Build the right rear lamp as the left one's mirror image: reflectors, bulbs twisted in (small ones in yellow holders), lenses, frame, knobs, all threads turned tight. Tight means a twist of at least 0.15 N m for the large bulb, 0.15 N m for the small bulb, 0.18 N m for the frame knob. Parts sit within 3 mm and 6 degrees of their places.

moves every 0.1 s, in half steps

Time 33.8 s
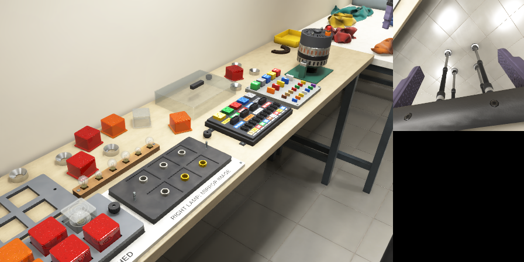C533 R670590557499600500594501534110e752555525

hold
Re500510508
Re500524521
hold
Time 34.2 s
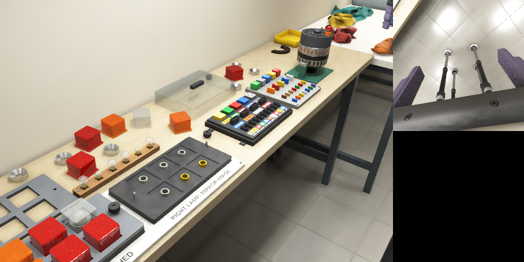C533 R670590557499600500594501534110e752557527

Re499512511
hold
hold
hold
B501502502
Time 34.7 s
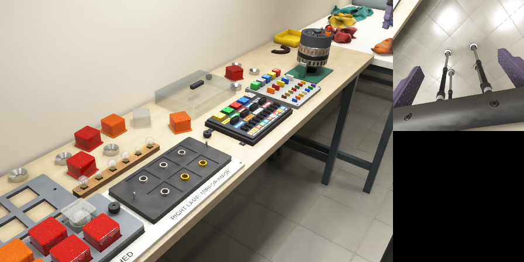C533 R670590557499600500594501534110e752558528

B502506506
B503512512
B505517517
B507522522
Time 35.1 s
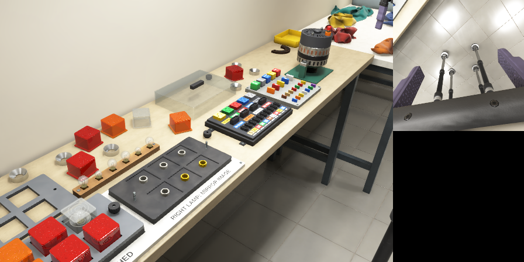C533 R662590556499600500593501537110e744558529

B508526526
B509530530
B510534534
B511538537
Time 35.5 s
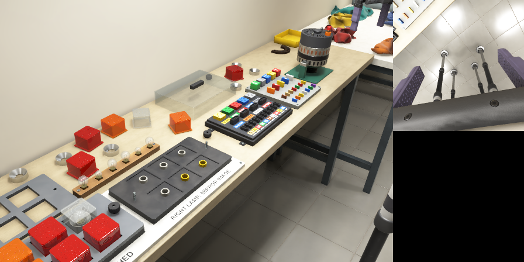C533 R637590551499600500589501545110e722558532

B511540540
B512542542
B512543543
B512543543
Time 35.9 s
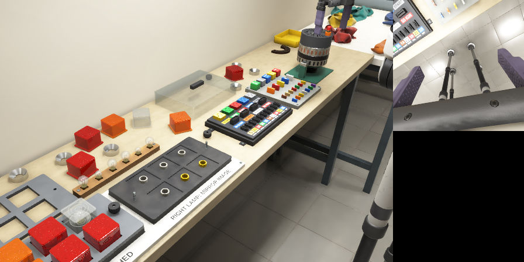C533 R604590540499600500583501556110e690558531

B512543543
B512543543
B512542542
B511540539
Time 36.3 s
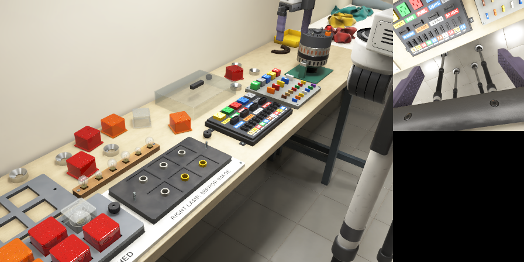C533 R571590524500600500575500566110e657558527

B510537536
B510533534
B509529530
B508526526
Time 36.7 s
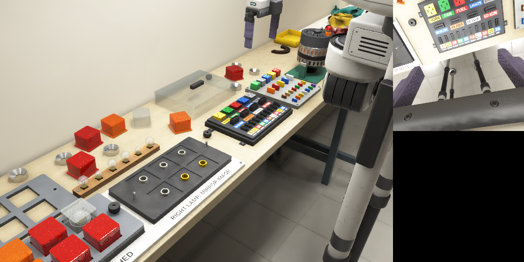C533 R546590509500600500568500574110e632558520

B506521521
B505516517
B503511511
B502506506
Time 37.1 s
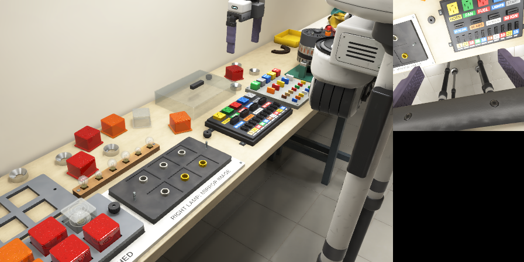C533 R534590500500600500564500577110e620558516

hold
hold
hold
hold
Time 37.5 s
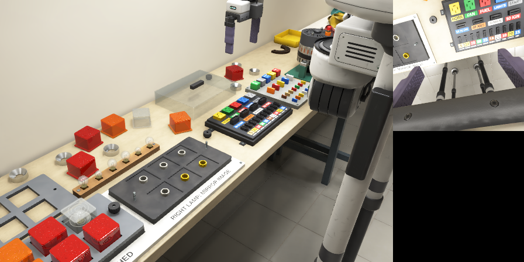C533 R534590500499600500564501577110e619558516

hold
R472500491500500500460
R442502482500500500460
R417504473500500500460
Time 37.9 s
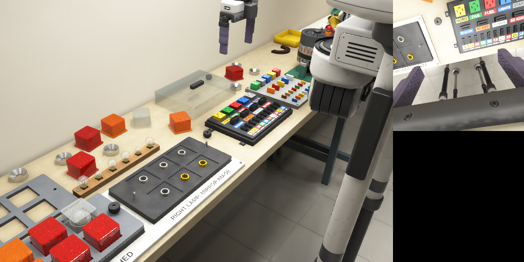C533 R528590498500600500564501577110e613556517

R404508470
R399514468500498500460e386492523
R396518466500498500472e383500520
R396522466e387502513
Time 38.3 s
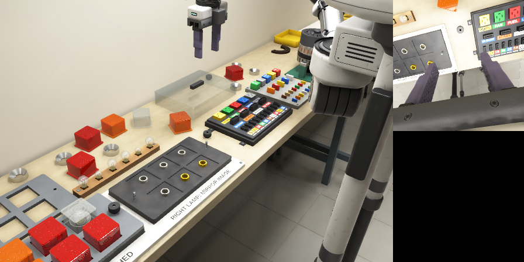C533 R507592491500600499563500578057e590553522

R398526466e383522512
R400534467e385530507
R401540469
R403544468502500501500
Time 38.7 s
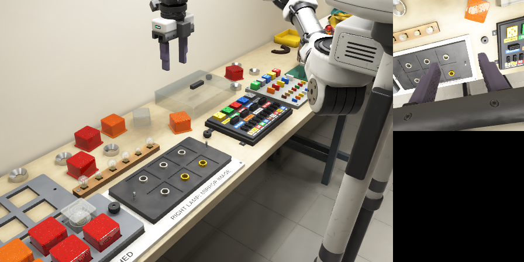C533 R485599484500600499563500578056e566557522

R407548469
R410556470
R412562472
R417568473
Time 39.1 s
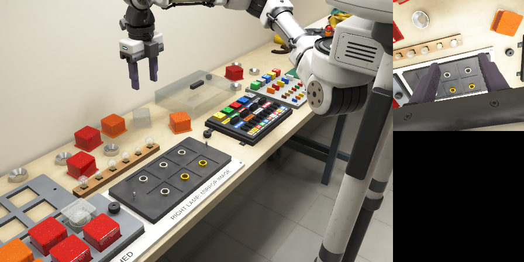C533 R466610477500600500563500578056e546561518

R422572475
R429580477500498500500
R436584480
R447586484
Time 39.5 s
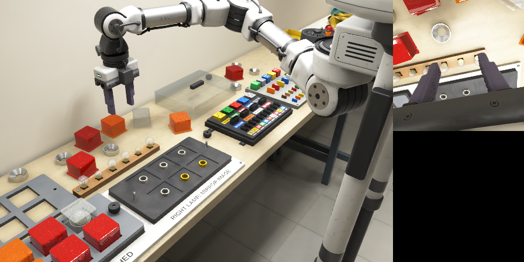C533 R452624472501600500562499578056e531570512

R459584487
R470586490
R477588492
R486576496
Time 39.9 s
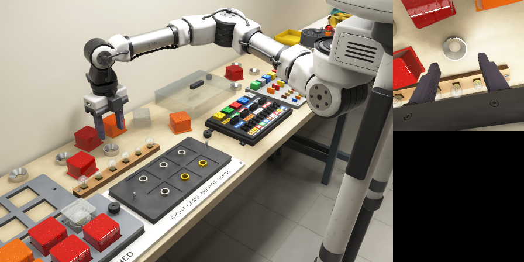C533 R443645470501600500562500578056e524580509

R494556500
R500530500
hold
hold
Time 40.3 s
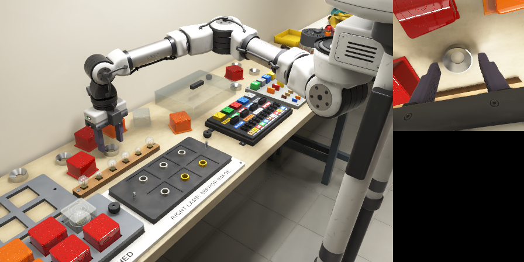C533 R442653469500600500562500578056e523584509

hold
hold
R498506499501500502500
R498512499
R498516501501498502500
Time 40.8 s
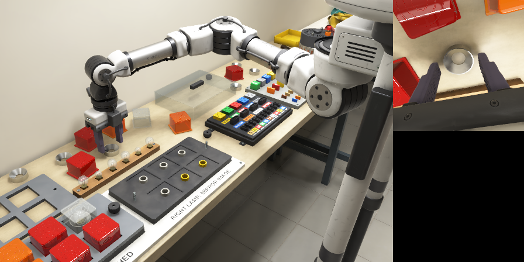C533 R442654469499600500563500578056e523584509

R498516501
R500514500
R500512500
hold
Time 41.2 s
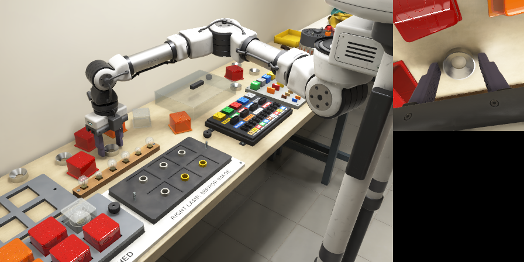C533 R442657469499600500562501579056e523586509

hold
hold
R500500500500500500485
hold
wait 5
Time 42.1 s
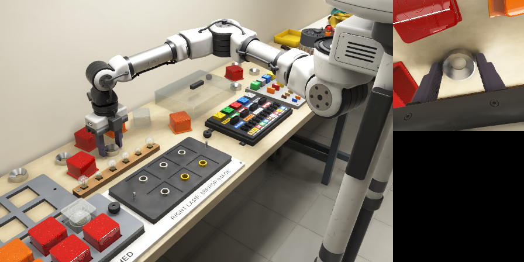C533 R442657469499600500562501579044e523586509

hold
R500494500
R500482500500500500496
R501466498
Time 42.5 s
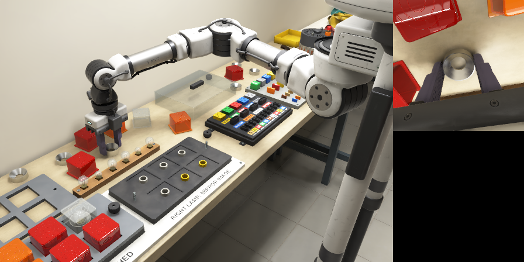C533 R442656469499600500562501579044e523585509

R505450494
R512444486
R523448472
R537458456
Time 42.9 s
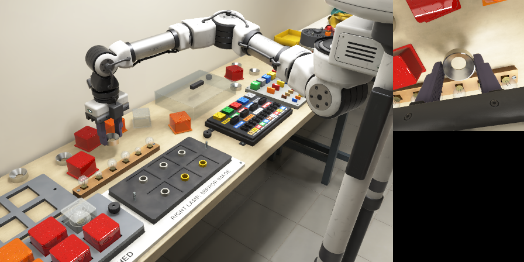C533 R445645466498600500562501579044e524579510

R551472439
R559484426
R564494420
R565498418
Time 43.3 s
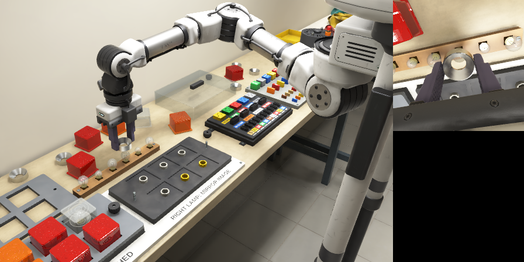C533 R457641451499600501562500579044e526575510

R567500417
R567500417498500501500
R565502418
R564508420e478488475
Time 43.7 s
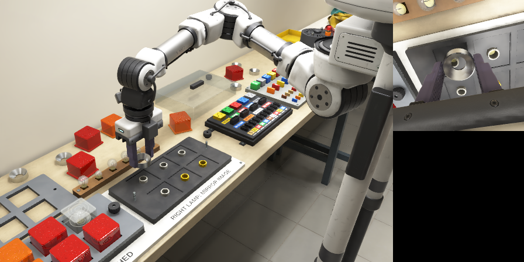C533 R472641434498600500562501579044e524572507

R563516423e472492471
R552524435e474500474
R535530456
R518526478
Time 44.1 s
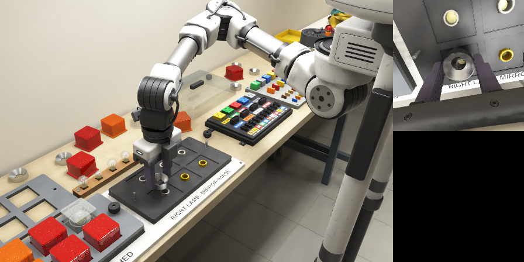C533 R483646420499600500562501579044e518572502

R508512491
hold
hold
hold
R502502501
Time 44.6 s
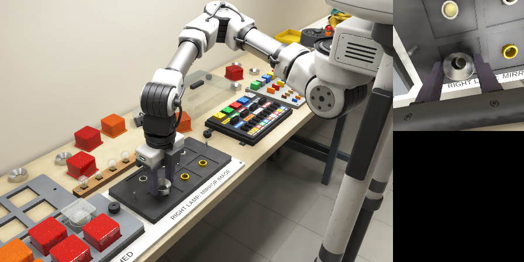C533 R484648419499600500562501579044e518573502

R504506501
R506506500
R506506500
R504508501
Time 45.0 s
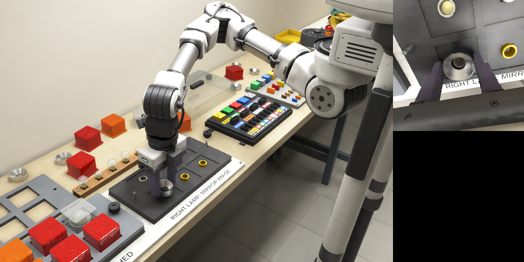C533 R485649419499600500562501579044e518573502

R502512501
R500512500
R500512500
hold
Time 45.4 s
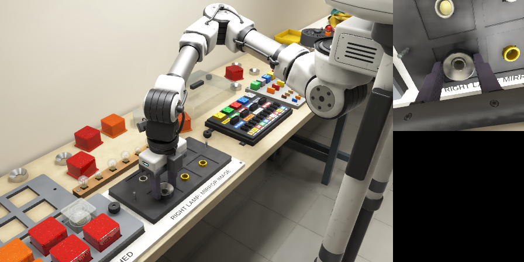C533 R485651419499600500562501579044e518574502

hold
hold
R500500500499500498512
hold
R500500500500500500500
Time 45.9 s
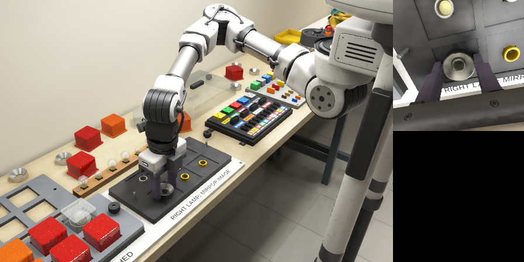C533 R485651419500600500562500578044e518575502

hold
hold
hold
R500494500
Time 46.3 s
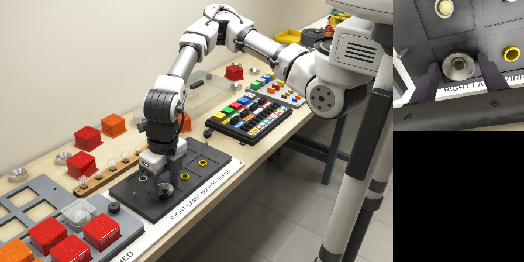C533 R485651419500600500562500579056e518574502

R500482500
R490470503
R475464505501498502500
R449466511504496505500
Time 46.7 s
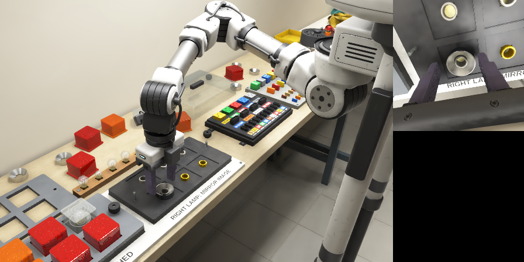C533 R483646420499600500561501579056e518572502

R422470517507494508500
R402476521507492510500
R394482523507492510500
R392488524507492510500
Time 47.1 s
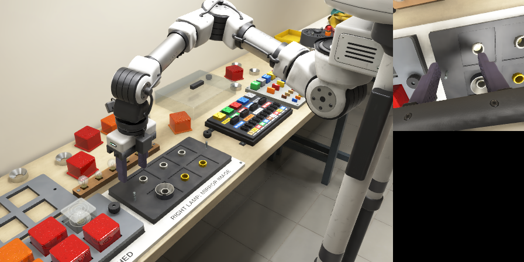C533 R463640424492600504557501582056e515570498

R390492524508492512500
R390498524508492512500
R390502524508492512500
R390504524508492512500
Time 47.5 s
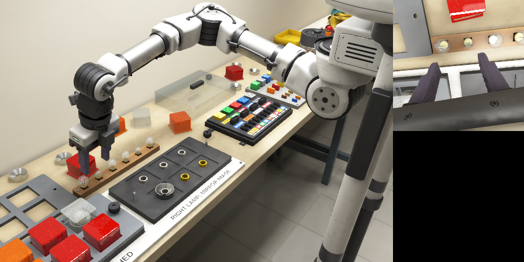C533 R440639429484598509552501585056e509572491

R390506522508492512500
R390510522508492512500
R390512522506490515500
R390516522506490515500
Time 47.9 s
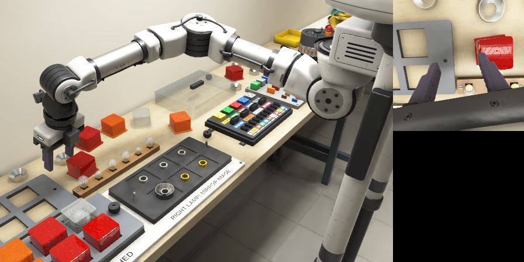C533 R416641434475596512547501589056e502576481

R392520522506492513500
R396528521506492513500
R401536519506492513500
R419538516505494511500
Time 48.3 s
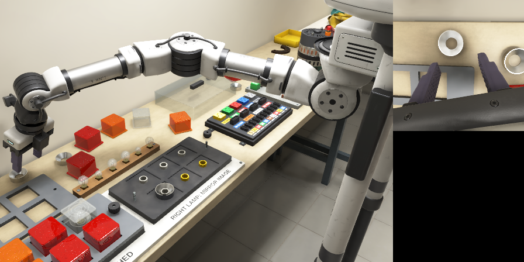C533 R394646438466593514541501591056e496585467

R447540510504496507500
R473532506
R490518503
hold
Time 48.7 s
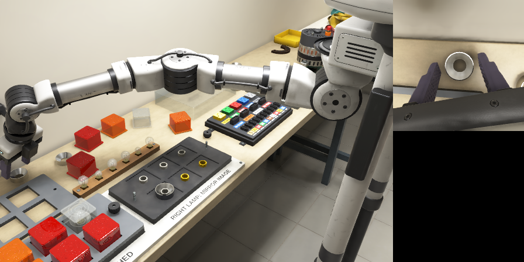C533 R386652440463592515540501592056e493591459

hold
hold
R501506498499498502500
R503512495
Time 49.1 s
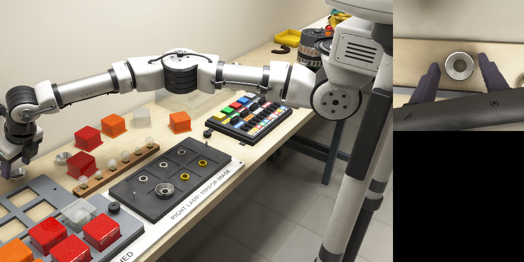C533 R386652440462591515540501592056e493591460

R501516498499500502500
R499514498
R500514500
R500512500
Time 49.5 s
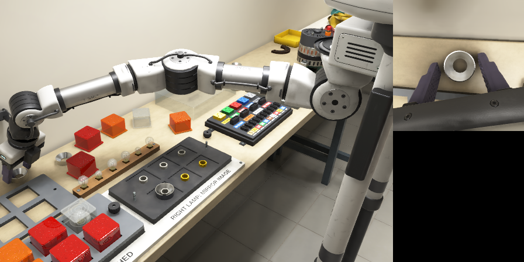C533 R386656439461591514539502592056e494592462

hold
hold
hold
R502500499500500500485
hold
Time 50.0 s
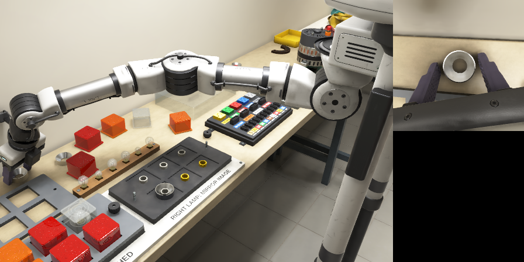C533 R386657439461591514539502592056e494593462

hold
hold
hold
hold
R500494500500500500497
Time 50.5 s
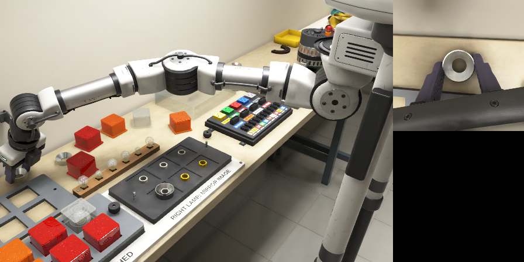C533 R387657439461591514539502592043e494593462

R500484500
R504468499
R510454499
R527446498
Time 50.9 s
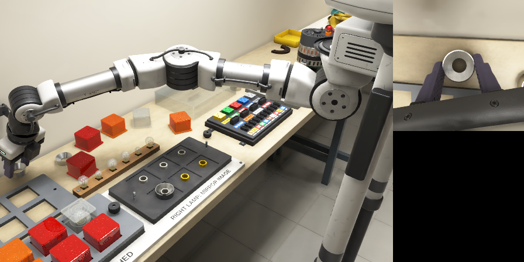C533 R388650439461591514539502592043e494589464

R551450495
R573460493
R593472491
R607482489
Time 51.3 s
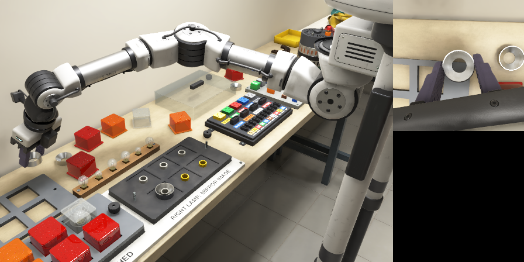C533 R402642437461591515539502592043e501579478

R612490490
R612498490
R611502488
R611502488
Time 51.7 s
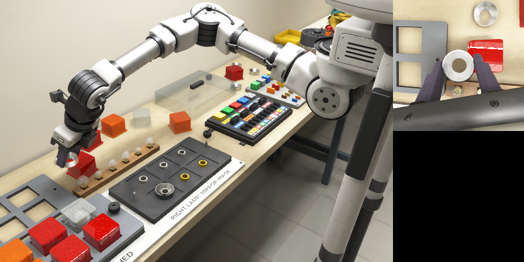C533 R427641435461591515539502592043e510570491

R611500488
R611502488
R611506488
R609512488e527510534
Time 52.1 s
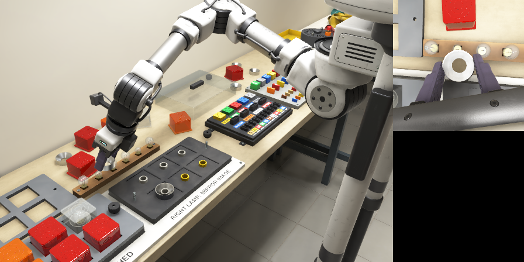C533 R451641433461591515539502592043e518565499

R605518488e518536534
R586524489
R560528493
R534524496
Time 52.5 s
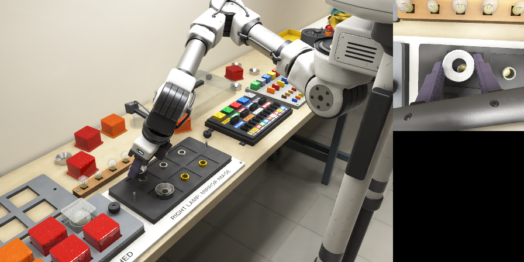C533 R469646431462591515539501592043e522569504

hold
R502504499
hold
hold
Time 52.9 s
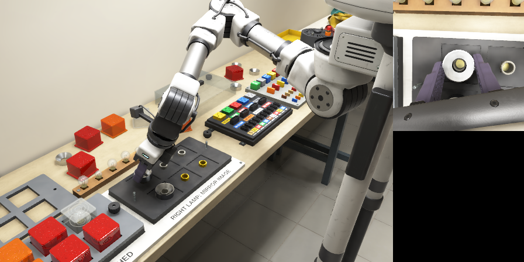C533 R471648431462591515539501592043e522570504

R498504501
R496510501
R498512501
R500512500
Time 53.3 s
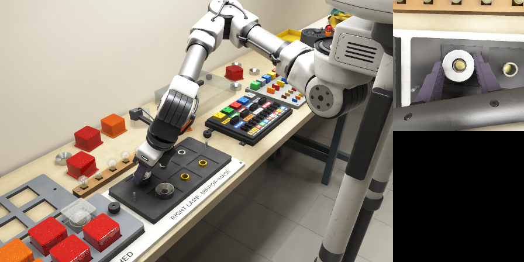C533 R470650431462591515539501592043e521571504

R500512500
R500512500
hold
R500504500
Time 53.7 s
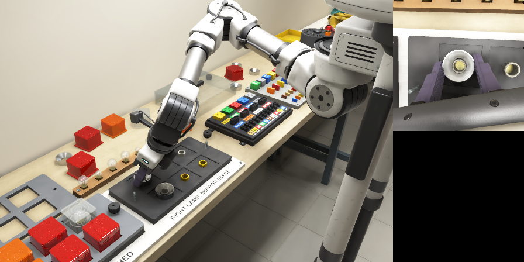C533 R470651431462591515539501592043e521572504

hold
hold
R500502500499500498513
hold
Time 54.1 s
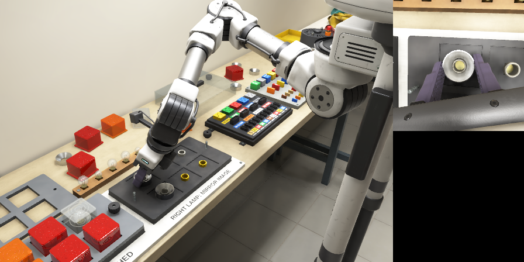C533 R470651431462591515539501592043e520572504

hold
hold
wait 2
R498498501
R498488501
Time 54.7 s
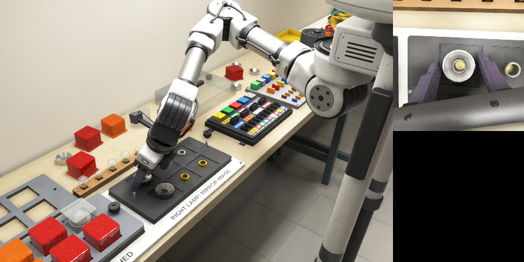C533 R470651431463592515539501592056e520572504

R499476502
R488470508499502498500
R471470515498504494500
R447472524495508489500
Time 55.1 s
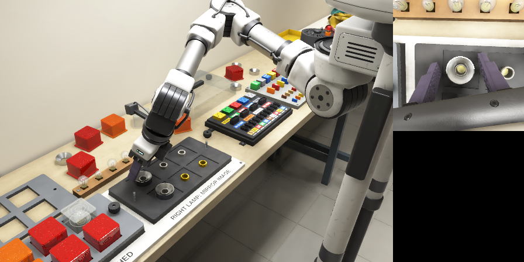C533 R467646433464592515541501591056e522569505

R429478534494510485500
R416486540492510486500
R412494541491512484500
R412500541491512484500
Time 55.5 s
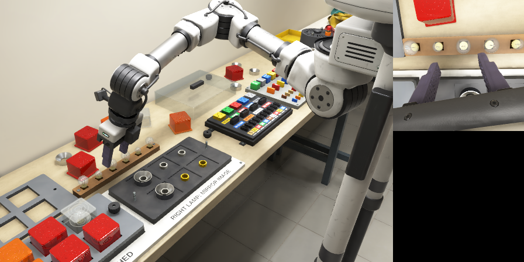C533 R450642440476596511548501588056e520572503

R412502541492512486500
R413506543492512486500
R410508541489512484500
R410514541490512486500
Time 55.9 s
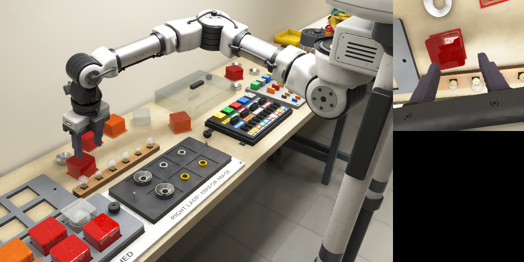C533 R430643449489599506556502583056e512578496

R414520540492512486500
R425526535492510488500
R439532526493508492500
R461536518496506495500
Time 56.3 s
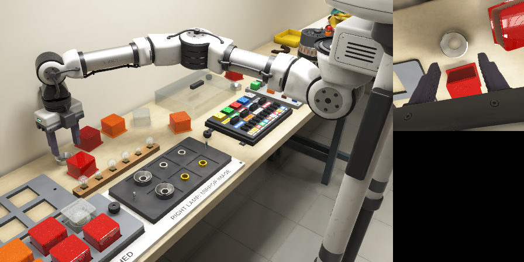C533 R414648456498600499562502579056e502586482

R478536511
R491522505
R497508503
hold
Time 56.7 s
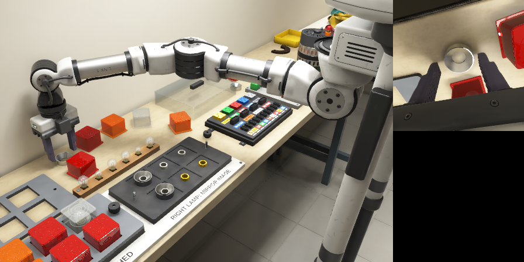C533 R411653458499600499563502578056e499590479

R500500500
hold
R500504500
R501510502
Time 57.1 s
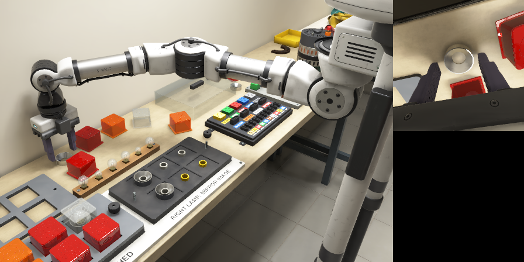C533 R411653458499600499563501578056e500590479

R500516500
R500516500
R500514500
R500512500
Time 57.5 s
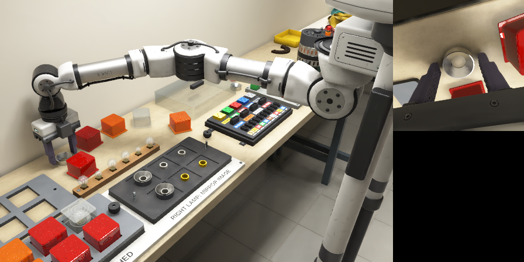C533 R411656458499600499563501578056e499591479

hold
hold
R500500500
hold
R500500500500500500485
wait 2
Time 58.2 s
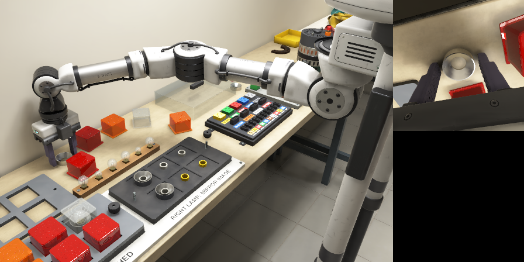C533 R411657458499600499563502578056e499592479

hold
hold
hold
R500498500
R500488500
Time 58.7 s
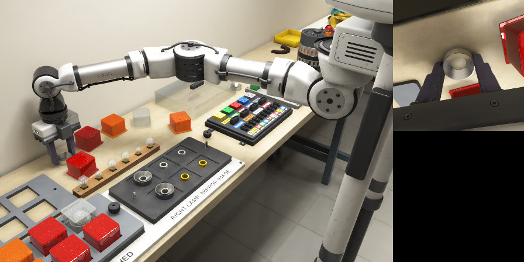C533 R411657458499600499563501578043e499592479

R500476500
R506458498
R513446496
R529446491
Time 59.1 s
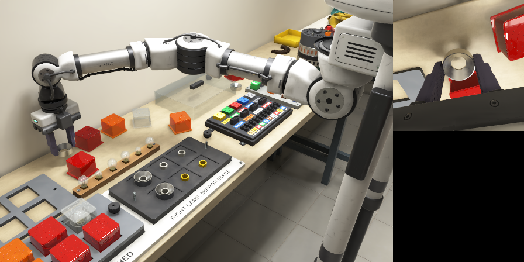C533 R413647457499600499563502578043e501587481

R546452486
R568460482
R585466477
R596478472
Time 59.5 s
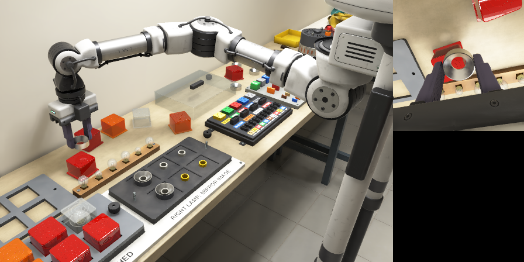C533 R429639453499600499563501578043e509580493

R602488470
R604496469
R604500469
R604500469
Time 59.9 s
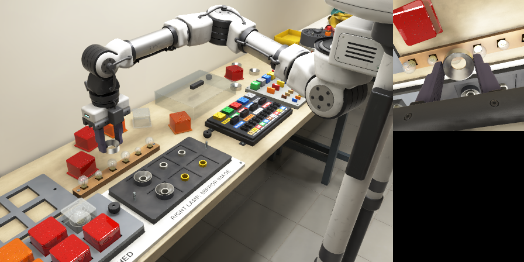C533 R451639447499600500563501578043e519576504

R604500469
R604502469
R604504469
R602506470e532500524
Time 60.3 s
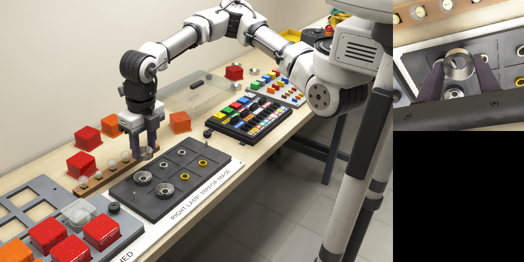C533 R474639440499600500563501578043e528573511

R600512470e530502522
R596522472
R588528472
R565532479
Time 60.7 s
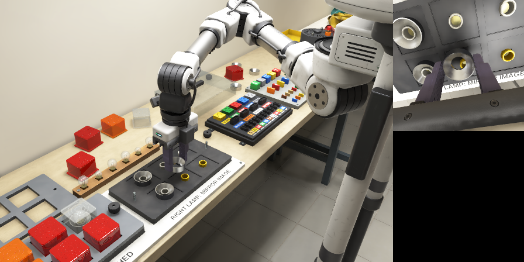C533 R493644435500600500563500578043e534573515

R540532488
R517520495
hold
R500500500
R500500500
R500502500
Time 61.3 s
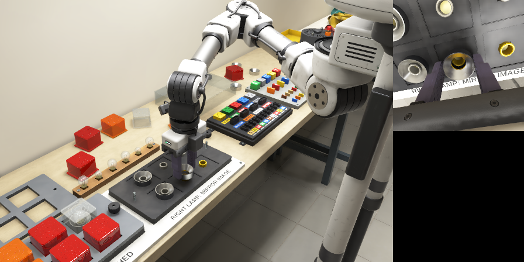C533 R497648434500600499563500578043e534574515

R500506500
R498510501
R498512501
R500512500
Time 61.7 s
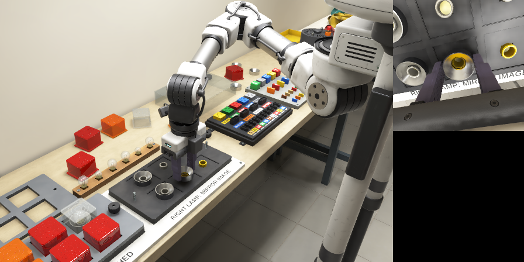C533 R497650434500600499563500578043e533575515

R500512500
R500510500500500500497
R500506500
hold
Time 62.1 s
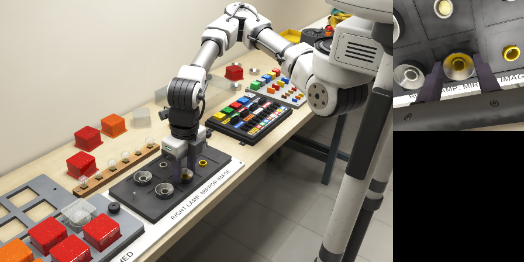C533 R497651434500600499563500578043e533576515

hold
hold
hold
R500502500500500500513
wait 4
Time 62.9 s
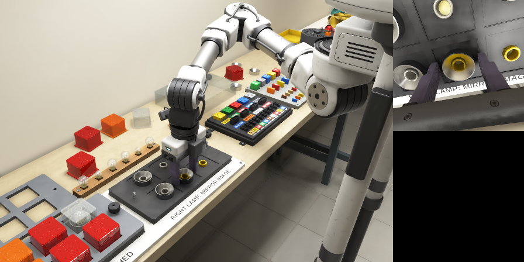C533 R497652434500600499563500578056e533576515

hold
R500492500
R500482500
R504474513
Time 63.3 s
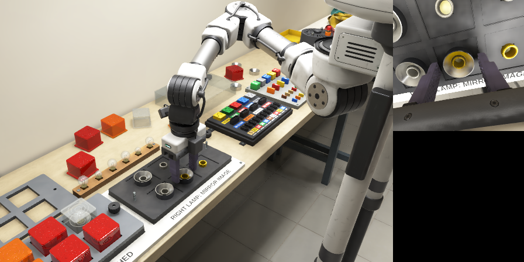C533 R497649434500600499563500578056e533576515

R513474536500504500500
R522476560501508502500
R533482582501510502500
R537486597501512502500
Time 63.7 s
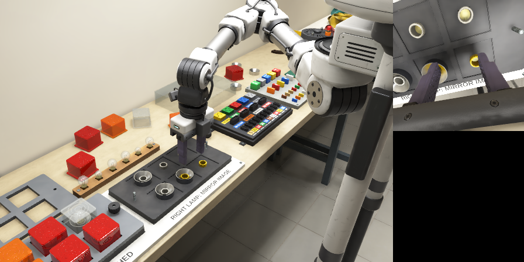C533 R502645448499600499567501574056e548573523

R539488603502512499500
R540490605502512499500
R540494605502514499500
R541496603502514501500
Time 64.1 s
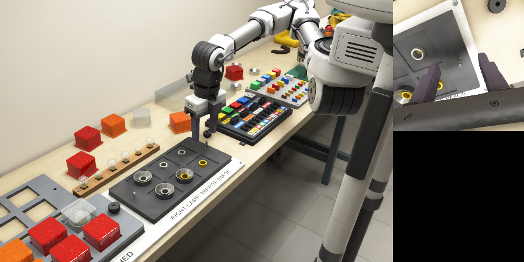C533 R510643471498600501574501567056e576573529

R539496603502512501500
R539496603502512501500
R539498603502514501500
R540500605502514499500
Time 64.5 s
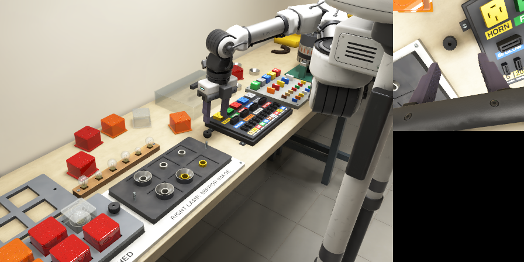C533 R519642493497600502580501560056e601574527

R540500605502512499500
R540500605502512501500
R539500603502514501500
R539500603502514501500e556516479
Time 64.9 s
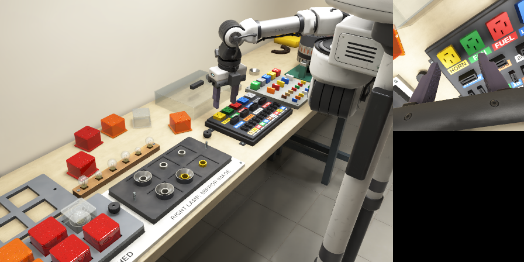C533 R527642516496600503586501552056e617576522

R539500603502512499500
R540500605502512499500
R540500605502512501500
R539500603502514501500
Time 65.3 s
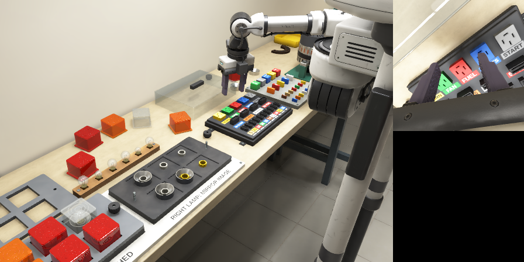C533 R535642539496600505590502544056e625579519

R539500603502514501500
R540500605504512499500
R540500605504512499500
R539500603502512501500
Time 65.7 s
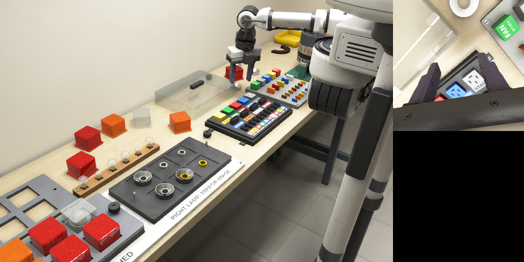C533 R543642561496600507594501535056e627580518

R539500603502512501500
R539500603504514499500
R539502603504514499500
R540504605502512501500
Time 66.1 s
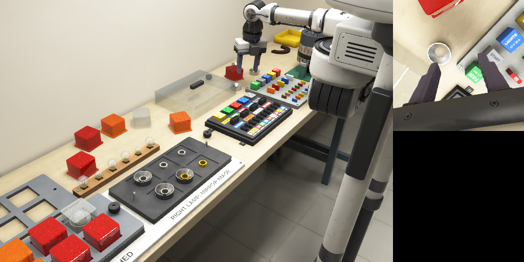C533 R552642584496600508597501526056e624582520

R538506606502512501500
R537510604504514499500
R536514602504514499500
R534520594504512501500
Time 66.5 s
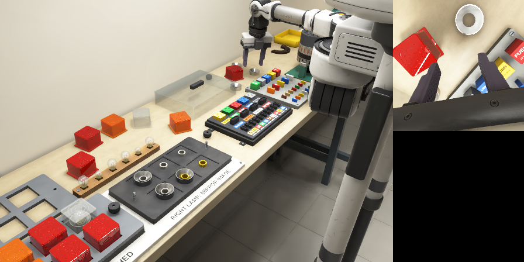C533 R560644607497599510599502516056e614585525

R528528581504510501500
R520536561
R511540538502504499500
R504532520
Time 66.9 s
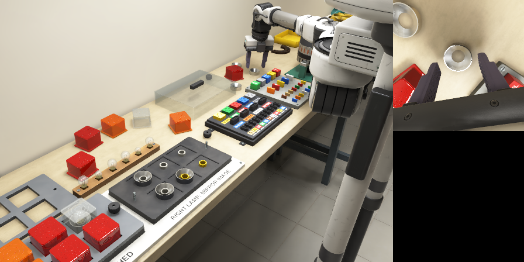C533 R564652618497599511599502512056e604591529

R500514506
hold
R500500500
hold
R498502501
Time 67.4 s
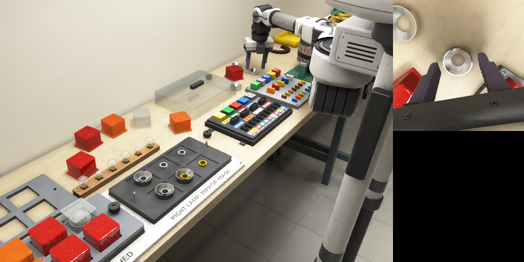C533 R564653618497599512599502512056e603592529

R498508499
R497512497
R498516499
R500514500
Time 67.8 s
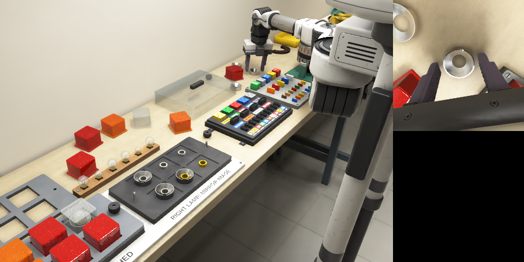C533 R564655618497599512599502511056e603593529

R500514500
hold
R500504500
hold
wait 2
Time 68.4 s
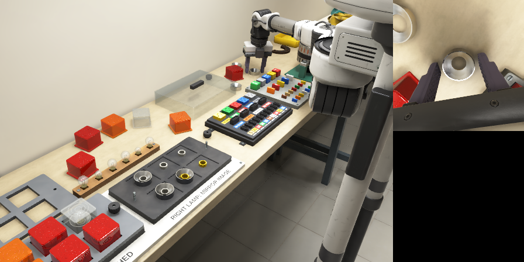C533 R564657618497599512599502511056e603594529

R500500500499500498485
hold
R500500500500500500500
hold
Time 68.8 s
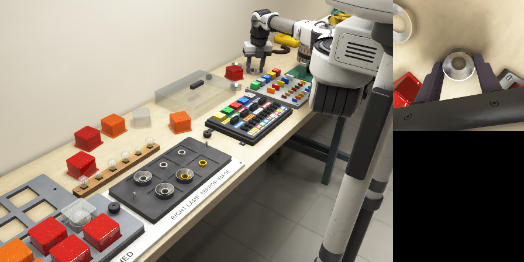C533 R564657618498599512599501511043e602594529

hold
hold
R500494500
R500482500
R498468494
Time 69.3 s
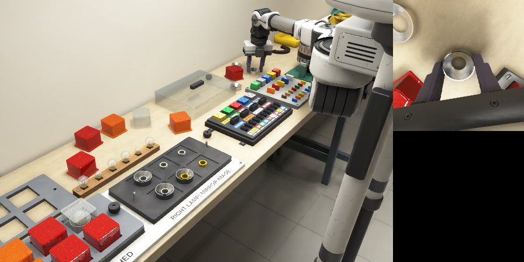C533 R564655618497599512599501511043e603593529

R496456487
R491450471
R484454455
R479460435
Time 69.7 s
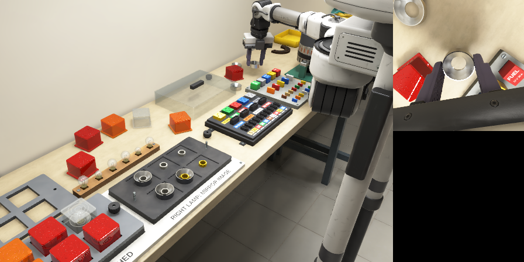C533 R562646612498599512599501512043e609587527

R472466421
R469472409
R467478403
R467482401
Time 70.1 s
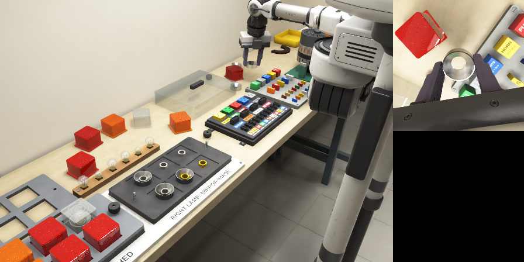C533 R556640593498599512599501512043e621581522

R464486400e535488479
R464488400
R464492400
R466494400
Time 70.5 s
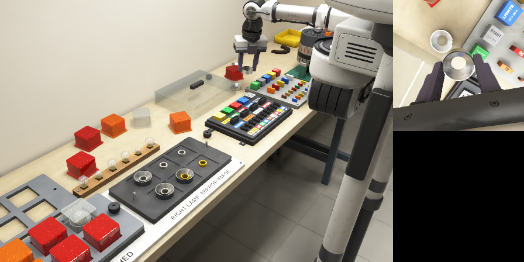C533 R549637571498599512599501512043e627578518

R466496400
R464496400
R464498400
R464498400
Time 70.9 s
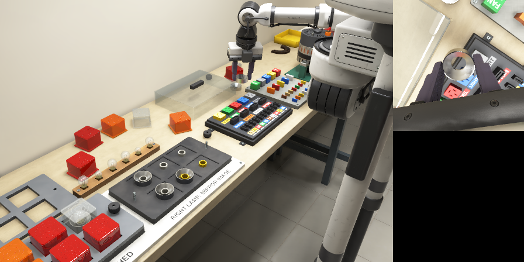C533 R542637550498599511599501512043e629575516

R464500400
R464500400
R466500400
R466500400
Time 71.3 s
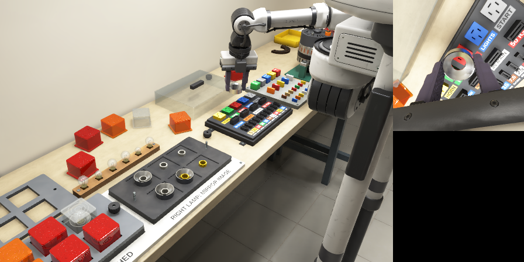C533 R534637528498599511599500511043e626572517

R466500400
R465500402
R465500402
R467502401
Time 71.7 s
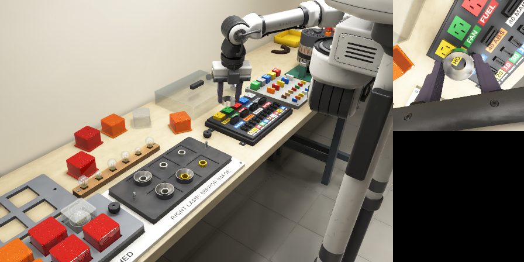C533 R527637506499599510599500511043e616568521

R466502400
R466502400
R467504401
R463506403
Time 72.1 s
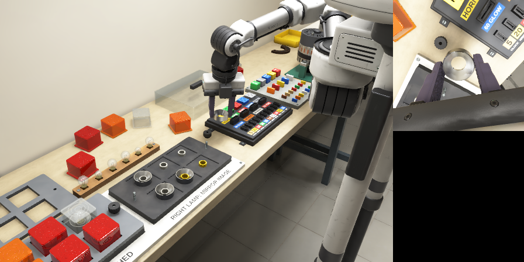C533 R521637485499599510599500511043e597564525

R457510404e375510514
R455512405e365532511
R461516403e365520494
R468520405e373504481
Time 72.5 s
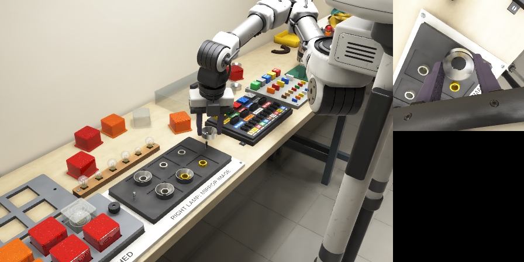C533 R512640464499599510599499511043e569567527

R477526415
R486530433
R494534458
R498526480500500500500
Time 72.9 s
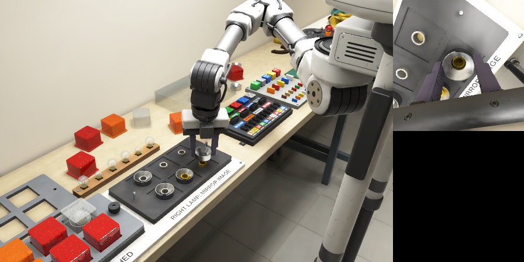C533 R509646449499599510599499511043e550568522

R500512494
hold
hold
hold
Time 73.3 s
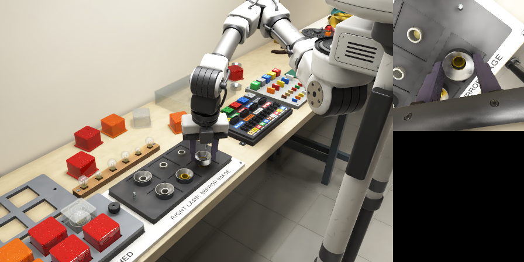C533 R509648449499599510599499511043e548568521

R498506501
R498510499499500502500
R498512499
R500512500
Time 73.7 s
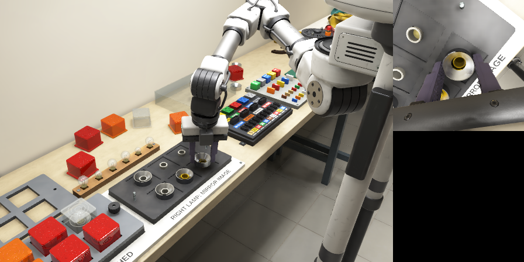C533 R508650448498600510599501511043e548570522

R500512500
R500512500500500500497
hold
hold
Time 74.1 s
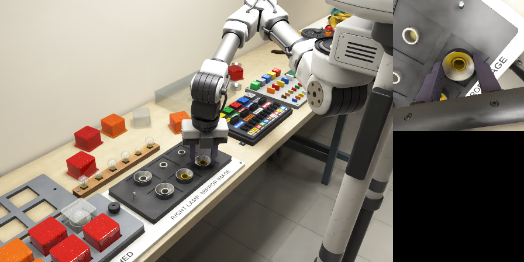C533 R509652448498600510599500511043e547571522

hold
hold
hold
R498502501500500500513
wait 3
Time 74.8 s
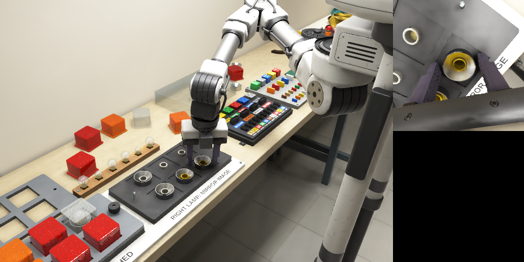C533 R508652448499600510599500511056e547571522

hold
hold
R500492500
R500480500
R503474512500504500500
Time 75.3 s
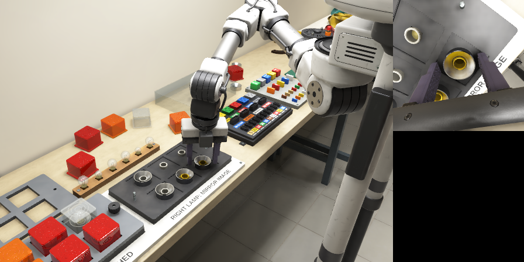C533 R508650448499600509599500511056e548570522

R505474532500510500500
R511476559500516500500
R520480582498522501500
R527482596498526501500
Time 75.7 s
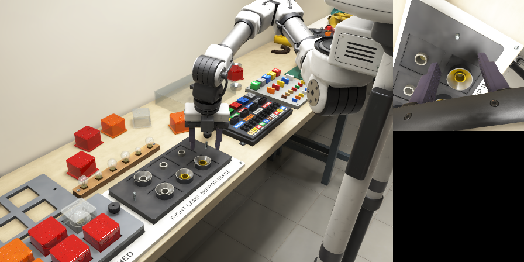C533 R511645460499600509600501500056e563567526

R532486601498530499500
R532490601498530499500
R530492602498530501500
R528494602498530501500
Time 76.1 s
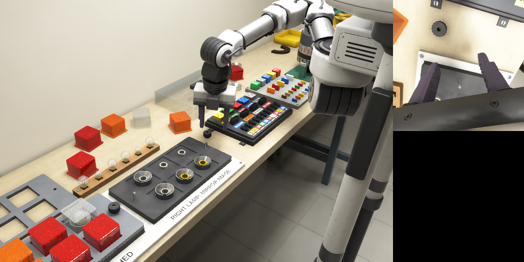C533 R517642482501600507598501478056e590568527

R528494600500530500500
R528496600500528500500
R526496603498528501500e571514485
R527496605498530501500e561518486
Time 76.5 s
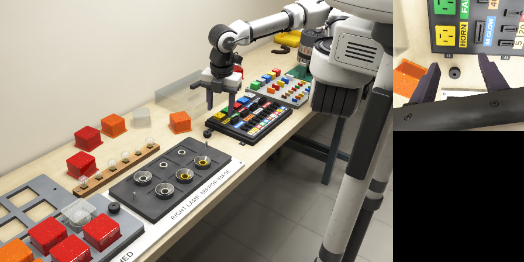C533 R522641504502600505590501457056e608570524

R526498603500530500500e552510487
R526498603501530502500
R526498603499530502500
R526500603498530501500
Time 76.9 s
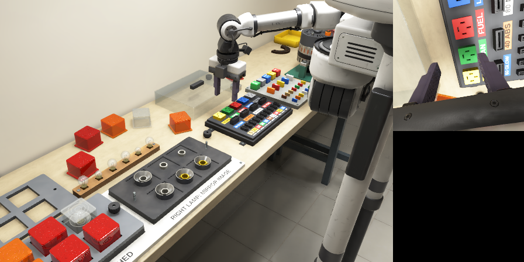C533 R527640523501600504580501440056e617572522

R526502603500528500500
R528502602501528502500
R528502602501530502500
R526504603501530502500
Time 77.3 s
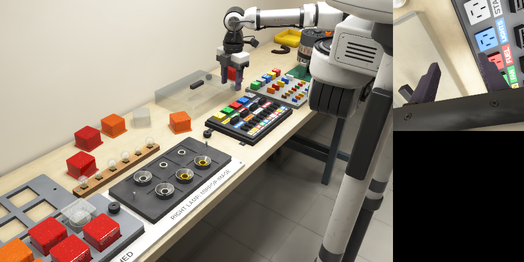C533 R534641548501600502563501422056e619574521

R524506603501530502500
R524508601501528502500
R525510599501528502500
R521512585501524502500
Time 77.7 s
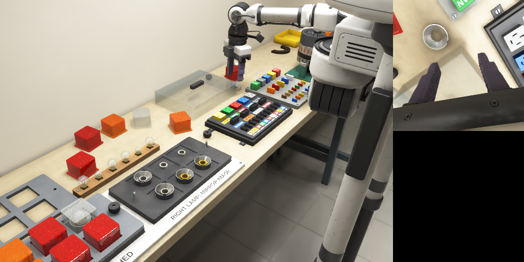C533 R539642571499600501545501411056e616577523

R514516562500518500500
R509514537502512499500
R503506516
hold
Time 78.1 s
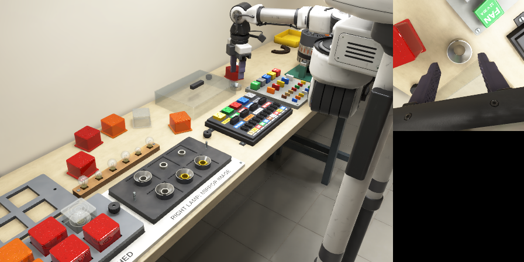C533 R541645580499600501536502407056e613580525

hold
hold
R499514498
R499526498498498501500
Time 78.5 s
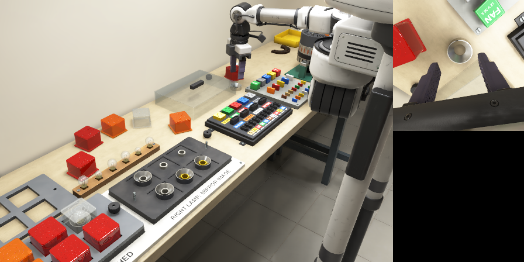C533 R541645580499600502536502407056e613580525

R499532498
R500530500
R499530498
R499530498499500502500
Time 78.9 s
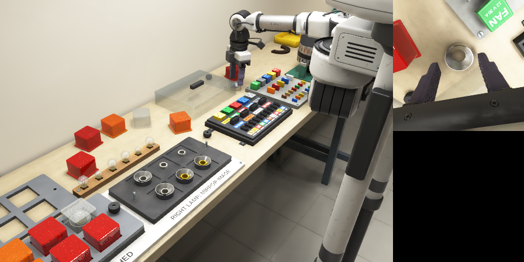C533 R541652580499600501537501407056e613584525

R499526498
R502518499
R500514500
R500512500
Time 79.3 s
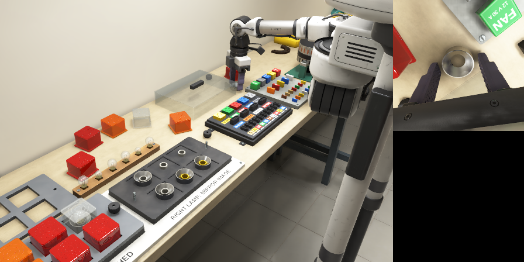C533 R541657579498600500537501407056e614586525

hold
hold
hold
R500500500500500500485
hold
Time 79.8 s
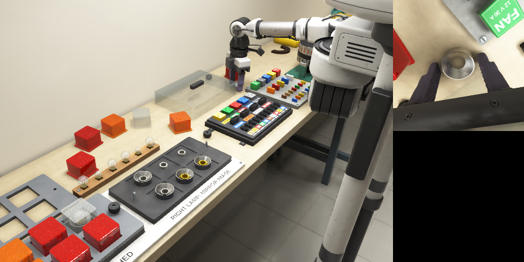C533 R541657579498600500537501407056e614586525

hold
hold
hold
hold
R500494500500500500496
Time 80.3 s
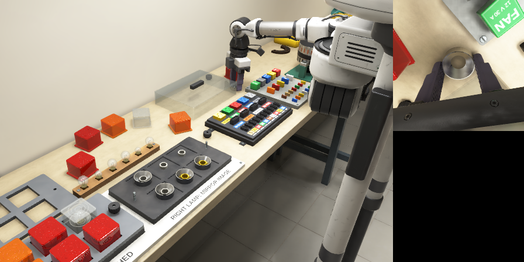C533 R541657579498600500537501407044e614587525

R500484500
R499466498
R499446496
R497438490
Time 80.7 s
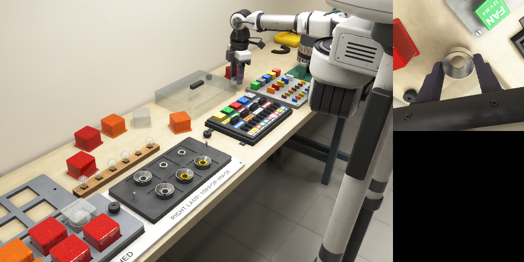C533 R541649579498600500537501407044e614583525

R492444479
R486460467
R481476456
R474488439
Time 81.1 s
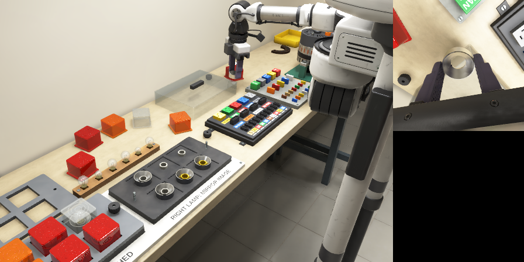C533 R538641571498600500537501407044e615577523

R468496420
R462500407
R461500403
R458500402
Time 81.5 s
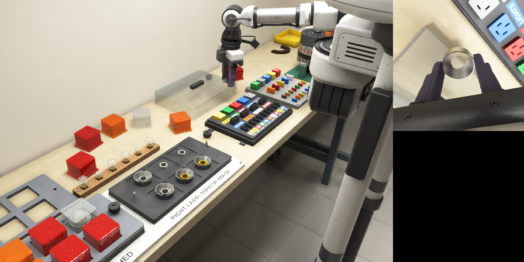C533 R530641551498600500537501407044e616574522

R458500402
R460500399
R460500401
R458500402
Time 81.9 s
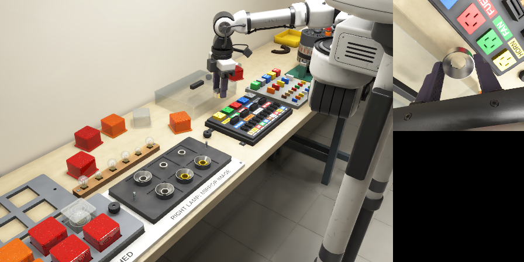C533 R521641529498600500537501407044e613572523

R458500402
R460500401
R460500401
R458500402
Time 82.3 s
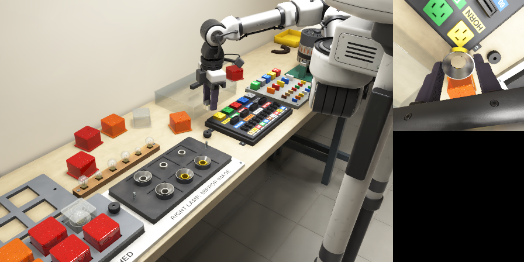C533 R513641507499600500537500407044e603569526

R458500402
R460502401
R460502401
R458504402
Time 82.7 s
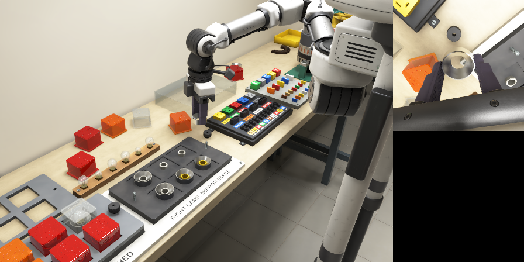C533 R504642486499600499537500407044e586566527

R458508402
R461512403
R461516405
R468520420500500500500
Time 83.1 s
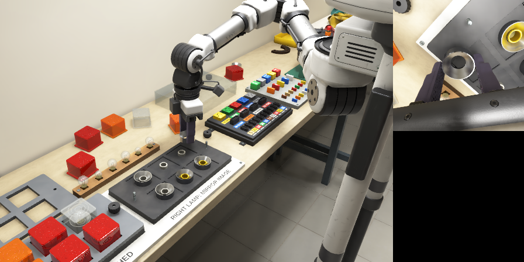C533 R496645465499600499537499407044e565565525

R477524444
R486520469
R494510487
hold
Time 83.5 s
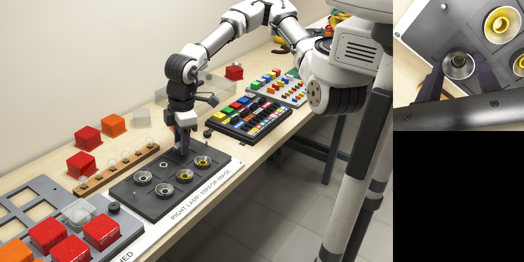C533 R494648460499600499537499407044e555567523

hold
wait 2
R499504498
R498508499
R498512499
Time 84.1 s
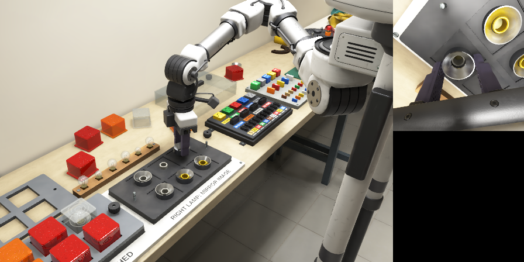C533 R494649459499600499537499407044e554567523

R500512500
R500510500
R500510500
hold
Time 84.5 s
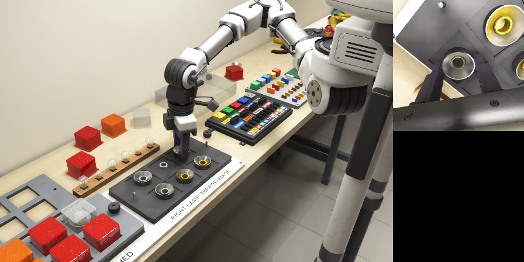C533 R494651459499600499537499407044e553568523

hold
hold
R500500500500500500512
hold
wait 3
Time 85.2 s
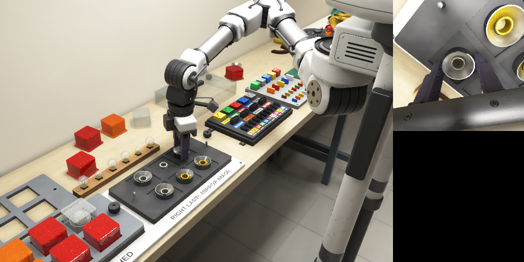C533 R494652459499600499537499407054e553569523

hold
R500494500
R500482500
R504474513500498500500
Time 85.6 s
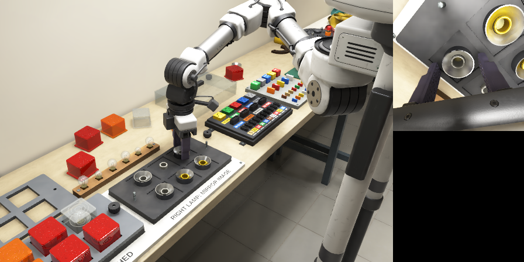C533 R494650459499600499537499407056e554568523

R510472533499492498500e536496510
R518476559501486496500e555500515
R526482582502482493500
R535486596504480493500
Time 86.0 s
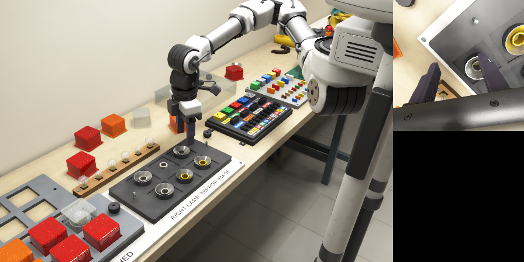C533 R497645471502600500545499411056e565567526

R536488602505478494500
R535490604505478494500
R535492604504478493500
R535496604504476493500
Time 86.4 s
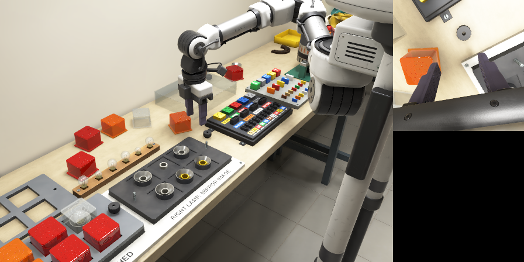C533 R505643493506600504559499419056e582566527

R535496604505476494500
R533498605507478494500
R533498605507478494500
R533498605505476494500
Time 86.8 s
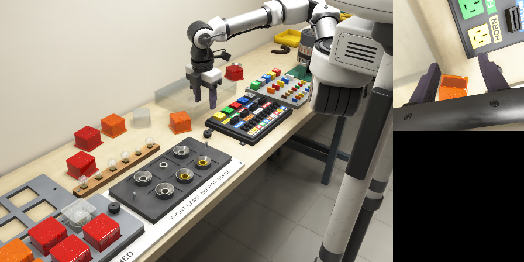C533 R511642516509599509572500431056e594567527

R535500604505476494500
R533500605507478496500
R533500605507478496500
R533500605507478496500
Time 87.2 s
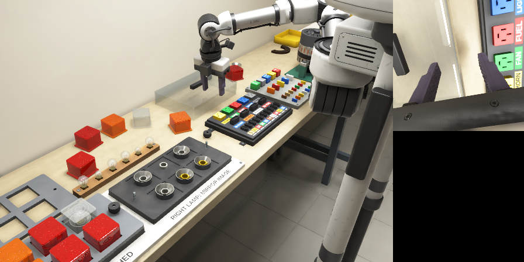C533 R519642539510598514583500444056e602568526

R533500605507476496500
R531500605507476496500e520514498
R531500605507478496500
R533500605508478498500
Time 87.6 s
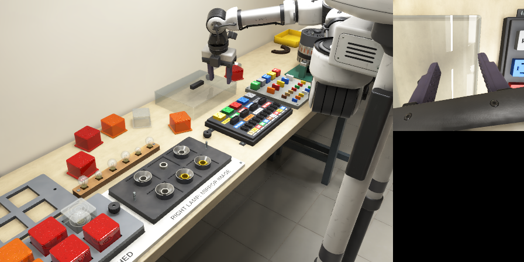C533 R524642559510598520590500457056e605571525

R533498605508476498500
R533500605508476498500
R531500605508476498500
R531502604508478498500
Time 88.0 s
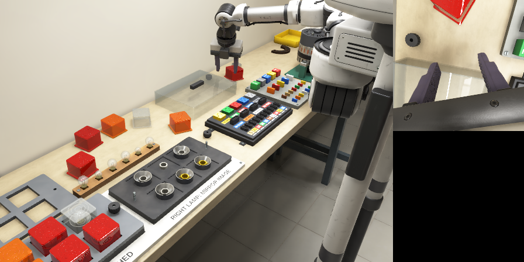C533 R532642585507596527597500475056e607574526

R529504604508478500500
R529506604508476500500
R529510604508476500500
R529512604508478500500
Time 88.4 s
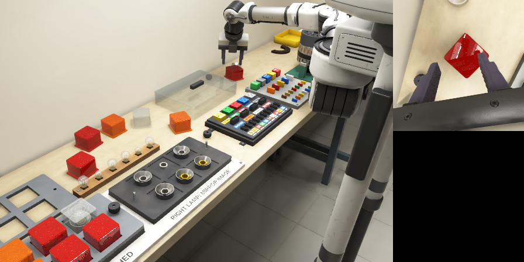C533 R539643607502594534600500492056e604579527

R529516604508478500500
R527520596508478500500
R521526584507480502500
R515532564507486502500
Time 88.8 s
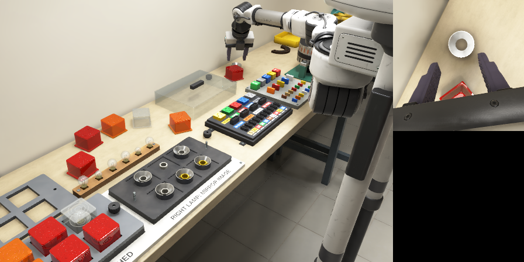C533 R545647628497592538600501508056e596587530

R508536539504492501500
R502530520502496499500
hold
hold
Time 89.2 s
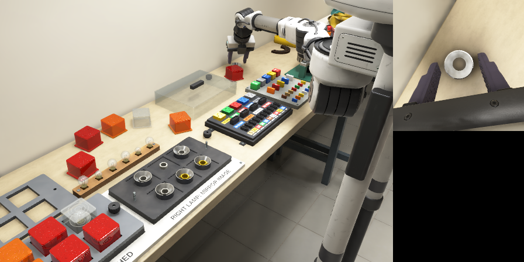C533 R546652634495592540599500511056e591592531

R499500498
hold
R498504501502500501500
R496508501503500503500
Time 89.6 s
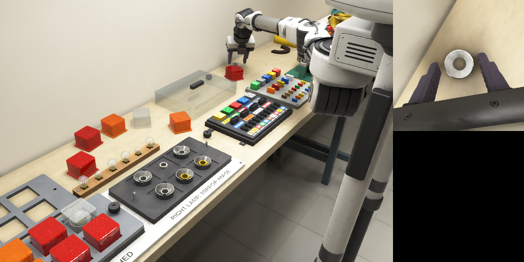C533 R546653634495591541599501511056e592592531

R498512501
R498516501501500502500
R500516500
R500512500
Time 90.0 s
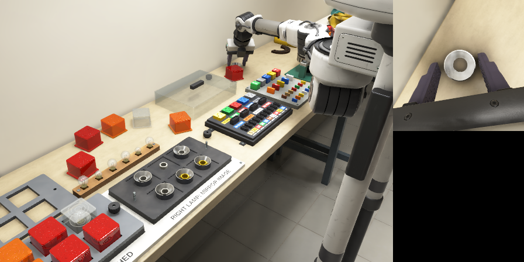C533 R546656634493591541599502511056e593594531

R500508500
hold
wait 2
R500500500500500500485
hold
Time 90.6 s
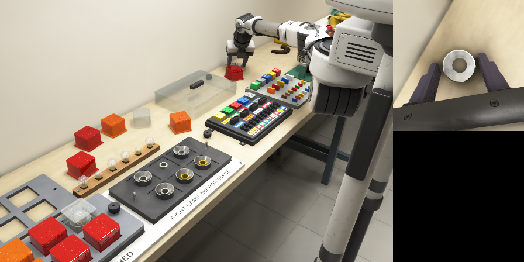C533 R546657634493591541599502511056e593594531

hold
hold
hold
hold
R500494500500500500496
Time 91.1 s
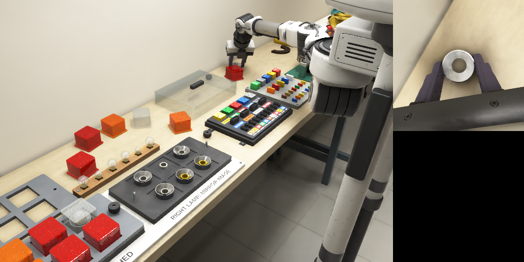C533 R546657634493591541599502511044e593594531

R500482500
R499466496
R497452488
R490448474
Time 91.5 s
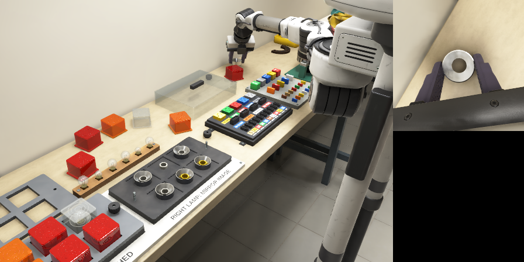C533 R546650633493591541599502511044e594591531

R486452458
R480460439
R475466422
R469470411
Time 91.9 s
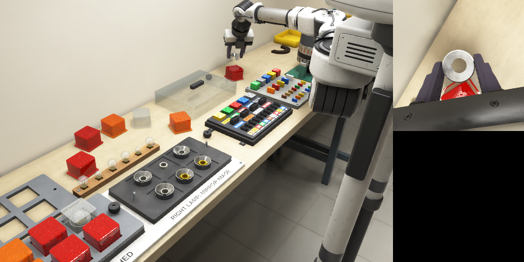C533 R541641620494591542599502511044e604582528

R465476402e541468484
R464482398
R463488396
R463490396
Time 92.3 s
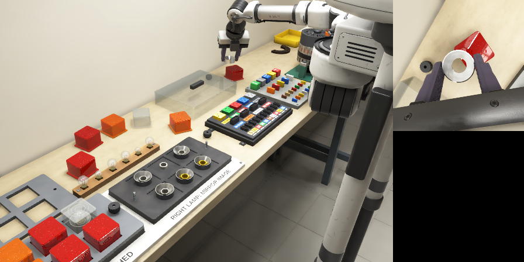C533 R534637599494591541599502511044e612575524

R463492396
R463496396
R462500394
R463500396
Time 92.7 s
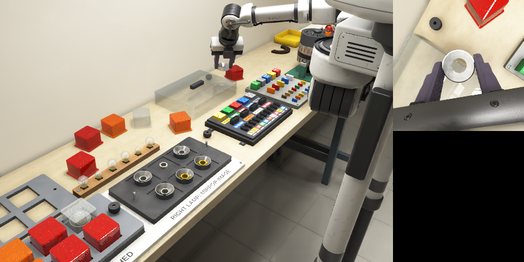C533 R527636576494591541599502511044e614569522

R463500396
R461500397
R461500397
R463500396
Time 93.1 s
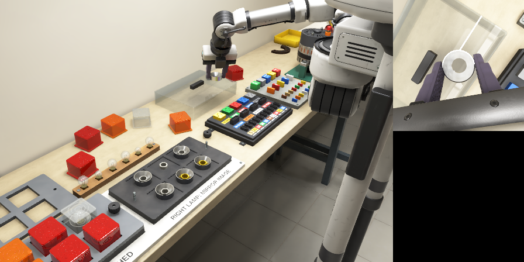C533 R519637553494591541599502511044e611565522

R465500396e465498510
R463500396e465528521
R463502396e452528522
R464502398e440506516
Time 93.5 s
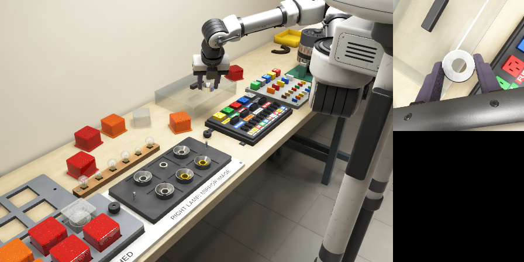C533 R511637531494591540599501511044e602567525

R463500396e428492511
R463500396e419492507
R464500398
R464502398
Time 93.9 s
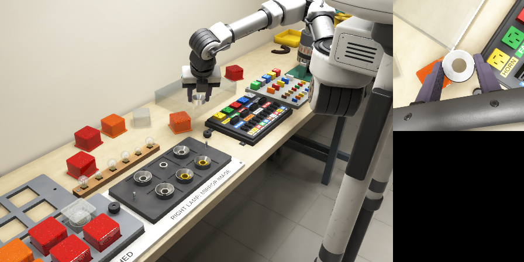C533 R504637509495591540599501511044e585565527

R463504396
R465506396
R464506398
R464508398
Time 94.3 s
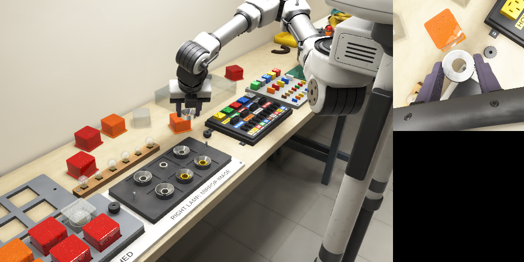C533 R497638486495592540599501511044e563564525

R464510398
R464514398
R464516398
R464520400e393520442
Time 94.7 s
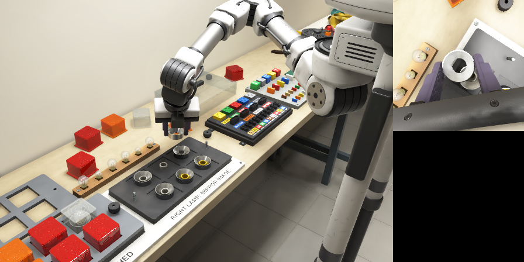C533 R489641464495592540599501511044e538566515

R467524403e404512437
R472528421e424504439
R480530446e448510457
R489524470e470514478
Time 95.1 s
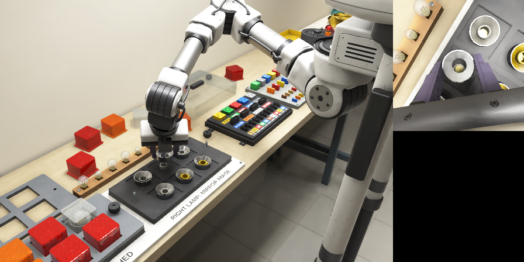C533 R483646447495592540599500511044e521568503

R497512488e486512489
hold
hold
hold
hold
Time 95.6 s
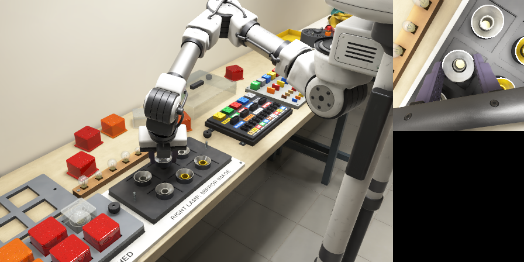C533 R483648446495592540599501511044e520569502

R500504500
R498510501
R498512501
R500512500
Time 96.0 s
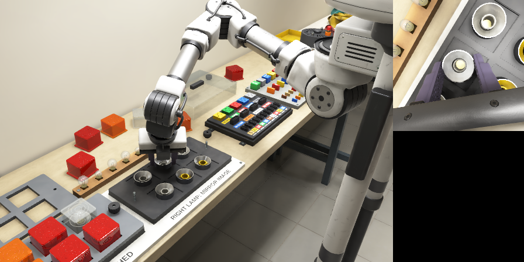C533 R482650446495592540599500511044e519570502

R500512500
R500512500
hold
hold
hold
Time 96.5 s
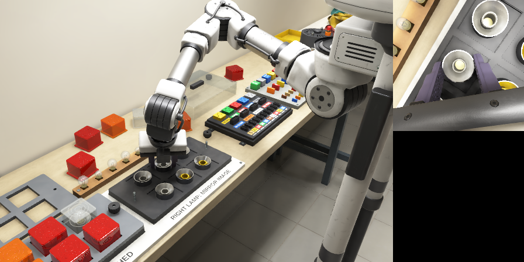C533 R482652446495592540599501511044e519571502

R500500500499500498512
hold
hold
hold
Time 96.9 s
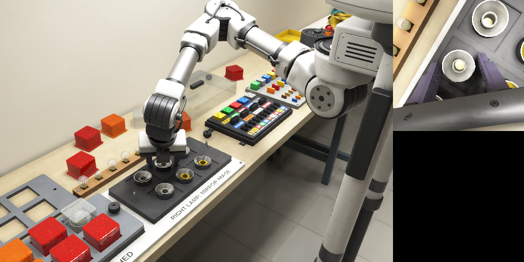C533 R482652446496592539599500511056e519571502

hold
hold
R500494500
R500482500
R487472500498492501500
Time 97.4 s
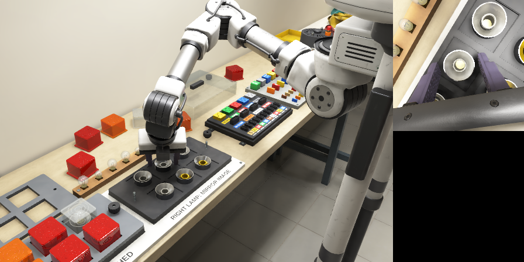C533 R482649446495592539599500512056e519571502

R468472499489478499500
R441476497479462494500
R413482496471444488500
R398488495466434485500
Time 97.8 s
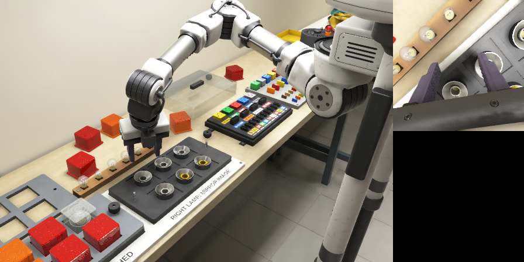C533 R467644445491597521590499543056e523572506

R394494496467430481500
R410500498471436479500
R430506498478450483500
R458506498489468491500
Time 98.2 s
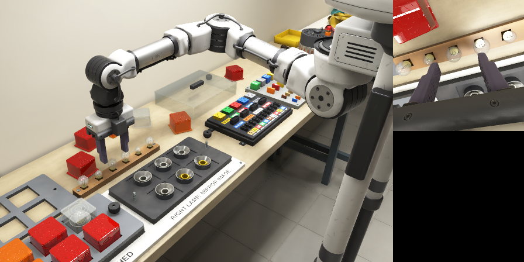C533 R450644444500600500565501576056e519581505

R483504499497486497500
hold
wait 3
R500500500500500500480
hold
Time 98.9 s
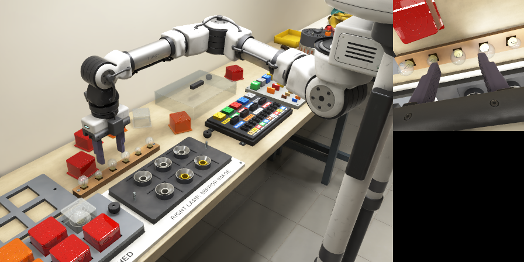C533 R449644444500600499562500578056e517582503

hold
hold
hold
hold
R500502500
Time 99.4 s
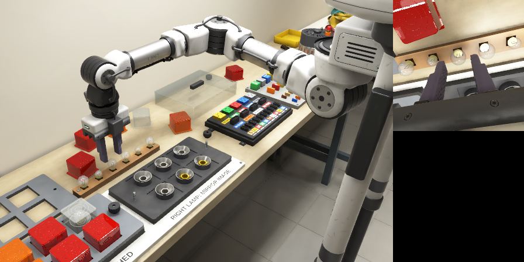C533 R449644444500600499562500578036e517582503

R498508501
R498516501499500502500
R500518500
R501518502
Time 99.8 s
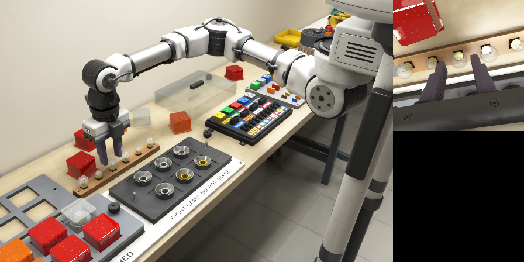C533 R448647444499600499562502578036e517584504

R500518500
R500518500
R500514500
R500510500
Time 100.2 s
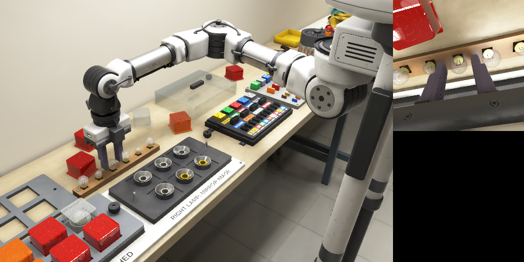C533 R448651444499600499562502578036e517586504

R500504500
hold
hold
R500500500500500500484
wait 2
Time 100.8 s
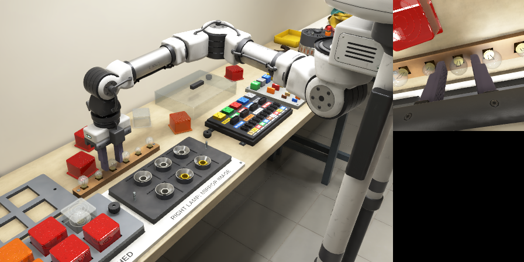C533 R448651444499600499562502578036e517586504

hold
hold
hold
R500490500
R500470500500500500492
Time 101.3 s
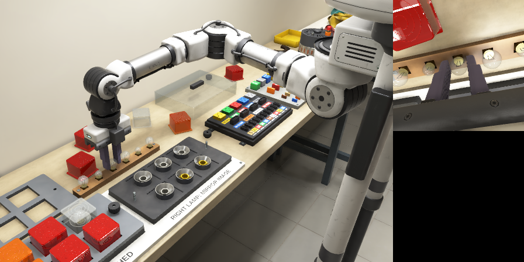C533 R448651444499600499562502578025e517585504

R505456496
R514452492
R530458483
R553468468
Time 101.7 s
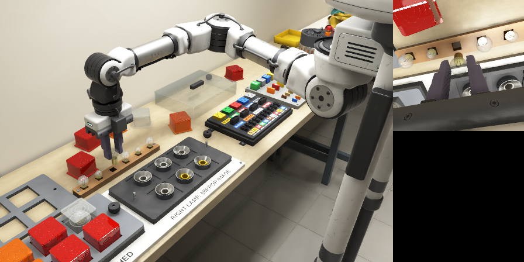C533 R452641442499600499562502578024e519580505

R569480457e511488507
R577492450e508496506
R569504457
R549514469499500498500
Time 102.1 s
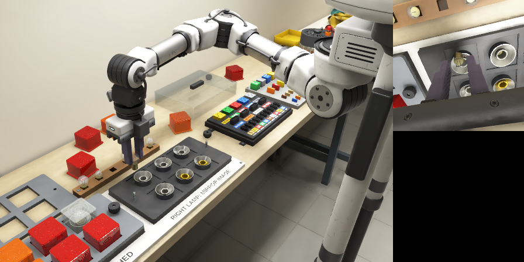C533 R467639433499600499562501578024e521579506

R528516483
R512508492
hold
hold
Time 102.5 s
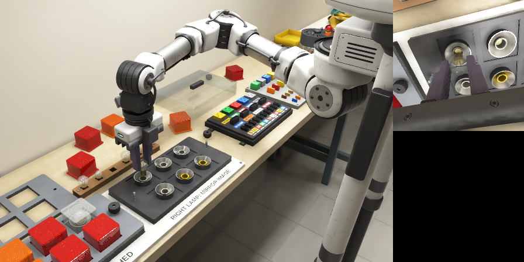C533 R471641431500600499562501578024e521579507

hold
R498506501
R498512501
R500516500
R500520500
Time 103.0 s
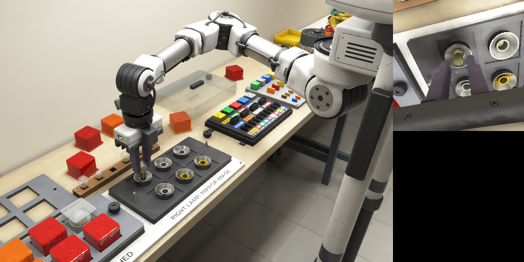C533 R471643431500600499562501578024e521580507

R500522500
R500522500
R500516500
R500512500
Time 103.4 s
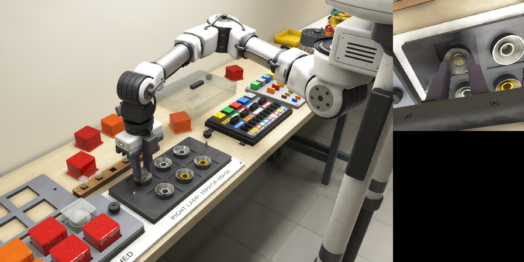C533 R471647431500600499562501578024e520582507

hold
R500504500500506500500
R500504500500538500500
R500504500500570500500
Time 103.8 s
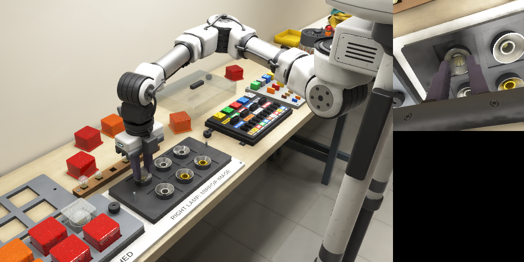C533 R471648431500600499571501571024e520582507

R500504500500586500500
R500504500500590500500
R498504501500590500500
R498504501501590502500
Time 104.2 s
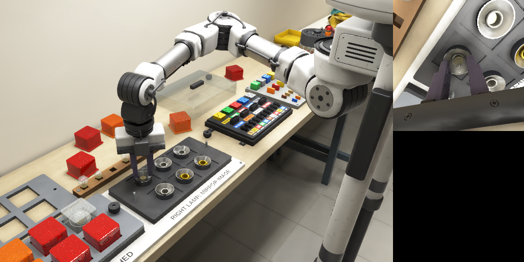C533 R471648431500600499599500514024e521580506

R498504501501592502500
R498502501500592500500
R498502501500590500500
R498502501501588502500
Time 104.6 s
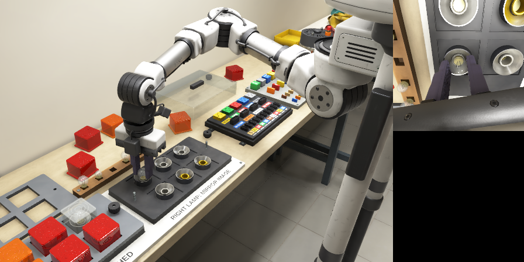C533 R471648431500600499587499450024e521577506

R498502501502574499500
R498502501502558499500
R498502501500552500500
R498502501501548502500
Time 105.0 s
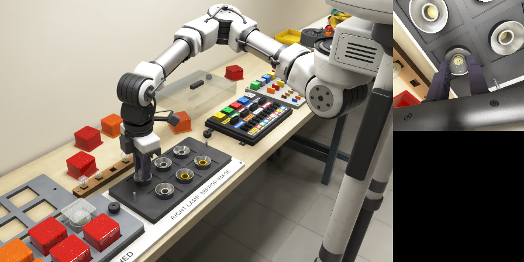C533 R471648431500600499556499417024e521575505

R498502501500530500504
R498502501500512500500
hold
hold
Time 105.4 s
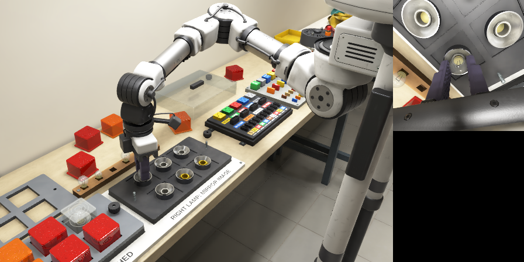C533 R471648431500600499545499411024e521574505

hold
hold
R499502502500502500512
hold
R500500500
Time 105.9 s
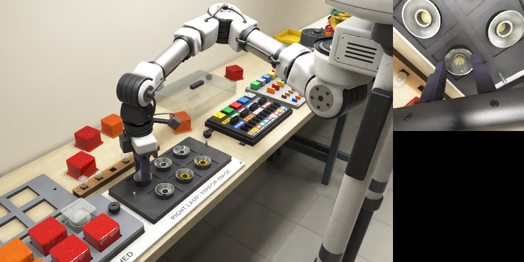C533 R471648431500600499544499410036e521575505

hold
R502488499
R500468500
R491460498500490500500
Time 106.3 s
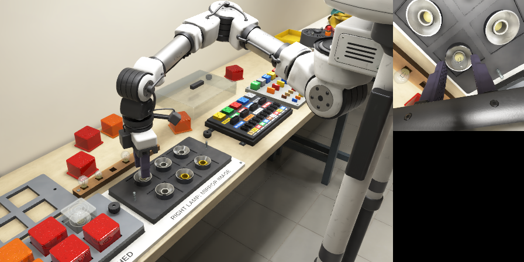C533 R471644431500600499545499411036e521573505

R480470497500468500500
R465484496500446500500
R453492495500426500500
R446494493499414498500
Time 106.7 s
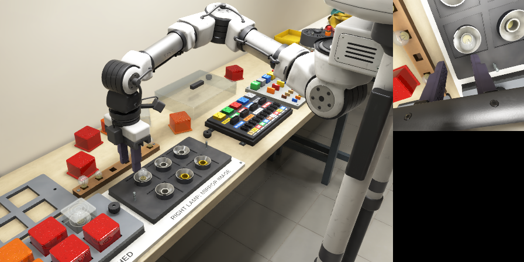C533 R462640430500600499579499439036e518574502

R444496494499410498500
R444500494500410500500
R442502494500408500500
R442504494499408498500
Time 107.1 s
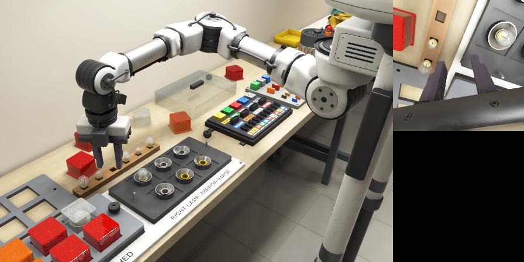C533 R450640428501600499600499502036e512578496

R442506494498408501500
R444508494498410501500
R446510493500412500500
R453514495500424500500
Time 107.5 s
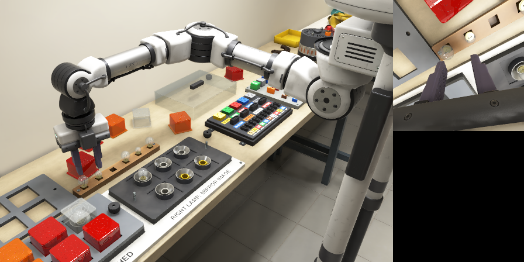C533 R438642427501600499578500562036e505582488

R466518498500444500500
R480514497500466500500
R491506498500484500500
hold
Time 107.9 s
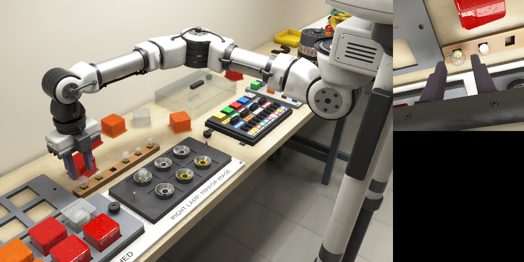C533 R434644427501600500563499578036e503585484

hold
R499506498499500502500
R499512498499498504500
R501518498
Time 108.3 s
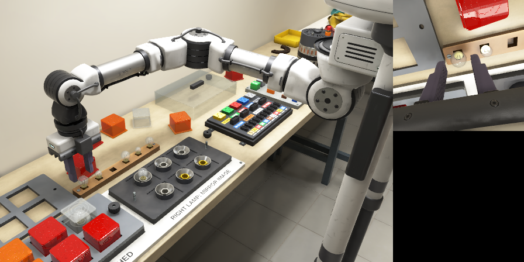C533 R434646426499600499562501578036e503585485

R500518500499500502500
R500518500
R500518500
R500516500
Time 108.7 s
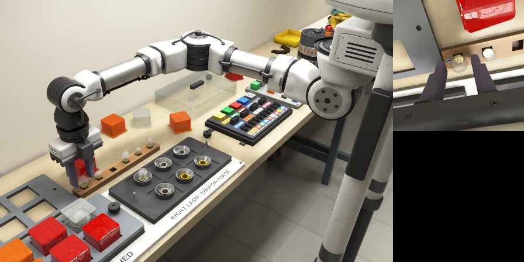C533 R434650426499600499562502578036e503587486

R500512500
R501508502
hold
R500500500
hold
R500500500500500500484
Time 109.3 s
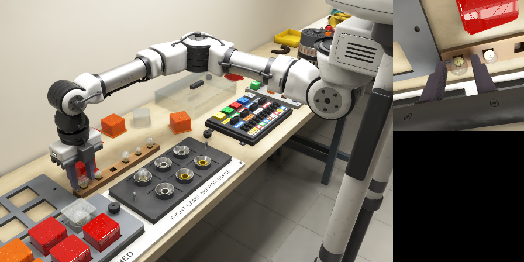C533 R434651426499600499562502578036e503588486

R500500500
hold
hold
hold
R500500500500500500492
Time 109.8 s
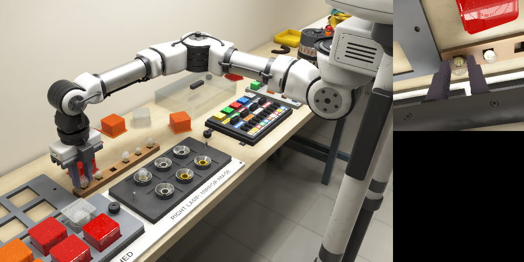C533 R434651426499600499562502578025e503588486

R500496500
R500480500
R502462499
R512452499
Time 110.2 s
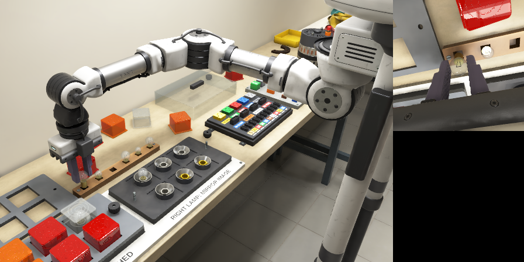C533 R434646426499600499562502578025e503586486

R526452496
R552458493
R578466489
R596478486e531488543
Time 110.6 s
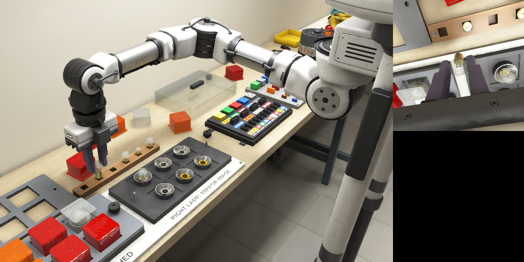C533 R448638425498600499562502578025e508581491

R604488484
R608496485
R608500485
R606506483
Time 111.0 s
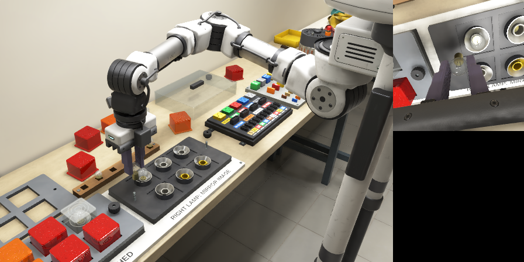C533 R471637421498600499562502578025e515579500

R600512485
R578520487
R550524492
R524518497
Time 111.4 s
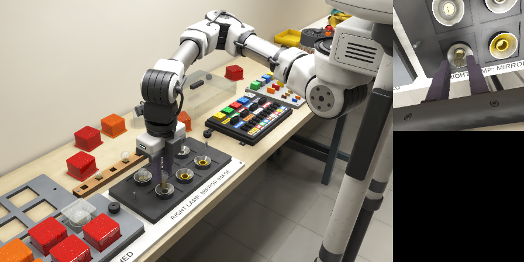C533 R485641419499600499562501578025e518579504

R508506498499500498500
hold
hold
R498504501
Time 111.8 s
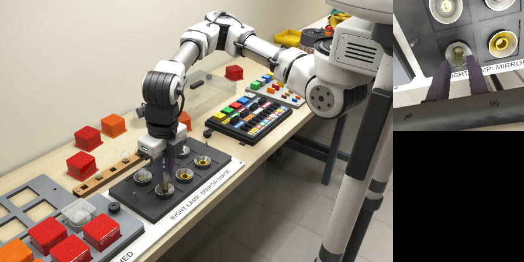C533 R486641419500600499562501578025e518579504

R499510502
R498518501
R500522500501500502500
R500522500
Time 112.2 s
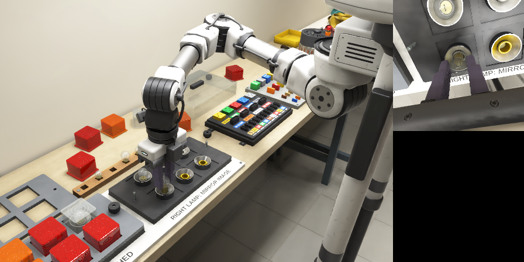C533 R485645419499600499562501578025e518581504

R500520500
R500516500
R500512500
hold
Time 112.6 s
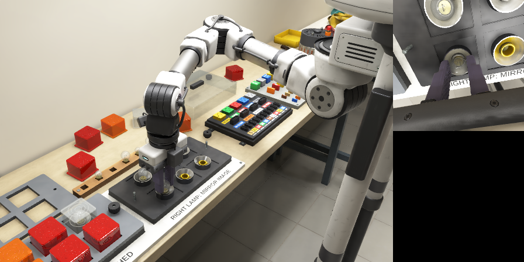C533 R485648419499600499562501578025e518582504

R498504501500506500500
R498504501500536500500
R498504501500570500500
R498504501500586500500
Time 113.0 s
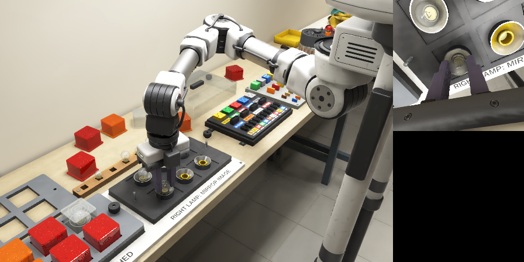C533 R485648419499600500585501553025e518581504

R498504501500590500500
R498504501500592500500
R498504501500592500500
R498504501500590500500
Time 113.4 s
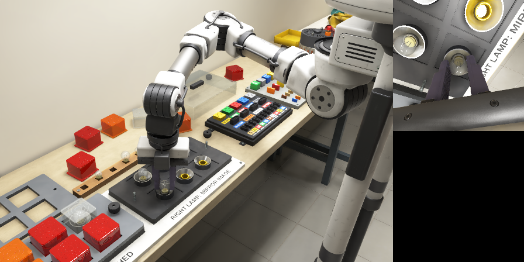C533 R486648420500600500599500489025e518579503

R498504501500590500500e500496500
R498502501500590500500
R496502501500588500500
R496502501500574500500
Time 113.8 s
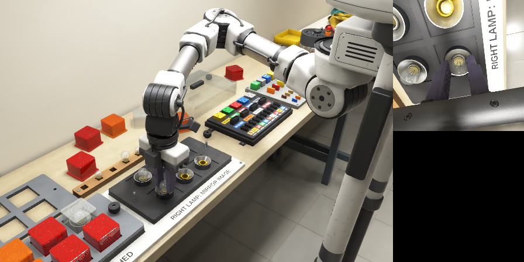C533 R486648419501600500574499433025e518577503

R496502501501560502500
R496502501501552502500
R496502501501548502500
R496502501500530500504
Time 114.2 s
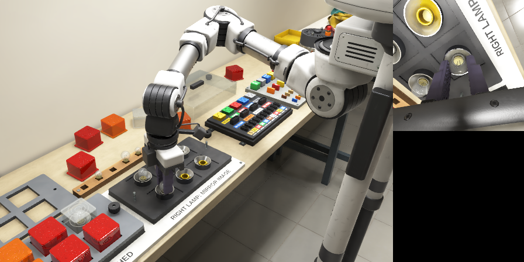C533 R486648419500600500550499413024e518576503

R499502502500514500500
R499502502
hold
hold
hold
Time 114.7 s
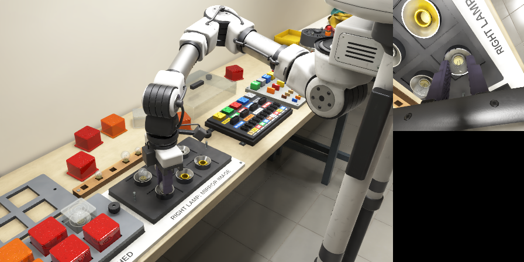C533 R486648419500600499546499411024e518576503

R499502502500504500512
hold
hold
hold
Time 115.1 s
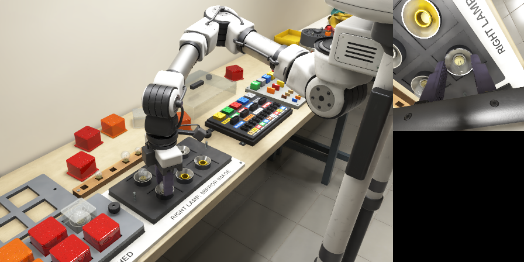C533 R485649420500600499544499410036e518576503

R500488500
R500468500
R490458503500490500500
R478462509500472500500
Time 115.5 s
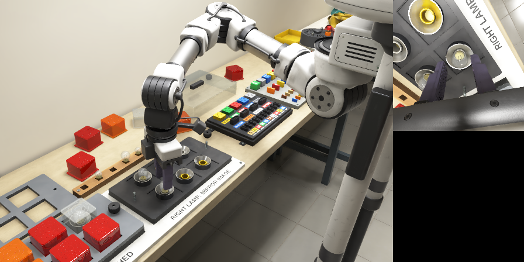C533 R485643420500600499547499412036e519573503

R461474516500448500500
R446482520500426500500
R434490524499414498500
R428496525499408498500
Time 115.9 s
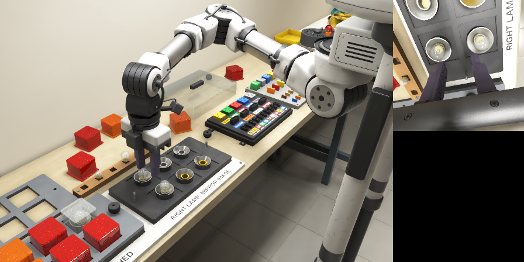C533 R474639424501600499583499445036e518575503

R429500527500406500500
R429504527500406500500e481530487
R429508527500406500500
R429512527500404500500
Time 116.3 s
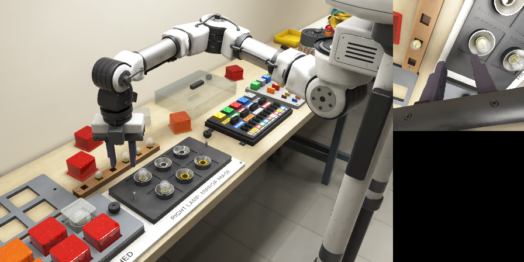C533 R458639429501600499599499510036e514581500

R431518527500406500500
R433524526500410500500
R444528521500424500500
R461532516500448500500
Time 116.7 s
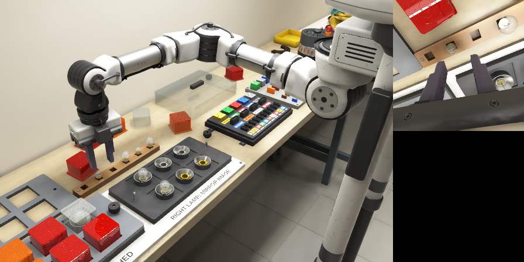C533 R444644435501600500573499568036e510586496

R479526508500470500500
hold
R498502501
hold
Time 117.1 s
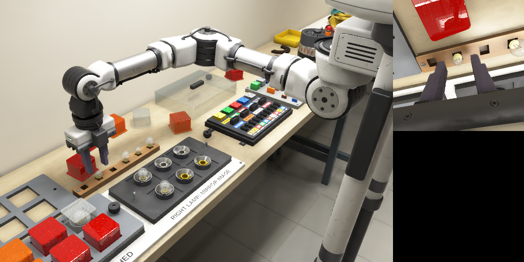C533 R441647436501600500564500577036e509588495

hold
R501506498499498502500
R501512496497496503500
R501518496
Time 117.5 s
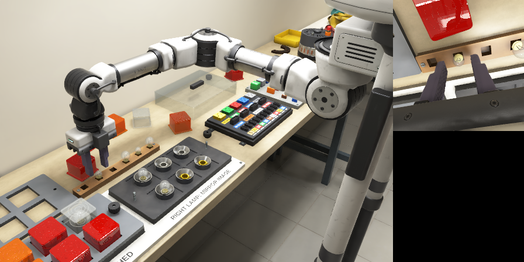C533 R441649435499600499562501578036e510589495

R499520498
R500518500
R501512502
R501506502
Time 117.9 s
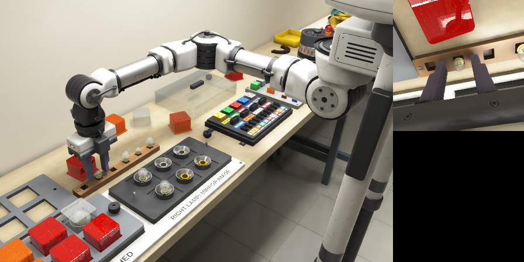C533 R441652435499600499562501578036e510590495

R500502500
hold
hold
R500500500500500500476
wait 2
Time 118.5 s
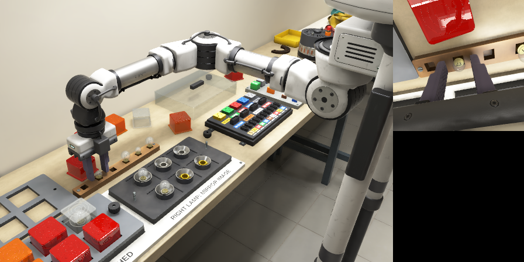C533 R441652435499600499562501578035e510591495

hold
hold
hold
R500490500500500500492
R500470500
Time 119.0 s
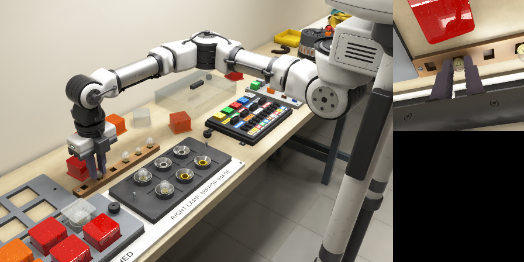C533 R441651435499600499562501578017e510590495

R506456500
R518448499
R537448497
R560452499
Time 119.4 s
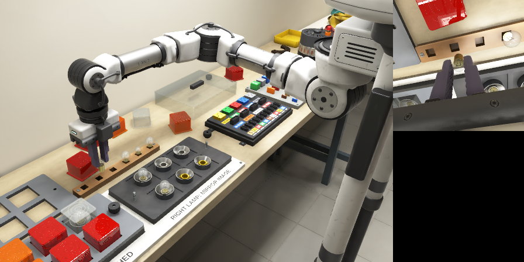C533 R445641435499600499562502578017e512585498

R580460497
R593468497
R597478496
R599488498e543498539
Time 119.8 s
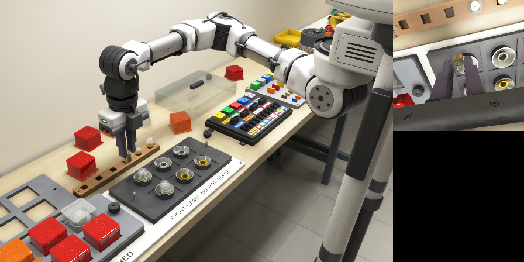C533 R464634435499600499562502578017e521580506

R601496497
R603504496
R599514496
R591526496
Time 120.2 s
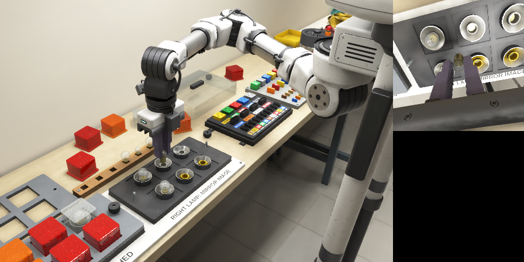C533 R486635434499600499562501578017e530580514

R572534495
R545536497
R523528499
R508514500
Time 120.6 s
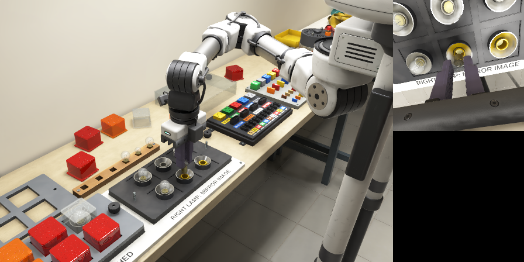C533 R497642434500600499562501578017e534583517

hold
hold
R498504501
R498510501
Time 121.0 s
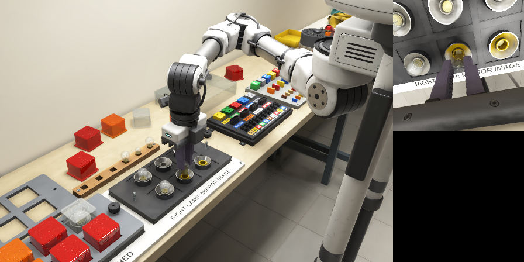C533 R497643434500600499562501578017e534583517

R498516501
R500520500
R500522500
R500522500
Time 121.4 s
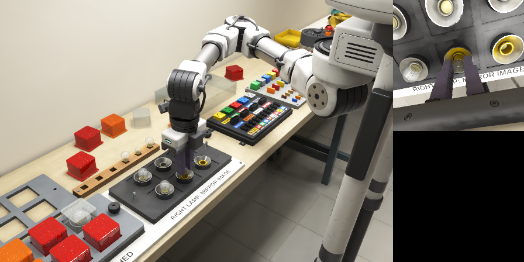C533 R497647434500600499562501578017e533585517

R500518500500498500500
R500512500
hold
R500504500500506500500
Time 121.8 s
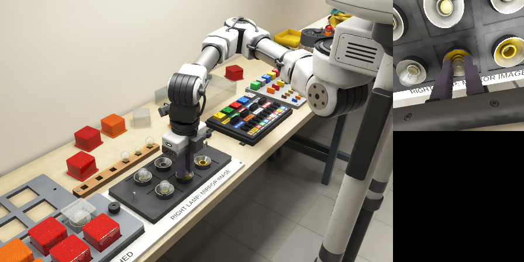C533 R497649434500600499562501578017e533587517

R500504500500538500500
R498504501500572500500
R498504501500588500500
R498504501501592502500
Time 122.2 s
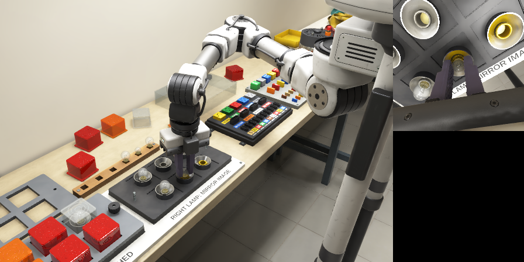C533 R497649434500600499592500538017e533585517

R498504501501594502500
R498504501500594500500e501502502
R498502501500592500500
R498502501501592502500
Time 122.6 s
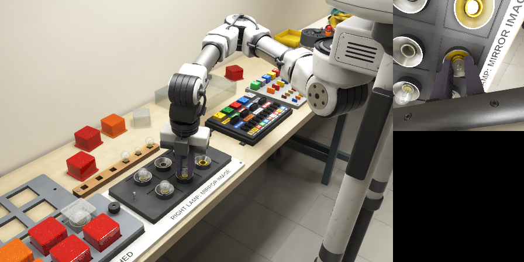C533 R497649434500600499596500472017e533584517

R498502501501594502500
R496502501500590500500
R496502501500576500500
R496502501501560502500
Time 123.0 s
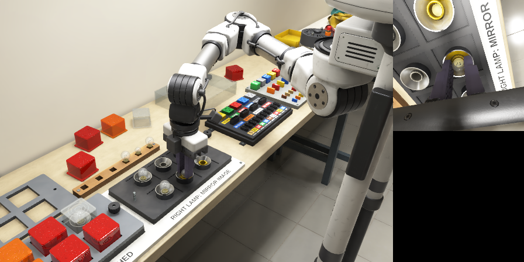C533 R497649434500600499564499423017e533583517

R496502501502552501500
R496502501502546499500
R499502502500530500500
hold
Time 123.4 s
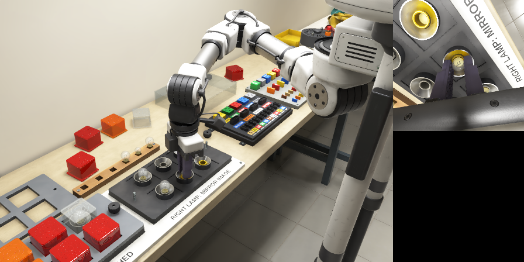C533 R497649434500600499543499410017e533582516

hold
hold
R499502502501502502519
hold
hold
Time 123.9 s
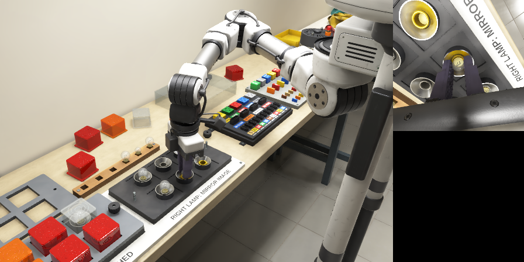C533 R497649434500600499543499410024e533582517

R499502502502502499500
R498502501
hold
R500500500
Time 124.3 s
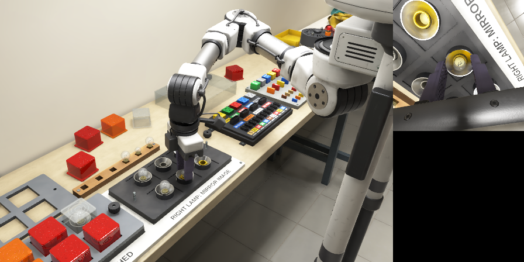C533 R497649434500600500542500409036e533581516

R500486500
R496472501500498500500
R483472507500480500500
R469480515500458500500
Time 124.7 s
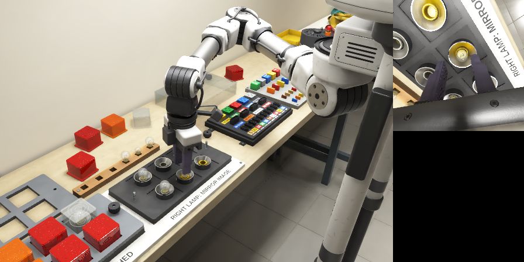C533 R495644435500600500551500414036e534579516

R454488522500436500500
R443492527499418498500e493520498
R438494531499410498500
R436496531500408500500
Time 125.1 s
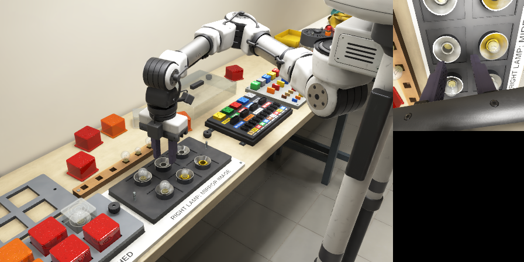C533 R482643441501600499591499458036e533583516

R434496532500408500500
R434498532500406500500
R437502533500406500500
R436504531500408500500
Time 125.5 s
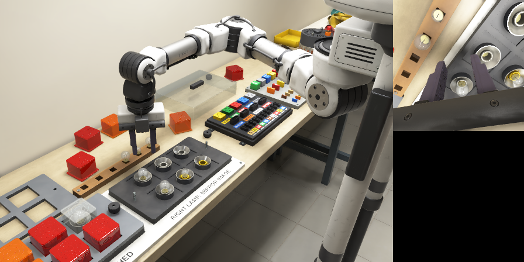C533 R468642448500600499597500525036e530585515

R438504531500410500500
R441506528500416500500
R455510524500432500500
R467512516500452500500
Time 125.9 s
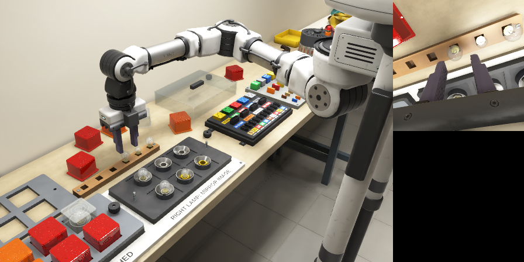C533 R457644453500600499569500573036e526587512

R482508510500474500500e495514497
hold
hold
hold
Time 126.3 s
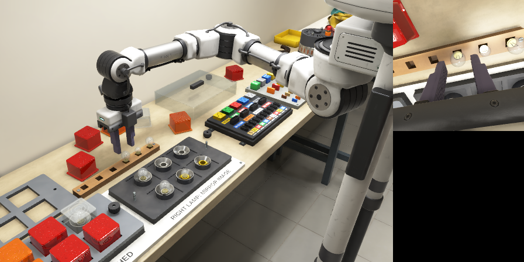C533 R455644454500600499563500577036e525589512

R501506498501498502500
R501512496499498502500
R501516498
R502518499
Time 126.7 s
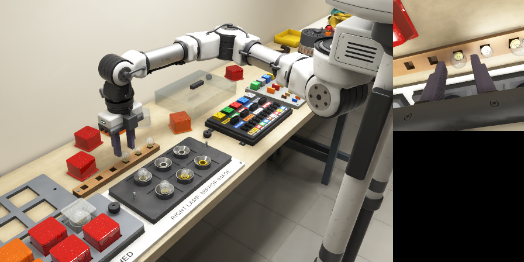C533 R456647454499600499563501578036e525590512

R502520499
R500518500
R500514500
R500512500
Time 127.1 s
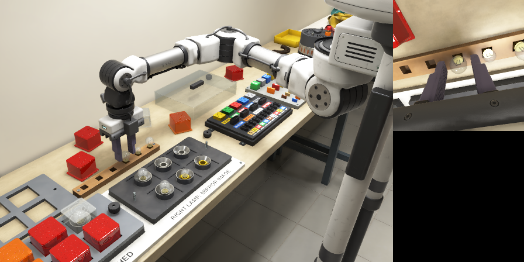C533 R456651453499600499563501578036e526592512

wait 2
R500500500
hold
R500500500500498500484
hold
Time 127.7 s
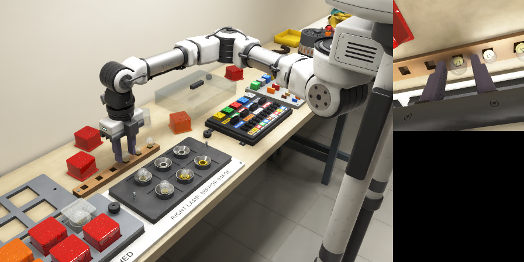C533 R456651453499600499562501578036e526593512

R500500500500500500500
hold
hold
hold
R500498500
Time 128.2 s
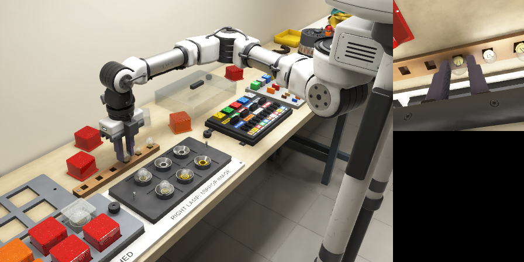C533 R456651453499600499562501578025e526593512

R500482500500500500492
R502462499
R510452497
R524454491
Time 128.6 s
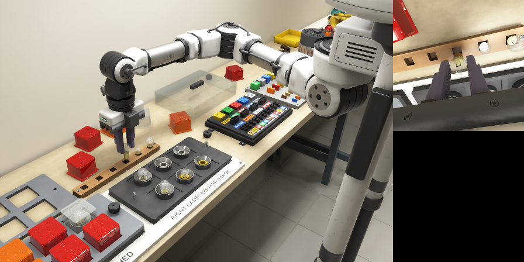C533 R457643453499600499562501578025e526589512

R551462483
R574472476
R588488472
R590498471
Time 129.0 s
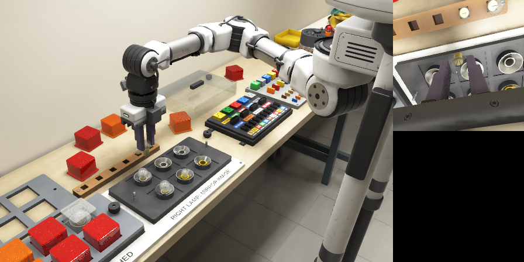C533 R474639448499600499562501578025e532586516

R572510476
R547516484
R523514493
hold
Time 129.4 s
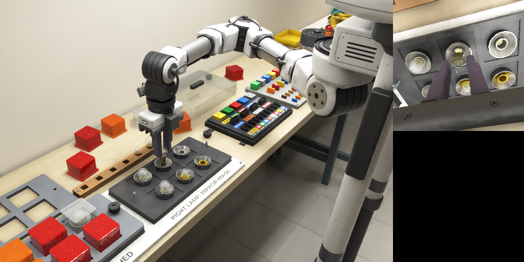C533 R482641445500600499562501578025e536586519

hold
hold
R500504500
R500510500
R500516500
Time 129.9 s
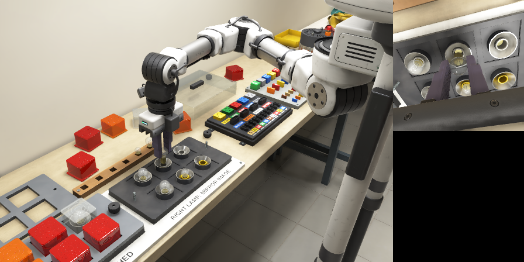C533 R482642445500600499562501578025e536587519

R500520500
R500522500
R500522500
R500516500
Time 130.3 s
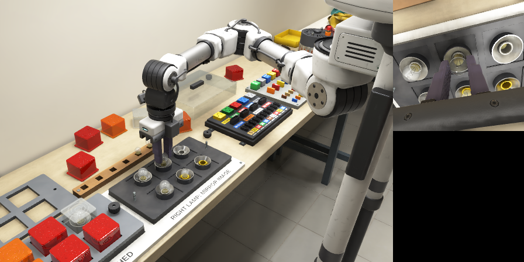C533 R482647445500600499562501578025e536589519

R500510500
hold
R500504500500504500500
R500504500500536500500e500506500
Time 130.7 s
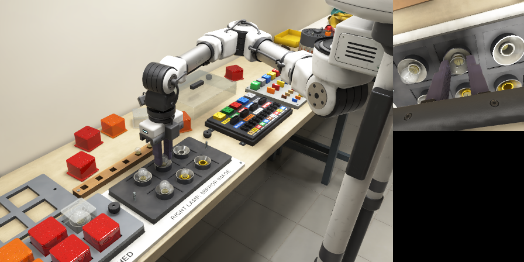C533 R482648445500600499563501578024e536589519

R500504500500570500500
R500504500500586500500
R500504500500590500500
R500504500500592500500
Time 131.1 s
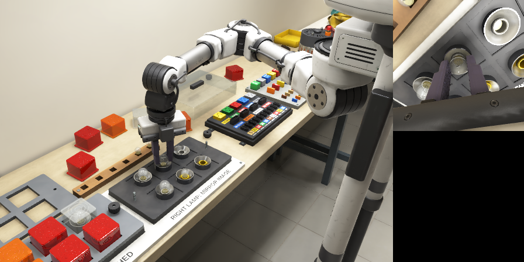C533 R482648445500600499595500531024e536589519

R500504500500592500500
R500502500500590500500e500500500
R500502500500590500500
R500502500500590500500
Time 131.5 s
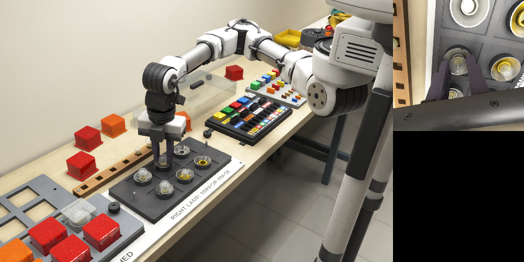C533 R482648445500600499594500466024e536588519

R500502500500588500500
R498502501500574500500
R498502501500558500500
R498502501500550500500
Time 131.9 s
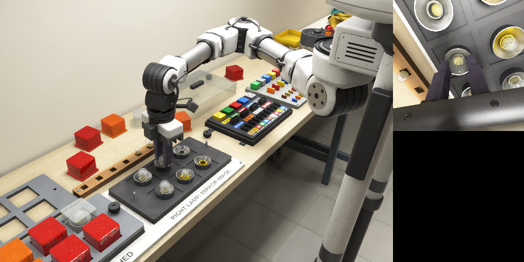C533 R482648445500600499563499422024e536587519

R498502501500544500500
R500502500501528502504
hold
R500500500500506500500
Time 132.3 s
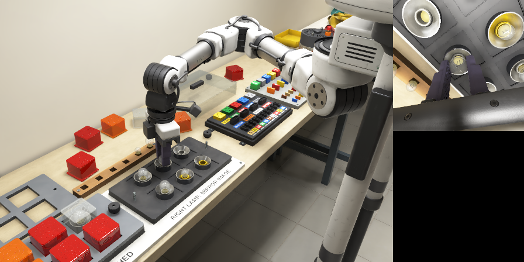C533 R482648445499600499547499411024e536586519

hold
hold
hold
R500500500500502500512
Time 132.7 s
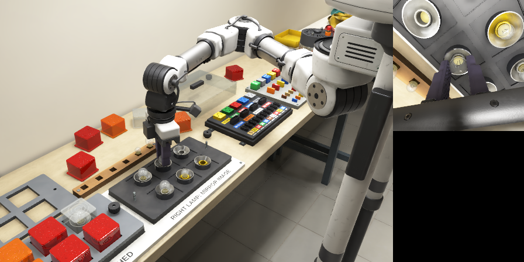C533 R482648445499600499546499411024e536586519

hold
hold
hold
R500490500
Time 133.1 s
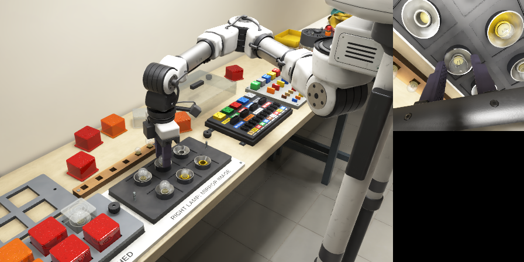C533 R482648445499600499545499411036e536586519

R500470500
R495460504500488500500
R488468510502468499500
R482482518502446499500e498506499
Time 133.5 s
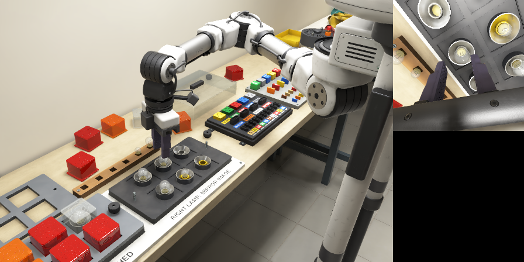C533 R481641447499600499559500419036e536583519

R475492522499426498500
R473496527499416498500
R471500528500410500500
R469502528500408500500
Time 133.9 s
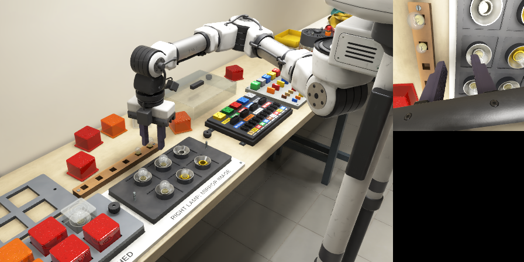C533 R475640452500600499595500469036e536586519

R469504528499408498500
R469506528499408498500
R471510528500408500500
R471514528500410500500e498520501
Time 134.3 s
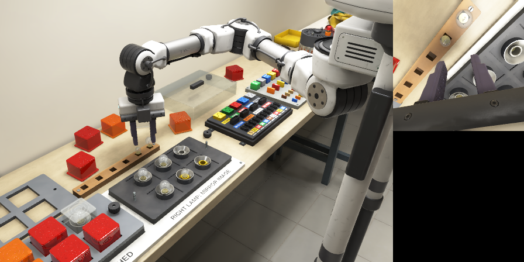C533 R468642458501600499593500536036e535588518

R471516528500412500500e493522496
R476520524500424500500
R482524516500444500500
R490520509500466500500
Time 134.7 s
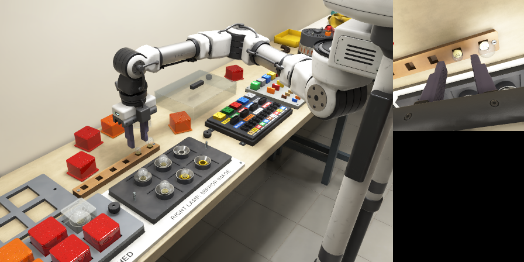C533 R463646462501600500565500576036e534592518

hold
hold
R500500500
hold
R500504500
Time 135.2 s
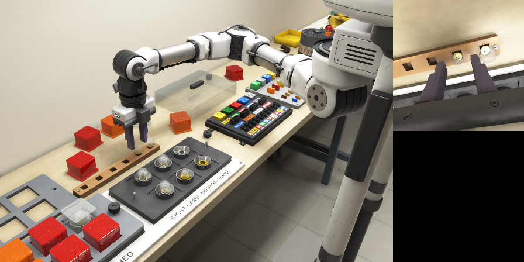C533 R463647463500600500563500578036e534593518

R499510498499498502500
R499516498
R500520500
R500520500
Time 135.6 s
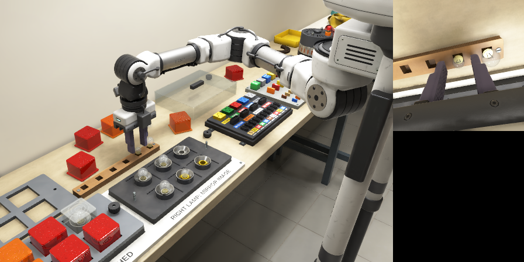C533 R463651462499600499562501578036e535594518

R500516500
R500510500
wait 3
R500500500500500500476
hold
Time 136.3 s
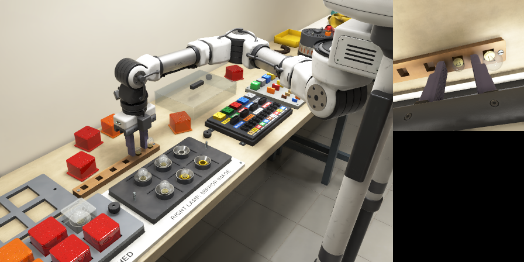C533 R463652462499600499562501578036e535595518

hold
hold
hold
hold
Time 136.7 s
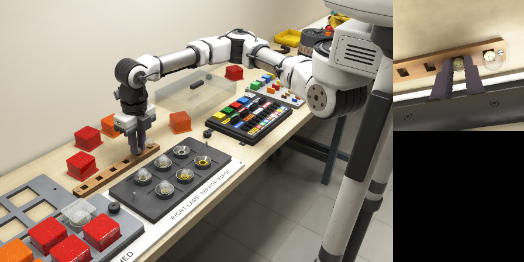C533 R463652462499600499562501578017e535596518

R500488500
R500470500500500500492
R506458498
R515456495
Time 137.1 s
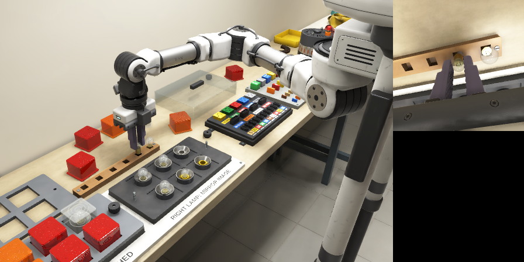C533 R463647462499600499562501578017e535593518

R533458490
R557464481
R578472475
R591480471
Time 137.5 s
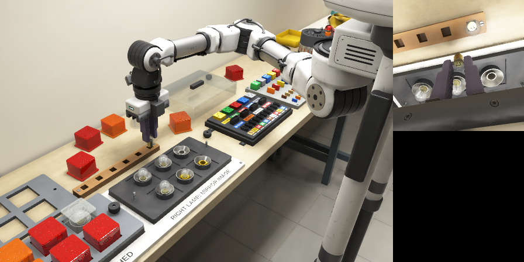C533 R475639459499600500562501578017e540588521

R597488469
R597494469
R595502468e536508516
R593510468
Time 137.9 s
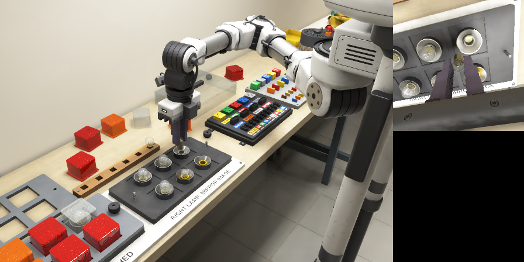C533 R496638452499600500562501578017e549588525

R578516475
R555522482
R530520489
R512512497
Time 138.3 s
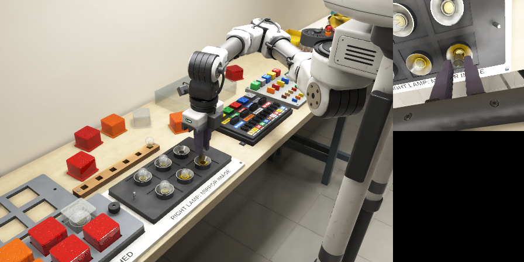C533 R508642448500600500562500578017e553590527

hold
hold
hold
R500504500
R500510500
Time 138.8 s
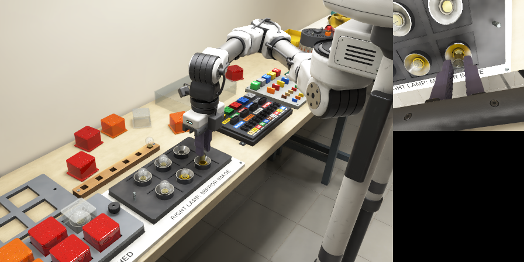C533 R508643448500600500562500578017e553590527

R500516500
R500520500
R500522500
R502522499
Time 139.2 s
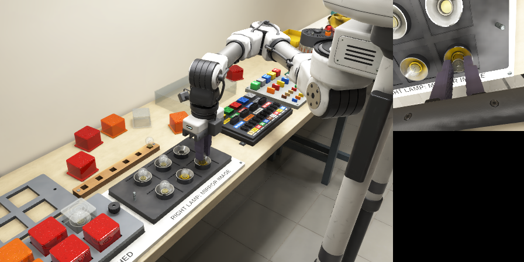C533 R508647448500600500562500578017e553592527

R500518500
R500510500
R500504500
R500504500500506500500
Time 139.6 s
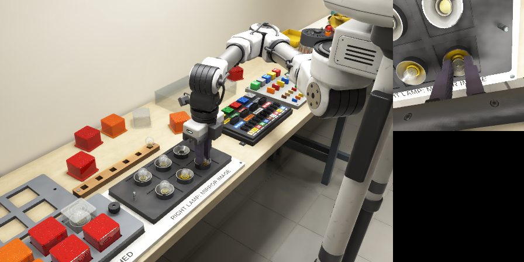C533 R509649448500600500562500578017e553593527

R500504500500538500500
R500504500500572500500
R500504500501588502500
R500502500501592502500
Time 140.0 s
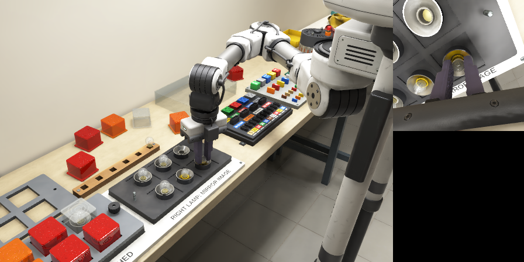C533 R509649448500600500589500545017e553592527

R500502500500592500500e500500500
R500502500500592500500
R500502500501592502500
R500502500501592502500
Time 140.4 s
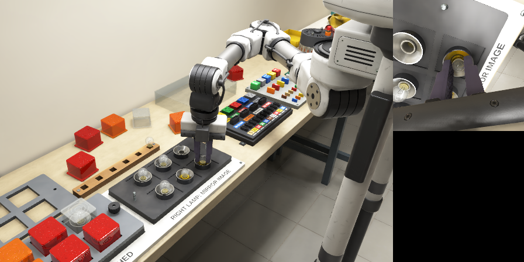C533 R509649448500600500598500479017e553591527

R498502501501592502500
R498502501501590502500e500500500
R498502501501576502500
R498502501501558502500
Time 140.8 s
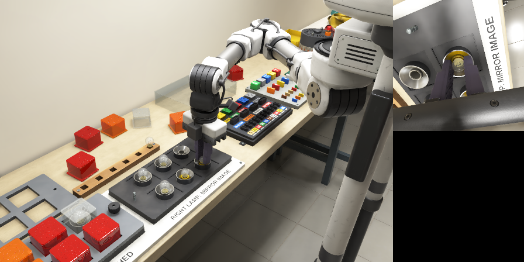C533 R509649448500600500567500426017e554590527

R498502501502548499500
R498502501502544499500
R498502501501530502500
hold
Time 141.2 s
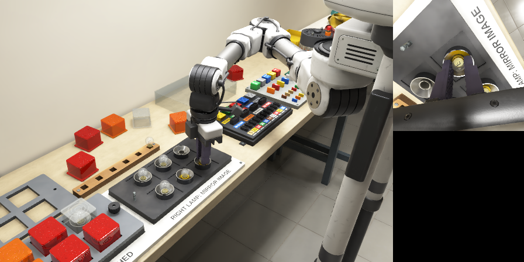C533 R509649448500600500543500410017e553589527

hold
R498502501500502500519
hold
hold
hold
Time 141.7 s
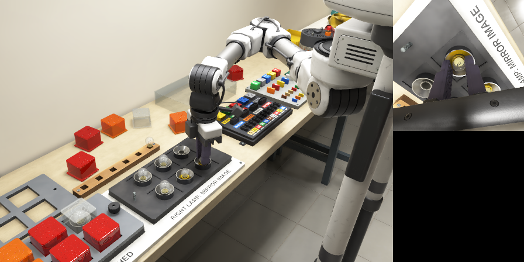C533 R508649449500600500541500409028e553589527

hold
hold
R502500499
R501488498
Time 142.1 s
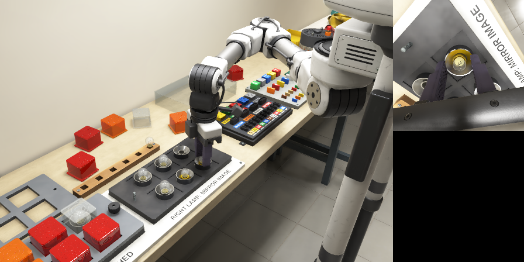C533 R509649448500600500541500409036e554589527

R498474501500496500500
R486472508500478500500
R472480519500456500500
R456486528500434500500
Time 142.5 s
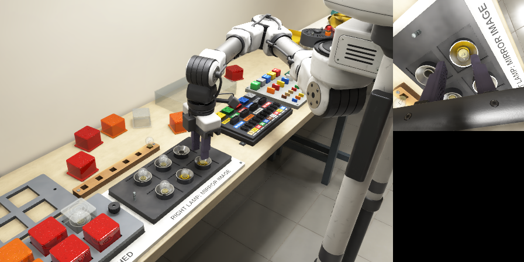C533 R506644450500600500555500417036e554587527

R445490533499418498500e494514500
R442494536499410498500e489518497
R440496537500408500500e486518496
R440498537500406500500
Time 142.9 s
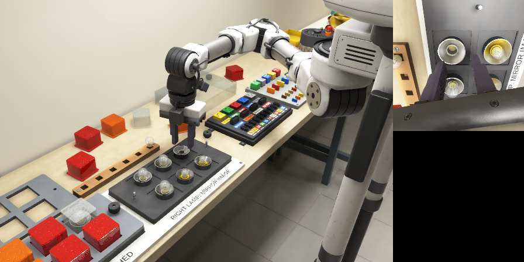C533 R493642458500600499594500466036e552590526

R440500537500406500500
R440500537500406500500
R441502539500408500500
R442504536500410500500
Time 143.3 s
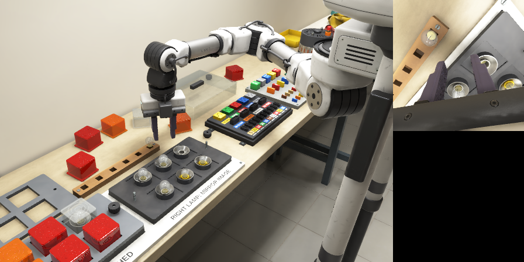C533 R480642465500600499594500534036e548592525

R447508532500414500500
R458510527500432500500e481516493
R470512519500452500500e486514494
R484508511500474500500
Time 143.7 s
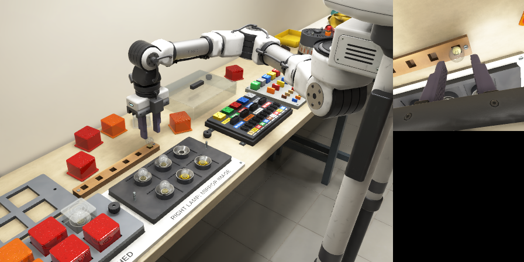C533 R471644471500600499566500575036e544594523

hold
hold
hold
R499506498501500502500
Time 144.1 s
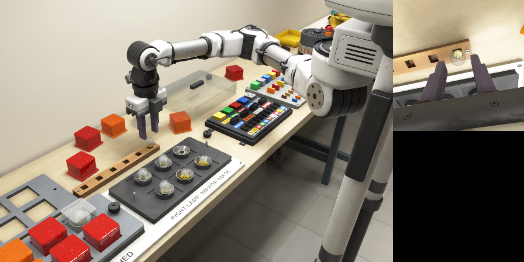C533 R470645472500600500563500578036e544594523

R499510498501498502500
R500514500
R500518500
R500520500
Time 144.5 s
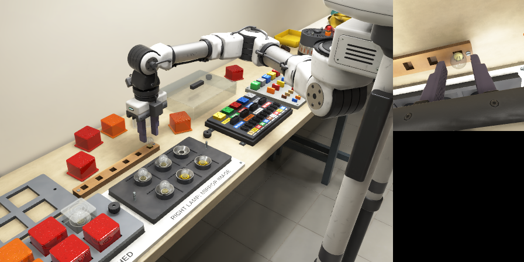C533 R470648472500600500562500578036e544596523

R500518500
R500516500
R500512500
R500506500
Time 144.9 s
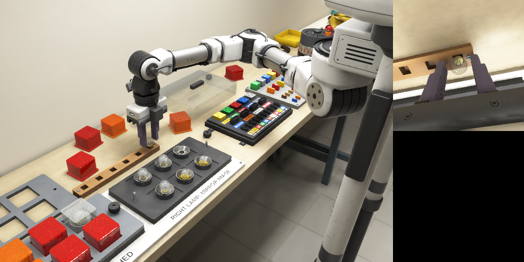C533 R470651472500600500562500578036e544597523

hold
hold
R500500500498500501484
hold
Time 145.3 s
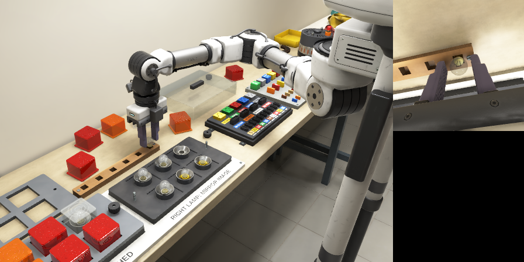C533 R470651472499600499562501578036e544598523

hold
hold
hold
hold
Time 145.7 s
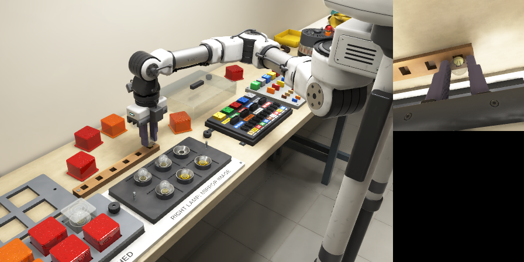C533 R470651472499600499562501578025e545598523

R500490500
R500472500502500501492
R505456496
R514452492500500500500
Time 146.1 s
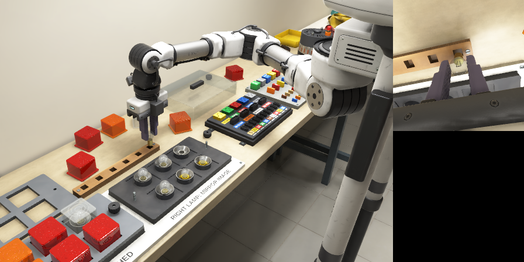C533 R471645471499600500562501578025e544595524

R533458484
R559468472
R575480463
R582492459
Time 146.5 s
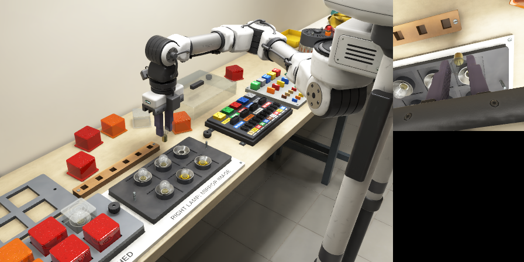C533 R484639465499600500562501578024e549591526

R572504462e523510508
R554514471
R531516485
R513508494
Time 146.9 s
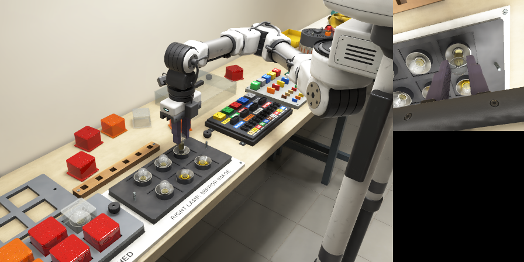C533 R494641460499600500562501578024e554593527

hold
hold
hold
R498506501
R498512501499500498500
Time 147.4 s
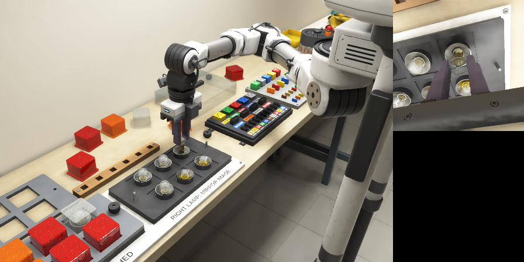C533 R494642460499600500562501578024e554593527

R500516500
R500520500
R500522500
R500522500
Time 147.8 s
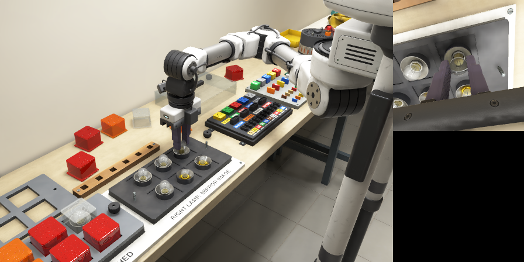C533 R494646460500600499562500578024e554595527

R500516500
R500512500
hold
R500504500500506500500
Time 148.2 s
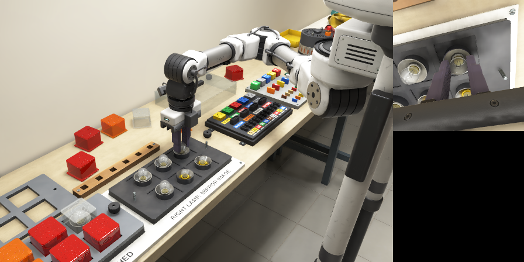C533 R494648460500600499563500578024e554596527

R500504500500536500500
R500504500500570500500
R500504500500586500500
R499504498500590500500
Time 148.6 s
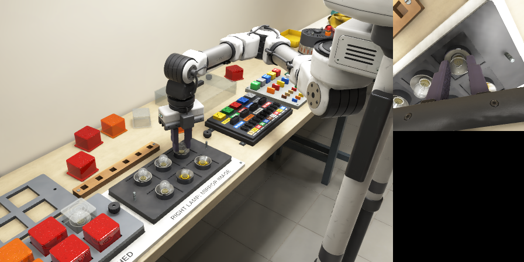C533 R494648460500600499592500539024e554595527

R499504498500592500500
R498504499501592502500e500504500
R498504499501590502500
R498504499499590502500
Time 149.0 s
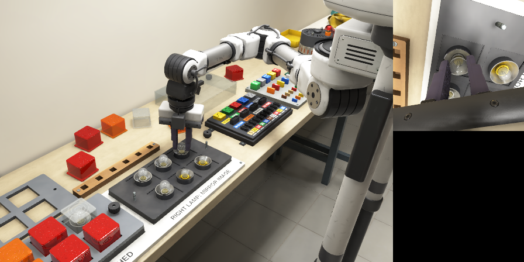C533 R494648460500600499596500474025e554595527

R498504499499590502500
R498504499501588502500
R498502499501574502500
R496502499501558502500
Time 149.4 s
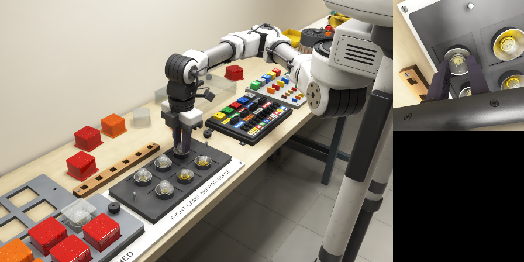C533 R494648459499600499567500426025e554594527

R498502501500552500500
R499502502500548500500
R498502501500530500504
hold
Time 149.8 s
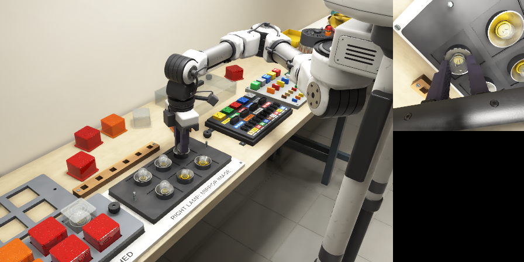C533 R494648460500600499546499411024e554593527

hold
hold
hold
hold
R499502502501504502540
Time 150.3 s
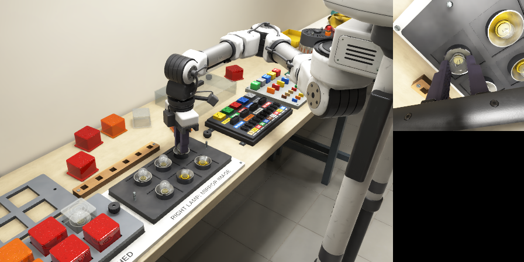C533 R494648460499600499546500411031e554593527

R499502502501504502540
R502500499500500500528
hold
hold
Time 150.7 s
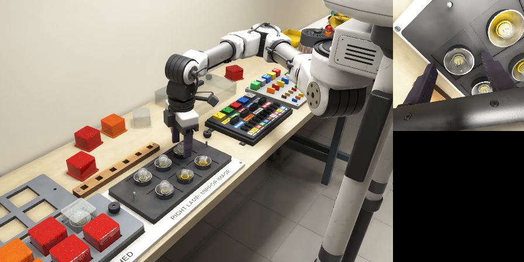C533 R494648460499600499545500411066e555593527

hold
R500488500
R500468500
R499462511500490500500
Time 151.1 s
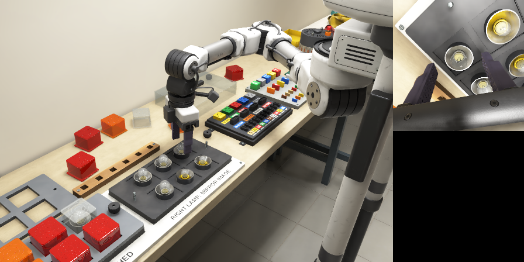C533 R494644460499600499546500411066e555592527

R498470528500474500500e518498505
R496482551500452500500
R496490570498432499500
R495496583499420498500
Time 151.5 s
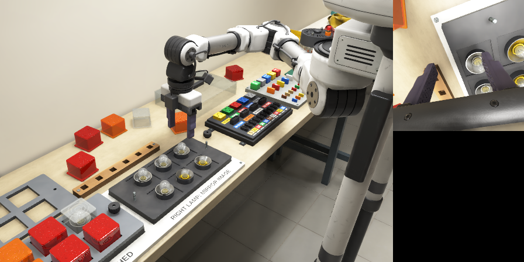C533 R493640472499600498577499436066e561592529

R495500587500414500500
R495504589500412500500
R495508589499412498500
R495512587499414498500e530520504
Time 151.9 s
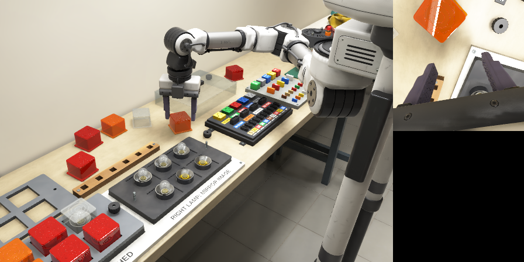C533 R491641491500600498600500495066e571595531

R493514583500418500500
R495518568500432500500
R498522549500452500500
R500518527500472500500
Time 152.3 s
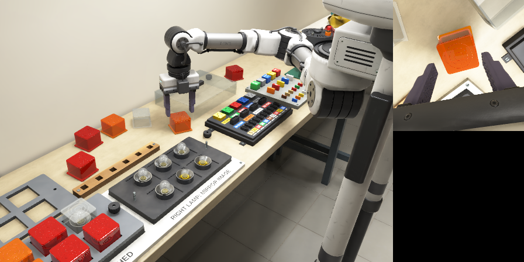C533 R490645504501600498593500538066e575598531

R499508511502488499500
hold
hold
hold
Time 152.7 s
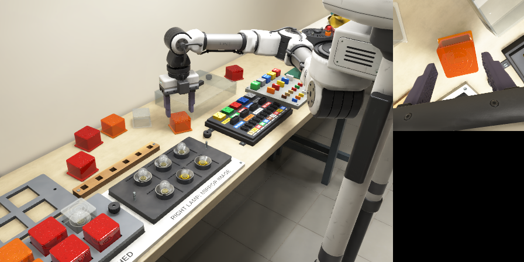C533 R490646505501600499591500541066e576598531

R500506500501498504500
R499514498501496504500
R499522498
R500524500
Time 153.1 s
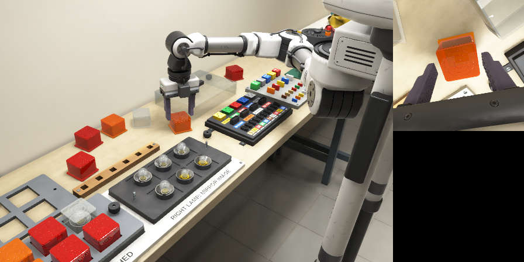C533 R490648504499600500591501542066e576600531

R500520500
R500514500
R500508500
hold
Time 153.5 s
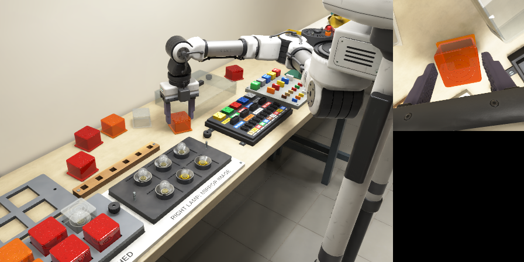C533 R490652505499600499591501542066e577601531

R500500500501500502500
hold
hold
R500500500500500500485
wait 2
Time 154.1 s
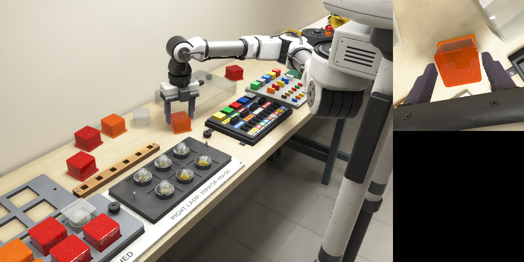C533 R490652505498600500591502542066e577602531

hold
hold
hold
R500498500500500500495
R500488500
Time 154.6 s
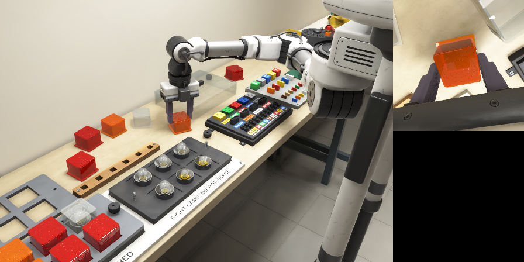C533 R490652504498600500591502542054e577602531

R501474498
R501458489500498500500
R501448477500492500500
R502444451499484498500
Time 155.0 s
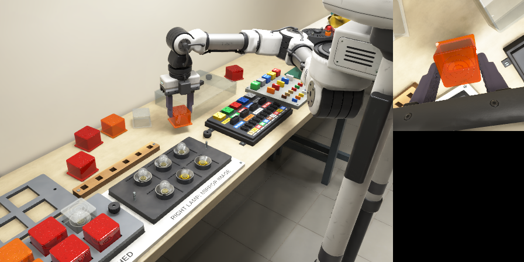C533 R490644502498600500590502544054e576597531

R506444427499478498500e479442498
R506454408500474500500e469440495
R507468398498470501500e460464493
R506482394498468499500
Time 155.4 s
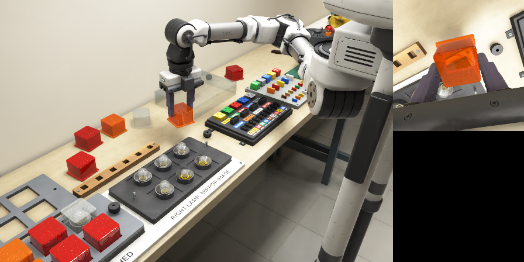C533 R492634484499600500580501561054e569587530

R507494396498468499500
R507504404500472500500
R505516419500476500500
R503528447498484501500
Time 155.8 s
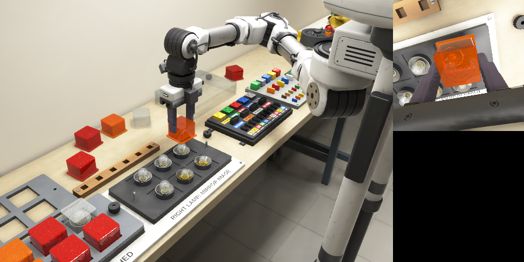C533 R494635463500600500565501576054e557586528

R503534474498492501500
R502522491
hold
hold
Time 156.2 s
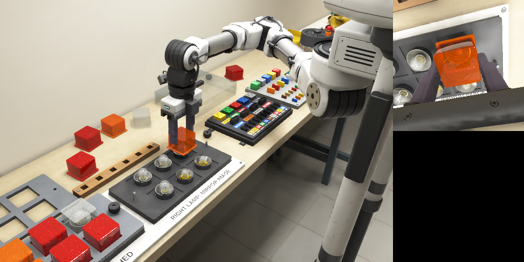C533 R494639460499600499562501578054e555588527

R500500500
R500502500
R498506501
R498510501502500499500
R498514501
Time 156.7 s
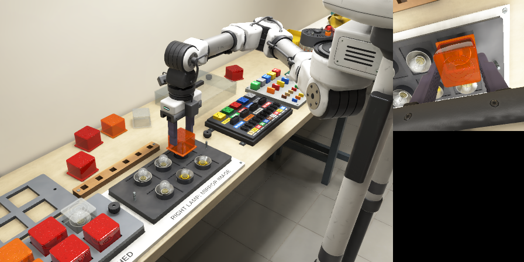C533 R494641460500600499562501578054e555589527

R500516500
R502518499
R500518500
R500516500
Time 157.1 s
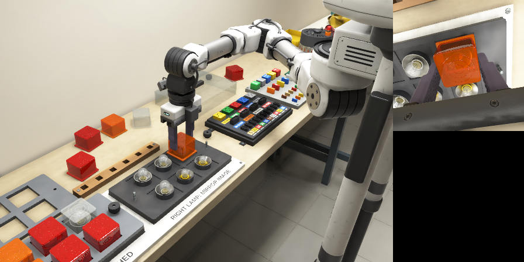C533 R494644460500600500562501578054e554590527

R500512500
R500506500
hold
R500502500
hold
R500502500500500500512
hold
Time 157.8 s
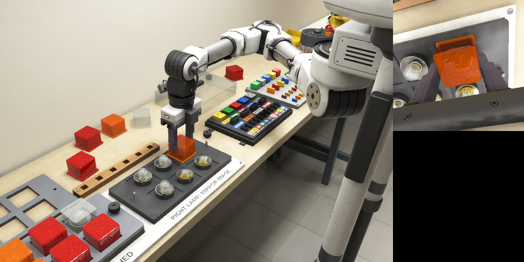C533 R494646460499600499562501578054e555591527

hold
hold
hold
hold
R500498500
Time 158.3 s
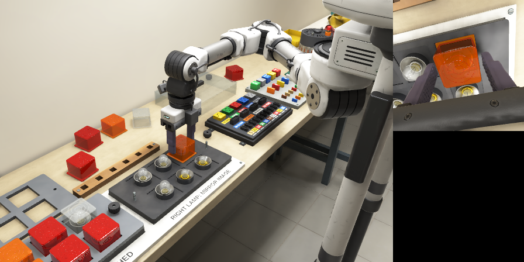C533 R494646460499600499562501578066e555591527

R500482500
R499468502
R488468516500506500500
R477478534500514500500
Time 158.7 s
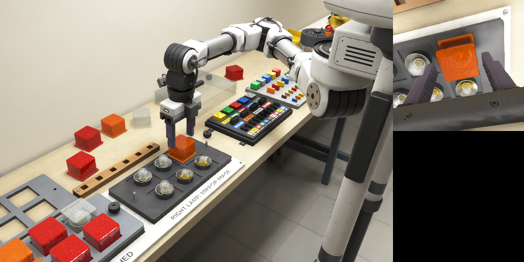C533 R493641461499600499564501577066e555589527

R463488557500522500500
R451494573500528500500
R445498581500532500500
R445500583500534500500
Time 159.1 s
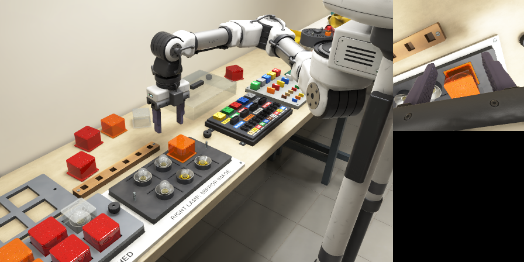C533 R483639475499600499577501563066e557588528

R445504583502534501500
R443506584502532501500
R443508584501532502500
R443510584500532500500
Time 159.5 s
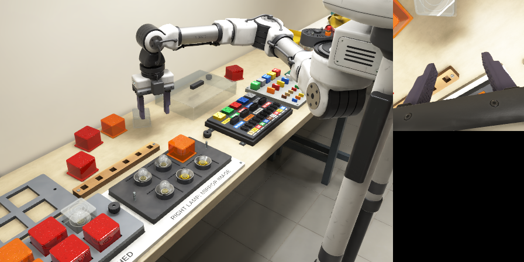C533 R471640493499600499591501542066e555588527

R447516580502532499500
R451520573502528501500
R462524555501522502500
R473522535501514502500
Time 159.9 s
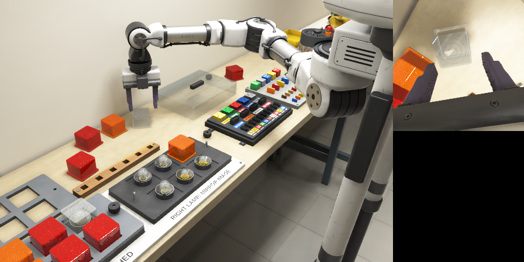C533 R460644509499600499597501523066e550589525

R486516517
R497506505502502501500
R500500500
R500498500500500500500
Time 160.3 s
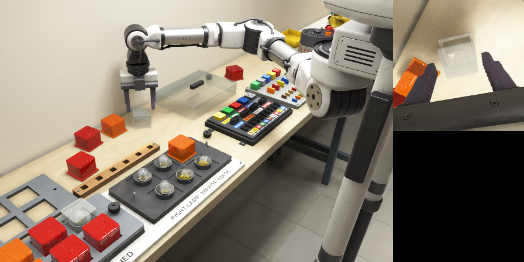C533 R458646511498600500598502520066e549590525

hold
R499502498
R501506498
R501512496498498499500
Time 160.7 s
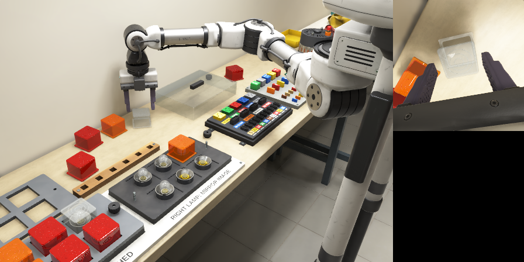C533 R458646511498600500598501520066e549591525

R499520498
R499524498
R500520500
R500514500
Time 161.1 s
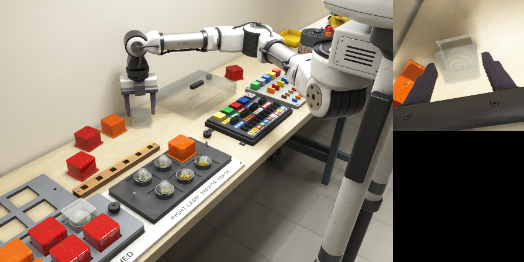C533 R458650510499600499598501521066e548593525

hold
hold
R500500500
hold
R500500500500500500485
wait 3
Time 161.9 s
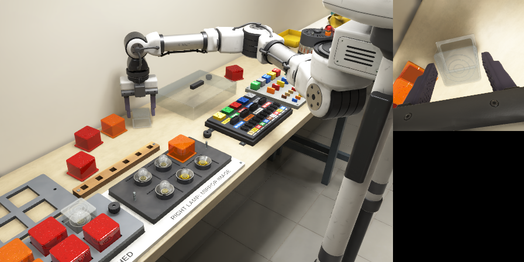C533 R458651510499600499598501520066e548593525

hold
hold
R500498500500500500495
R500488500
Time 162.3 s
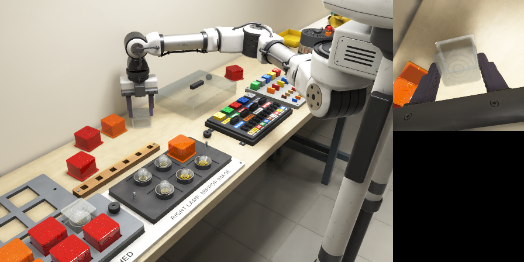C533 R458651510499600499598501520054e548593525

R499476498
R502462491500498500500
R503454482500496500500
R505454467500492500500
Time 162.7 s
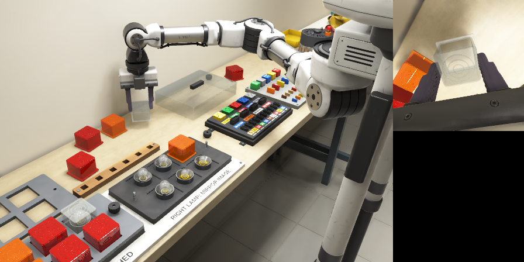C533 R459643508499600499597501523054e548589525

R508458450500488500500
R510464428500482500500
R512470413500478500500
R513476404498476499500
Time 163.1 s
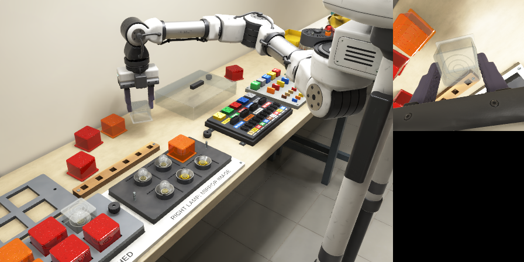C533 R461636491499600499593501536054e547585524

R513482402498476499500
R514488400499476498500
R514490400500474500500
R514492400498474501500
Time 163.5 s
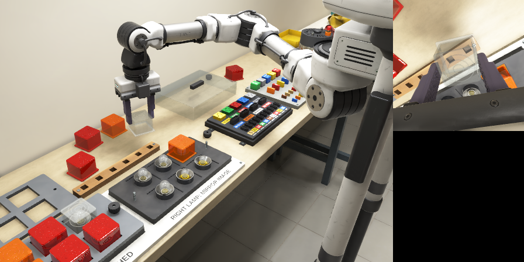C533 R465633470500600499585501553054e541583521

R515496402498476501500
R515498402499476498500
R514500400499476498500
R514500400500476500500
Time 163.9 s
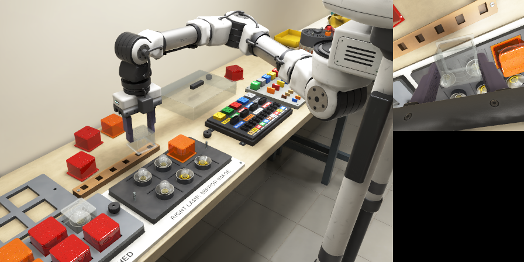C533 R468633448501600499574500567054e532582515

R513502404500476500500
R512508419500478500500
R510518436498484501500
R506528458498490501500
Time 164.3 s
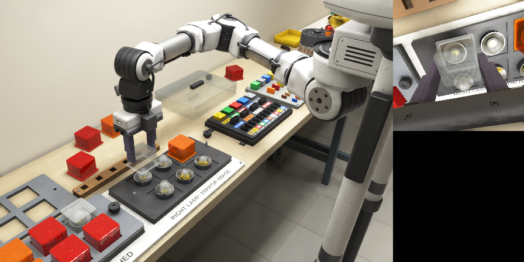C533 R471635432501600499564501577054e522582508

R502532479
R500522492500498500500
hold
hold
R501500502
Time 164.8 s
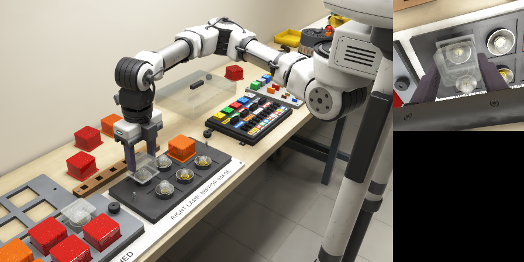C533 R471639431501600499562501578054e520584507

hold
hold
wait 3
R500504500
R500510500
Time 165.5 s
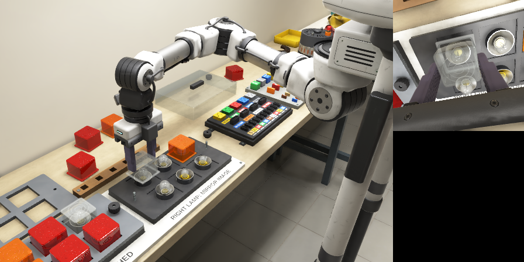C533 R471640431501600499562501578054e521584507

R500514500
R500516500
R500518500
R500518500
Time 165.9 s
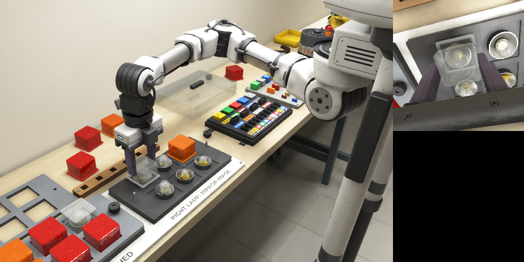C533 R471643431501600499562501578054e520586507

R500514500
R500512500
hold
hold
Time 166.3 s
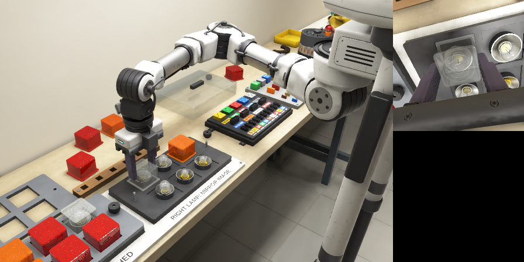C533 R471645431500600499562501578054e520587507

hold
R500502500500500500512
hold
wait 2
R500500500
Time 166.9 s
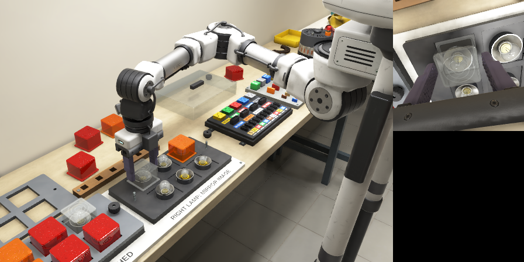C533 R471646431501600499562501578066e520587507

hold
R500490500
R500474500
R491466511
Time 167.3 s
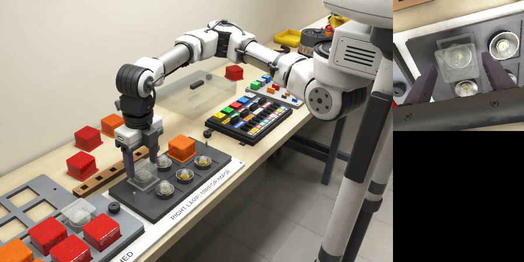C533 R471642431500600499562501578066e521586507

R474472526500498500500
R455484547500496500500
R438490564500494500500
R428496574500494500500
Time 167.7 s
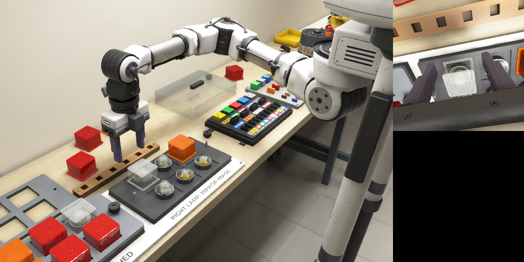C533 R460638442501600498560501580066e522585508

R427500576501494502500
R425504577501494502500
R425506577
R425508577502494501500
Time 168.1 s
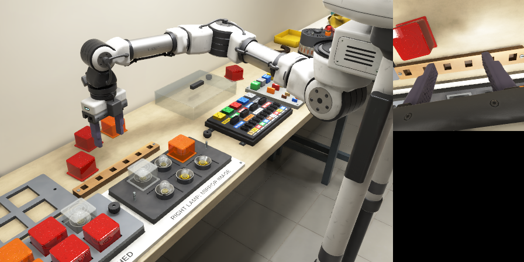C533 R444639458500600498557501582066e521586507

R425510577502494501500
R426514574501494502500
R430518573501494502500
R439522562
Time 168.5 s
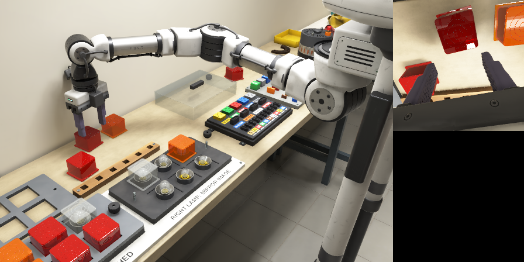C533 R428642474499600499553501585066e516588502

R456526542501498502500
R474522524501498502500
hold
hold
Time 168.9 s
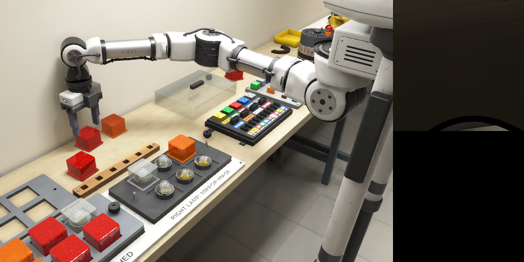C533 R423645479499600499552502585066e512590499

R499500498
hold
R499504498
R498508499
R498516501500498500500
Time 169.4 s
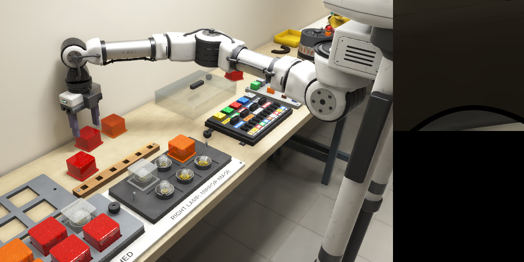C533 R423646479498600499552502585066e512590499

R500524500
R500524500
R500516500
R500510500
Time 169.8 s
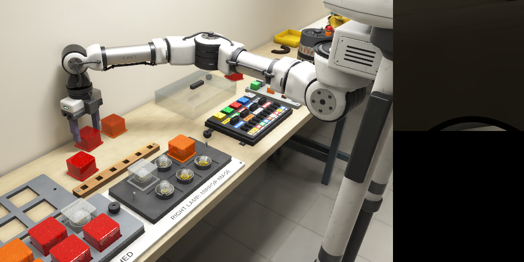C533 R423651479498600499551502586066e512593499

hold
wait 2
R500500500500500500485
hold
hold
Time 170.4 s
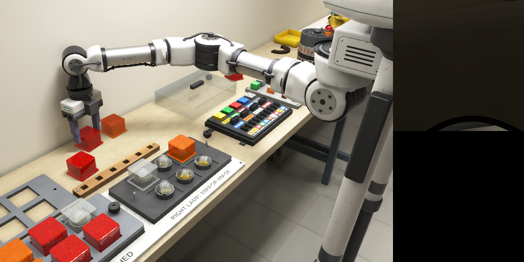C533 R423651479498600499551502586066e512593499

hold
hold
R500500500500500500495
R500494500
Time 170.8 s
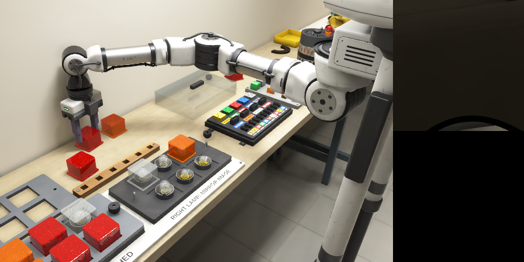C533 R423651479498600499551502586054e512593499

R500482500
R505466496
R514452492
R530444483500502500500
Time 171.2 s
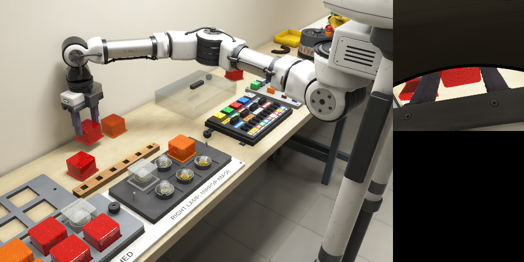C533 R425643478498600499551502586054e513590500

R552444470499504498500
R571450458499506498500
R582458453500506500500
R590468450499506498500
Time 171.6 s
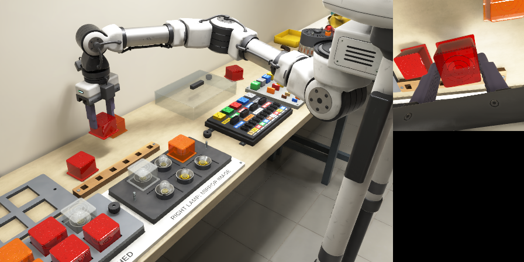C533 R441633469498600500555501584054e521583507

R591476448499506498500
R592484445499506498500
R592490445499506498500
R594498445499506498500
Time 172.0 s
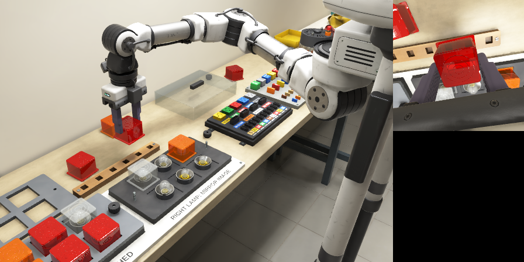C533 R461631457499600500559501581054e530580514

R592502445499506498500
R587512449498506499500
R580524453498506499500
R562534463
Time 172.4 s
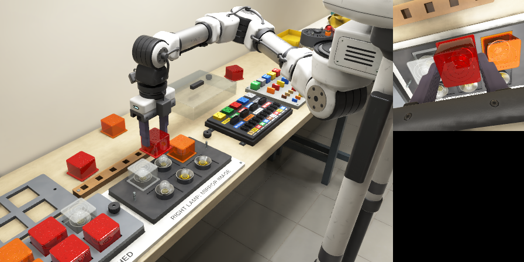C533 R479634447500600499562501579054e536579517

R537538478500502500500
R516532489
R505516496
hold
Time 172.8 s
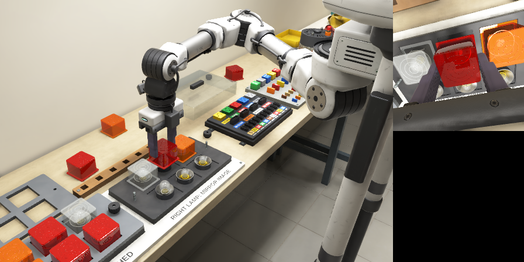C533 R483639445500600499562501578054e536582518

hold
hold
R498504501
R498510501499500498500
R498514501
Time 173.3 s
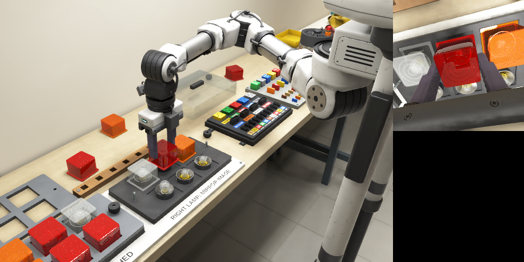C533 R482641445500600499562500578054e536582518

R500516500500500500500
R500518500
R500518500
R500514500
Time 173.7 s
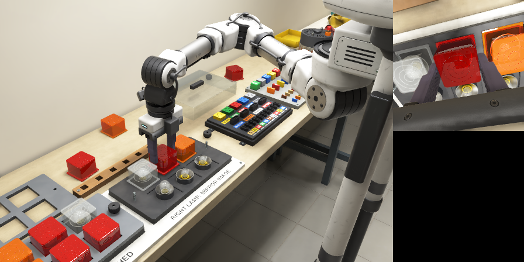C533 R482645445500600499562501578054e536584518

R500512500
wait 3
R500500500500500500512
hold
hold
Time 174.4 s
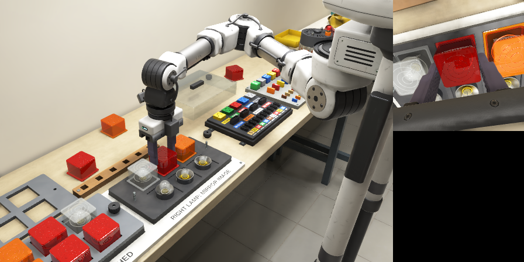C533 R482646445500600499562501578054e536585518

hold
hold
hold
R500492500
R500474500
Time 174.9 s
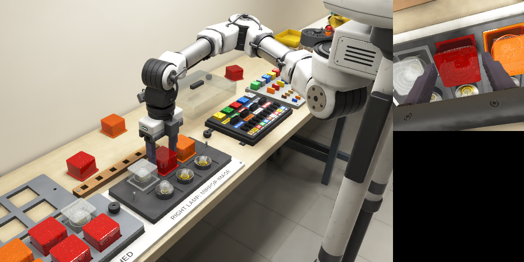C533 R482645445500600499562501578066e536584518

R493466511
R479472527
R460484547
R445490567
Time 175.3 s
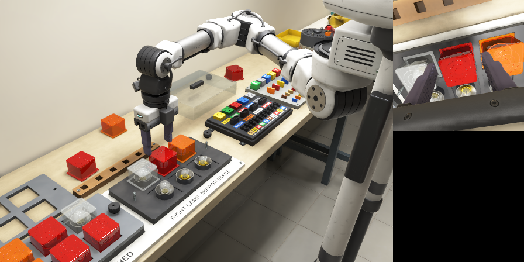C533 R478639451500600499562501578066e538582519

R434496580
R431500585
R431504585
R431506583
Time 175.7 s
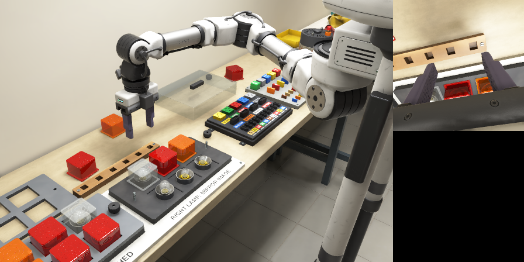C533 R463639468500600499562501578066e538583519

R431508583501498502500
R431508583
R431512583
R434518580
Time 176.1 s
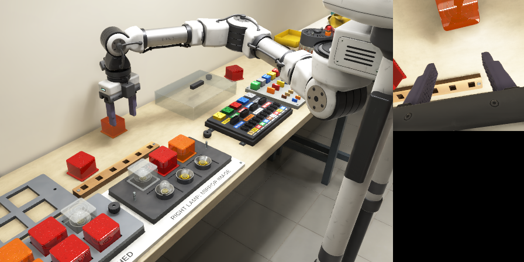C533 R448640486499600498562502579066e533586517

R443522569
R458526550
R476522526
R490512509
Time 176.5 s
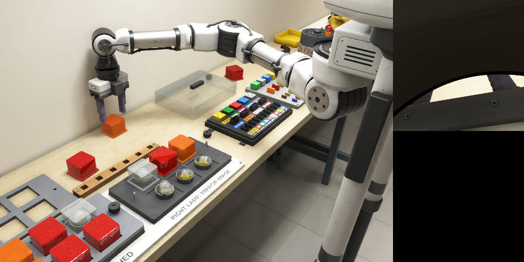C533 R439645497499600498562502579066e528589514

hold
hold
hold
hold
R500498500
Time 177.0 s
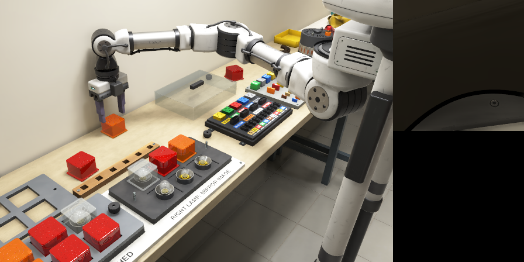C533 R438645498498600499562502579066e528589514

R499498498
hold
hold
hold
R498506501
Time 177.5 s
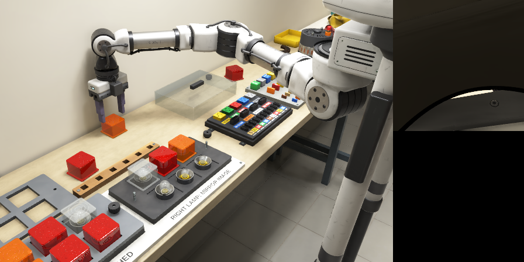C533 R438645497498600499562502579066e528589514

R498514501
R500522500
R502526499
R500522500
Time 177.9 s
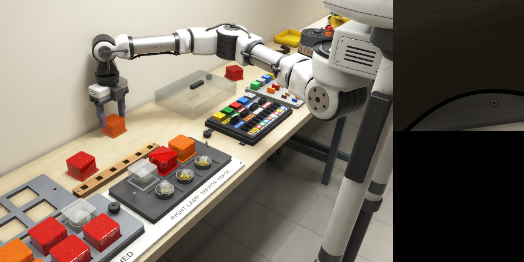C533 R438650497499600499562502579066e528591514

R500514500
R500506500
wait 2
R500500500500500500485
hold
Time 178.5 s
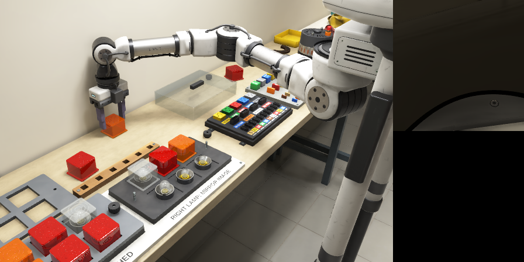C533 R438651498498600499562502579066e528592514

hold
hold
hold
R500500500500500500495
R501494502
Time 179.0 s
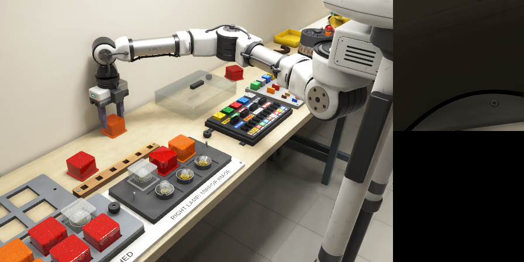C533 R438651498499600499562502579054e528592514

R500484500
R503468497
R508452493
R521446486
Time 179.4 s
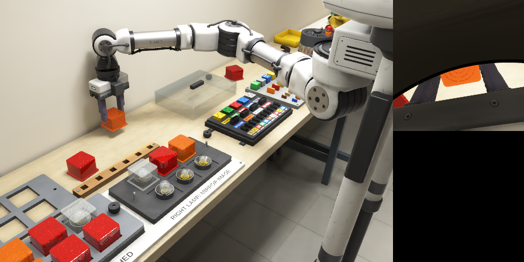C533 R439643497498600499562502579054e529588514

R536448475
R553454461
R569460450
R580468445499500498500
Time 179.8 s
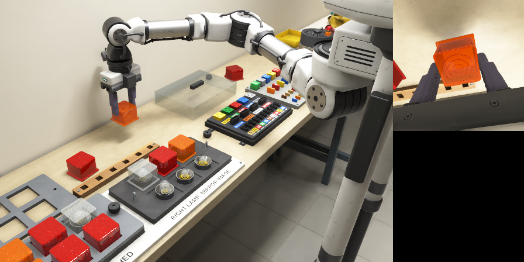C533 R452634488498600499562501579054e536582518

R585476441
R586484439
R586488437
R586492437
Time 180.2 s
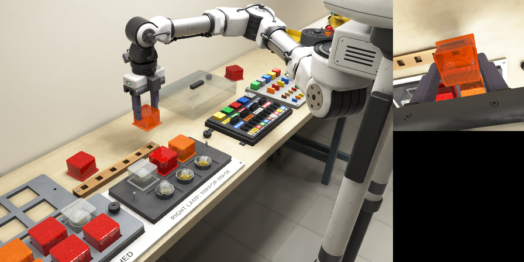C533 R471631475499600500562501579054e547579523

R588494436
R588498436
R586500437
R586500437
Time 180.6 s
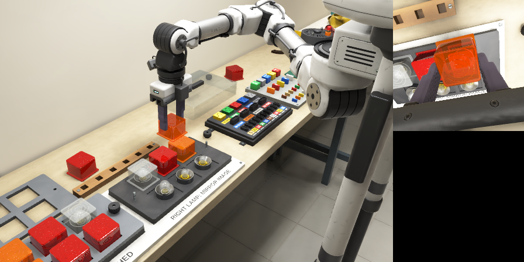C533 R490631462499600500562501579054e554576525

R588502438
R581510443
R569524450
R549534462
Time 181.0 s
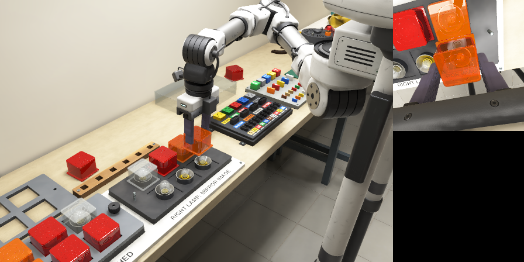C533 R506634450500600500562500579054e557575526

R529540477
R512532490
R503516497
hold
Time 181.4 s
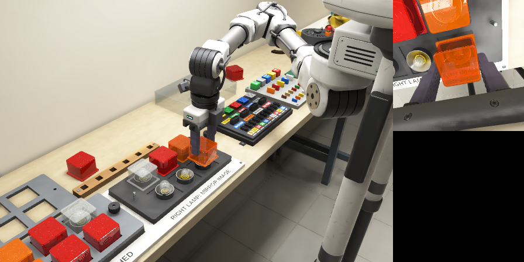C533 R509640448500600499562501579054e556578526

hold
R500504500500502500500
R499510498
R499514498
R500516500
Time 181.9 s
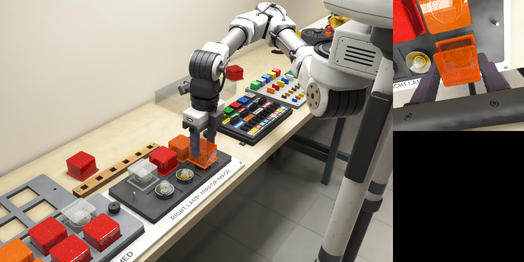C533 R509641448500600499562501578054e555578526

R500516500
R500516500
R500514500
R500512500
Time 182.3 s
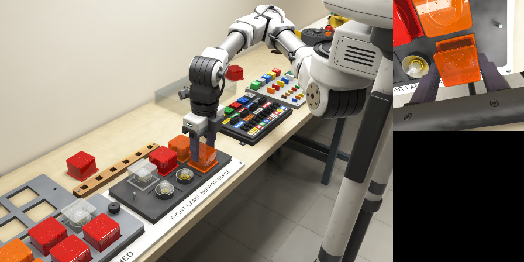C533 R509645448500600499562501578054e555580526

hold
hold
R500500500
hold
R500500500500500500512
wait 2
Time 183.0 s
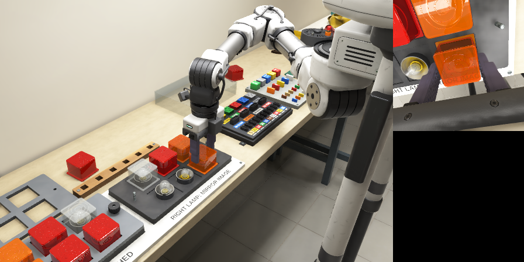C533 R509646448500600499562501578054e555580526

hold
hold
hold
R500498500
R500484500
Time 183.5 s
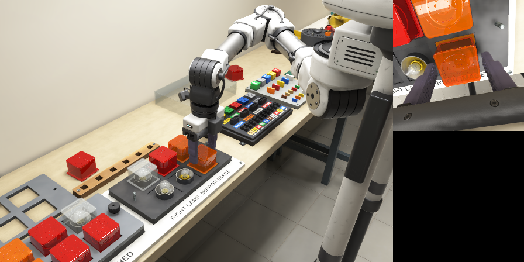C533 R509645448500600499562501578066e555580526

R501468504
R503468524500502500500
R508476550502504501500
R516484576502506501500
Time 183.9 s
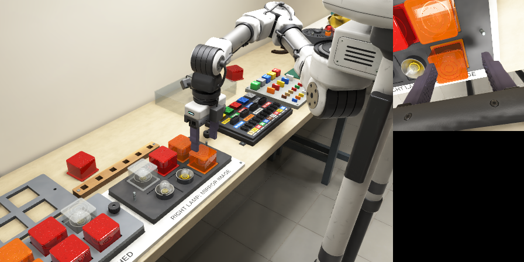C533 R510639455499600500564500577066e561578528

R523486593501508502500
R526490601501508502500
R524494603502506501500
R523496604502506501500
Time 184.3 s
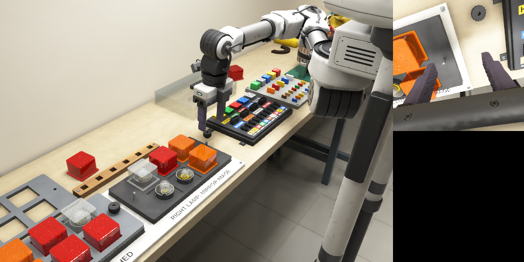C533 R515637477498600500568501574066e586581530

R523496606502508501500
R523498606502508501500
R523500606502508499500
R523500606502508499500
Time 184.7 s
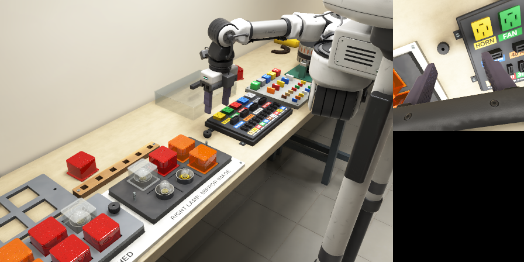C533 R519637500497600502572501569066e605584528

R523500606502508501500
R523500604503508503500
R523502604502506501500
R523502604502506501500
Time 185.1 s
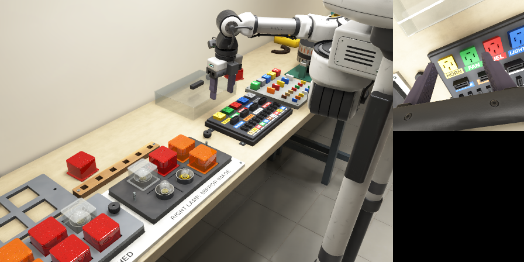C533 R524637523496600503575501566066e616586524

R523504606502508501500
R523504606502508501500e513510494
R523504604502508501500e510514497
R523504606504508501500
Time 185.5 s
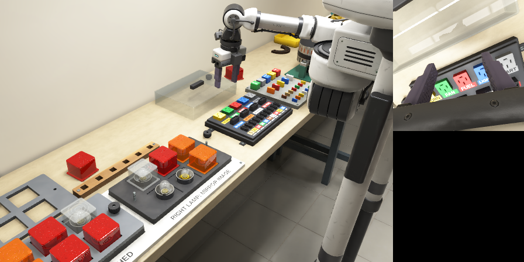C533 R529637546495600504579502561066e619589523

R523504606504508501500
R523506604502508501500
R521506604502508501500
R521508604504506501500
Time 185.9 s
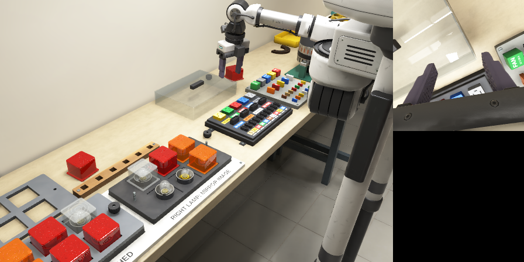C533 R534638569494600506583501556066e618590524

R523508604504506501500
R523510606502508501500
R521512604502508501500
R519516601504508501500
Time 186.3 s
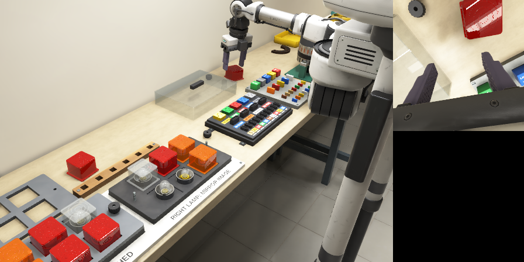C533 R538641591493599508585501552066e611591527

R518518595504506501500
R514522575502504501500
R508522550502504501500
R503514524
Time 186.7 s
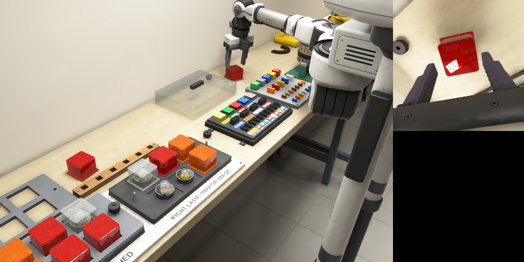C533 R542645606493599510587501549066e602593529

R498504509
hold
hold
R498506499
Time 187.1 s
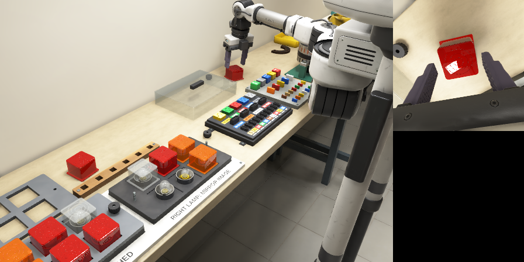C533 R541645606493599510587501549066e602593529

R498512501499500498500
R498520501
R498524501
R499522498
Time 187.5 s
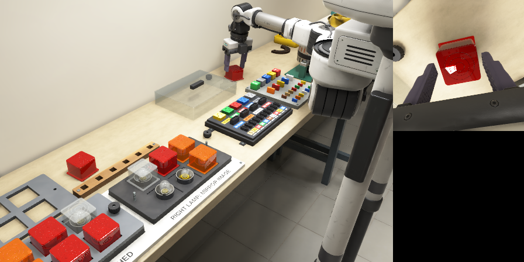C533 R541650606494599510587501549066e601594529

R500514500
R500506500
R500502500
hold
hold
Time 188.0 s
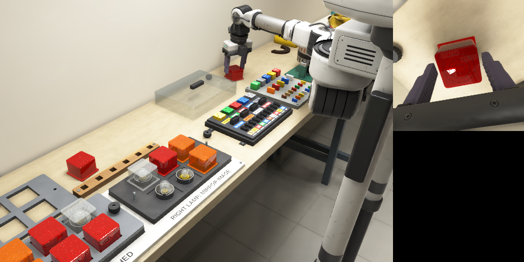C533 R541651606494599510587501549066e601595529

hold
R500500500500500500485
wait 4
R500500500500500500495
R500498500
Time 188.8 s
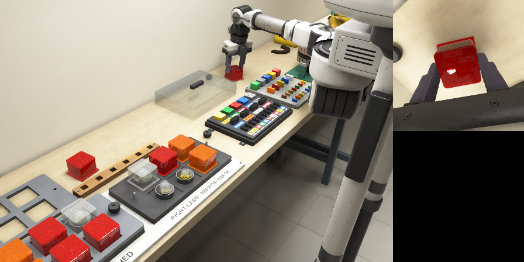C533 R541651606494599510587501549054e601595529

R500488500
R499476498
R497460490
R494450481
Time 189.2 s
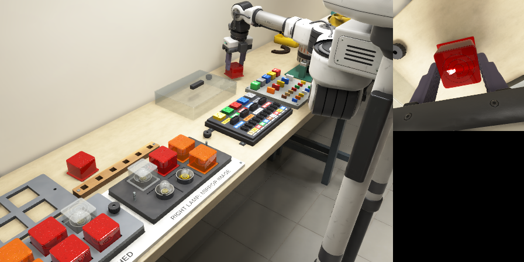C533 R541646605494599510587500549054e602593529

R489450464500498500500
R485458444498496501500e533490490
R482464424498494501500e538490489
R475468409498494501500e542488486
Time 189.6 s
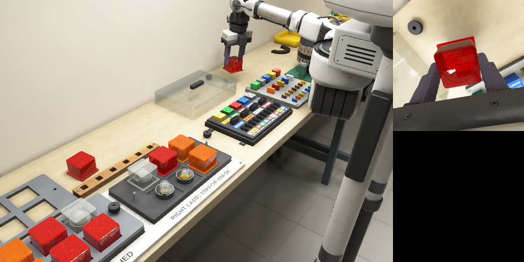C533 R538637594493599510586501551054e608589527

R472472400500494500500
R472476398498494501500
R473482395498492501500
R473484395498492501500
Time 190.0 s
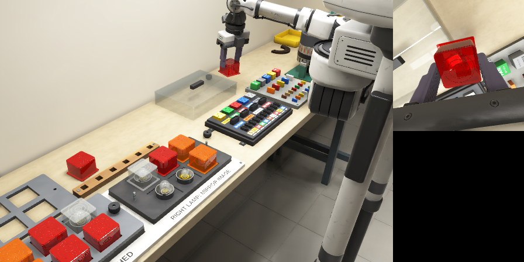C533 R532632572493599510583501556054e616587525

R471486396498494501500
R471490396498494501500
R471492396498494501500
R471492394498492501500
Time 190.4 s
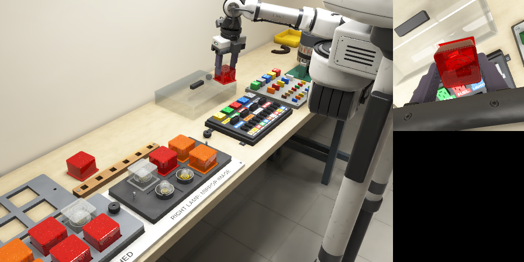C533 R527630549492599509580501559054e618585523

R471492394498492499500
R471494396499494498500
R469496396500494500500
R471496396498492501500
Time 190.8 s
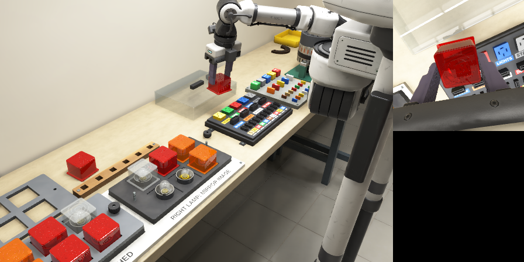C533 R521628526493599509577500563054e615582524

R471498396498492501500
R471498396498494501500
R471498396498494501500
R471500396498492501500
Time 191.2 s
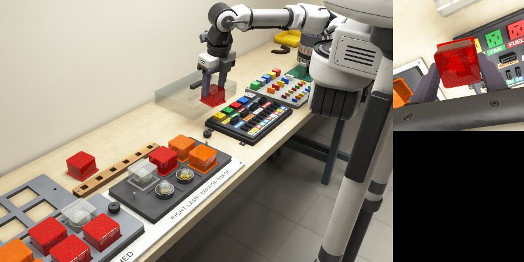C533 R515628504493599507574501567054e605578527

R471500396500492500500
R471500396500494500500
R471500396500494500500
R471500396498492501500
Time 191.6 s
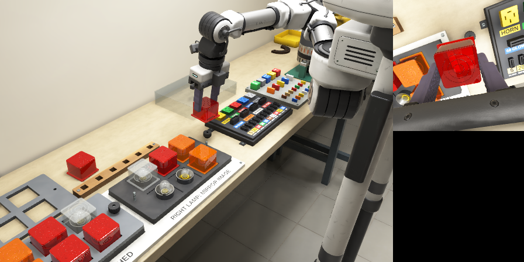C533 R509628481493599507571500571054e588573529

R473500395498492501500
R472500398498494501500
R472500398500494500500
R472502398499494498500
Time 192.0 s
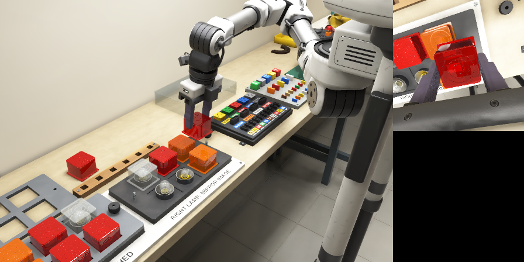C533 R504628459492599507567500574054e565568526

R474508397500492500500
R473516404498492501500
R479528423
R483536442498496501500
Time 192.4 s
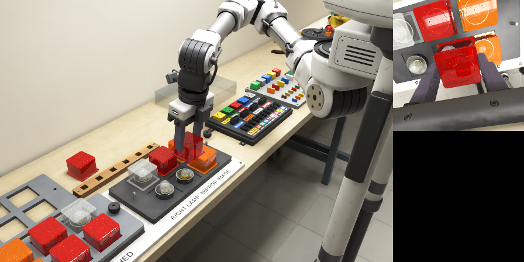C533 R498632439493600506564500577054e542565517

R490540465
R495538483
R500524492
R501508498
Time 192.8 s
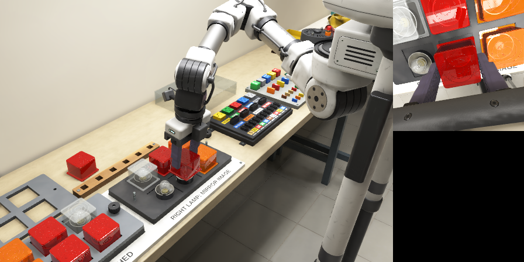C533 R497639434493600505563500578054e535567514

hold
hold
R498506501502500499500
R498510501
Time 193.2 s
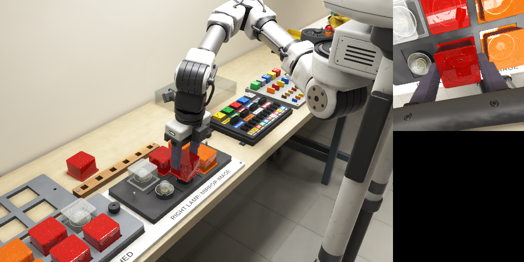C533 R497640434493600506563500578054e535567513

R498514501
R500516500
R500518500
R500518500
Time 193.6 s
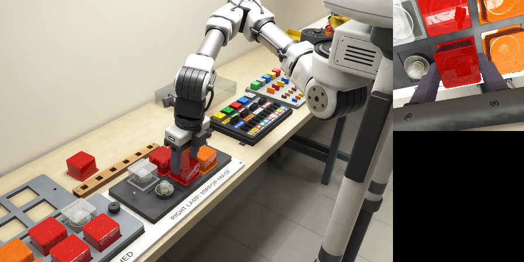C533 R497644434493600506563500578054e534569513

R500514500
R500510500
R500506500
hold
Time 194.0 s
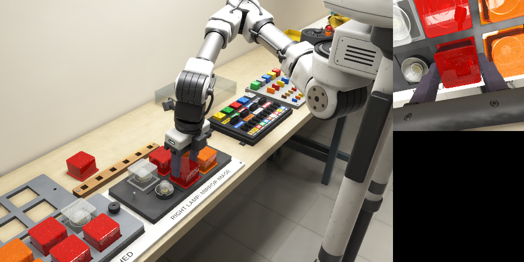C533 R497646434493600506563500578054e533570513

hold
R500502500500500500512
hold
hold
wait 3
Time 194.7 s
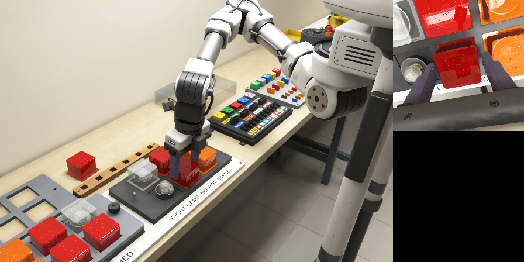C533 R497646434493600506563500578066e533570513

R500490500
R500472500
R487466504
R462474507499498498500
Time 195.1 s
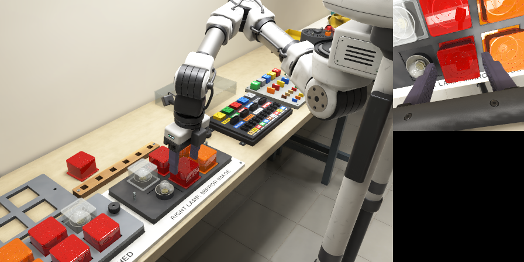C533 R496641434493600506562500578066e534568513

R434484511499496498500
R409490517497496497500
R396496521497496497500
R392500522497496497500
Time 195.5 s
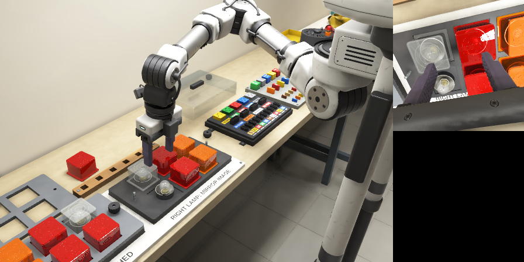C533 R478639437495600504560500580066e529570511

R391504520498494499500
R391506520498494499500
R391508520497496497500
R391510520497496497500
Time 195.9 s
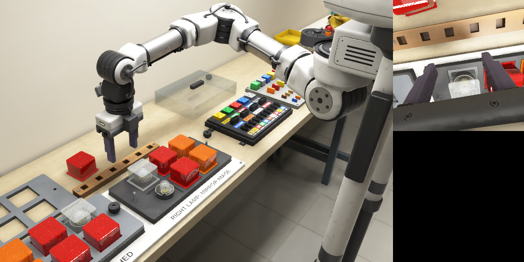C533 R454639442497600501557501582066e520575504

R391514520498496499500
R395518519498496499500
R411522516499496498500
R434526511
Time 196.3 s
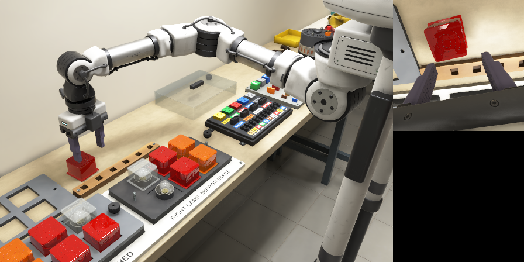C533 R433643445500600499555501584066e509581494

R462522507501498502500
R485512505
R496502501
hold
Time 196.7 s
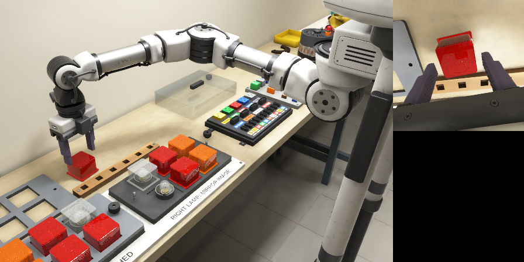C533 R428646446499600499554501584066e507584491

hold
R498506499
R498512499498502501500
R498520499
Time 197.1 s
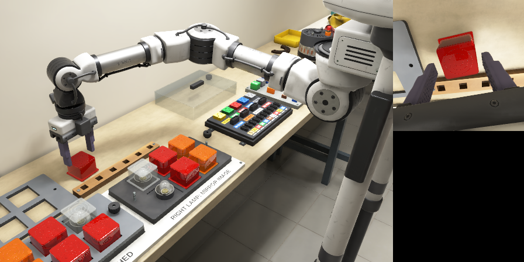C533 R427647446499600499554502584066e507584491

R500524500
R500520500
R500514500
hold
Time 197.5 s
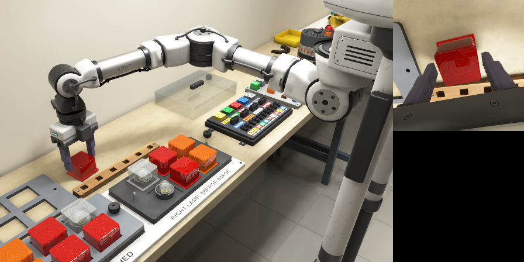C533 R427651446499600498555502584066e507586491

hold
R500500500
hold
R500500500500500500485
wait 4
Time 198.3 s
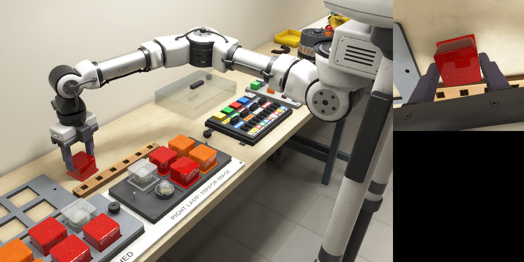C533 R427651446499600498555502584055e507587491

hold
R500498500500500500495
R500488500
R502476499
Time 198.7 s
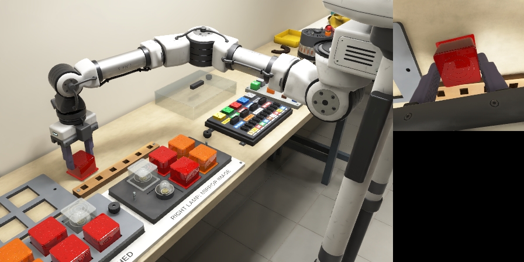C533 R427650446499600498555502584054e507586491

R509460495
R520448490
R540444482499502498500
R560446472499504498500
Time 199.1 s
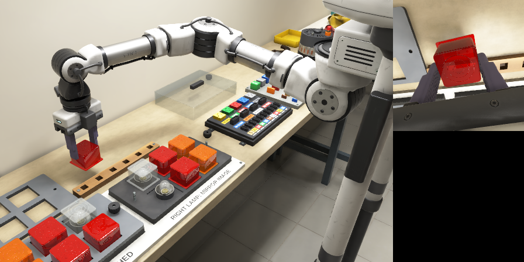C533 R434639443499600498556502583054e509580493

R577452465500504500500
R586462460500504500500
R591472456499504498500
R593480456499504498500
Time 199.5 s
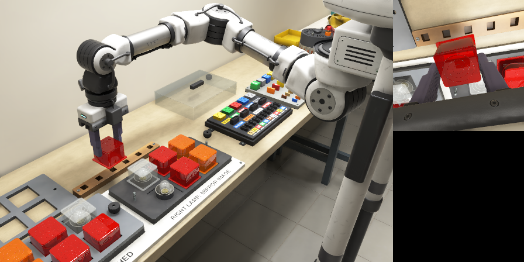C533 R452632434499600499558502581054e516573499

R593488456499504498500
R595494455499504498500
R595500455499504498500
R591504456500504500500
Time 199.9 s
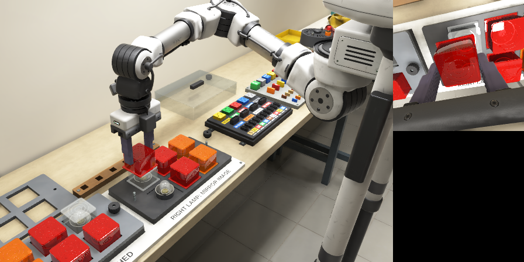C533 R473631425499600499560501580054e520569503

R580516462499504498500
R566530468499504498500
R542538479
R522538489
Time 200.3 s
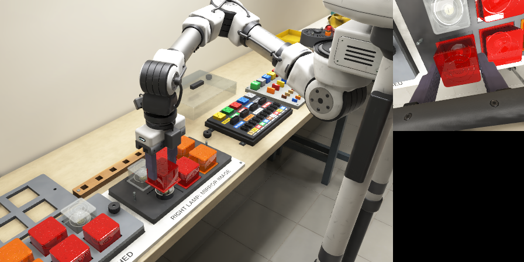C533 R485637420500600499562501578054e521569503

R509524495
hold
hold
hold
R498504501
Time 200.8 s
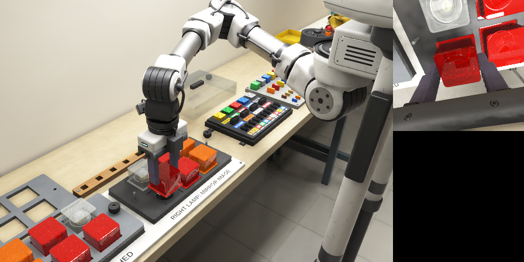C533 R486639419500600499562501578054e520571503

R496510501
R498516501
R500518500
R500518500
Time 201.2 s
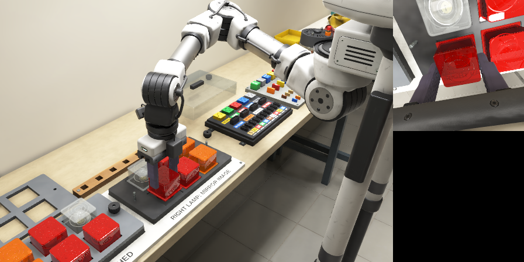C533 R485643420500600499562501578054e520572503

R500516500
R499514498
R502512499
hold
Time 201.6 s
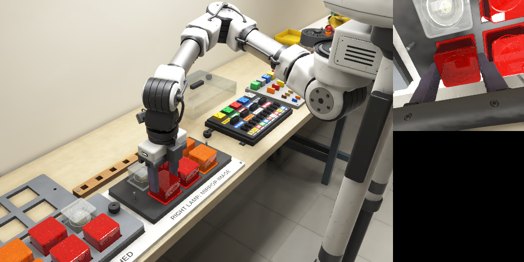C533 R486645419500600499562501578054e519573503

R500504500
hold
hold
R500502500500500500512
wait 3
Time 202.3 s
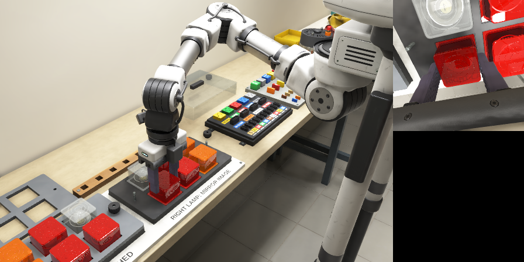C533 R485646419500600499562501578057e519574503

hold
hold
R500496500
R498482501
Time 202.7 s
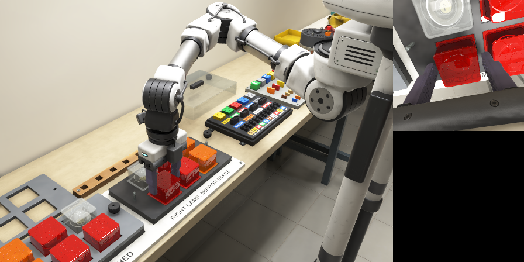C533 R485645419500600499562501578066e519574503

R496466501
R484464501
R465468500
R436478502
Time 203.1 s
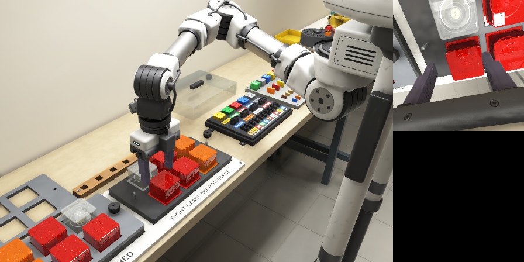C533 R480638419500600499562501578066e519571502

R413486503
R402496502
R399502503
R397510504
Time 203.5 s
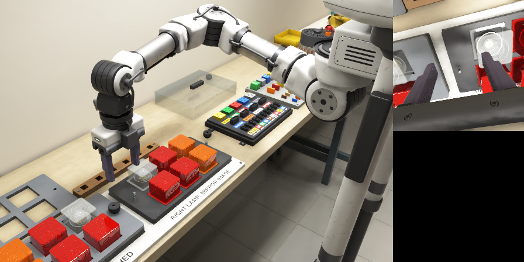C533 R459637420500600498562501578066e512573495

R397514504
R399518503
R401522502
R401530502
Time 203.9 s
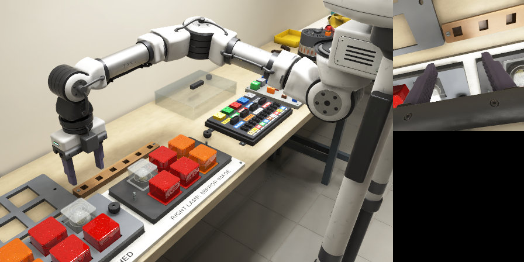C533 R437641420500600498562501578066e504578484

R405536503
R417544502
R434548501
R454546501
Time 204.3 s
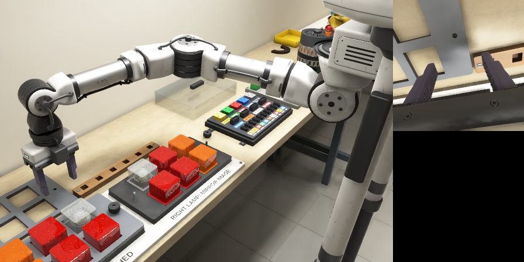C533 R420650420500600498562502578066e497586471

R475542501
R490526501
hold
R498500501
hold
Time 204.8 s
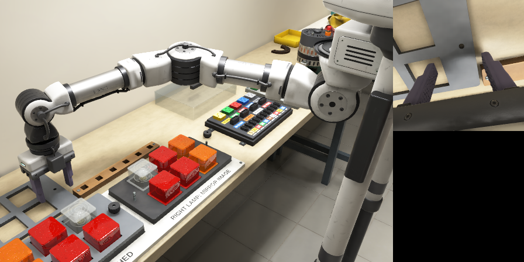C533 R418654421499600498562502578066e496589468

hold
R500506500
R500510500501500502500
R500512500
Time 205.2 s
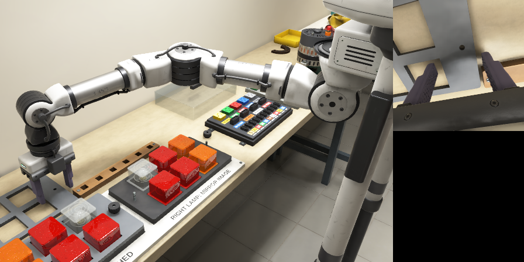C533 R418656421498600498562502578066e496590469

R501510502
R500510500
R500510500
hold
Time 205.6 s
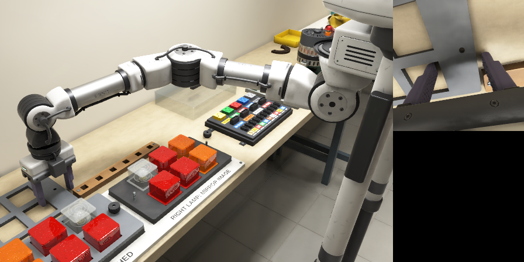C533 R418658421498600498562502578066e496591469

hold
hold
R500500500500500500477
hold
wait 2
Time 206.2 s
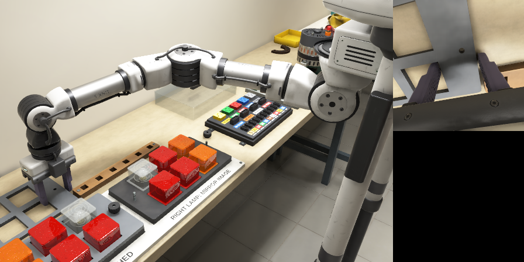C533 R418658421498600498562502578052e496591469

hold
hold
R500488500
R500466500
R499446498
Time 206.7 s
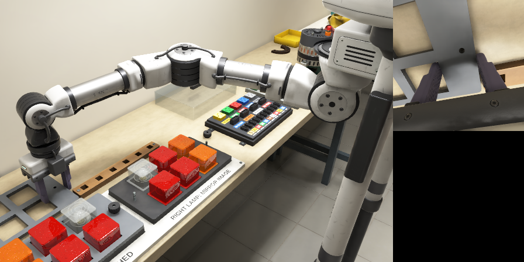C533 R418655421499600499562501578052e496589468

R499438498
R507444502
R522454510
R541462519
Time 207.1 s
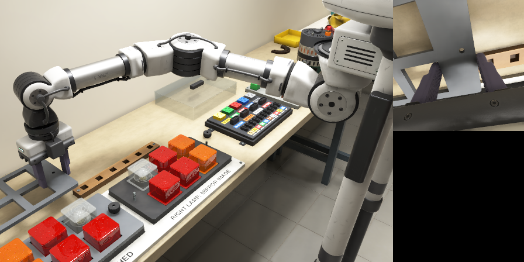C533 R421644421499600499562501578052e497583471

R562466525
R574472530
R579478533
R581482534
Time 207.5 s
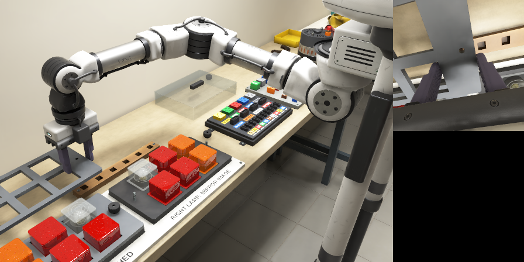C533 R435638428499600500562501578052e505578486

R581484534
R581488534
R581490532
R581490532
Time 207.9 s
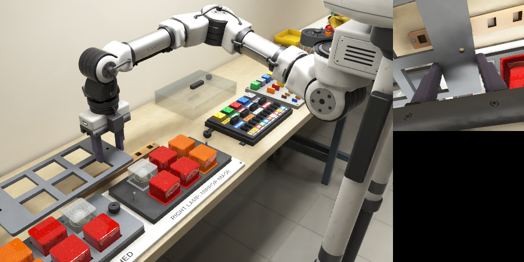C533 R453636435499600500562501578052e517574500

R583490534
R583492534
R581494534
R581496532
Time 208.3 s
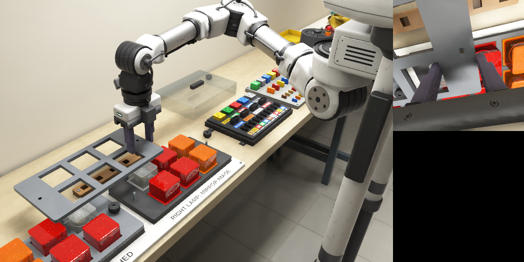C533 R471634443499600500562501578052e530571512

R581496534
R581496534
R581498534
R581500532
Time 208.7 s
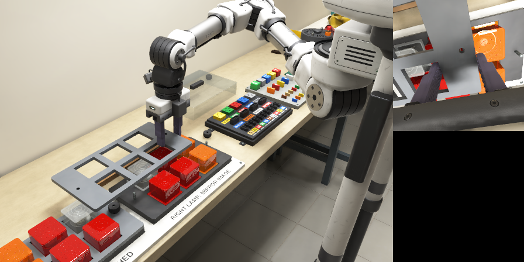C533 R489634451499600500562501578052e546570520

R581502532
R581504532
R579508533
R569514530
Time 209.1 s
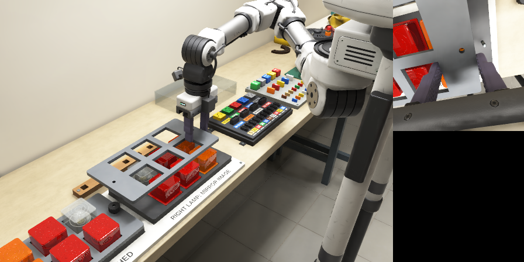C533 R506636458499600500562500579052e565571527

R552518522498502501500e568508511
R533516513
hold
R502500499
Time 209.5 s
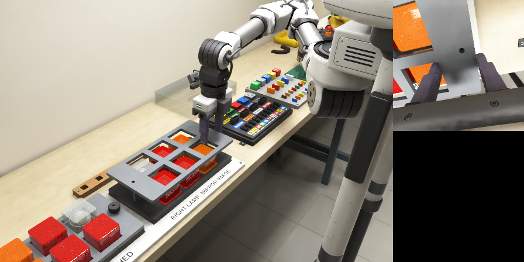C533 R514639461500600500563500578052e574572528

hold
R500498500
R498500501497500503500
R498504501
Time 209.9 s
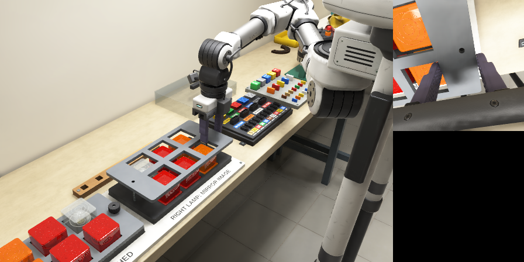C533 R514639461500600499563501578052e575572528

R498506501497500503500
R498506501
R498506501
R500506500499500502500
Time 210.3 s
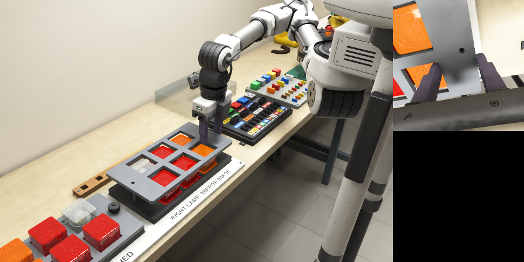C533 R514641461499600499563501578052e575574529

R500504500
hold
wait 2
R499494498
R499490498
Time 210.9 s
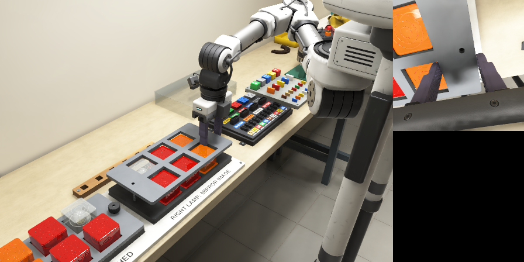C533 R514641461499600499563502578052e575574529

R500490500
hold
hold
hold
R499500498
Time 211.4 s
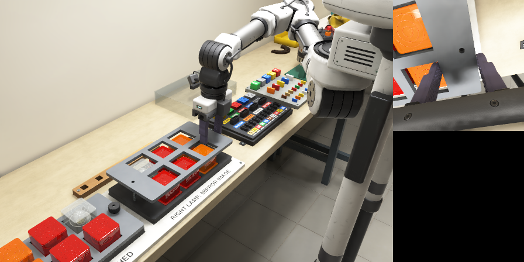C533 R514640461499600499563502578052e575573529

R500500500501500502500
R500502500
hold
R499504498
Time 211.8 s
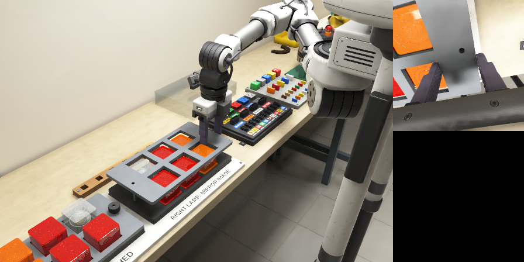C533 R514641462499600500563501578052e575573529

R499504498
hold
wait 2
R500498500500500500500
R500496500501500498500
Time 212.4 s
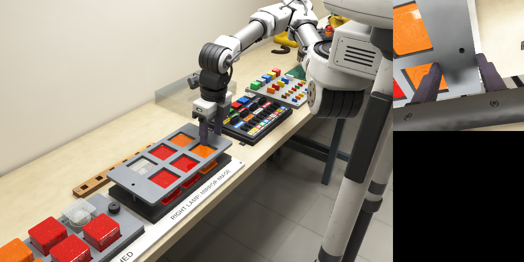C533 R514642461500600500563500578052e574573529

R498496499505500496500
R498496499505500496500
R498496499505500496500
R499496498505500496500
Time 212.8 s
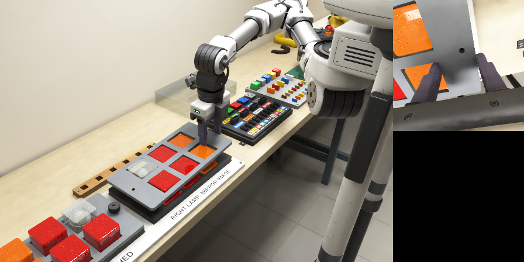C533 R514641461504600505562494578052e569570527

R499496498505500496500
R498496499505500496500
R498498499505500496500
R497498497503500497500
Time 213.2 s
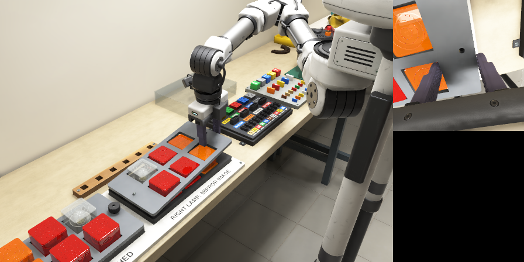C533 R513641461508599510562487578052e564568525

R497498497
R496498495
R494500493499500502500
R493500492
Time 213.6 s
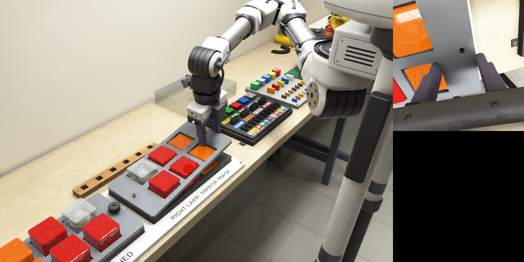C533 R513640461509599512562485577052e562567525

hold
hold
R494502493500500500510
R494502493500500500503
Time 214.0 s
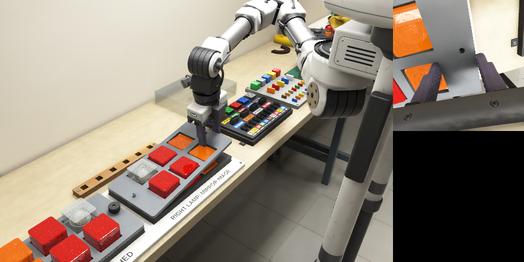C533 R513640461509599512562485577052e561567525

R494502493493500504500
R494504495484500509500
R497504497477500513500
R496510495474500516500
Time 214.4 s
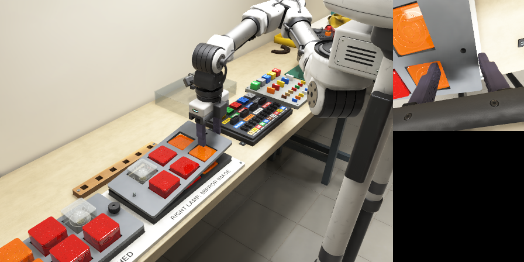C533 R513641461503600501562497578057e568571527

R496512495472500517500
R497510497470498517500
R497508497468498518500
R497506497468498518500
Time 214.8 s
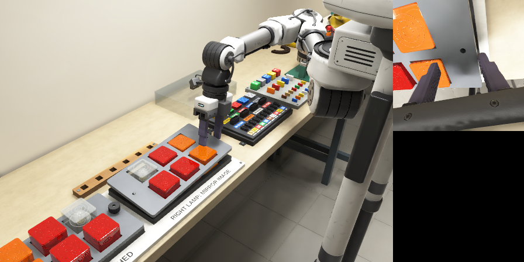C533 R513643461492598480561520576057e584583531

R499506498468498520500
R499508498467498522500
R499510498467498522500
R501510498469498522500
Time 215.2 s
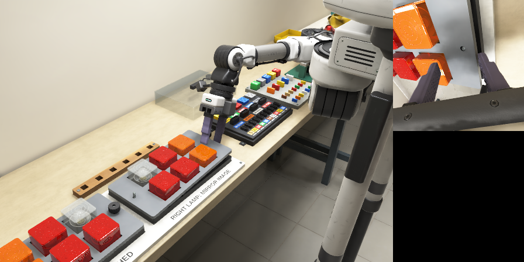C533 R514644462479589459556545569056e603600529

R501510498473498521500
R501512498477498519500
R501512496482500516500
R499510496486500510500
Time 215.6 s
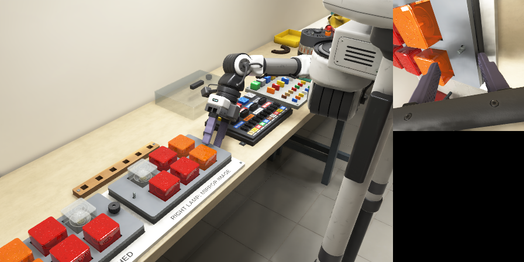C533 R514646462469579447550561562056e616614523

R498506494492498507500
R498504494
R501500498
R505496503
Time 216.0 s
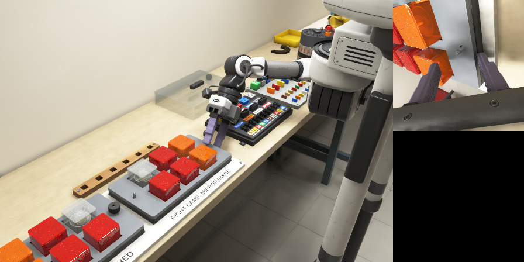C533 R514647462468577445548563561055e618617521

R509486508500500500500
R507476510503500497500
R506464507510500491500
R501454504518500484500
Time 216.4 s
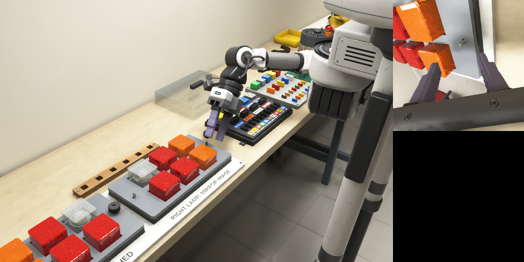C533 R516641464472581449551558564055e617612523

R501452502525502480500
R498452501528502481500
R499464498523502487500
R500482500512500492500
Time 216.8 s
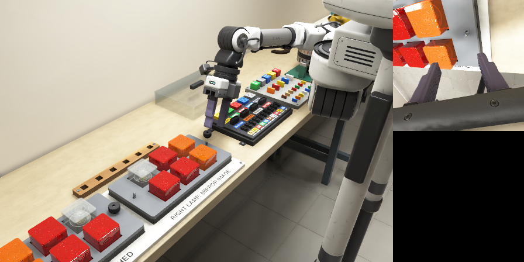C533 R516632464482592466558539572055e605592528

hold
hold
hold
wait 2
R501502502
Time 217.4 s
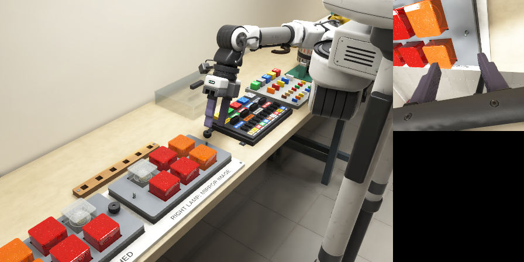C533 R516632464482592466558538572055e604591529

hold
hold
hold
R497502520507522496500
R492504542514546492500
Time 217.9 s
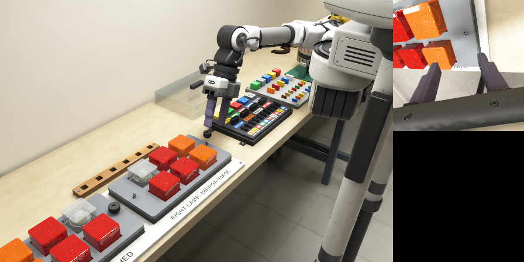C533 R515633466481593468562536569055e605589528

R491510561518564484500
R490520572519578480500
R490532578518584476500
R493544575515584473500
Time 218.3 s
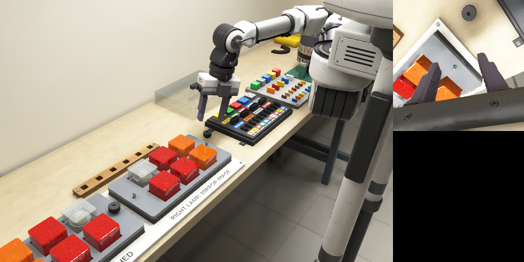C533 R513637480485598491594517530055e603574527

R496556564510574476500
R496562549507558481500
R498556530503536489500
R500546515502516493500
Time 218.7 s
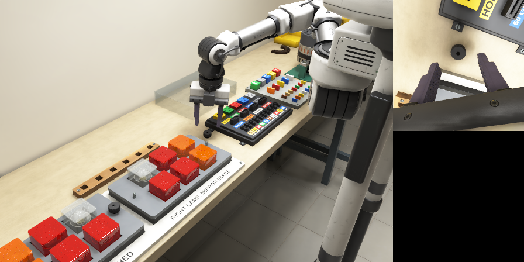C533 R512649491498600500599502487055e594571527

R501526504501506498500
hold
hold
hold
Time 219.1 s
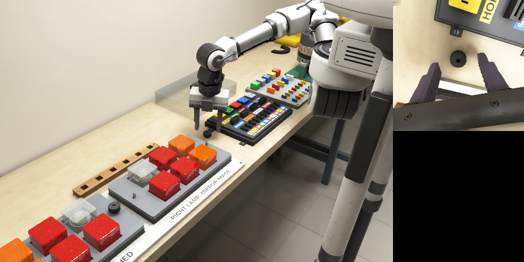C533 R512652492499600500599501484055e593572528

hold
hold
R500500500500500500481
hold
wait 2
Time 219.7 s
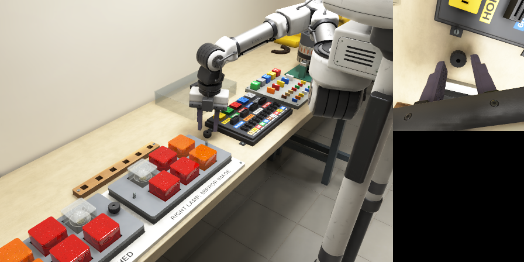C533 R512652492499600500599501484036e593572528

hold
hold
R500504500
R498510501498498499500
R498518501
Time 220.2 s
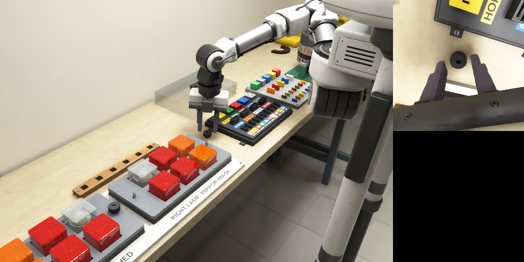C533 R512654492499600499599500485036e593573528

R500522500
R500522500
R500516500
R500510500
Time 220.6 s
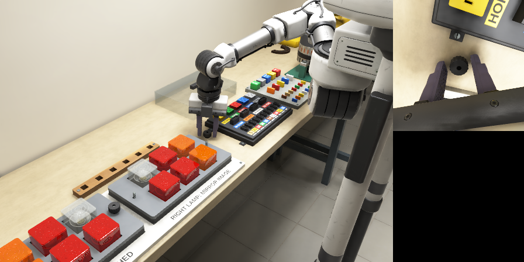C533 R512658492499600499599500485036e592575529

hold
hold
hold
R500500500500500500483
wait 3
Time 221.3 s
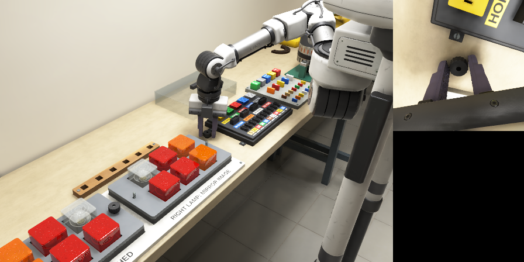C533 R512658492499600499599501485025e592575529

hold
hold
R500494500
R500482500500500500492
R501468498
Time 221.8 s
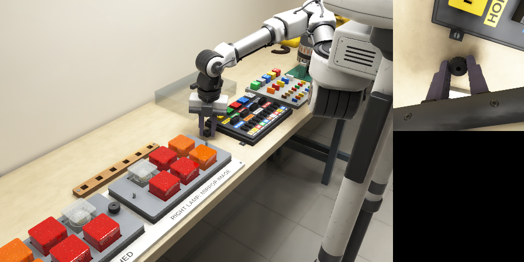C533 R512657492499600499599500485024e592574529

R499454490
R497448470
R496450445
R496460422
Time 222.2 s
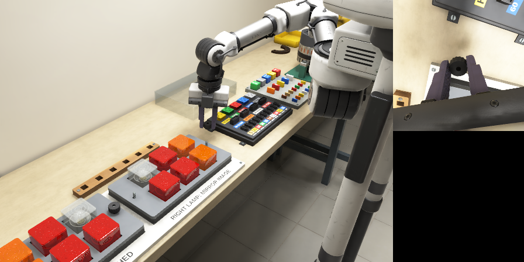C533 R512646485499600499599501485024e590569527

R494474410
R494490418e439510506
R496502438e448530509
R499506463
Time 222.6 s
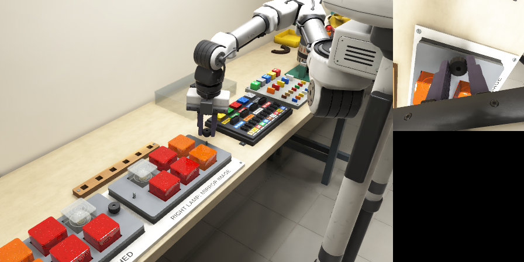C533 R511643469500600499599500485024e579569528

R499504484
hold
hold
R500500500
R500502500
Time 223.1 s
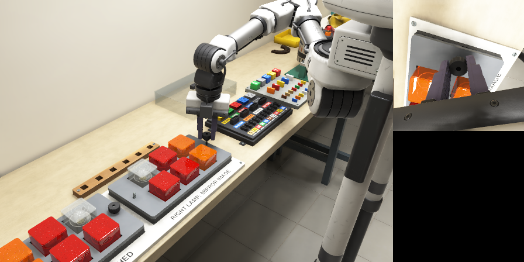C533 R511644467500600499599500485024e577570528

R499504498
R499508498
R500512500
R500514500
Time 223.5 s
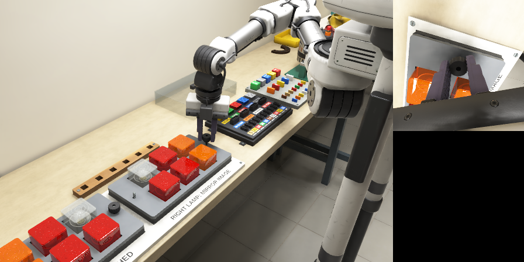C533 R511645467500600499599500485024e576570528

R500514500
R498514501
R500512500
hold
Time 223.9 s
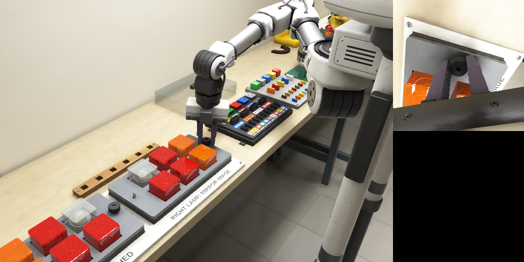C533 R511648466500600499599500485024e575572528

R498504501
R498504501500526500500
R498504501500572500500
R499504502500604500500
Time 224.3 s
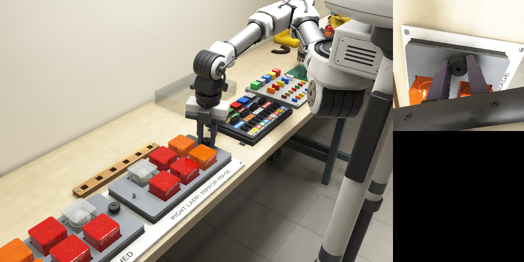C533 R511648466500600499593500463024e575570528

R499504502500616500500
R498504501500618500500e501482496
R498504501500618500500e501512504
R498504501500618500500
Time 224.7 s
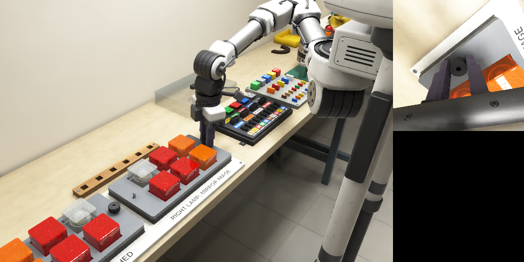C533 R511648466500600499543499410024e575568527

R499504502500618500500
R499504502500618500500e498500499
R499504502500618500500e500522506
R499504502500618500500
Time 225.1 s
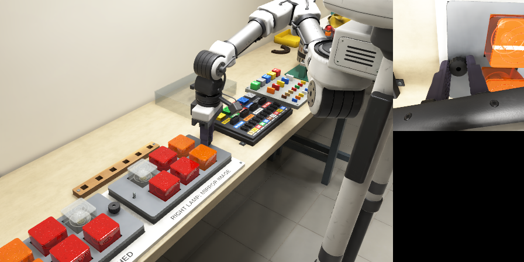C533 R511648466500600499450499414024e575569527

R499504502500618500500
R499504502500618500500e500500500
R499504502500618500500e497522505
R499504502500618500500
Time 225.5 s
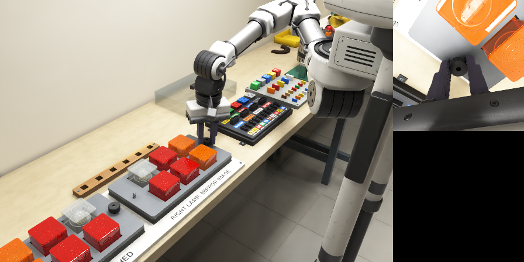C533 R511648466499600499402499482024e575569527

R499504502500618500500
R499504502500592500500
R499504502500546500500
hold
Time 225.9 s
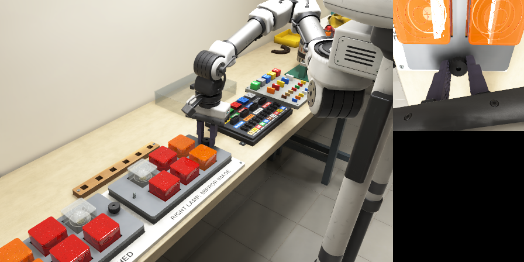C533 R511648466500600499410500543024e575566526

hold
R499504502500500500510
R499504502500500500509
hold
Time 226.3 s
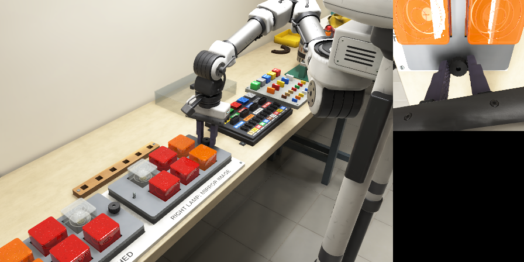C533 R511649466500600499410500543033e575566526

hold
R500500500500492500500
R500500500500452500500
R500500500500408500500e500524506
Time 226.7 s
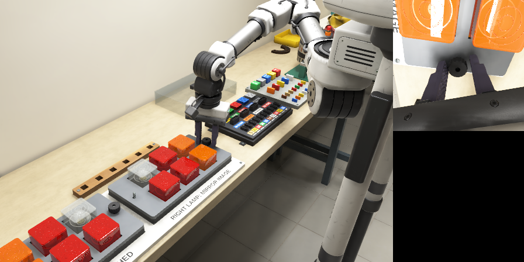C533 R511649467500600499402500520033e575567527

R500500500500386500500
R500500500500382500500
R500500500502382499500
R500500500500380500500e502526508
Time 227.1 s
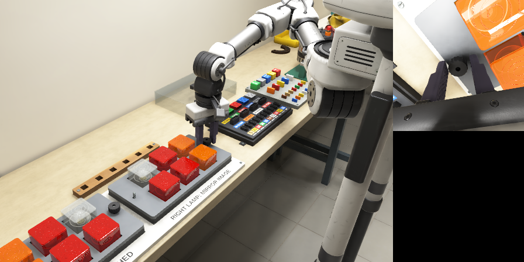C533 R511649466500600500421500438033e575572528

R500500500500380500500
R500500500500382500500
R500500500500382500500
R500500500500380500500e504526507
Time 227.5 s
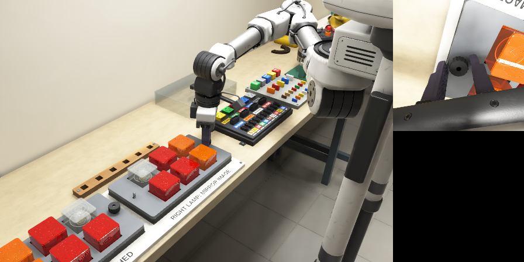C533 R511649467499600499498499400033e575576529

R500500500500380500500
R500502500500382500500
R500500500500382500500
R500500500500382500500
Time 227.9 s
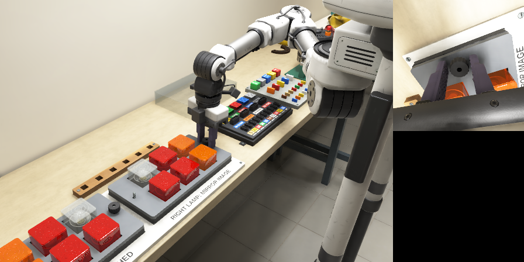C533 R511649467500600499576500435033e575581530

R500500500500380500500
R500500500500380500500e499524502
R500500500500382500500
R500502500500382500500
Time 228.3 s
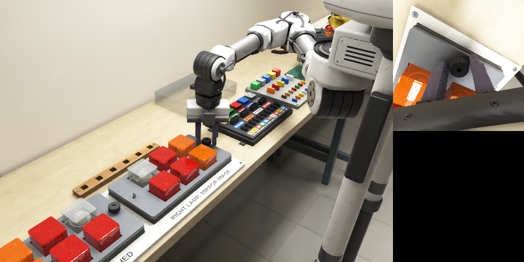C533 R511649467499600499599501517033e575585531

R500500500500380500500
R502500499500380500500
R500500500500382500500
R500500500500382500500e496516499
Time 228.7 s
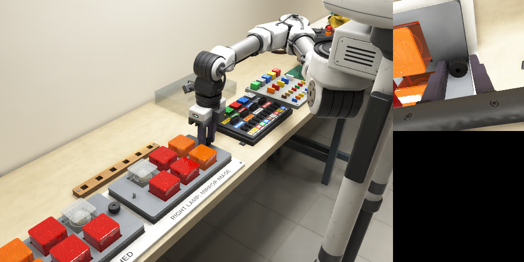C533 R511649467500600499550501587033e575587531

R500500500500380500500
R500500500500380500500
R500500500500382500500
R500500500502390499500e494514500
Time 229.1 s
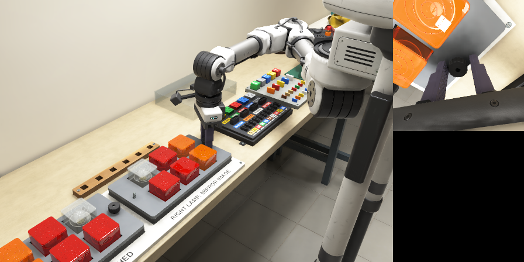C533 R511649467500600499465501594033e575590531

R500500500502430499500
R500500500500474500500
hold
hold
R500500500500500500486
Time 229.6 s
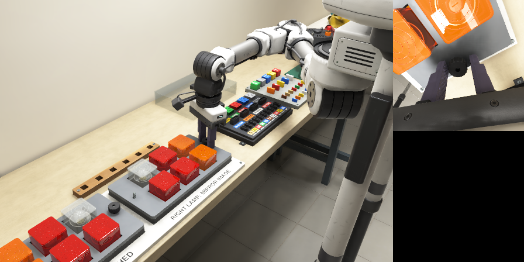C533 R511649467500600499446500584033e575592531

hold
hold
hold
hold
hold
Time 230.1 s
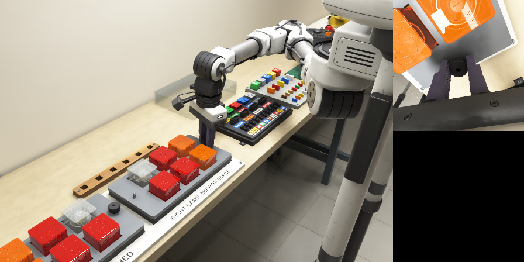C533 R511649466500600499446501584024e575592531

R498500501500510500492
R498502501500550500500
R499502502500592500500
R499502502500614500500
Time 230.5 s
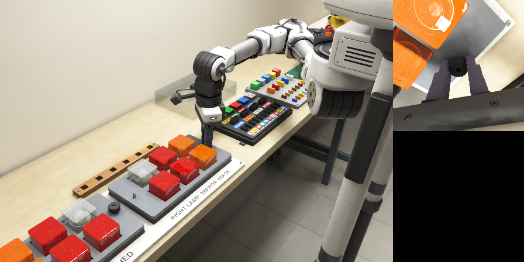C533 R511649466500600499488501599024e575591531

R499502502502620499500
R499502502502622499500
R499502502500622500500
R499502502502620499500e500488500
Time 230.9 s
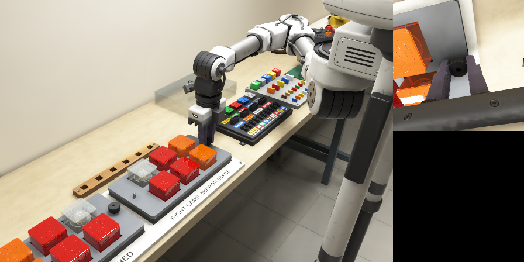C533 R511649466500600499569501572024e575587531

R499502502502620499500
R499502502502620499500
R499502502502620499500
R499502502502620499500
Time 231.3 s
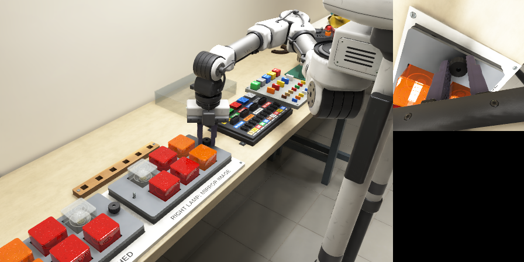C533 R511649466500600499600500493024e575584531

R499502502502622499500e498488499
R499502502502622499500
R499502502502620499500
R499502502502620499500
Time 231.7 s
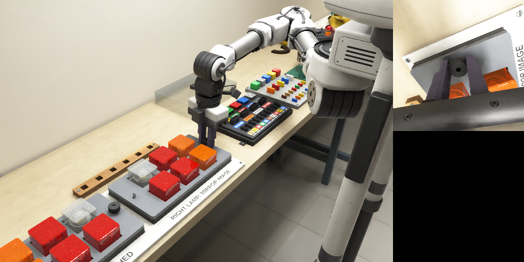C533 R511649466500600499558499418024e575581530

R499502502502620499500
R499502502502620499500
R499502502500620500500
R499502502500620500500
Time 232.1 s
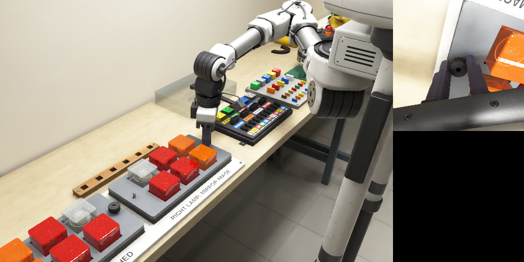C533 R511649466499600499474499403024e575577529

R499502502500620500500
R499502502500622500500
R499502502500622500500
R499502502500620500500
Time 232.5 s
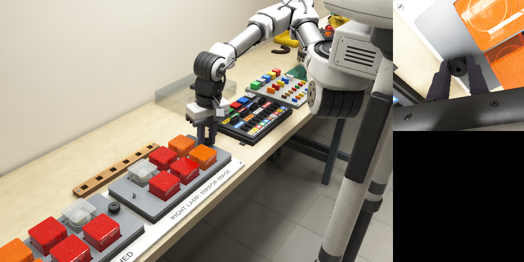C533 R511649466500600499409499459024e575572528

R499502502500620500500e496482493
R499502502500620500500
R499502502500612500500
R499502502500572500500
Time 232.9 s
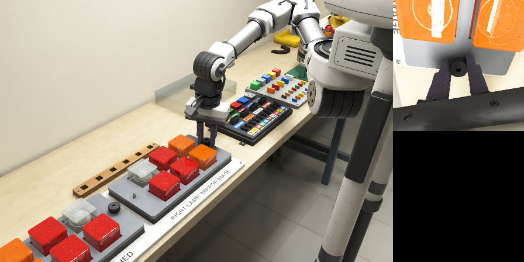C533 R511649466500600499407500538024e575567527

R499502502500528500500
hold
hold
R499502502500502500510
R499502502500502500509
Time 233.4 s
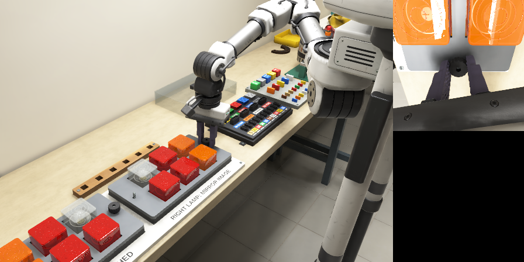C533 R511649466500600499410500543024e575567527

hold
hold
hold
hold
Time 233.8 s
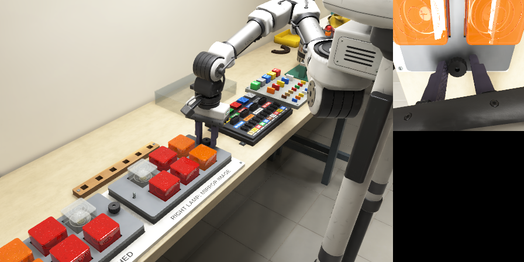C533 R511649467500600499410500543033e575567527

R500498500500472500500
R500500500500426500500
R500500500500394500500
R499500498500384500500e501530510
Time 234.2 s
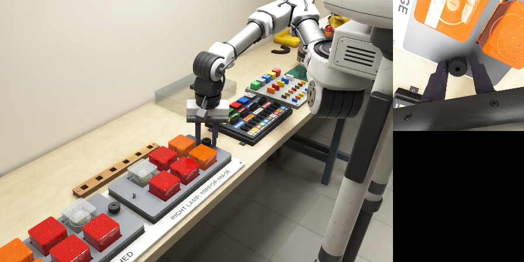C533 R511649467500600499401500488033e575569527

R500500500500382500500
R500502500500380500500
R500500500500380500500
R499500498500382500500
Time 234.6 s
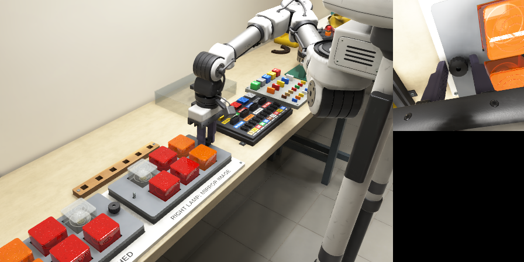C533 R511649467500600499446499416033e575574529

R500500500500382500500e502524506
R500500500500382500500
R500500500500382500500
R500500500500380500500
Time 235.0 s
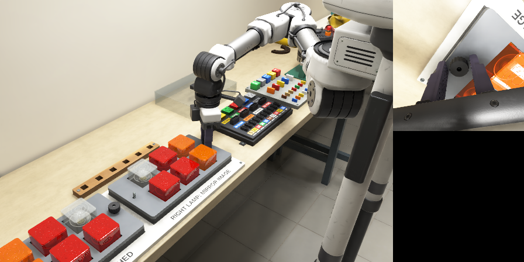C533 R511649467500600499531499405033e575579530

R500500500500380500500e501522504
R500500500500382500500
R500500500499382498500
R500500500499382498500
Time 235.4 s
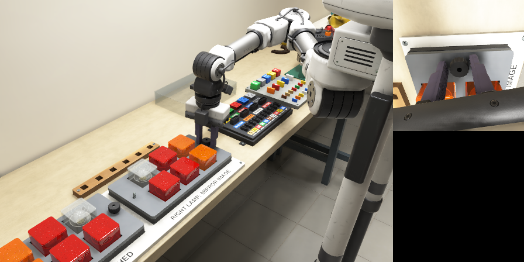C533 R511649467500600499593499463033e575583530

R500500500500382500500
R500500500498380501500e501522502
R502500499500380500500
R500502500500382500500
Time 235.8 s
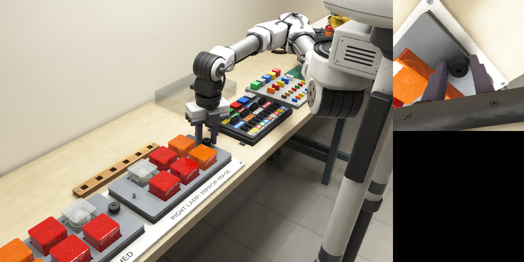C533 R511649467500600499588500548033e575586531

R500502500500382500500
R500500500500382500500e498518501
R500500500500382500500
R500500500499380498500
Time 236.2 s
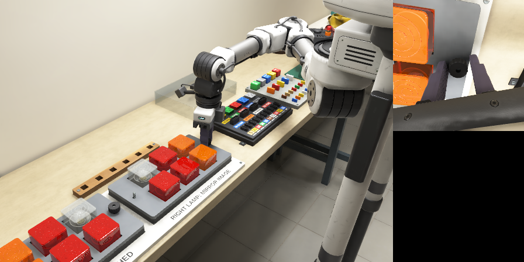C533 R511649467500600499519501598033e575589531

R500500500499380498500
R500500500500382500500
R500500500500408500500e501514502
R500500500500454500500
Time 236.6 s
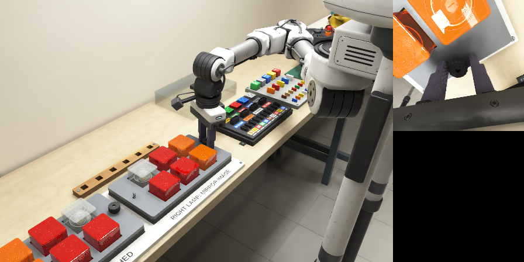C533 R511649467500600499451501587033e575591531

hold
hold
R500500500500500500486
hold
hold
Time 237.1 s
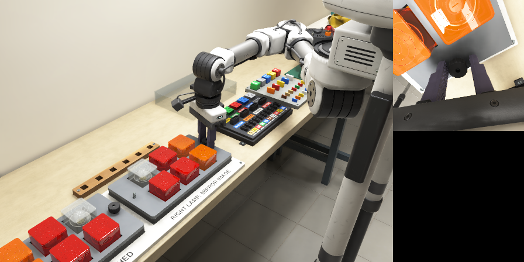C533 R511649467500600499446501584026e574592531

hold
R499500502500508500500
R501500502500550500500
R501500502502594501492
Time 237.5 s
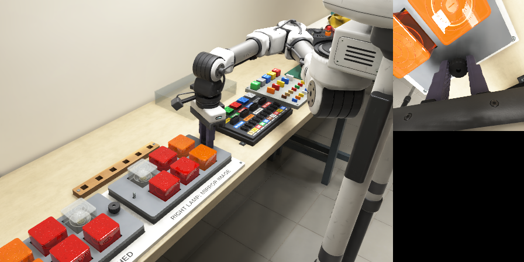C533 R511649466500600499459501591024e575592531

R499500502502616501500
R499500502500620500500
R499500502500620500500
R499500502502620499500
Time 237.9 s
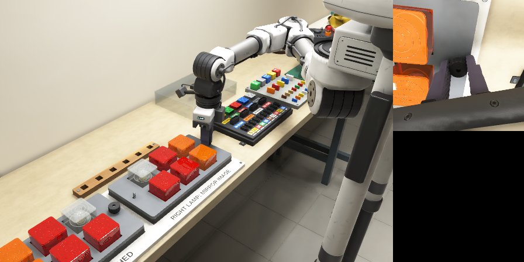C533 R511649466500600499543501590024e575589531

R499500502502618499500
R499500502502618499500
R499500502502620499500
R499500502502620499500e497486497
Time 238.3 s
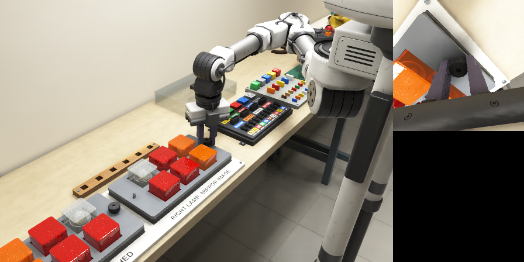C533 R511649466500600499597500525024e575586531

R499500502502620499500
R499500502502620499500
R499500502502618499500
R499500502502618499500
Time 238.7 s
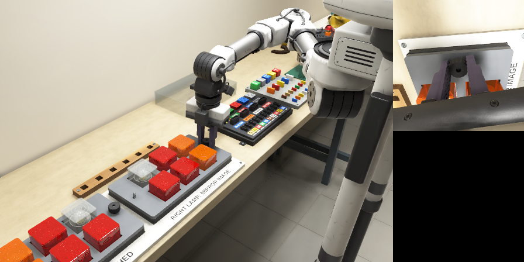C533 R511649466500600498581499441024e575582530

R499500502501620498500e495484497
R499500502501620498500
R499500502502620499500
R499500502502620499500
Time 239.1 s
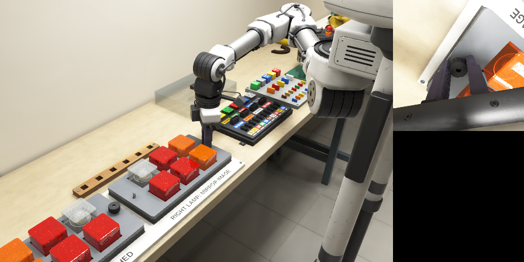C533 R511649466500600499506499400024e575579530

R499500502502618499500
R499500502502618499500
R499500502502620499500
R499500502502620499500
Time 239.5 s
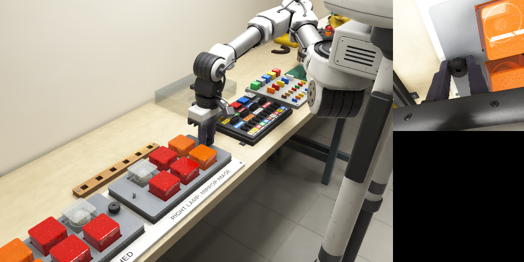C533 R511649466500600499427499432024e575574529

R499500502502620499500e496482495
R499500502502620499500
R499500502502618499500
R499500502502610499500
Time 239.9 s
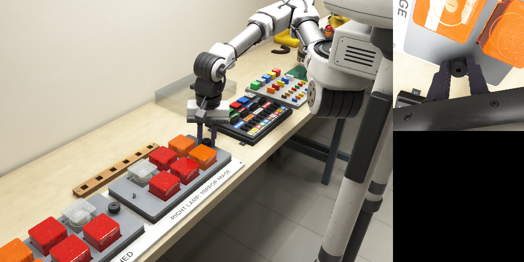C533 R511650466499600499401500513024e575570528

R499500502502570499500
R499500502501526498500
hold
R499500502500500500500
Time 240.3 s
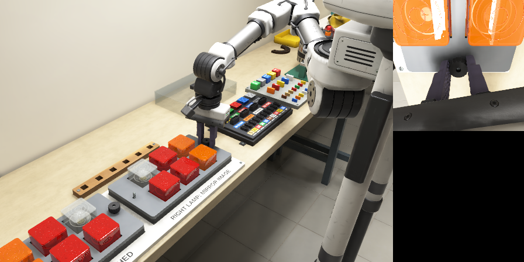C533 R511650466500600499410500543024e575568527

hold
hold
R499500502500500500510
R499500502500500500509
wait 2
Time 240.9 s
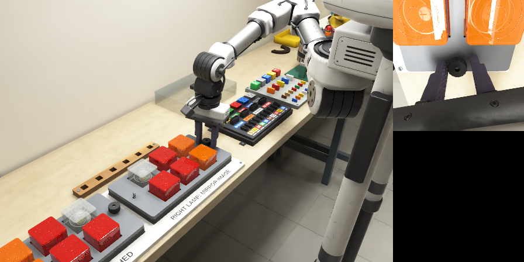C533 R511650467500600499410500544034e575568527

R500500500500490500500
R499500498500450500500
R499500498500408500500
R500500500500386500500
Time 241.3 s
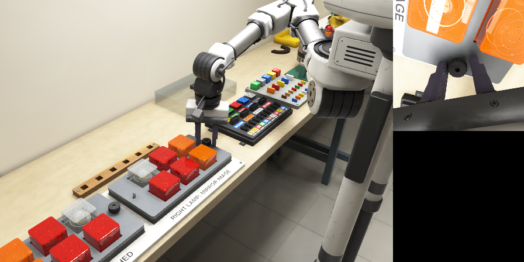C533 R511650466500600499400500499033e575569528

R501500502500380500500e502528508
R500500500500380500500
R500500500500382500500
R500500500500382500500
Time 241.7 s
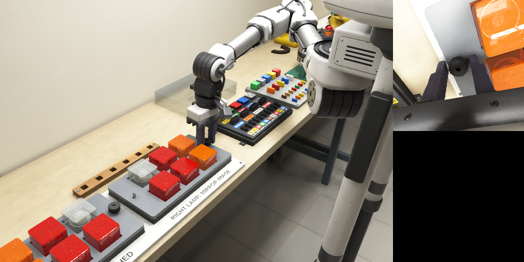C533 R511649467500600499437499422033e575574529

R500500500500380500500
R500500500500380500500e502524506
R499500498500382500500
R500500500500382500500
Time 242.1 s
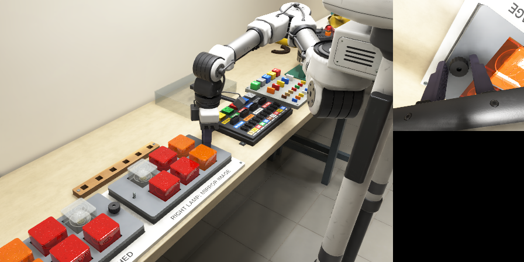C533 R511649466500600499520499402033e575579530

R500500500498380501500
R500500500498380501500
R500500500500382500500e502524506
R500500500500382500500
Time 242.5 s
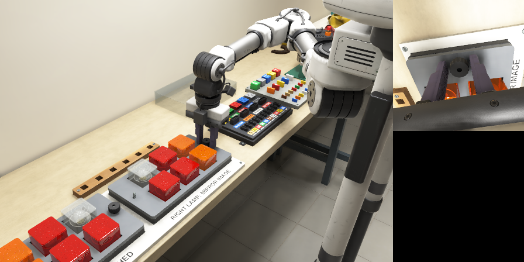C533 R511649467500600499588500453033e575583530

R500502500500380500500
R500500500500380500500
R502500499500382500500
R500500500500382500500
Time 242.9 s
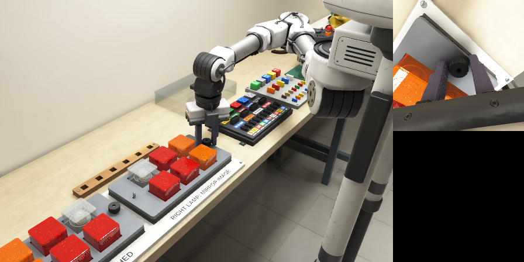C533 R511649467500600499592500539033e575586531

R500500500500380500500e501518504
R500500500500380500500
R500500500500382500500
R500502500500382500500
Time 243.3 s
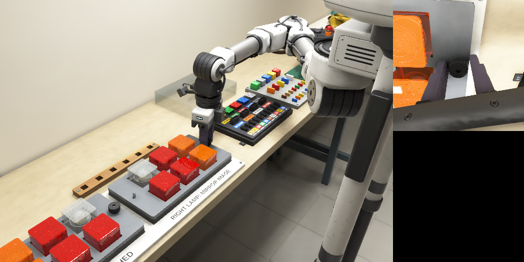C533 R511649467500600499529501596033e575588531

R500500500500380500500e498514499
R500500500500380500500
R500500500500390500500
R500500500500430500500
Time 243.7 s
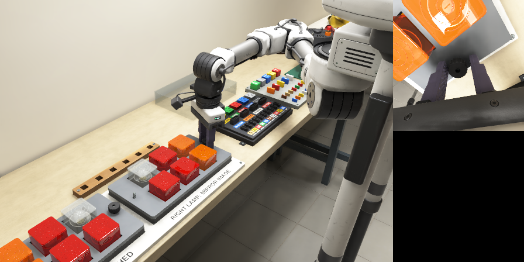C533 R511649467500600499450501586033e575591531

hold
R500500500500496500500
hold
hold
R500500500500500500486
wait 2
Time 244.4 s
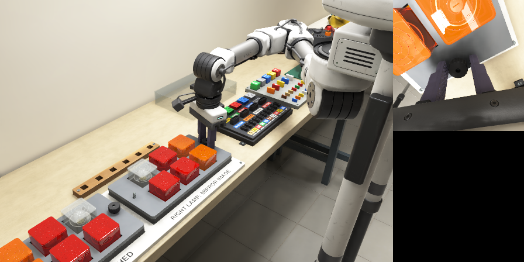C533 R511650466500600499445501584033e575591531

hold
hold
hold
R501500502500508500500
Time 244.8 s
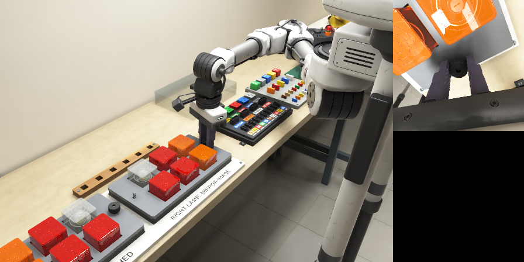C533 R511650466500600499446501584025e575591531

R501500502500550500492
R501500502502594499500
R501500502501614498500e496494499
R500500500500620500500
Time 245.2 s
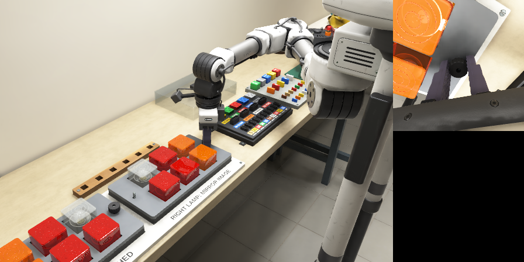C533 R511650466500600499509501600024e575590531

R500500500500620500500
R500500500500620500500
R500500500500618500500
R501500502500618500500
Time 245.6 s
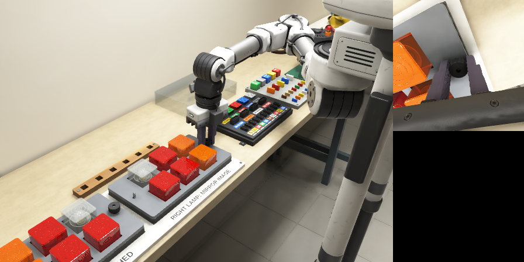C533 R511650466500600499583501556024e575587531

R498500501500620500500
R498500501500620500500
R498500501500618500500
R498500501500618500500
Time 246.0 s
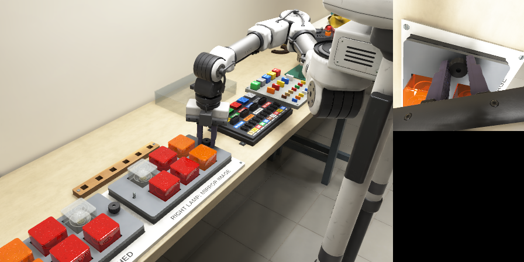C533 R511650466500600499596500472024e575584531

R498500501500620500500e499488498
R498500501500620500500
R498500501500618500500
R498500501500618500500
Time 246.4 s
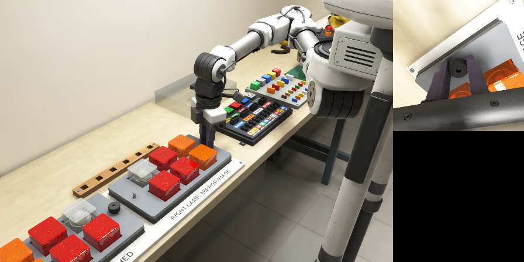C533 R511650466499600499539499408024e576581530

R498500501500620500500
R499500502500620500500e499486498
R499500502500618500500
R499500502500618500500
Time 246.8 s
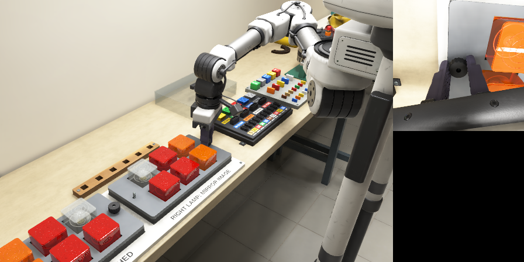C533 R511650466499600499454499411024e575577530

R499500502500620500500
R499500502500620500500
R499500502500618500500
R499500502500618500500
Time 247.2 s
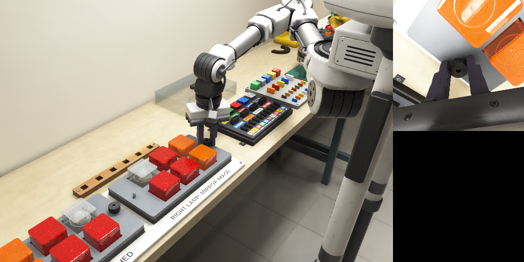C533 R511650466500600499402499479024e575573529

R499500502500620500500
R499500502500612500500
R499500502500570500500
R499500502500526500500
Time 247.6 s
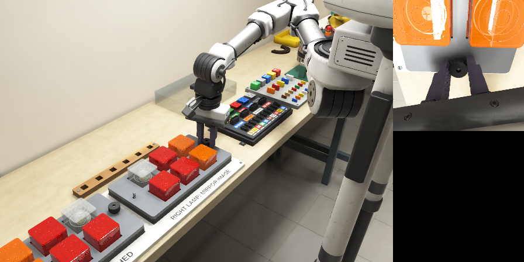C533 R511650466500600499409500542024e575569527

hold
hold
R499500502500498500510
R499500502500498500509
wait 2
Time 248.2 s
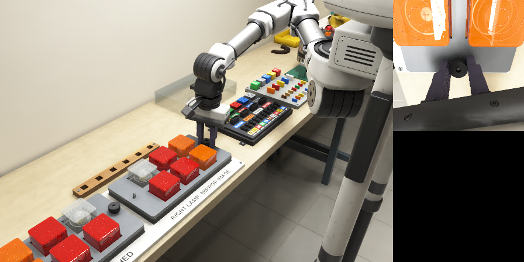C533 R511650466500600499409500542031e575569527

hold
hold
R500500500500492500500
R500500500500452500500e499514502
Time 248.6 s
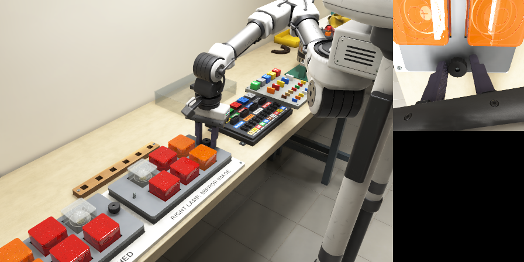C533 R511650467500600499408500540033e575569527

R500500500500408500500
R500500500500386500500
R500500500500382500500
R500500500500380500500e499522504
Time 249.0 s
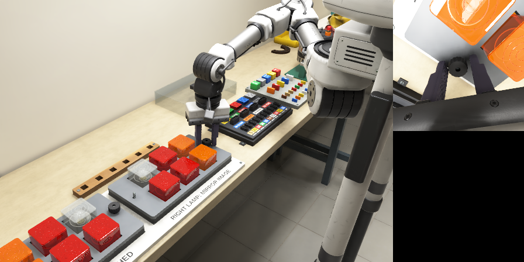C533 R511650467500600499406500466033e575573529

R500500500500380500500
R500500500500380500500
R500500500500382500500e502524506
R499500498500382500500
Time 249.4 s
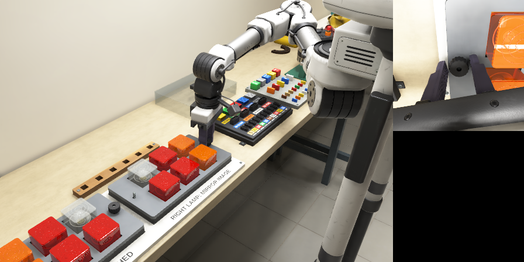C533 R511650467500600499467499406033e575578530

R500500500501382502500
R500500500500380500500
R500500500500380500500
R500500500500382500500
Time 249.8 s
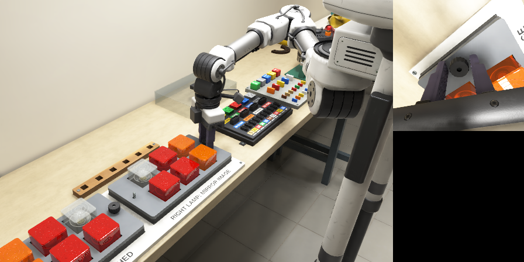C533 R511650467499600499552500415033e575581530

R502500499500382500500e501524504
R500500500500380500500
R500502500500380500500
R500502500500382500500
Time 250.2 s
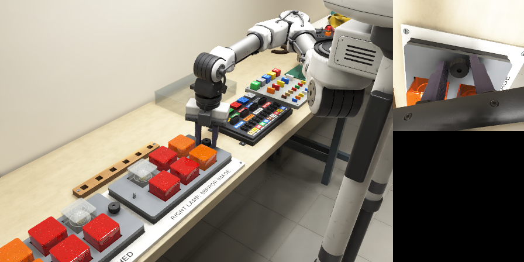C533 R511650467499600499599500486033e575585531

R500500500500382500500
R500498500500380500500e501516502
R500500500500380500500
R500500500499382498500
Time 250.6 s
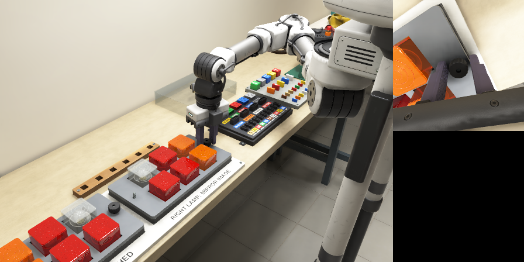C533 R511650467499600499574501568033e575588531

R500500500500382500500
R500500500500380500500e498516501
R500500500500380500500
R500500500500382500500
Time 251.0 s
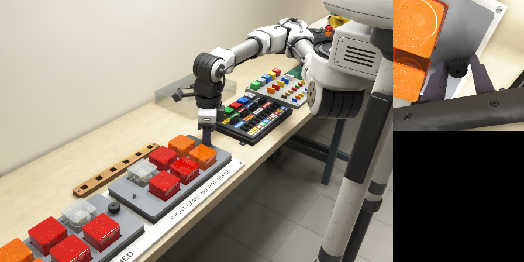C533 R511650467500600499495501600033e575590531

R500500500500390500500
R500500500500430500500
R500500500500474500500
hold
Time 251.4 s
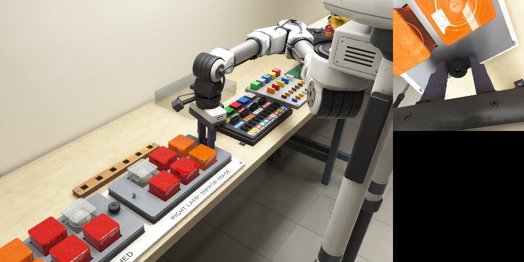C533 R511650467500600499445501583033e575591531

hold
R500500500500500500486
hold
hold
hold
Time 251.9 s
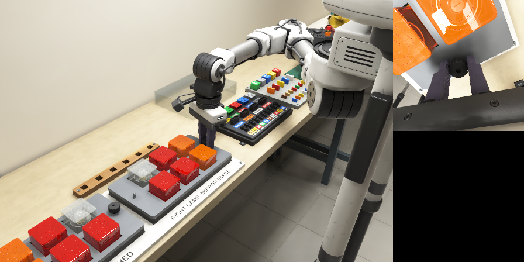C533 R511650466500600499445501583025e575591531

hold
hold
R499500502502508499500
R499500502502546499492
R499500502502588499500
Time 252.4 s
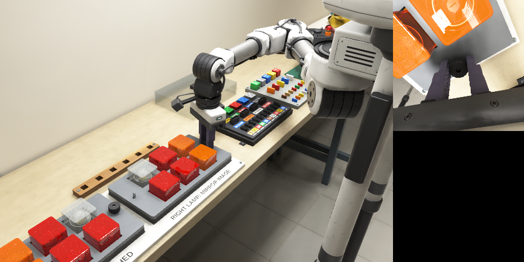C533 R511650466501600499456501590025e575591531

R499500502502610499500e498494499
R499500502502614499500
R498500501502614501500
R498500501502614501500
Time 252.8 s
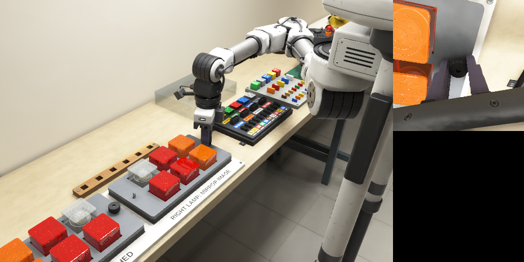C533 R511650466501600499535501593025e575589531

R499500502502614499500
R501500502500614500500
R501500502502614499500
R498500501502614499500e498492501
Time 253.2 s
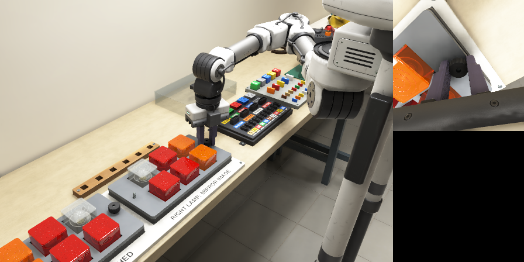C533 R511650466501600498593500536025e575586531

R498500501502612499500
R498500501502612499500
R499500502502612499500
R499500502500612500500
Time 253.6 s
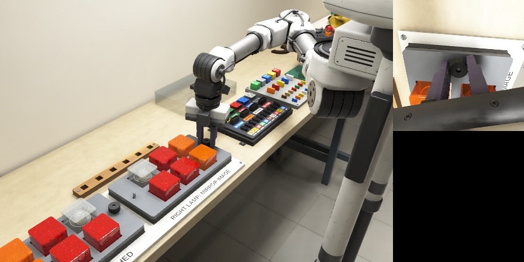C533 R511650466500600499589499455025e575584531

R498500501500614500500
R498500501500614500500
R498500501499612498500
R499500502499612498500
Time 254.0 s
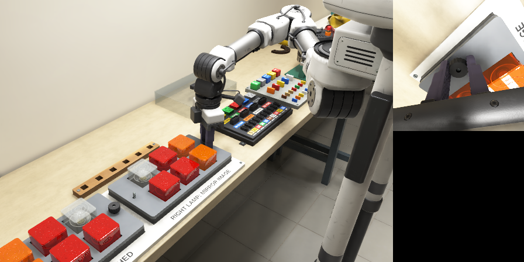C533 R511650466500600498527498404025e575580530

R499500502502612499500
R499500502502612499500
R498500501500614500500e499488498
R499500502500610500500
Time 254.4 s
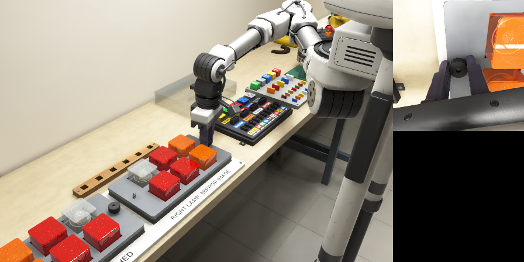C533 R511650466500600498447499416024e575576529

R499500502500590500500
R499500502502568499500
R500500500502558499500
R500500500500554500500
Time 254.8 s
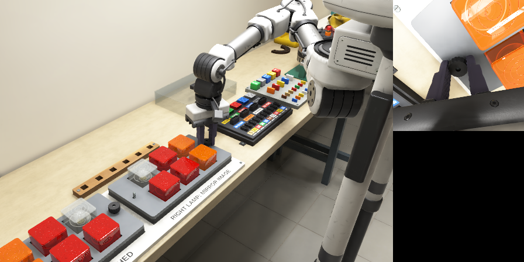C533 R511650467500600499410499457024e575574529

R500500500500534500500
R500500500500514500500
hold
hold
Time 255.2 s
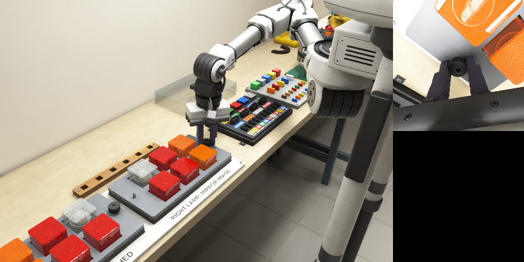C533 R511650467500600499404499471024e575573529

hold
hold
R499500498500502500510
hold
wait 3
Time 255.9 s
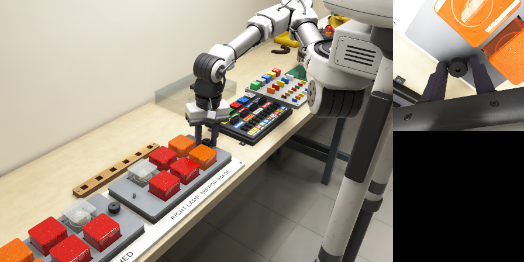C533 R511650466500600499404499471034e575573528

hold
R501492502
R501476502
R499462504500486500500
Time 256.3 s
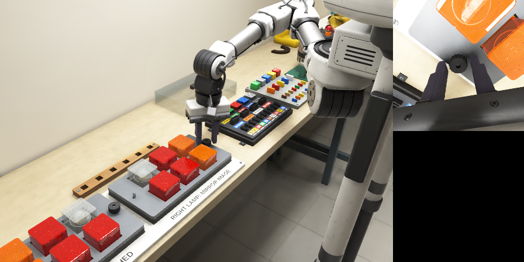C533 R511647467500600499405499470034e575572528

R498452513499462498500
R496454522499436498500e522508504
R496464528500414500500
R495474531500402500500
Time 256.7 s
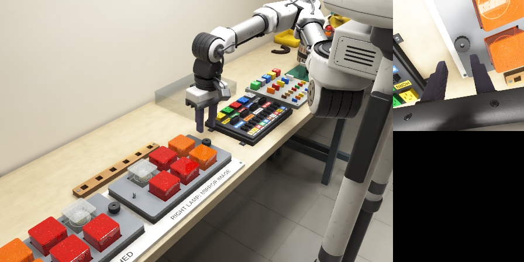C533 R510638472500600499432499427034e580572529

R495480533499400498500
R495484533499400498500
R495486533499398498500e509538508
R495488533500398500500e508538506
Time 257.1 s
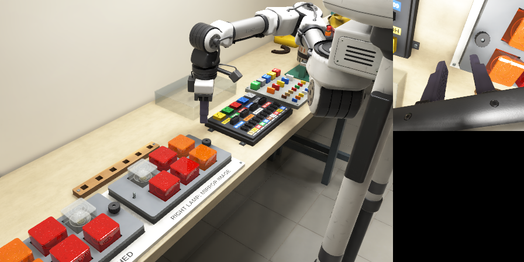C533 R509634479501600499500499400034e583579530

R493490533500400500500
R493492533500400500500
R495494533500400500500
R495496533499398498500
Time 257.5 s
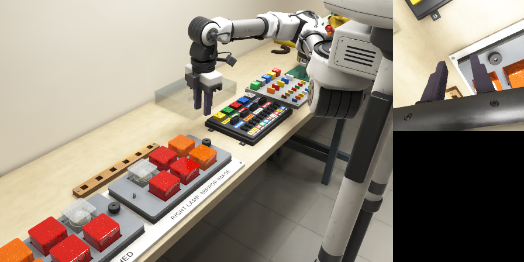C533 R508633486500600500568500426034e585585531

R495496533499398498500e510496499
R493496533500400500500e516490499
R496498535500400500500
R495502533500400500500e513508500
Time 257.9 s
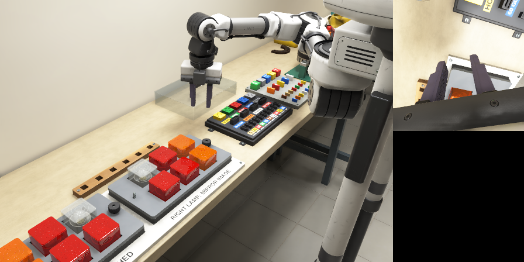C533 R507632493500600501600500492034e587586531

R493504533500402500500e514488498
R495506526500414500500
R497512520500434500500
R498514513500458500500
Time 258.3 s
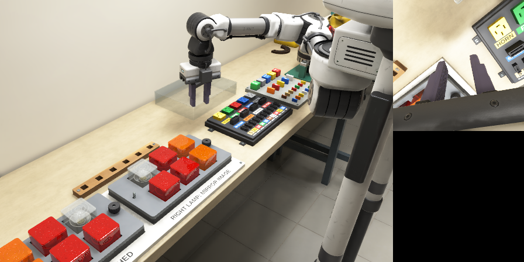C533 R505634498499600501588500547034e589586531

hold
hold
hold
R500500500500500500500
B500499500
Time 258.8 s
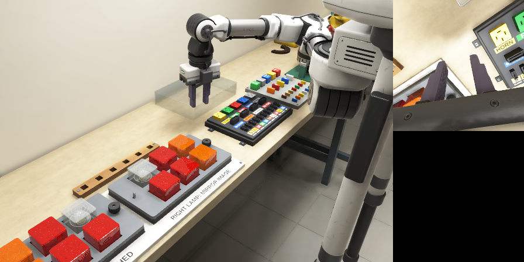C533 R505634499499600501586500550034e589587531

B500496500
B499489500
B498480501
B498473502
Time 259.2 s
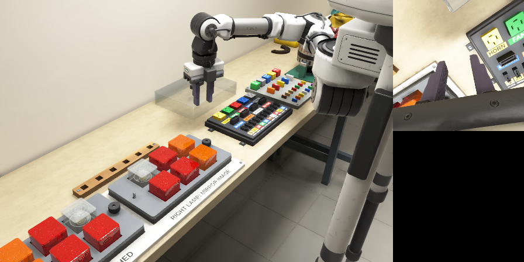C533 R509634503499600501586500550034e592587534

B498468502
B498464501
B497462502
B497461502
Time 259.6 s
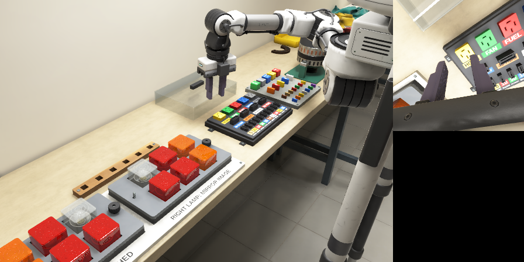C533 R520634514499600501586500551034e602587545

B497463502
B498467501
B498473501
B499479501
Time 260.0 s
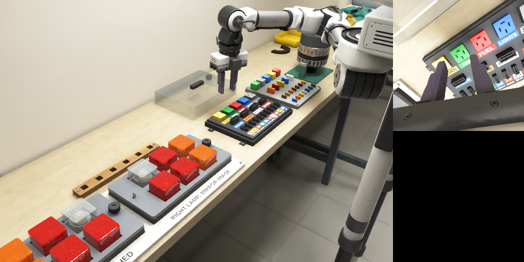C533 R529634523499600501586500551034e611587555

B499487501
hold
hold
hold
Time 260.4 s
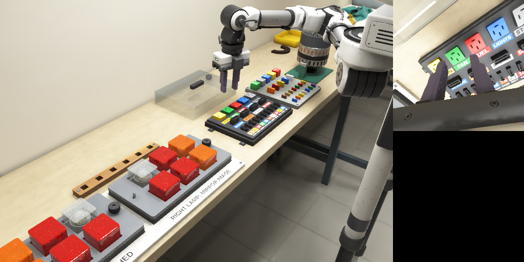C533 R530634524499600501586500551034e614587557

hold
hold
hold
hold
R497498524500496500503
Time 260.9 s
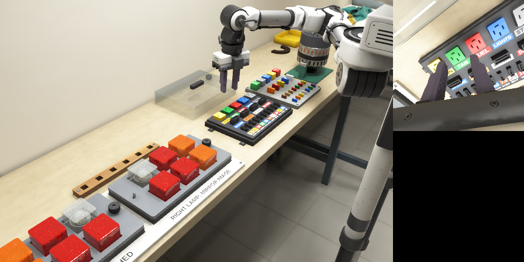C533 R530634524499600501586500551034e613587557

R491494553501492502500
R487494577502490501500
R484498592502488501500
R483500599503486503500
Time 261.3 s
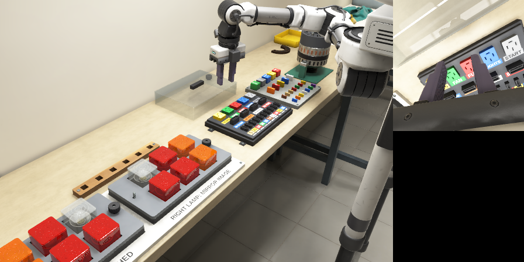C533 R527633539498600502582501557037e615588557

R484500601503486503500
R482500601505486503500
R480502602505486503500
R482502601503486503500
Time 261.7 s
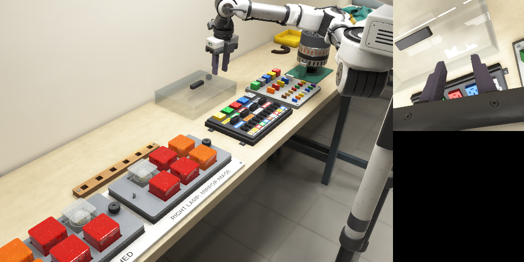C533 R523633561496600504575501566037e615589557

R482502601503488503500
R482502601503486503500
R482504601503486503500
R482506599503486503500
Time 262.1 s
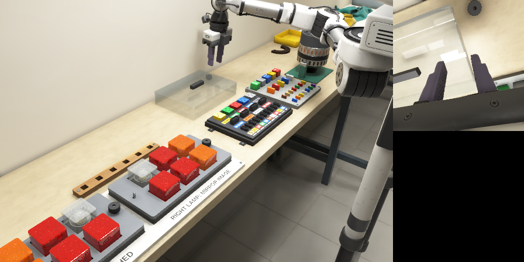C533 R519634583493600504568502573037e610589558

R482508593503488503500
R484508572503490503500
R490508549502494501500
R495506526502496501500
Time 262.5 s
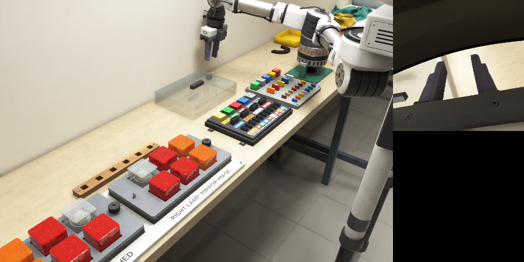C533 R516635599491599505563502578037e602590558

R497502509
hold
hold
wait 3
R499498498
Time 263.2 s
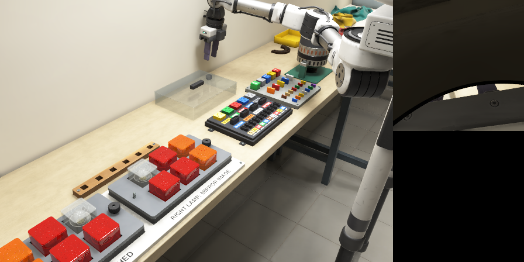C533 R516635600490599506562501578037e602590558

hold
hold
hold
R498520501
R496542499
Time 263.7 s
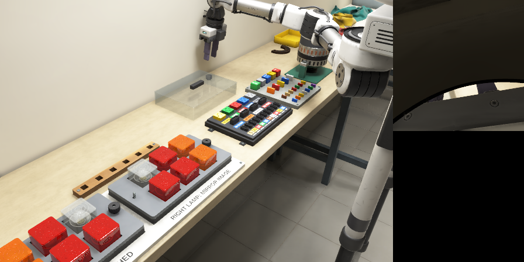C533 R516637600490599506562501578037e602590558

R496558499502502499500
R498562499
R500554500
R500540500
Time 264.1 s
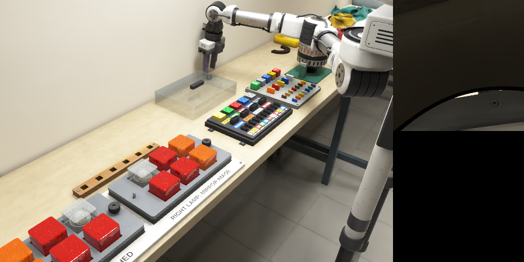C533 R515649600491599507563501578037e602596558

R500522500
hold
hold
hold
R500506500499498502500
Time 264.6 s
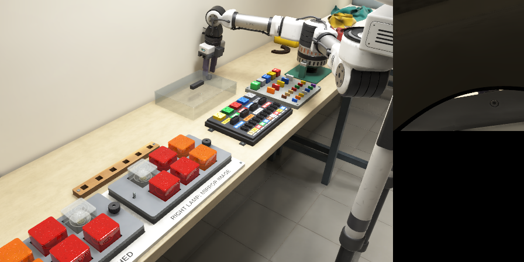C533 R515652600490599507563501578037e602598558

R502514499
R502520499
R500522500
R500518500
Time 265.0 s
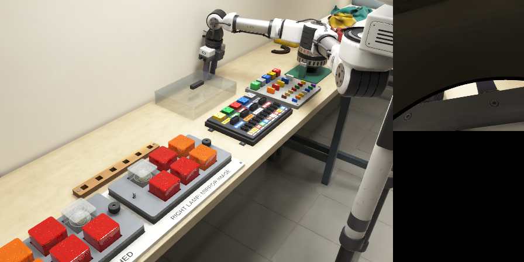C533 R515656600489599506562502578037e603600558

R500514500
hold
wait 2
R500500500500500500482
hold
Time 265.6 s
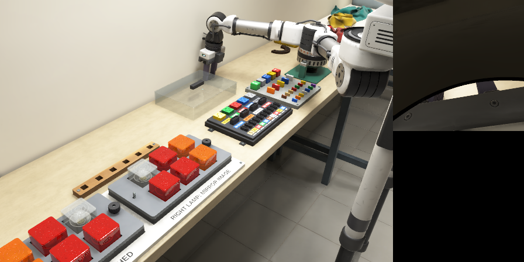C533 R515657600489599506562502578037e603601558

hold
hold
hold
hold
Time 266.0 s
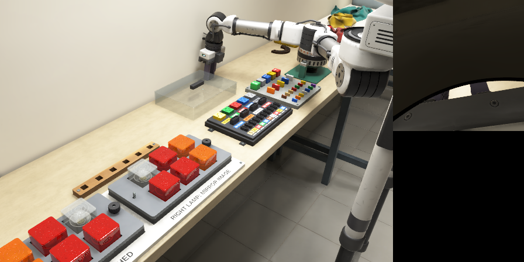C533 R515657600489599506562502578025e603601558

R500494500
R500482500
R499466498500500500490
R498448494
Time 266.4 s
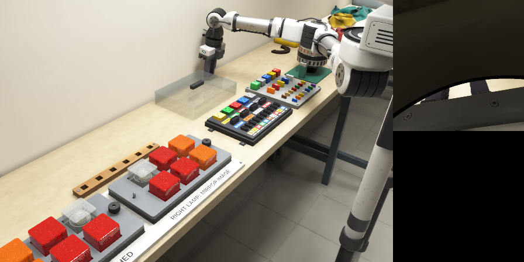C533 R515652600489599506562502578025e603599558

R495438485
R491440471
R488448460
R487458450
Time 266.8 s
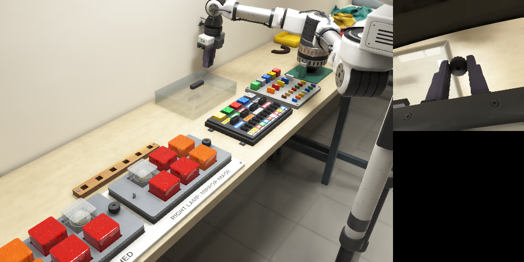C533 R513640593489599506562502578025e604592558

R485466436
R480472420
R475478409
R473486404
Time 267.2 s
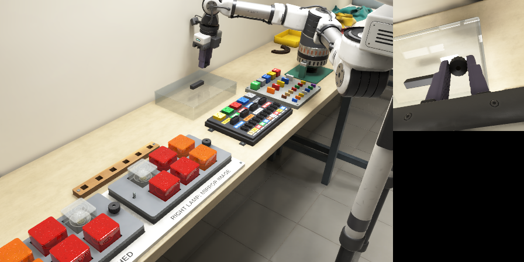C533 R509635575490599506562502578025e604589558

R474494399
R474498397
R471500396e470504498
R472500398
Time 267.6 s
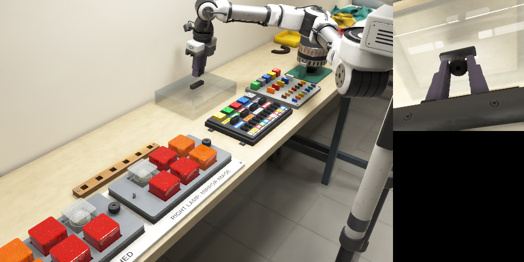C533 R503634553490599506562502578025e600588557

R472500398
R474500397
R474500397
R472500398
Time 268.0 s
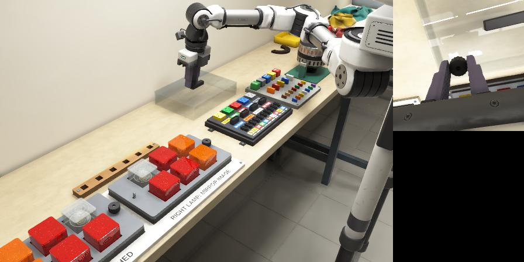C533 R498634530490599506562502578025e590587556

R472500398
R474500397
R474500397
R474500397
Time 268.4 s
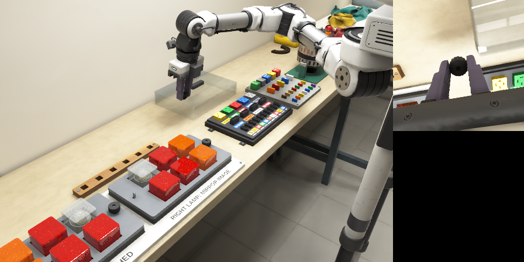C533 R492635508490599505562502578025e577585552

R474500397
R472500398
R472500398e423500458
R472500398
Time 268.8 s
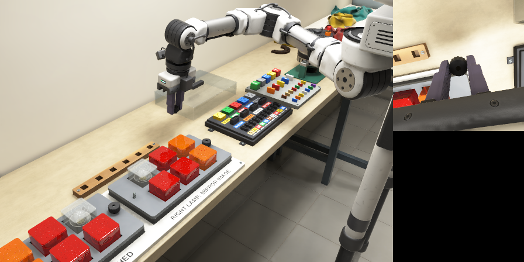C533 R487635486491599505562502578025e561583545

R474500397500500500500
R474500397
R472500398
R472500398
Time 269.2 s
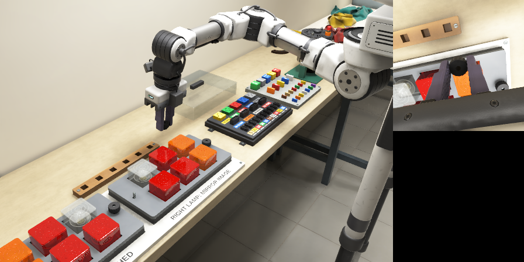C533 R481635464491599505562501578025e545582532

R474500397
R474500397
R474500397
R472500400
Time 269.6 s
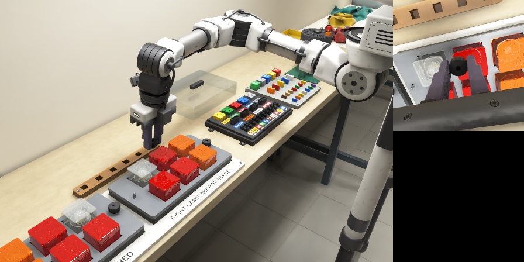C533 R475635442491599505562501578025e532581516

R472504400
R474510397
R475516403
R477524415
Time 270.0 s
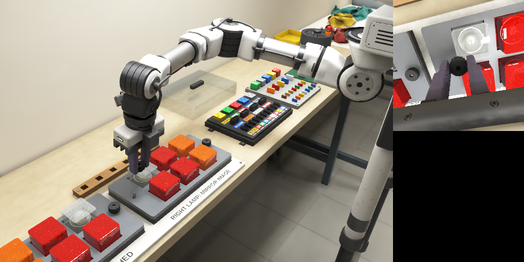C533 R470637420492600505562501578025e522582497

R483530434
R490534459
R494528481
hold
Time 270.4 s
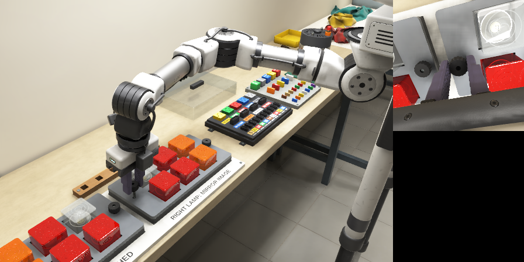C533 R468643413491600505562502578025e519585487

hold
hold
hold
R502504499
R504506499
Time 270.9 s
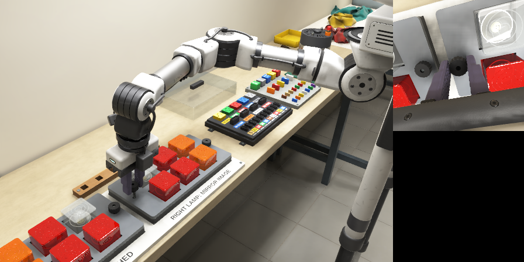C533 R468643412491599505562502578025e519586487

R502510499
R500512500
R500512500
R500512500
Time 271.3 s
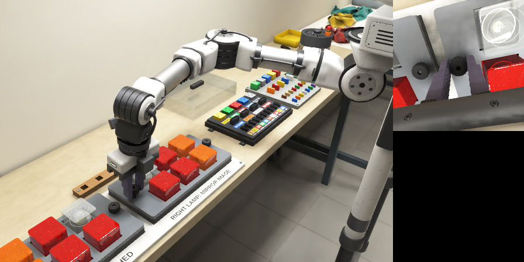C533 R468646412491599505562502578025e519587487

R500512500
R500510500
hold
R500502500
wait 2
R500502500500500500510
R500502500500500500508
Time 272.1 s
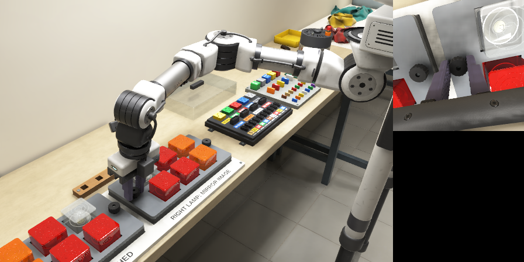C533 R468647412491599505562502578025e519588487

hold
hold
hold
hold
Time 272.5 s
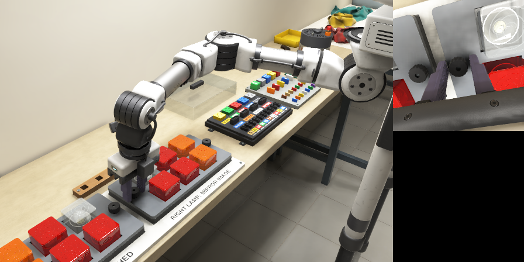C533 R468648412491599505562502578033e519588487

R500500500496500495500
R501502502489500484500
R501502502489500483500
R500500500493500492500
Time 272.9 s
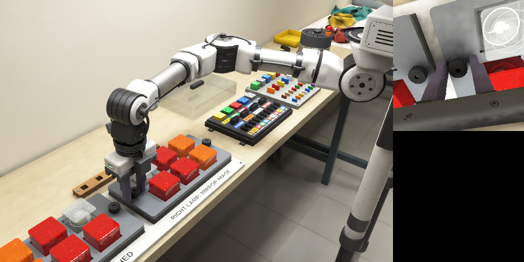C533 R468648413499600499562501578033e519590488

hold
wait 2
R500500500500500500487
R500500500
hold
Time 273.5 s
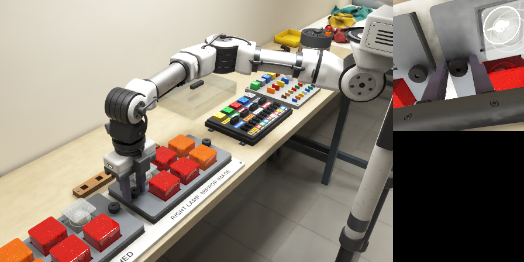C533 R468648412500600498562501578033e519590488

hold
hold
hold
R501500502500526500500
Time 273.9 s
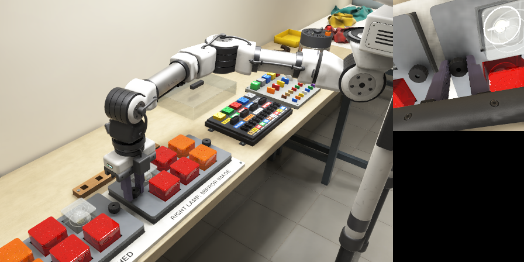C533 R468648412500600498564501577025e519590488

R501500502500570500500
R501500502502602499490e500506500
R501500502502614499500
R500500500500616500500
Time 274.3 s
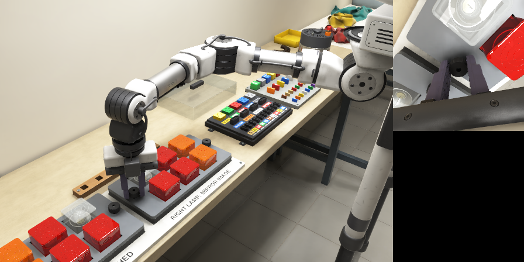C533 R468648412500600498599500514025e519591488

R500500500500616500500
R500500500500616500500
R500502500499616498500
R498502501499614498500
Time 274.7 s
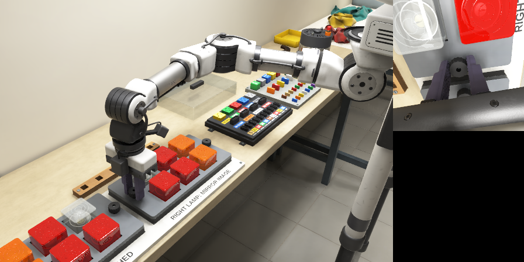C533 R468648412500600498575499434025e519590488

R498500501500614500500
R498500501500616500500
R498502501499616498500
R499502502499616498500
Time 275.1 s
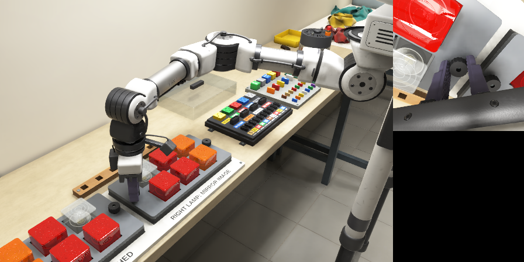C533 R468648412500600498500498400025e519588488

R499500502500616500500
R499500502500616500500
R499500502500614500500
R499500502500614500500
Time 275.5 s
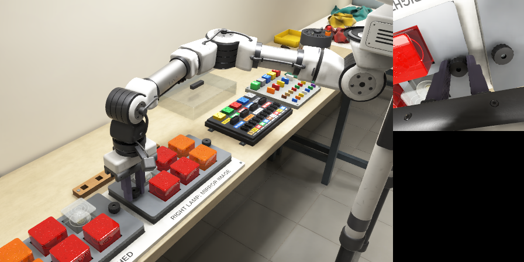C533 R468648412500600498425498434025e519587488

R499500502500616500500
R499500502500616500500
R499500502499616498500
R499500504499590498500
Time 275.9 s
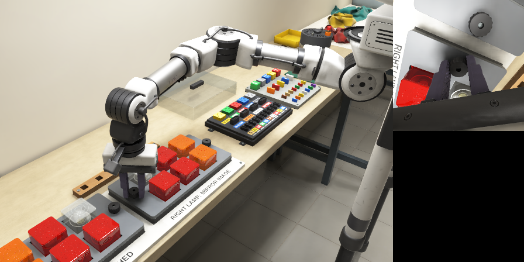C533 R468648412500600498401500511025e519585488

R499500504502544499500
R499500504502512499500
hold
hold
R499500504500500500510
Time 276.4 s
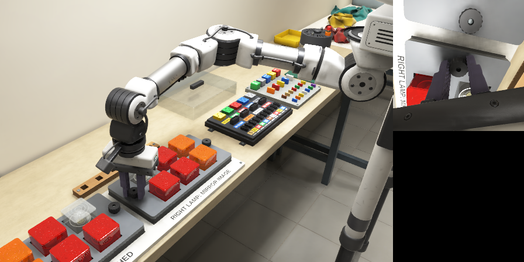C533 R468648412499600498403500522025e519584488

R499500504500500500508
hold
hold
hold
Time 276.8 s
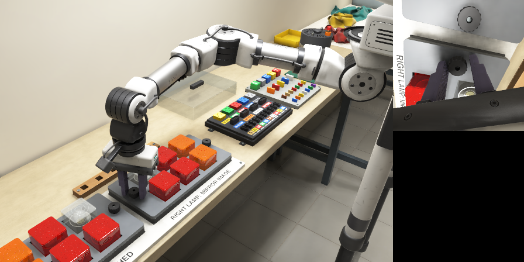C533 R468648413499600498403500523033e519584488

hold
R499500498500472500500
R499500498500426500500
R500502500500394500500
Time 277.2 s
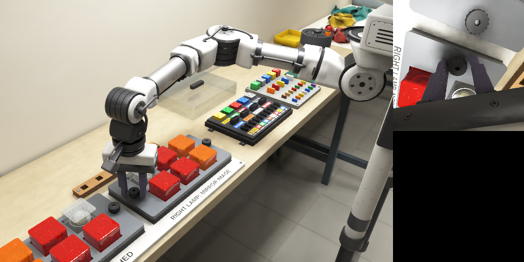C533 R468648412500600498400500498033e519585488

R500502500501384502500
R500500500501382502500
R502498499501380502500
R500500500500380500500
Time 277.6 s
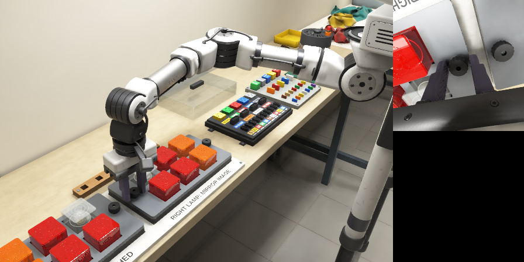C533 R468648412499600498437498422033e519586488

R500500500500382500500
R500500500501382502500
R500500500501380502500
R500500500500380500500
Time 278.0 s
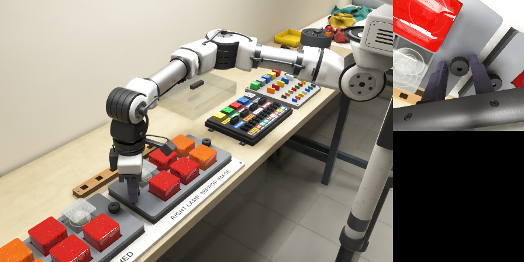C533 R468648413499600498520498402033e519587489

R499500498500382500500e501512502
R500500500501382502500
R500500500501382502500
R500500500500380500500
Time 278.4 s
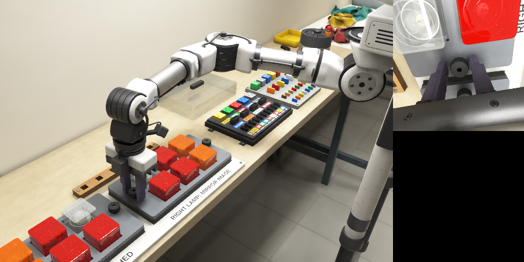C533 R468648412499600498588500453033e519589489

R500502500500380500500
R500500500500382500500
R500500500500382500500
R502500499500382500500
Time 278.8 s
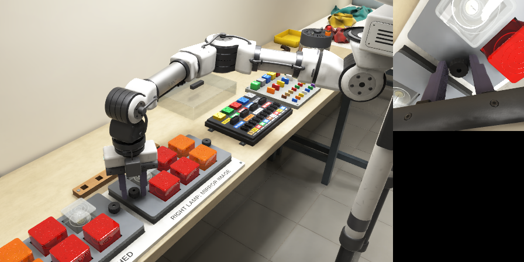C533 R468648412500600498596501528033e519590489

R500500500500380500500
R500500500500380500500
R500500500501382502500e501508502
R500500500501382502500
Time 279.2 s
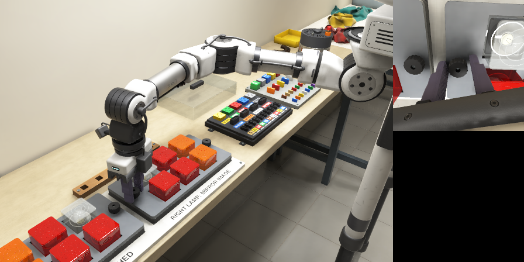C533 R468648412500600498529502596033e519591488

R500500500500382500500
R500500500500380500500
R500500500500380500500
R500500500500408500500
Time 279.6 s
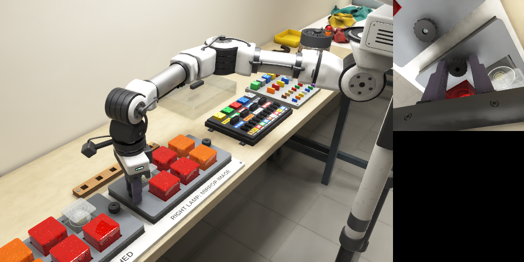C533 R468648412500600498444502583033e519592488

R500500500500454500500
hold
hold
R500500500500502500487
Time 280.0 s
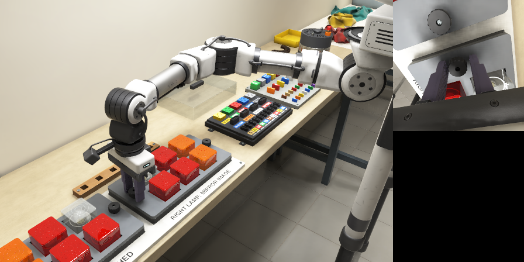C533 R468648412500600498429501570033e519592488

hold
hold
hold
hold
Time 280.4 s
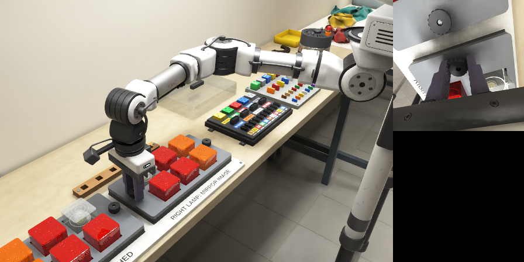C533 R468648412500600498429502570025e519592488

hold
R498500501500508500500
R498500501500548500490
R498500501500592500500
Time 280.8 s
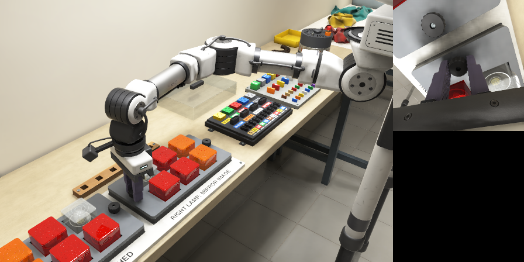C533 R468648412500600498447502585025e519592488

R498500501500616500500
R498500501502620499500e499504498
R499500502502620499500
R499500502500620500500
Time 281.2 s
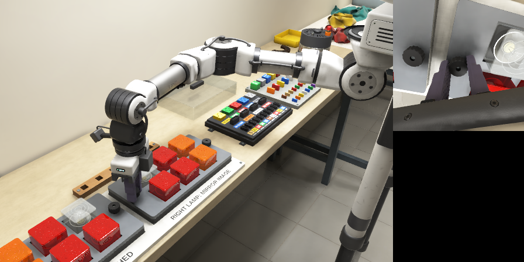C533 R468648412500600498531502595025e519592488

R499500502502622499500
R499500502502622499500
R499500502502620499500
R499500502502620499500
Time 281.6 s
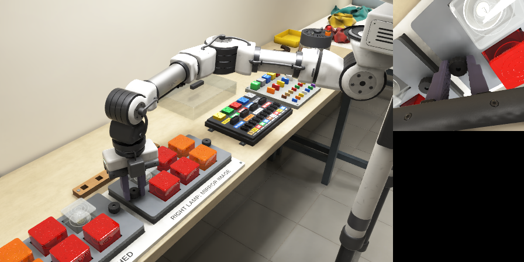C533 R468648412500600498593501536025e519591488

R499500502502620499500
R499500504502620499500
R499500504501620498500
R499500504501622498500
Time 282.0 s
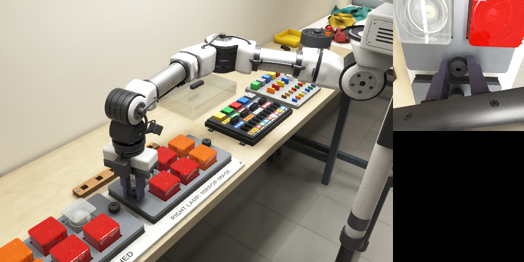C533 R468648412500600498587499451025e519590488

R501500504501622498500
R501500502501620498500
R501500502501620498500
R501500502500620500500
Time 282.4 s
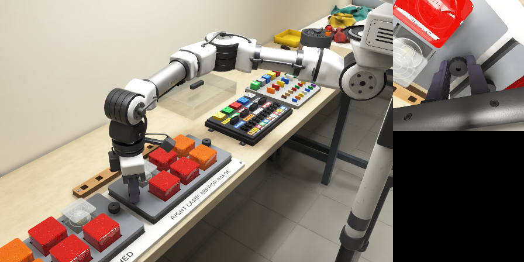C533 R468648412500600498517498401025e519588488

R501500502500620500500
R501500502499620498500
R501500502499618498500
R501500502499618498500
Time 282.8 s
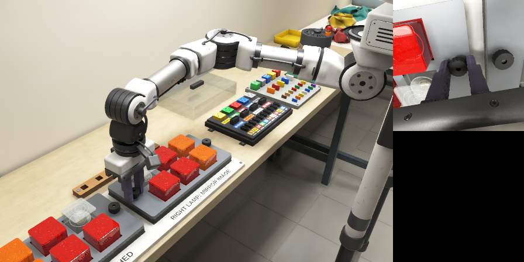C533 R468648412500600498435498424025e519587488

R501500502501620498500
R501500502501620498500
R500500500502618499500
R500500500502610499500
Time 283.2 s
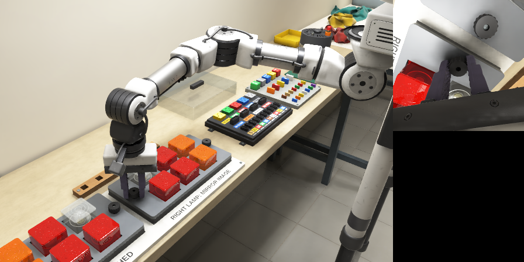C533 R468648412500600498400500501025e519585488

R500500500500570500500
R498500501500526500500
hold
hold
R498500501500500500510
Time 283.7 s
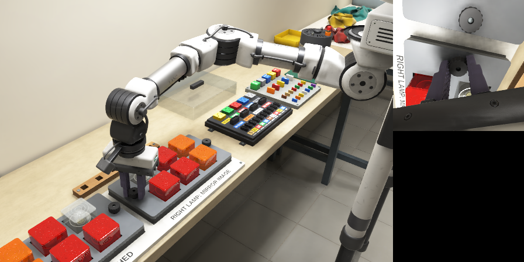C533 R468648412500600498402500522025e519584488

R498500501500500500508
hold
hold
hold
R502500499
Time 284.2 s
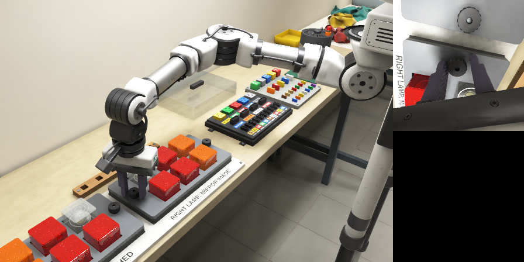C533 R468648412499600498403500522033e519584488

R502500499500474500500
R500500500500428500500
R500500500500394500500
R500500500500382500500
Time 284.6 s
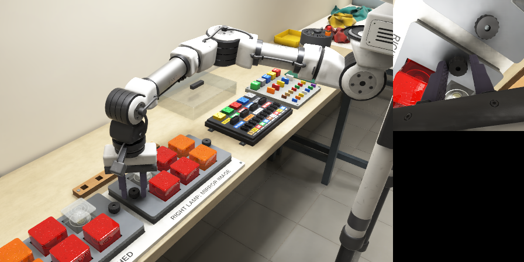C533 R468648412500600498403499477033e519585488

R500500500500380500500
R500500500500382500500
R500500500500382500500e501512502
R500500500500380500500
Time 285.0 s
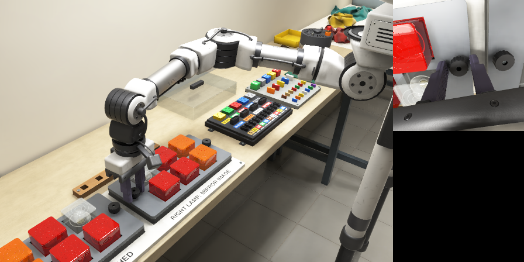C533 R468648412500600498456498410033e519587488

R500500500501380502500
R500500500501382502500
R500502500500382500500
R500500500500382500500
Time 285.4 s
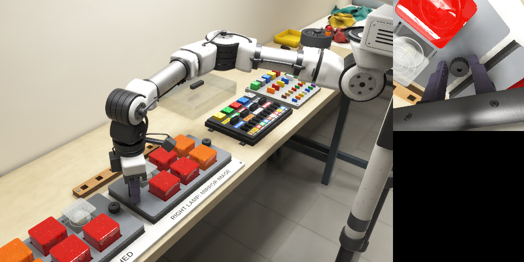C533 R468648412500600499541499409033e519588488

R500500500500382500500
R500500500500380500500
R500500500500380500500
R500500500500382500500e501512504
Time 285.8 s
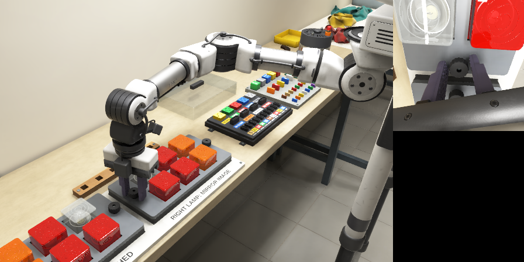C533 R468648412499600498597500474033e519589488

R500500500500382500500
R500500500500382500500
R500500500500382500500
R500500500500380500500
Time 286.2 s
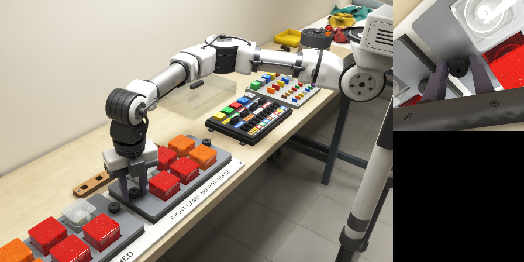C533 R468648412499600498582502557033e519590488

R500500500500380500500
R500500500500382500500
R500500500500382500500
R500500500500382500500
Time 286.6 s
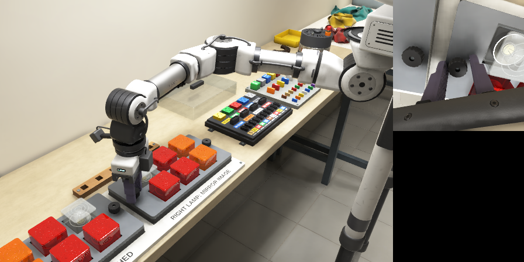C533 R468648412500600498508502600033e519591488

R500500500500380500500
R500500500500380500500
R500500500500408500500
R500500500500454500500
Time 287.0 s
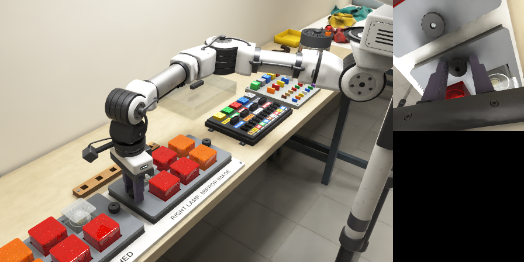C533 R468648412500600498433502574033e519591488

hold
hold
R500500500500502500487
hold
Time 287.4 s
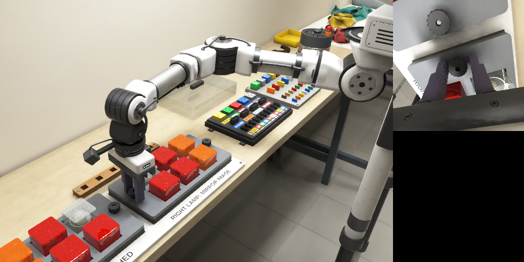C533 R468648412500600498429501571033e519591488

hold
hold
hold
hold
R498500501500508500500
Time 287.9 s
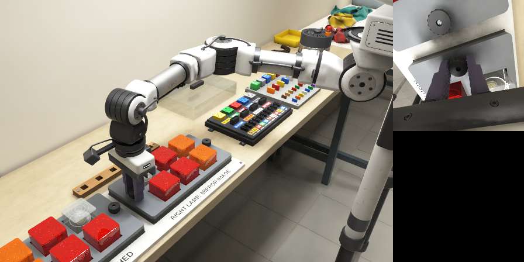C533 R468648412500600498429502571025e519591488

R498500501500548500490e501508502
R498500501500592500500
R498500501500616500500
R498500501500620500500
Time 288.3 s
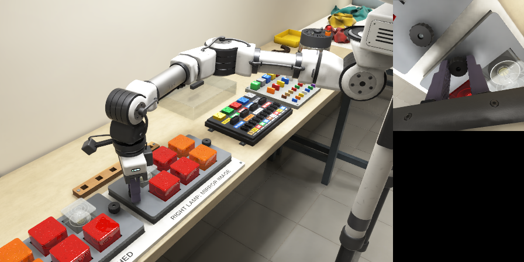C533 R468648412500600498478502597025e519592488

R499500502502620499500
R499500502502620499500
R499500502502622499500
R499500502502622499500
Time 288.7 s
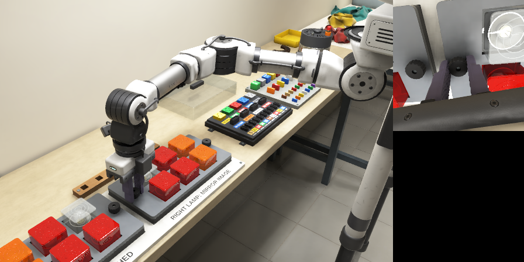C533 R468648412500600498561502579025e519591488

R499500502502620499500
R499500502502620499500
R499500504501622498500
R499500504501622498500
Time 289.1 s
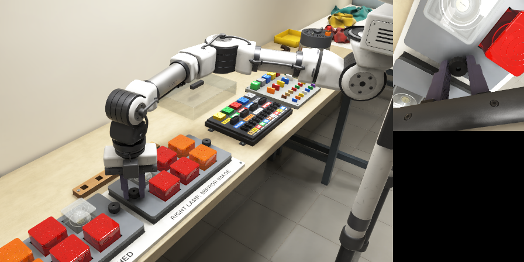C533 R468648412500600498600500503025e519590488

R499500504501620498500
R501500504501620498500
R501500504501620498500
R501502504501620498500
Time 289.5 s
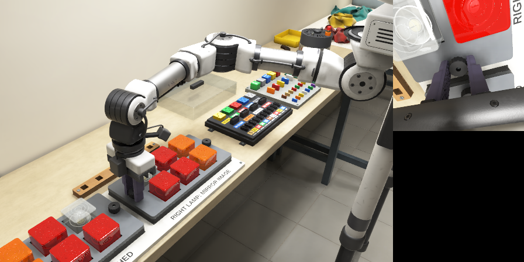C533 R468648412500600498566499425025e519589488

R501502504501622498500
R501502502501622498500
R501502502499620498500
R501502502500620500500
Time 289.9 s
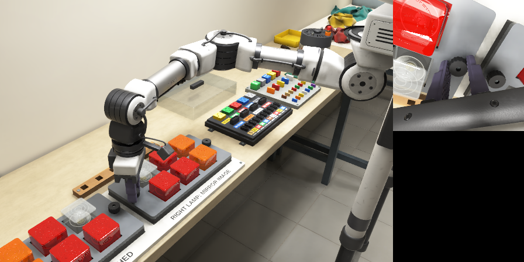C533 R468648412500600498484498401025e519587488

R501502502502620499500
R501502502501620498500
R501500502499618498500
R501500502502618499500
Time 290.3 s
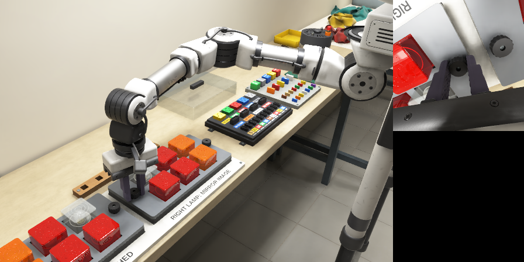C533 R468649412500600497414499450025e519585488

R501500502502620499500
R500500500499612498500
R500500500499570498500
hold
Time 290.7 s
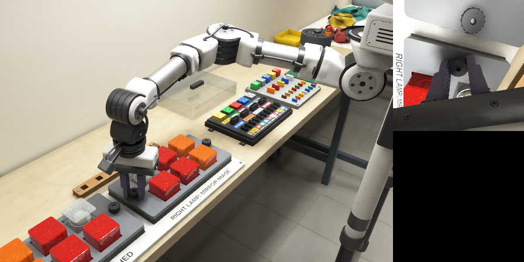C533 R468649412499600497402500521025e519583488

R498500501500504500500
hold
hold
R498500501500500500510
R498500501500500500508
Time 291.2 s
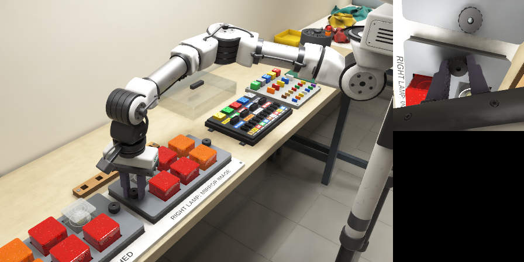C533 R468649412499600497403500523025e519583488

hold
R500500500
R502500499499492498500
R502500499500450500500e498512499
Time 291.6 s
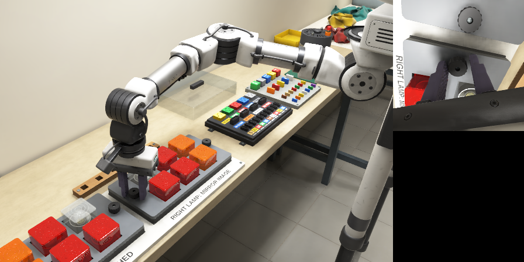C533 R468649412500600497402500521033e519583488

R500500500501406502500
R500500500501386502500
R500500500501382502500
R500502500501382502500
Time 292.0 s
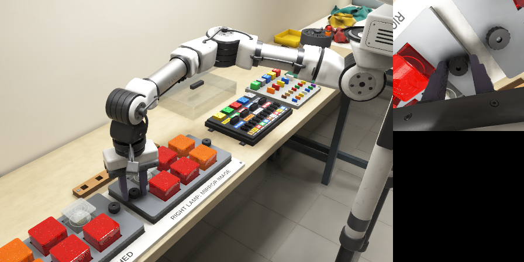C533 R468649412499600498415498447033e519586488

R500500500501382502500
R500500500501380502500
R500500500502380501500
R500500500502382499500
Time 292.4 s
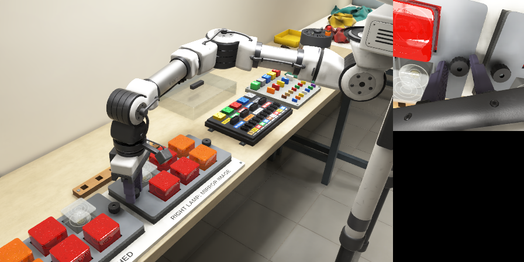C533 R468649413499600498487498401033e519587489

R499500498500382500500
R500502500500380500500e502514506
R500500500501380502500
R500500500501382502500
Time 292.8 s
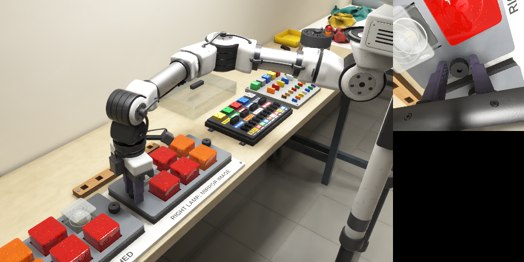C533 R468649412499600498568499427033e519589489

R500500500501382502500
R500500500500382500500
R500500500500380500500
R500500500500380500500
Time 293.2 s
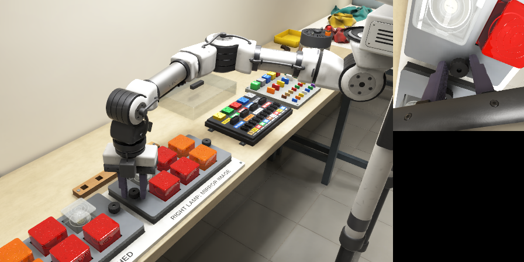C533 R468649412499600497600501506033e519590489

R500500500500382500500
R499500498500382500500
R499500498501382502500
R500500500499380502500
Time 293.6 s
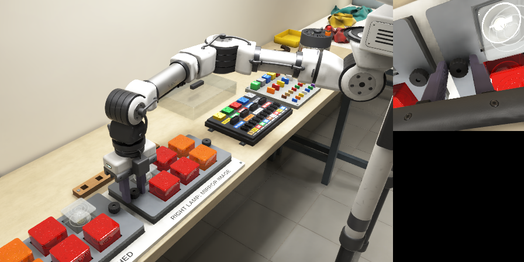C533 R468649412499600497559503581033e519590489

R500500500500380500500e500514500
R500500500500382500500
R500502500501382502500
R501500502501382502500
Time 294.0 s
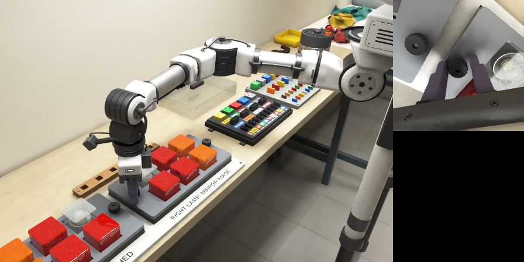C533 R468649412500600497475503597033e519592489

R502500499501388502500
R500500500500430500500
R500500500500474500500
hold
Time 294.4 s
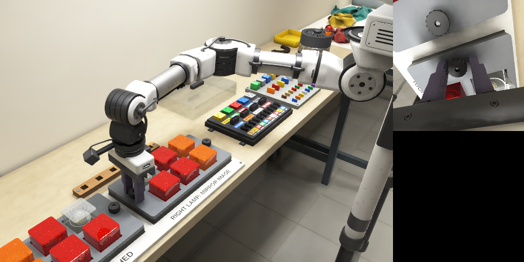C533 R468649412500600497429502571033e519592489

hold
R500500500500500500487
hold
hold
hold
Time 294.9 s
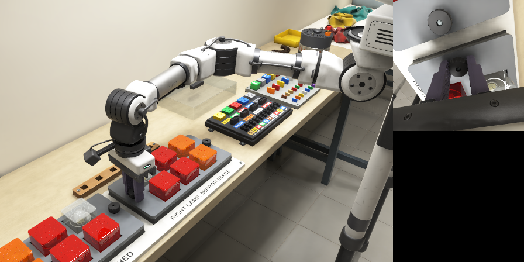C533 R468649412500600497429502570025e519592489

hold
hold
R498500501500510500500
R498500501500550500490
R498500501502592499500
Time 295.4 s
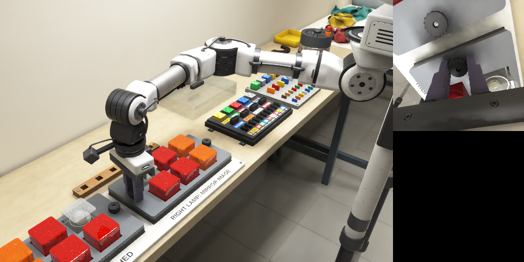C533 R468649412500600497440502580025e519592489

R498500501501614498500
R498500501499620498500
R499500502500622500500
R499500502502620499500
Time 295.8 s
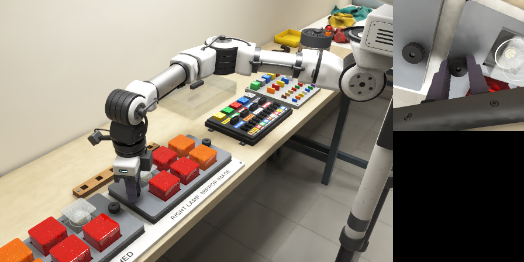C533 R468649412500600497522503598024e519591489

R499500502501620498500
R499500502499620498500
R499500502502620499500
R499500502501620498500
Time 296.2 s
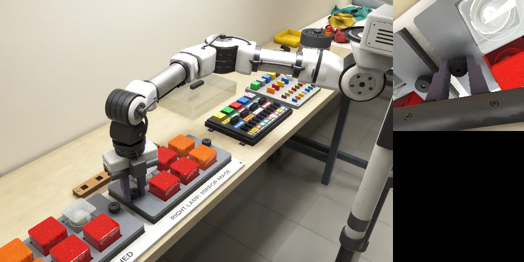C533 R468649412500600497589501546024e519590489

R499500502501622498500
R499500502501622498500e499500498
R499500502501620498500
R501500502501620498500
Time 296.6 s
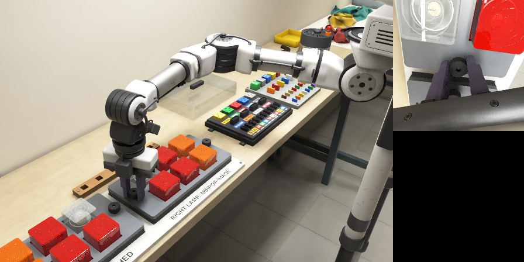C533 R468649412500600497592499460024e519590488

R501500502501620498500
R501500502499620498500
R501500502499620498500
R501500502499620498500
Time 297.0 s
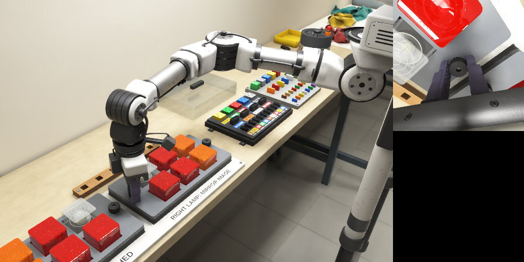C533 R468649412499600497528498404024e519588488

R501500502499620498500
R501500502499620498500
R501500502499618498500
R501500502499618498500
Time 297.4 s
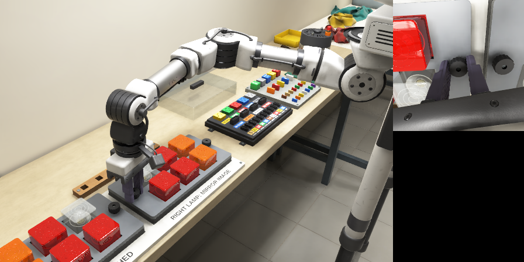C533 R468649412499600497443497418024e519586488

R501500502499620498500
R501500502499620498500
R501500502501618498500
R501500502501610496500e499498496
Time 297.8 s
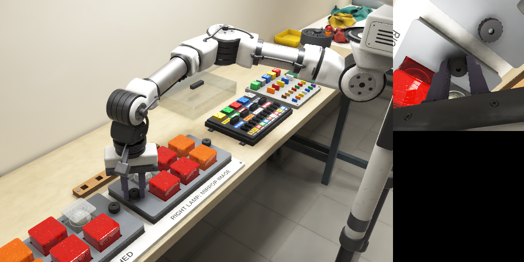C533 R468649412499600497400499491024e520584488

R500500500499570498500
R498500501499528498500
hold
R498500501500500500500
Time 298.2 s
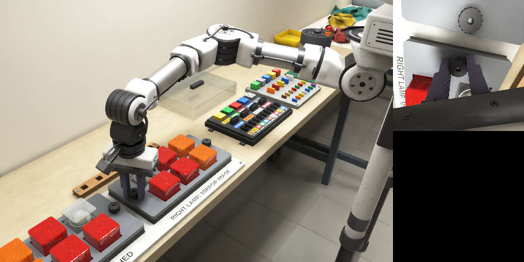C533 R468649412500600497403500523024e519584488

R498500501500498500510
R498500501500498500509
hold
hold
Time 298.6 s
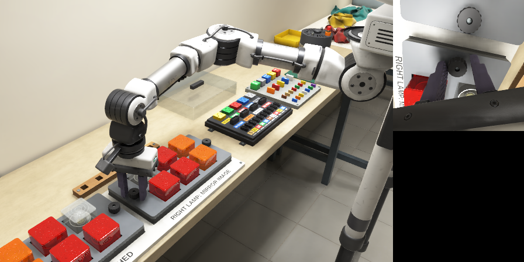C533 R468649412500600497403500523034e519584488

R502500499500492500500
R502500499500454500500
R500500500500410500500
R500500500500390500500
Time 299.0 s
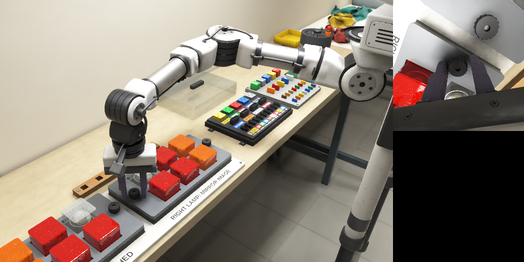C533 R468649412500600498402500479033e519584488

R500500500501386502500
R500500500499386502500
R500500500498386501500
R500500500500386500500
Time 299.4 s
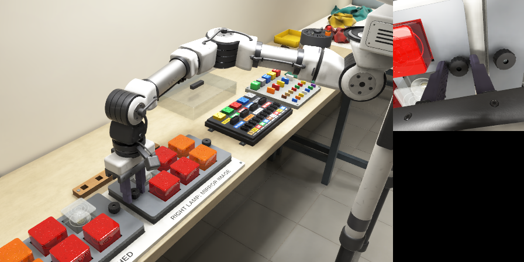C533 R468649412500600497451498413033e519586488

R500500500501386502500
R500500500501386502500
R500500500501388502500
R500500500501388502500
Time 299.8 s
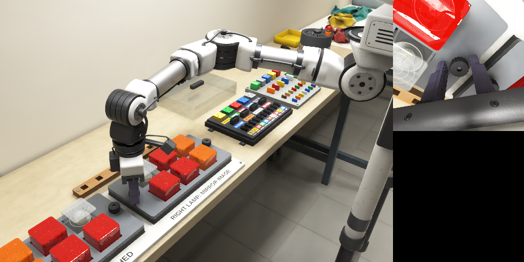C533 R468649412499600498532498405033e519587488

R500502500498386501500e498514501
R500502500498386501500
R500500500501386502500
R500498500501386502500
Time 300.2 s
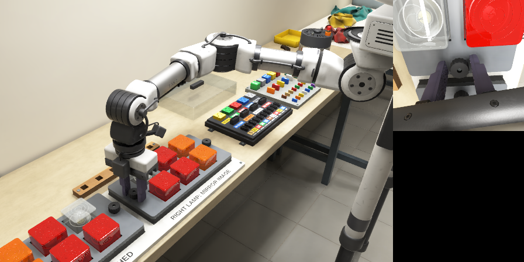C533 R468649412499600498592500461033e519589489

R500500500500386500500
R500502500500386500500
R500500500501386502500
R500500500501386502500
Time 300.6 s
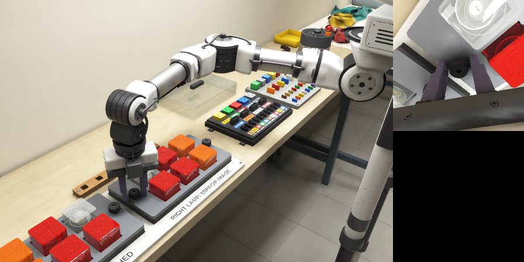C533 R468649412499600498590502543033e519590489

R500500500500386500500
R500500500500386500500
R500500500498388501500e498512499
R500500500498388501500
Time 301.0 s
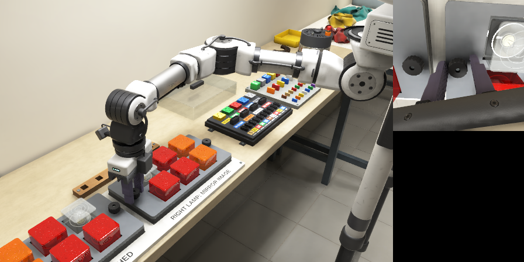C533 R468649412500600497538503592033e519591489

R500500500501394502500
R500500500501432502500
R500500500500474500500
R500500500
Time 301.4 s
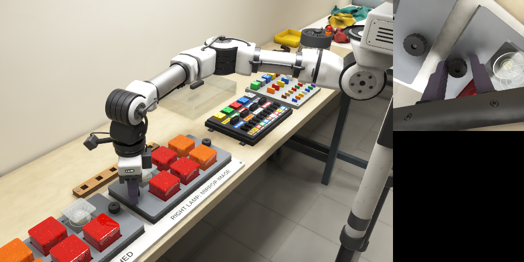C533 R468649412500600497487503599033e519592489

hold
R500500500500502500486
R500500500
hold
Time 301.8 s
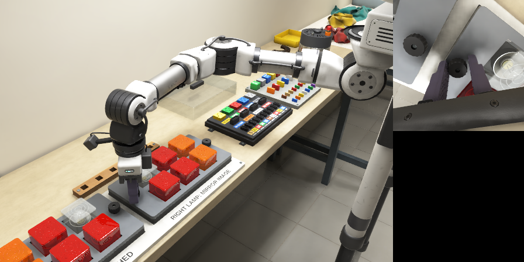C533 R468649412500600497488503599025e519592489

hold
R501500502500500500491
hold
R501500502500508500500
R501500502502546499500
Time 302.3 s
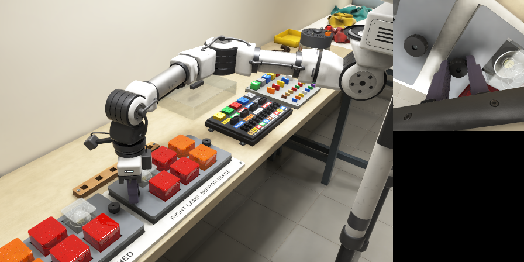C533 R468649412500600497494503600024e519592489

R501500502502588499500
R501500502499610498500
R501500502499614498500
R501500502501614498500
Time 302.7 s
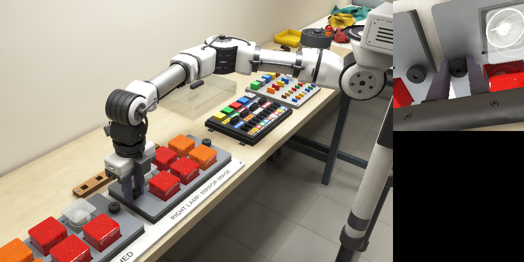C533 R468649412500600497567503574024e519591489

R501500502501612498500
R500500500499612498500
R500500500499614498500
R500500500501614498500
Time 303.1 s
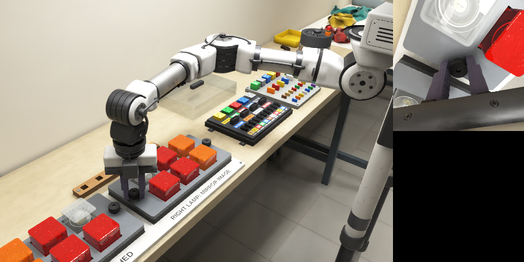C533 R468649412500600497600500500024e519590489

R500500500501612498500
R500500500499612498500
R500500500499614498500
R498500501499614498500
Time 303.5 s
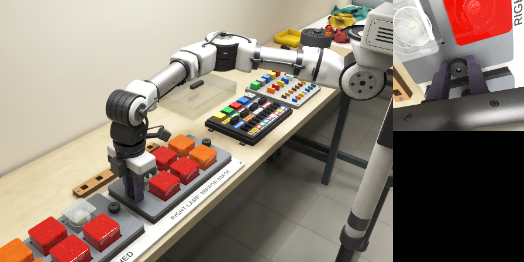C533 R468649412500600497567498426024e519589489

R498500501499614498500
R498500501499612498500
R498500501499612498500e501502502
R498500501499614498500
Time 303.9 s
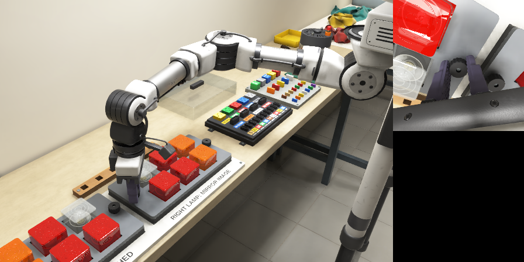C533 R468649412500600497490497401024e519588488

R498500501499610498500
R499500502500590500500
R499500502500570500500
R499500502500560500500
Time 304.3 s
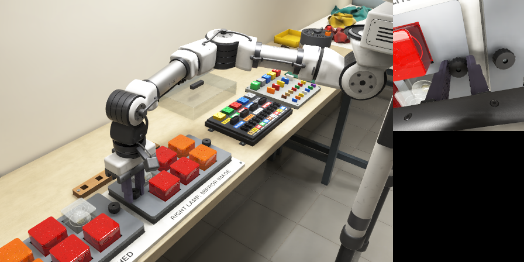C533 R468649412500600497435497424025e519587489

R499500502499556498500
R500500500499536498500
R500500500500514500500
hold
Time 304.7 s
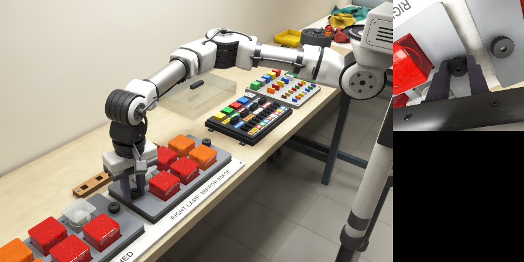C533 R468649412500600497420498440025e519587489

hold
R500500500500516500500
R500500500500530500500
R500500500500522500500
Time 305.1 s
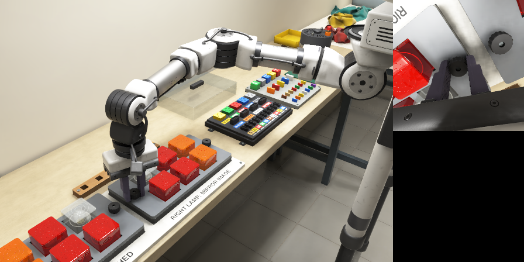C533 R468649412500600497413498450024e519586488

R500500500500508500500
hold
hold
R500500500500516500500
R500500500500528500500
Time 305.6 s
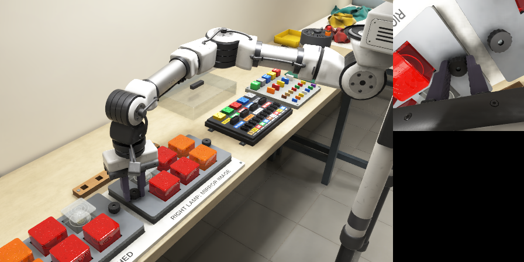C533 R468649412500600497411498455024e519586488

R500500500500522500500
hold
hold
R500500500500504500510
hold
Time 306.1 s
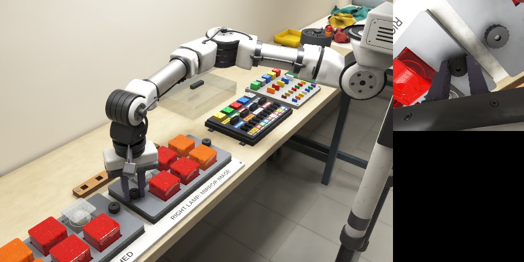C533 R468649412500600497407499463024e519586488

hold
hold
hold
hold
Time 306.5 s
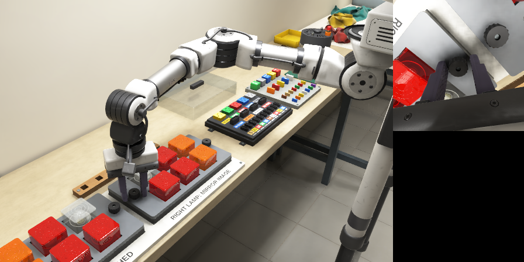C533 R468649412500600497407499464034e519586488

R500498500
R500488500
R500476500
R500468500
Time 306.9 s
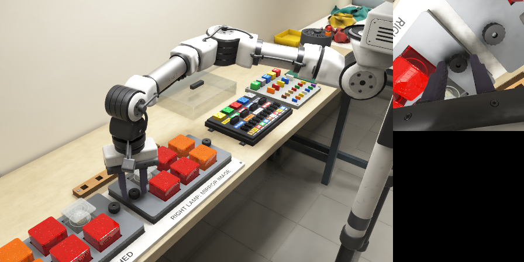C533 R468646412500600497407499464034e519584488

R500468500
R500470500
R500472500
R500482500
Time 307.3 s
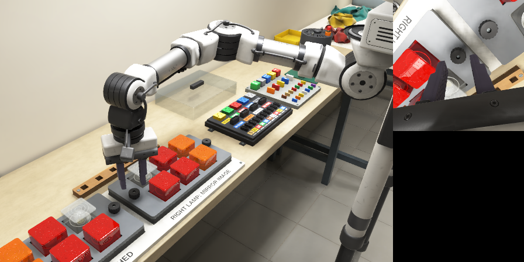C533 R468639412499600497407499464034e520581488

hold
R500500500
hold
R501496498500494500540
R503480497500470500540
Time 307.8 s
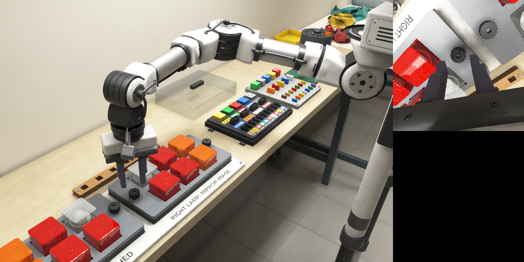C533 R468639412500600497408499460034e520581488

R507464494499444498540
R508454493499432498540
R510454493499430498529
R510454493499430498500
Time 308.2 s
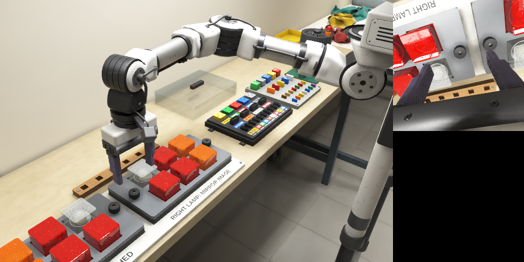C533 R470629411502600497438499421080e520578487

R510454493500430500500
R508454493500430500500
R508454491499428498500
R508454491499428498500
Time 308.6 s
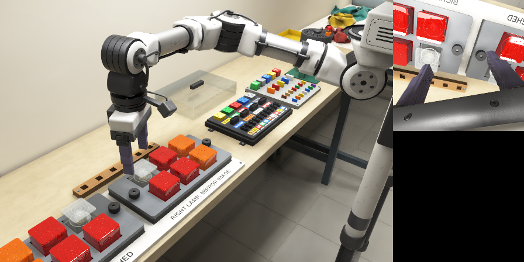C533 R472619409503600498487499401080e520574485

R510454493499430498500e500492487
R509454495499430498500
R508458493500434500500
R505472494500458500500
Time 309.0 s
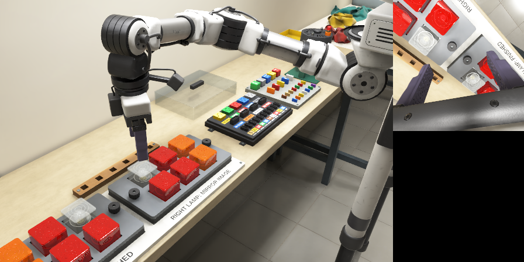C533 R474610408503600500535499406080e521571482

hold
hold
R500502500
hold
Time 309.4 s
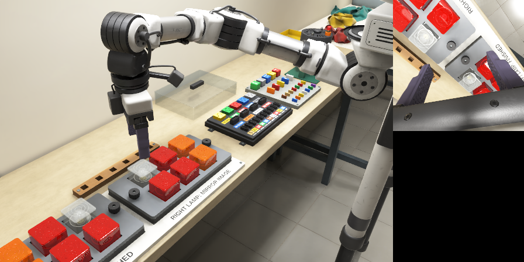C533 R474609408503600500537499407080e521571482

hold
hold
hold
hold
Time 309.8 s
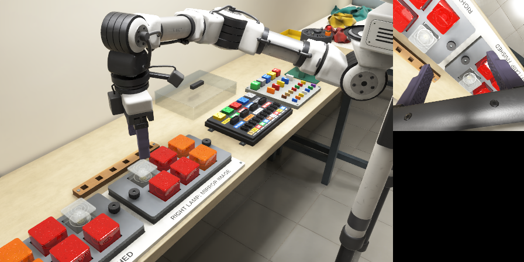C533 R474609408503600500537499407080e521571482

hold
hold
hold
hold
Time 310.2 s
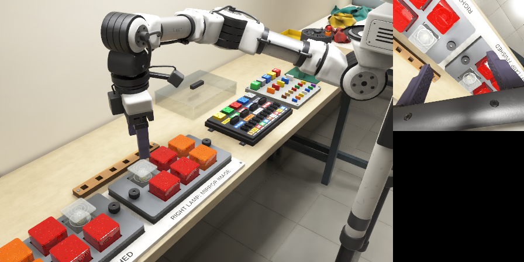C533 R474609408503600500537499407080e521571482

done
